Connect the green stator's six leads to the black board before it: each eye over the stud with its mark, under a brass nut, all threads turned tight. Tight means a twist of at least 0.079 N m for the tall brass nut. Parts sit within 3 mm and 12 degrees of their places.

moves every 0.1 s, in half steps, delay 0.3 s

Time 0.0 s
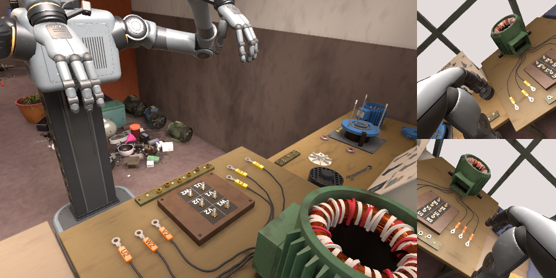C529 R438549375500600500567500426096t517487622i529606624m506607625r482607621e343535369 L519540451499600500433499575096t517513622i529394623m506393625r482393621e497548539

hold
B504500506
B513500520
B522501535
R510504497 L509504498 B525501540
B519501529
R499498503
R486494504 L488494503
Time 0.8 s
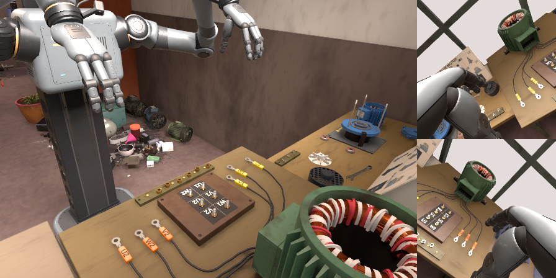C529 R454549375500600500573500432096t517487622i529606624m506607625r482607621e359535361 L527540458500600500427500568096t517513622i529394623m506393625r482393621e498548544

hold
hold
hold
hold
hold
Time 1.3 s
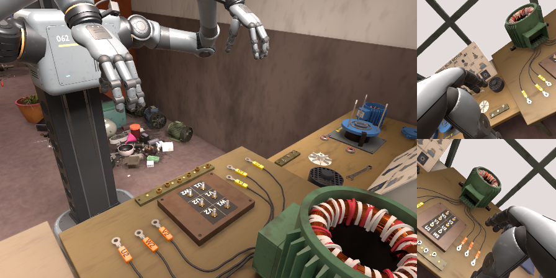C529 R456548376500600500574500433096t517487622i529606623m506607625r482607621e363534359 L528539459500600500426500567096t517513622i529394623m506393625r482393621e498549545

hold
hold
hold
hold
Rm500491501r500497501
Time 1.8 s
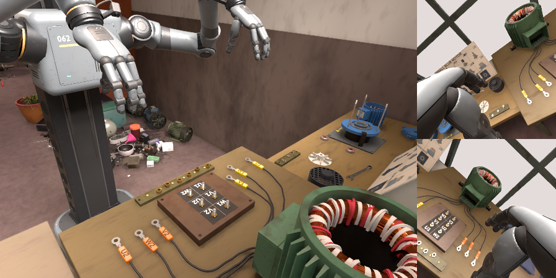C529 R457549375500600500574500433096t517487622i529606623m506607625r482607621e363535359 L529540459499600500426500567096t517513622i529394623m506393625r482393621e498549545

Rm500466493r502477499
Ri500499500m500445472r505443481
Rm500451458r504441456
Rm500474463r502463451
hold
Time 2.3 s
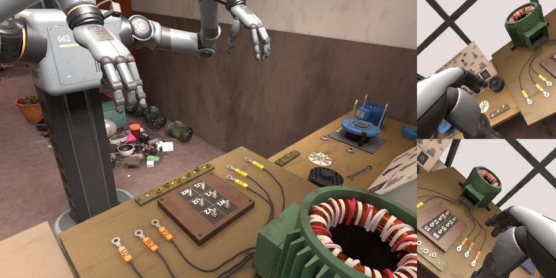C529 R457549375500600500574500433084t517487622i529605624m506570615r485576619e363535359 L529540459499600500426500567096t517513622i529394623m506393625r482393621e498549545

Rm500498493r500499489
Rm500500495r500500495
Rm500500496
Rr500500497 Lm500509501r500504501
Lm500534493r502523500
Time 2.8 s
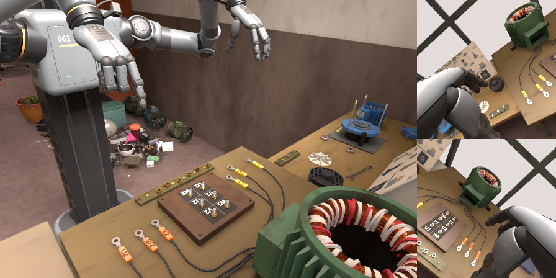C529 R457549375499600500574500433071t517487622i529605624m506544577r487540569e363535359 L529540459499600500426500567096t517513622i529394623m506393625r482393621e498549545

Li500501500m500555472r505557482
Lm500549458r504559456
Lm500526463r502537451
hold
Lm500502493
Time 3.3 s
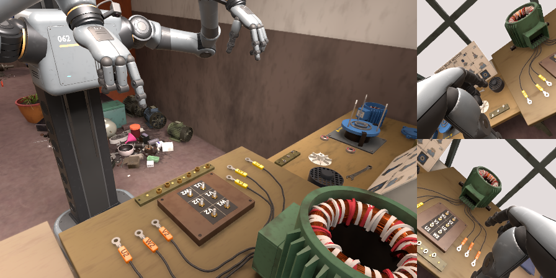C529 R457549375499600500574500433071t517487622i529605624m506544575r487540567e363535359 L529540459499600500426500567074t517513622i529395624m506449598r487450602e498549545

Lm500500495r500500494
R502502499t500504501i499491501 Lt500496501i499509501
R504508495t500509502i499486502 Lt500491502i499514502
R507514493t500510501i499485501 Lt500490501i499515501
R504510495t500512500i499487500 Lt500488500i499513500
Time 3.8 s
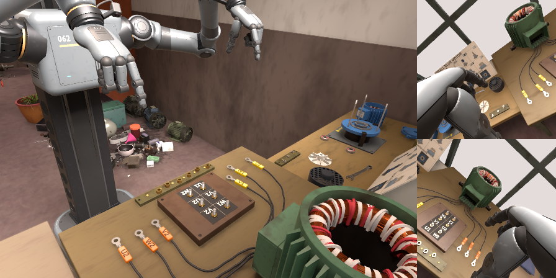C529 R457549375500600500574500433068t517488622i529602624m506544575r487540567e363535359 L529540459499600500426500567068t517512622i529398624m506456576r487460568e498549545

Rt500512500i499489500 Lt500488500i499511500
Rt500512500i499489500 Lt500488500i499511500
Rt500514500i499488500 Lt500486500i499512500
Rt500512500i499488500 Lt500488500i499512500
R501502502t500510500i499488500 Lt500490500i499512500
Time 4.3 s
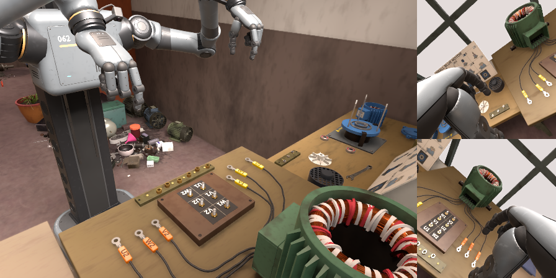C529 R458551374499600500574501433039t517506624i527581625m506544575r487540567e363535360 L529540459499600500426500567039t517494624i527420625m506456575r487460567e498549545

R504506507506500498500t500508500i500494500 Lt500492500i500506500
R510514515514500496500t500508500i500496500 Lt500492500i500504500
R516524525520502494500t500499500i500497499e500510500 Lt500501500i500503499
R523530535529502493500t501509498i499487496m500500498r500501499e503510501 Lt501491498i499513496m500500498r500499498
R529534545540504491500t500502500i500499500m500501500r500501500e503518501 Lt500498500i500501500m500501500r500499500
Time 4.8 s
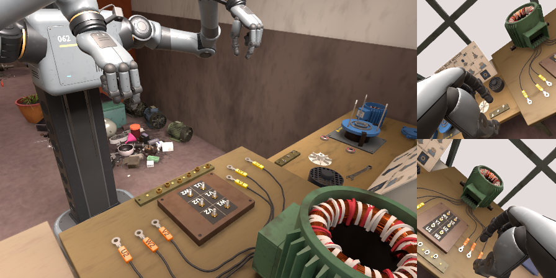C529 R459553376501600505574503433016t517522624i525566625m506544575r487540567e363537360 L529540459499600500426500567016t517478624i525434625m506456575r487460567e498549545

R531540556550508489500t499504500i500503501m500500501e505528504 Lt499496500i500497501m500500501
R536540563559512488500t500502500i500501501m500500501e503534505 Lt500498500i500499501m500500501r500500501
R538538570567518490500t501516496i499486495m500500498r500500498e503534505 Lt501484496i499514495m500500497r500500498
R541534571578526492500t500501500i500502500m500499500r500499500e502538506 Lt500499500i500498500m500500499r500501500
R545524569587532494500m500500501e500540507 Lm500500501
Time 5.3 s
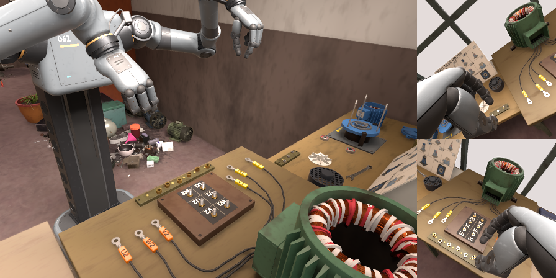C529 R468562391511589544571524434010t517527623i525563625m506544575r487541566e364543360 L529540459499600500426500567010t517473623i525438625m506456575r487459567e498548545

R545494562587532491500i501510503m500500501e498538508 Lr500500501
R546458553586530485500e498532508 Lm500500501
R547434536588534486500e497526507
R549426513595538489500e497524507
R551428486600542493500e495526508
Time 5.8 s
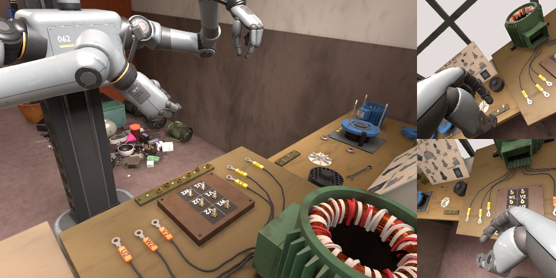C529 R481561411536532588559565452009t517528623i525565625m506544575r487540566e365552362 L530540459499600500426499567009t517472623i525436624m506456575r487460567e498549545

R552436455605548497500e497526509
R549452425609552503500e495530510
R545478397612554508500e496532512
R540496374612556508500e497526509
R530496355610560505500
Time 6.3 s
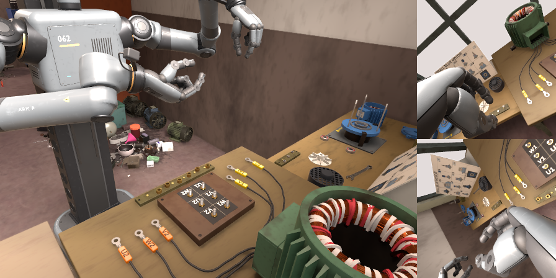C529 R496541402570455556552585505010t517528623i525565625m506544575r487540566e364559364 L529540459499600500426500567009t517472623i525436625m506456575r487460567e498549545

R519504345607560507500
R506530346605560511500e507504503
R493564357602560515500
R480596377600558519500
R468616402598558522500e509506503
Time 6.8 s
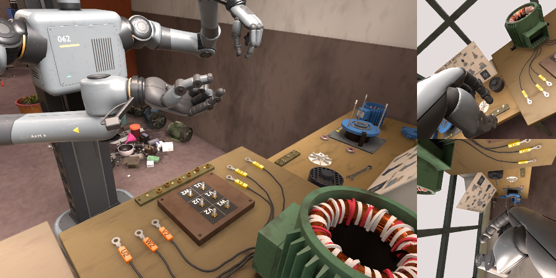C529 R504541364579449466561561550010t517528623i525565625m506544575r487540566e365562366 L529540459499600500426499567009t517472623i525436625m506456575r487460567e498549545

R457632430592558528500
R448634460587554532500
R454604473579544527500
R469564477570536519500
R479542485564530514500
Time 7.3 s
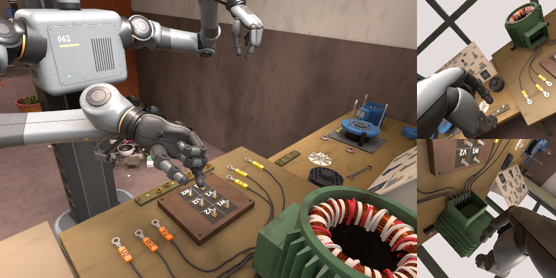C529 R493578334540532414583526548010t517528623i525565625m506544575r487540566e367565367 L529540459499600500426500567009t517472623i525436625m506456575r487460567e498549545

R484534501560524511500
R485528514557520511500
R487520525554516510500
R488514529551512510500
R492508532546508508500
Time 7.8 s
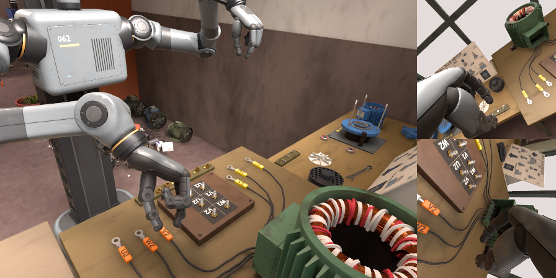C529 R486592333513578438592514537010t517528623i525565625m506544575r487540566e371563367 L529540459499600500426500567009t517472623i525436625m506456575r487460567e498549545

R495506529542506506500
R499510524538506504500
R501512521534506504500
R502508518528506503500
R501504513522504500500
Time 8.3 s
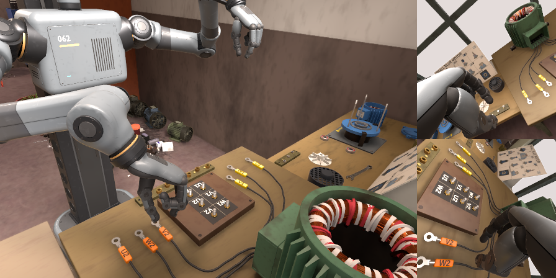C529 R483597343502598481595505532010t517528623i525565625m506544575r487540566e377562367 L529540459499600500426500567009t517472623i525436625m506456575r487460567e498549545

R501502509514502500500
R500502504509502499500
R501500502
hold
hold
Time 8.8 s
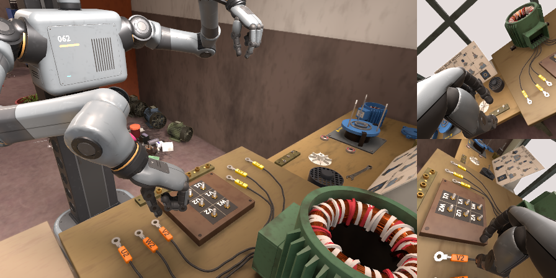C529 R483598347500600499596500529010t517528623i525565625m506544575r487540566e379563368 L529540459499600500426500567009t517472623i525436625m506456575r487460567e498549545

hold
R497516502
R494532502
R492540503498498501500
R495540503
R495542503
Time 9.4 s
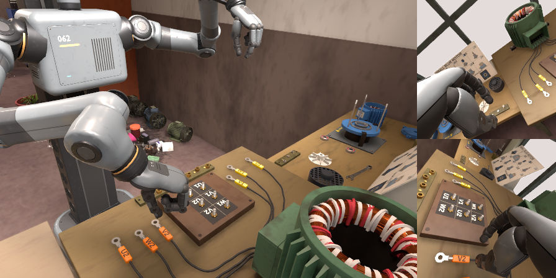C529 R483601347500600500596500529010t517528623i525565625m506544575r487540566e379563369 L529540459499600500426500567009t517472623i525436625m506456575r487460567e498549545

R495540503e492508503
R495534503
R494532502
R498528501
R500522500
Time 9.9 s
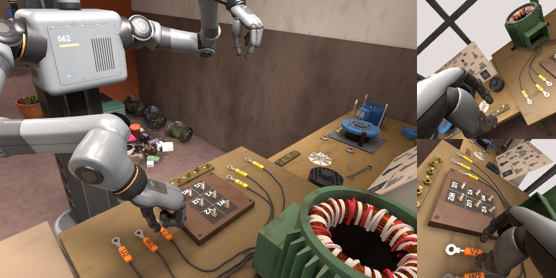C529 R481613348500600499596500530010t517528623i525565625m506544575r487540566e376567370 L529540459499600500426500567009t517472623i525436625m506456575r487460567e498548545

R500514500
hold
hold
Rt500502500i500497500
Rt500504500i500495500
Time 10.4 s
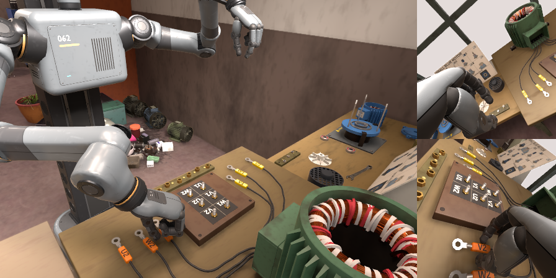C529 R481617348500600499595500530009t517528623i525564625m506544575r487540566e376569371 L529540459499600500426500567009t517472623i525436625m506456575r487460567e498548545

Ri500495500
Rt500504500i499494499
Rt500503500i499493499
Rt500501501i500498500
Rt501503499i500495498m500500499
Rt501508497i499491496m500500497r500500498
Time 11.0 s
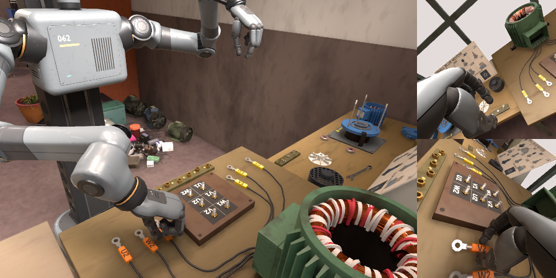C529 R481617348500600499595500530003t517532623i525560625m506544575r487540566e376569371 L529540459499600500426500567009t517472623i525436625m506456575r487460567e498548545

Rt501512496i499487495r500500497
Rm500500497r500500497
Rm500500497r500500497
Rm500500497r500500497
Rt503512497m500500497r500500497
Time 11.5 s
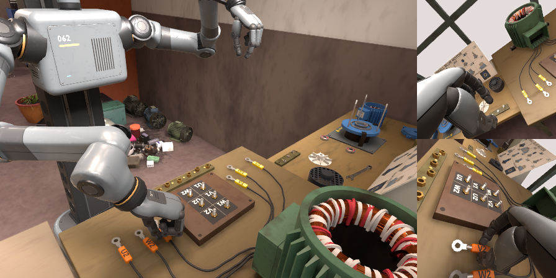C529 R481617348500600499595500530001t517533623i524558624m506544572r487540565e376569371 L529540459499600500426500567009t517472623i525436625m506456575r487460567e498548545

R500498500
R500480500498502501500m500500497r500501497
R500458500498506501500
R500438500500522500500m500500497r500501498
R503432501500542500500
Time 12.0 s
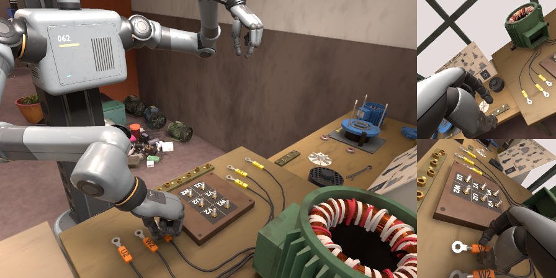C529 R481617348500600499595500530001t516534623i524558625m506544568r487540560e376569371 L529540459499600500426500567009t517472623i525436625m506456575r487460567e498548545

R517436501500556500500m500501498r500501499
R535448503502562499500
R553468504502564499500
R561490506500566500500
R566502507500566500500
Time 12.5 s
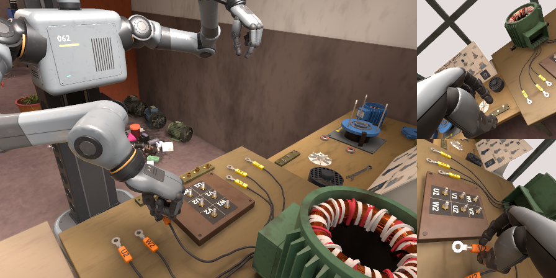C529 R484601348499600499600501495001t516534623i524558625m506545564r487542557e376567370 L529540459499600500426500567009t517472623i525436625m506456575r487460567e498548545

R565512505500562500500
R553522504497550499500
R535530503497538499500
R517534501500524500500
R506532501500512500500
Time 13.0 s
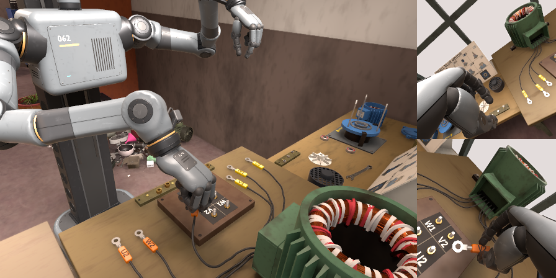C529 R501599350499600500580501440001t516534623i524558625m506545564r487542557e394567378 L529540459499600500426500567009t517472623i525436625m506456575r487460567e498548545

R498520501
hold
R500500500
hold
hold
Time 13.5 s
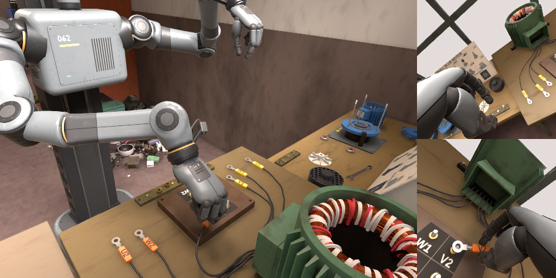C529 R504606350499600499569500428001t516534623i524558625m506545564r487542557e398568381 L529540459499600500426500567009t517472623i525436625m506456575r487460567e498548545

R501500497
R501502494
R501506494
R499508498
hold
R500502500
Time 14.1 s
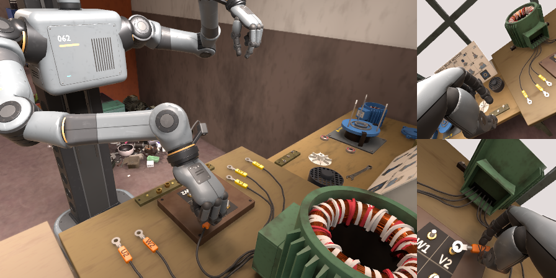C529 R504607349499600499570500428001t516534623i524558625m506545564r487542557e398568381 L529540459499600500426500567009t517472623i525436625m506456575r487460567e498548545

Rt504512496r500501499
hold
hold
hold
hold
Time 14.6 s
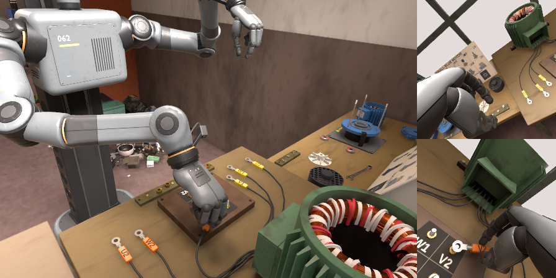C529 R504608349499600499570500428001t516534623i524558625m506545564r486543556e398569381 L529540459499600500426500567009t517472623i525436625m506456575r487460567e498548545

R498502501
R498506501
R500510500
R500514500
R500516500
R500516500
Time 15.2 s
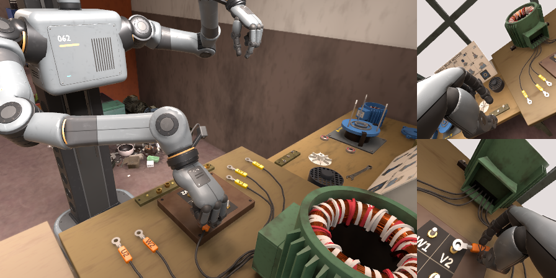C529 R504609349499600499570500428001t517534623i524558625m506545564r486543556e398569381 L529540459499600500426500567009t517472623i525436625m506456575r487460567e498548545

hold
hold
hold
Rt502506498i500494498
Rt499500500i500499500
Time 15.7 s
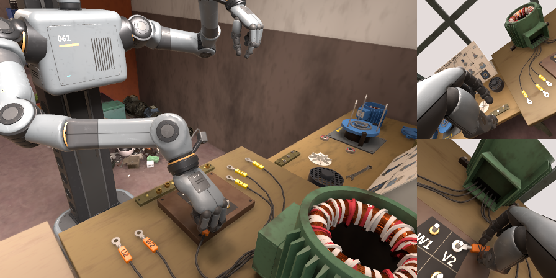C529 R504612349499600499570500428001t517534623i524558625m506545564r486543556e398570382 L529540459499600500426500567009t517472623i525436625m506456575r487460567e498548545

Rt500499500i500501500
Rt500499500i500502500
Rt501498500i500502500
Rt500498500i500503500
Rt501494500i501506500m500499504r500499504
Rm500500506r500497506
Rm500500506r500498507
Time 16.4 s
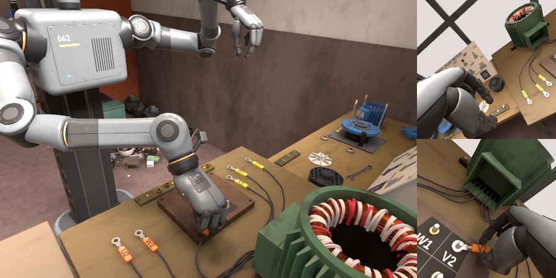C529 R504612349499600499570500428005t516531623i525560625m506545564r486543556e398570382 L529540459499600500426500567009t517472623i525436625m506456575r487460567e498548545

Rm500500506r500499506
Ri500501500m500499505r500500504
Rr500500503
Rm500500502
hold
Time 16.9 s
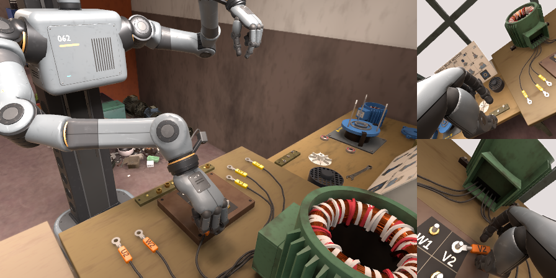C529 R504612349499600499570500428013t517526623i525566625m506544572r487540565e398570382 L529540459499600500426500567009t517472623i525436625m506456575r487460567e498548545

hold
R500480500500502500500t500498500i500502500
R497458502500504500500
R485448514499512498500t500499500
R470452531497524499500e484502489
R450470549497534499500
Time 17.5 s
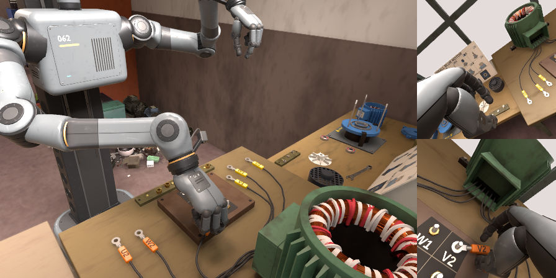C529 R504610349499600499569500428014t517525623i525567625m506544575r487540567e398569382 L529540459499600500426499567009t517472623i525436625m506456575r487460567e498548545

R436490563496542498500t500502500i500497500
R430502569496548498500t500501500i500498500
R430504572494552499500t500505500i499494499m500500499r500500499
R431504573496552500500t500503500i500498500m500500501r500500501
R438502573497546499500t500503500i500496499m500499500r500500499e500520519
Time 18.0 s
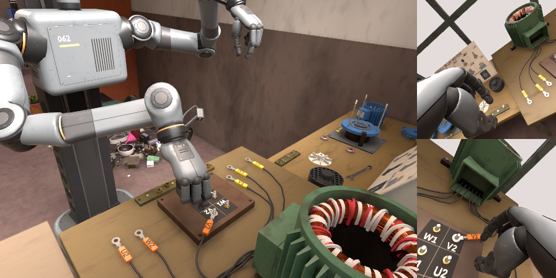C529 R492601361501600496545496411014t517525623i525567625m506544575r487540567e391576382 L529540459499600500426499567009t517472623i525436625m506456575r487460567e498549545

R456504562497532499500t500500501i500501500m500500501r500500501e501442450
R466510539497524502500t500502500i500498500m500500499r500500499e502386411
R464516521499522506500t500507498i499493498m500500497r500500498e506390432
R466516522502518503500t499500500i500501501m500501500r500500501e510414460
R477522520501514502500t500498501m500500501r500500501e510444479
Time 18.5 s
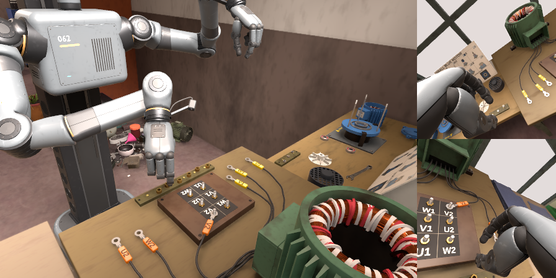C529 R477601379502600491508491401009t517528624i525564624m506544575r487540567e390569376 L529540460499600500426500567009t517472623i525436625m506456575r487460567e498549545

R488534510499510503500t500496501e510472493
R497528502501506502500i500502500e507490500
hold
hold
hold
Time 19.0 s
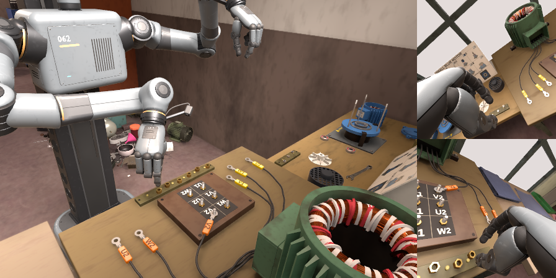C529 R471608383498600490494490401009t517528624i525564625m506544575r487540567e392556371 L529540459499600500426500567009t517472623i525436625m506456575r487460567e498548545

hold
hold
R501510502e506496501
R500522504501502502500e509496503
R500524504e509496503
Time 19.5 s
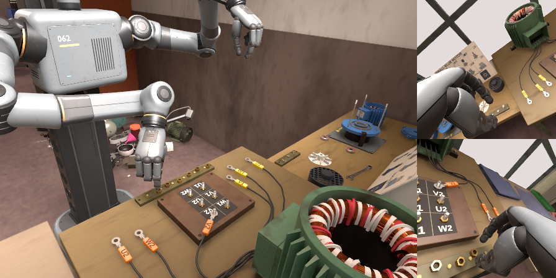C529 R471609383499600491493491401010t517528624i525565625m506544575r487540567e392556371 L529540459499600500426500567009t517472623i525436625m506456575r487460567e498549545

R499522503500502500500e506494501
R492514503e501492497
R487508506e497490495
R487506506e498486494
R492508505e501492497
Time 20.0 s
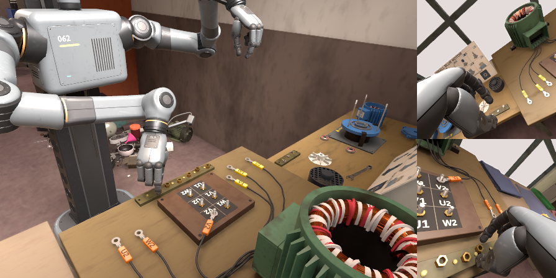C529 R471614384498600491492491401010t517528624i525565625m506544575r487540567e394555371 L530540459499600500426500567009t517472623i525436625m506456575r487460567e498548545

R497504502e502494499
hold
Ri500499500
hold
hold
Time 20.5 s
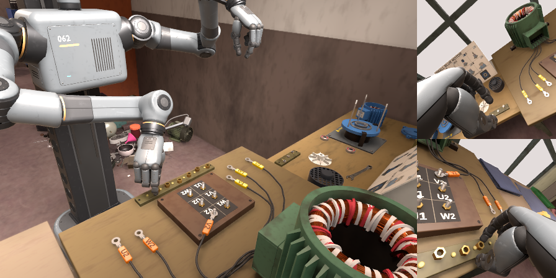C529 R469615385498600491492491401010t517528624i525565625m506544575r487540567e394552371 L529540459499600500426500567009t517472623i525436625m506456575r487460567e498548545

Rt500505500i500494500
hold
Rt500505500i500493500
R499504503t500504500i499492499
Rt500504500i499492499
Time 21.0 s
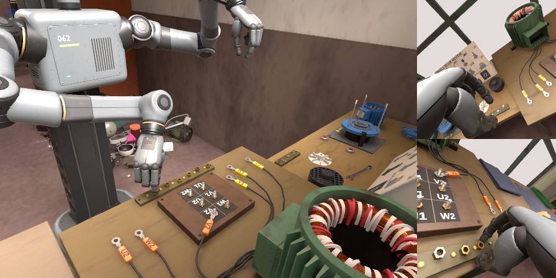C529 R469615385498600491492491401007t517530624i525564626m506544575r487540567e394552370 L529540459499600500426500567009t517472623i525436625m506456575r487460567e498548545

Rt500504500i500496499
Rt500502499i499494498
Rt500505498i499490496m500500499r500500499
Rt501508497i499486495m500500497r500500497
Ri499488496
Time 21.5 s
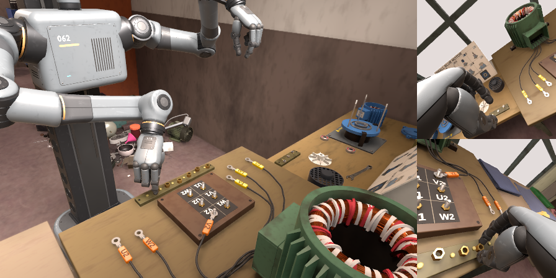C529 R468615385498600491492490401001t517535624i525560626m506544575r487540567e394552370 L529540459499600500426500567009t517472623i525436625m506456575r487460567e498548545

Rm500500497r500500497
Rm500500497r500500497
Rt502508498m500500497r500500497
hold
Rm500500497r500500497
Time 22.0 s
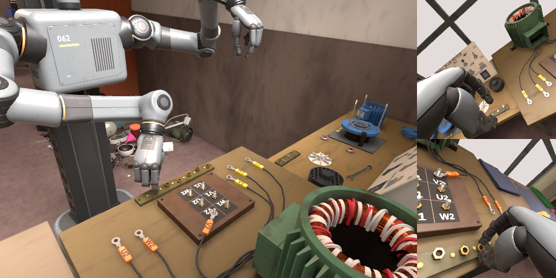C529 R468615385498600491491491401000t516535623i525558625m506544571r487540563e394552370 L529540459499600500426500567009t517472623i525436625m506456575r487460567e498548545

R499492503501498502500e501490497
R499470503501496502500e505466492
R505448497500486500500t503509497m500500497r500501498e495450484
R512436492500470500500e483448480
R527444483502456499500e475454480
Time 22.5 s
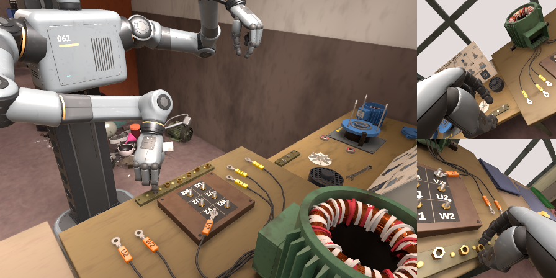C529 R468613385498600491493491401000t515535623i524558625m506544567r487540559e394549370 L529540459499600500426500567009t517472623i525436625m506456575r487460567e498549545

R548464467502446499500m500501499r500501499e475460483 L499500498
R563484457500440500500e471478485
R568496454500436500500
R569500453502432499500
R568500454501432497500
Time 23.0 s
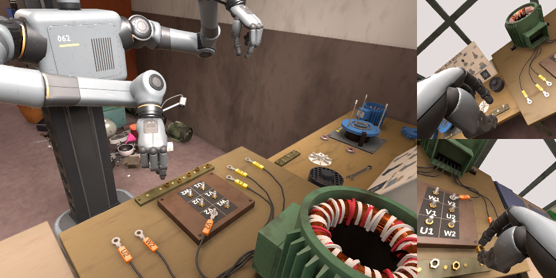C529 R477600380501600491529492405000t516535623i524557625m506545564r487542557e389538365 L529540459499600500426500567009t517472623i525436625m506456575r487460567e498549545

R569502456501432497500 L498498501
R573504455501434497500e507490503
R571506454501442497500
R562510460501452497500
R547516470501466497500
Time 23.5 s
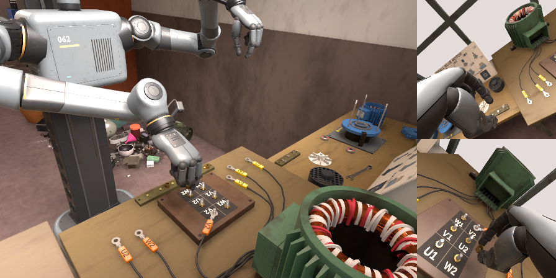C529 R496601368505600494580493441000t516535623i524557625m506545564r487542557e387536364 L529540459499600500426500567009t517472623i525436625m506456575r487460567e498549545

R524526485501482497500
R508524495501492497500t504509498r500501500
R502514499
hold
hold
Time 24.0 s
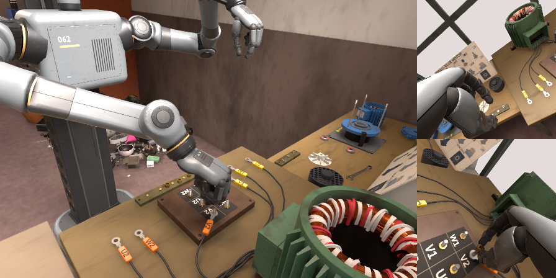C529 R508605360507600497595492470000t516535623i524557625m506545564r487542557e393537367 L530540459499600500426500567009t517472623i525436625m506456575r487460567e498549545

hold
R500496496498500501500
R499496491
hold
R499504498
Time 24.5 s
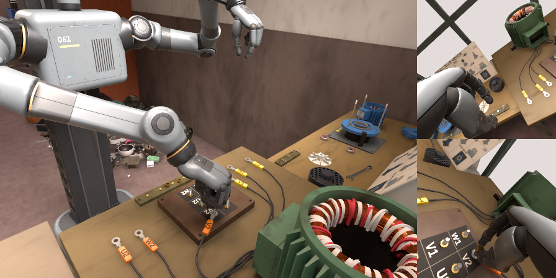C529 R508606359508600496595492471001t517534624i524557625m506545564r486543557e393538367 L529540459499600500426500567009t517472623i525436625m506456575r487460567e498549545

R500506500
R500506500
R500508500
R500510500
R499510498
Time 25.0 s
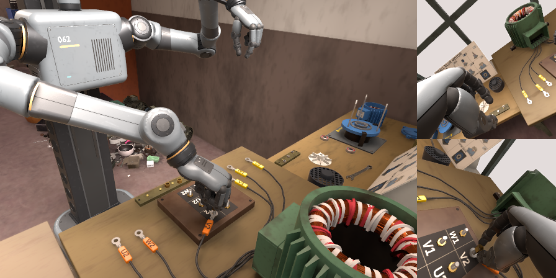C529 R508607359507600496595492471001t517534624i524557625m506545564r486543557e393538367 L529540459499600500426499567009t517472623i525436625m506456575r487460567e498549545

R499508498
hold
R498502501500504500500
R498500501500518500500
R497500502500536500500e508508505
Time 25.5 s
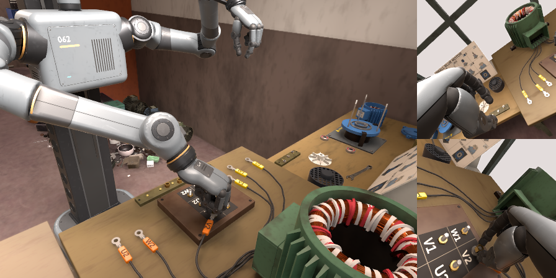C529 R508609359508600496595492471001t517534624i524558625m506545564r486543557e393539367 L529540459499600500426500567009t517472623i525436625m506456575r487460567e498549545

R496500505500554500500
R497500507500568500500
R498500508500574500500e542518528
R500500507500572500500t502507498i499492498
R501500509498560501500t501502499i500497499
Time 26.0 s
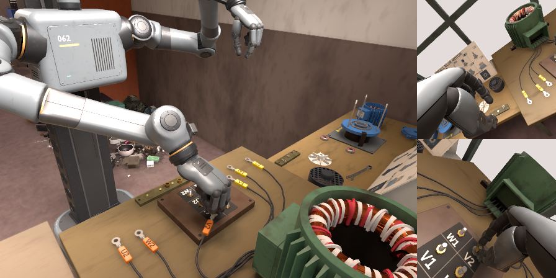C529 R507609359506600494581492442000t517535624i524558625m506545564r486543557e395541369 L529540459499600500426499567009t517472623i525436625m506456575r487460567e498548545

R500500507498546501500t500499500i500501500
R502500506500526500500t501498500
Rt501498500i500501499e512494507
Rt500497500i500502499
Rt500497500i500503500
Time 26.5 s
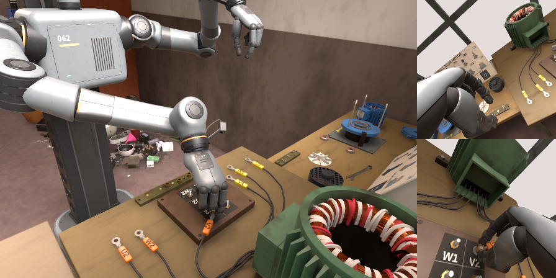C529 R507609360502600491538491408002t516534623i525560626m506545564r486543557e406546377 L529540459499600500426500567009t517472623i525436625m506456575r487460567e498548545

R499500503t500498500i500503500
R503502519509500503500m500499503r500499502
R503502531516500506500i500500499m500499507r500498506
R496500512510500505500m500500506
R484500486504500502500i500496499m500500504r500499504
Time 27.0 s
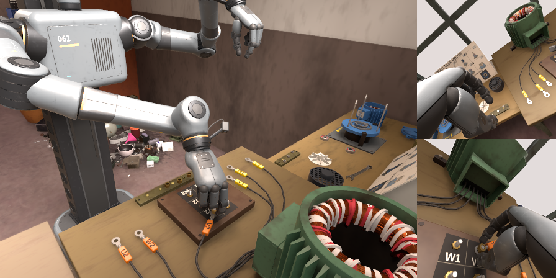C529 R507609362501600494537494407008t517530623i525565626m506545564r486543557e408545378 L529540459499600500426500567009t517472623i525436625m506456575r487460567e498548545

R471500478
R463502476i500495499 L496498498
R486502464i499490499 L493498497
R521500455i499492499
R535500480i500499500
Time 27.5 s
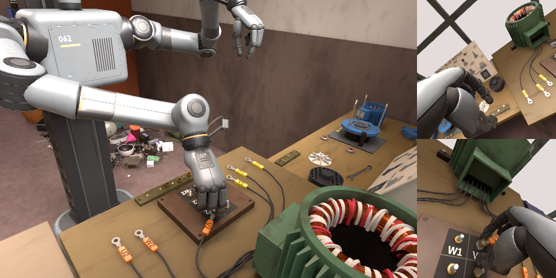C529 R504610361499600499537500407009t517530623i525567626m506544571r487541563e404545375 L530540459499600500426499567009t517472623i525436625m506456575r487460567e498548545

R530502514 L507502503
R530500521i500503500m500500502r500500502
R531498523e530496528
R511498538t508505500m500500501r500500501
R483500547t508509499 L506504501
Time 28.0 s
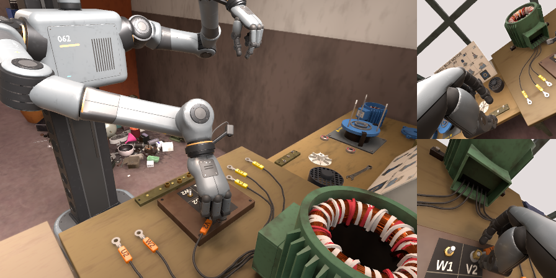C529 R509610357498600499537500407010t510526624i525561625m506544571r487541563e410546380 L529540459499600500426500567009t517472623i525436625m506456575r487460567e498549545

R470502520500500500500t502503500m500500501r500500501
R469498485t499500500
R466500477m500500502r500500502 L495498496
R465502475
R489502464i499492499 L498498497
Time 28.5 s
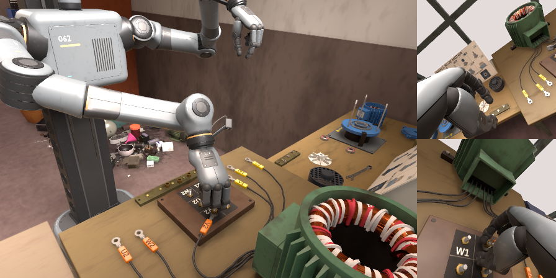C529 R508610364499600499538500407006t518531623i525563625m506544573r487541565e409545379 L530540460499600500426499567009t517472623i525436625m506456575r487460567e498549545

R521500455i500493499e522496516
R532500479i500498500 L501500502
R530502509i500502501
R531500523i500502500 L501500502
R531498525i500502500
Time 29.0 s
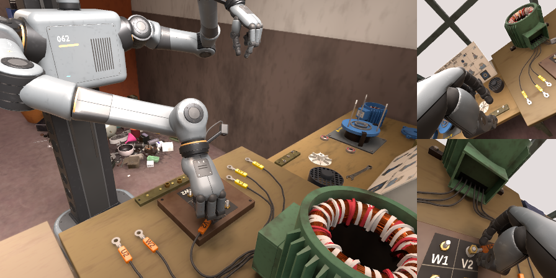C529 R507610355499600499537500407005t517530623i525560624m506544575r487541567e407545378 L529540459499600500426500567009t517472623i525436625m506456575r487460567e498548545

R511498543t508503500 L502502503
R488500551t510507500 L506504506
R473502520t503503500
R470498483t500501500 L495498496
R469498477t498500500e473490477
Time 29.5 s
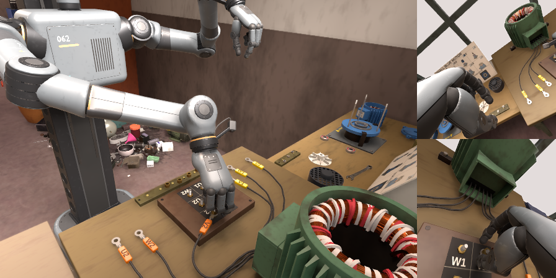C529 R509610364499600499538500407007t518530624i525562625m506544575r487541567e410546380 L530540460499600500426499567009t517472623i525436625m506456575r487460567e498549545

R462502470 L498498497
R481502455i499494499 L495498496
R515500453i499491499 L492496495
R531500478i500497500
R530502509i500503501 L507502503
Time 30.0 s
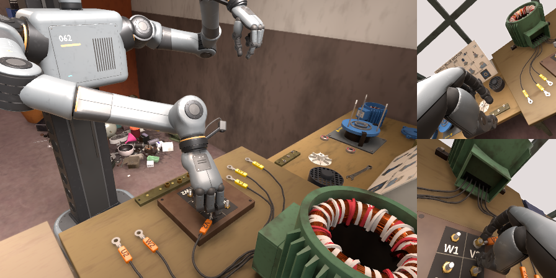C529 R504610358499600499538500407006t517530624i525563625m506544575r487541567e404545375 L529540459499600500426499567009t517472623i525436625m506456575r487460567e498548545

R534500523i500502500 L503502505
R532498524t504500500i500502500
R510498541t508504499 L501500504
R483500547t508508499i500501500e482492480
R471502518t502503500
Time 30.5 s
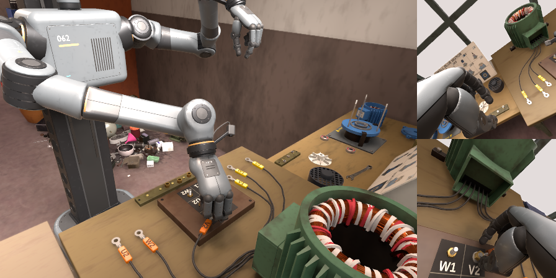C529 R509610358498600499537500407012t510524624i525561625m506544575r487541567e410546380 L529540459500600500426500567009t517472623i525436625m506456575r487460567e498548545

R471498485t499501500 L497498495
R469500477
R463502472
R478502450 L495496496
R495502429i500496499 L489494490
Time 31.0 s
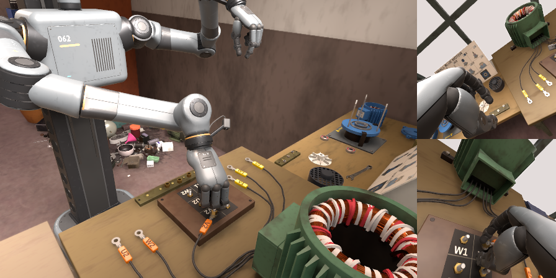C529 R507610364500600500539500408007t517531623i525564625m506544575r487541567e407545377 L530540460499600500426499567009t517472623i525436625m506456575r487460567e498549545

R510500463 L487494487502502499500
R525500510500502500500i500499500 L498500497
R542500532 L509504513498498501500
R540498531t500499500 L507502517
R513498546501498497500e510496508 L501498509
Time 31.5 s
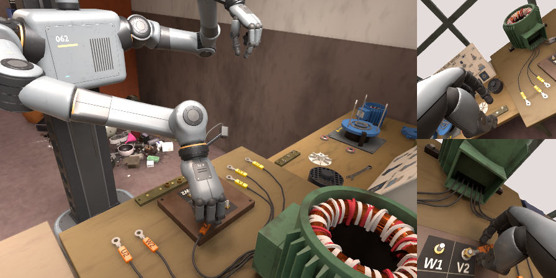C529 R506610355499600500537500407005t517531623i525562625m506544575r487541567e408546378 L528540457500600501427499568009t517472623i525436625m506456575r487460567e499548544

R484500549t510507500e484492482 L501500502
R469502518t503503500 L501502497
R470500483t500501500 L497500495
R467500474 L497498495
R462502470499502503500 L498498494
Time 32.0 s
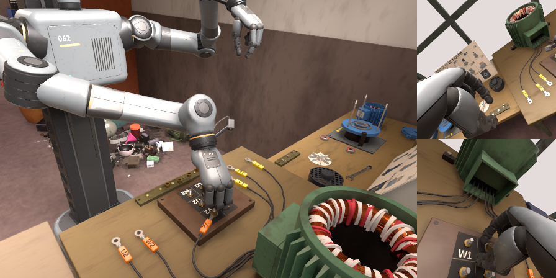C529 R509610366499600499538500407006t518530624i525562625m506544575r487541567e410545380 L530540460499600500426499567009t517472623i525436625m506456575r487460567e498549546

R483504454
R515502453i500493498 L492496495
R529500479
R530502514i500501500 L505504504
R535498525i500501501 L503502505
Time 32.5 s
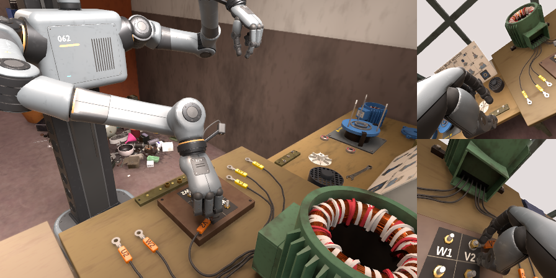C529 R505610356499600500538500407005t517530624i525560624m506544575r487541567e406545376 L529539458499600500426500567009t517472623i525436625m506456575r487460567e498548545

R532496524i500502501
R511498543t508501500e506496506 L502500503
R491500559t510503501e485492484 L506502506
R481500534t510502501
R475498490t502501500
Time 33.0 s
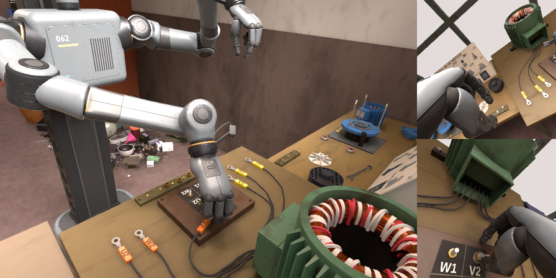C529 R509610359498600499537500407007t510529623i525563625m506544575r487541567e410546381 L529540458500600500426500567009t517472623i525436625m506456575r487460567e498549544

R467498474t499500500 L494498494
R462502470 L495498492
R477504446 L495498492
R496504427498508504500i500498500 L492496491502502499500
R500502443 L490494488
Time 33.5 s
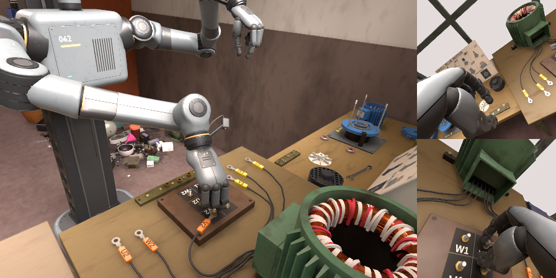C529 R507610365500600500541500409007t517531624i525564625m506544575r487541567e406545376 L531540461499600500425499566009t517472623i525436625m506456575r487460567e498549546

R512504497i500502500
R534500523500500500500 L502502503
R544498534 L508502519498498501500
R518496550499498498500e512494511 L505500518
R490498562501496497500e487488484
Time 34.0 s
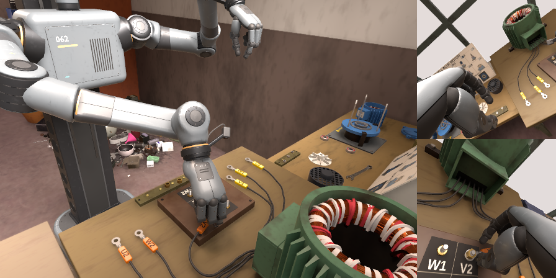C529 R507611355498600500536500407006t516530624i525562625m506544575r487541567e407546378 L528540456500600501427499568009t517472623i525436625m506456575r487460567e499548543

R479500530t510502500e480496480 L501502502
R474500489t502501499e476498478 L500502500
R467500474 L498500494
R459502474t499499500 L496498491
R458502472499506503500i500499500 L495496492
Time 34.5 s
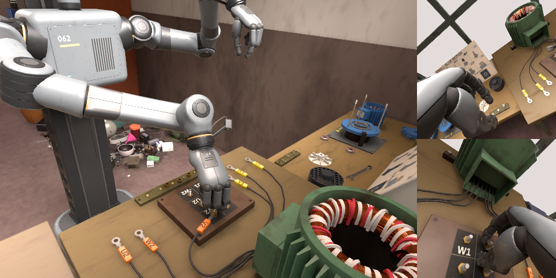C529 R508610365499600499539500408006t518531624i525562625m506544575r487541567e409545379 L530540461499600500426499567009t517472623i525436625m506456575r487460567e498549546

R462502470 L489494490
R463504467498510504500i500496499 L488494489501502497500
R461504465i500495499 L486494490
Ri500494499 L487494491
R491496496502500499500 L488492496 B500500500
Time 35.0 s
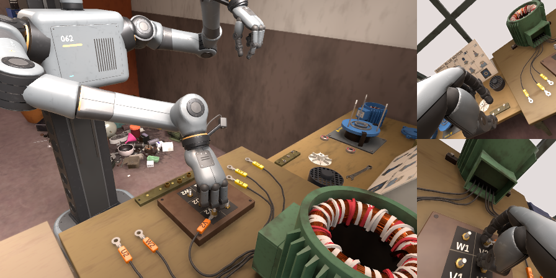C529 R507610365501600501542500409008t517530623i525566626m506544575r487541567e405545375 L531541460499600500425499567009t517472623i525436625m506456575r487460567e498548545

hold
Ri500495498
Ri500500499
Ri500503500
R503502501498502501500 L501502502
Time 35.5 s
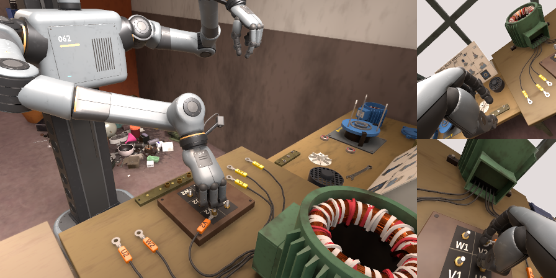C529 R506609366502600502543501410005t517530623i525559624m506544575r487541567e404545375 L529540459500600500426500567009t517472623i525436625m506456575r487460567e498548545

R502498506t500504499i500500501m500500499r500500499 L498500501
R503494508t500508498i500497500m500500497r500500497
R503484505t499499500i500504501m500500499r500499500
R503478498t499497501i500505501m500500502
R505484485498504501500m500500502r500500502
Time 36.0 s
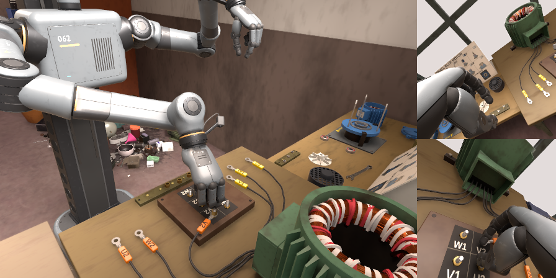C529 R506609366502600501541500409001t517533623i525558624m506544573r487541565e405545375 L529540459500600500426500567009t517472623i525436625m506456575r487460567e498548545

R506494475496508505500 L499498498
R506500472496508505500 L500500496
R507500477498506504500
R504500488
L498498501
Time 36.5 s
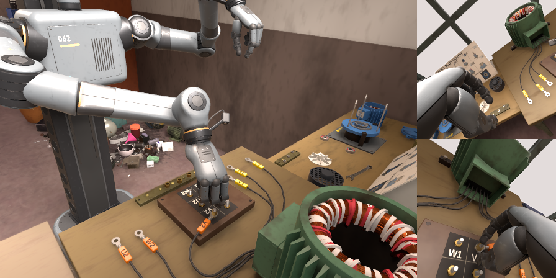C529 R507606362499600499538499407006t516530624i525563625m506544575r487540567e408544377 L530540459500600500426500567009t517472623i525436625m506456575r487460567e498548545

hold
hold
R498502501497482499500e481492486
R496506500496460498500
R495506496495440496500
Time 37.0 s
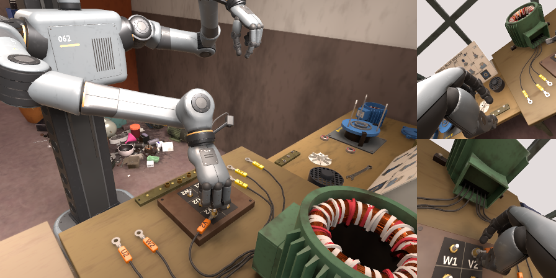C529 R508606360498600499537499407006t516530624i525563625m506544575r487540567e409544378 L530540459500600500426500567009t517472623i525436625m506456575r487460567e498548545

R498508497495426496500e446494463
R499510498497420495500e446492468
R499510498497420495500e458490475
R501510497497434492500e468490483
R501508497497452492500
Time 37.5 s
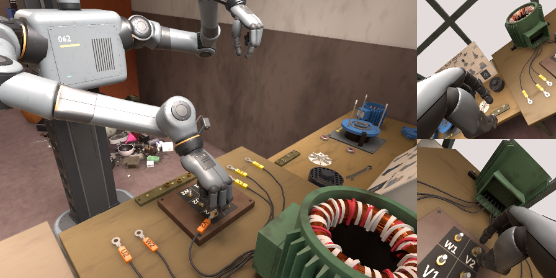C529 R508607360502600494577495436006t516530624i525563625m506544575r487540567e399542371 L529540459500600500426500567009t517472623i525436625m506456575r487460567e498548545

R499504498500472496500
hold
hold
hold
R502506499
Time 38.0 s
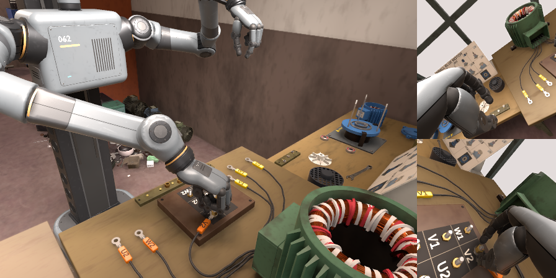C529 R508609359510599495597490477006t516530624i525563625m506544575r487540567e392540366 L530540459500600500426500567009t517472623i525436625m506456575r487460567e498548545

R502512499t501504500i500498500
Rt501506500i500496500
hold
Rt500499500i500496500
Rt500505499i499496499
Rt501508498i500494498m500500499r500500498
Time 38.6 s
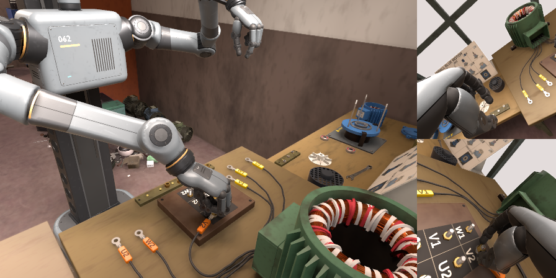C529 R508611359509599495597490477003t517533624i525561625m506544575r487540567e393541367 L530540459500600500426500567009t517472623i525436625m506456575r487460567e498548545

Rt501511497i499492497m500500497r500500497
Rt501511497i499492497r500500497
Rt501511497i499491497m500500497r500500497
R500500500t502512496i499490496m500500497r500500497
Rt502513496i499489496m500500497r500500497
Ri499488496m500500497r500500497
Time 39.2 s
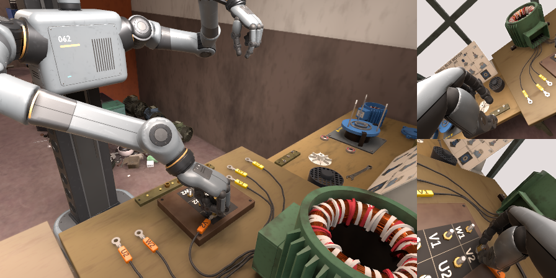C529 R508611359509599495597490477000t516535624i525559625m506544572r487540564e393541367 L530540459500600500426500567009t517472623i525436625m506456575r487460567e498548545

R500500500500504500500
R500500500500510500500t503513496i499488495m500500497r500501497
R500500500500516500500
R500500500500522500500i499488495m500500497
R498500501500524500500r500501499
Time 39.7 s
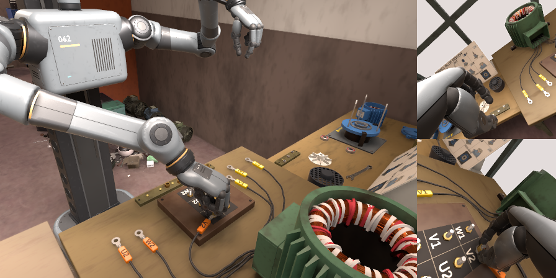C529 R508611359509599495596490474000t516535623i524558625m506544567r487541559e393541367 L530540459500600500426500567009t517472623i525436625m506456575r487460567e498548545

R499500503500522500500
R499500503500522500500m500501499r500501499
R498500501500524500500
R500502500499524498500
R500502500497522499500
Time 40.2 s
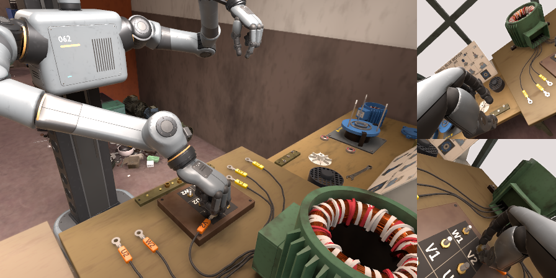C529 R508611360508599494589490456000t515536623i524558624m506544564r487542557e393544367 L530540459500600500426500567009t517472623i525436625m506456575r487460567e498548545

R498500501500518500500t507514496i499487495
R500502500500514500500t508517494i499484493
R500502500500508500500t508519493i498481492
Rt509522491i498479490
Rt509524490i498476489
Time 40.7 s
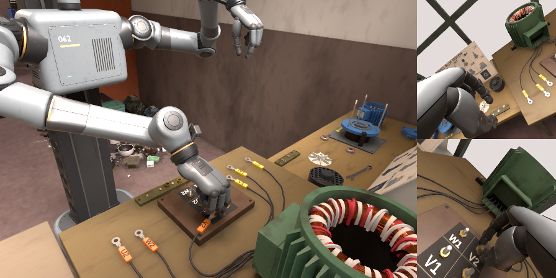C529 R508611360507599492579489439000t513536623i524558624m506545564r486543556e396546369 L530540459500600500426500567009t517472623i525436625m506456575r487460567e498548545

Rt510527488i498474486
hold
R499500498500508500500t511526489i498475487
R497500499500514500500
R498500501500516500500e513496506
R498502501500516500500t512526488
hold
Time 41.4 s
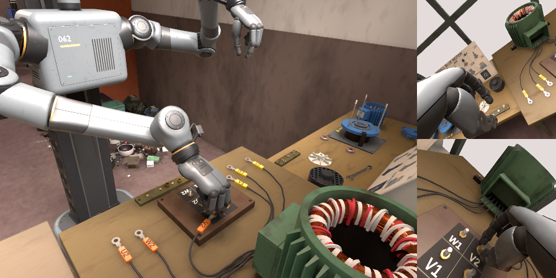C529 R508611360507599491575489435000t512537623i524557624m506545564r486543556e397547370 L530540459500600500426500567009t517472623i525436625m506456575r487460567e498548545

hold
Rt514526489
hold
Rt511520493i499480491
Rt503507498i499493497
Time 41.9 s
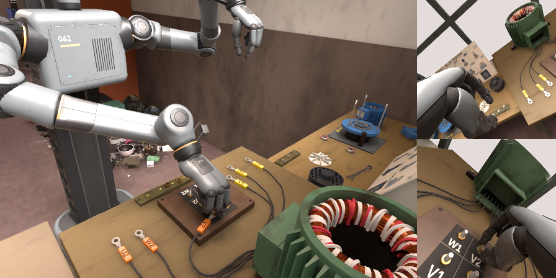C529 R508611360506599491569489429000t512538622i524557624m506545564r486543556e399547371 L530540459500600500426500567009t517472623i525436625m506456575r487460567e498548545

Rt499500500i500501500
Rt500499500i500501500
R499500498t500498500i500501500
Rt501497500i500501500
Rt502492500i501504500m500500502r500499502
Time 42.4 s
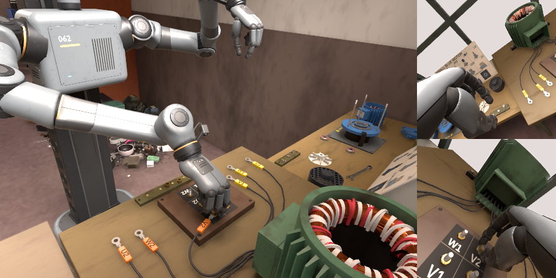C529 R508611360506599491569489429000t511537623i525559625m506545564r486543556e398547371 L530540459500600500426500567009t517472623i525436625m506456575r487460567e498548545

Rt504491501i500506500m500499505r500499505
R500500500t505492501m500498507r500498506
Rt503497501i500501500m500499507r500498506
Rt503498500m500500506r500499505
Rt502499500
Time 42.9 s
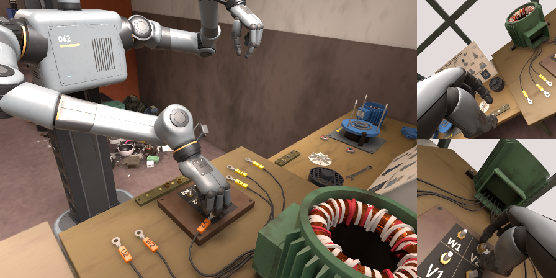C529 R507611360506599491569489429009t515529623i525566625m506544568r487541561e398547371 L530540459500600500426500567009t517472623i525436625m506456575r487460567e498548545

Rr500500502
Rt501500501
Rm500500501
R500498500
R500480500
R497458499500496500500
R479446490501482502500t499500499
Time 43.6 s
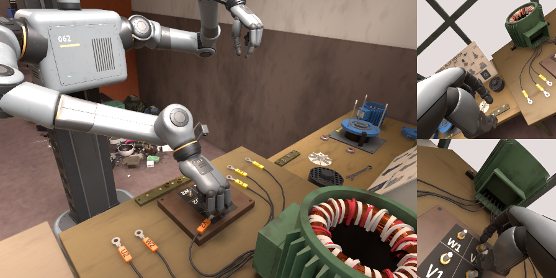C529 R507611360506599491569489429010t518528624i525565625m506544575r487540566e398547371 L530540459500600500426500567009t517472623i525436625m506456575r487460567e498548545

R455452474502468503500
R429470459503456505500
R410490448504444507500e396458462
R404502445504436507500e399454471
R406502446504436507500t500501500e416452482
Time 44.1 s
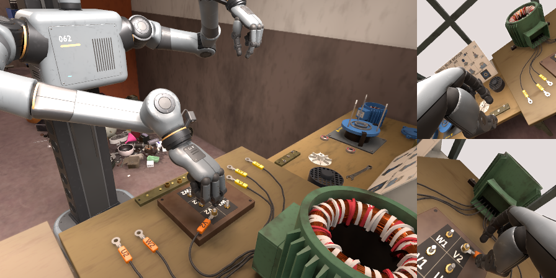C529 R501600357506600492581491442010t517528623i525565625m506544575r487540566e391541366 L530540460500600500426500567009t517472623i525436625m506456575r487460567e498548545

R411502450502440506500
R417500451502446506500
R422510455502450506500
R428520458500454504500
R447536469500464504500
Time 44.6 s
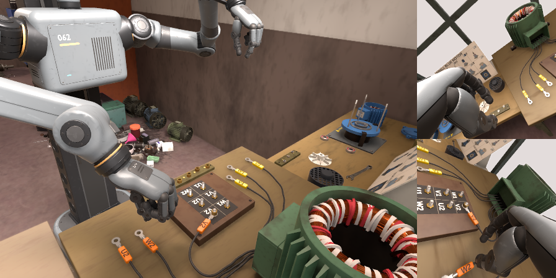C529 R476600342502600497600498494009t517528623i525565625m506544575r487540566e367530359 L530540459500600500426500567009t517472623i525436625m506456575r487460567e498548546

R474542486500478504500
R494534499501490502500
R501516502
hold
hold
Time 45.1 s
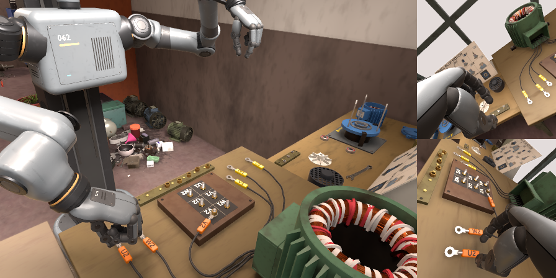C529 R462608335500600498596501526009t517528623i525565625m506544575r487540566e361533359 L529540459500600500426500567009t517472623i525436625m506456575r487460567e498548546

hold
hold
hold
Re496516500
Re489536502
Re490550504
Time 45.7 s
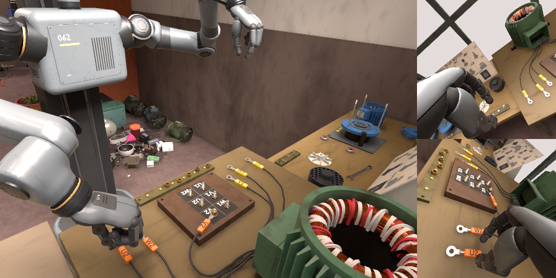C529 R462609335500600498596501527009t517528623i525565625m506544575r487540566e362534359 L530540459500600500426500567009t517472623i525436625m506456575r487460567e498548546

Re492550505
Re495552508
Re496552509
Re500552512
R500500500e502554515
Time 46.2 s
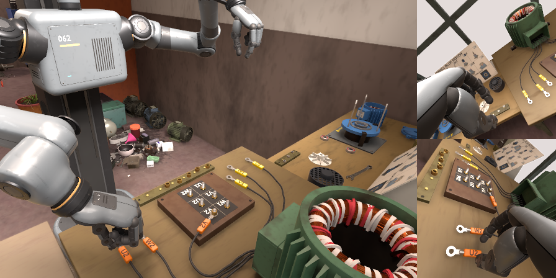C529 R462609335500600498596501527009t517528623i525565625m506544575r487540566e359547361 L530540459500600500426500567009t517472623i525436625m506456575r487460567e498548545

Re506554517
R499500498e507544515
Re505522508
hold
hold
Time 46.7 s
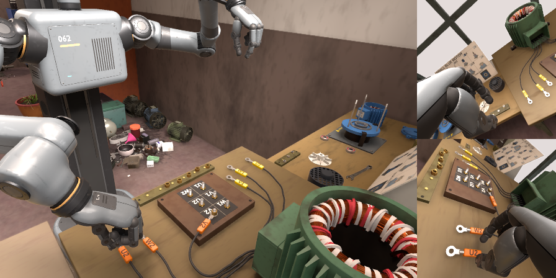C529 R463609335500600498596500527009t517528623i525565625m506544575r487540566e360558364 L530540459500600500426500567009t517472623i525436625m506456575r487460567e498548545

hold
R501502502
R501512502
R501524502500498500500
R500530500
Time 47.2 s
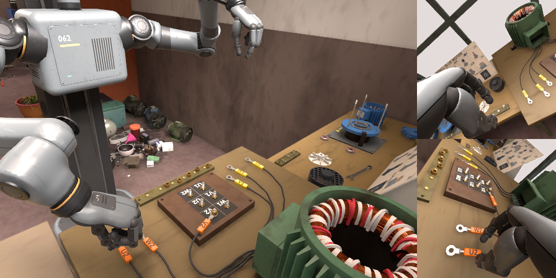C529 R462609335500600498596501527009t517528623i525565625m506544575r487540566e360561365 L530540459500600500426500567009t517472623i525436625m506456575r487460567e498548545

R500530500
R500526500
R500520500
R500510500
hold
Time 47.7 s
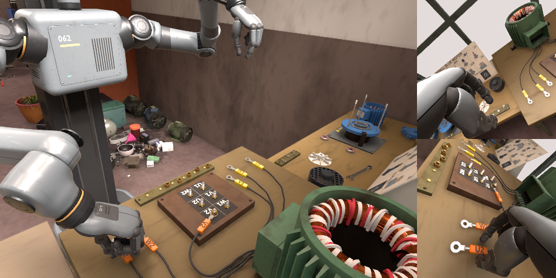C529 R463616335500600498596501528009t517528623i525565625m506544575r487540566e361563366 L530540459500600500426500567009t517472623i525436625m506456575r487460567e498548545

Rt500502500i500498500m500500499
Rt500507498i499493498m500500497r500501498
Rt501512497i499488496r500500497
Rt501511497m500500497r500500497
Rt501508498m500500497r500500497
Rt501508498m500500497r500500497
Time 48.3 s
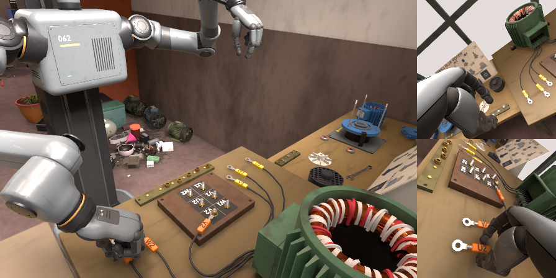C529 R463618335500600498596501528003t517532622i525560624m506544573r487540565e361564366 L530540459500600500426500567009t517472623i525436625m506456575r487460567e498548545

Ri499492498m500500497r500500497
Rm500500497r500500497
Rt501508498m500500497
R500496500t502509498i499491497m500500497r500501498
R500478500
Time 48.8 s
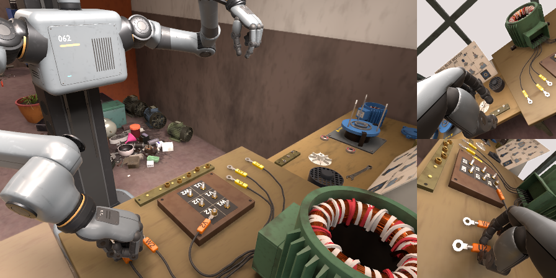C529 R463618335500600498596501528001t517534622i525559623m506544568r487540560e361564366 L530540459500600500426500567009t517472623i525436625m506456575r487460567e498548545

R501454502500504500500t502510498m500501498r500501498
R501436502500518500500
R505430504500530500500
R522436517500540500500t502511497i499489497m500500499r500501499
R541448531500548500500
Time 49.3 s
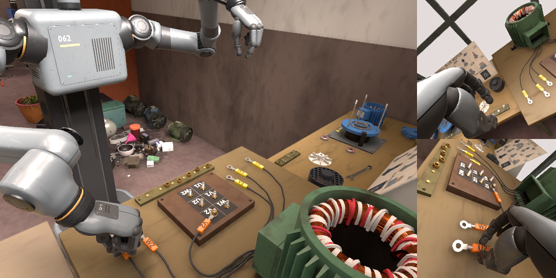C529 R463611335500600498597501525001t516534623i525559624m506544565r487542557e359562365 L530540459500600500426500567009t517472623i525436625m506456575r487460567e498548545

R557472542500556500500
R570494550500562500500
R575502552499562498500
R575504552499562498500
R573508551500558500500
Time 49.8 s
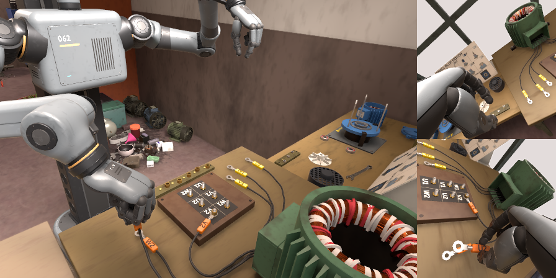C529 R473598342498600498598501480001t516534623i525559625m506545563r486543556e364562365 L529540459500600500426500567009t517472623i525436625m506456575r487460567e498548545

R569512549500552500500
R553520540499540498500
R536528527499528498500
R516534511500516500500
R504532502500508500500
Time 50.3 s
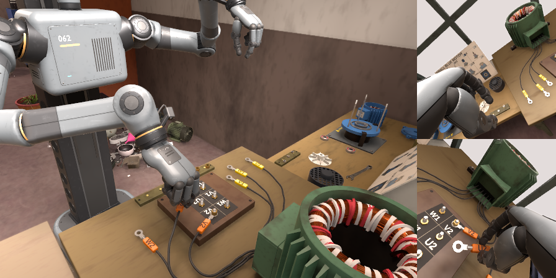C529 R491599355498600499577501436001t516534623i525559625m506545563r486543556e383567372 L530540459500600500426500567009t517472623i525436625m506456575r487460567e498548545

R497520499t503511496i499489495
hold
hold
hold
R502500499
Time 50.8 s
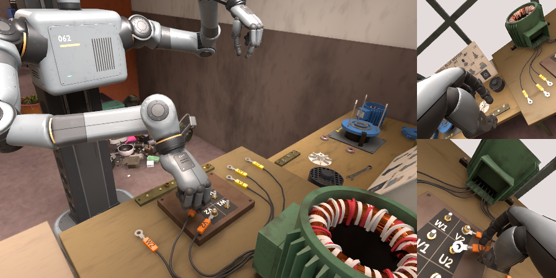C529 R496607358498600498566500425001t516534623i525558624m506545563r486543556e390570376 L530540459500600500426500567009t517472623i525436625m506456575r487460567e498548545

hold
R503504501
R501506502
R500504500
hold
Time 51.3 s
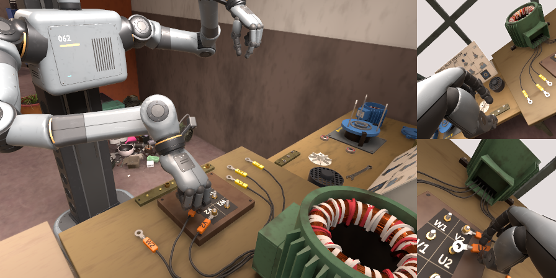C529 R496607358498600498566500425001t516534623i525558624m506545563r486543556e390570376 L530540459500600500426500567009t517472623i525436625m506456575r487460567e498548545

hold
hold
Rt504512497
R498500501
R498504501
R500508500
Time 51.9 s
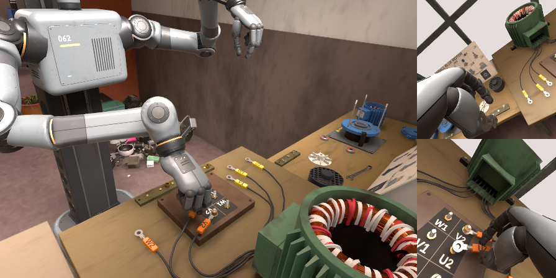C529 R496608358498600498566500425001t516534623i525558624m506545563r486543556e390570376 L530540459500600500426500567009t517472623i525436625m506456575r487460567e498548545

R500510500
R500512500
R499516498e498498497
R499516498
hold
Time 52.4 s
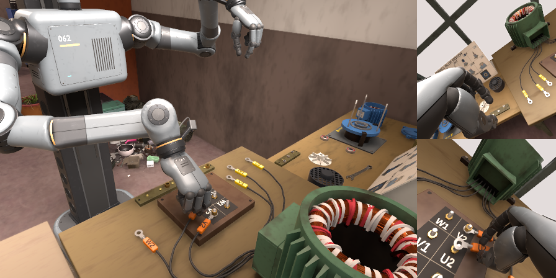C529 R496609358498600498566500425001t517534623i525558624m506545563r486543556e390571377 L530540459500600500426500567009t517472623i525436625m506456575r487460567e498548545

R498510501
hold
hold
hold
hold
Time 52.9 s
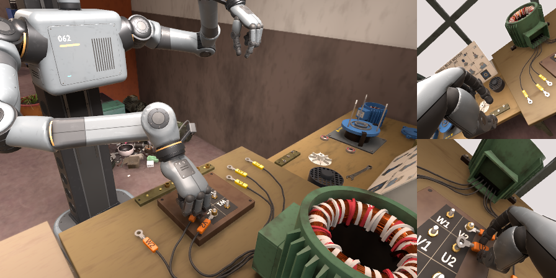C529 R496611358499600498566499425001t517534623i525559624m506545563r486543556e389570376 L529540460500600500426500567009t517472623i525436625m506456575r487460567e498548545

R500498500
R500486500
R500478500
R500474500
R498482501
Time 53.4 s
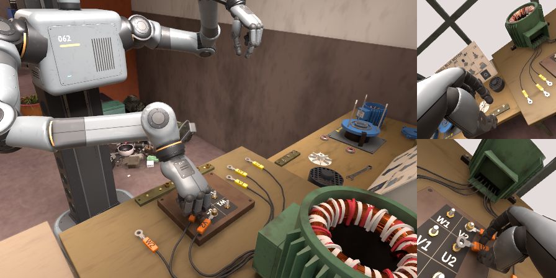C529 R496610358498600498566500425001t517534623i525559624m506545563r486543556e389570376 L530540459500600500426500567009t517472623i525436625m506456575r487460567e498548545

hold
hold
hold
R500500500495500510500
R498502501491500520500
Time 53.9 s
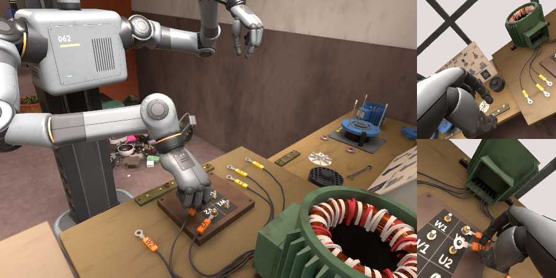C529 R496606358498600498566500425001t517534623i525559624m506545563r486543556e390569376 L530540459500600500426500567009t517472623i525436625m506456575r487460567e498548545

R499504503494500516500
R500508500
R498506501
hold
hold
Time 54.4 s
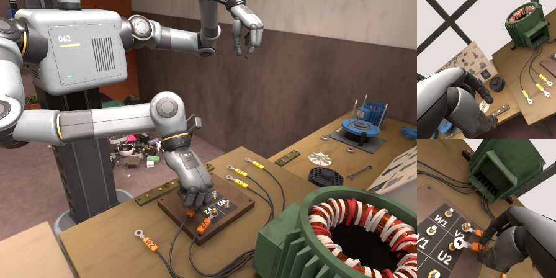C529 R496607358488599494566503425001t517534623i525559624m506545563r486543556e394567377 L530540460500600500426500567009t517472623i525436625m506456575r487460567e498548545

hold
hold
R500502500t501512496i499489496
R500504500
R500508500
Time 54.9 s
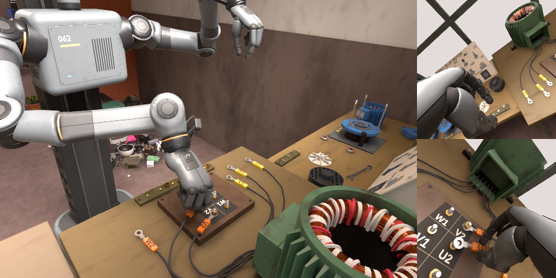C529 R495607358488599494566503425001t517534623i525559624m506545563r486543556e394567377 L530540459500600500426500567009t517472623i525436625m506456575r487460567e498548545

R500510500
R500514500
R500516500
R498514501
R498508501
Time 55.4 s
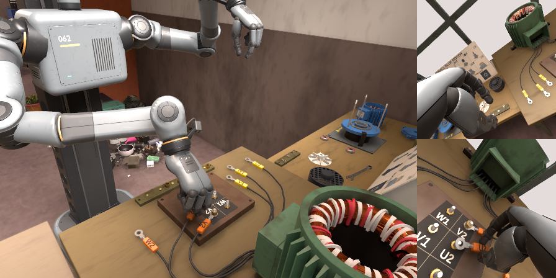C529 R495610358488599494566503425000t516535623i525559624m506545563r486543556e394568377 L530540459500600500426500567009t517472623i525436625m506456575r487460567e498548545

hold
hold
hold
Rt502508498i499492498
Rt501503499i500497499
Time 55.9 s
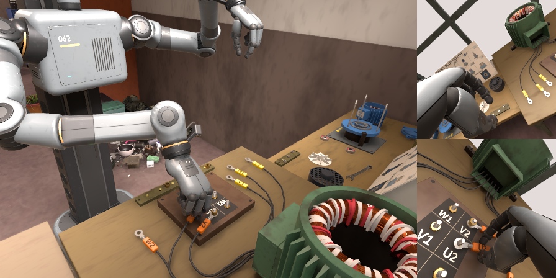C529 R495612358488599494566503425000t516535623i525559624m506545563r486543556e393569378 L530540459500600500426500567009t517472623i525436625m506456575r487460567e498548545

Rt500499500i500501500
Rt500499500i500501500
R500502500t500499500i500502500
Rt500498500i500503500
Rt500496500i500505500
Ri500506500
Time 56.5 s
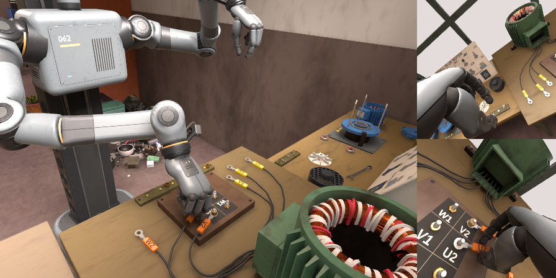C529 R495612358488599494566503425003t516533623i525560624m506545563r486543556e393569378 L530540459500600500426500567009t517472623i525436625m506456575r487460567e498548545

hold
Ri500505501
hold
hold
R500482500500502500500t500497500i500506501m500499505r500498505
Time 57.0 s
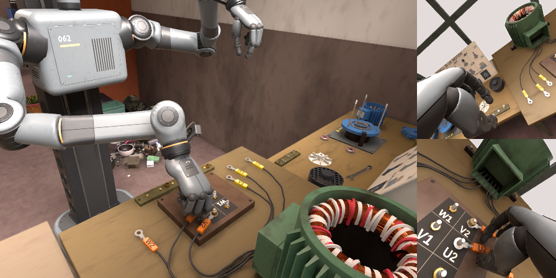C529 R495612358488599494566503425009t516529623i525564624m506545563r486543556e393569378 L530540459500600500426500567009t517472623i525436625m506456575r487460567e498548545

R498460501499506498500t501496500i501507501m500498507r500499505
R490450518498516497500i500502500m500499507r500499505
R475456539498528494500i500498500m500501506r500499506
R463474561497542492500m500501504e496518509
R454492577496552490500t500502500m500501503r500500504e499530522
R449502584494556490500t500500501e505540535
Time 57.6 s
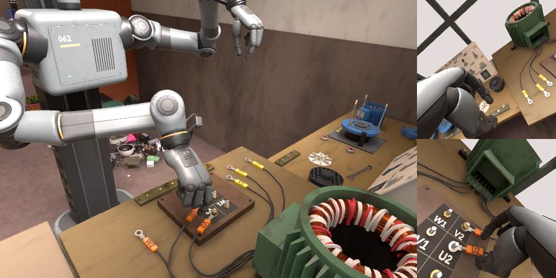C529 R494604361490599494559501420015t517525623i526571625m506543571r487541562e393569377 L530540459500600500426500567009t517472623i525436625m506456575r487460567e498548545

R452504585494554490500t500504499i500496499r500501500e514526529
R463508576496544493500t500501500i500498500r500500501e519448474
R468512558498534497500t500502500i500499500r500499500e526390443
R468518539497530499500t500505499i499496499m500500499r500500499e527390457
R476530525497522499500t500499500i500501500m500500501r500500499e523432483
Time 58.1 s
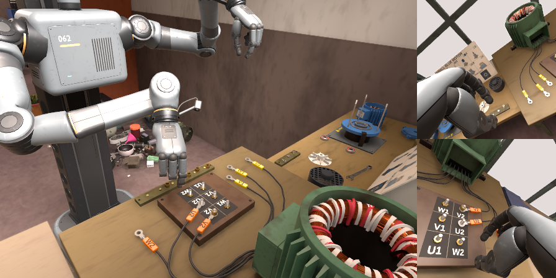C529 R483602380497600493520494402013t517526623i525567625m506544575r487541566e394575383 L530540459500600500426500567009t517472623i525436625m506456575r487460567e498548545

R488536510498514501500t500503499i500496499m500500499e515470498
R497524502t500498501i500501501m500500501r500500501e507490500
Rt500501500i500499500m500499500
Rt501506499i500495499m500500498r500500498
Rt500499500i500500501m500500501r500500501
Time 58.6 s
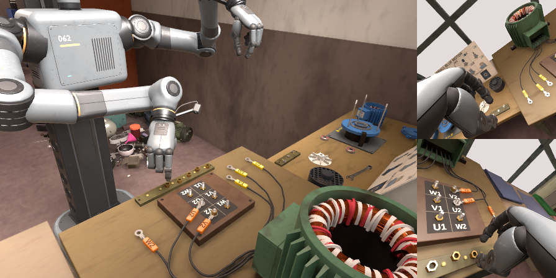C529 R476608390498599490496490401009t517529623i525565624m506544575r487540566e400555374 L530540459500600500426500567009t517472623i525436625m506456575r487460567e498548545

R500500500i500502501m500500501r500500501
R498510501e500498500
R495520503500502500500e502494499
R497522502e504490500
R498520501e502492499
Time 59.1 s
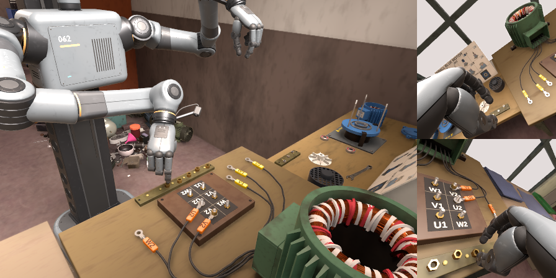C529 R476609390498600490496490401008t517529623i525564625m506544575r487540567e400554374 L530540459500600500426500567009t517472623i525436625m506456575r487460567e498548545

R499514503e502492499
R499508506e504490500
R499506506e504488500
R498506504e504488500
hold
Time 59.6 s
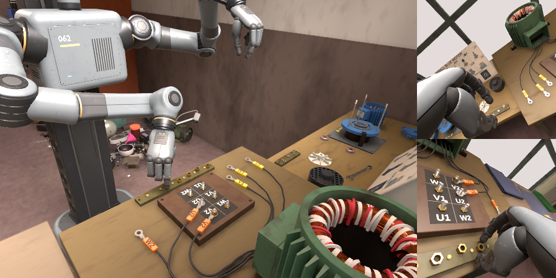C529 R476614391497599490495490401009t517528623i525565625m506544575r487540567e402552374 L530540459500600500426500567009t517472623i525436625m506456575r487460567e498548545

hold
hold
Rt500504501i500495500
hold
Rt500505500i499494500
Rt500506499i499493499
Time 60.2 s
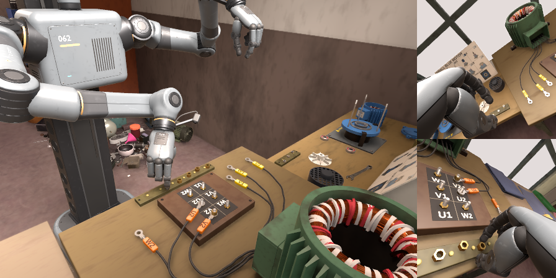C529 R475615391498599490495490401009t517528623i525565625m506544575r487540567e402550374 L530540459500600500426500567009t517472623i525436625m506456575r487460567e498548545

Rt500506499i499492499
Ri499492499
Rt501502499i500494498m500500499r500500499
Rt501506498i499491496m500500497r500500497
Rt501509497i499490495
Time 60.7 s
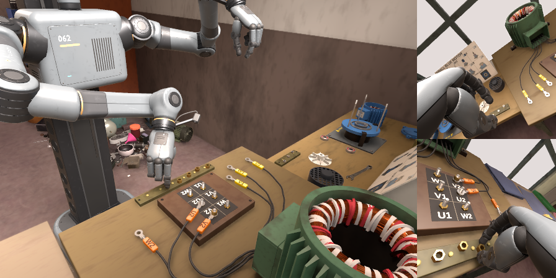C529 R475615391498599490495490401001t516535624i525560626m506544575r487540567e402550374 L529540459500600500426500567009t517472623i525436625m506456575r487460567e498548545

Ri499491496m500500497r500500497
Rt502509497i499491497m500500497r500500497
Rm500500497r500500497
Rm500500497r500500497
hold
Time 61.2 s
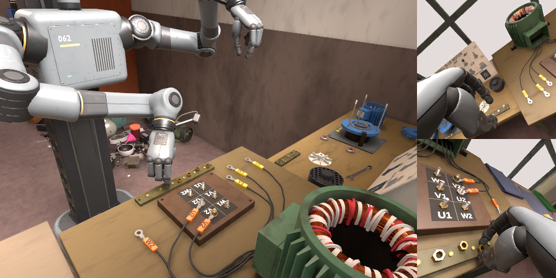C529 R475615391498599490495490401000t515535623i524558624m506544571r487541563e402550374 L530540459500600500426500567009t517472623i525436625m506456575r487460567e498548545

Rt503508498m500500497r500501497
R500492500500498500500
R498472501500494500500m500500497r500501498e496476490
R502454499500480500500e493446481
R503448498501458502500t503509498m500501498r500501499e477432472
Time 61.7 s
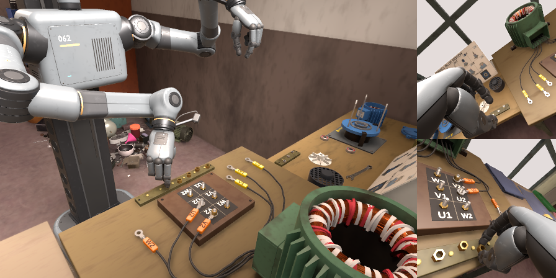C529 R475615391498599490495490401000t516535623i524558625m506544567r487541559e402550374 L530540459500600500426500567009t517472623i525436625m506456575r487460567e498548545

R507454493501442502500
R514466484500438500500
R521476477502438499500
R524486475502436499500
R524494475500436500500
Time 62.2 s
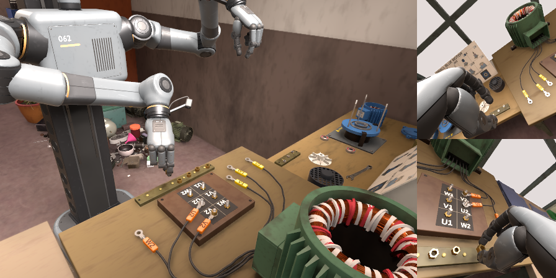C529 R477603390500600490530490405000t516535623i524558625m506545564r486543557e395536367 L530540460500600500426500567009t517472623i525436625m506456575r487460567e498548545

R526498477500438500500
R524500475502438499500
R524502475502438499500
R526502474502438499500
R526504474501438502500e489474498
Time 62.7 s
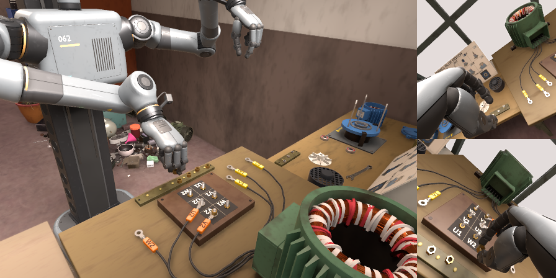C529 R484601384505600492578491439000t517535623i524558625m506545564r486543557e381532362 L530540459500600500426500567009t517472623i525436625m506456575r487460567e498548545

R524502475501438502500e501464502
R526500477502440499500e517456508
R526500477502446499500e530450514
R523498476500454500500e533464515
R520498480499460498500e526504507
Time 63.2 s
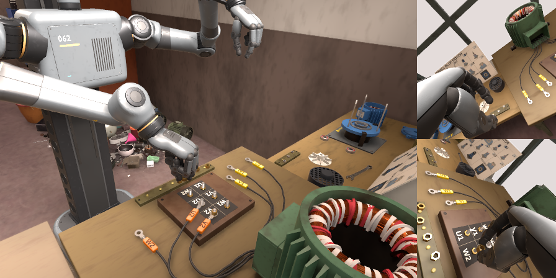C529 R490602377507600497600493493000t517535623i524558625m506545564r486543557e380524362 L530540459500600500426500567009t517472623i525436625m506456575r487460567e498548545

R520502483500462500500e519550500
R524506478499454503500e524586501
R527508471500446500500
R520516480502456499500
R514522489500474500500
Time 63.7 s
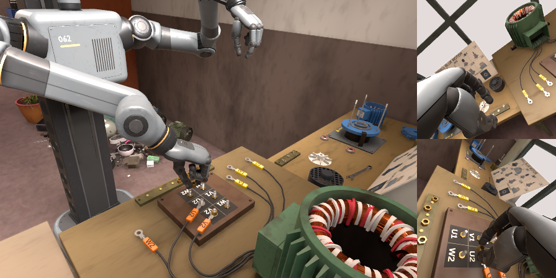C529 R497602371508600500594493534000t517535623i524558625m506545564r486543557e388530364 L530540460500600500426500567009t517472623i525436625m506456575r487460567e498548545

R506516494498488501500
hold
hold
hold
R503502501
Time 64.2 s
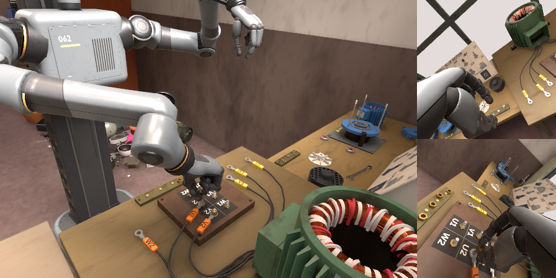C529 R501606368507600504580493559000t517535623i524558625m506545564r486543557e396540368 L530540459500600500426500567009t517472623i525436625m506456575r487460567e498548545

R504504502
R503506501
R500506500
R500504500
R500506500
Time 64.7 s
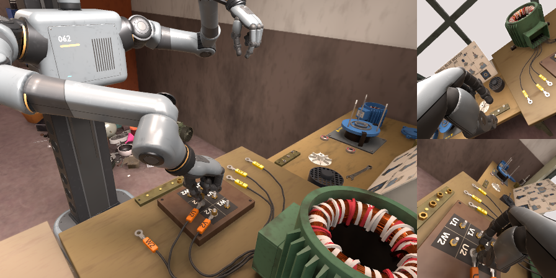C529 R501606368507600503580493559000t517535623i524558625m506545564r486543557e397540369 L530540459500600500426500567009t517472623i525436625m506456575r487460567e498548545

R500508500
R500510500
R500510500
R499508498
R499504498
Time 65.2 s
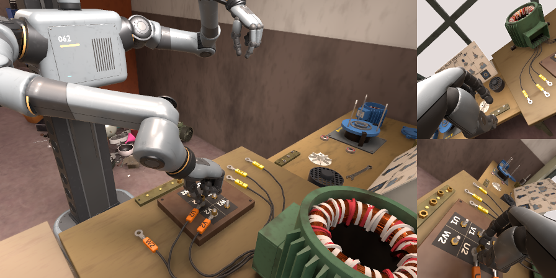C529 R502608368507600503580493559000t517535623i524558625m506545564r486543557e397541369 L530540459500600500426500567009t517472623i525436625m506456575r487460567e498548545

R499502498500502500500
R499502498500520500500
R499502498499540498500e468466480
R497500499499546498500
R497502499500544500500e486444490
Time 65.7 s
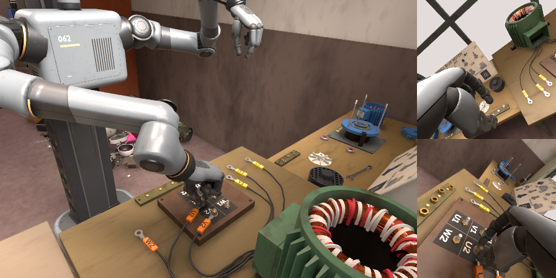C529 R501610368507600503582493557000t517535623i524558625m506545564r486543557e395541368 L530540460500600500426500567009t517472623i525436625m506456575r487460567e498548545

R497502499500542500500
R497500499500540500500
R496502500502542499500t501505499i500495499e491482496
R495502503502544499500t500499500i500499500e479522490
R497502502502538499500i500501500
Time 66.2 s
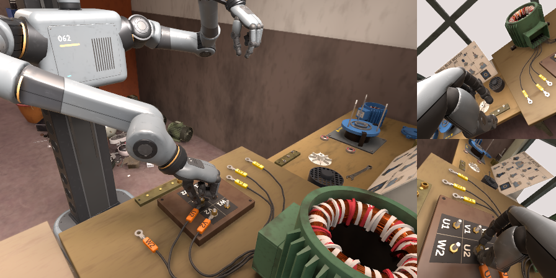C529 R501609367508600499597493523000t517535623i524558625m506545564r486543557e392529366 L530540459500600500426500567009t517472623i525436625m506456575r487460567e498548545

R498502501499522498500t500498500i500501499
Rt501497500i500501499
Rt500497500i500502500
Rt500498500
R495500503502500503500t500499500i500501500
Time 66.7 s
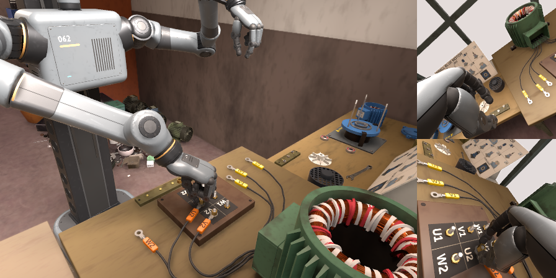C529 R500609368508600496599492490003t516533623i525561625m506545564r486543557e388531364 L530540459500600500426500567009t517472623i525436625m506456575r487460567e498548545

R484500512503500512500m500499504r500499504
R481500515501500516500m500499505r500499505
R492500495500500512500r500499504
R505500473i500496499m500500502
R501500461
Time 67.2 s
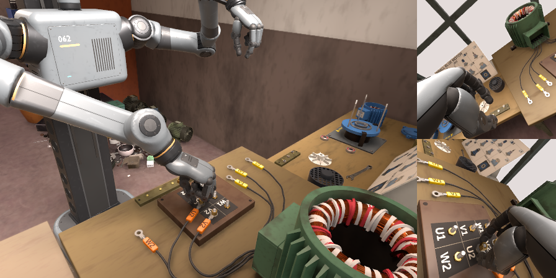C529 R498610369502600498599497490007t517531623i525566626m506544566r487542559e389528365 L530540459500600500426500567009t517472623i525436625m506456575r487460567e498548545

R504500465i499493498
R529500482
R548498508i500498499m500500501r500500501
R526500526i500501501m500500502r500499502
R501500532i500502501
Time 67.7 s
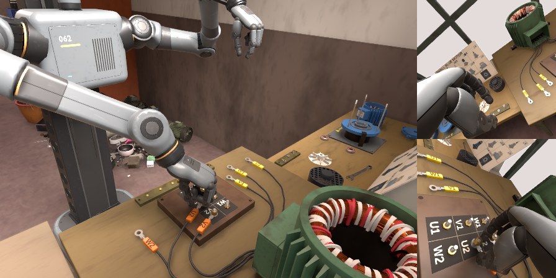C529 R499610364499600498600501490006t517531623i525563625m506544569r487541562e391527365 L530540459500600500426500567009t517472623i525436625m506456575r487460567e498548546

R497500537t502500500m500500502
R492500536t505501500
R468500525t507504500e473492487 L500500504
R458500501t506505500e463486483 L504502507
R479500478t501502500m500500501r500500501
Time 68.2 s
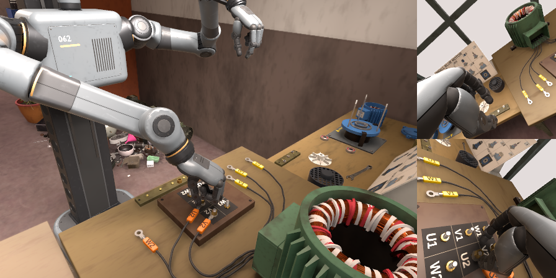C529 R503610369499600498599501490011t512525624i525562625m506544571r487540564e395529367 L529540458500600500426500567009t517472623i525436625m506456575r487460567e498548545

R497500466t499500500m500500502r500500502 L497498495
R499500458
R504500462 L501502497
R530500484i499494499 L498500497
R545498507r500500501
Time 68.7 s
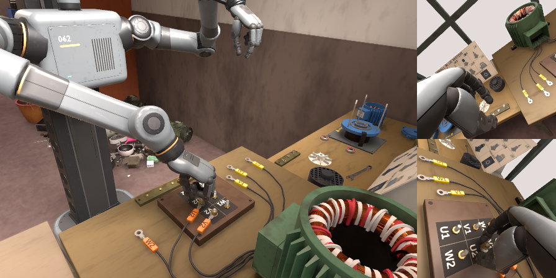C529 R498610368499600498600500491007t518531624i525566626m506544573r487540565e391527365 L529540460500600500426500567009t517472623i525436625m506456575r487460567e498548546

R525500524i500499500m500500501
R504500533i500501500 L503502505
R499500539i500501500
R492500536t504503500
R469500522t506507499e473492487
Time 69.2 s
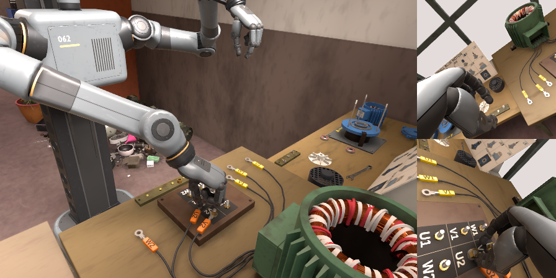C529 R504610366499600497599501490007t514529624i525562625m506544574r487540566e396528368 L530540459500600500426500567009t517472623i525436625m506456575r487460567e498548545

R457500499t505507499e460484483 L503500505
R476500477t501501500
R497500466t499499500 L497498495
R499500458 L500500496
R506502461i500496499
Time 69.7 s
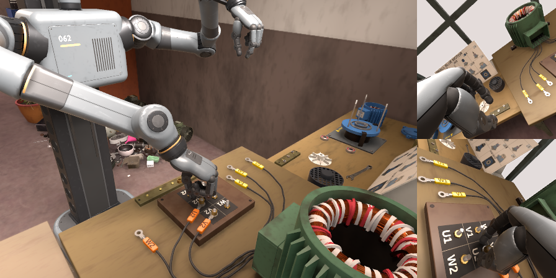C529 R498610370499600497600501490005t518532623i525563625m506544575r487540566e391526365 L530540460500600500426500567009t517472623i525436625m506456575r487460567e498548546

R530502481 L498500497
R544498506
R525498524
R504500533
R500500538
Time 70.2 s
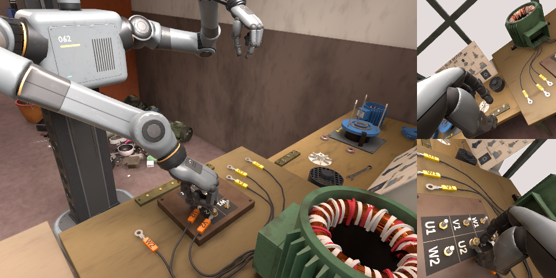C529 R501610363499600498600501490006t517530624i525562625m506544575r487540566e394527367 L529540459500600500426500567009t517472623i525436625m506456575r487460567e498548545

R492500536t505502500 L498498501
R467500523t507506500e473490487
R458500501t505507499e460484483 L504502507
R477500479t501502500 L499500503
R497500466t499500500
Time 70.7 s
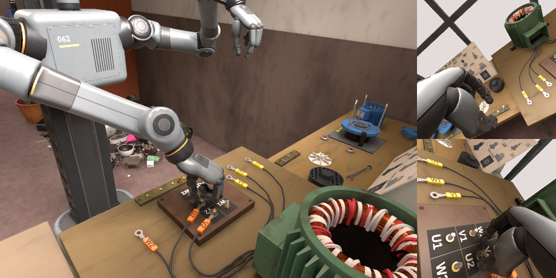C529 R503610370499600498599501490011t514526624i525562625m506544575r487540566e395528368 L529540458500600500426500567009t517472623i525436625m506456575r487460567e498548545

R499500458 L500500496
R505500459t499499500
R530502481 L499498494
R544500506
R524500523
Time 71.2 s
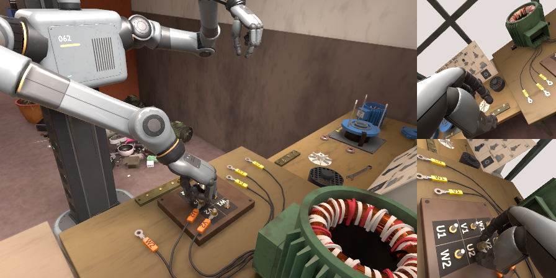C529 R499610366499600498600501491008t517531624i525567626m506544575r487540566e392526366 L530540460500600500426500567009t517472623i525436625m506456575r487460567e498548546

R503500534 L503502505
R499500539 L499500503
R492500536t504503500
R468500520t506507499e473492487 L500500504
R458500498t505507499e460486483
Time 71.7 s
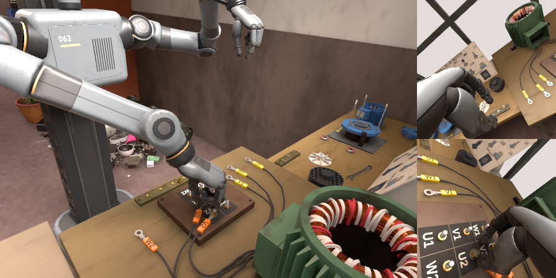C529 R503610367499600497599501490010t512526624i525562625m506544575r487540566e396527368 L530540459500600500426500567009t517472623i525436625m506456575r487460567e498548545

R479500478t501502500e481488493
R497500466t499499500e500498500 L497498495
R498500459e497496499
R505502459
R530502481 L497500495
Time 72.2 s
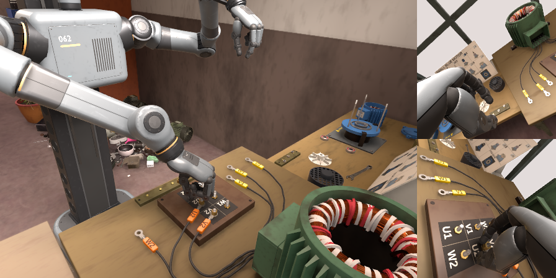C529 R498610369500600498600500491005t518532624i525563625m506544575r487540566e392526366 L529540460500600500426500567009t517472623i525436625m506456575r487460567e498548546

R544500506
R523500526 L501500502
R504500536 L503500505
R499500536
R494500535t504504500
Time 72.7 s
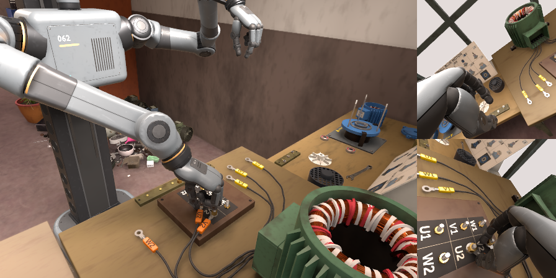C529 R503610364499600498600501490008t516528624i525562625m506544575r487540566e397527368 L529540459500600500426500567009t517472623i525436625m506456575r487460567e498548545

R469500522t506507499 L500500504
R457500499t505507499
R476500477t501501500e480492491
R497500466e501492502 L497500495
R499500458e501492502
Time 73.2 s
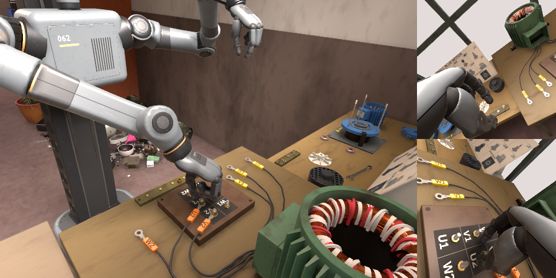C529 R499610371499600497600501490006t517531623i525562625m506544575r487540566e392526366 L530540460500600500426500567009t517472623i525436625m506456575r487460567e498548546

R505502459t499499500
R527502476 L499498494
R538500500
R524498520
R513502535t500508499 L506502506
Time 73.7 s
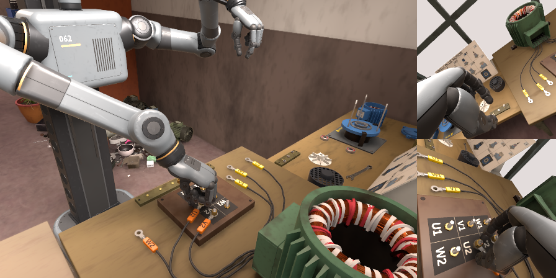C529 R499610365499600498600501491007t517531624i525565625m506544575r487540566e393525366 L530540460500600500426500567009t517472623i525436625m506456575r487460567e498548546

R507504538t500506499
R496500535t503506499 L499500503
R470500524t507508499
R461498501t507508499e463488483 L500500504
R477500479t502502500e480492491
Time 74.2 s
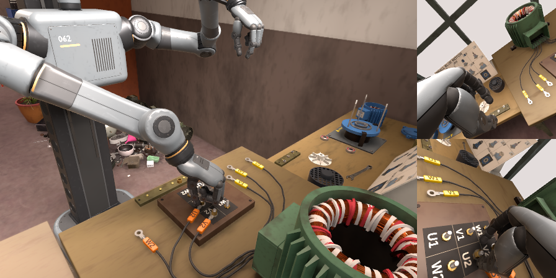C529 R503611369499600497599501490011t511525624i525562625m506544575r487540566e396526368 L530540459500600500426500567009t517472623i525436625m506456575r487460567e498548545

R496500467t499498500e500494500 L498500497
R498502459
R493500455i500500501
R489502460i500498500 L499500491
R491504478
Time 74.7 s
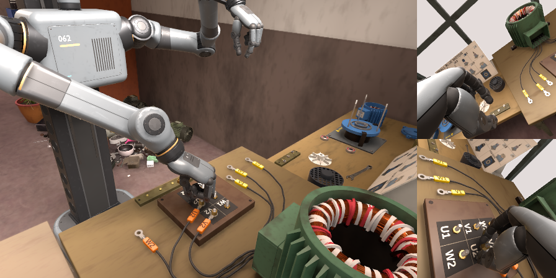C529 R499610369499600499600500492005t517532623i525563625m506544575r487540566e393524366 L530540460500600500426500567009t517472623i525436625m506456575r487460567e498548546

L497498495
L500498504
R504498507i500498499 L503500508
L500500504
R513498506i500500499 L498500501
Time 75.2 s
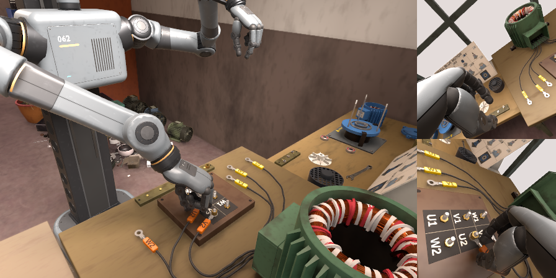C529 R497611362499600498600501490006t517531623i525563626m506544575r487540566e391524366 L529540458500600500426500567009t517472623i525436625m506456575r487460567e498548545

R526496512i500501500
R520496520498516497500
R503496524497538492500
R493498519497550488500 L499498498
R493498507495554484500
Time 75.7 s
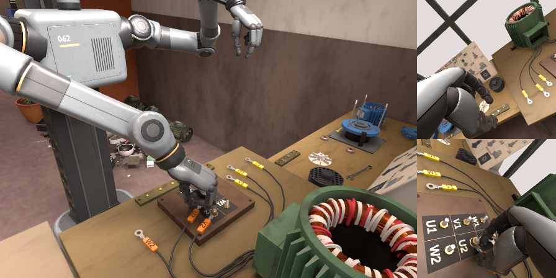C529 R500610364499600498600501490006t517530623i525562624m506544575r487540566e394525367 L529540459500600500426500567009t517472623i525436625m506456575r487460567e498548546

R497500502496544486500 L499500498
R501500502498522494500
hold
R500498500
hold
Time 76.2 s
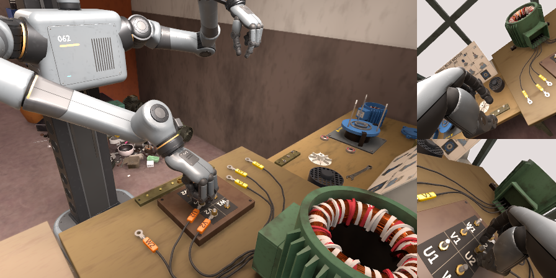C529 R500609368508599493587490451006t517530623i525563625m506544575r487540566e391532365 L529540459500600500426500567009t517472623i525436625m506456575r487460567e498548545

hold
R497506499500498500500
R496510498t500501500i500498500
R496508498500498500500t500504500i500496500
Ri500496500
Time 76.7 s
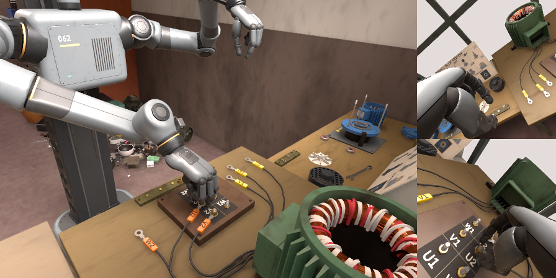C529 R500609368508599492585490449006t517530623i525562625m506544575r487540566e392533366 L530540459500600500426500567009t517472623i525436625m506456575r487460567e498548546

R500500500t500503500i500501500
Rt500503501i500501500
hold
Rt500500499i500498500
Rt501509496i499489496m500500499r500500499
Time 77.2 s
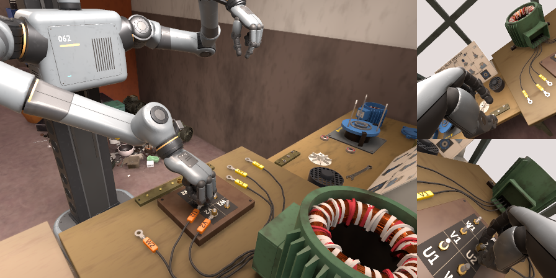C529 R500611367508599492586489450002t517534623i525561625m506544575r487540566e391533365 L530540459500600500426500567009t517472623i525436625m506456575r487460567e498548545

Rt502515495i499484494m500500497r500500497
Rt502514495
Rt502514495i499486494m500500497r500500497
Rm500500497r500500497
Rm500500497r500500497
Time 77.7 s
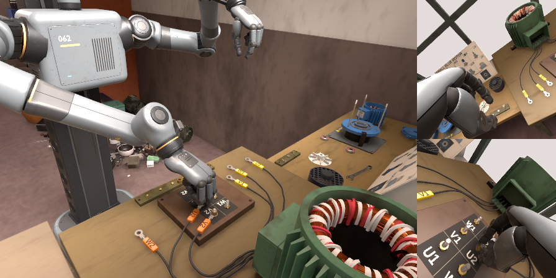C529 R500611368508599493586490450000t516536623i525559624m506544573r487540564e391533365 L530540459500600500426500567009t517472623i525436625m506456575r487460567e498548545

Rt503515495i499484494m500500497r500500497
Rt503518493i498482492m500500497r500500497
Rt504521492i498479491m500500497
Rt504523490i498477489m500500497r500501498
R500500500500502500500t505525490i498475488m500500497
R500500500500508500500m500501498r500501499
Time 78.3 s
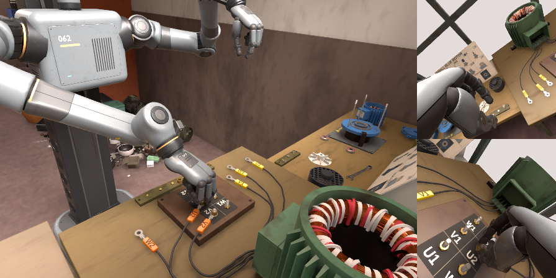C529 R500611368508599493586490450000t516537623i525559624m506544567r487540559e391533365 L530540459500600500426500567009t517472623i525436625m506456575r487460567e498548545

R498500501500514500500r500501499
R498500501500518500500e515500505
R498500501500522500500
R498500501500524500500
R500500500500524500500
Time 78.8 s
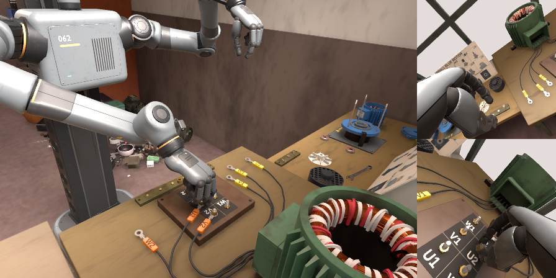C529 R500611368507599492582490444000t515538623i525559624m506545564r487542557e393534366 L530540459500600500426500567009t517472623i525436625m506456575r487460567e498548545

R498500501500522500500
R498500501500522500500t509523490r500501500
R498500501498522501500
R497500499498520501500
R497500499500516500500
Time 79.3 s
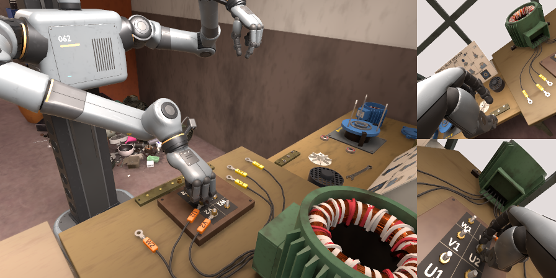C529 R500611368506599491569489428000t513538622i525558624m506545564r487542557e396535368 L530540459500600500426500567009t517472623i525436625m506456575r487460567e498548545

R497500499500512500500e509494506
hold
Rt511523490i498475487
hold
R498500501
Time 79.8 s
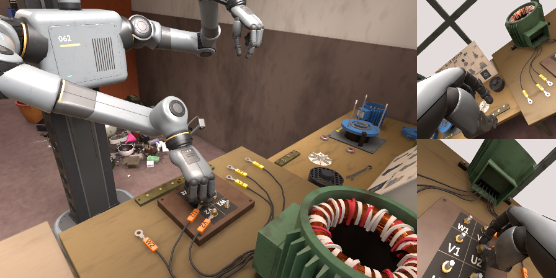C529 R500611368504599490556489418000t512539622i524558624m506545564r486543557e400536370 L530540459500600500426500567009t517472623i525436625m506456575r487460567e498547546

R498500501500502500500
R499500503500508500500
R499502503500514500500
R499502503500514500500t511523490
R500500504500510500500
hold
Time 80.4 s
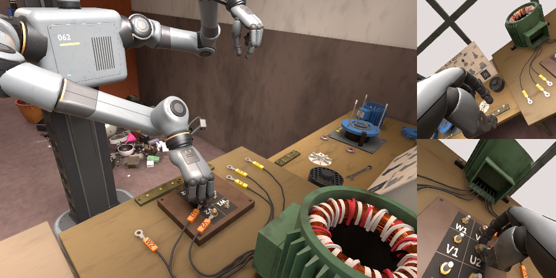C529 R499611368504599489552489415000t514539622i524558624m506545564r486543557e401536371 L530540459500600500426500567009t517472623i525436625m506456575r487460567e498548546

R503500505 L501500502
hold
hold
Rt505512496i499487495
Rt500501500i500499500
Rt500499500i500501500
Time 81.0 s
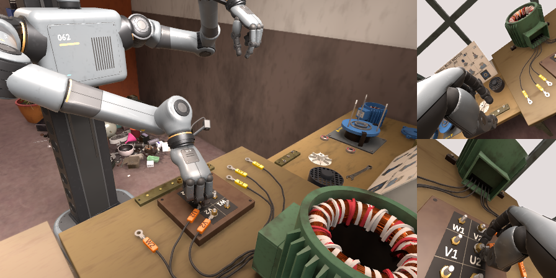C529 R499611368503599489546489412000t515539622i524557624m506545564r486543557e402537372 L530540459500600500426500567009t517472623i525436625m506456575r487460567e498548546

Rt501499500i500501500 L500500500
Rt502498499i500501499
Rt502498500i500501500
Rt503492501i501504500m500499504r500499504
R501500502t503491501i500506500m500500506r500499505
Rt503491501i500504500m500500506r500499505
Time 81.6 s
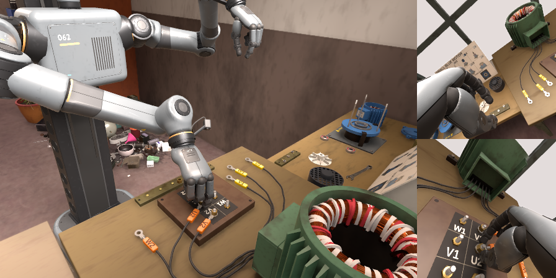C529 R499611368503599489546489412000t514536622i525561624m506545564r486543557e403537372 L530540459500600500426500567009t517472623i525436625m506456575r487460567e498548546

Rt501496501i500500501m500500506r500499505
Rm500499505r500499504
Ri500499500r500499504
Rm500500502
hold
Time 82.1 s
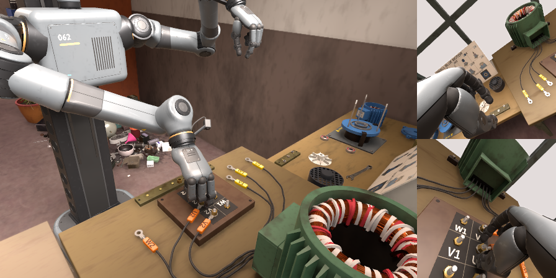C529 R500611368503599489546489412011t517527623i525565625m506544572r487541564e403537372 L530540460500600500426500567009t517472623i525436625m506456575r487460567e498548546

hold
R500496500500484500500
R501492497500466500500
R500492496500448500500t500501500
R499496498500438500500e455480474
R499498498502444499500
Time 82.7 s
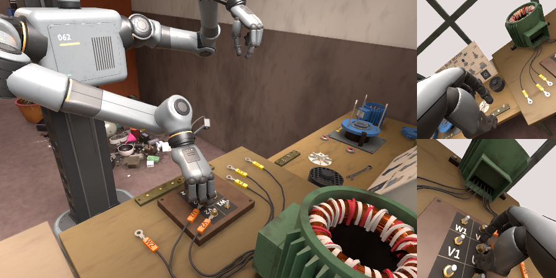C529 R500611368503599489551489415011t517527624i525565625m506544575r487540567e401536371 L530540460500600500426500567009t517472623i525436625m506456575r487460567e498548546

R502498499502458499500
R502498499500478500500
R500500500500492500500
hold
hold
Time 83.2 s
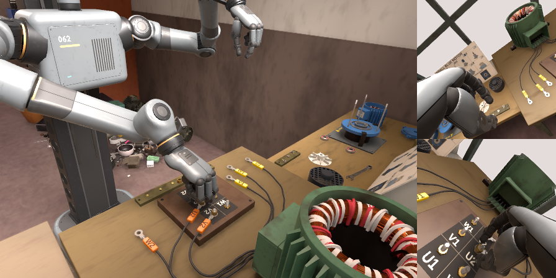C529 R500610368508599492584489447010t517528624i525565625m506544575r487540567e392533366 L530540459500600500426500567009t517472623i525436625m506456575r487460567e498548545

R500502500
R502506499t500503500i500498500
R502506499t500505500i500496500
R500502500t500505500i500496500
Rt499505500i499495500
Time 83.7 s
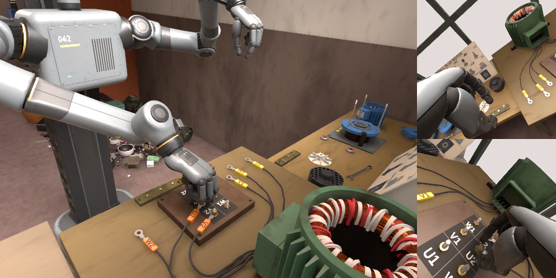C529 R500610368508599492586489451009t517529624i525564625m506544575r487540567e391533365 L530540459500600500426500567009t517472623i525436625m506456575r487460567e498548545

Rt499505500i499495500
Rt500500499i500495500
Rt501506498i500495498
Rt502517494i499485493m500500498r500500497
Rt503527490i498476488m500500497
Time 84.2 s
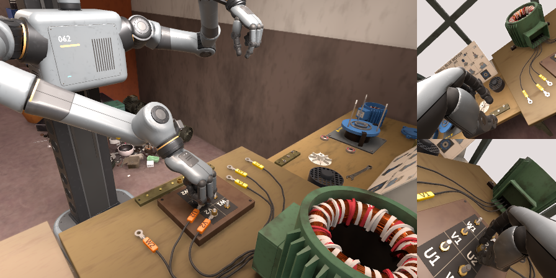C529 R500611368508599492586489451001t517533624i525559626m506544575r487540567e391533366 L530540459500600500426500567009t517472623i525436625m506456575r487460567e498548545

Rt504528488i498475487m500500497r500500497
Ri498475487m500500497r500500497
Ri498474487m500500497r500500497
Rm500500497r500500497
Rm500500497r500500497
hold
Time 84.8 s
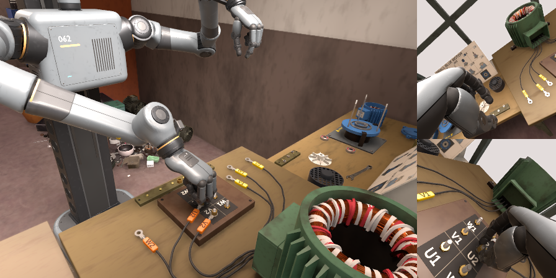C529 R500611368508599492586489450000t515536623i524558624m506544571r487541563e391533366 L530540459500600500426500567009t517472623i525436625m506456575r487460567e498548545

R499498498500502500500m500500497r500501497
R499498498500506500500
R499498498500510500500t506526489m500500497
R500498500500516500500m500501498r500501499
R500500500500520500500
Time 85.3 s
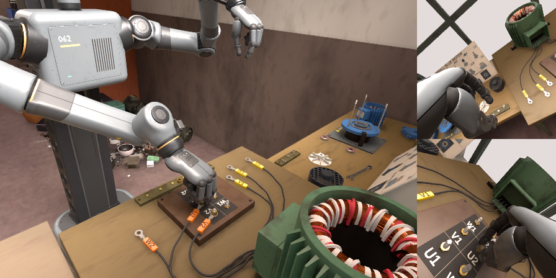C529 R500611368508599492585489449000t515537623i524558625m506544566r487541558e392534366 L530540459500600500426500567009t517472623i525436625m506456575r487460567e498548545

R500500500500522500500
R497500499500524500500e514500508
R497500499500524500500
R498500501500524500500
R497500499500522500500t509526489r500501500
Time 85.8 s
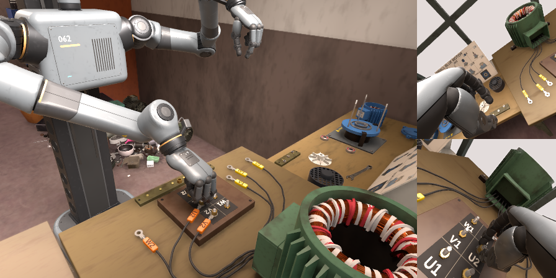C529 R500611368506599491575489435000t514537623i524557624m506545564r486542557e395535367 L530540459500600500426500567009t517472623i525436625m506456575r487460567e498548545

R497500499498522501500
R497500499498520501500
R497500499500514500500
Rt512526489
R497500499500502500500
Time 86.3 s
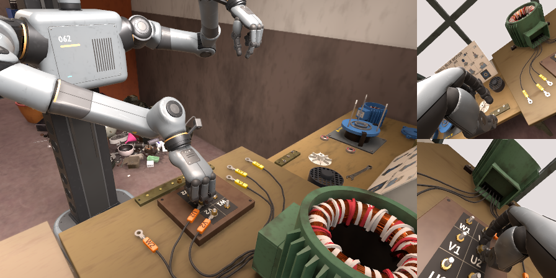C529 R500611368504599490559489420000t512537622i524557624m506545564r486543556e400536370 L530540460500600500426500567009t517472623i525436625m506456575r487460567e498548545

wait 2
Rt510520493i498480491
Rt503507498i499493497
Rt500499500i500501500
Rt500499500i500501500
Rt500498500i500501500
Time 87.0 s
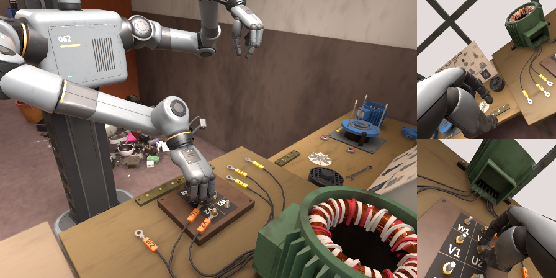C529 R500611368504599490556489418000t512537623i524557624m506545564r486543557e400537370 L530540459500600500426500567009t517472623i525436625m506456575r487460567e498548545

Ri500502500
Rt502493500i501505500m500500502r500499501
Rt504494500i501507500m500499505r500499505
Rt504495501m500498507
Ri500501500m500499507r500499505
Rt502499500m500500506r500499505
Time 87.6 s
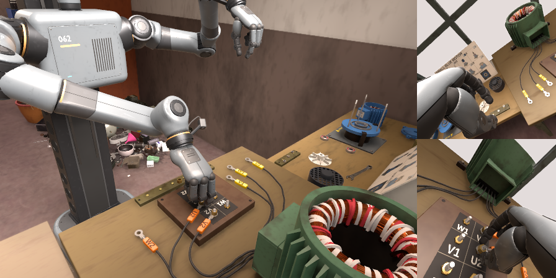C529 R500611368504599489555489418003t512533623i525561625m506545564r486543557e400537370 L530540459500600500426500567009t517472623i525436625m506456575r487460567e498548545

Rt501500500r500499504
Rt501500500r500499503
hold
hold
R500478500500498500500
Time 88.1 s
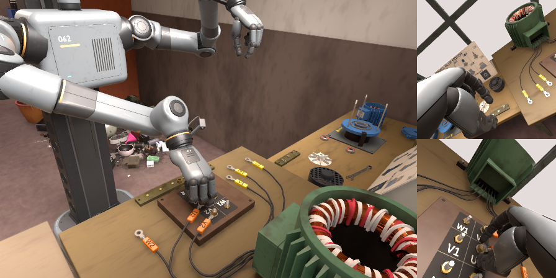C529 R500611368504599490556489418009t516528623i525565625m506543574r487541565e400537370 L530540459500600500426500567009t517472623i525436625m506456575r487460567e498548545

R498454497500492500500e489468490
R484446482501472502500
R466454465503450505500
R456472452505438504500
R451492448505434504500e416470472
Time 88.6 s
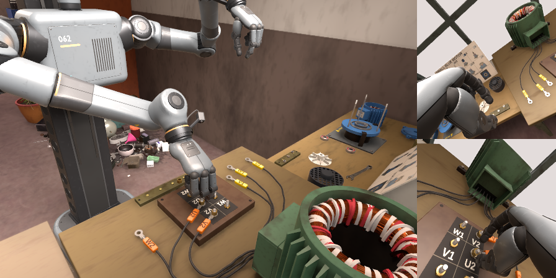C529 R500605368504599490560489421009t517528623i525565625m506544574r487540566e399534369 L530540459500600500426500567009t517472623i525436625m506456575r487460567e498548545

R451502448504432507500e431462484
R455502451503434505500e454458494
R463500457502444503500e475454502
R468498461500454504500e493464504
R469502465500456504500e490496499
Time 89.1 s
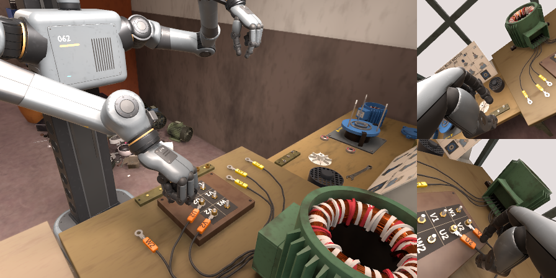C529 R486601354503600496597496474009t517528623i525565625m506544574r487540566e376522361 L530540459500600500426500567009t517472623i525436625m506456575r487460567e498548545

R467508462500454504500e480538491
R463516460499450506500e481566488
R467528466500454504500e491568494
R482538483499468503500e506552498
R495536496499480503500e513534501
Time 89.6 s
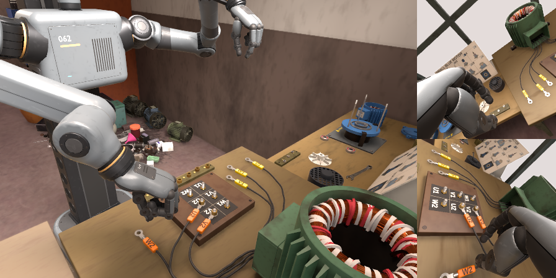C529 R477602343501600497598500518009t517528623i525565625m506544574r487540566e372525360 L530540459500600500426500567009t517472623i525436625m506456575r487460567e498548545

R500518500e507512500
hold
R498500501
hold
Re497510499 Le500498500
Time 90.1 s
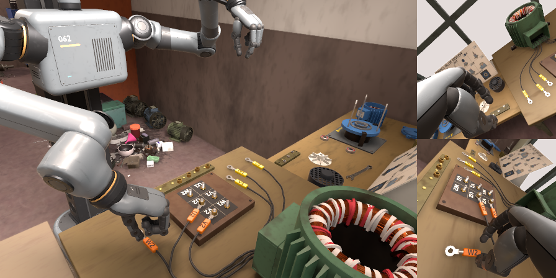C529 R474609341500600498594501535009t517528623i525565625m506544574r487540566e373533360 L530540459500600500426500567009t517472623i525436625m506456575r487460567e498548545

Re488526500
Re488542500
Re489546502
Re493552504
Re493552507
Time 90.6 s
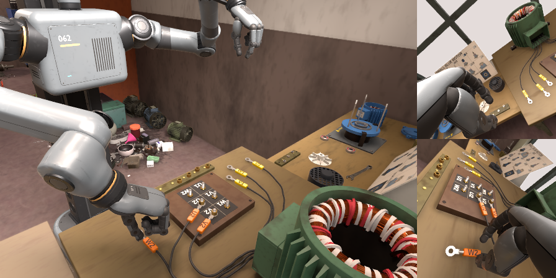C529 R474609341499600498594501534009t517528623i525565625m506544574r487540566e372538360 L530540459500600500426500567009t517472623i525436625m506456575r487460567e498548546

Re495554510
R500500500e499554513
Re502552515
R499500498e505552518
Re504536514
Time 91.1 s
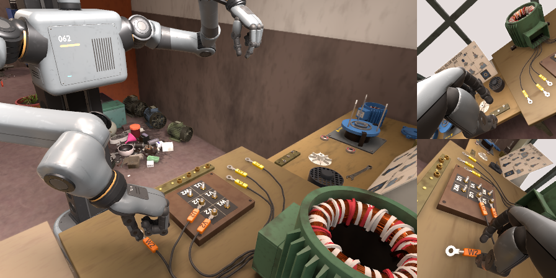C529 R474609341499600498594501534009t517528623i525565625m506544574r487540566e370552362 L530540459500600500426500567009t517472623i525436625m506456575r487460567e498548546

hold
hold
hold
R501512502
R502526503500498500500
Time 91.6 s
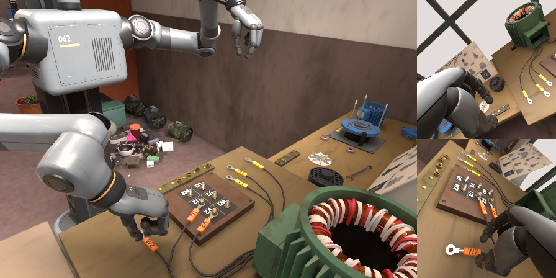C529 R474609341499600498594501534009t517528623i525565625m506544574r487540566e371560365 L530540459500600500426500567009t517472623i525436625m506456575r487460567e498548546

R502532503
R501530502500498500500
R500526500
R500520500
R500510500
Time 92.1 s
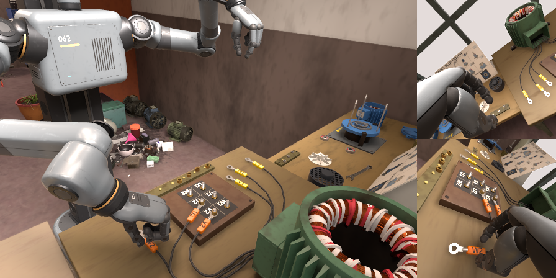C529 R474614341499600498594501535009t517528623i525565625m506544574r487540566e372562366 L530540459500600500426500567009t517472623i525436625m506456575r487460567e498548546

hold
Rt500502500i500499500
Rt500504500i500497500
Rt500504500
Rt500504500i500496500
Rt500504500i500496500
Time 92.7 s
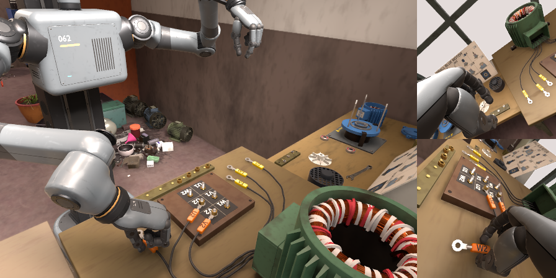C529 R474617341499600498593501536009t517529623i525564625m506544574r487540566e373563367 L530540459500600500426500567009t517472623i525436625m506456575r487460567e498548546

Rt500504500i500496500
Rt500499500i500499500
Rt501504498i500495498
Rt501509497i499490496m500500497r500500497
Rt502513496i499488495
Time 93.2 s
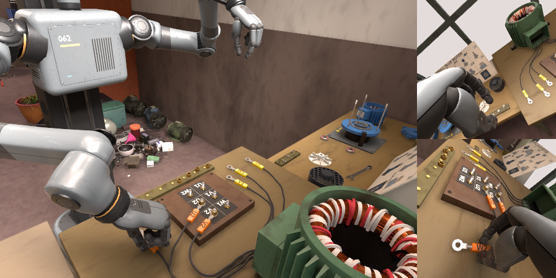C529 R475617341500600498593501536002t516533624i525561625m506544574r487540566e373563367 L530540460500600500426500567009t517472623i525436625m506456575r487460567e498548546

R500502500i499489496m500500497r500500497
Rm500500497r500500497
Rm500500497r500500497
Rm500500497r500500497
Rm500500497r500500497
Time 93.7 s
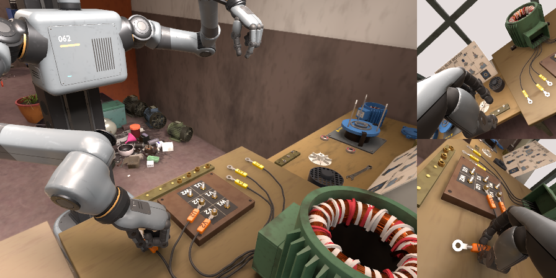C529 R474617341499600498593501536000t516535623i525559624m506544570r487540562e373563367 L530540459500600500426500567009t517472623i525436625m506456575r487460567e498548546

R500498500
R500482500m500500497r500501498
R500460500500504500500
R501442502500518500500
R502436506500534500500m500501498r500501499
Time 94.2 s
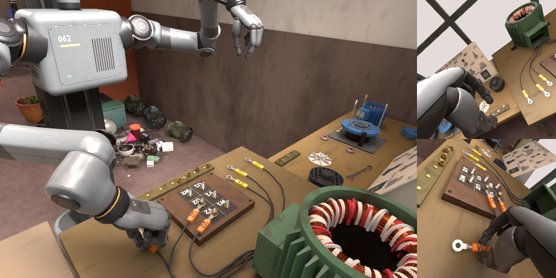C529 R474617341499600498593502536000t516535623i525559624m506544567r487540558e373563367 L530540459500600500426500567009t517472623i525436625m506456575r487460567e498548546

R507438515499546498500
R514446526499554498500
R522466543500558500500
R530486555502560499500
R535498559501562497500
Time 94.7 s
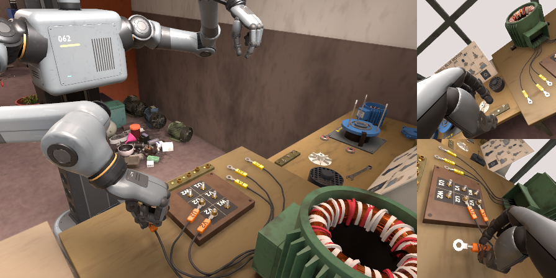C529 R476601343499600497600501508000t516535623i525559624m506545563r487542557e367559364 L530540459500600500426500567009t517472623i525436625m506456575r487460567e498548546

R534504557500562500500
R532508558500560500500
R532510558499554498500
R525518543499542498500
R514526526500530500500
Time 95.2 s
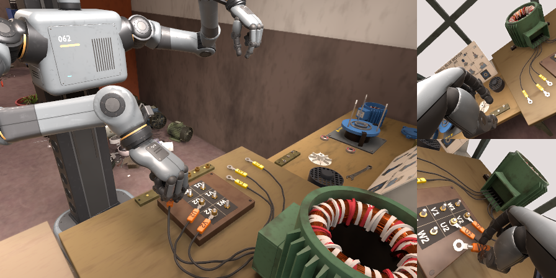C529 R484599358498600498588501452000t516535623i525559624m506545563r487542557e372564367 L530540459500600500426500567009t517472623i525436625m506456575r487460567e498548546

R506532513500518500500
R501530502500508500500
R499518498
hold
hold
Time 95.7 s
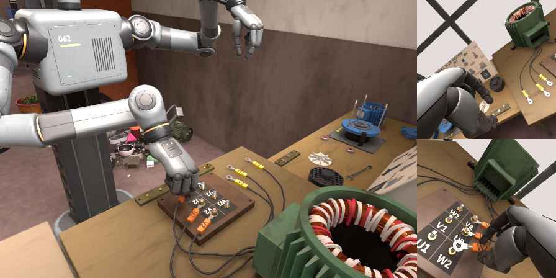C529 R489606366498600498569500428000t516535623i525559624m506545563r487542557e383571374 L530540459500600500426500567009t517472623i525436625m506456575r487460567e498548546

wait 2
R502500499500502500500
Re502494496
R502504499
R499506498
R498506501
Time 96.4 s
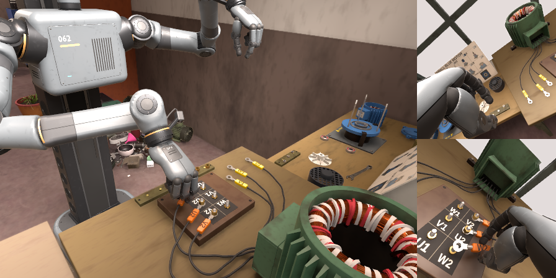C529 R489607366498600498569500427000t516535623i525559624m506545563r487542557e383571374 L530540459500600500426500567009t517472623i525436625m506456575r487460567e498548546

hold
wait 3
R499502498
hold
R499504498
R500506500
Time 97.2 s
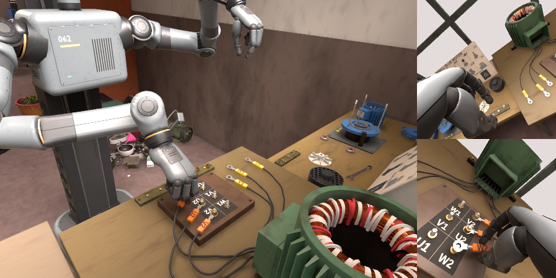C529 R489608366498600498569500427000t516535623i525559624m506545563r487542557e383571374 L530540459500600500426500567009t517472623i525436625m506456575r487460567e498548546

R498510501t504511496r500501500
R500514500
R500514500
R500514500
hold
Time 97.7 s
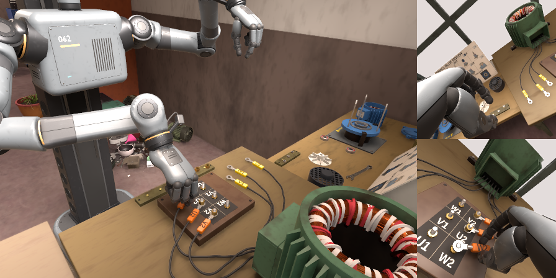C529 R489609366498600498569500427000t516535623i525559624m506545563r486542557e382572374 L530540459500600500426500567009t517472623i525436625m506456575r487460567e498548546

hold
hold
Rt502506498i500494498
Rt500499500i500500501
Ri500501500
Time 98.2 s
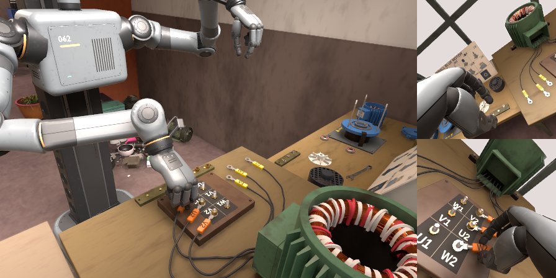C529 R489612366498600498569500427000t516535623i525559624m506545563r486543557e382572374 L530540459500600500426500567009t517472623i525436625m506456575r487460567e498548546

Rt500499500i500502500
Rt500499500i500503500
Rt500498500i500504500
Rt501496500i501505500
Rt501496500i501505500
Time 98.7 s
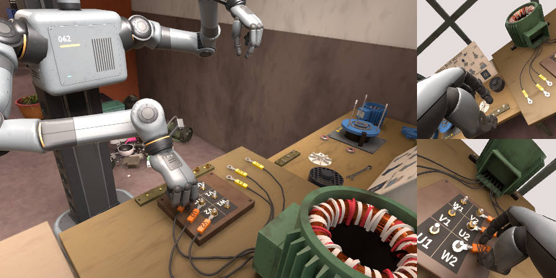C529 R489612366498600498569500427003t516532623i525560624m506545563r486543557e382572374 L530540459500600500426500567009t517472623i525436625m506456575r487460567e498548546

Ri500504500
Rt500497500i500503500
hold
Rt500497501i500503501m500499511r500497510
Rt501504500i500497500r500497509
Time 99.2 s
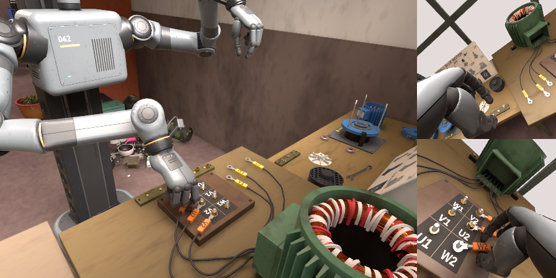C529 R489612366498600498569500427009t517529623i525566624m506545563r486543557e382572374 L530540459500600500426500567009t517472623i525436625m506456575r487460567e498548546

Rt501509498i499492498m500500505r500499504
Rt501512497i499489497m500500497r500500497
R500498500m500500497r500500497
R500478500t501502500i500498500m500499500r500499500
R499456506499506498500t500495501i500503501m500500504r500500503
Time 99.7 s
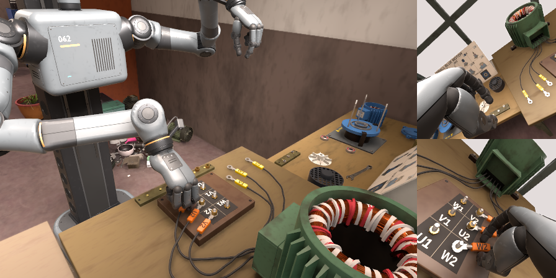C529 R489612366498600498569500427002t517534622i525561623m506544571r487541563e382572374 L530540459500600500426500567009t517472623i525436625m506456575r487460567e498548546

R495450527496520498500t500490502i501507502m500500505r500500504
R493456552496534498500t500490502m500501504r500500504
R490474577495546496500r500500502
R485496597493556497500t500501500i500498500e556522547
R485510600492556498500t500507499i499495499m500500499
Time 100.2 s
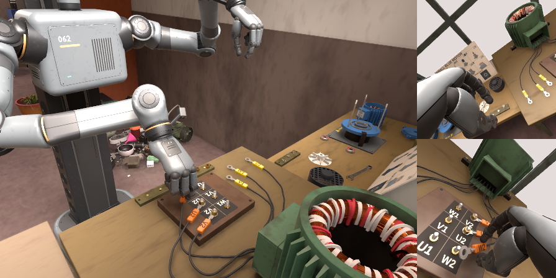C529 R488604370499600497561498420010t517528623i525566625m506543574r487540565e384572374 L530540459500600500426500567009t517472623i525436625m506456575r487460567e498548545

R487518591492548498500t500503500i500497500m500499500e557504542
R491532560494534499500t500504499i500497499m500500499e538494523
R496538524498520501500t500499500i500501500m500500501e518500517
R497526507i500501500
R499510503500502500500
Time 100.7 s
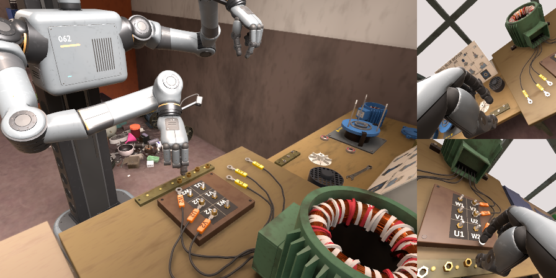C529 R484605394500599490516490402008t517529623i525564625m506543575r487540567e399576386 L530540460500600500426500567009t517472623i525436625m506456575r487460567e498548546

hold
hold
R499476498500492500500
R498456494501482502500
R501456476504462502500e473472453
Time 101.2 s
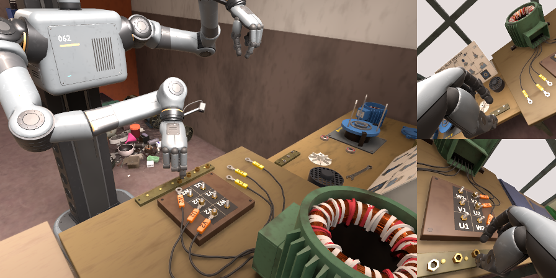C529 R484609395499599490513490401009t517528623i525565625m506544575r487540567e399576388 L530540459500600500426500567009t517472623i525436625m506456575r487460567e498548546

R505468459506442501500e449466438
R506484449506434501500e435468439
R506494449504432502500
R504498450505432504500
R505500452505432504500
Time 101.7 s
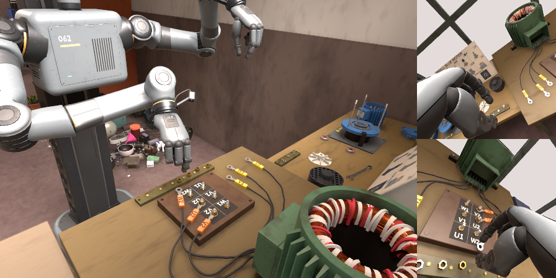C529 R485600387501600493551494414009t517528623i525565625m506544575r487540567e390569376 L530540459500600500426500567009t517472623i525436625m506456575r487460567e498548546

R506502449504432502500
R506506446502436503500
R505512452502448503500e477470482
R505518464503464501500
R503514479503482501500
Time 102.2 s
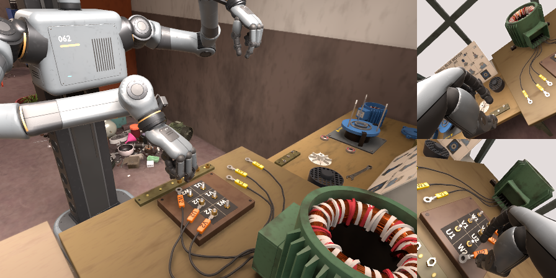C529 R487601374499600497592499461009t517528623i525565625m506544575r487540567e376562367 L530540459500600500426500567009t517472623i525436625m506456575r487460567e498548546

hold
hold
hold
R499514503
R500526504
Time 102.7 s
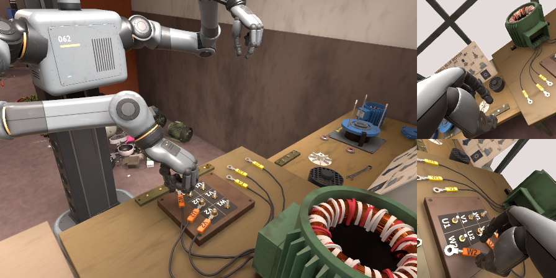C529 R487603369499600498597501477009t517528623i525565625m506544575r487540567e374559365 L530540459500600500426500567009t517472623i525436625m506456575r487460567e498548546

R501530502
R500528500500498500500
R500526500
R500520500
R498512501
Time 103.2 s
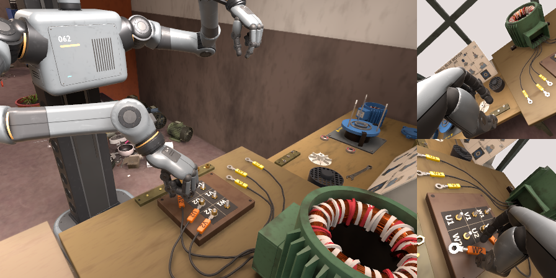C529 R487609369499600498598501478009t517528623i525565625m506544575r487540567e374562366 L530540459500600500426500567009t517472623i525436625m506456575r487460567e498548546

hold
hold
R500502500t500502500i500498500
Rt500504500i500496500
hold
Rt500503500i500496500
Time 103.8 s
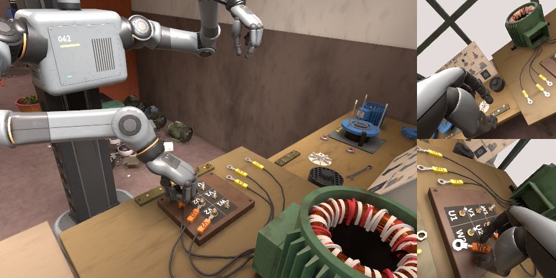C529 R487612369499600498598501478009t517528623i525565625m506544575r487540567e374563367 L530540459500600500426500567009t517472623i525436625m506456575r487460567e498548546

Rt500503500i500496500
Rt500503500i500495500
Rt500501500i500499500
Rt500503499i499495498m500500499
Rt501508497i499491496m500500497r500500497
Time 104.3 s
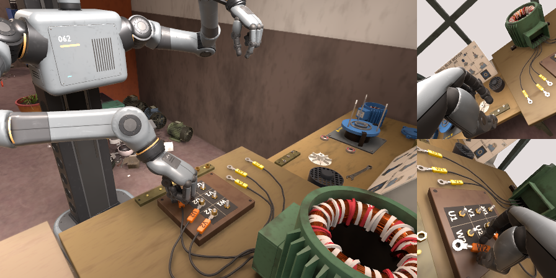C529 R488612369499600498598501478003t517533623i525561625m506544575r487540567e374563367 L530540459500600500426500567009t517472623i525436625m506456575r487460567e498548546

Rt501512496i499487495
Ri499489496m500500497r500500497
Rt502511497m500500497r500500497
Rm500500497r500500497
Rm500500497r500500497
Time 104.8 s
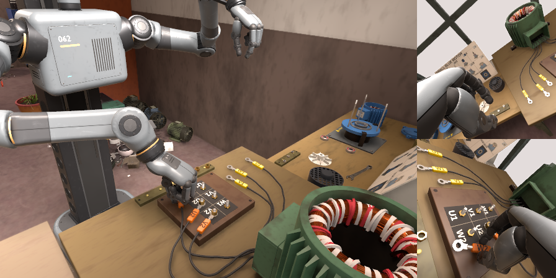C529 R487612369499600498598501478000t516534623i525558624m506544573r487540564e374563367 L530540459500600500426500567009t517472623i525436625m506456575r487460567e498548546

hold
R500498500m500500497r500501497
R500482500
R500464500499504498500t503511497m500500497r500501498
R500452500499522498500
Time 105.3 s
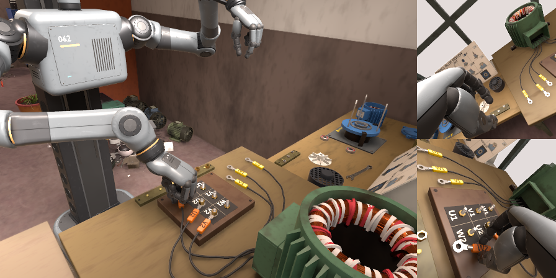C529 R487612369499600498598501478000t516534623i525559624m506544568r487540560e374563367 L530540459500600500426500567009t517472623i525436625m506456575r487460567e498548546

R502450499500542500500m500501498r500501499
R505460492500552500500
R505476485500556500500e530498507
R503504486498550501500
R502526492498540501500
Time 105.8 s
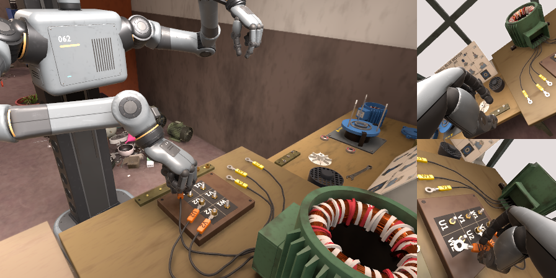C529 R488602369499600498591500458001t516535623i525559624m506544565r487542557e377562367 L529540459500600500426500567009t517472623i525436625m506456575r487460567e498548546

R501532497500524500500
R499528498500512500500
R499516498
hold
hold
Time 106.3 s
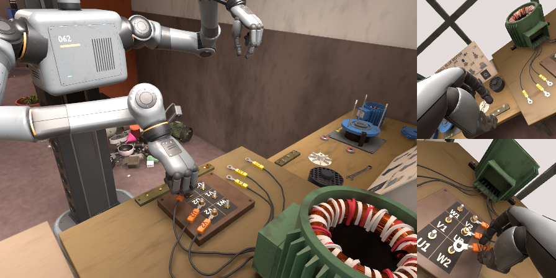C529 R488605366498600498569500428001t516535623i525559624m506545564r487542557e382565370 L530540459500600500426500567009t517472623i525436625m506456575r487460567e498548546

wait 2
R502502499
R504504500
R503506501
R500508500
hold
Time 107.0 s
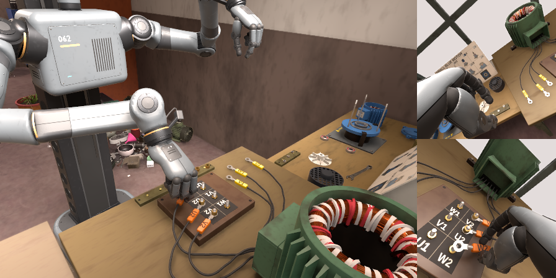C529 R489607366498600498569500427001t516535623i525559624m506545564r487542557e382565370 L530540459500600500426500567009t517472623i525436625m506456575r487460567e498548546

R500502500
hold
Rt504511497m500500499r500501499
hold
hold
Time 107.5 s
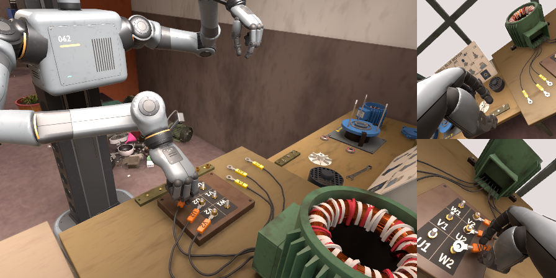C529 R489608366498600498569500427001t516535623i525559624m506545564r487542557e383565370 L530540459500600500426500567009t517472623i525436625m506456575r487460567e498548546

hold
hold
hold
R496500500
hold
R497500499
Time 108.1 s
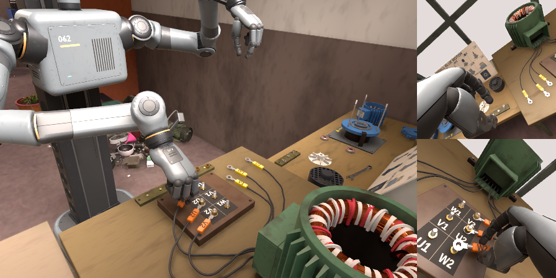C529 R489608366498600498569500427001t517534623i525559624m506545563r486543556e383565370 L530540459500600500426500567009t517472623i525436625m506456575r487460567e498548546

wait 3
R498500501
R498502501
R500506500
R500510500
R500514500
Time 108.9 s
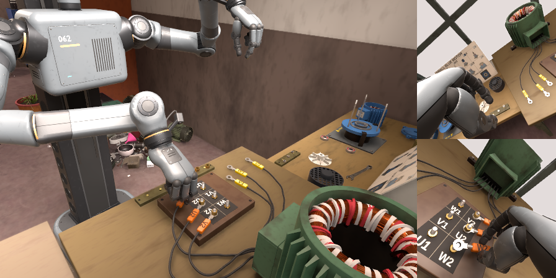C529 R488608366498600498569500427001t517534623i525559624m506545563r486543556e382566370 L530540459500600500426500567009t517472623i525436625m506456575r487460567e498548546

R500514500
R500512500
R500508500
hold
hold
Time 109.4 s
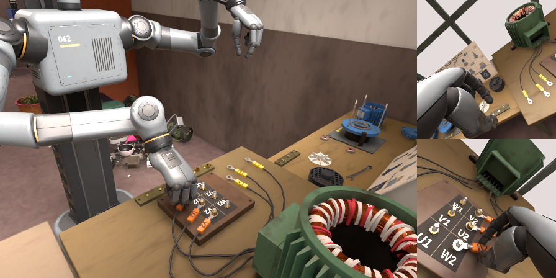C529 R488611366498600498569500427001t517534623i525559624m506545563r486543556e382567371 L530540459500600500426500567009t517472623i525436625m506456575r487460567e498548546

Rt501506498i499494498
Rt500499500i500499500
Ri500501500
Rt500499500i500502500
Rt500498500i500503500
Ri500503500
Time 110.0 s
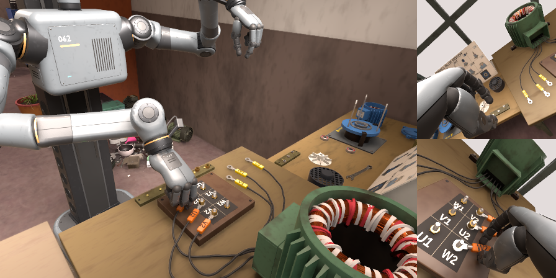C529 R488612366498600498569500427002t516533623i525559625m506545563r486543556e382567371 L530540459500600500426500567009t517472623i525436625m506456575r487460567e498548546

Rt501494500i501506500m500499504r500498504
Rt501493500i501507500m500500506r500497506
Rt501492501i501507501m500501507r500498507
Rm500500506r500499506
Rt500497501i500502501m500499506r500500505
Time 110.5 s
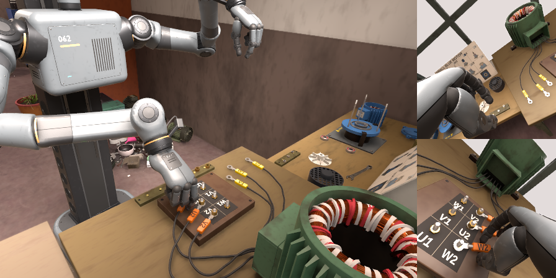C529 R488612366498600498569500427010t517528623i525565624m506544567r487541560e382567371 L530540459500600500426500567009t517472623i525436625m506456575r487460567e498548546

Rt500505499i500498499
Rt500511498i499492498m500500499r500501499
Rt500514497i499489497m500500497r500500497
Rt500512497i499490497m500500497r500500497
Rt499492502i500505502m500500502r500500502
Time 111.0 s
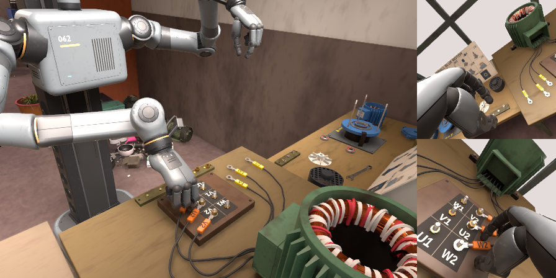C529 R488612366498600498569500427010t517528623i525566624m506544574r487540566e382567371 L530540459500600500426500567009t517472623i525436625m506456575r487460567e498548546

Rt500489502i501507502m500500503r500500503
Rt500488502i501507502
Rt500492501i500505501
hold
hold
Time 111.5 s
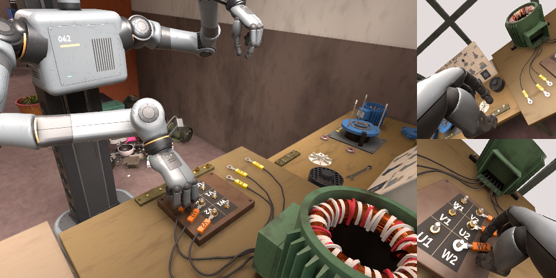C529 R488612366498600498569500427013t517526624i525567625m506544574r487540566e382567371 L530540459500600500426500567009t517472623i525436625m506456575r487460567e498548546

Rt500499500
R500500500t500497500i500505501
R500482500500502500500t500496500i500506501
R498460504499506498500t500499500i500505500
R496450524496518498500t500502499i500500499
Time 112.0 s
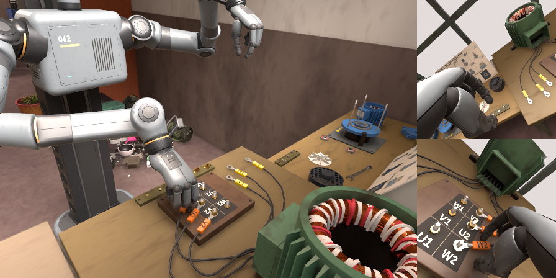C529 R488612366498600498569500427018t517522624i526569625m506544575r487540567e382567371 L530540459500600500426500567009t517472623i525436625m506456575r487460567e498548546

R492456550496534498500i500497499e530496510
R490474577495548496500t500502500
R487496596493556497500t500502500i500497500
R488508600492556498500t500504500i499495500
R488516590492550498500t500504500i499495500
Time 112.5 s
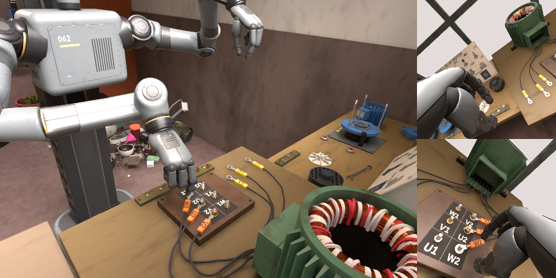C529 R487602376500600496549496413019t517522623i526571625m506544575r487540567e387567373 L529540459500600500426500567009t517472623i525436625m506456575r487460567e498548546

R492528559494534499500t500504500i500496500e539520544
R494538528498518501500t500502500i500497499
R497526507498508501500t500506499i499493498m500500498r500500498
Rt500500499i500499500m500500501r500499500
Rt501504499i500496499m500500499r500500499
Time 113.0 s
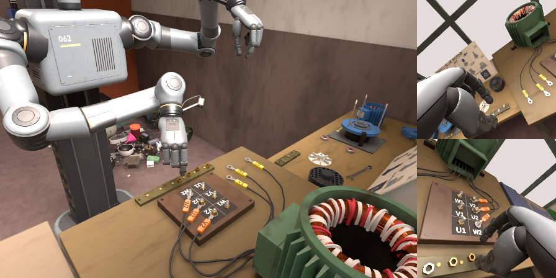C529 R484606395500600490514490402011t517527623i525565625m506544575r487540567e399574385 L530540460500600500426500567009t517472623i525436625m506456575r487460567e498548546

R499500503t500499501i500503501m500500501r500500501
Rt500499501
hold
R500506500
R497516502i500501500
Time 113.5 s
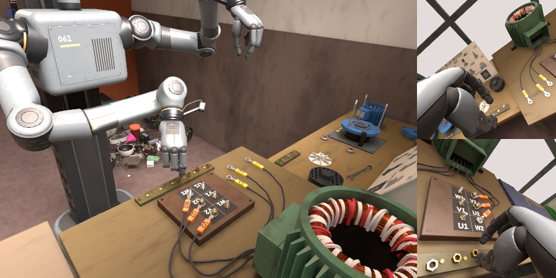C529 R484609395499599490512490401007t517529623i525562624m506544574r487540566e400575386 L530540459500600500426500567009t517472623i525436625m506456575r487460567e498548546

R497522502
R498524501
R498520504
R494512509
R493506511
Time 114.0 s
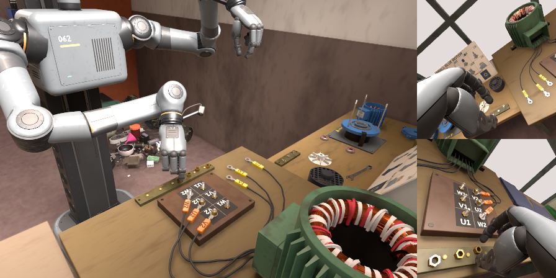C529 R483613395499599490512490401009t517528624i525565625m506544575r487540567e399576387 L530540459500600500426500567009t517472623i525436625m506456575r487460567e498548546

R495506510
R497506507
hold
Ri500499500
Rt500503500i500497500
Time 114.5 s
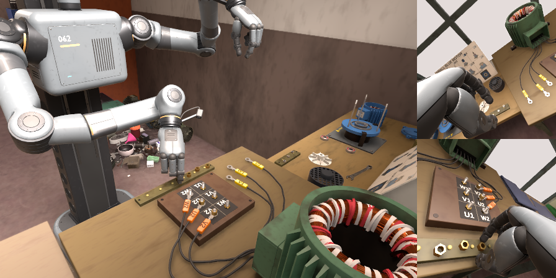C529 R482615398499599489512490401010t517528624i525566625m506544575r487540567e398578388 L530540459500600500426500567009t517472623i525436625m506456575r487460567e498548546

Rt500505500i500495500
Rt500505500i500494500
Rt500504500i499493499
Rt500504500i499492499
Rt500504500i499492499
Rt500505500i499493499
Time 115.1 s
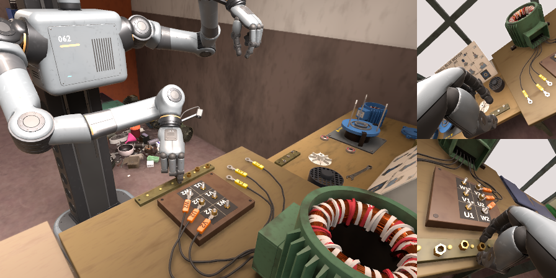C529 R482615398500599489512489401003t517533624i525563626m506544575r487540567e398578388 L530540459500600500426500567009t517472623i525436625m506456575r487460567e498548546

Rt500503499i499494498
Rt501507497i499491496m500500497r500500498
Rt502509497i499489496r500500497
Ri499490496m500500497r500500497
Rm500500497r500500497
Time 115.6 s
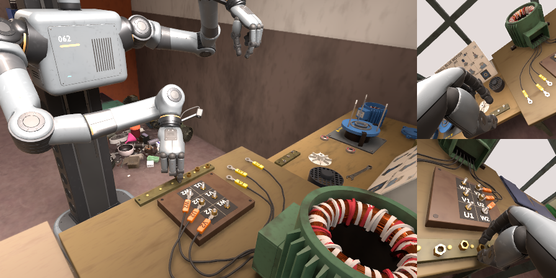C529 R482615398500599489512489401000t516535624i525559625m506544574r487540566e398578388 L530540459500600500426500567009t517472623i525436625m506456575r487460567e498548546

Ri499489496m500500497r500500497
Rt502509497i499490497m500500497r500500497
hold
R500500500m500500497r500500497
R500484500501496502500
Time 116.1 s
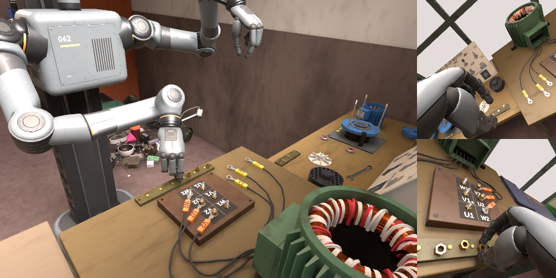C529 R482615398500599489512489401000t516536623i525559625m506544569r487540561e398578388 L530540459500600500426500567009t517472623i525436625m506456575r487460567e498548546

R500466500501488502500m500500497r500501498
R499458498501466502500e482476464
R499460498500446500500e464468447
R500464493500438500500m500501498r500501499e453466444
R504470488501436502500e449468449
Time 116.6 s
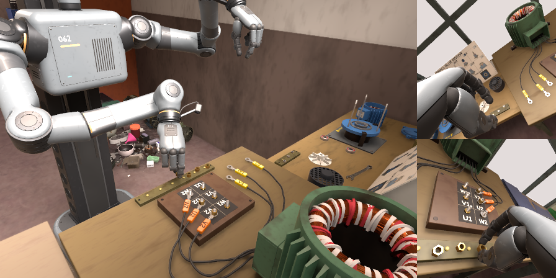C529 R482609398500600490525490404000t516536623i525559625m506544565r487541558e397575384 L530540460500600500426500567009t517472623i525436625m506456575r487460567e498548546

R508478483503436501500e445468454
R510484479502436499500e443468458
R511490476502436499500e447468465
R511494476500436500500e453468471
R511496476502436499500e458466475
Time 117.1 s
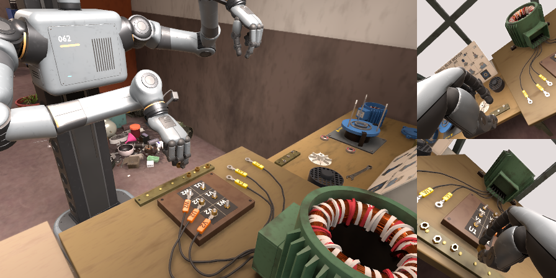C529 R484602394505600492576491435000t516536623i525559625m506545563r487542557e383566371 L530540459500600500426500567009t517472623i525436625m506456575r487460567e498548546

R513498475503436501500e467464478
R513500475501436502500e478460481
R513502475500436500500e489454483
R512502474503436501500e501454487
R512502471503436501500e517462494
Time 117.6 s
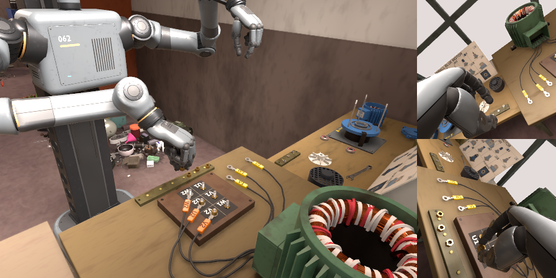C529 R487601389507600496599493485000t516536623i525559625m506545563r487542557e374558365 L530540459500600500426500567009t517472623i525436625m506456575r487460567e498548546

R515502472500436500500t503509497r500501499
R517502470500436500500
R517504470501436502500
R516508473501438502500
R511516484502452499500
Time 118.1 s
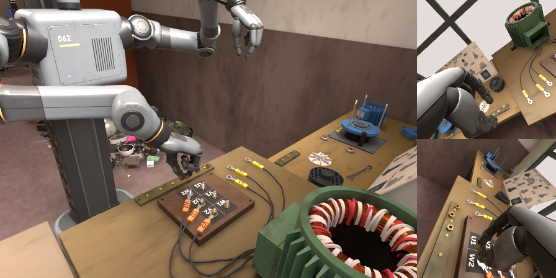C529 R491602380507600501587493549000t516536623i525559625m506545563r486543556e379547363 L530540459500600500426500567009t517472623i525436625m506456575r487460567e498548546

R506522491502470499500
R501516494500486500500
hold
hold
hold
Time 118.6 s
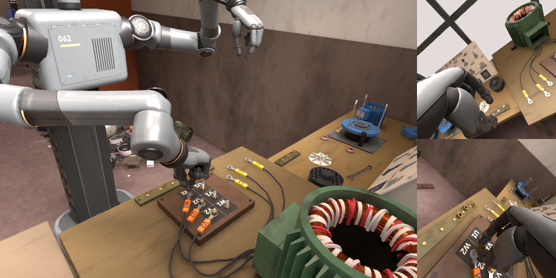C529 R494606376506600506563492578000t516536623i525559625m506545563r486543556e392550368 L530540459500600500426500567009t517472623i525436625m506456575r487460567e498548546

hold
R500502500
hold
R500504500
R500506500
R500506500
R500508500
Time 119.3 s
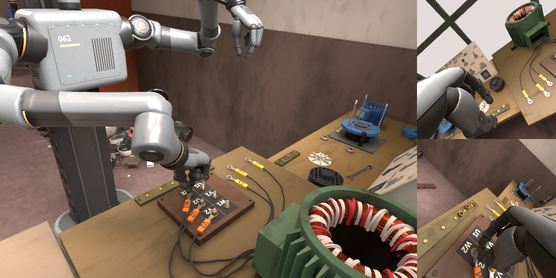C529 R494606376506600505563492578000t516536623i525559625m506545563r486543556e392550369 L530540459500600500426500567009t517472623i525436625m506456575r487460567e498548546

R500510500
R500510500
R500508500
R497506499
R497502499500502500500
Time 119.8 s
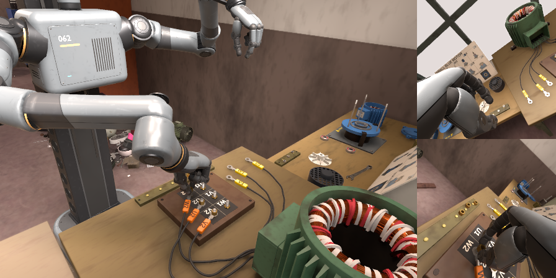C529 R494609376506600505563492578000t516536623i525559625m506545563r486543556e393552369 L530540459500600500426500567009t517472623i525436625m506456575r487460567e498548546

R497500499500518500500
R497502499498538501500
R496502498497556499500t504509498i499489496
R496502498499568498500
R494502499499572498500
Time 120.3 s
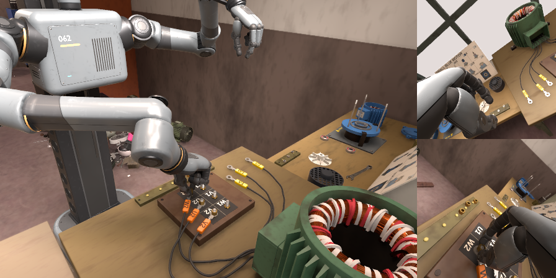C529 R494610376506600505567493574000t516536623i525559625m506545563r486543556e391552368 L530540460500600500426500567009t517472623i525436625m506456575r487460567e498548546

R496502500500572500500t502508498i499490497e459522495
R497502502501564497500t501503499i500495499
R497500502501554497500t500499500i500500499
R498500501499534498500i500501500
Rt500498500i500501500
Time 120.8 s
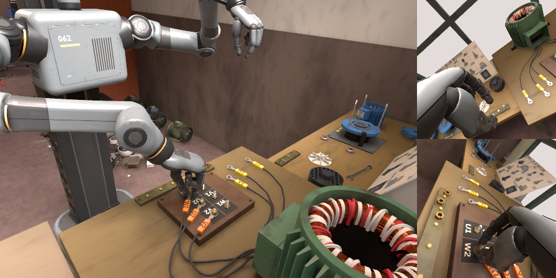C529 R493610376507600499599493516000t517536623i525559625m506545563r486543556e376554364 L530540459500600500426500567009t517472623i525436625m506456575r487460567e498548546

R500500500500502500500t500498500i500502500
Rt500497500i500502500
hold
R497500502499500503500i500501500m500499503r500499503
R482502513500500512500t500499500m500499507r500498506
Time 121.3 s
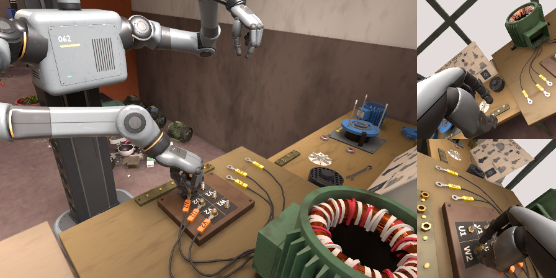C529 R493609376508600497600492495004t517533624i525562625m506545563r486543556e375557365 L530540459500600500426500567009t517472623i525436625m506456575r487460567e498548545

R477502517501500516500t500499500i500499499m500498507r500498506
R493502497500500512500m500500505r500499505
R506500475i500496499
R504500462
R504500462i499494499
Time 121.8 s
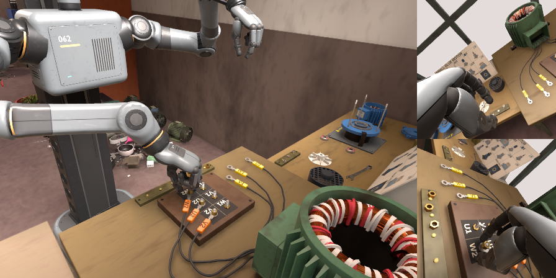C529 R490610378501600498600499495007t517531623i525566626m506543569r487541561e376556365 L530540459500600500426500567009t517472623i525436625m506456575r487460567e498548546

R528500480i499492498
R546498506i500496499m500500501 L496498498
R528500525i500501500m500500502r500500501 L501500502
R501502532m500500502r500500502
R495500536
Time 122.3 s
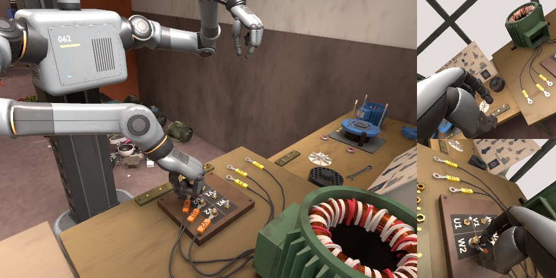C529 R495610372499600498600501495005t517531623i525561624m506544571r487541564e383555366 L529540459500600500426500567009t517472623i525436625m506456575r487460567e498548545

R490500537t505500500m500500501
R468500528t508503500 L500500504
R456500502t507506499e455494486
R476500477t502502500e475488490
R499500468t499500500m500500501r500500501
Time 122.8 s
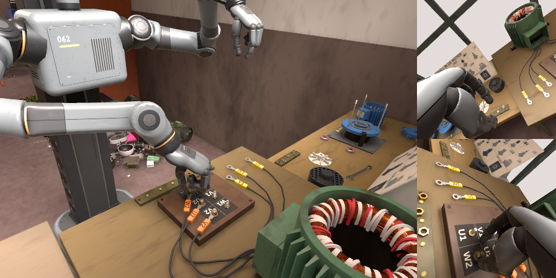C529 R494610379499600498600501495009t515527624i525562625m506544574r487541566e380557366 L529540459500600500426500567009t517472623i525436625m506456575r487460567e498548545

R502500461 L500500496
R504502462
R528502480i499493499 L498498497
R546500506i500497500
R527500523
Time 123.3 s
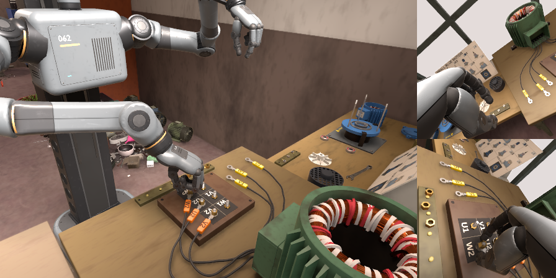C529 R491610373499600498600501496008t517530623i525567626m506544575r487541567e378554364 L530540460500600500426500567009t517472623i525436625m506456575r487460567e498548546

R501500535i500501500 L503502505
R496500538
R490500537
R469500522t506506500
R457500499t505507499 L503502505
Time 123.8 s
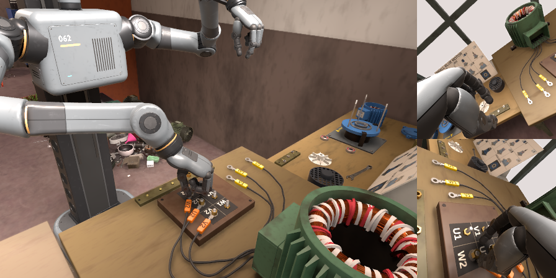C529 R496610376499600497600501495009t512527624i525562625m506544575r487541567e383556366 L530540459500600500426499567009t517472623i525436625m506456575r487460567e498548545

R476500477t501502500
R497500466 L497498495
R503500460t499499500
R507500458
R528500480i499494499
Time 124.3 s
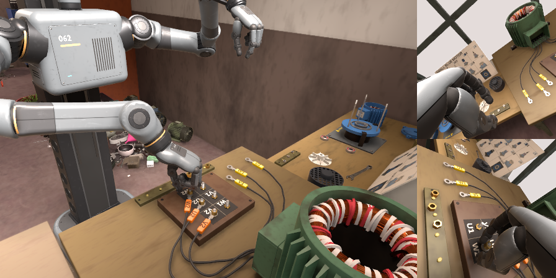C529 R490610378499600498600501496006t518531623i525563625m506544575r487541567e377556365 L530540460500600500426500567009t517472623i525436625m506456575r487460567e498548546

R544498506e545496512 L496498498
R525500524i500499500
R503500534 L503502505
R496500538 L499500503
R492500536
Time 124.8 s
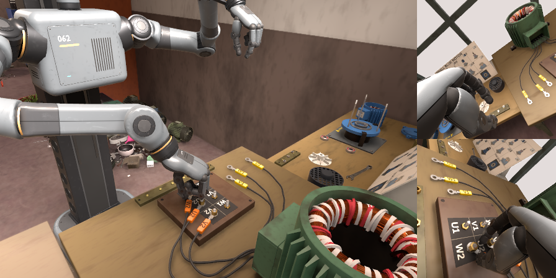C529 R496610372499600498600501495006t517530623i525562625m506544575r487541567e383555366 L529540459500600500426500567009t517472623i525436625m506456575r487460567e498548545

R469500522t506505500
R457500499t505507499 L503500505
R477500479t501502500
R497502466 L498498497
R502500458t499499500
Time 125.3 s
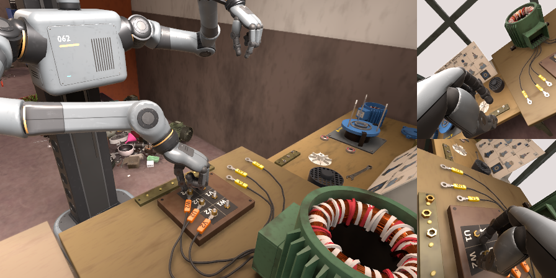C529 R492610379499600497600501495007t517530624i525562625m506544575r487541567e378556365 L530540460500600500426500567009t517472623i525436625m506456575r487460567e498548546

R507502458i500498499
R529502479i499494498 L498500494
R544500506i500497499
R525498524i500499500
R503500534i500501500 L502502506
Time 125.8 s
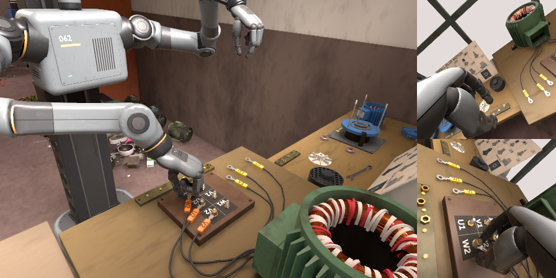C529 R492611372499600498600501495006t517530624i525563625m506544575r487541567e380555365 L530540460500600500426500567009t517472623i525436625m506456575r487460567e498548546

R496500538
R490500537e496498498
R469500522t507506500e472496489
R457500496t505506499 L503500505
R474500478t501502500 L501500502
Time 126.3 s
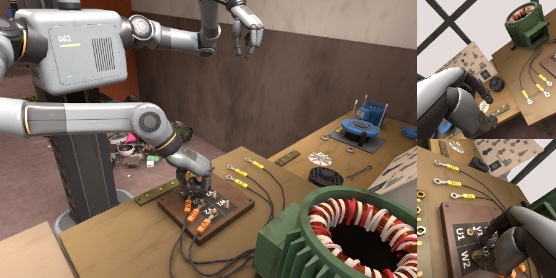C529 R496610377499600497600501495011t512525624i525562624m506544575r487541567e383556367 L529540459500600500426500567009t517472623i525436625m506456575r487460567e498548545

R497500466t499500500 L498498497
R503500460i500499500
R507502462t499499500
R529502482i499493499 L498500497
R545500507i500497500
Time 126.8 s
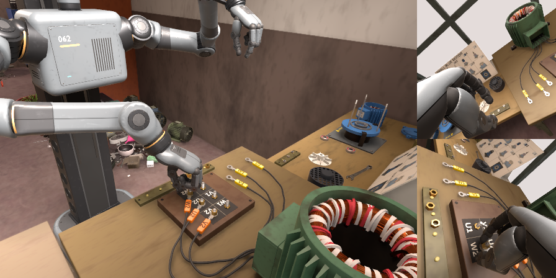C529 R491610376500600498600500496008t518531624i525568625m506544575r487541567e378555364 L530540460500600500426500567009t517472623i525436625m506456575r487460567e498548546

R525500524i500499500
R503500534i500501500 L502502503
R496500538
R492500536t504504500 L498498501
R470500519t506507499
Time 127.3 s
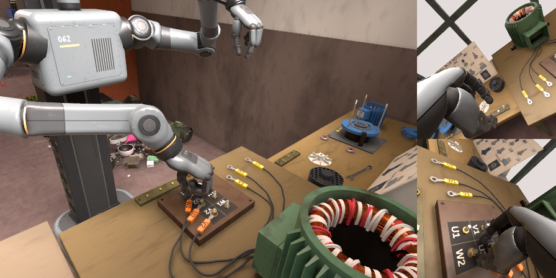C529 R497611375499600497600501495007t514528624i525562625m506544575r487541567e383555366 L530540459500600500426500567009t517472623i525436625m506456575r487460567e498548545

R455500496t505507499
R474500478t501501500
R499500468
R503500460t499499500
R506500461t499499500
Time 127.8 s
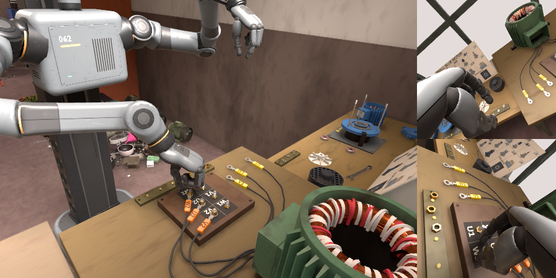C529 R490611379499600497600501495005t518531623i525563625m506544575r487541567e377556365 L530540460500600500426500567009t517472623i525436625m506456575r487460567e498548546

R525502480i499493499 L500500496
R541500505e542496511 L495498496
R527500523i500499500
R505498535t500501500i500501500 L503502505
R499500539
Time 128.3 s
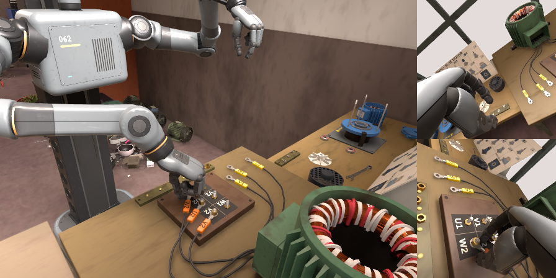C529 R493611372499600498600501495006t517530624i525563625m506544575r487541567e380555365 L530540459500600500426500567009t517472623i525436625m506456575r487460567e498548546

R495500536t504504500
R473500524t507505499 L499498503
R458500505t509507499 L502500506
R475498480t502502499
R496498467t499500500
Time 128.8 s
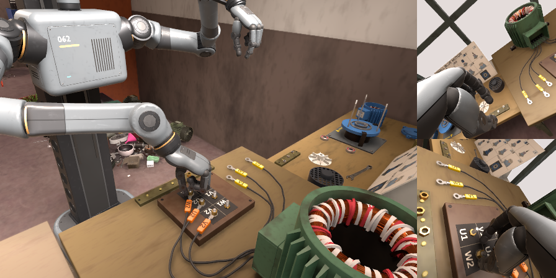C529 R495611378499600497600501495011t511526624i525563625m506544575r487541567e383555366 L529540458500600500426500567009t517472623i525436625m506456575r487460567e498548545

R500502460 L500500496
R497502457t499499501
R493502462i500496499 L499500494
R492502484i500494499 L496498490
R495500496i500496499
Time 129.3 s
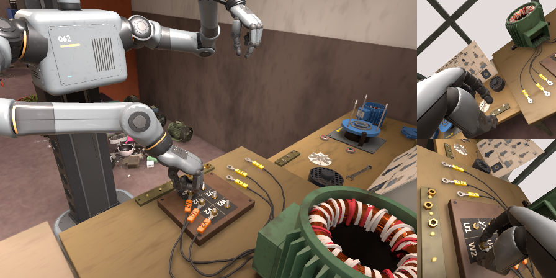C529 R491611376500600498600500497007t517531623i525566626m506544575r487541567e378555365 L530540460500600500426500567009t517472623i525436625m506456575r487460567e498548546

Ri500495499 L500500504
R500502500
R500502500i500495499 L499500503
Ri500495499
hold
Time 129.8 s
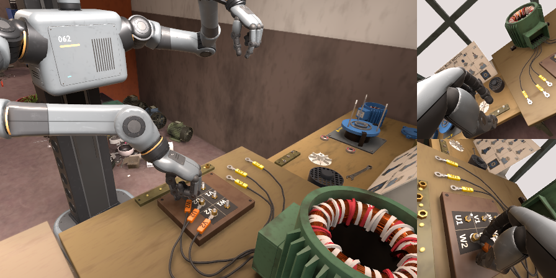C529 R490610371499600498600500495007t517530624i525564625m506544575r487541567e376554364 L530540459500600500426500567009t517472623i525436625m506456575r487460567e498548545

R507502503
R534504509
R549502514
R527500523i500501500 L502500499
R500500531i500503500
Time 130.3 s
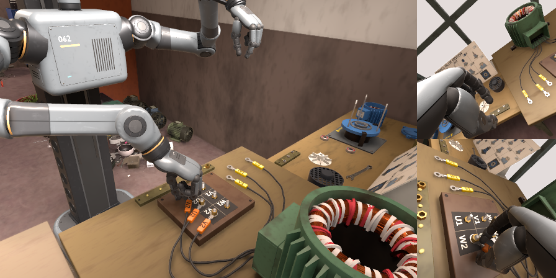C529 R491611371499600498600501495006t517530624i525562625m506544575r487541567e377554364 L529540459500600500426500567009t517472623i525436625m506456575r487460567e498548546

R496500538t502505499
R496500535t504505499
R487496525t508505499i500501501 L500500504
R479492511501502497500t511505499e476496492
R485490498500512493500t511505499e474500493 L500500507
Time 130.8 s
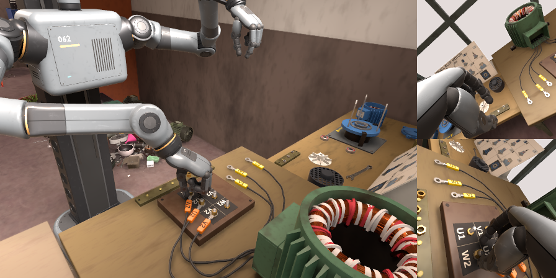C529 R496611377499600497600501495008t509528624i525562624m506544575r487541567e383556367 L529540459500600500426500567009t517472623i525436625m506456575r487460567e498548545

R492494484500524488500t503501500
R495500484499528487500t498499501 L500500496
R496502493497524488500t497498501
R497500499498514494500 L499500498
hold
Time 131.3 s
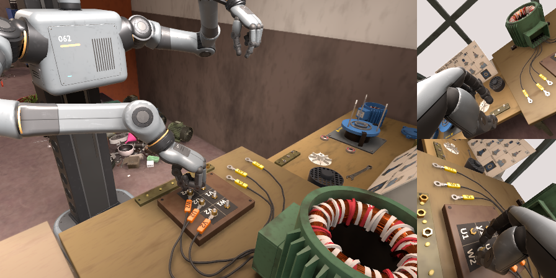C529 R493610377505600497598495483004t520532623i525562625m506544575r487541567e377559366 L530540460500600500426500567009t517472623i525436625m506456575r487460567e498548546

L500500500
hold
R500502500499510498500
R501504502499542498500
R500506504500562500500 L499498503
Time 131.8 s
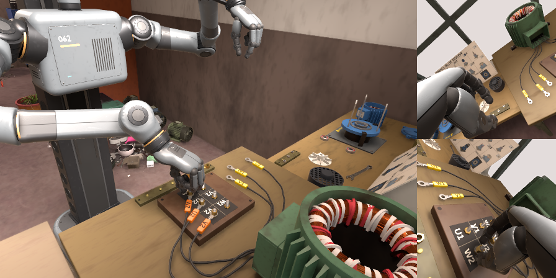C529 R493610376508600495596491475006t517531624i525562625m506544575r487541567e376561366 L530540459500600500426500567009t517472623i525436625m506456575r487460567e498548546

R499506503500542500500
R500504500t499505500i499495500
Rt499506500i499494500 L499500498
Rt500506500i500493500
Rt501503499i500496499
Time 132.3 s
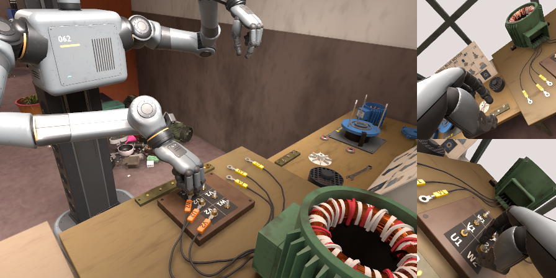C529 R493611377507599492583490446006t517531624i525562625m506544575r487541567e380567370 L530540460500600500426500567009t517472623i525436625m506456575r487460567e498548546

Rt502513495i499486494m500500498r500500498
Rt503523490i498476488m500500497r500500497
Rt504529488i498472485m500500497
Rt504528488m500500497r500500497
Rm500500497r500500497
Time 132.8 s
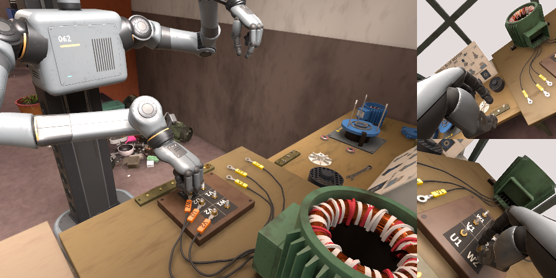C529 R493611376507599492583490446000t517534624i524558626m506544574r487541566e380567370 L530540459500600500426500567009t517472623i525436625m506456575r487460567e498548546

Rm500500497r500500497
Rm500500497r500500497
R499500498500502500500
R499500498500506500500t506527488m500500497r500501497
R499500498500512500500
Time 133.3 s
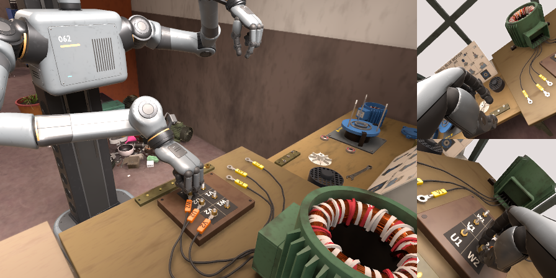C529 R493611377507599492583490445000t515536623i524557625m506544569r487541561e380567370 L530540459500600500426500567009t517472623i525436625m506456575r487460567e498548546

R500500500500518500500m500500497r500501498e513502506
R498500501500522500500
R498500501500524500500
R500500500500524500500
R499500498500524500500
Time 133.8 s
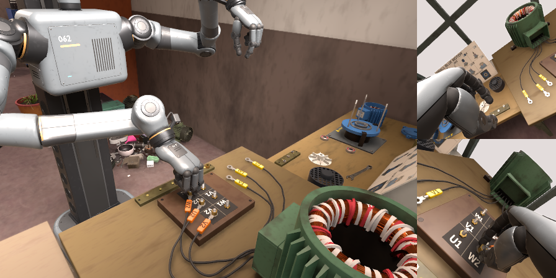C529 R493611377506599491576490436000t514536623i524557625m506544565r487542557e383568372 L530540459500600500426500567009t517472623i525436625m506456575r487460567e498548546

R497500499500524500500
R498500501498524501500t510526489m500501499r500501499
R497500499498524501500
R497500499500520500500
R497500499500514500500
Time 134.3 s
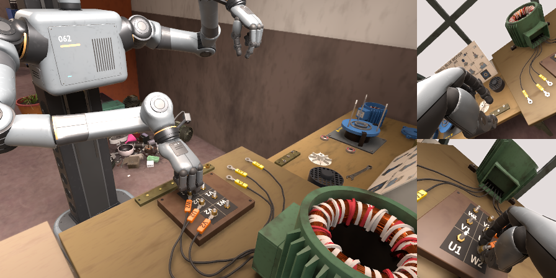C529 R493611377505599490560489421000t512537622i524556625m506544564r487542557e389570376 L530540459500600500426500567009t517472623i525436625m506456575r487460567e498548546

hold
R497500499t513526489
hold
hold
Rt509518494i499482492
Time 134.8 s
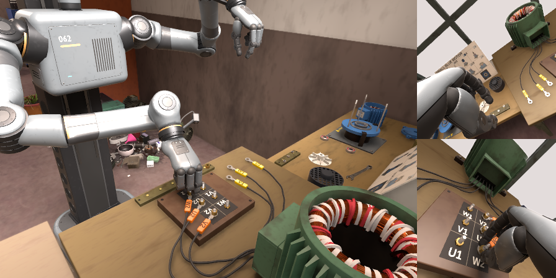C529 R493611377503599489549489414000t512537622i524556625m506545563r486543556e391571378 L530540459500600500426500567009t517472623i525436625m506456575r487460567e498548546

Rt502504499i500496499
Rt500499500i500501500
Rt500499500i500501500
Rt500498500i500501500
Rt500498500i500502500
Rt502493500i501506499m500499503r500499503
Rt504494500i501507499m500499507r500499505
Rt504496501i500507500m500498507r500499505
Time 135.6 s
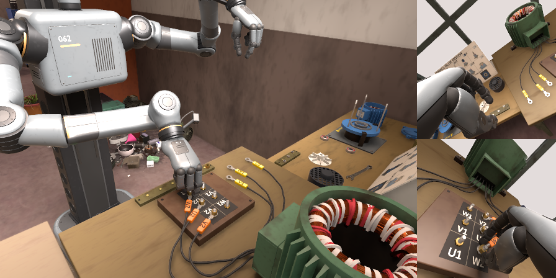C529 R493611377503599489549489414001t511534623i525559625m506545563r486543556e391571378 L530540459500600500426500567009t517472623i525436625m506456575r487460567e498548545

Rt503499501i500502501m500500506r500499505
Rt502500501m500501505r500499505
Rt502499500m500501504r500499504
Rt502499500r500499503
R500502500t502499500
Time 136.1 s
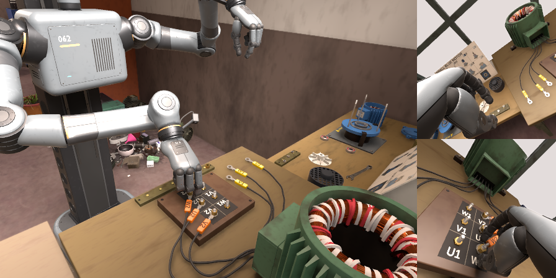C529 R492611377503599489549489413009t515529623i525566625m506543571r487541563e391571378 L529540459500600500426500567009t517472623i525436625m506456575r487460567e498548545

hold
R500496500 L500506496500502500500
R500476500500498500500e502486492 L503522482500508500500
R496454498500492500500e494478483 L504542465500516500500
R479444490503480501500t499500500e466476469 L505564447500526500500
R458446479504466502500 L505578433500536500500
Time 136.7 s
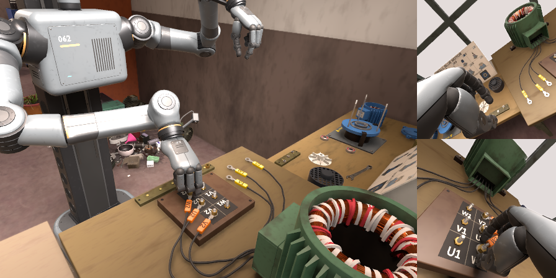C529 R492609377503599489550489414010t518528624i525565625m506544574r487540566e391570377 L530542458500600500428500569009t517472623i525436625m506456575r487460567e498549545

R433462464505454504500 L503584427500542500500
R416476456505444504500 L503586427499546498500
R410482455505438504500 L503586427499550498500
R409484458506436506500e370438474 L505586429499552498500
R411484457504436507500e382424485 L506588427500552500500
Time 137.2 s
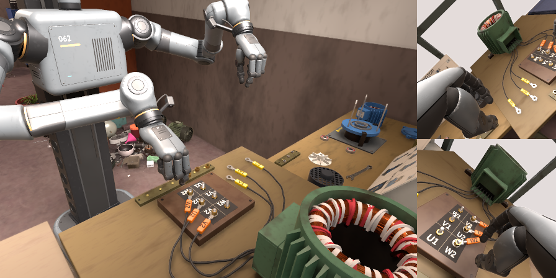C529 R481598371504600493573493432010t517528623i525565625m506544575r487540566e378565369 L531561442499600501451499587009t517472623i525436625m506456575r487460567e499555540

R410484455503438505500e396420497 L506588427500552500500
R412486454503444505500e413418505 L506586427497548499500
R419490459503454505500e435432510 L504586429497544499500
R441500471502470503500 L506582435499540498500
R466512484501484502500 L505576447499532498500
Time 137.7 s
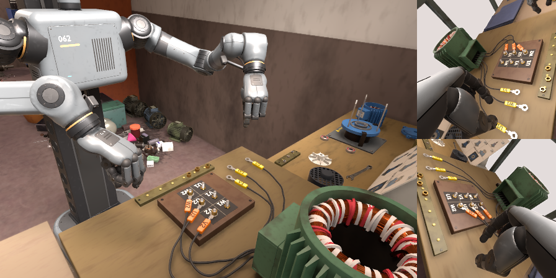C529 R456594360501600498599498484010t517528623i525565625m506544575r487540566e344548363 L532585422500600501498499600009t517472623i525436625m506456575r487460567e499563525

R487510491 L504564469499520498500
L501548487500510500500
L499522498
hold
R497500499
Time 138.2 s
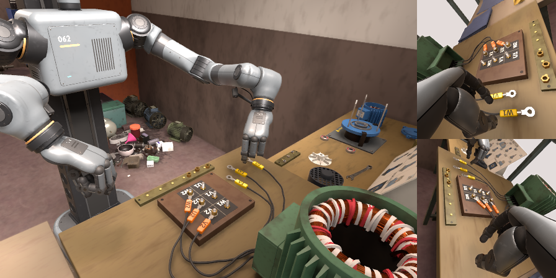C529 R445594354500600499600500504010t517528623i525565625m506544575r487540566e333538365 L533606408500600501527499596009t517472623i525436625m506456575r487460567e498567506

hold
L500504500
L494518502499502498500
L488530503497504499500
L486534504497504499500
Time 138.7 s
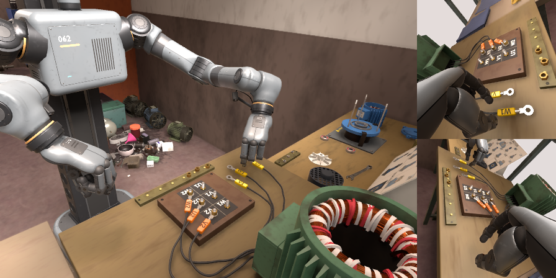C529 R445594354500600499600500504010t517528623i525565625m506544575r487540566e333538365 L533607409500600501527499596009t517472623i525436625m506456575r487460567e498567507

L489534502
L496530500500502500500
L498524501
L500512500
hold
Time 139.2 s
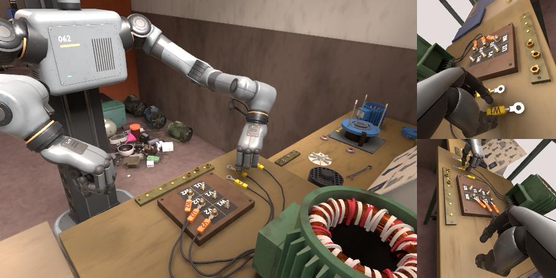C529 R445594354500600499600500504010t517528623i525565625m506544575r487540566e333538365 L531616409501600499530501595009t517472623i525436625m506456575r487460567e496571508

Lt500498500i500501500
Lt501493499i500506499m500500498r500500498
Lt501489497i499510497m500500497r500500497
Lt501488497i499511497m500500497r500500497
Lm500500497r500500497
Li499508497m500500497r500500497
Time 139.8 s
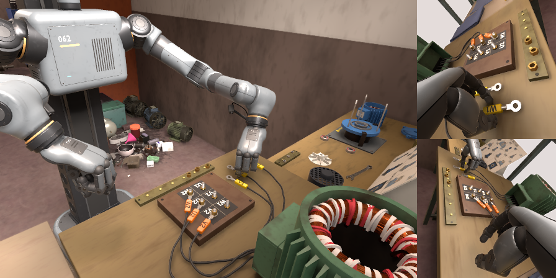C529 R445594354500600499600500504010t517528623i525565625m506544575r487540566e333538365 L531617409501600499530501595007t517470623i525438624m506456575r487460566e495572508

Lt501491498i499509497m500500497r500500497
Lm500500497r500500497
L500494500m500500497
L500474500500498500500t502490497i499510496m500500497r500499497
L500452500500494500500
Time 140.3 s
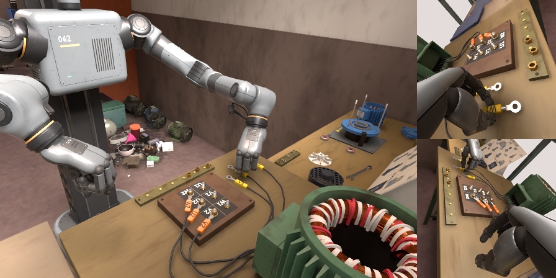C529 R445594354500600499600500504010t517528623i525565625m506544575r487540566e333538365 L531617409501600499530500595001t517466622i525441624m506456570r487459561e495572508

L499438498500484500500m500500497
L496434490500472500500i499510497m500499498r500499499
L496440472500462500500
L495454451500454500500
L494476430500448500500
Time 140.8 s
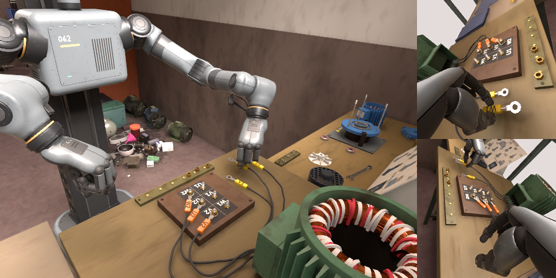C529 R445594354500600499600500504010t517528623i525565625m506544575r487540566e333538365 L531606409501600499521500598001t516466623i525441624m506456565r487458557e497569510

L493492417499446498500
L492502413499444498500t503489497i499511496m500500499
L491504415497444499500
L491506418497448499500
L492510424499456498500
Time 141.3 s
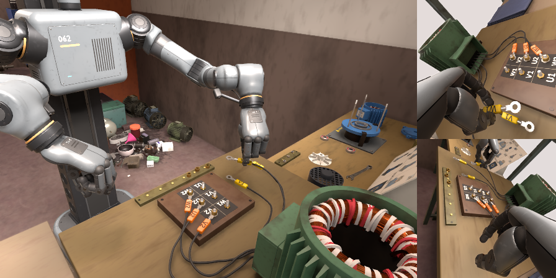C529 R445594354500600499600500504010t517528623i525565625m506544575r487540566e333538365 L529598392501600500475500597001t516466623i525441624m506455564r486458557e495568496

L495518439501466497500
L496526460499476498500
L498530482499486498500
L501530497500494500500
hold
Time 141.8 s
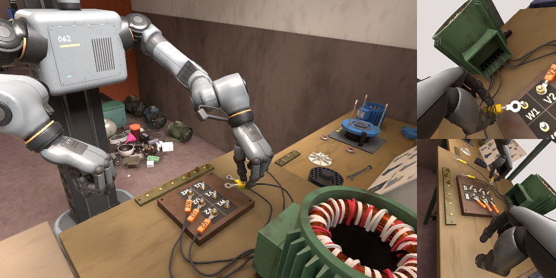C529 R445594354500600499600500504010t517528623i525565625m506544575r487540566e333538365 L527601372501600500438500579001t517466623i525441624m506455563r486458557e487566477

L500504500
R500500500 L500500500499500498500
hold
hold
L500502504
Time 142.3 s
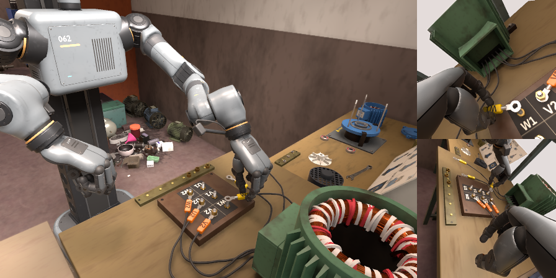C529 R445594354500600499600500504010t517528623i525565625m506544575r487540566e333538365 L527606371501600500435501576001t517466623i525441624m506455563r486458557e486567476

L500504504
L499506503
L498506501
L500506500
L500502500
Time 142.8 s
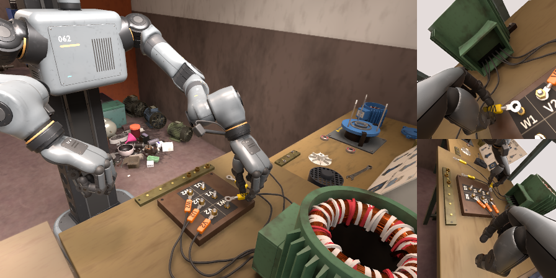C529 R445594354500600499600500504010t517528623i525565625m506544575r487540566e333538365 L527606371501600500435501576001t517466623i525441624m506455563r486458557e486568477

hold
hold
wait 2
L500502500
L500506500
L500510500
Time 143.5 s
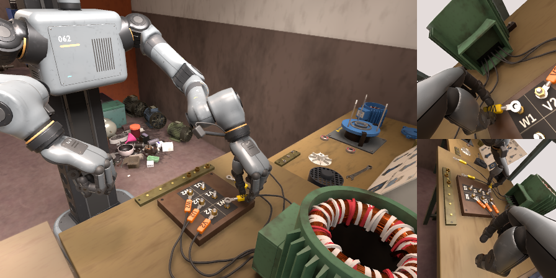C529 R445594354500600499600500504010t517528623i525565625m506544575r487540566e333538365 L527608372501600500435501576001t517466623i525441624m506455563r486458557e486568477

L500512500
L500514500
L500514500
L498510501
hold
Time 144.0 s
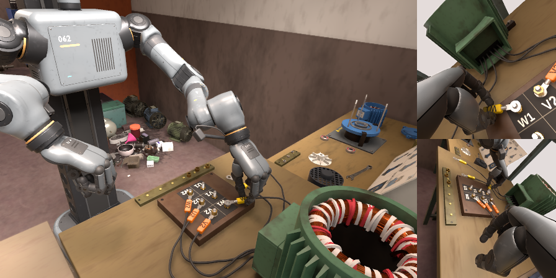C529 R445594354500600499600500504010t517528623i525565625m506544575r487540566e333538365 L527610371501600500435501576001t517466623i525441624m506455563r486458557e485569477

hold
hold
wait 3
Lt502492498i499508497
Lt501498499i500502499
Lt500501500i500499500
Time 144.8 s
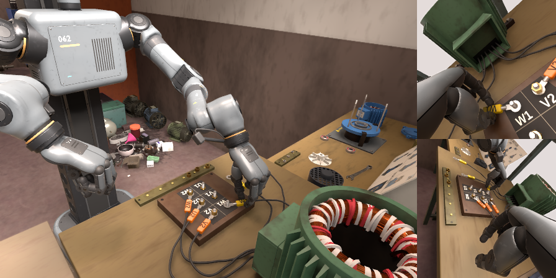C529 R445594354500600499600500504010t517528623i525565625m506544575r487540566e333538365 L527612371501600500435501576001t517466623i525441624m506455563r486458557e485569477

Lt500501500i500499500
Lt500502500i500498500
Lt500502500i500498500
Lt500506500i500494500m500501502r500501502
Lt500506500m500500506r500501505
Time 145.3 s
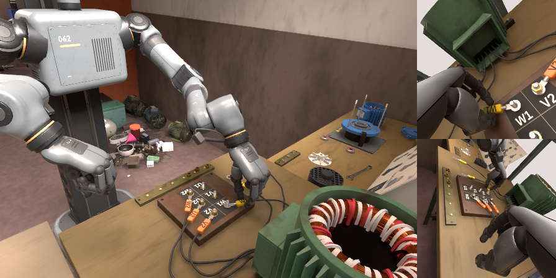C529 R445594354500600499600500504010t517528623i525565625m506544575r487540566e333538365 L527612372501600500435501576004t517468623i525439624m506455563r486458557e485569477

Li500495500m500499507r500501505
Lm500500506r500501506
Lm500500505r500501505
Lm500501504
Lt500501501r500500502
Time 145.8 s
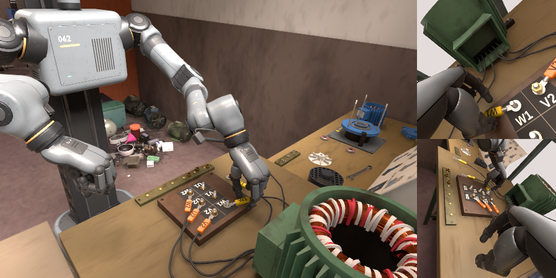C529 R445594354500600499600500504010t517528623i525565625m506544575r487540566e333538365 L527612372501600500435501576014t516474623i525433624m506455569r487459562e485569477

Lm500500502
Lm500500501
hold
L500488500t501502500i500498501
L500470500500498500500
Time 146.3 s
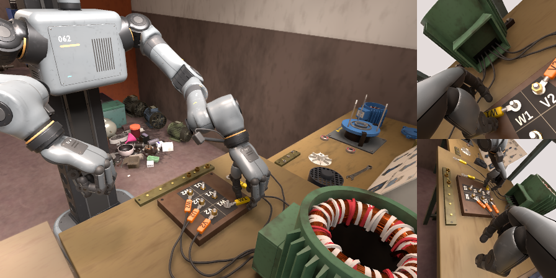C529 R445594354500600499600500504010t517528623i525565625m506544575r487540566e333538365 L527612371501600500435501576015t516476624i525432624m506456575r487460566e485569477

L495456510500492500500
L484452531499482498500
L472464553499472498500
L461484572499464498500e504538554
L454498584498456497500t500498500i500502500e496544557
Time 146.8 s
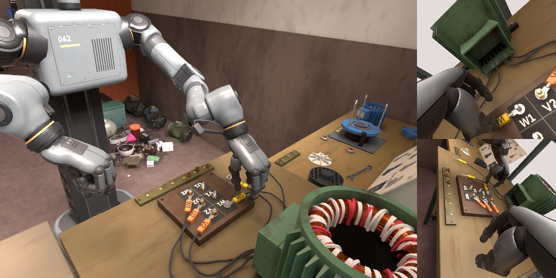C529 R445594354500600499600500504010t517528623i525565625m506544575r487540566e333538365 L526603374502600499430502571018t517478624i526430625m506456575r487460566e486570479

L451504588500452496500t500494499i499506499m500500499r500500499e487546551
L450506586500452496500t500497500i500504500m500500501r500500501
L450506586500454496500t500497499i500503499m500500501r500500501
L451508583501456497500t500494499i499507498m500500499r500500499
L455514578501462497500t500501500i500501500m500500499r500500499
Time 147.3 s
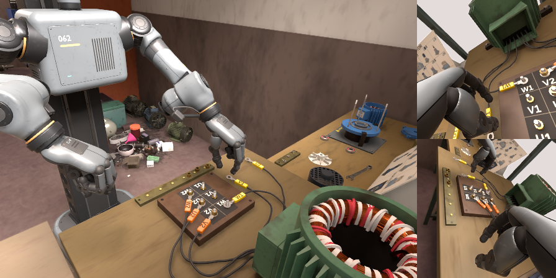C529 R445594354500600499600500504010t517528623i525565625m506544575r487540566e333538365 L514601396506600498408506537012t517474623i525434625m506456575r487460566e484582494

L465524560502472496500t500497499i500504499m500500499
L483534532503482498500t499501501i500497501m500500501r500500501
L493532511t500500501
Lt500501501e500500504
L500504500
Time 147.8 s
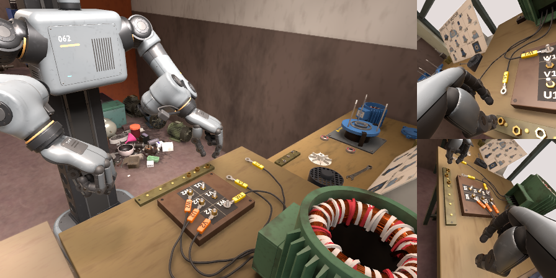C529 R445594354500600499600500504010t517528623i525565625m506544575r487540566e333538365 L504606414509600500401509508007t517471623i525439624m506456574r487460566e478590501

hold
hold
L497510502
L494522506
L496526505
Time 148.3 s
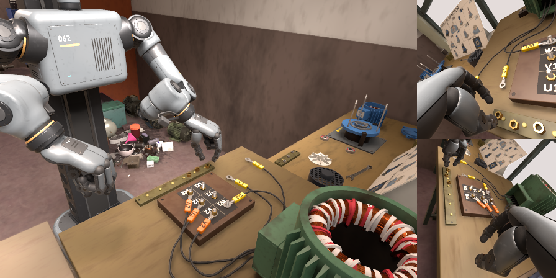C529 R445594354500600499600500504010t517528623i525565625m506544575r487540566e333538365 L504608414509600501401509507009t517472624i525436625m506456575r487460567e478590502

L499524503
L498518504
L495510508
L495506508
L496506505
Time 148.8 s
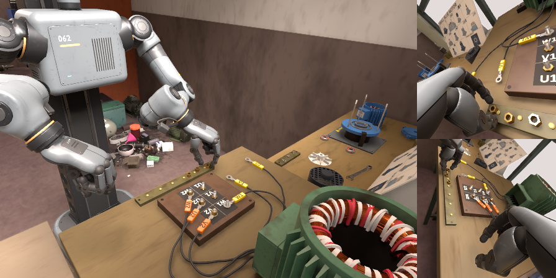C529 R445594354500600499600500504010t517528623i525565625m506544575r487540566e333538365 L503614415509600501401509507009t517472624i525436625m506456575r487460567e476592504

hold
hold
hold
L499504498501494502500
L498504497501490502500t500496500i500503500
Lt500494500i500505500
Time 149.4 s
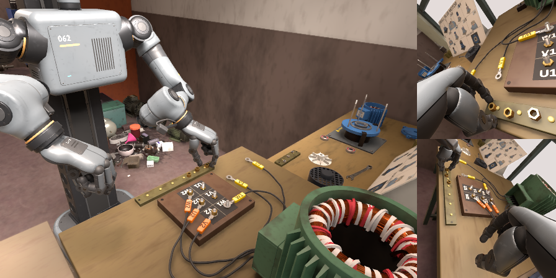C529 R445594354500600499600500504010t517528623i525565625m506544575r487540566e333538365 L502615416510600500401510507010t517472624i525435625m506456575r487460567e476593506

Lt500494500
Lt500494500i499507500
Lt500494499i499507499
Lt500493499i500502499
Lt500494500
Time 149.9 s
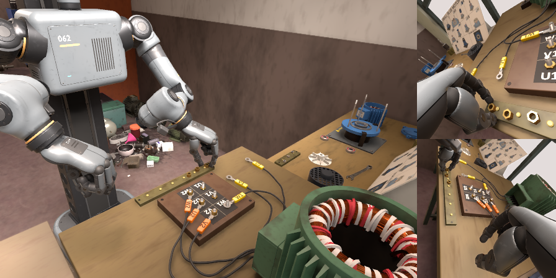C529 R445594354500600499600500504010t517528623i525565625m506544575r487540566e333538365 L502615416509600501400509503005t517468624i525436626m506456575r487460567e475593504

Lt501498499i500506498
Lt501495498i499512497m500500498r500500498
Lt502493497i499515496m500500497r500500497
L500504500500500500500t502491497i499513496m500500497r500500497
Li499511496m500500497r500500497
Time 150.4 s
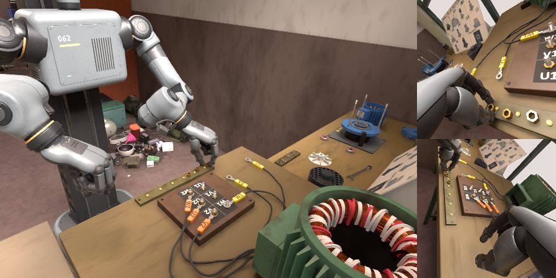C529 R445594354500600499600500504010t517528623i525565625m506544575r487540566e333538365 L502615416509600501400509503000t516463624i525438625m506456575r487460567e475593504

Lm500500497r500500497
hold
Li499510497m500500497r500500497
L500502500
L500482500m500500497r500499497
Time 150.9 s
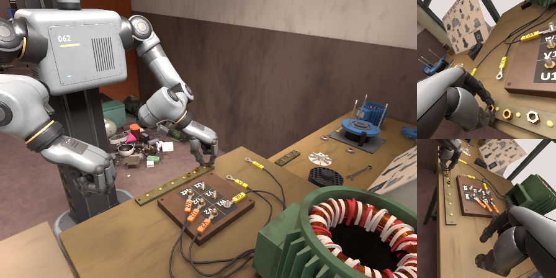C529 R445594354500600499600500504010t517528623i525565625m506544575r487540566e333538365 L502615416510600501400510503000t516464623i525441625m506456570r487460562e475593504

L499460498
L501442490500504500500m500500497r500499498e518482479
L505438478500506500500
L514456455501508502500
L521478432501510502500m500499498r500499499
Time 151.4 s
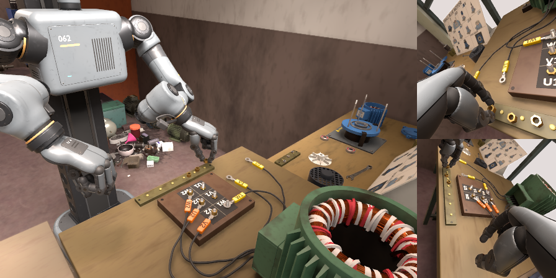C529 R445594354500600499600500504010t517528623i525565625m506544575r487540566e333538365 L502609416509600501400509503000t516464623i525441625m506456566r487459558e475592502

L524492421500510500500
L523498417499510498500
L525502416497512499500
L526502417497512499500e504460446
L526502417499512498500
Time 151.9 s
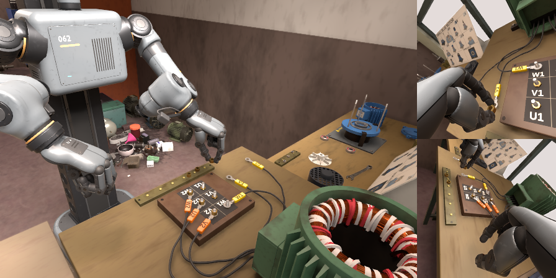C529 R445594354500600499600500504010t517528623i525565625m506544575r487540566e333538365 L507601397509600501401509513000t516464623i525441625m506455563r486457556e479583486

L524502418499512498500
L521506425498510501500
L519510436497506499500
L514518458497504499500
L507524481
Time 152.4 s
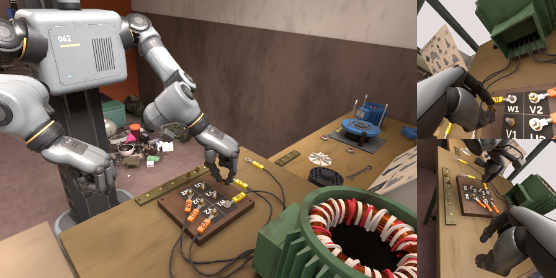C529 R445594354500600499600500504010t517528623i525565625m506544575r487540566e333538365 L514602375509600500403508523000t516464623i525441625m506455563r486457556e477571470

L504518495
hold
hold
hold
L498500501
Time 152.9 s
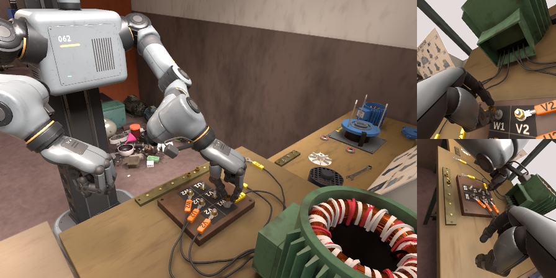C529 R445594354500600499600500504010t517528623i525565625m506544575r487540566e333538365 L516606369509600499404509525000t516464623i525441625m506455563r486457556e475568465

L496500500
hold
L498502501
L500506500
L500508500
L500508500
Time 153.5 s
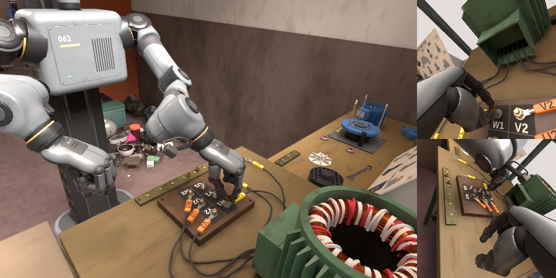C529 R445594354500600499600500504010t517528623i525565625m506544575r487540566e333538365 L515606369509600499404509525000t516464623i525441625m506455563r486457556e474569466

L501508502t504491497
L500510500
L500508500
L498504501
L498502501500504500500
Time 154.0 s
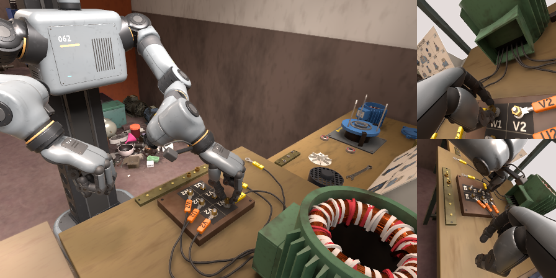C529 R445594354500600499600500504010t517528623i525565625m506544575r487540566e333538365 L515609369509600499403509525000t516464623i525441625m506455563r486457556e474569466

L500500500500522500500
L500500500500542500500
L503500501500564500500e544514558
L503500501500582500500
L502500499501588502500
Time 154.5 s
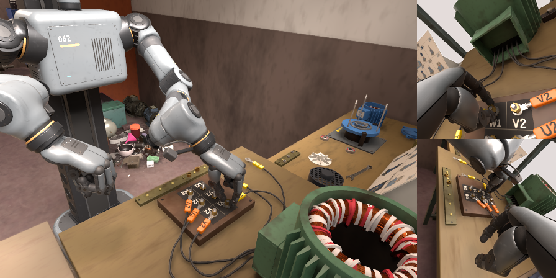C529 R445594354500600499600500504010t517528623i525565625m506544575r487540566e333538365 L516609369509600498409509540000t517463623i525440626m506455563r486457556e477572470

L503500498501586502500t501493498i499509497
L502498499498572501500t501498499i500503499
L502498499498554501500t500501500i500499500
L500498500500530500500i500499500
L500498500t500501500i500498500
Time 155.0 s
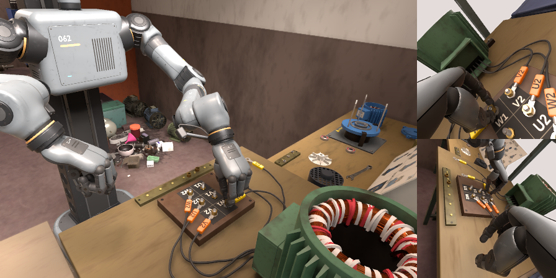C529 R445594354500600499600500504010t517528623i525565625m506544575r487540566e333538365 L516609369505600492462509592000t516464623i525440626m506455563r486457556e488570483

Lt500502500i500498500
Lt501503500i501497500
Lt501503500
Lm500501503r500501502
Li500501499m500500506r500502506
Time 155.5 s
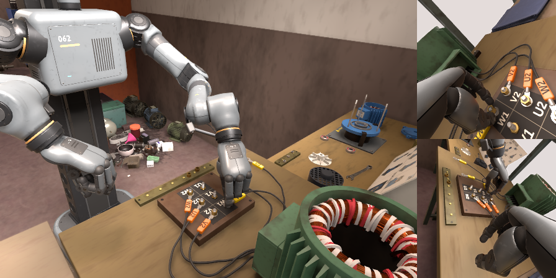C529 R445594354500600499600500504010t517528623i525565625m506544575r487540566e333538365 L516609368504600491475509596005t516467623i525437626m506455563r486457556e489569483

Lm500499507r500503507
Lm500500506r500501506
Lm500501505r500500504
Lm500501504r500500503
Lr500500502
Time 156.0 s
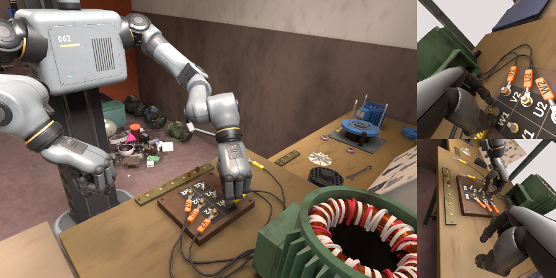C529 R445594354500600499600500504010t517528623i525565625m506544575r487540566e333538365 L516609368504600492474509596007t517469623i525437625m506455570r487460563e489569483

L507502507506500501500m500500502
L523504521515500505500
L519502519515500505500
L494502506i500503500
L470500498i500503500e501502502
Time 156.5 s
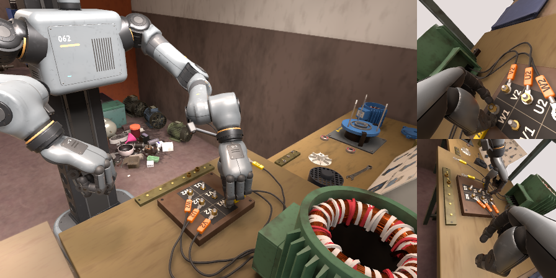C529 R445594354500600499600500504010t517528623i525565625m506544575r487540566e333538365 L518609370502600496474504597007t517469623i525435625m506456575r487460566e490567482

L460500504i500505499e503506512
L467502493i499509498
L486502464i499511498
L504500455i500504499
L522500479i500499500
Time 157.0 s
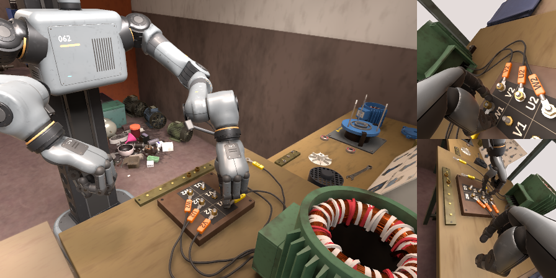C529 R445594354500600499600500504010t517528623i525565625m506544575r487540566e333538365 L513610370502600500474501597006t517469623i525437625m506456575r487460566e490567482

L532500499500500500500i500497500
L540498500
L537500514t495494499
L523502540t494488498
L499504543t498493499
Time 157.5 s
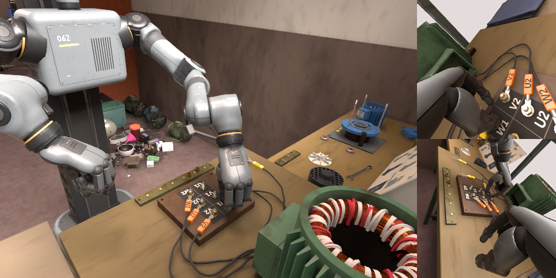C529 R445594354500600499600500504010t517528623i525565625m506544575r487540566e333538365 L516610365501600500475500597013t521477625i525439624m506456575r487460566e487563475

L482502523
L469502508t498504501
L460502504t500503500i500503500
L462504489t501502500i499508499
L481502462i499512498
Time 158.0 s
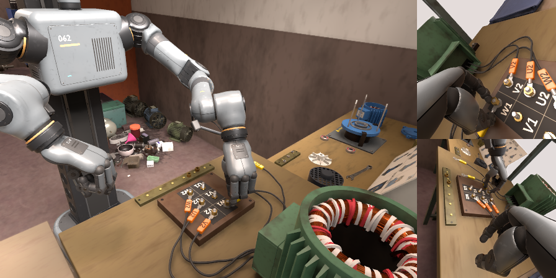C529 R446594354500600499600500504010t517528623i525565625m506544575r487540566e333538365 L518609371502600499473501596007t516467623i526431626m506456575r487460566e490566482

L503498456
L522500482i500500499
L533500500i500498500
L540500500
L535500511t496493499i500499501
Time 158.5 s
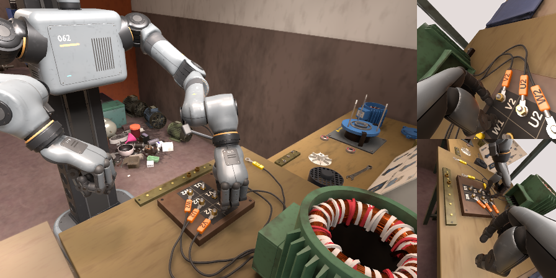C529 R445594354500600499600500504010t517528623i525565625m506544575r487540566e333538365 L514610365501600500474500597007t517471624i525440624m506456575r487460566e487565476

L516502537t497489498
L495502544t500496499
L480502524
L472502508t498507502
L461504506t498505502e504510514
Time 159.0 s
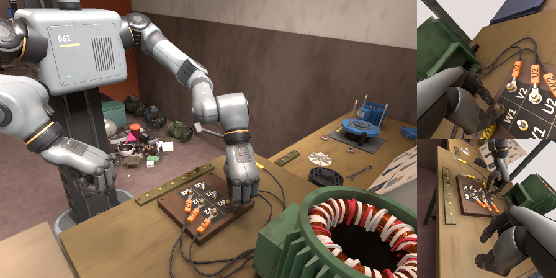C529 R445595354500600499600500504010t517528623i525565625m506544575r487540566e333538365 L519610370501600500475501597000t518463622i525437625m506456575r487460566e490565481

L466504491t499502501i499509498
L484502463t501500500i499510497
L504498457i500504499
L522500482i500499500
L532500499i500498501
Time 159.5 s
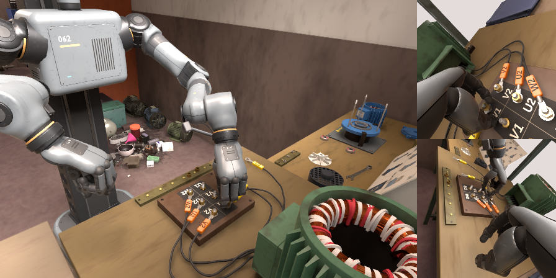C529 R445594354500600499600500504010t517528623i525565625m506544575r487540566e333538365 L513610368501600500474501597006t516470624i525439624m506456575r487460566e488566479

L539498499t498497499
L536500513t495494498
L520502539t495488498
L497502544t498492498
L482502523
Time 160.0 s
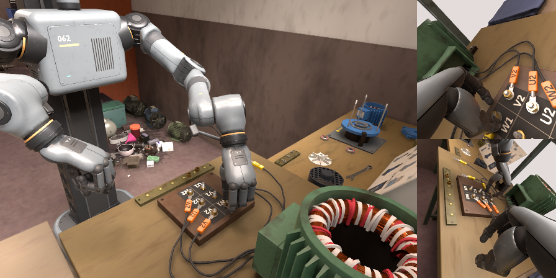C529 R445594354500600499600500504010t517528623i525565625m506544575r487540566e333538365 L519610365501600500474500597014t519478625i525438625m506456575r487460566e487563474

L472502508t496505501
L461504506t499504501
L464504492t501504501i499508498
L484502463i499510497
L504498455
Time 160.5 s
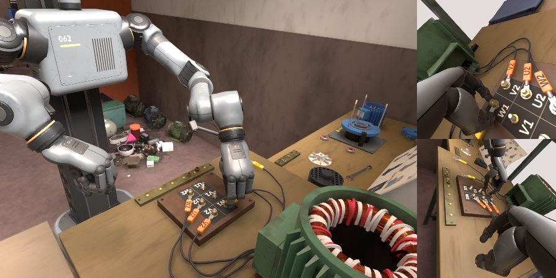C529 R446595354500600499600500504010t517528623i525565625m506544575r487540566e333538365 L515610371501600499474501597007t515467622i526430627m506456575r487460566e490567483

L522500482i500499500
L532500499i500498501
L540500500
L535500511t496493499
L517502539t497488498
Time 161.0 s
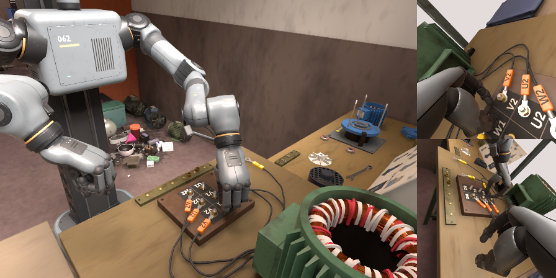C529 R445594354500600499600500504010t517528623i525565625m506544575r487540566e333538365 L516610365501600500474500597012t520476624i525438624m506456575r487460566e487564475

L496504545t499492499
L481504526
L472502508t497505502e503506512
L462504507t498507502
L470504493t500505501i499508498
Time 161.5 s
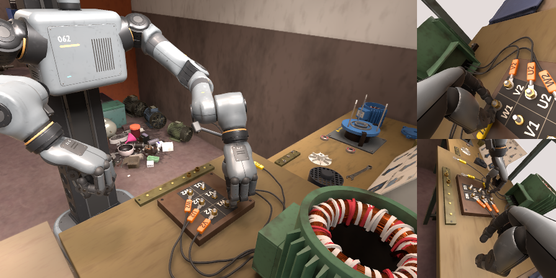C529 R445594354500600499600500504010t517528623i525565625m506544575r487540566e333538365 L518610371502600499474501597000t517462622i525433626m506456575r487460566e490566481

L486502464i499509498
L504500455t501502500i500504499
L520500480i500499500
L531500500i500498501
L540500500
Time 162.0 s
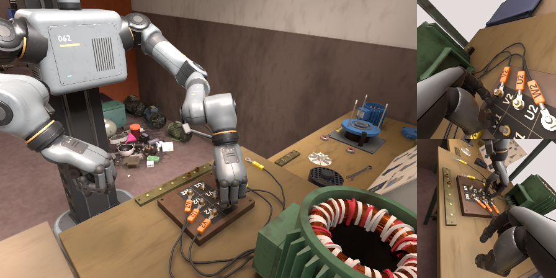C529 R445594354500600499600500504010t517528623i525565625m506544575r487540566e333538365 L513610366501600500474500597005t516469624i525439624m506456575r487460566e488566479

L536500513t496493499
L520502539t496488498
L497504544t498492498
L482502523
L472502508t496504501
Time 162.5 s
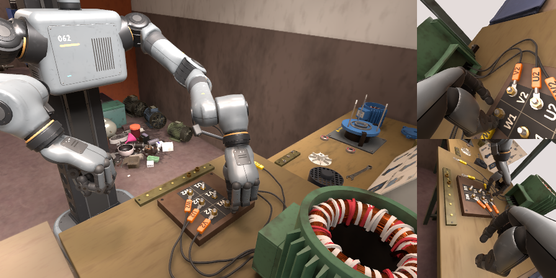C529 R445594354500600499600500504010t517528623i525565625m506544575r487540566e333538365 L520610367501600500474500597008t517471624i525437625m506456575r487460566e487562475

L461504506t500504501
L465504494t501504501i499508498
L484502467i499510498
L505498459
L522498479i500500499
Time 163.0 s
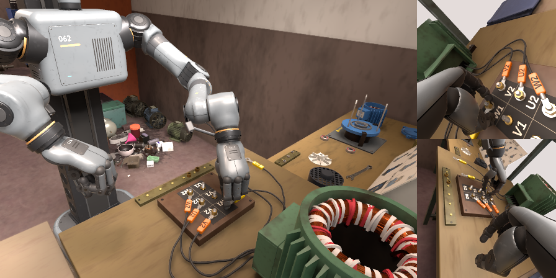C529 R445595354500600499600500504010t517528623i525565625m506544575r487540566e333538365 L514611371501600500474501597006t516467623i525433626m506456575r487460566e490567483

L532500494i500498500
L538500497
L532500510t498492499
L517502534t498490498
L500502540t498490498
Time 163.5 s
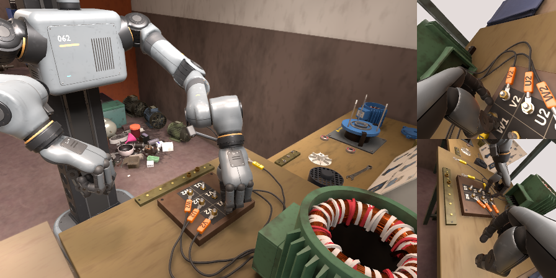C529 R445594354500600499600500504010t517528623i525565625m506544575r487540566e333538365 L517611365501600500474500597014t518477625i525438624m506456575r487460566e487564475

L486502526t496496499
L473502513t495502500e506508517
L464504511t496504501
L463504509t500504501i500507499
Lt501504501i499512498
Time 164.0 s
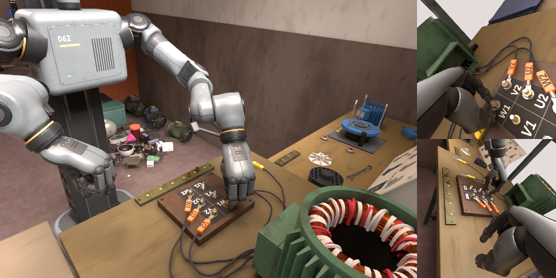C529 R445594354500600499600500504010t517528623i525565625m506544575r487540566e333538365 L517610371502600499474501596004t516465622i525432626m506456575r487460566e490566482

Lt502503501i499510498
Li500502499
Li500498500
Li500497501
L499498498
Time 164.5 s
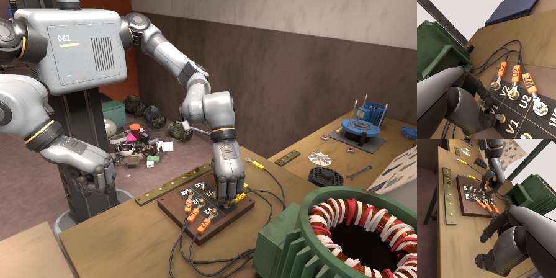C529 R445594354500600499600500504010t517528623i525565625m506544575r487540566e333538365 L512611372501600500474501597005t517469624i525440624m506456575r487460566e490568484

L503496486
L510494475500496500500
L514496481496478498500
L517496497493454497500
L508498505492430495500
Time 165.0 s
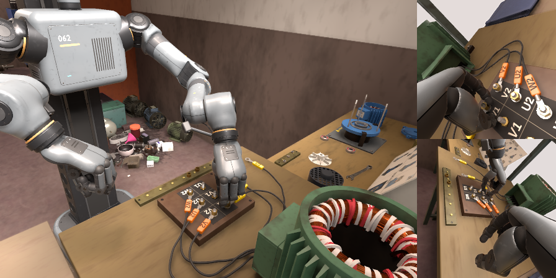C529 R445594354500600499600500504010t517528623i525565625m506544575r487540566e333538365 L514610369501600500473500596007t517470624i525438625m506456575r487460566e489566480

L500498504491416494500
L496500500493424493500
L496500498495442492500
L497500499496468493500
hold
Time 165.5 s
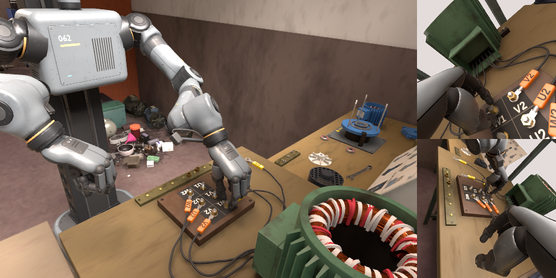C529 R445594354500600499600500504010t517528623i525565625m506544575r487540566e333538365 L516610369506600496427507567007t517470624i525437625m506456575r487460566e484571478

L499500503500498500500
hold
L500500500
L500506500
L501508502500502500500t500496500i500503500
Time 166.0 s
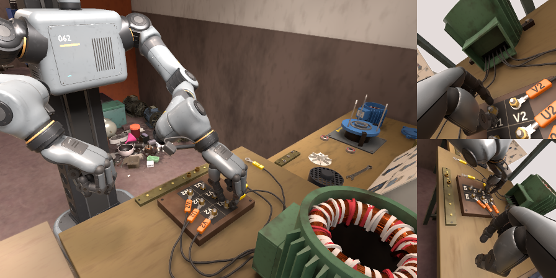C529 R445594354500600499600500504010t517528623i525565625m506544575r487540566e333538365 L516610369510599495414511550007t517470624i525437625m506456575r487460566e480572474

L501506502t500494500i500506500
Lt500494500
Lt500498499i500502499
Lt501487495i499514494m500500498r500500499
Lt503474489i498526487m500500497r500500497
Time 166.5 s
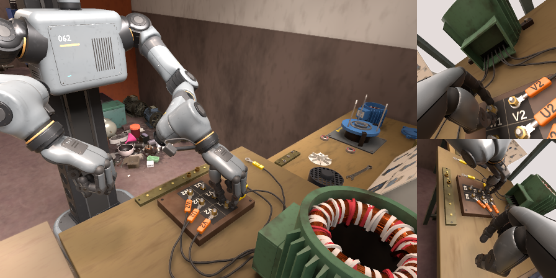C529 R445594354500600499600500504010t517528623i525565625m506544575r487540566e333538365 L516611369510599495415511551001t517466624i525440626m506456575r487460566e480572474

Lt505466483i497534480m500500497
Li497533481m500500497r500500497
Lt507469485m500500497r500500497
Lt508469485m500500497r500500497
Lm500500497r500500497
L501498502500502500500
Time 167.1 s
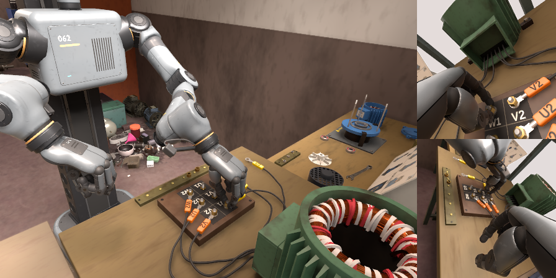C529 R445594354500600499600500504010t517528623i525565625m506544575r487540566e333538365 L516611369510599495415511551000t514462622i524442624m506456571r487460563e480572474

L501500502500506500500t509469484m500500497r500499497
L501500502500512500500
L501500502500518500500m500500497
L501500502500524500500r500499499
L501500502500526500500e522496519
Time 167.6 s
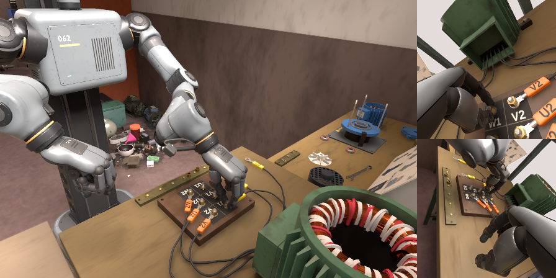C529 R445594354500600499600500504010t517528623i525565625m506544575r487540566e333538365 L516611369510599495416511554000t514463622i524443624m506456567r487459558e481573475

L503500501500524500500
L502500499500524500500
L500500500501526502500
L500500500501526502500
L500500500500526500500
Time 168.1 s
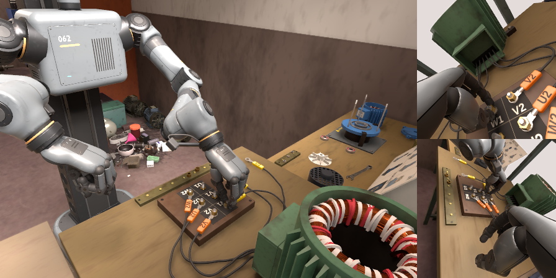C529 R445594354500600499600500504010t517528623i525565625m506544575r487540566e333538365 L516611369509599493428511569000t516463623i524442625m506456564r487458557e484572479

L500500500500524500500
L500502500500524500500
L500502500500526500500
L500502500500526500500
L500502500500520500500
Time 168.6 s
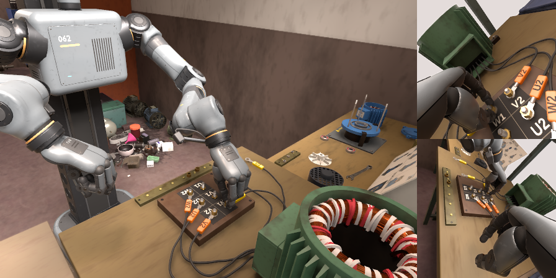C529 R445594354500600499600500504010t517528623i525565625m506544575r487540566e333538365 L516611369507599492448511584000t517463623i524442625m506456564r487458557e488571483

L499502498500514500500
L497502499500510500500
hold
hold
hold
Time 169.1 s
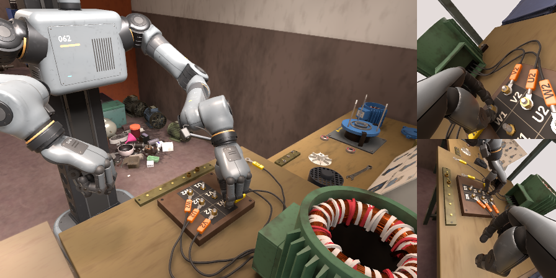C529 R445594354500600499600500504010t517528623i525565625m506544575r487540566e333538365 L516611369506599490463511592000t518464623i525442625m506456564r487458557e489569484

Lt502483494i499518492
Lt500501500i500501500
Li500499500
Lt500501500i500499500
Lt500501500i500499500
Lt500502500i500498500
Lt500506500i501495499m500500504r500501504
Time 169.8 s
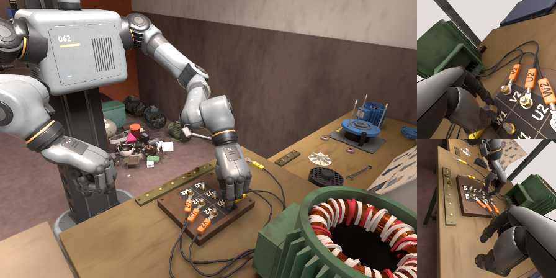C529 R445594354500600499600500504010t517528623i525565625m506544575r487540566e333538365 L516611369506599490465511593001t518466623i525440625m506456564r487458557e489569484

Lt499507500i500496499m500500506r500501505
Lt499506501i500498500m500501507r500501505
Lt499505501m500500506r500501505
L503500501t499504501m500500504r500501504
Lr500500503
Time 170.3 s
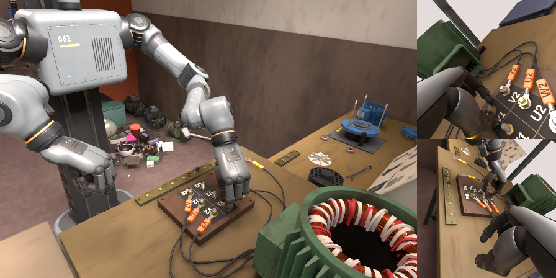C529 R445594354500600499600500504010t517528623i525565625m506544575r487540566e333538365 L516611368505599490465511593009t518471623i525435624m506456569r487459561e489569484

Lm500500502r500500502
Lt499502500
Lt499501500
L500492500499496503500t499503500i500499500
L500478500499492503500
L496468498500478504500t500501500i500499500
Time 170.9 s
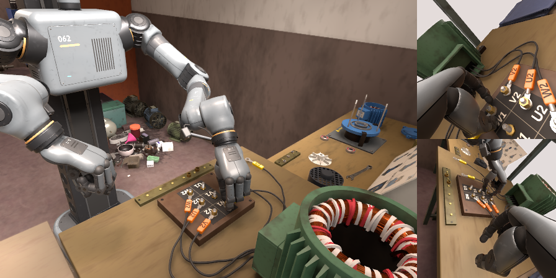C529 R445594354500600499600500504010t517528623i525565625m506544575r487540566e333538365 L516611368505599490465511593011t517474624i525435625m506457575r487460567e489569484

L495470496499458510500t500498500
L490478492498444511500
L486490490498438511500
L485496488496438512500t501498500i500501500e471502462
L486498490493440511500t501491498i499509497m500500499r500500499e474498462
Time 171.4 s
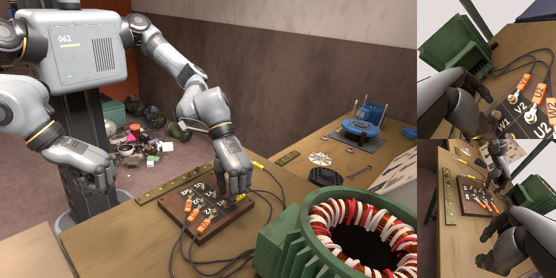C529 R445594354500600499600500504010t517528623i525565625m506544575r487540566e333538365 L515605368501600491438508578013t516474624i525434625m506457575r487460567e487570481

L485500491492440510500t500498500i500503500m500499500r500499500
L485502491492438510500t500493498i499507498m500500499
L485504491489438509500t502483494i499516494m500500497r500500498
L485506491488438507500t500499500i500501500m500501500r500501500
L485508491488440507500t501494499i500505499m500500499r500500498
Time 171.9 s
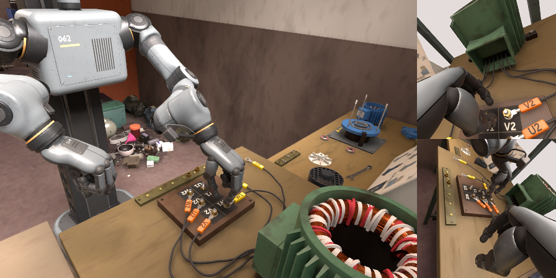C529 R445594354500600499600500504010t517528623i525565625m506544575r487540566e333538365 L511604365497599485407502536005t517469623i525439624m506456575r487460566e480570472

L486510492487440506500t499510503i501490503m500500502r500500501
L488518496488446503500e470476464
L492524498491460501500r500500502e484476475
L500520500496476500500i500497501e490484485
L501510502498490501500e496494493
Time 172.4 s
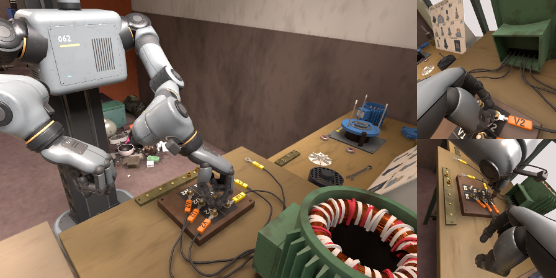C529 R445594354500600499600500504010t517528623i525565625m506544575r487540566e333538365 L507607362502596473402496479000t517465622i524443623m506457574r487460565e469568460

hold
L500500500500500500500
L500500500
hold
L500502500
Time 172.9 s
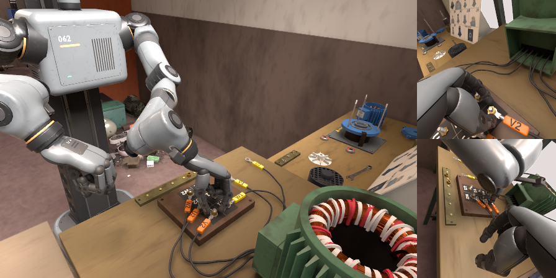C529 R445594354500600499600500504010t517528623i525565625m506544575r487540566e333538365 L507610362506595471407495464007t517470623i525437625m506456575r487460567e466564457

L500506500
L497506499t500495500i499504500
hold
Li499505500
Lt500496500i500501500
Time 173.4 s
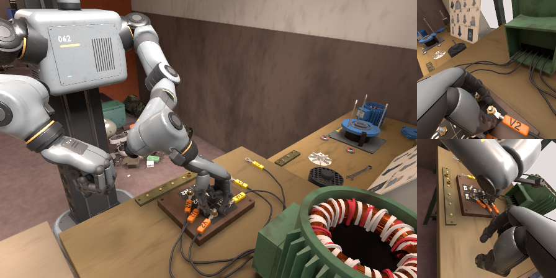C529 R445594354500600499600500504010t517528623i525565625m506544575r487540566e333538365 L507611362506595471407495464007t517470623i525437625m506456575r487460567e466564457

Lt501495499i500506498
Lt502484494i499517492m500500497r500500497
Lt504474488i498527486
Lt504472487i498528485m500500497r500500497
Lt505472487i497529485m500500497r500500497
Lt506471486i497530483m500500497r500500497
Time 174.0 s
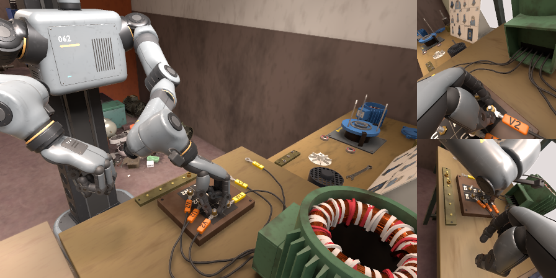C529 R445594354500600499600500504010t517528623i525565625m506544575r487540566e333538365 L507611362506595471407495464000t516464623i524442624m506456573r487460565e465564457

Lt507470485i497531482m500500497r500500497
Lm500500497r500500497
Lm500500497
L499498503500502500500m500500497r500499497e510498505
L499498503500508500500
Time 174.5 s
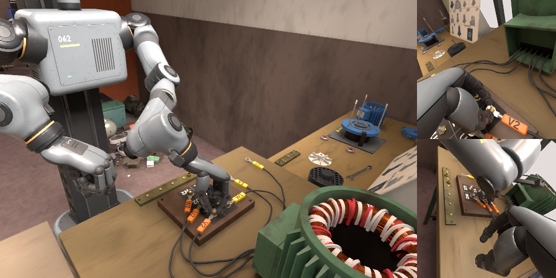C529 R445594354500600499600500504010t517528623i525565625m506544575r487540566e333538365 L507611362506595471407495464000t514463622i524442624m506456568r487460560e465564456

L501498502500516500500t508471485i497532481m500499498
L502500503500520500500m500499498r500499499
L502500503500524500500
L501498502500526500500
L503498501500526500500
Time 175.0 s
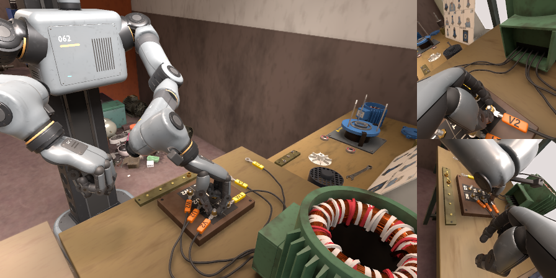C529 R445594354500600499600500504010t517528623i525565625m506544575r487540566e333538365 L507611362503595470404495473000t515463622i524443624m506455564r487458557e469566460

L503500501500524500500
L503498501500524500500
L502498499500526500500
L502500499500526500500
L503498501500524500500
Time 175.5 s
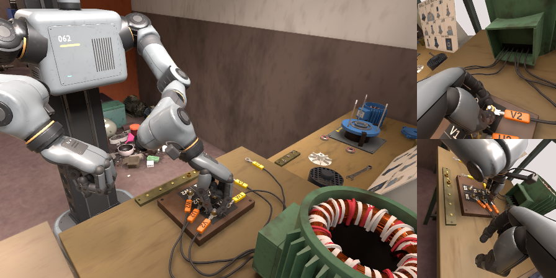C529 R445594354500600499600500504010t517528623i525565625m506544575r487540566e333538365 L507611362496595470400495496000t516464622i524443624m506455564r486458557e475569466

L502498499500524500500
L502500499500526500500
L502500499500526500500
L502500499500524500500
L502500499498524501500e518496517
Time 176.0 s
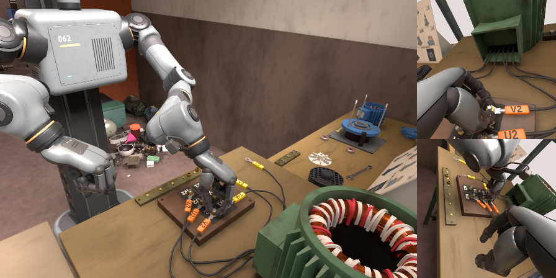C529 R445594354500600499600500504010t517528623i525565625m506544575r487540566e333538365 L508611362490596472401495516000t517464623i524443624m506455564r486458557e478570470

L501500497498526501500
L501500497500526500500
L501500497500526500500t503467484i497531482r500499500
L499500498500522500500
L499500498500518500500
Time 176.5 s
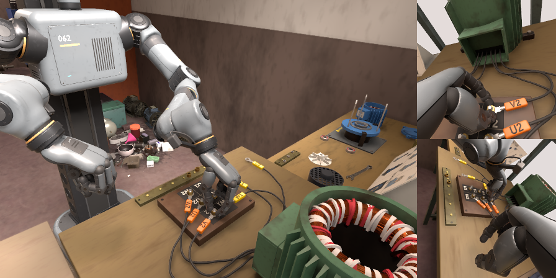C529 R445594354500600499600500504010t517528623i525565625m506544575r487540566e333538365 L508611362484595475408495539000t519465623i524443624m506455564r486458557e482570474

L499500498500514500500
hold
hold
L509500506
R504498502
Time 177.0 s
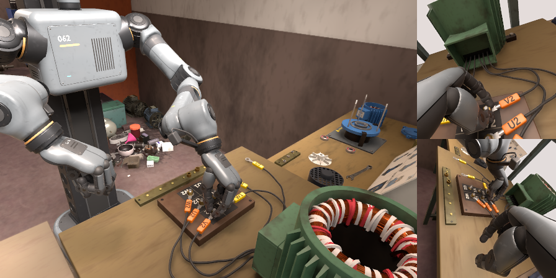C529 R445594354500600499600500504010t517528623i525565625m506544575r487540566e333538365 L507611361480595477416495554000t515463622i524445623m506455564r486457557e484569476

hold
R501500502
Lt504484494i499515493
Lt500499500i500501500
Lt500501500i500499500
Lt499501499i500499499
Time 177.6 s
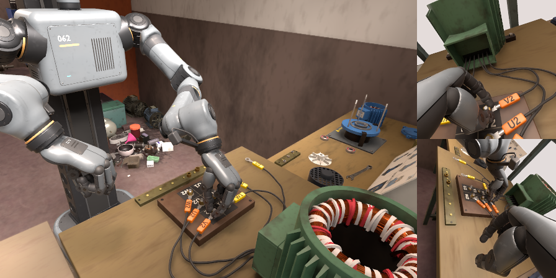C529 R445594354500600499600500504010t517528623i525565625m506544575r487540566e333538365 L507611361480595477416495554000t515463622i524445624m506455564r486457557e484569476

R498500501 Lt500501499i500500499
L505500504i500499499
R500498500 Lt500505500i500495500m500501504r500502504
Lt501506501i501493501m500501507r500502506
L505500504t501504501i501493501m500501507r500502507
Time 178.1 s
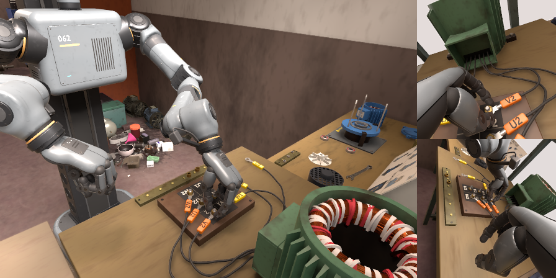C529 R445595354500600499600500504010t517528623i525565625m506544575r487540566e333538365 L507611361480595477416495554002t515467622i525441624m506455564r486457557e484569476

Li500498501m500500506r500501505
R497500499 L500500500m500500504r500501504
L499500498m500500503
hold
L498498501503488498500t501498500i500503499
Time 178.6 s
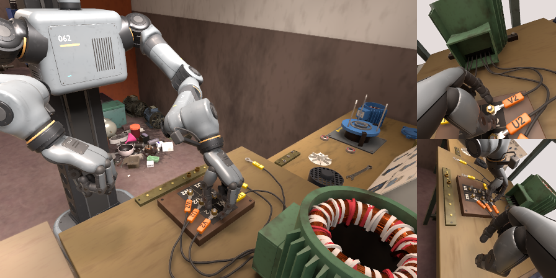C529 R445594354500600499600500504010t517528623i525565625m506544575r487540566e333538365 L508611362480595477415495553010t516472623i525434625m506457572r487460565e484569476

L497496502506464491500t501489497i499512496m500500499r500500499
R501500502 L496494500510448486500t501499500i500502500m500499500r500500501
L494492499513444487500t501491497i499509497m500500499r500500499
R500500500 L494492499514444489500t502483494i499517493m500500497r500500497
L493496497517444489500t502481493i499518492
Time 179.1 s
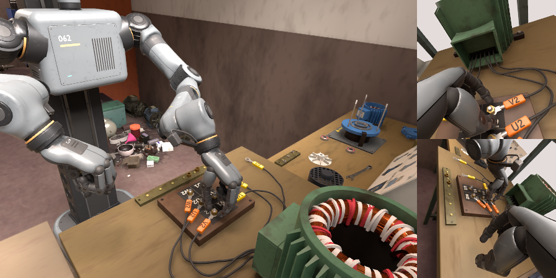C529 R445594354500600499600500504010t517528623i525565625m506544575r487540566e333538365 L508611362486596478409496542004t517469623i525439624m506457574r487460566e482569474

L494498499514456491500t502488496i499510496m500500497r500500497
L496500500t502492498i499507498m500500497r500500497
L499500503502496499500t502497500i500503499m500500497
Lt502500501i500501500m500500497r500500497
Lt501502501i500498500m500500497
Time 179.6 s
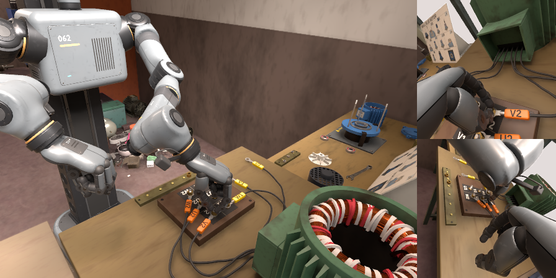C529 R445594354500600499600500504010t517528623i525565625m506544575r487540566e333538365 L507610361505599489400504493000t516461620i524446622m506456570r487460563e467561455

L499506503t501504501i501496501r500499498
L500512504t500504501i500496502m500499500r500498500
L502512506t500501500i500500501m500500502r500499502
L503510505t500499500i500501500m500500503r500500503
Li500502499m500500503
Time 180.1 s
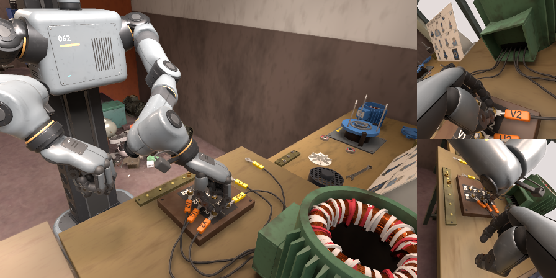C529 R445594354500600499600500504010t517528623i525565625m506544575r487540566e333538365 L507610361505599489400504493000t517464622i524443623m506456566r487460559e467561455

Lm500500503r500500502
hold
hold
L502508503501506502500
L502508503501512502500
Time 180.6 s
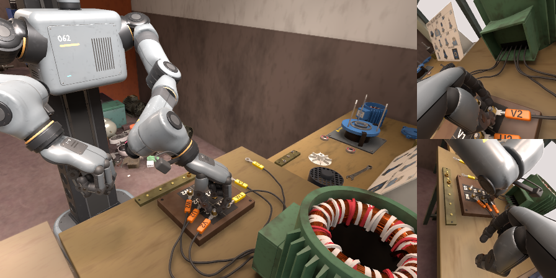C529 R445594354500600499600500504010t517528623i525565625m506544575r487540566e333538365 L507610362505599489400505493000t517466623i524442623m506456570r487459562e467561456

L502508503501518502500i500501500r500501501e528510522
L502508503500522500500
L502508503502524499500
L502508503503524501500
L503508501501524502500t499498499
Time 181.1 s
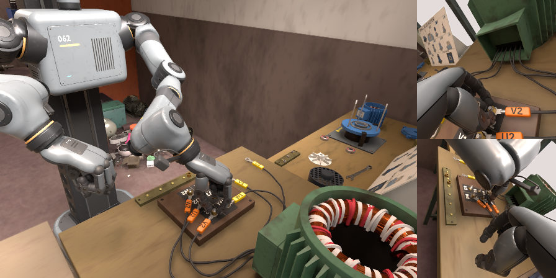C529 R445594354500600499600500504010t517528623i525565625m506544575r487540566e333538365 L507610362504599488400505503000t517466623i525442623m506456571r487459563e470563459

L503508501501524502500
L504508502501524502500t499497499i500503499
L501508502501524502500t499494499i500505499r500500499
L501508502501520502500t499493498i499506498
L501508502500516500500t499492498i499507498m500500499r500499499
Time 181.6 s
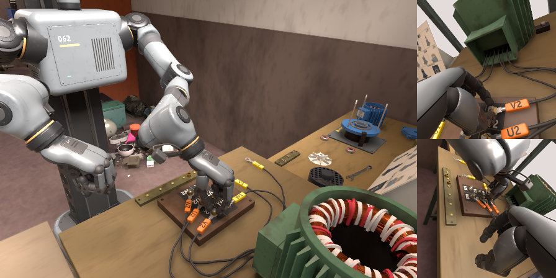C529 R445594354500600499600500504010t517528623i525565625m506544575r487540566e333538365 L508610362501599488404505528000t517466622i525442624m506456571r487460564e477566466

L501508502500510500500i499508498
Lt499493498i499507498
Lt499498499i500503499
hold
Li500502499m500500501
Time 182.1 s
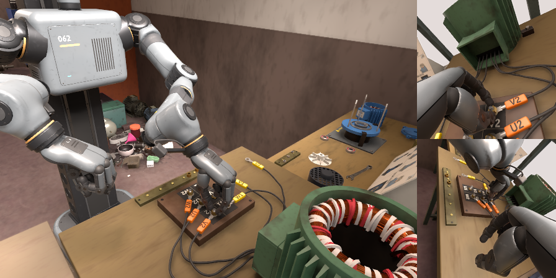C529 R445594354500600499600500504010t517528623i525565625m506544575r487540566e333538365 L508610362500599487408505539000t517465623i525441624m506456570r487459562e480566469

Lt500499500i500501500m500500501
Lt500499500i500500501m500500499
Lt500501500i500499500m500500499
L500508500t500502500i500499500
Lt500502500i500498500
Lt500502500
Lt500501500
Lt500501500m500500501
Lt500502500i500499500m500500502r500500502
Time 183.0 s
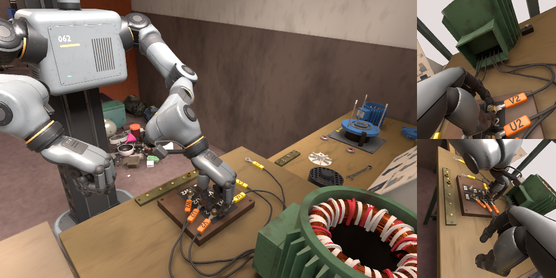C529 R445594354500600499600500504010t517528623i525565625m506544575r487540566e333538365 L508611362500599488408505539004t517468623i525439624m506456570r487459562e480567469

Lm500500502
Lm500500502
Li500499500m500500502r500501502
L500498500500496500500t500501501m500500502
L500496500500474500500i500499501m500500502
L497492499500450500500t500501501r500500501
L494492499500438500500i500499500
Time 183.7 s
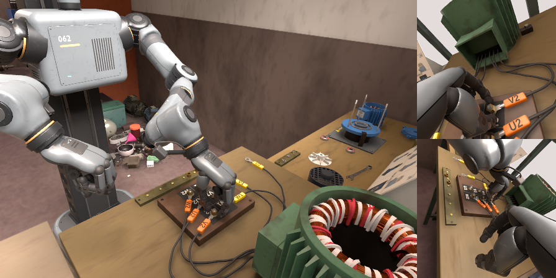C529 R445594354500600499600500504010t517528623i525565625m506544575r487540566e333538365 L508611362500599488408505539007t517470623i525437624m506456573r487460565e479567469

L495492496500440500500
L496494498500464500500
hold
L502500503500498500500
hold
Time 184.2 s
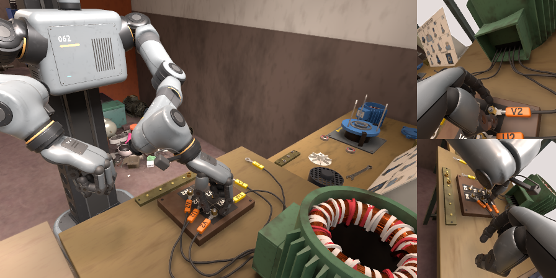C529 R445594354500600499600500504010t517528623i525565625m506544575r487540566e333538365 L507610361504599489400504494009t517472624i525435625m506456574r487460566e467561455

hold
L500506500
L500510500t500496500i500502500
L499508503t500494500i500504500
Lt500494500i500504500
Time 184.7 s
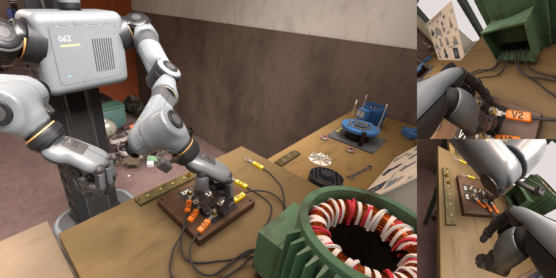C529 R445594354500600499600500504010t517528623i525565625m506544575r487540566e333538365 L507610362505599489400504492009t517472624i525435625m506456574r487460566e466561455

Lt500495500i500505500
Lt500500499i500505500
Lt500498499i500501500
L502500499500502500500t501491497i500506497m500500499r500500499
Lt501489497i499507497m500500498r500500498
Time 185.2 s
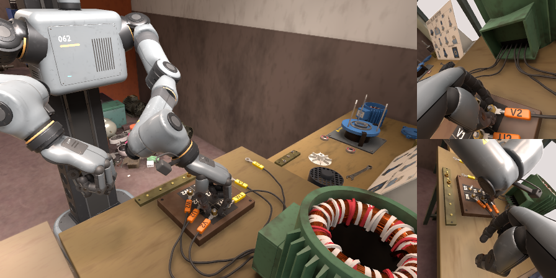C529 R445594354500600499600500504010t517528623i525565625m506544575r487540566e333538365 L507611362505599489400504492002t517466624i525440625m506456574r487460566e466561455

Lt501489497i499508497m500500497r500500497
Lt502489497i499508497m500500497r500500497
Lt502488497i499510497m500500497r500500497
Lt503487496i499511496m500500497
L501500502500506500500t503486496m500500497r500499498
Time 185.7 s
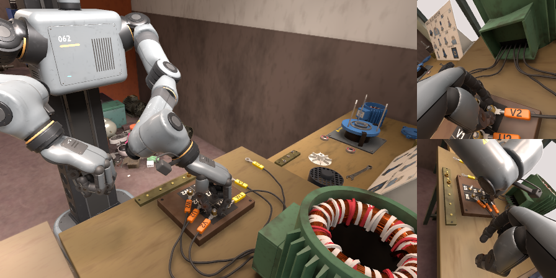C529 R445594354500600499600500504010t517528623i525565625m506544575r487540566e333538365 L507611362505599489400504493000t516465623i525441624m506456572r487460564e466561456

L501500502500512500500t503485495i499513495
L503500501500518500500r500499498
L503500501500524500500t503484494i499515494m500500499e530510526
L503500501500526500500t503483494i499515494
L503500501500526500500t503482493i499516493
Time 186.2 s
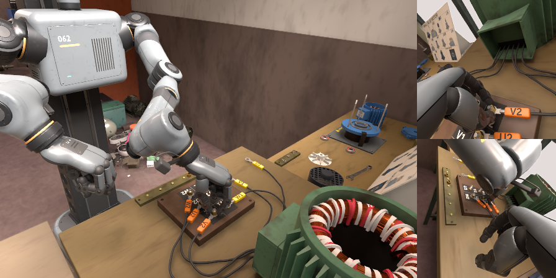C529 R445594354500600499600500504010t517528623i525565625m506544575r487540566e333538365 L507611362504599489400504499000t516464623i525442624m506456568r487459561e469563458

L503500501500526500500t503480493i499517493
L502500499500526500500i499518492
L502500499500526500500t502478492i498519492
L502500499500526500500t502477491i498520491
L502500499500522500500
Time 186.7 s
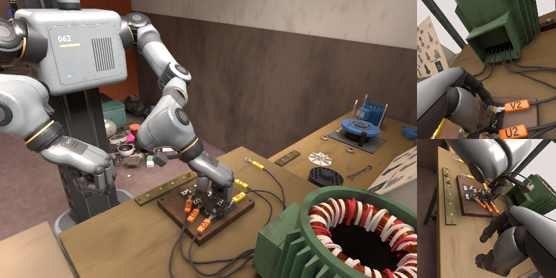C529 R445594354500600499600500504010t517528623i525565625m506544575r487540566e333538365 L508611362502599488402504521000t517464623i525442624m506456567r487458559e475565464

L502500499500516500500t502475490i498522490
L502500499500510500500t502474489i498523489m500499499
hold
Lt503472488i498525488r500500499
L499500498
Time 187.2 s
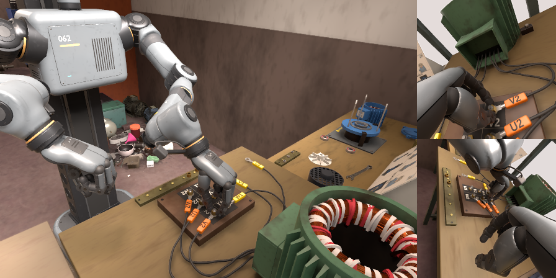C529 R445594354500600499600500504010t517528623i525565625m506544575r487540566e333538365 L508611362500599489408504540000t517465624i525442624m506456567r487458559e479567469

Lt503478492i498520491
Lt503496499i500506498
Lt503505501i500498500r500500501
Lt503505501i500497500
Lt502505501i500497500
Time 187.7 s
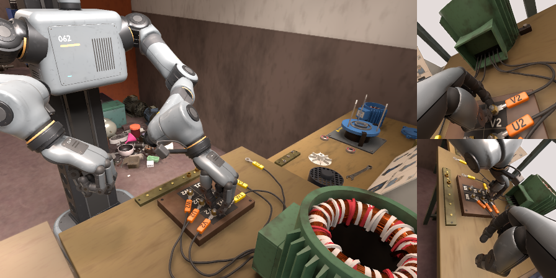C529 R445594354500600499600500504010t517528623i525565625m506544575r487540566e333538365 L509611362499599489409504541000t513460622i524444624m506455566r487458559e480567469

L496500498498500501500t502504500i500497500
Lt502508500i500496500m500500501r500500501
L499500498t502508500m500501505r500501504
Lt501505501m500501506r500501505
L500500500t501501501i500499501m500500505r500501505
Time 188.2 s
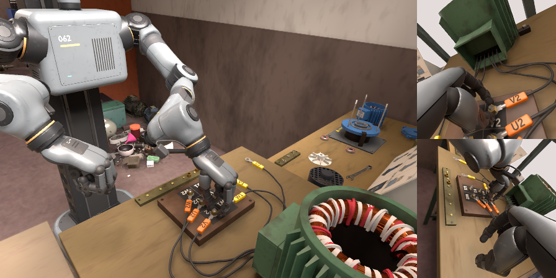C529 R445594354500600499600500504010t517528623i525565625m506544575r487540566e333538365 L508611362499599488409504542004t515467623i525438624m506455566r487458559e480567469

Lm500500504
Lt500499500r500500502
hold
Lm500500501
hold
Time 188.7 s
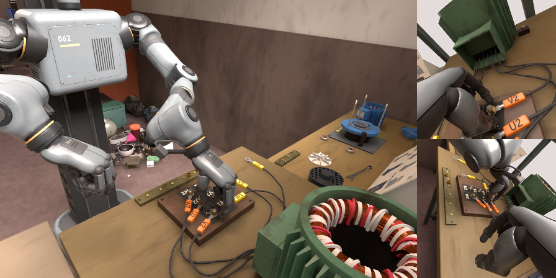C529 R445594354500600499600500504010t517528623i525565625m506544575r487540566e333538365 L508611361499599488409504542010t517472624i525435625m506456574r487460566e480567469

L500496500
L498478501502494499500
L496462505502484496500e501482487
L481466515506464494500
L468482528509446492500
L461498532512440493500
L464512530514442491500
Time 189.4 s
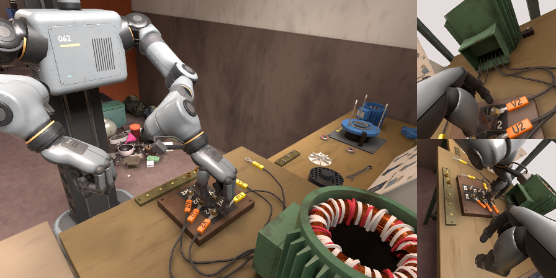C529 R445594354500600499600500504010t517528623i525565625m506544575r487540566e333538365 L507606363502599489406505533010t517472624i525436625m506456575r487460566e479564466

L478524518510458494500
L491528508506476498500e470486474
L498518504503490501500e490488488
Le498498497
hold
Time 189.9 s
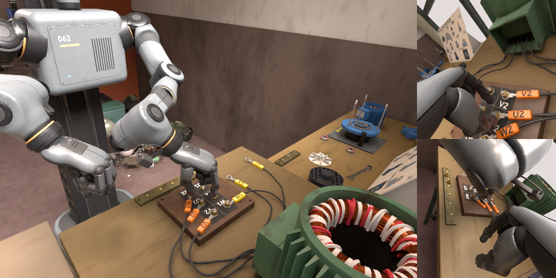C529 R445594354500600499600500504010t517528623i525565625m506544575r487540566e333538365 L500608369510599502401510488010t517472624i525436625m506456575r487460566e467562456

hold
L499506498
L499510498t500497500i500504500e501496497
L497508499t500495500i499506500e503496501
Li500507499
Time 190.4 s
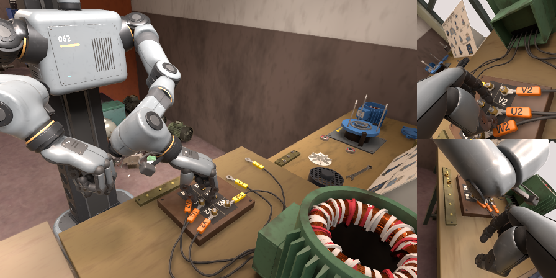C529 R445594354500600499600500504010t517528623i525565625m506544575r487540566e333538365 L500609370510599503402510486010t517472624i525436625m506456575r487460566e467562456

Lt500496500i499507499
Lt500496500i500502500
Lt500494498i499508497
Lt502481492i498521490m500500497r500500498
Lt503476490i498526487r500500497
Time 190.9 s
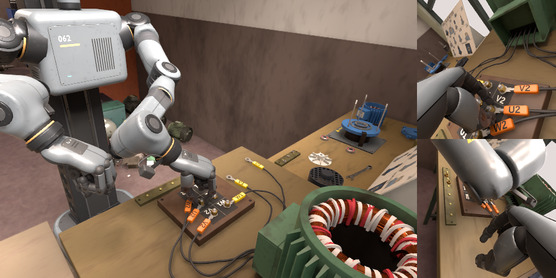C529 R445594354500600499600500504010t517528623i525565625m506544575r487540566e333538365 L499611370510599503402510486001t517466624i525441626m506456575r487460566e467562456

Lt503481492i498521490m500500497
Lt504483494i498520491m500500497r500500497
Lt505482493i498521490m500500497r500500497
Lt505478491i498524488m500500497
Lt506475489i498527486m500500497r500500497
Lt506470486i497531482m500500497
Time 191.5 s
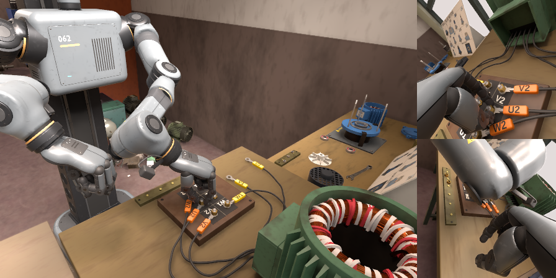C529 R445595354500600499600500504010t517528623i525565625m506544575r487540566e333538365 L500611369510599503402510486000t515464623i524442625m506456571r487460563e467562456

L498498501500506500500t507469485i498533481m500500497r500499497
L499498503500512500500m500500497
L499498503500518500500r500499498
L499498503500524500500
L501498502500526500500i497533480m500499499r500499499
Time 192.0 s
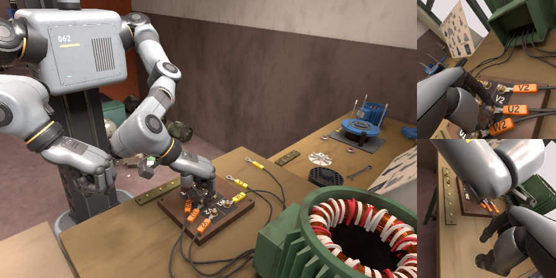C529 R445595354500600499600500504010t517528623i525565625m506544575r487540566e333538365 L499611369510599502401510490000t515463622i524443625m506456565r487459558e468563457

L501500502500526500500
L501500502500526500500
L500500500500526500500
L500500500500526500500
L500500500500526500500
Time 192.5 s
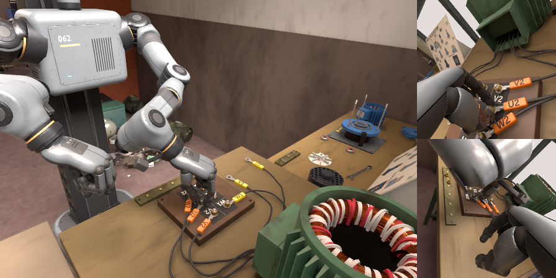C529 R445594354500600499600500504010t517528623i525565625m506544575r487540566e333538365 L500611370510599500401510510000t516464623i524442625m506455564r486458556e474565463

L500500500500526500500e527498523
L500500500500526500500
L500500500500526500500
L500500500500526500500
L499500498500522500500
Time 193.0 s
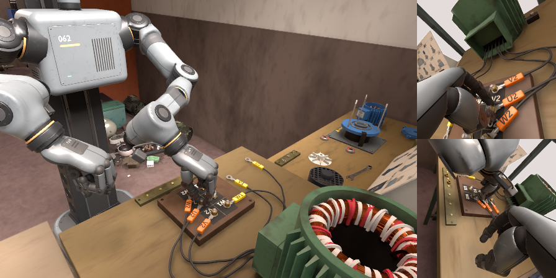C529 R445594354500600499600500504010t517528623i525565625m506544575r487540566e333538365 L500611370511599498406511533000t518464623i524442625m506455563r486458556e480566470

L499500498500516500500
hold
L505500504500502500500
hold
hold
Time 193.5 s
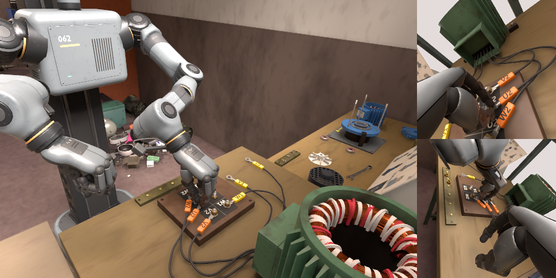C529 R445595354500600499600500504010t517528623i525565625m506544575r487540566e333538365 L499611369510599496414511550000t516463622i524445624m506455563r486458556e485567474

L506500506500504500500
L506500506500508500500
L506500506500512500500
L508500505502518499500
L508500505502520499500
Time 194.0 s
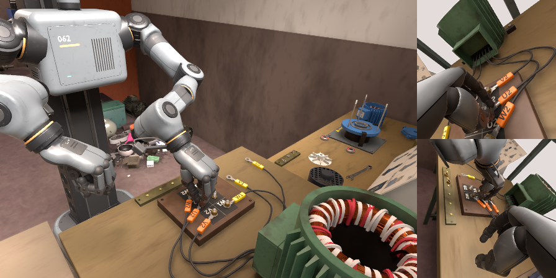C529 R445594354500600499600500504010t517528623i525565625m506544575r487540566e333538365 L499611369509599495416511554000t516463622i524444624m506455563r486458556e486567476

L508500505500518500500
L507500503501516502500
L505500504501512502500
L505500504500506500500
hold
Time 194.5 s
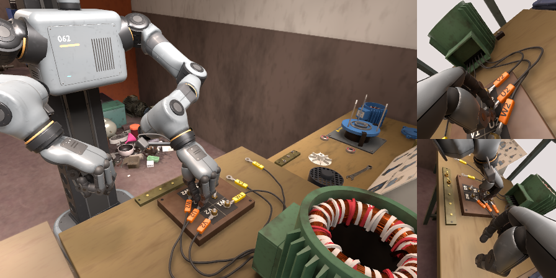C529 R445594354500600499600500504010t517528623i525565625m506544575r487540566e333538365 L499611369509599493426511566000t518463623i524444624m506455563r486458556e488567479

hold
Lt501484494i499517492
Lt500501500i500501500
Li500499500
Lt500501500i500499500
Lt500501500i500499500
Lt500502500i500498500
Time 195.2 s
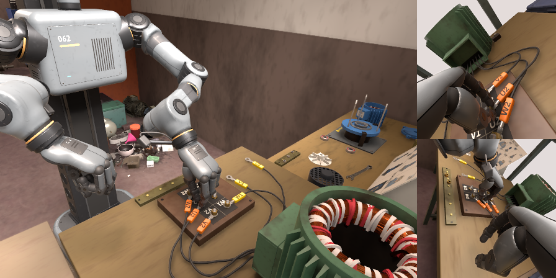C529 R445594354500600499600500504010t517528623i525565625m506544575r487540566e333538365 L499611369508599493429511569000t519464623i524443625m506455563r486458556e489567481

Lt499506500i501495500m500501504r500501504
Lt498507500i501494499m500500506r500502506
Lt498504500m500500506r500502507
Li500498500m500500506r500501505
Li500500501m500501505r500500504
hold
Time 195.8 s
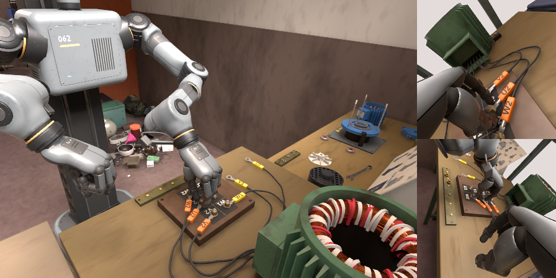C529 R445594354500600499600500504010t517528623i525565625m506544575r487540566e333538365 L500611370508599493428511569008t519471623i525437625m506456567r487459560e489566481

Lm500500502
Lr500500501
hold
L500498500500484500500
L500496500500456500500e478498465
L499494498500438500500
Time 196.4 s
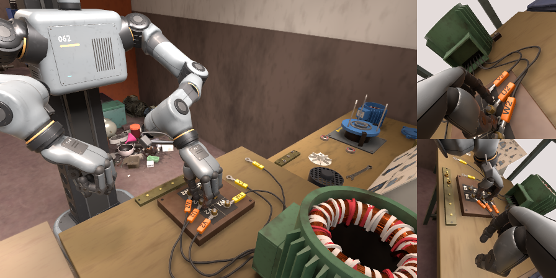C529 R445594354500600499600500504010t517528623i525565625m506544575r487540566e333538365 L500611370508599493428511569010t517473623i525435625m506456574r487460566e489566481

L499494498500432500500
L497494499502430499500
L496494500502432499500
L494494499499448498500t502499501
L495496496499474498500t504499501
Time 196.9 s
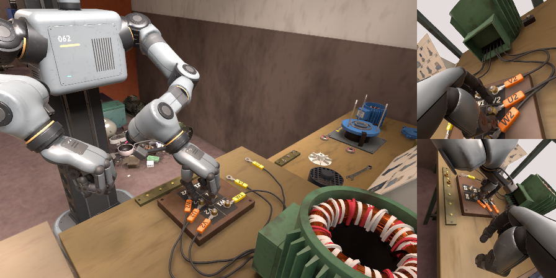C529 R445594354500600499600500504010t517528623i525565625m506544575r487540566e333538365 L500610370510600499403510522011t515473623i525435625m506456574r487460567e478566467

Lt506499501
R499500498 L497498492t507499501
Lt508499501
L496498493t509499500
L497500492t510499500
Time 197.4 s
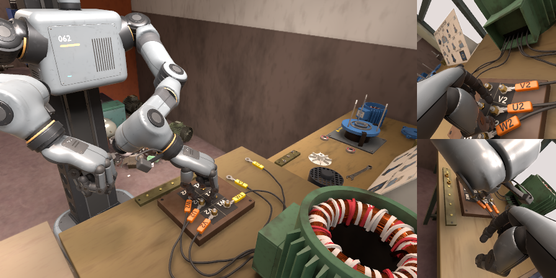C529 R445594354500600499600500504010t517528623i525565625m506544575r487540566e333538365 L500610371511599502401511498010t512472624i525435625m506456574r487460567e471564460

L497506492t511500500
L497508492498502501500t506493500i499506500
Lt505494500
Lt504494500i499506500
L500504493t505494500i500501499
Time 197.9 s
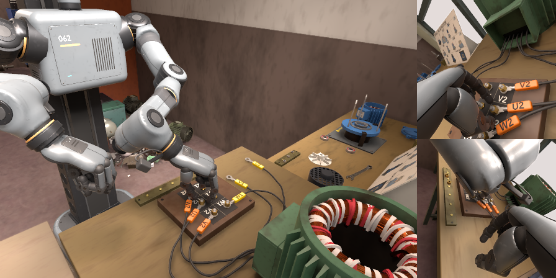C529 R445594354500600499600500504010t517528623i525565625m506544575r487540566e333538365 L500610371511599502401511499008t513470623i525436625m506456574r487460567e471564460

R502502499 Lt505493500i500501499
Lt506492500
Lt502499500
R500498500 Lt503486495i499515495m500500499r500500499
R503498501 L503502501t505473488i498528487m500500497r500500497
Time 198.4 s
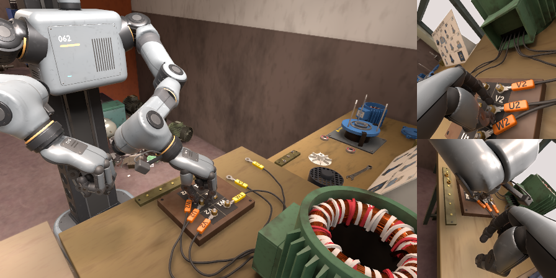C529 R445595354500600499600500504010t517528623i525565625m506544575r487540566e333538365 L499611369510599502401510500000t515464624i525439625m506456574r487460567e471564460

L503502501t505469485i497531484
L501500502500498500500t505476490i498524489m500500497r500500497
Lt507477490i498522489m500500497r500500497
Lt508474488i498526486m500500497r500500497
Lt508471486i498529484m500500497r500500497
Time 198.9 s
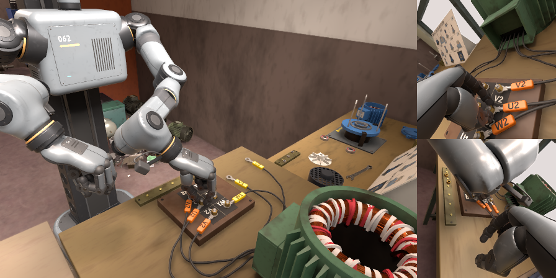C529 R445594354500600499600500504010t517528623i525565625m506544575r487540566e333538365 L499611369510599502401510499000t513462623i525442624m506456571r487460564e471564460

Lt508467483i497532481m500500497r500500497
L501500502500502500500t509466482i498533480m500500497
R498500501 L501500502500504500500m500500497r500499498
L501500502500506500500m500500497r500499498
L502500503500510500500
L502500503500510500500
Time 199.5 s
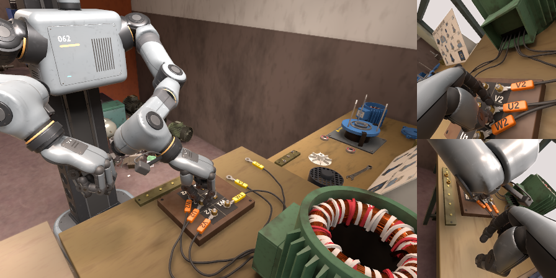C529 R445594354500600499600500504010t517528623i525565625m506544575r487540566e333538365 L499611369510599501401510499000t513461623i524442624m506456566r487460559e471564460

L502500503500510500500m500499499r500498499
L502500503500510500500e517498513
L502500503500510500500
L503500501500512500500
L503500501500512500500
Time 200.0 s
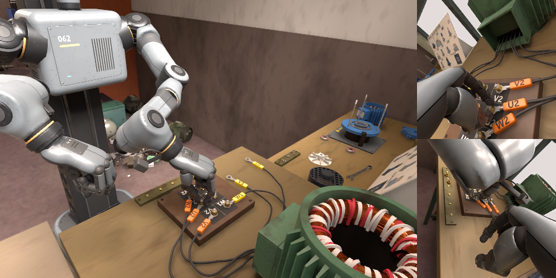C529 R445594354500600499600500504010t517528623i525565625m506544575r487540566e333538365 L499611370510599500401510507000t514462623i525442624m506455563r486457556e474565463

L502500503500510500500
L502500503500510500500
L503502501500512500500
L503502501500512500500
L501500502500512500500
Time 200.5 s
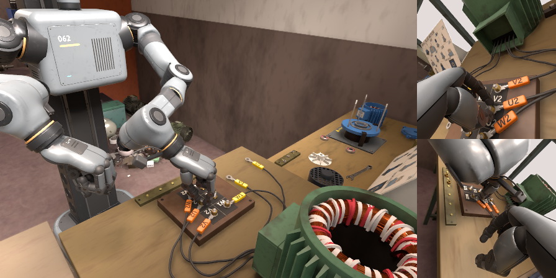C529 R445594354500600499600500504010t517528623i525565625m506544575r487540566e333538365 L499611370510599499402510515000t515462623i525442624m506455563r486457556e476565465

L503502501502510499500
L503502501500510500500
L501502502500512500500
L501502502500510500500
L503502501500508500500
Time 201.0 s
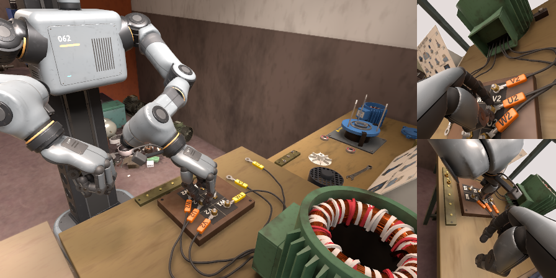C529 R445594354500600499600500504010t517528623i525565625m506544575r487540566e333538365 L500611370511599499404510524000t515463623i525442624m506455563r486457556e479566468

L503502501500506500500
hold
hold
L503502501500504500500
L503502501500506500500
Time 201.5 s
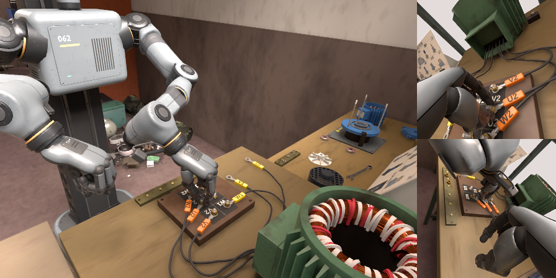C529 R445594354500600499600500504010t517528623i525565625m506544575r487540566e333538365 L500611370510599498405510531000t516463623i525442624m506455563r486457556e480567470

L500502500500510500500
L502502499500510500500
L502502499500510500500
L503502501500508500500
hold
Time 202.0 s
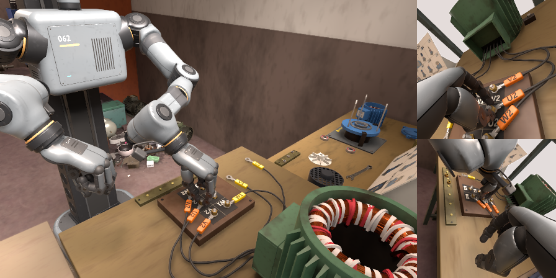C529 R445594354500600499600500504010t517528623i525565625m506544575r487540566e333538365 L500611370510599498407510535000t517463623i525441624m506455563r486457556e481567471

L502502499
Lt504464481
hold
Lt503472487i498526486
Lt502490497i499509497
Lt502501500i500499500
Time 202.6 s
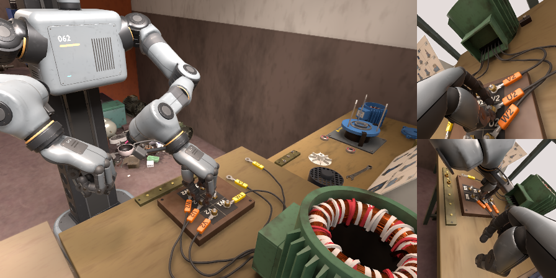C529 R445594354500600499600500504010t517528623i525565625m506544575r487540566e333538365 L500611370510599497408510538000t517463623i525441624m506455563r486457556e482567472

Lt501501500i500499500
Lt500501500i500498500
Lt500502500i500498500
Lt500506500i500495500m500500502r500501502
Lt500507500m500501506r500502505
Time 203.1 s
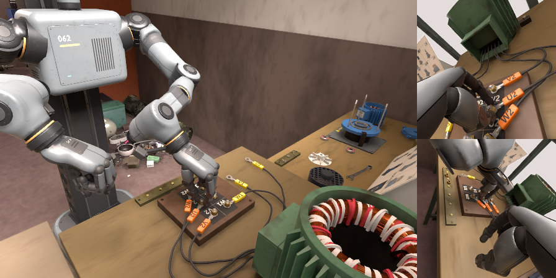C529 R445594354500600499600500504010t517528623i525565625m506544575r487540566e333538365 L500611370510599497408510538002t517466624i525439625m506455563r486457556e482567472

Li500498500m500500506r500503506
Lm500500506r500502506
Lm500500506r500501505
Lr500500504
Lm500501503
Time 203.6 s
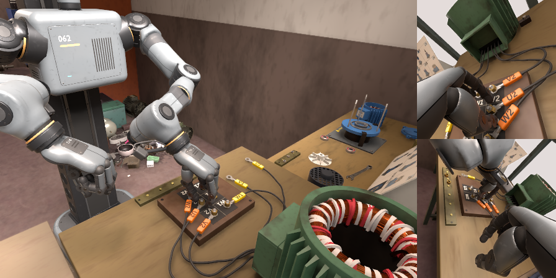C529 R445594354500600499600500504010t517528623i525565625m506544575r487540566e333538365 L500611370510599497408510539010t517472623i525435625m506455569r487460562e482567472

hold
Lm500500501
L498496501
L498480501500496500500
L495464503500488500500t500502500
L482466516500470500500t500500501
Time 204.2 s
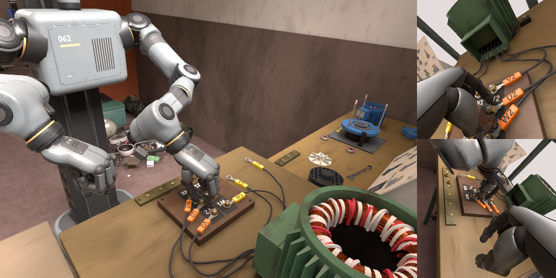C529 R445594354500600499600500504010t517528623i525565625m506544575r487540566e333538365 L500611370510599497408510539010t517472623i525435625m506456575r487460566e482567472

L467482530500452500500t500499500
L463500535500446500500e470508474
L468514532502450499500
L482522521502466499500
L492526510502482499500
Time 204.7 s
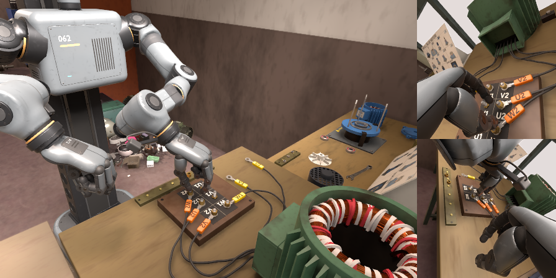C529 R445594354500600499600500504010t517528623i525565625m506544575r487540566e333538365 L495605374510600499401510513011t517473624i525435625m506456575r487460566e479567469

L498518504
L500506500500498500500
hold
hold
L500504500
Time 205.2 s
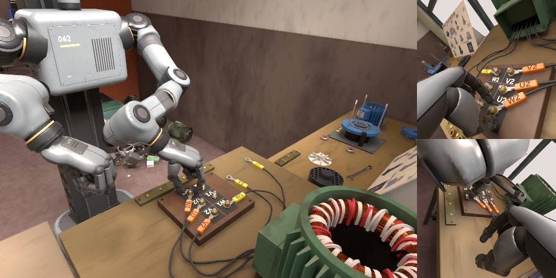C529 R445594354500600499600500504010t517528623i525565625m506544575r487540566e333538365 L492610378510599503401511491010t517472624i525435625m506456575r487460566e474569465

L503508501t500497500i500502500
Lt500495500i500504500
Li500504500
Lt500495500i500505500
Lt500496500i500505500
Lt500495500i500505500
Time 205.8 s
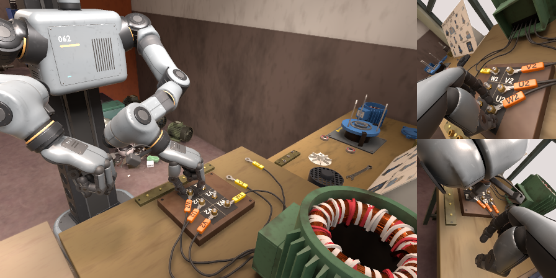C529 R445594354500600499600500504010t517528623i525565625m506544575r487540566e333538365 L492611378510599502401510491007t517470624i525437625m506456575r487460566e473569465

Lt501493498i500507498
Lt502479491i498520490m500500497r500500498
Lt505467483i498531481r500500497
Lt506465482i497533479m500500497r500500497
Li497533480m500500497r500500497
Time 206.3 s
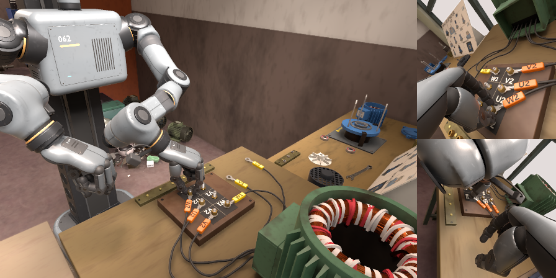C529 R445594354500600499600500504010t517528623i525565625m506544575r487540566e333538365 L492611378510599502401510491000t516465623i524442625m506456574r487460566e473569465

L499498503m500500497r500500497
Lm500500497r500500497
Lt509466483m500500497r500500497
hold
Lm500500497r500499498
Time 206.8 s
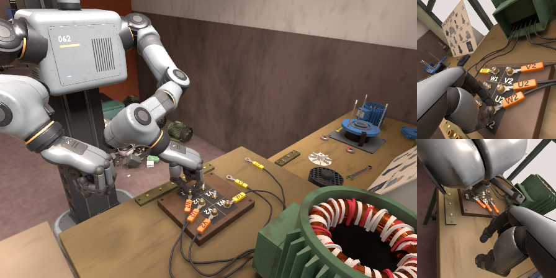C529 R445594354500600499600500504010t517528623i525565625m506544575r487540566e333538365 L492611378510599502401510491000t514463622i524443624m506456569r487460561e473569465

L499498503500502500500
L499498503500504500500m500500497r500499498
L499498503500508500500
L499498503500510500500
L499500503500510500500t509466482m500499499r500499499
L499500503500510500500
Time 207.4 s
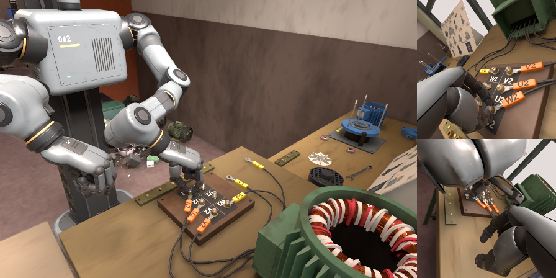C529 R445594354500600499600500504010t517528623i525565625m506544575r487540566e333538365 L492611378510599502401510492000t514463623i524443624m506456564r487459557e474569465

L499500503500510500500
L501500502500512500500
L501500502500512500500
L501500502500510500500
L501500502500510500500
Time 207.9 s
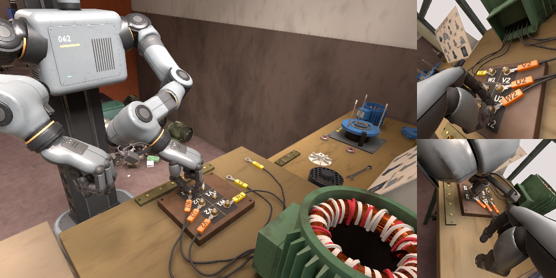C529 R445594354500600499600500504010t517528623i525565625m506544575r487540566e333538365 L492611378510599501401510502000t515463623i524443624m506455563r486458556e476570468

L501500502500510500500
L501500502500510500500t509466483i498534479
L501500502500510500500
L501500502500510500500
L501500502500510500500
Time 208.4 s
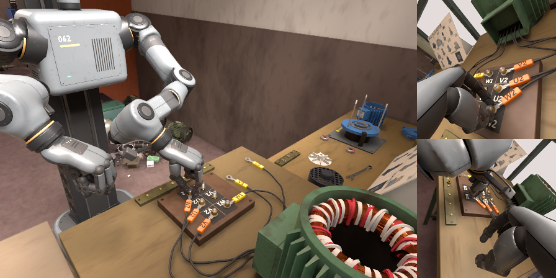C529 R445594354500600499600500504010t517528623i525565625m506544575r487540566e333538365 L492611378511599500401510511000t516463623i524443624m506455563r486458556e478571471

L501500502500510500500
L501500502500510500500
L500500500500510500500
L500500500500510500500
L500500500500510500500e511494510
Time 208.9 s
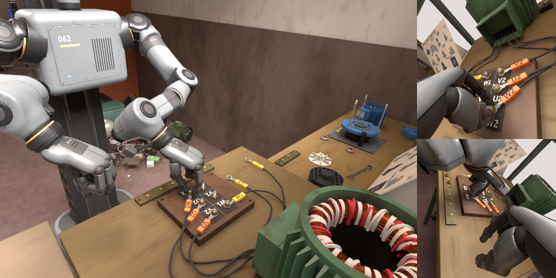C529 R445594354500600499600500504010t517528623i525565625m506544575r487540566e333538365 L492611378510599499403510520000t518464623i524442624m506455563r486458556e480571473

L500502500500508500500
hold
hold
L500500500500502500500
L500500500500504500500
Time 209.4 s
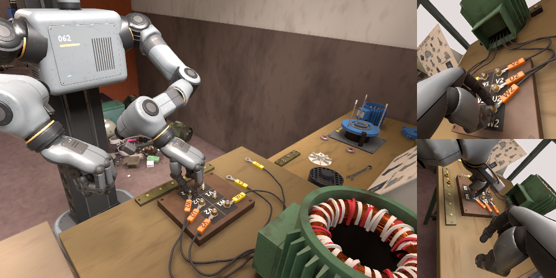C529 R445594354500600499600500504010t517528623i525565625m506544575r487540566e333538365 L492611378510599498404510526000t518464623i524442624m506455563r486458556e482570475

L500502500500506500500
L500500500500508500500
L500500500500510500500t505465482
L500502500500508500500
L500500500500506500500
L500500500500506500500
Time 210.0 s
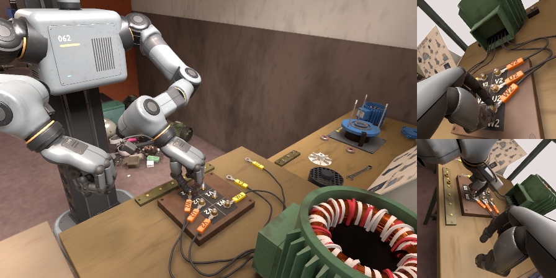C529 R445594354500600499600500504010t517528623i525565625m506544575r487540566e333538365 L492611378510599498405510531000t518464623i524442624m506455563r486458556e483570476

hold
hold
L500500500499504498500
L500500500499506498500
L500500500500506500500
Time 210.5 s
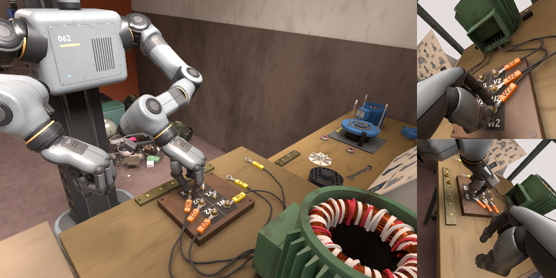C529 R445594354500600499600500504010t517528623i525565625m506544575r487540566e333538365 L492611378510599498407510535000t518464623i524442624m506455563r486458556e484570477

L500502500500508500500
L500500500500508500500
L500500500500506500500
hold
hold
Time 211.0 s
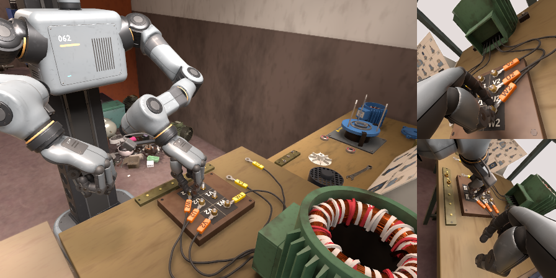C529 R445594354500600499600500504010t517528623i525565625m506544575r487540566e333538365 L492611378510599497409511539000t518464623i524442624m506455563r486458556e485570479

L500502500500502500500t502481493i499519492
Lt499500500i500501500
Lt500501500i500499500
Lt500501500i500499500
Lt500501499i500499499
L500500500t500502499i500498499
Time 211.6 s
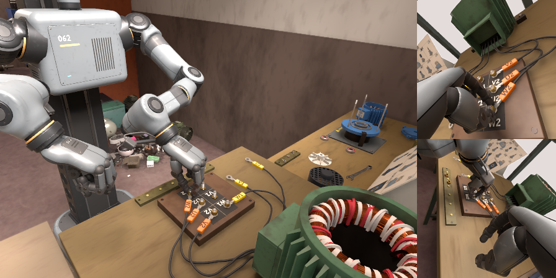C529 R445594354500600499600500504010t517528623i525565625m506544575r487540566e333538365 L492611378510599497409511541001t518466623i525441625m506455563r486458556e485570479

Lt499507500i500495500m500501504r500501504
Li501495500m500502507r500502506
Lt499504501i500498501m500501508r500502508
Lt499500500m500500506
Li500501500m500499505r500500504
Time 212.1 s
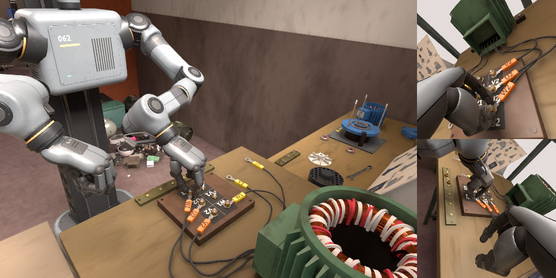C529 R445594354500600499600500504010t517528623i525565625m506544575r487540566e333538365 L492611378510599497409510541008t518470623i525436625m506456565r487458558e485570479

Lt500499500
Lm500500502
L500488500r500500501
L500470500500502500500
L510456505501516502500
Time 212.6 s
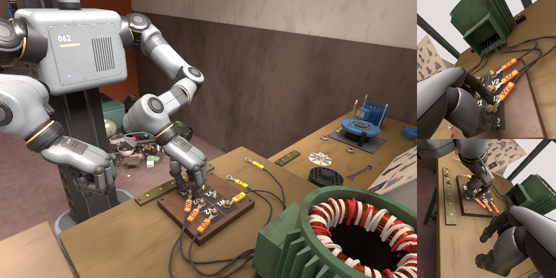C529 R445594354500600499600500504010t517528623i525565625m506544575r487540566e333538365 L492611378510599497409510541010t517472623i525436625m506456574r487460566e485570479

L528452515502536503500e544474543
L545462523502550503500
L556480529502558503500
L560496531504562502500
L559500529504562502500
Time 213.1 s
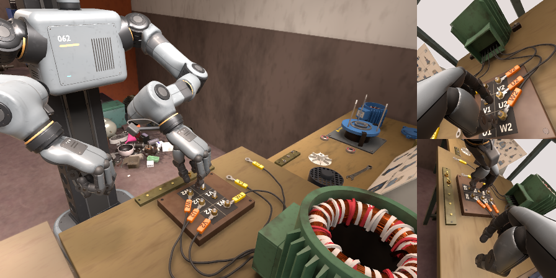C529 R445595354500600499600500504010t517528623i525565625m506544575r487540566e333538365 L496602380508600496419509557009t517472623i525436625m506456575r487460567e493566487

L556502529505562504500
L555502527505562504500
L558502527504560502500
L560502528504560502500
L559508529506560501500
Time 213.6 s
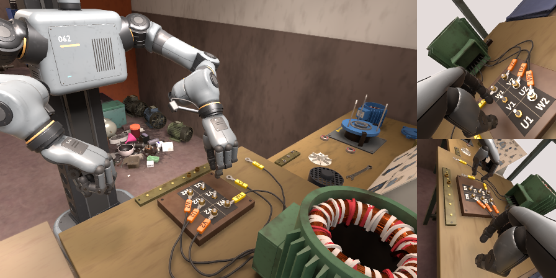C529 R445594354500600499600500504010t517528623i525565625m506544575r487540566e333538365 L512601388503600497464504593009t517472623i525436625m506456575r487460567e501558504

L558518527504560500500
L543530523503550501500
L518538510503532501500
L504532502502516499500
L498516501
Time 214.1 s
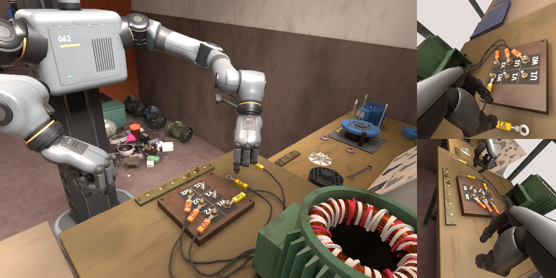C529 R445594354500600499600500504010t517528623i525565625m506544575r487540566e333538365 L528604396501600499519501598009t517472623i525436625m506456575r487460567e503553502

hold
hold
hold
L502512499
L501524497500502500500
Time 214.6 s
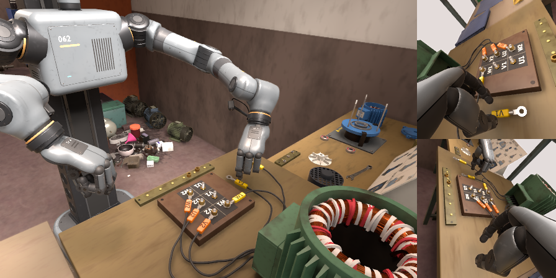C529 R445594354500600499600500504010t517528623i525565625m506544575r487540566e333538365 L529609396501600499529500596009t517472623i525436625m506456575r487460567e502554500

L499530498
L500528500
L498524501
L500518500
L500510500
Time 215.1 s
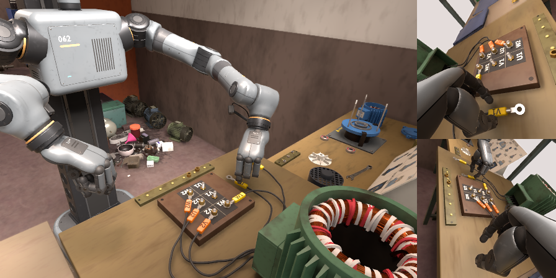C529 R445594354500600499600500504010t517528623i525565625m506544575r487540566e333538365 L529614396501600500530500595009t517472623i525436625m506456575r487460567e501556498

hold
Lt500498500i500502500
Lt500496500i500504500
Lt500495500
Lt500496500i500505500
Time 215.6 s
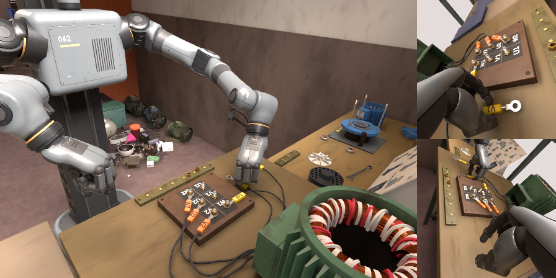C529 R445594354500600499600500504010t517528623i525565625m506544575r487540566e333538365 L529617396501600499530500595009t517472623i525436625m506456575r487460567e500558498

Lt500496500i500505500
Lt500498500i500505500
Lt501496499i500505498
Lt501491497i499509496m500500497r500500497
Lt501487496i499512495
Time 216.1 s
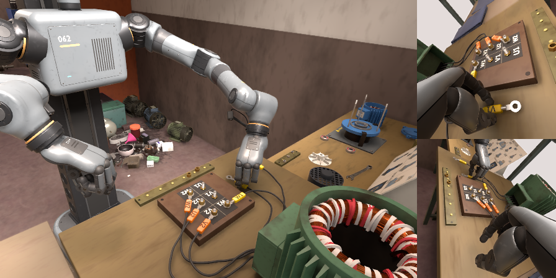C529 R445594354500600499600500504010t517528623i525565625m506544575r487540566e333538365 L529617396501600499530501595002t517467624i525440626m506456575r487460567e500557498

Lm500500497r500500497
Lt502487496i499512495m500500497r500500497
Lt503488496m500500497r500500497
Lm500500497r500500497
L500498500
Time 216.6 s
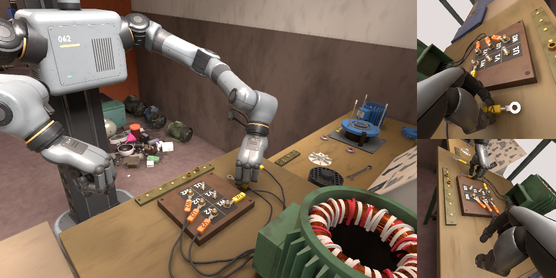C529 R445594354500600499600500504010t517528623i525565625m506544575r487540566e333538365 L529617396501600499530500595000t515466623i525442625m506456571r487460563e500558498

L500478500500498500500i499512496m500500497r500499497e506484506
L500456500500490500500
L500442500500468500500m500500497r500499498
L498438497500446500500
L492444491499436498500i499513495m500499498r500499499
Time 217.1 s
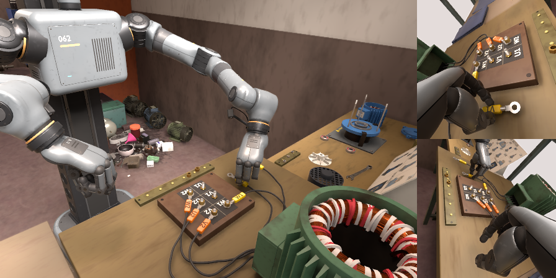C529 R445594354500600499600500504010t517528623i525565625m506544575r487540566e333538365 L529614396501600500528500596000t516465623i525441625m506456567r487459559e501556498

L486454485499432498500
L478470476498432501500
L472482468498432501500
L470496464500432500500
L469504463500434500500
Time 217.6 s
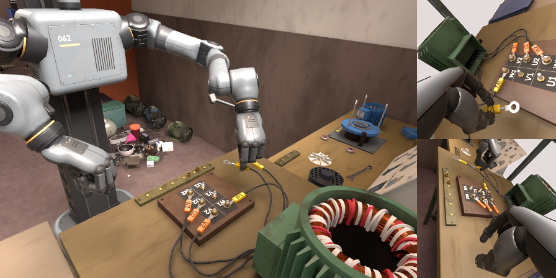C529 R445594354500600499600500504010t517528623i525565625m506544575r487540566e333538365 L526599393501600500469500595000t516465623i525441625m506455564r486458557e504552505

L471516466500438500500
L475526471499444498500
L487532482499462498500e481514462
L497532495500482500500t505489497r500499499
L501520502
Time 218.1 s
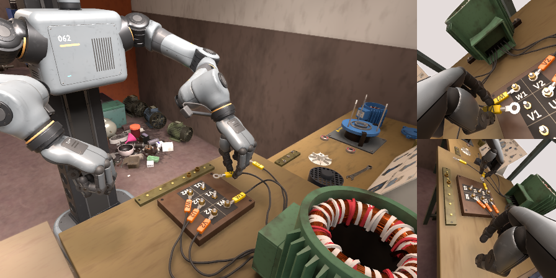C529 R445594354500600499600500504010t517528623i525565625m506544575r487540566e333538365 L518602384501600501421500562000t515465623i525441625m506455564r486458557e498558490

hold
hold
hold
L499502498
L500504500
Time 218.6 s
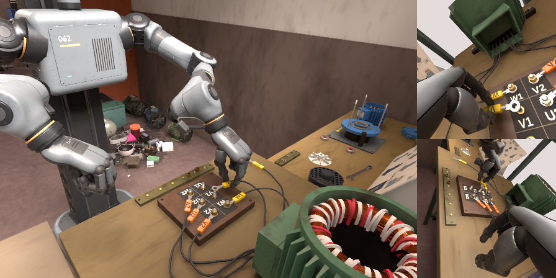C529 R445594354500600499600500504010t517528623i525565625m506544575r487540566e333538365 L518606383501600501417500555001t517466623i525441625m506455564r486457556e497559488

L500506500
L500508500
L500510500
L500510500
L498510501
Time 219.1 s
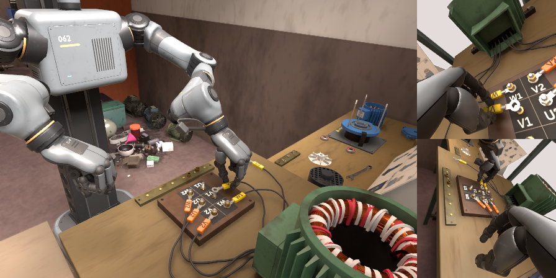C529 R445594354500600499600500504010t517528623i525565625m506544575r487540566e333538365 L518607383501600501417500555001t517466623i525441625m506455564r486457556e496559488

L498512501
L500514500
L500514500
L500508500
hold
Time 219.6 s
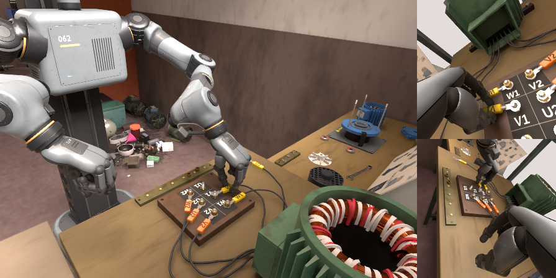C529 R445594354500600499600500504010t517528623i525565625m506544575r487540566e333538365 L518611383501600501417500555001t517466623i525441625m506455564r486457556e496561488

Lt502488496
hold
Lt502491498i499509497
Lt501497499i500503499
Lt501501500i500499500
Lt501501500i500499500
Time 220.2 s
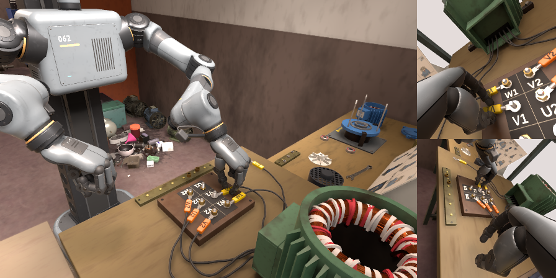C529 R445594354500600499600500504010t517528623i525565625m506544575r487540566e333538365 L518612383501600501417500555001t516466623i525442625m506455564r486457556e495561488

Lt501502500i500498500
Lt500502500i500497500
Lt501506500i501494500m500500502r500501502
Lt501509500i501491500m500501505r500502505
Lt500510500i501491500m500500506r500503506
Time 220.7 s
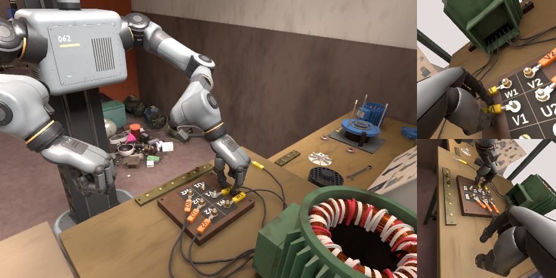C529 R445594354500600499600500504010t517528623i525565625m506544575r487540566e333538365 L518612383501600501417500555004t517468623i525439625m506455564r486457556e495561488

Lt500508500i501493500m500500506r500502507
Lm500500505r500501505
Lt500503501i501494501m500501504r500500504
hold
Lt500500501m500500502
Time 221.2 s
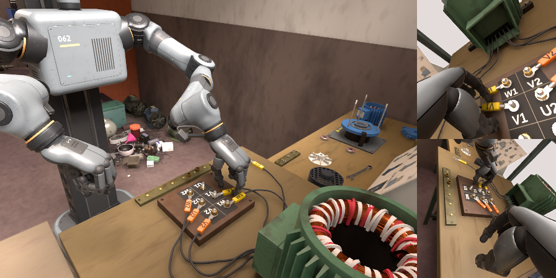C529 R445594354500600499600500504010t517528623i525565625m506544575r487540566e333538365 L517612383501600501417500555018t517478623i525433624m506456572r487460565e495561488

Li500494502
L504500500i501493501
L504484500t499501500
L501464502
L490452511499506498500t500499499i501494501
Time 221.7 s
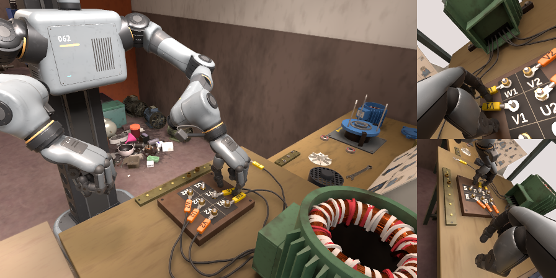C529 R445594354500600499600500504010t517528623i525565625m506544575r487540566e333538365 L517612383501600501417500555018t517478624i525432625m506456575r487460567e495561488

L475452528498514497500i500502500
L460468549498520497500i499504500e523492563
L449488565495524496500t500498500e523498580
L444502573495526496500t500497501i500506500
L443506574498526497500i500506500
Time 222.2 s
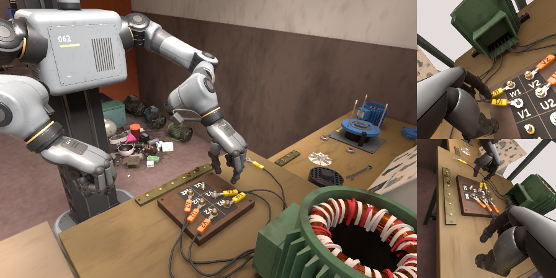C529 R445594354500600499600500504010t517528623i525565625m506544575r487540566e333538365 L513602389503600500422503563019t517478623i526428625m506456575r487460567e500559496

L442510570498524497500t500496500i500505500
L449518561496522498500i500504499
L468528539497514499500t500492498i499507498m500500498r500500498
L487534517500506500500t500499500i500502500m500500499r500500501
L498524504t501496499i500504499m500500499r500500499
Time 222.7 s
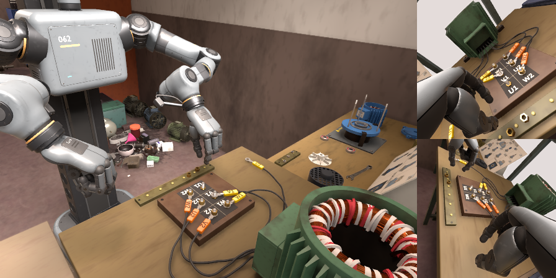C529 R445594354500600499600500504010t517528623i525565625m506544575r487540566e333538365 L498603408506600494439509579011t517473624i525435625m506456575r487460567e501560519

Lt500502501i500497501m500500501r500500501
hold
Li500496501
L500502500
L501512502500502500500e501496502
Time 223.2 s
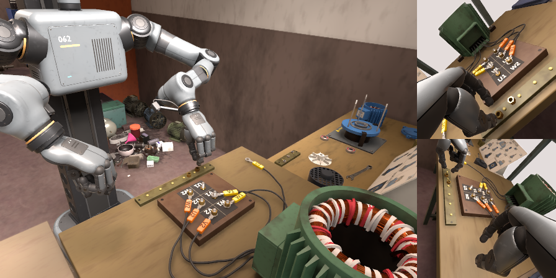C529 R445594354500600499600500504010t517528623i525565625m506544575r487540566e333538365 L496608410506600494441509580008t517471623i525437625m506456575r487460567e500562522

L499522503
L499524503
L499524503
L500518500
L500514500
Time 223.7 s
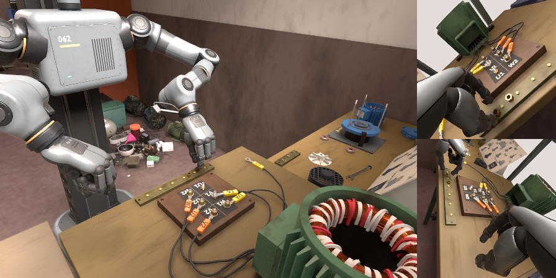C529 R445594354500600499600500504010t517528623i525565625m506544575r487540566e333538365 L496611410506600494441509581010t517472624i525435625m506456575r487460567e500562522

hold
hold
Lt500496500i500503500
L500502500t500494500i500505500
Lt500494500i500506500
Lt500495500i499507500
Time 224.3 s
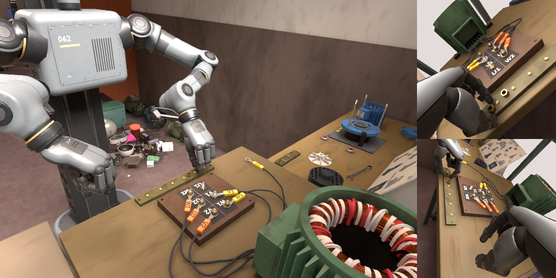C529 R445594354500600499600500504010t517528623i525565625m506544575r487540566e333538365 L496615411506600494441509581009t517472624i525435625m506456575r487460567e499564522

Lt500495500i499507500
Lt500495500i499509499
Lt500496498i499507497
Lt501492497i499510496m500500497r500500497
Lt502490496i499511495
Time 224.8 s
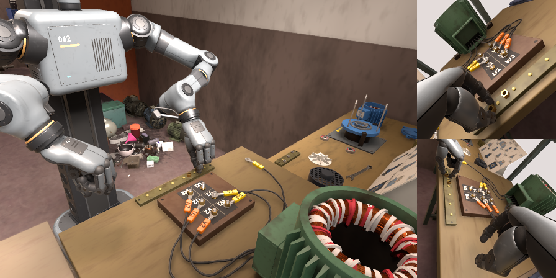C529 R445594354500600499600500504010t517528623i525565625m506544575r487540566e333538365 L496614410506600493441509581001t517465624i525440627m506456575r487460567e499564522

Lm500500497r500500497
Lt502490497i499511496m500500497r500500497
Lm500500497r500500497
hold
L498500501t503490497m500500497r500500497
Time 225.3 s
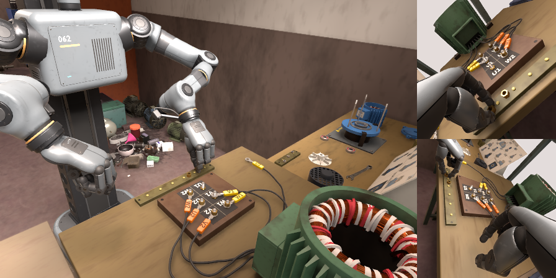C529 R445594354500600499600500504010t517528623i525565625m506544575r487540566e333538365 L496615410506600493441509581000t516464623i525441625m506456571r487460563e499564522

L498484501
L500462500500498500500m500500497r500499497
L503444493500490500500
L504442483500482500500m500500497
L513456461500474500500t504490497m500499498r500499499e505492440
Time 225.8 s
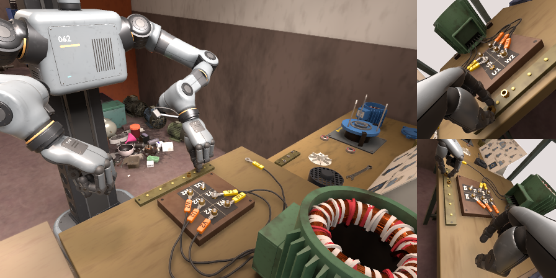C529 R445594354500600499600500504010t517528623i525565625m506544575r487540566e333538365 L496612410506600493441509580000t515464623i525441625m506456567r487460559e500563522

L522474441500468500500
L525488427500466500500
L527498424500464500500
L527502424500464500500
L525504427499466498500
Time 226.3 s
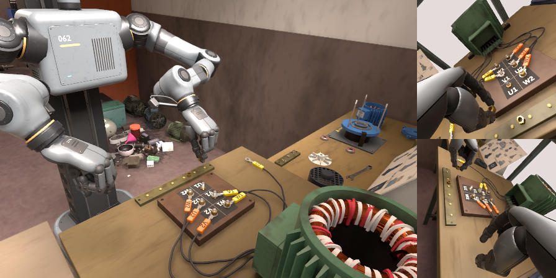C529 R445594354500600499600500504010t517528623i525565625m506544575r487540566e333538365 L499601403507600495427509568000t516464623i525441625m506455564r487458557e501562511

L522506434499472498500e471490417
L521510444499478498500e472488430
L515518464499486498500e477498456
L506524484499494498500e485504481
L502516496
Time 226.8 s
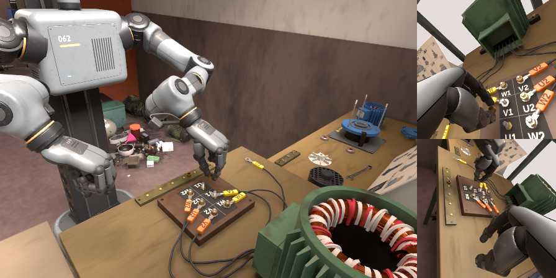C529 R445594354500600499600500504010t517528623i525565625m506544575r487540566e333538365 L506602382508600498409508542000t516464623i525441625m506455564r487458557e494562484

hold
hold
hold
hold
L500502500
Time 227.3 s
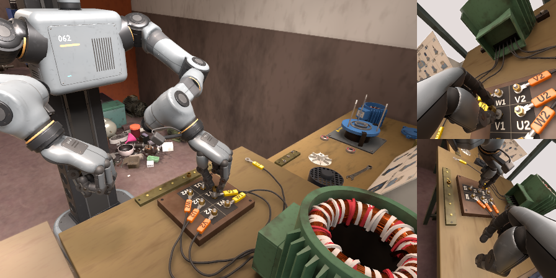C529 R445594354500600499600500504010t517528623i525565625m506544575r487540566e333538365 L508606377509600498407509535000t517464623i525441625m506455564r487458557e490562478

hold
L500504500
L500506500
L500506500
L500508500
L500510500
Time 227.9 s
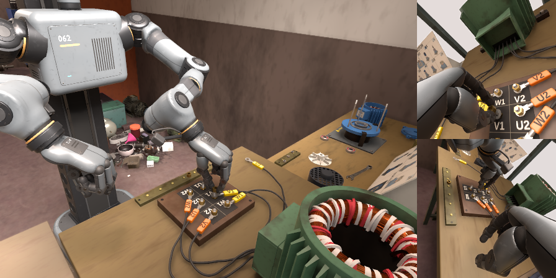C529 R445594354500600499600500504010t517528623i525565625m506544575r487540566e333538365 L508607377509600498407509536000t517464623i525441625m506455564r487458557e490562478

L500510500
L500508500
hold
L500502500500502500500
L501502502500516500500
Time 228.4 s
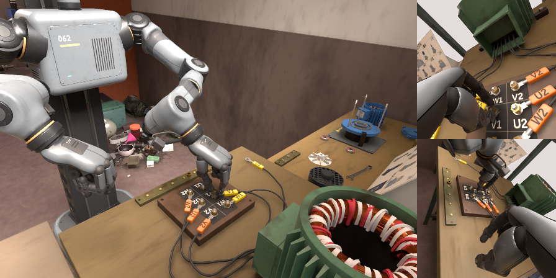C529 R445594354500600499600500504010t517528623i525565625m506544575r487540566e333538365 L508609377509600498407509535000t516465623i525442625m506455564r487458557e490563478

L501502502500534500500
L503502501500554500500
L503502501501568502500e534484554
L503502501501574502500
L504502500500574500500
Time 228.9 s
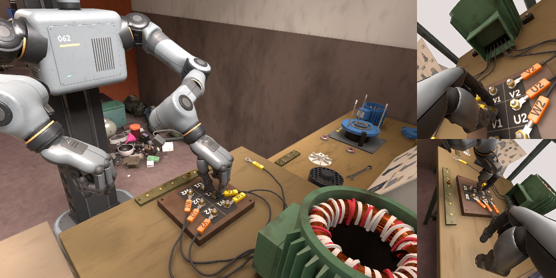C529 R445594354500600499600500504010t517528623i525565625m506544575r487540566e333538365 L508609377509600497415509552000t516465623i525442625m506455564r487458557e492563482

L504502500500574500500
L503500498501572502500t502492498i499508497r500499500
L503500498499560503500t501497499i500503499r500499500
L502500499498544501500t500501500i500499500r500501500e510468501
L502500499500524500500t500501500i500499500r500501500
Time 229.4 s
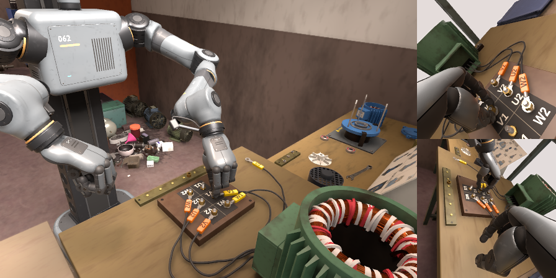C529 R445594354500600499600500504010t517528623i525565625m506544575r487540566e333538365 L509609377504600492474508596000t517465623i525441625m506455564r487458557e500556494

Lt500502500i500498500
Lt500502500i500498500
Lt500503500i500497500
Lm500500502r500500502
Lm500501505r500501505
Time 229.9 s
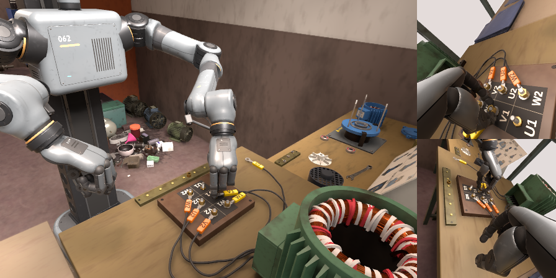C529 R445594354500600499600500504010t517528623i525565625m506544575r487540566e333538365 L509610377502600491495509599004t517467624i525439625m506455564r487458557e501551494

Lm500502507r500502506
Li500501500m500501507r500501506
Lm500500505r500500505
Lm500499504
hold
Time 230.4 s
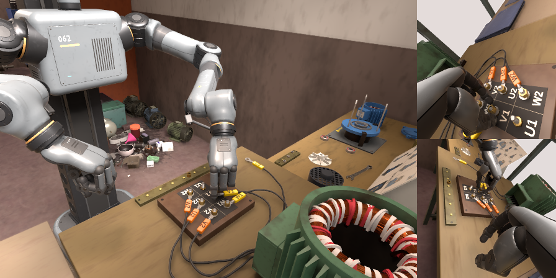C529 R445594354500600499600500504010t517528623i525565625m506544575r487540566e333538365 L509610377502600491495509599006t517469624i525437625m506457570r487460562e501551494

Lm500500501
L509500506504500500500
L524500516514500500500
L520500516515500502500
L493502507i500502499
L473500505i500503499
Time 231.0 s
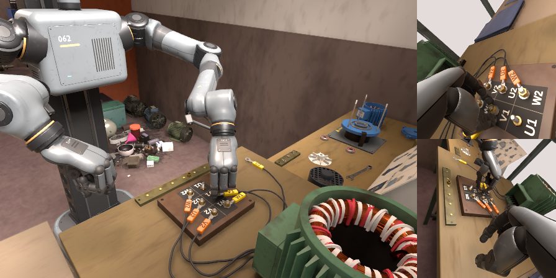C529 R445594354500600499600500504010t517528623i525565625m506544575r487540566e333538365 L510610377502600493495507600006t517469624i525437625m506456575r487459566e501551494

L463500512502502499500
L467502500i499508498
L477502467i499510497
L496500456i500504499
L517500475i500499500
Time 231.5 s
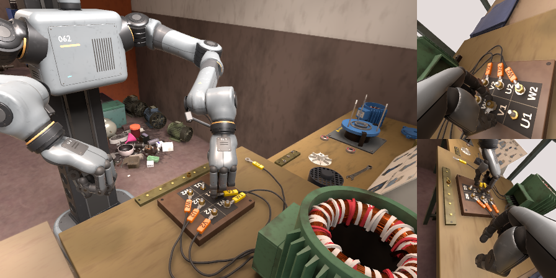C529 R445595354500600499600500504010t517528623i525565625m506544575r487540566e333538365 L507610380501600500495500600008t517470624i525433626m506456575r487459566e501550493

L532498491i500498501
L537498491
L535500504t496493498
L526502533t497489498e516492537
L504502544t499495499
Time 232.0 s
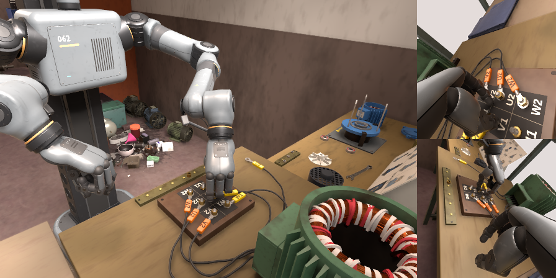C529 R445594354500600499600500504010t517528623i525565625m506544575r487540566e333538365 L507610373501600501496499600012t520476625i525438624m506456575r487459566e499550486

L484498527t498501500
L469498510t500502501
L461502510
L464502499i499509498
L477502467i499510498
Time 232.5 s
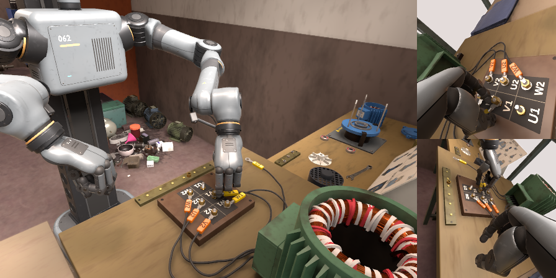C529 R445594354500600499600500504010t517528623i525565625m506544575r487540566e333538365 L512610379502600500495500600006t516468623i525434626m506456575r487459566e501549492

L496500456i500504499
L517500475i500499500
L532498491
L539498490
L535500504t497492498
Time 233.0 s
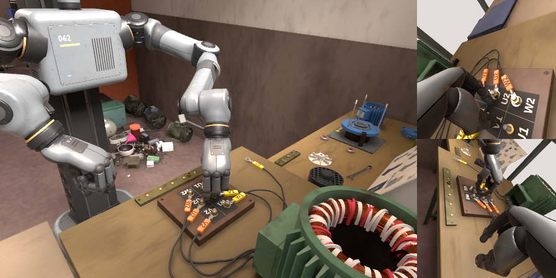C529 R445594354500600499600500504010t517528623i525565625m506544575r487540566e333538365 L505610374501600500495500600005t516470624i525440624m506456575r487459566e499550487

L524502534t498489497
L504502544t500495498
L484498527
L469498510t500502501e506496513
L461502510
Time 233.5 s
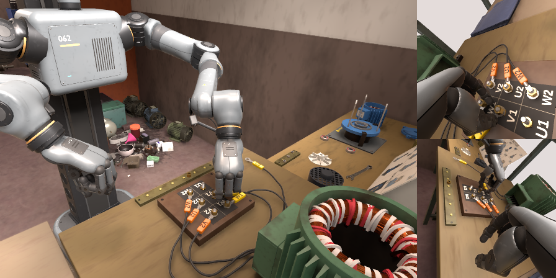C529 R445595354500600499600500504010t517528623i525565625m506544575r487540566e333538365 L513610377501600500495500600004t517467623i525438625m506456575r487459566e501550491

L461502498i499509499
R497496502500500500500 L475500468i499510498
L496500456i500504499
L519502474i500499500
L532500491
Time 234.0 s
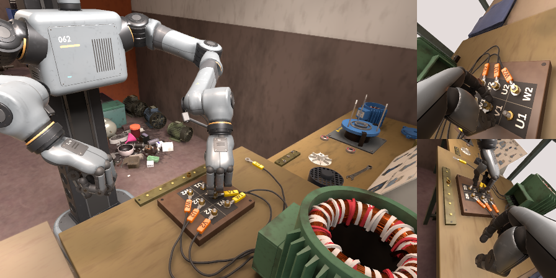C529 R445595354500600499600500504010t517528623i525565625m506544575r487540566e333538365 L506610379501600500495500600007t516469623i525435625m506456575r487459566e502549493

L538498493
L538500504t495493498
L528502532t496489498
R501502497 L504504544t499495499
L485500528
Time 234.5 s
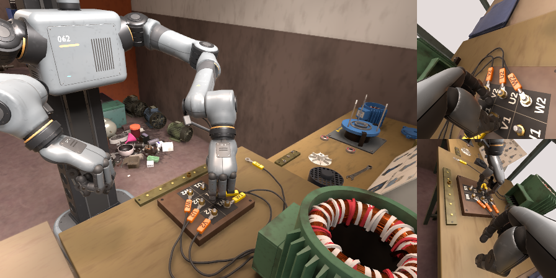C529 R445594354500600499600500504010t517528623i525565625m506544575r487540566e333538365 L510610373501600500495500600013t518476625i525438625m506456575r487459566e499549486

L469498510t500502500e505496511
L461502510
L466502498i499509498
L477500467t501501501i499510498
L496498456i500504499
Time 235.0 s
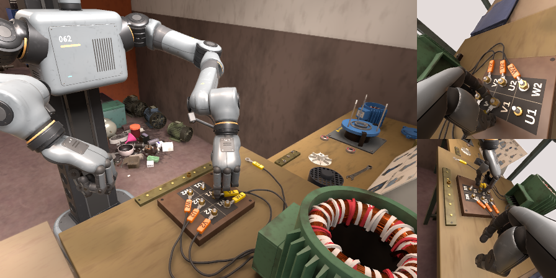C529 R446594354499600499600501504010t517528623i525565625m506544575r487540566e333538365 L509610379501600500495500600009t516469623i526430626m506456575r487459566e502549493

L518500477i500499500
L531500492
L537500491
L535502504t496492498
L526502533t497489497
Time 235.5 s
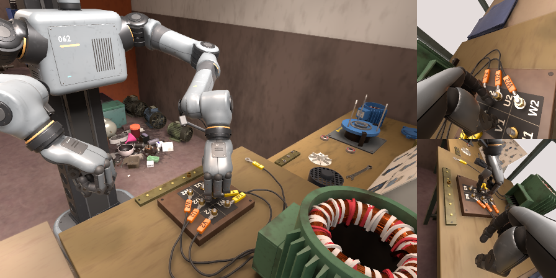C529 R445594354500600499600501504010t517528623i525565625m506544575r487540566e333538365 L506610373501600500496500600009t519473625i525439624m506456575r487459566e499550487

L504502544t499495498
L485498528t499500500
L469498510t500502501e505496511
L461502510
L466502498i499509499
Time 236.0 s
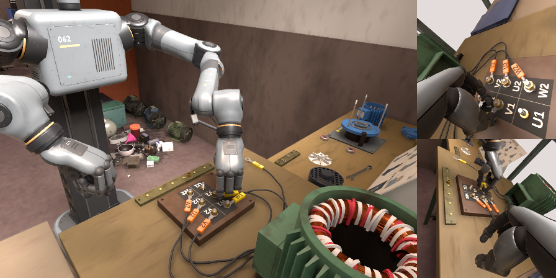C529 R445595354499600499600501504010t517528623i525565625m506544575r487540566e333538365 L512611378501600500495500600004t516467622i525438625m506456575r487459566e501550491

L477502467i499510498
L496500456i500504499
L517500475i500499500
L531500492
L537500491
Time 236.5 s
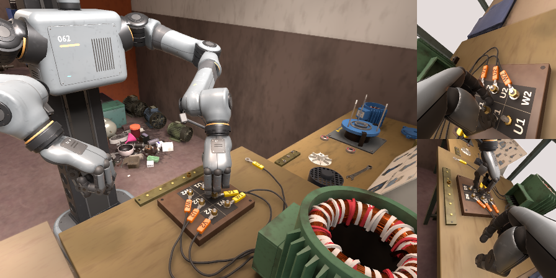C529 R445594354500600499600500504010t517528623i525565625m506544575r487540566e333538365 L505610377501600500495500600005t516469623i525438625m506456575r487459566e500550490

L537500503
L526500533t497489498
L504502544t499495499
L485500528
L469498510t500502500e505496511
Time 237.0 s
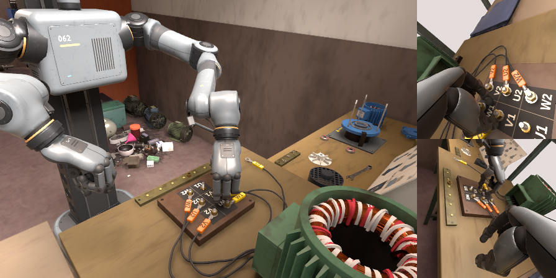C529 R445594354499600499600501504010t517528623i525565625m506544575r487540566e333538365 L512610374501600500495500600007t517471624i525438625m506456575r487459566e500549488

L461502510
L466502498i499509498
L479502471i499510498
L496500460i500504499
L517500475i500499500
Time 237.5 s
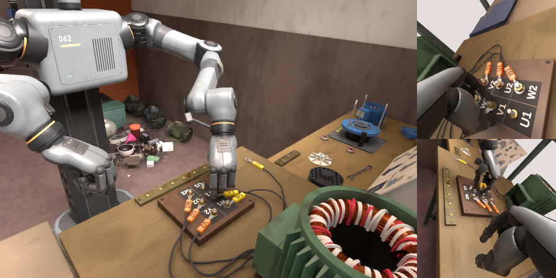C529 R445595354499600499600501504010t517528623i525565625m506544575r487540566e333538365 L507611380501600500495500600008t516469623i525433626m506456575r487459566e501550493

L530500488
L537500488t498496500
L534500502t497492499
L529500531t495488498
L513502539t495488498
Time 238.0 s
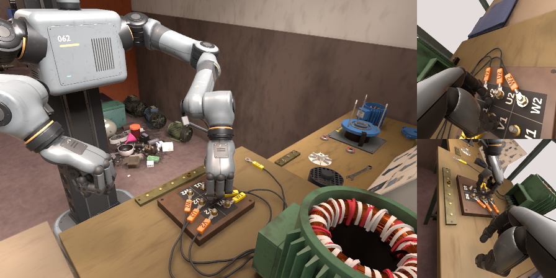C529 R445594354500600499600500504010t517528623i525565625m506544575r487540566e333538365 L508611374501600501495499600012t519476624i525438625m506456575r487459566e499550486

L486502526t499498499
L469498515t500502500
L459502514t501503501e506496517
L464504514i499508499
L474502512i499513498
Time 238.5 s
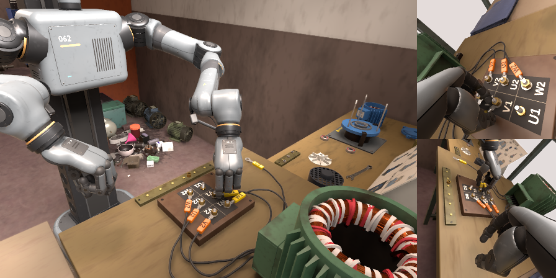C529 R445594354499600499600501504010t517528623i525565625m506544575r487540566e333538365 L512611379502600500495500600004t516466623i525435625m506456575r487459566e501550492

Li499511498
Li500503499
Li500498500
hold
L498498494
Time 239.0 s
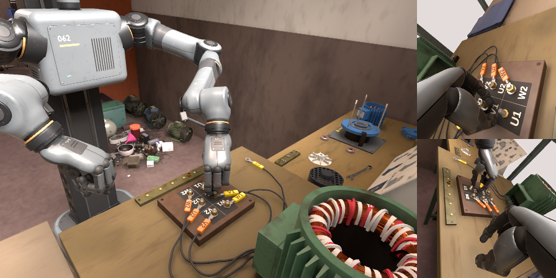C529 R445594354500600499600500504010t517528623i525565625m506544575r487540566e333538365 L506610381502600500495500600004t517469624i525441624m506456575r487459566e502549494

L493500471
L493502448i500499500
L509502461
L525498487
L535498495t499497499
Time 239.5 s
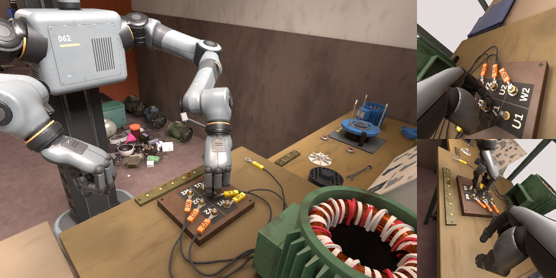C529 R445594354499600499600501504010t517528623i525565625m506544575r487540566e333538365 L505611379501600500495500600006t517469624i525438625m506456575r487459566e501550492

L540500492t496494498
L531498504t494491498
L516494521499496498500t494487497
L502494522496480498500t493486497
L482496516494462499500t498496499
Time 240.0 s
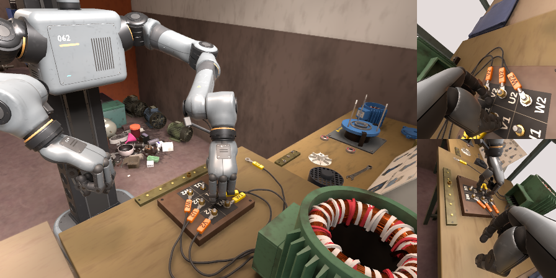C529 R445594354500600499600500504010t517528623i525565625m506544575r487540566e333538365 L509611373500600501495500600016t523479625i525437625m506456575r487459566e499550485

L481496512492442498500t500502500
L492498505493426497500t501503501
L496502500493420497500t501503501
L497502499494420494500e477526467
L497500502494432494500
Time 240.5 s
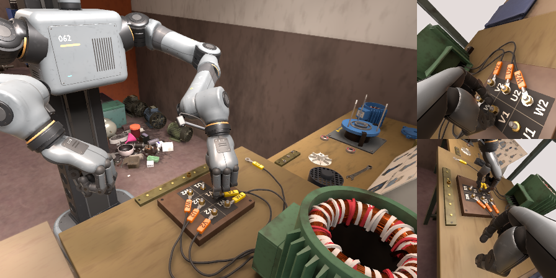C529 R445594354500600499600501504010t517528623i525565625m506544575r487540566e333538365 L509610377503600497461504592004t516468623i525437625m506456575r487459566e500554491

L496498500496450493500
L498500501498474497500
hold
hold
L498502501502500499500
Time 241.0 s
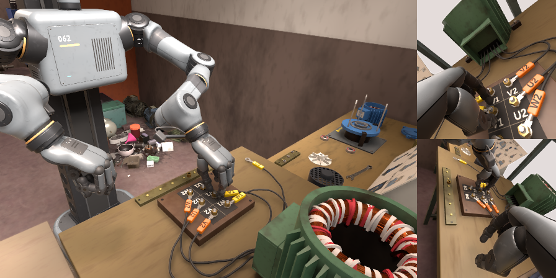C529 R445594354499600499600501504010t517528623i525565625m506544575r487540566e333538365 L508609377509599495417510555007t516470624i525437625m506456575r487459566e495559484

hold
L499500498500500500500
L500498500500506500500
L503498501501534502500
L504500500501558502500e528482544
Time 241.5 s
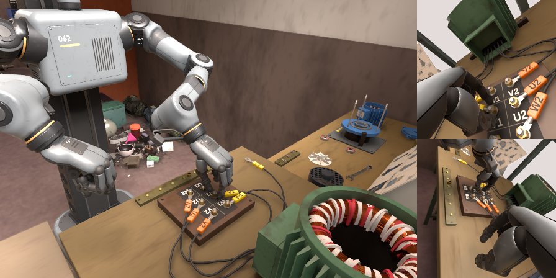C529 R445594354500600499600501504010t517528623i525565625m506544575r487540566e333538365 L508610377510599496415511552007t516470624i525437625m506456575r487459566e494560483

L506500501500544500500
L503498501
hold
hold
L500506500
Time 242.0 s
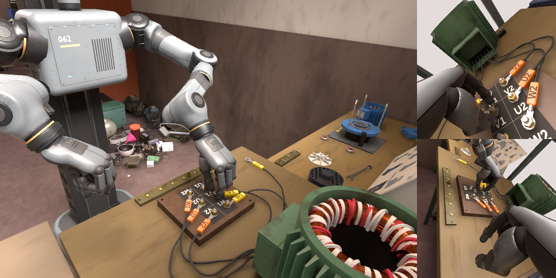C529 R445594354499600499600501504010t517528623i525565625m506544575r487540566e333538365 L509610377508599494434510575007t516470624i525437625m506456575r487459566e498557489

L499510503500502500500t500497500i500502500
L498508501t500495500i499504500
Lt500495500
Lt500495500i499504500
Lt501494498i499506498
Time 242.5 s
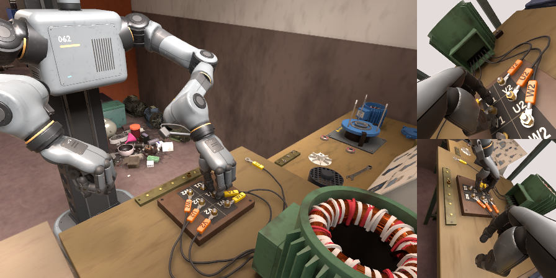C529 R445594354499600499600501504010t517528623i525565625m506544575r487540566e333538365 L508611377508599493436510576005t517469624i525438625m506456575r487459566e498558490

Lt503480492i498519491m500500498r500500498
Lt505468485i497530483m500500497r500500497
Lt506468484i498530482m500500497
Lt507470486i498528485m500500497r500500497
Lt508468484i497531482m500500497r500500497
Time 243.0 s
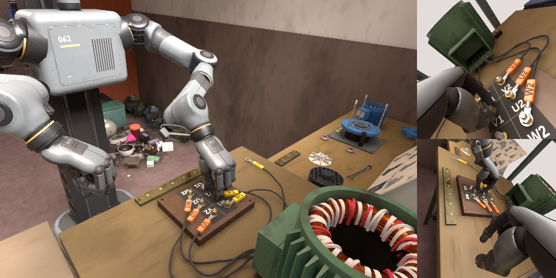C529 R445594354499600499600501504010t517528623i525565625m506544575r487540566e333538365 L508611377508599493436510576000t515464623i524443624m506456573r487459565e498558490

Lt508466483i497532481m500500497
Lm500500497r500500497
Lt509467483m500500497
hold
L503498501498504501500m500500497r500499498
L503498501498508501500
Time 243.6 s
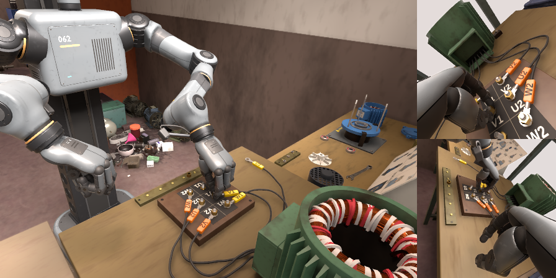C529 R445594354500600499600501504010t517528623i525565625m506544575r487540566e333538365 L508611377508599493435510576000t513463622i524443624m506456568r487459560e498558490

L503498501500510500500
L503498501500512500500t510466482m500499499r500499499
L503498501499514498500
L502498499500514500500
L502500499500516500500
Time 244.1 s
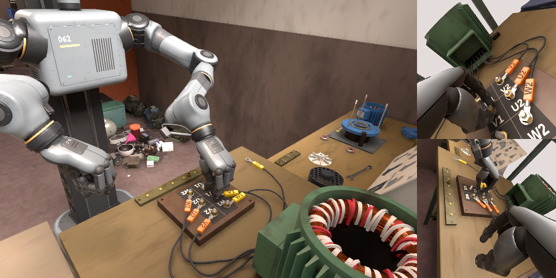C529 R445594354500600499600501504010t517528623i525565625m506544575r487540566e333538365 L508611377507599493440510579000t514463623i524443624m506456564r487458557e498557491

L502500499500516500500
L502500499500514500500
L502500499500514500500
L502500499500514500500
L502500499500514500500
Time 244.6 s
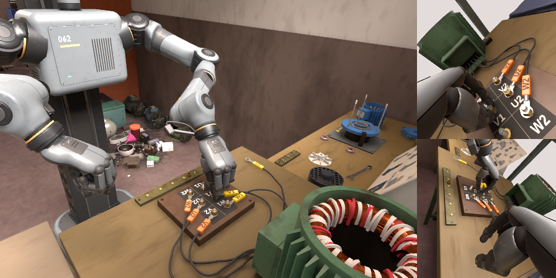C529 R445594354500600499600501504010t517528623i525565625m506544575r487540566e333538365 L508611377506599492451510586000t516463623i524442624m506455564r486458557e499556493

L502500499500516500500
L502500499500516500500
L502500499500514500500e505486504
L502500499498514501500
L501500497498516501500
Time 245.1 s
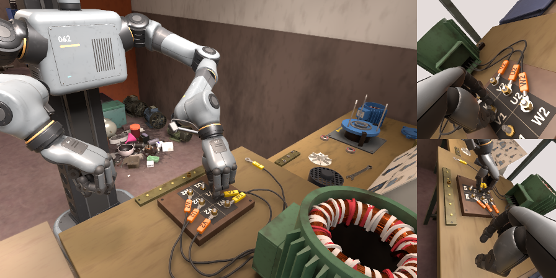C529 R445594354500600499600501504010t517528623i525565625m506544575r487540566e333538365 L509611377505599491461510591000t517464623i524442624m506455564r486458557e500555494

L501500497500516500500t504465482i497534480
L499500498500512500500
L499502498500510500500
hold
hold
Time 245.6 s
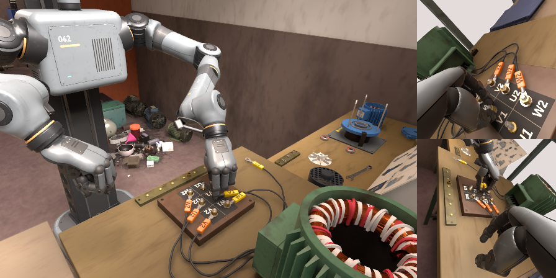C529 R445594354500600499600501504010t517528623i525565625m506544575r487540566e333538365 L509611377504599490473510596000t518464623i524442624m506455564r486458557e501552494

Lt504473488i498527486
Lt501491497i499510496
Lt500501500i500499500
Lt500501500i500499500
L500502500t500501500i500498500
Lt500501500i500498500
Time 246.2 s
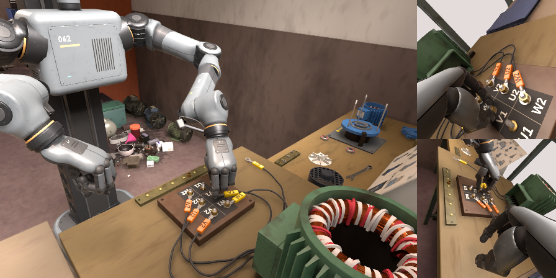C529 R445594354500600499600501504010t517528623i525565625m506544575r487540566e333538365 L509611377503599490477510597000t518464623i525442625m506455564r486458557e502551494

Lt500506500i501495500m500500502r500501501
Lt499507500m500501505r500501505
Lt499507500i500498500m500500506r500502506
Lt499502500m500500506r500501506
Lm500500506r500501505
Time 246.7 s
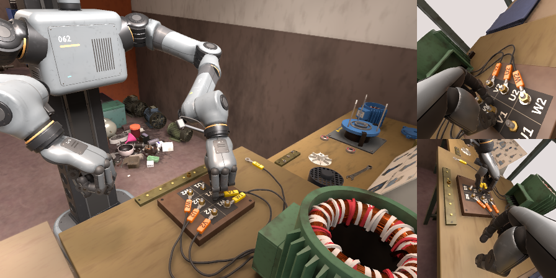C529 R445594354500600499600501504010t517528623i525565625m506544575r487540566e333538365 L509611377503599490477510597009t518471623i525436625m506456566r487459559e502551494

hold
Lr500500502
Lm500500501
hold
L500496500m500500501
L500476500t500499501
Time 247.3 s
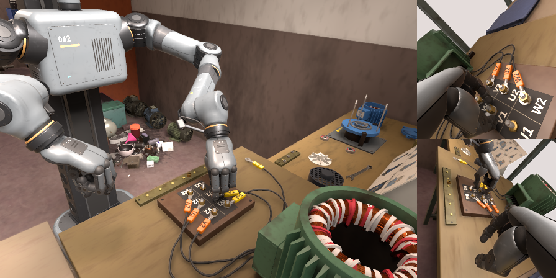C529 R445594354500600499600501504010t517528623i525565625m506544575r487540566e333538365 L509611377503599490477510597010t517473623i525436625m506456574r487460566e502551494

L502456503500504500500
L518448522502512499500t500499500
L538454545503520501500
L557470568504528502500
L570492584506534501500
L576502589507538500500
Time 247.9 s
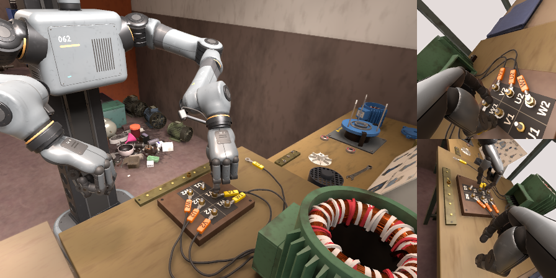C529 R445594354500600499600500504010t517528623i525565625m506544575r487540566e333538365 L511602380503600491483509598009t517472624i525436625m506456575r487460566e504544499

L576502589507540500500
L574502591507540500500
L573504589507538500500e501498513
L568514582507534500500
L559524571506528498500
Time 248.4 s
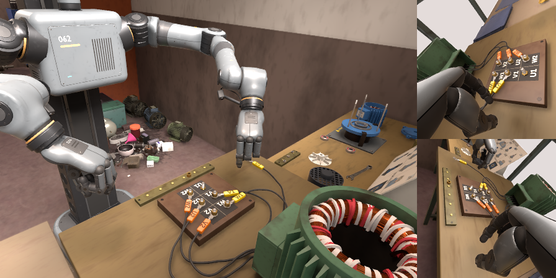C529 R445594354500600499600500504010t517528623i525565625m506544575r487540566e333538365 L531600403501600495517505599009t517472624i525436625m506456575r487460566e506540512

L535538544504518500500
L512542516503510501500
L501528502
L500510500502500499500
hold
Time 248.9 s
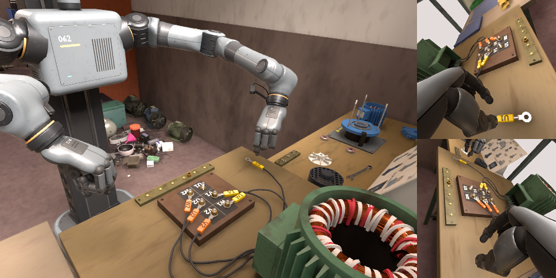C529 R445594354499600499600501504010t517528623i525565625m506544575r487540566e333538365 L545607420500600499541501591009t517472624i525436625m506456575r487460566e506544511

hold
L500512500
L500526500
L500530500
L499526498
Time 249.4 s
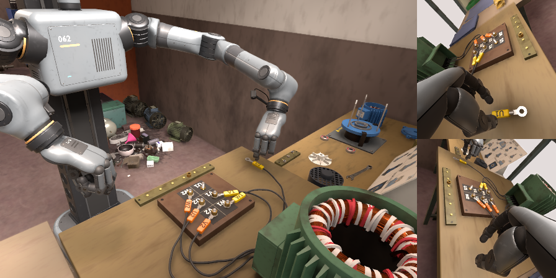C529 R445594354499600499600501504010t517528623i525565625m506544575r487540566e333538365 L545609420501600499541500591009t517472624i525436625m506456575r487460566e506545510

L499524498
L500520500
hold
L500502500
Lt500497500i500502500
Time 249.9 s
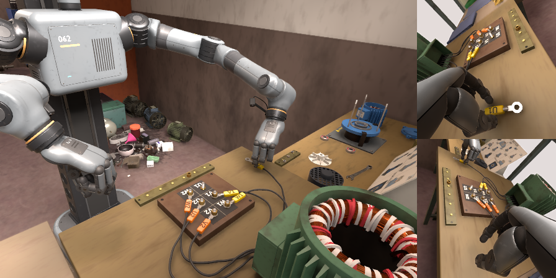C529 R445594354499600499600501504010t517528623i525565625m506544575r487540566e333538365 L545616420501600500541500591009t517472624i525436625m506456575r487460566e505548509

Lt500495500i500504500
Li500504500
Lt500495500i500505500
Lt500495500i499505500
Lt500499500i500502500
Lt501495498i500505498m500500499
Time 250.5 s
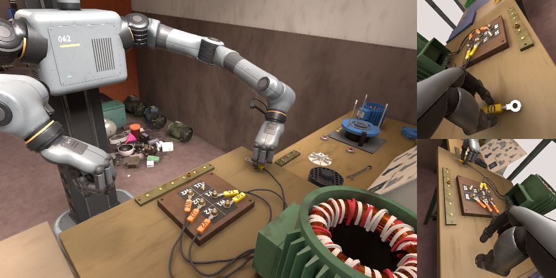C529 R445594354500600499600501504010t517528623i525565625m506544575r487540566e333538365 L545617420501600499541500591005t517468624i525439625m506456575r487460566e505548509

Lt501490496i499510496m500500497r500500497
Lt502486496i499513495
Lt502488496m500500497r500500497
Lt502488496m500500497r500500497
Lm500500497r500500497
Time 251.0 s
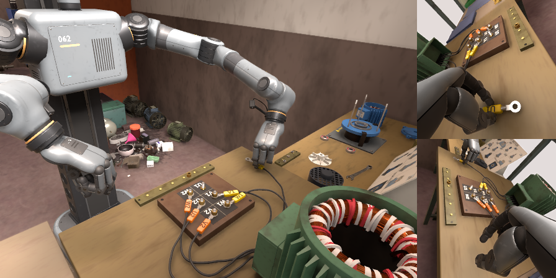C529 R445594354500600499600501504010t517528623i525565625m506544575r487540566e333538365 L545617420501600499541500591001t516466623i525441625m506456573r487460565e505548509

Lm500500497r500500497
L500498500
L498480501t504489497m500500497r500499497
L500458500500496500500e506474513
L499440498500486500500i499513495m500500497
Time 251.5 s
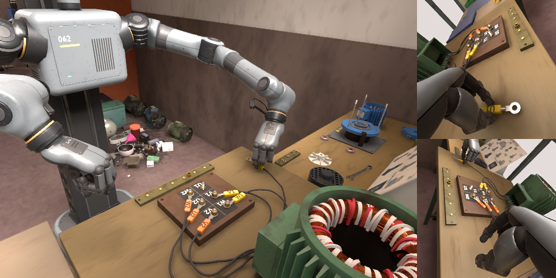C529 R445594354500600499600501504010t517528623i525565625m506544575r487540566e333538365 L545617420501600499541500591000t515465623i525441625m506456568r487460560e505548509

L495434496500476500500m500500497r500499499
L484436486499466498500
L470446472499460498500
L453468456500454500500
L444490445500450500500
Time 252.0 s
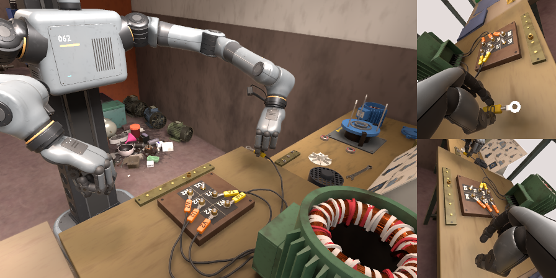C529 R445594354499600499600501504010t517528623i525565625m506544575r487540566e333538365 L544604419501600500529500596000t516465623i525441625m506456564r487458557e506542514

L438500440498446501500e501486487
L437502441498446501500e502496473
L437502441498446501500
L439502441497446499500
L442504442497452499500
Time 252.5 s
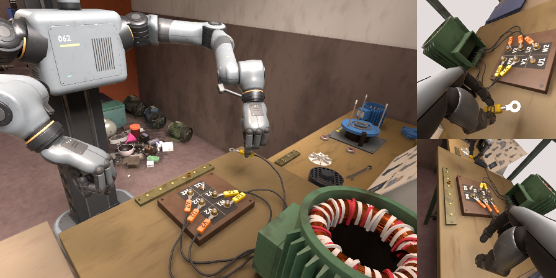C529 R445594354499600499600501504010t517528623i525565625m506544575r487540566e333538365 L530599406501600501483499599000t516465623i525441625m506456564r487458557e507535517

L445510447498458501500
L457518458500466500500
L471526473499476498500
L487530487500486500500
L498528497500494500500e496510490
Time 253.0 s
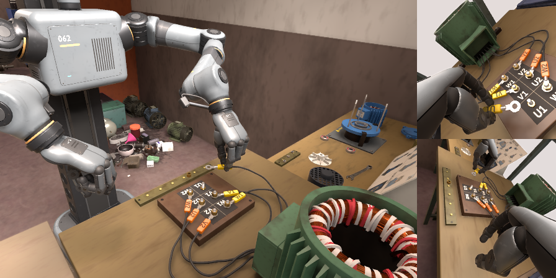C529 R445594354499600499600501504010t517528623i525565625m506544575r487540566e333538365 L514600391500600501442500582000t516465623i525441625m506456564r487458557e505541503

L500516500e499502498
hold
hold
hold
L500500500
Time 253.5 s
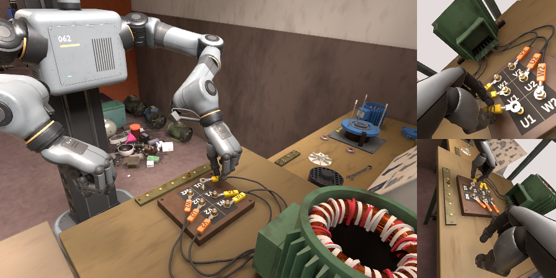C529 R445594354499600499600501504010t517528623i525565625m506544575r487540566e333538365 L511606388501600501435500576000t516465623i525441625m506456564r487458557e504545497

L502502499
L502506499
L500508500
hold
hold
hold
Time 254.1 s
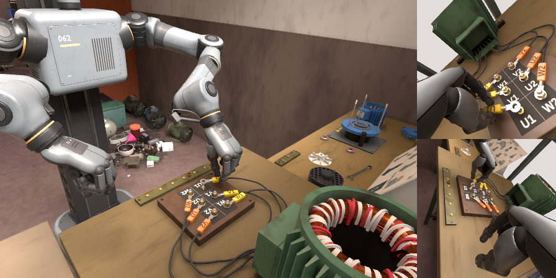C529 R445594354499600499600501504010t517528623i525565625m506544575r487540566e333538365 L512607388501600501435500576000t516465623i525441625m506456564r487458557e504545497

hold
L500502500
L500504500
L500506500
L498510501
L498514501
L500514500
L500514500
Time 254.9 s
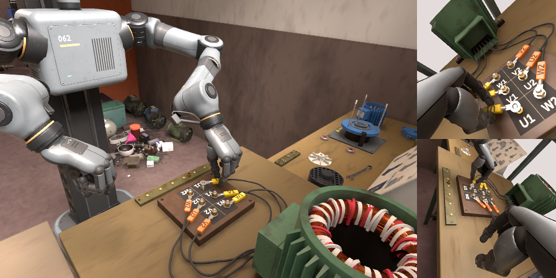C529 R445594354499600499600501504010t517528623i525565625m506544575r487540566e333538365 L512609388501600501435500576000t516465623i525441625m506456564r487458557e503546497

hold
hold
hold
Lt501494499i499507498
Lt499500500i500501500
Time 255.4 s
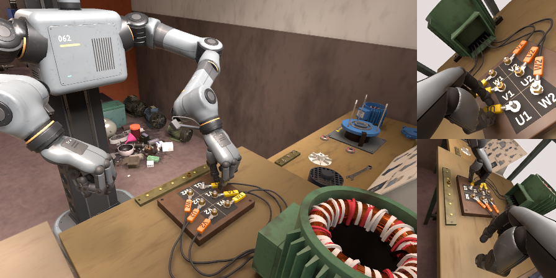C529 R445594354499600499600501504010t517528623i525565625m506544575r487540566e333538365 L511612388501600501435500576000t516465623i525441625m506456564r487458557e503548497

Lt500501500i500499500
Lt500501500i500498500
Lt501502500i500498500
Li500497500
Lt501508500i501493500m500501504r500501503
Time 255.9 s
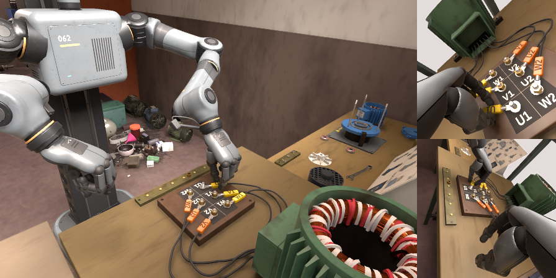C529 R445594354499600499600501504010t517528623i525565625m506544575r487540566e333538365 L511612388501600501435500576003t516468624i525440625m506456564r487458557e503548497

Lm500500506r500501505
Lt500505500m500500506r500501505
Lm500500506r500501506
Lm500500505
Lm500500504r500500503
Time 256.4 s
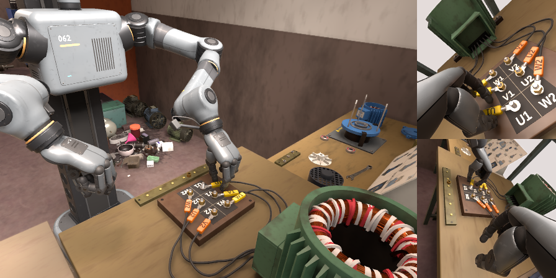C529 R445594354499600499600501504010t517528623i525565625m506544575r487540566e333538365 L512612388501600501435500576012t517474624i525434625m506457567r487459560e503548497

hold
Lr500500501
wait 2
L500480500t500502500i500498500
L497460502500498500500
L482452513497492499500
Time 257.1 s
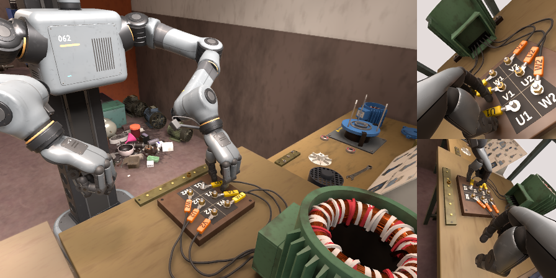C529 R445594354499600499600501504010t517528623i525565625m506544575r487540566e333538365 L512612388501600501435500576015t517475624i525432625m506456575r487460566e503548497

L462458526496488498500e508482521
L442476539497484495500e506494525
L428494548496482493500t500496500i499503500e502510522
L425510550496482493500t501497500i500502500e500518519
L432520546497484495500t501493499i500506499m500500499r500500499e497520507
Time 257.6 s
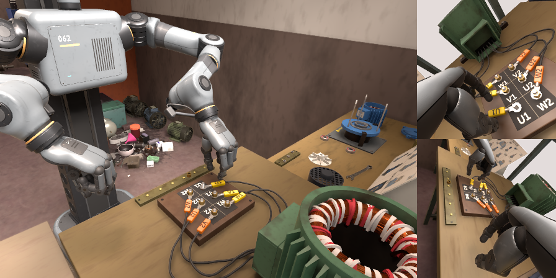C529 R445594354499600499600501504010t517528623i525565625m506544575r487540566e333538365 L506602392503600499430503571017t517477624i526430625m506456575r487460567e505544501

L455530531498488497500t500499500i500501500m500500501r500500501e496520500
L482536513499494498500t500496499i500505499m500500499r500500499
L495524503t499500500i500501500m500500501r500500501
L498510501t500498500i500503500m500499500r500500499
Lt501494499i500506499m500500498r500500498
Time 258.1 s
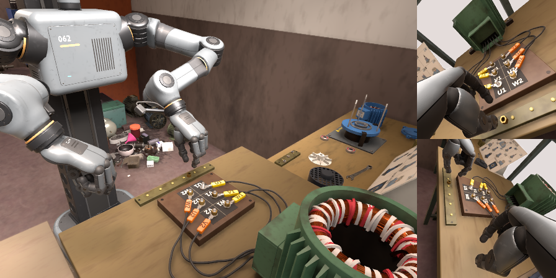C529 R445594354500600499600500504010t517528623i525565625m506544575r487540566e333538365 L490606403508600496421509561010t517472623i525435625m506456575r487460567e504549503

Lt500499500i500501500m500499500r500499500
L500500500t499502501i500497501m500500501r500500501
L501510502t499504501
L499522503
L499526503t500501500i500499500
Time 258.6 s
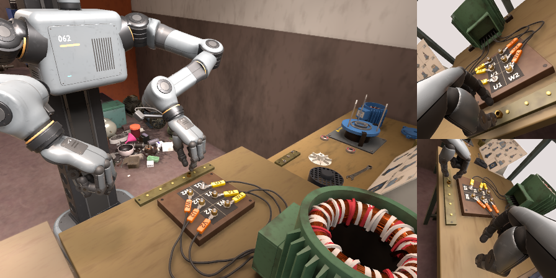C529 R445594354500600499600501504010t517528623i525565625m506544575r487540566e333538365 L490609403508600496421509560005t517469623i525439624m506456574r487459566e504550503

L498522501
L498516504
L496510505
L498506504
L498504504
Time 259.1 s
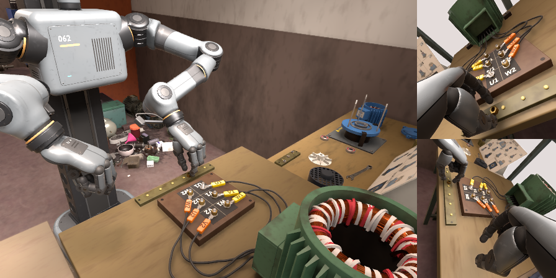C529 R445594354499600499600501504010t517528623i525565625m506544575r487540566e333538365 L490613404508600496421509560009t516472624i525436625m506456575r487460567e503553503

L499504503
hold
hold
Lt500497500i500501500
Lt500495500
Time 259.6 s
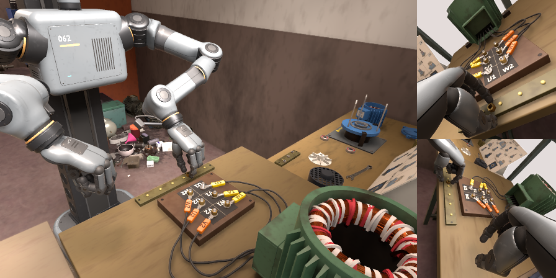C529 R445594354500600499600501504010t517528623i525565625m506544575r487540566e333538365 L489615404508600496421509560010t516472624i525435625m506456575r487460567e503554504

Lt500495500
Lt500495500
Lt500496500
Lt500496500
Lt500495500
Lt500494500
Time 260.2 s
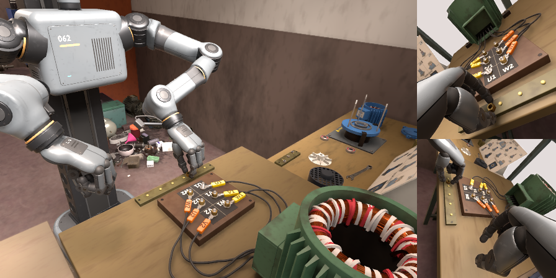C529 R445594354500600499600501504010t517528623i525565625m506544575r487540566e333538365 L489615404508600496421509560003t516465624i525435625m506456575r487460567e503554504

Lt500494500
Lt501496499i500504499
Lt501493497i499508498m500500498r500500498
Lt501493497i499509498m500500497r500500497
Lt501492497i499509498m500500497r500500497
Lt501492498i499508498m500500497r500500497
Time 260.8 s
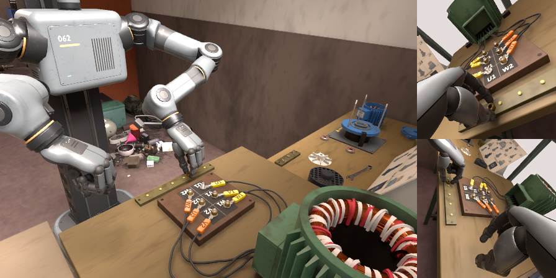C529 R445594354500600499600500504010t517528623i525565625m506544575r487540566e333538365 L489615405508600496421509560001t516463625i525434625m506456575r487460567e503554504

Lt502491497i499509497m500500497r500500497
Lm500500497r500500497
Lm500500497r500500497
L501498502
L501480502m500500497r500499498
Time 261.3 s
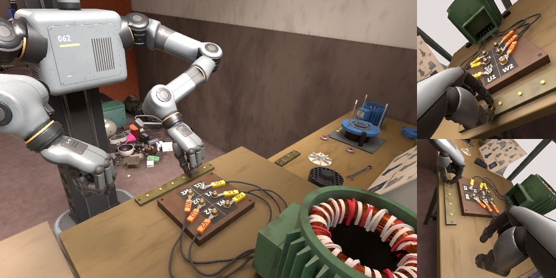C529 R445594354500600499600501504010t517528623i525565625m506544575r487540566e333538365 L489615404508600496421509560000t516461623i525438625m506456570r487460562e503554504

L501456497500496500500
L504440488500486500500m500500497r500499498e503476479
L513438475500476500500e500476462
L525458453500468500500e489488438
L537482434500464500500m500499499r500499499e478500420
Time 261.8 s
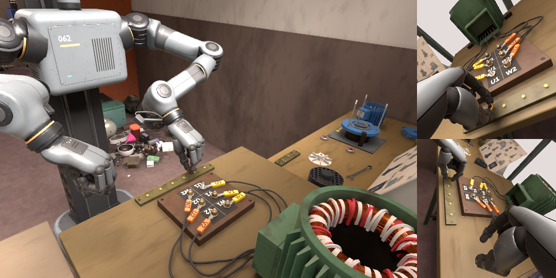C529 R445594354499600499600501504010t517528623i525565625m506544575r487540566e333538365 L489610405508600496420509559000t516461623i525438625m506456566r487459558e503552504

L540500432500466500500e471508421
L535510440500472500500e471506431
L525520461499482498500
L512524481499492498500
L504518495
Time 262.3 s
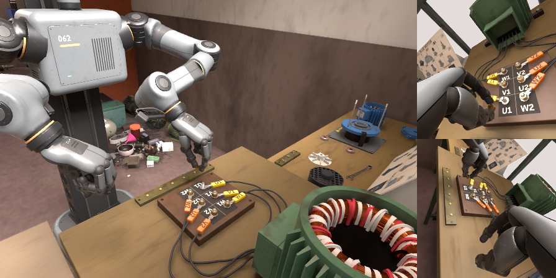C529 R445594354499600499600501504010t517528623i525565625m506544575r487540566e333538365 L498602390508600499405508532000t516461623i525438625m506455564r486458556e498550484

hold
hold
hold
L496500500
L492500503
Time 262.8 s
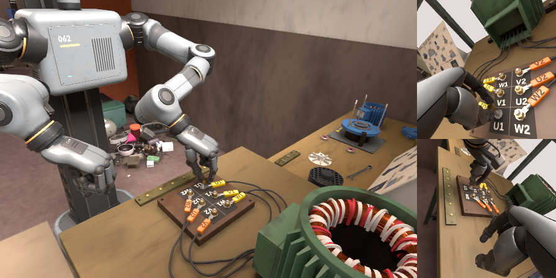C529 R445594354499600499600501504010t517528623i525565625m506544575r487540566e333538365 L500606386509600499404508526000t516461623i525438625m506455564r486458556e496551481

L495502503
L498504501500498500500
L500506500
L500506500
L500508500
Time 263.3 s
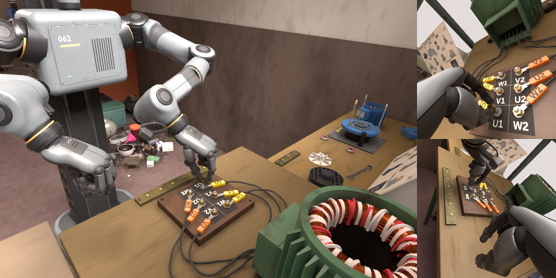C529 R445594354499600499600501504010t517528623i525565625m506544575r487540566e333538365 L499607386509600499404509525000t516461623i525438625m506455564r486458556e496552481

L500508500
L500508500
L500508500
L498506501
L498504501500504500500
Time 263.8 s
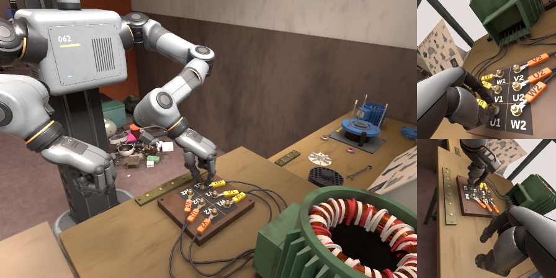C529 R445594354499600499600501504010t517528623i525565625m506544575r487540566e333538365 L499609386509600499404508525000t516461623i525438625m506455564r486458556e495553481

L500500500500518500500t504492497i499509497
L501500502500536500500
L504500502500556500500e528480548
L506500501500572500500
L506498498501578502500
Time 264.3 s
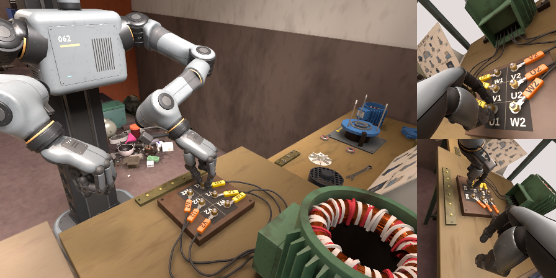C529 R445594354500600499600501504010t517528623i525565625m506544575r487540566e333538365 L500610386509600498408509538000t516461623i525438625m506455564r486458556e497553485

L505500497501576502500e521472553
L505500497498576501500
L502498496498576501500t502493498i500506498
L502498496500562500500t501497500i500502500
L502498496500546500500t500501500i500499500e504462495
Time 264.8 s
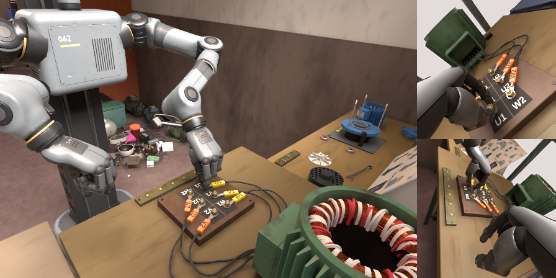C529 R445594354500600499600501504010t517528623i525565625m506544575r487540566e333538365 L501610386505600493455508589000t517462623i525439624m506455564r486458556e504545499

L501500497498526501500i500498500
Lt500501499i500498500
hold
Li500501500
L503500501503500501500t501499500i500503500
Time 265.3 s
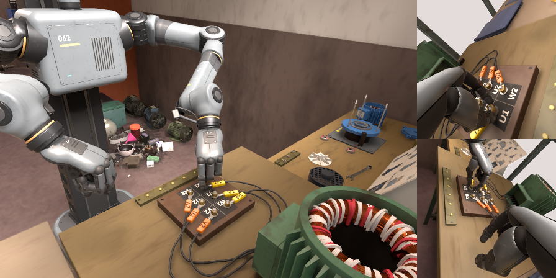C529 R445594354499600499600501504010t517528623i525565625m506544575r487540566e333538365 L501610385502600491490509599003t516465624i525437624m506455564r486458556e505538500

L517500508510500501500
L528498515517500501500
L509500511513500501500
L481500503506500501500i500503499
L465500505i500503499
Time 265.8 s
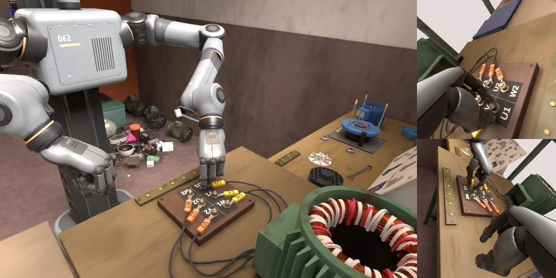C529 R445594354500600499600501504010t517528623i525565625m506544575r487540566e333538365 L504610387501600498490502599002t517464623i525437625m506455564r486458556e505535499

L458502508i500505498
L466502484i499511497
L485500457i499510498
L510498463t500504500i500501500m500501503r500501503
L527500487t500505500i500497501m500501505r500501505e498492485
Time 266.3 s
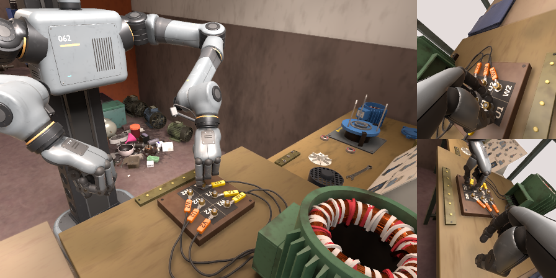C529 R445594354499600499600501504010t517528623i525565625m506544575r487540566e333538365 L498610387501600501490500599002t517464623i525437625m506455564r486458556e505535498

L539500494m500501505r500501504
L543500497t494499499
L540502522t493495499
L526502545t493488498
L494504535t498494499i500499500m500500502r500501502
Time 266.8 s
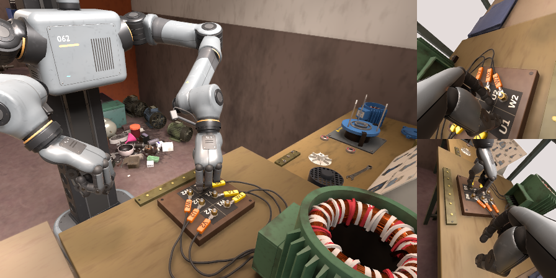C529 R444594354500600499600500504010t517528623i525565625m506544575r487540566e333538365 L500610381500600501490499600013t524477625i525439624m506456569r487459561e503535492

L473498513t500499500m500500504r500501504
L464496506
L458500505
L468502480i499509499r500500501
L488500455i499508499e488504451
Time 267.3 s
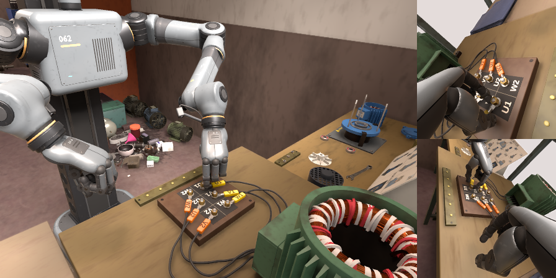C529 R446594354499600499600501504010t517528623i525565625m506544575r487540566e333538365 L502610388501600500490500599009t516469623i526430626m506456572r487460564e505535498

L511500465i500502500m500500501r500500501e490494466
L526500488i500499500r500500501
L536498494m500500501
L539500494t497493498
L531500518t497489498
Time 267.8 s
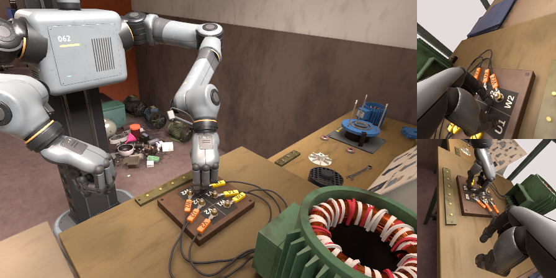C529 R445594354500600499600500504010t517528623i525565625m506544575r487540566e333538365 L499610382501600501490499600010t519474625i525439625m506456573r487460565e503535492

L512502545t499490498
L491500539t499498500
L478500518t497505501
L468502509t499505501
L464504506t500503501i499506499
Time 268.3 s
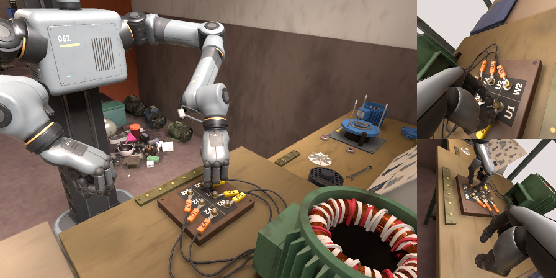C529 R445594354500600499600501504010t517528623i525565625m506544575r487540566e333538365 L504610387501600500490500599002t517465622i525436625m506456574r487460566e505534498

L472502482i499509498
L487500456t501501500
L510500463i500501500
L527502487i500498500m500500501r500500501
L536498494e498490494
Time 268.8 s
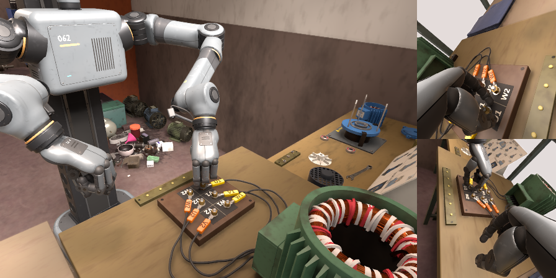C529 R445594354500600499600501504010t517528623i525565625m506544575r487540566e333538365 L497610383501600500490500599005t516470624i525439624m506456574r487460566e504536494

L540500496t496494499i500499500
L531500518t496489498
L512502545t498490498
L493502538
L478500518t497503501
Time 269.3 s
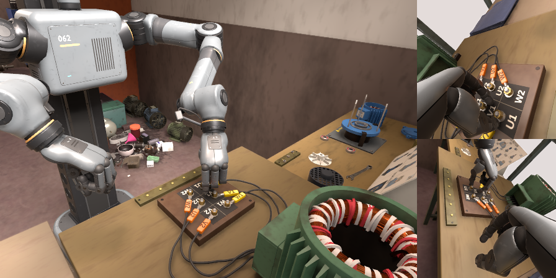C529 R445594354499600499600501504010t517528623i525565625m506544575r487540566e333538365 L505610383501600500490500600007t517470623i525438625m506456575r487460567e504535493

L469502510t499505502
L462504507t501504501
L470504483i499509498
L487500456t501502500i500507498
L508498464i500502500
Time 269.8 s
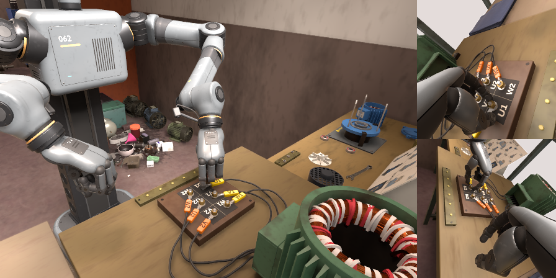C529 R445595354499600499600501504010t517528623i525565625m506544575r487540566e333538365 L499610388501600500490500599007t516468623i525433626m506456575r487460567e505535498

L527500487i500499500
L536498494i500498501e498492494
L539500494t496494499e498492489
L531500518t496489498e506492517
L514502545t498490498
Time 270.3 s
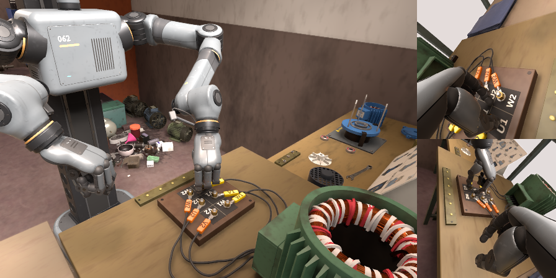C529 R445594354500600499600500504010t517528623i525565625m506544575r487540566e333538365 L500610382500600501490499600013t520476625i525439624m506456575r487460567e503536492

L494502539t498495499
L478502518t496502501
L467504511t498505502
L462504507t500505501i499506498
L472502482t501504501i499508498
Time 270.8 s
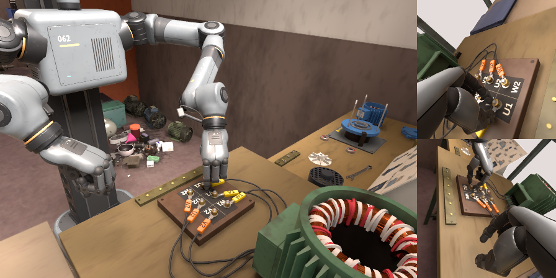C529 R445594354500600499600501504010t517528623i525565625m506544575r487540566e333538365 L503610387501600500490500599004t516464622i525433626m506456575r487460567e505534498

L486500455i499508498
L510500463t501501500i500501500
L527500487
L537498495i500498501
L540500496t496494499
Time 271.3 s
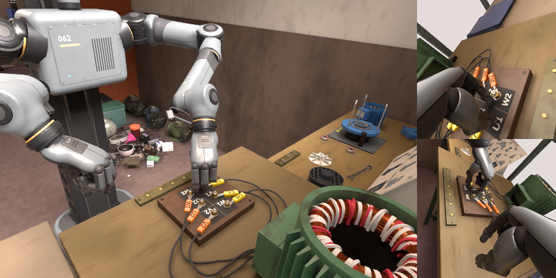C529 R445594354500600499600501504010t517528623i525565625m506544575r487540566e333538365 L497610382501600501490500600006t516471624i525440624m506456575r487460567e504536494

L531500518t496489498e506488517
L513502544t498490498
L493500538
L478502518
L468502509t500504501
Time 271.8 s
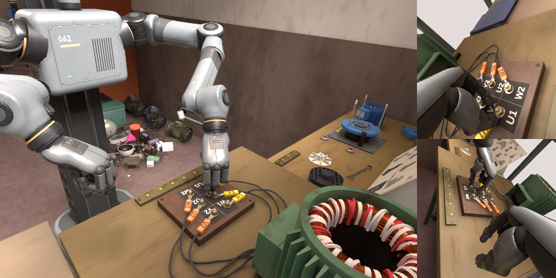C529 R445595354499600499600501504010t517528623i525565625m506544575r487540566e333538365 L504610385501600500490500600001t519464622i525438625m506456575r487460567e505534496

L465502508t501504501i500505498
L473502487i499508498
L487500461
L509500466t500501500i500501500
L526500486i500499500
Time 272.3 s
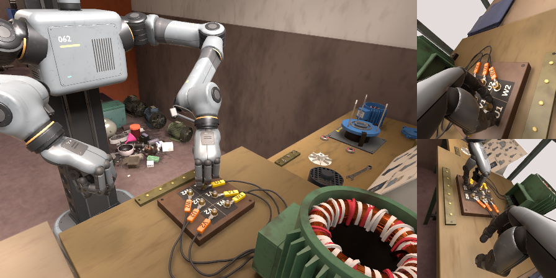C529 R445594354499600499600501504010t517528623i525565625m506544575r487540566e333538365 L498611387501600500490500599006t516468623i525436625m506456575r487460567e505535498

L537498491
L540500492
L528500515t497490498e505490516
L511500540t498490498
L493500538
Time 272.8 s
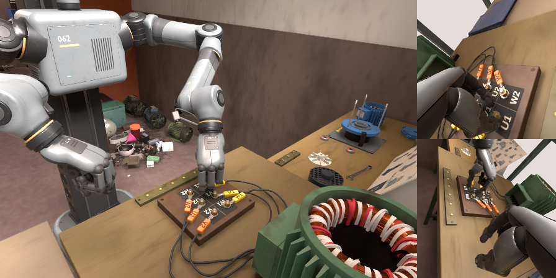C529 R445594354500600499600500504010t517528623i525565625m506544575r487540566e333538365 L504611382501600501490499599012t517476625i525438625m506456575r487460567e503536492

L478502521
L470502512t499503501
L464504514t501504501
L465504512i499507499
Li499511498
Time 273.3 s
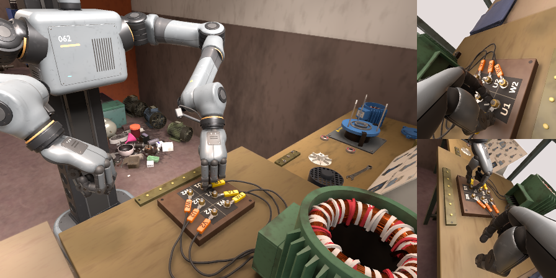C529 R445594354499600499600501504010t517528623i525565625m506544575r487540566e333538365 L503610387501600500489500599005t516466622i525433626m506456575r487460567e505535497

Li499510498
Li500503499
Li500499500
Li500497501
L500496493
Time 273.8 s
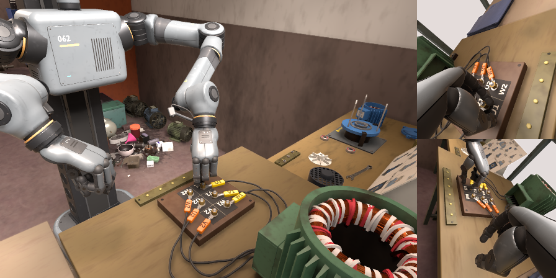C529 R445594354500600499600500504010t517528623i525565625m506544575r487540566e333538365 L498611389501600500490500599004t517469623i525440624m506456575r487460567e505535499

L502494477
L509496473497488499500
L518496487494468499500
L514498500493448497500
L505498504491428496500e495536496
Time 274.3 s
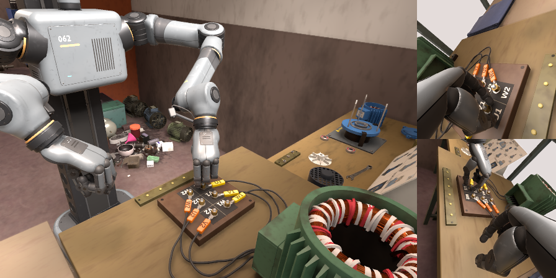C529 R445594354500600499600501504010t517528623i525565625m506544575r487540566e333538365 L499610386501600500489500599006t517469623i525438625m506456575r487460567e505535497

L498498504490424495500
L494500502491436494500
L497500499494458494500
hold
hold
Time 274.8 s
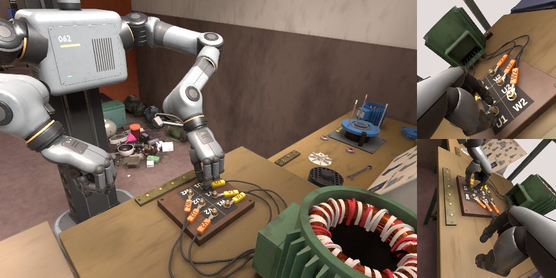C529 R445594354499600499600501504010t517528623i525565625m506544575r487540566e333538365 L501609386506600495437508578006t517469623i525438625m506456575r487460567e504543495

hold
hold
L498506501
L499512503t500498500i500503500
L499510503t500495500i499505500
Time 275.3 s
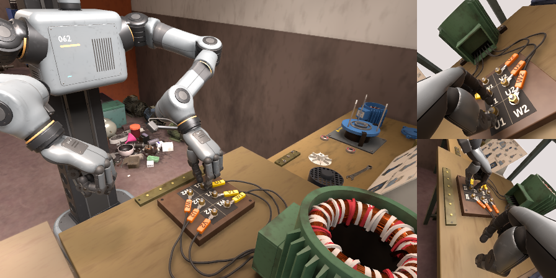C529 R445594354499600499600501504010t517528623i525565625m506544575r487540566e333538365 L501610385508599494428510569006t517469623i525438625m506456575r487460567e502546493

Li499506500
Lt500496500i500501499
Lt500494498i499509497
Lt502480492i498522490m500500497r500500497
Lt504469485i497534482
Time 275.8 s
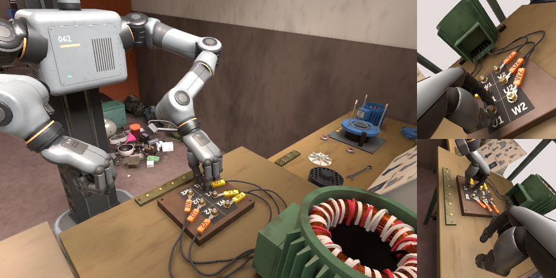C529 R445594354499600499600501504010t517528623i525565625m506544575r487540566e333538365 L501611386508599494428510569001t517466624i525440625m506456575r487460567e502547493

Lt506466482i497536478m500500497r500500497
Lm500500497r500500497
Lt509467483m500500497r500500497
Lm500500497r500500497
Lm500500497r500500497
hold
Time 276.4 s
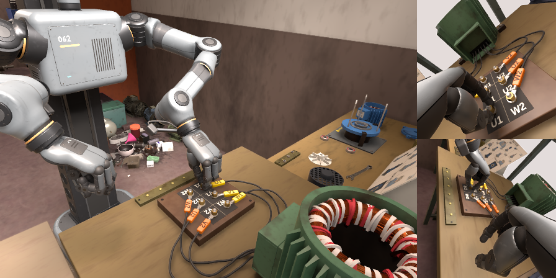C529 R445594354500600499600501504010t517528623i525565625m506544575r487540566e333538365 L500611385508599494428510569000t513462622i524443625m506456571r487460562e502547493

Lm500500497r500499497
L501500502500502500500
L501500502500506500500m500500497
L501500502500510500500m500499498r500499499
L501500502500514500500
L501500502500514500500
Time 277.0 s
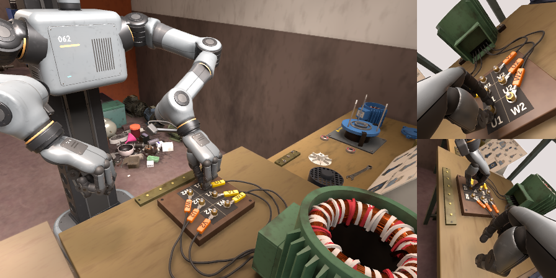C529 R445594354500600499600501504010t517528623i525565625m506544575r487540566e333538365 L500611385508599494429510570000t514463622i524443625m506456565r487459557e502547493

L501500502500514500500e504488507
L501500502500516500500
L501500502500516500500
L501500502500514500500
L501500502500514500500t508467483i497536478r500499500
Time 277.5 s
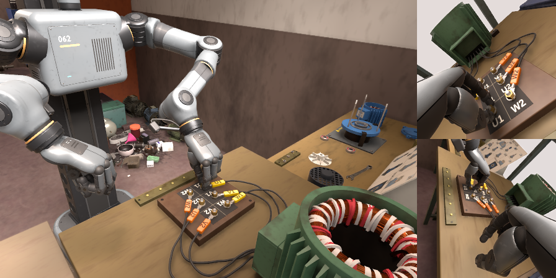C529 R445594354500600499600501504010t517528623i525565625m506544575r487540566e333538365 L501611386508599493438510577000t515463622i524443625m506455564r487458557e503545495

L501500502500514500500
L501500502500514500500
L500500500501516502500
L500500500501516502500
L500500500500514500500
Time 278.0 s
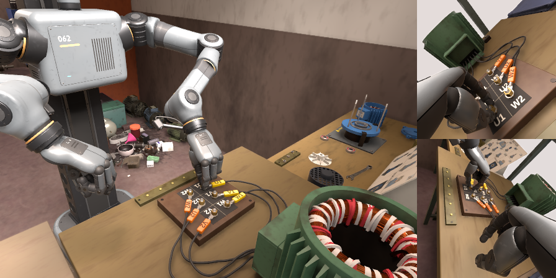C529 R445594354500600499600501504010t517528623i525565625m506544575r487540566e333538365 L501611386507599492448511585000t517463623i524442625m506455564r486457557e504544498

L500500500500514500500
L500500500500516500500
L500500500500514500500
L500500500500512500500
L500502500500510500500
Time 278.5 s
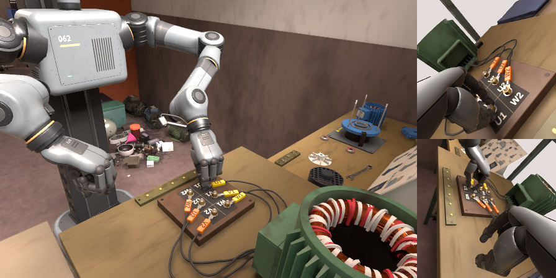C529 R445594354499600499600501504010t517528623i525565625m506544575r487540566e333538365 L501611386505599491460510591000t518464623i524442625m506455564r486457557e505542499

hold
hold
Lt503474489i498529485
Lt501491497i499510496
Lt500501500i500499500
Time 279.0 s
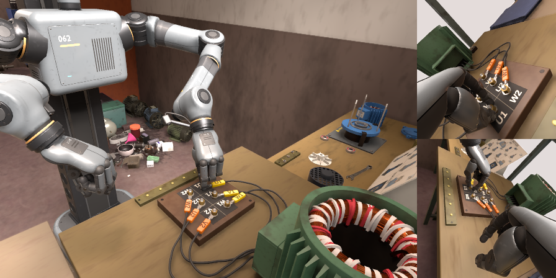C529 R445594354500600499600501504010t517528623i525565625m506544575r487540566e333538365 L501611386505599491467510594000t519464623i524442625m506455564r486457557e505542500

Lt500501500i500499500
Lt500501500i500499500
Lt500502500i500498500
Lt499505500i500495500m500500502r500501502
Lt499507500i501495499m500501505r500501505
Lt498505500m500502507r500502506
Lt498505501i500499500m500501507r500502506
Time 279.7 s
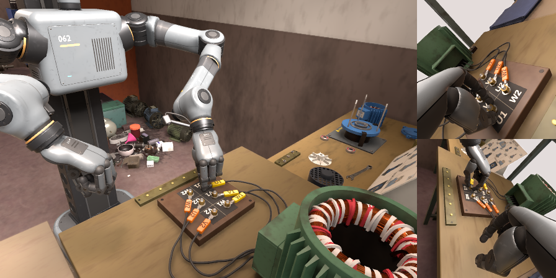C529 R445594354499600499600501504010t517528623i525565625m506544575r487540566e333538365 L501611386505599491467510594003t519467623i525439625m506455564r486457557e505542500

L500500500i500501500m500500506r500501505
hold
Lt499502500r500500502
hold
hold
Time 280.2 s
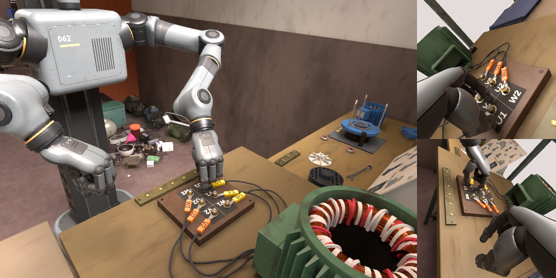C529 R445594354500600499600501504010t517528623i525565625m506544575r487540566e333538365 L501611385505599491467510594010t517473624i525435625m506457573r487460565e505541500

Rt500497500i500502500 L500478500t499505500i500496500
Rt500492500i501508500 L502454503500502500500t499512500i501491500
Rt500487500i501513500 L510442520501508502500t500514500i501486500e508448521
Rt500484500i502516500 L520444542503514501500t501515500i502484500
Rt500482500i502517500 L533456567506520501500t501515500i502483500
Rt500482500i502517500 L542474585507522503500t501516500i502483500
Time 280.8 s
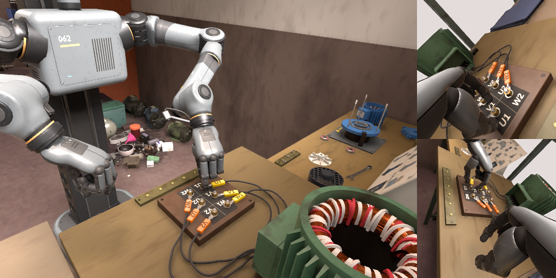C529 R445594354499600499600501504017t517523624i526570625m506544575r487540566e333538365 L501605386504599491468510594021t516481624i526429625m506456574r487460567e506535502

Rt500482500i502517500 L546482592506524501500t501516500i502483500
Rt500483498i501516498 L548486595506528501500t500516498i501486499
L548486595507528503500i501491499
L547484593508526502500
L547486593508524502500
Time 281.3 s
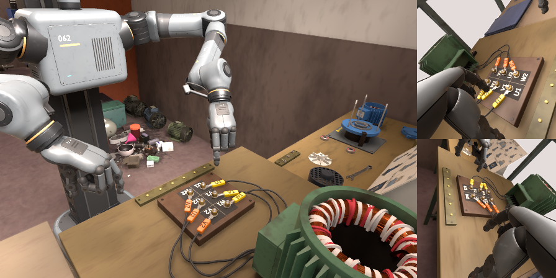C529 R445594354499600499600501504060t517495624i528599626m506544575r487540566e333538365 L512596407502600495488506599061t517506624i528401625m506456574r487460567e506522522

L544488588506522501500
L533502567504514500500
L521514544504508500500
L510512520
hold
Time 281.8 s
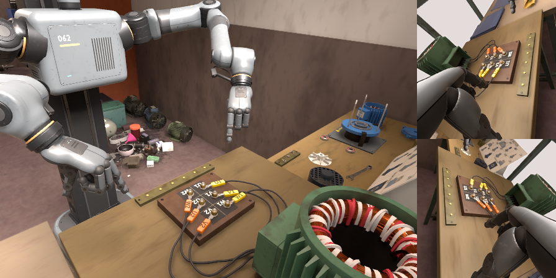C529 R445594354500600499600501504069t517487622i529602625m506544575r487540566e333538365 L524593432501600499510501599070t517513622i529396624m506456574r487460567e501517537

L500500500
hold
hold
hold
hold
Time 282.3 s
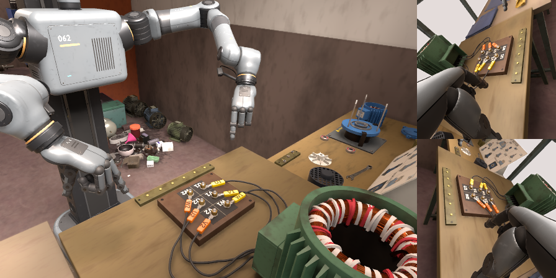C529 R445594354499600499600501504069t517487622i529602625m506544575r487540566e333538365 L526595435501600500512500599070t517513622i529397624m506456574r487460567e501518538

hold
L500500500
hold
hold
hold
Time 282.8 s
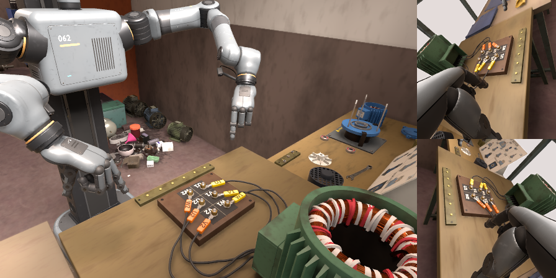C529 R445594354499600499600501504069t517487622i529602625m506544575r487540566e333538365 L526595435501600500512500599070t517513622i529397624m506456574r487460567e501518538

hold
hold
hold
hold
hold
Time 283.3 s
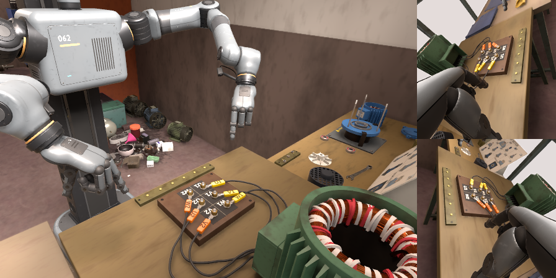C529 R445594354499600499600501504069t517487622i529602625m506544575r487540566e333538365 L526595435501600500512500599070t517513622i529397624m506456574r487460567e501518538

done
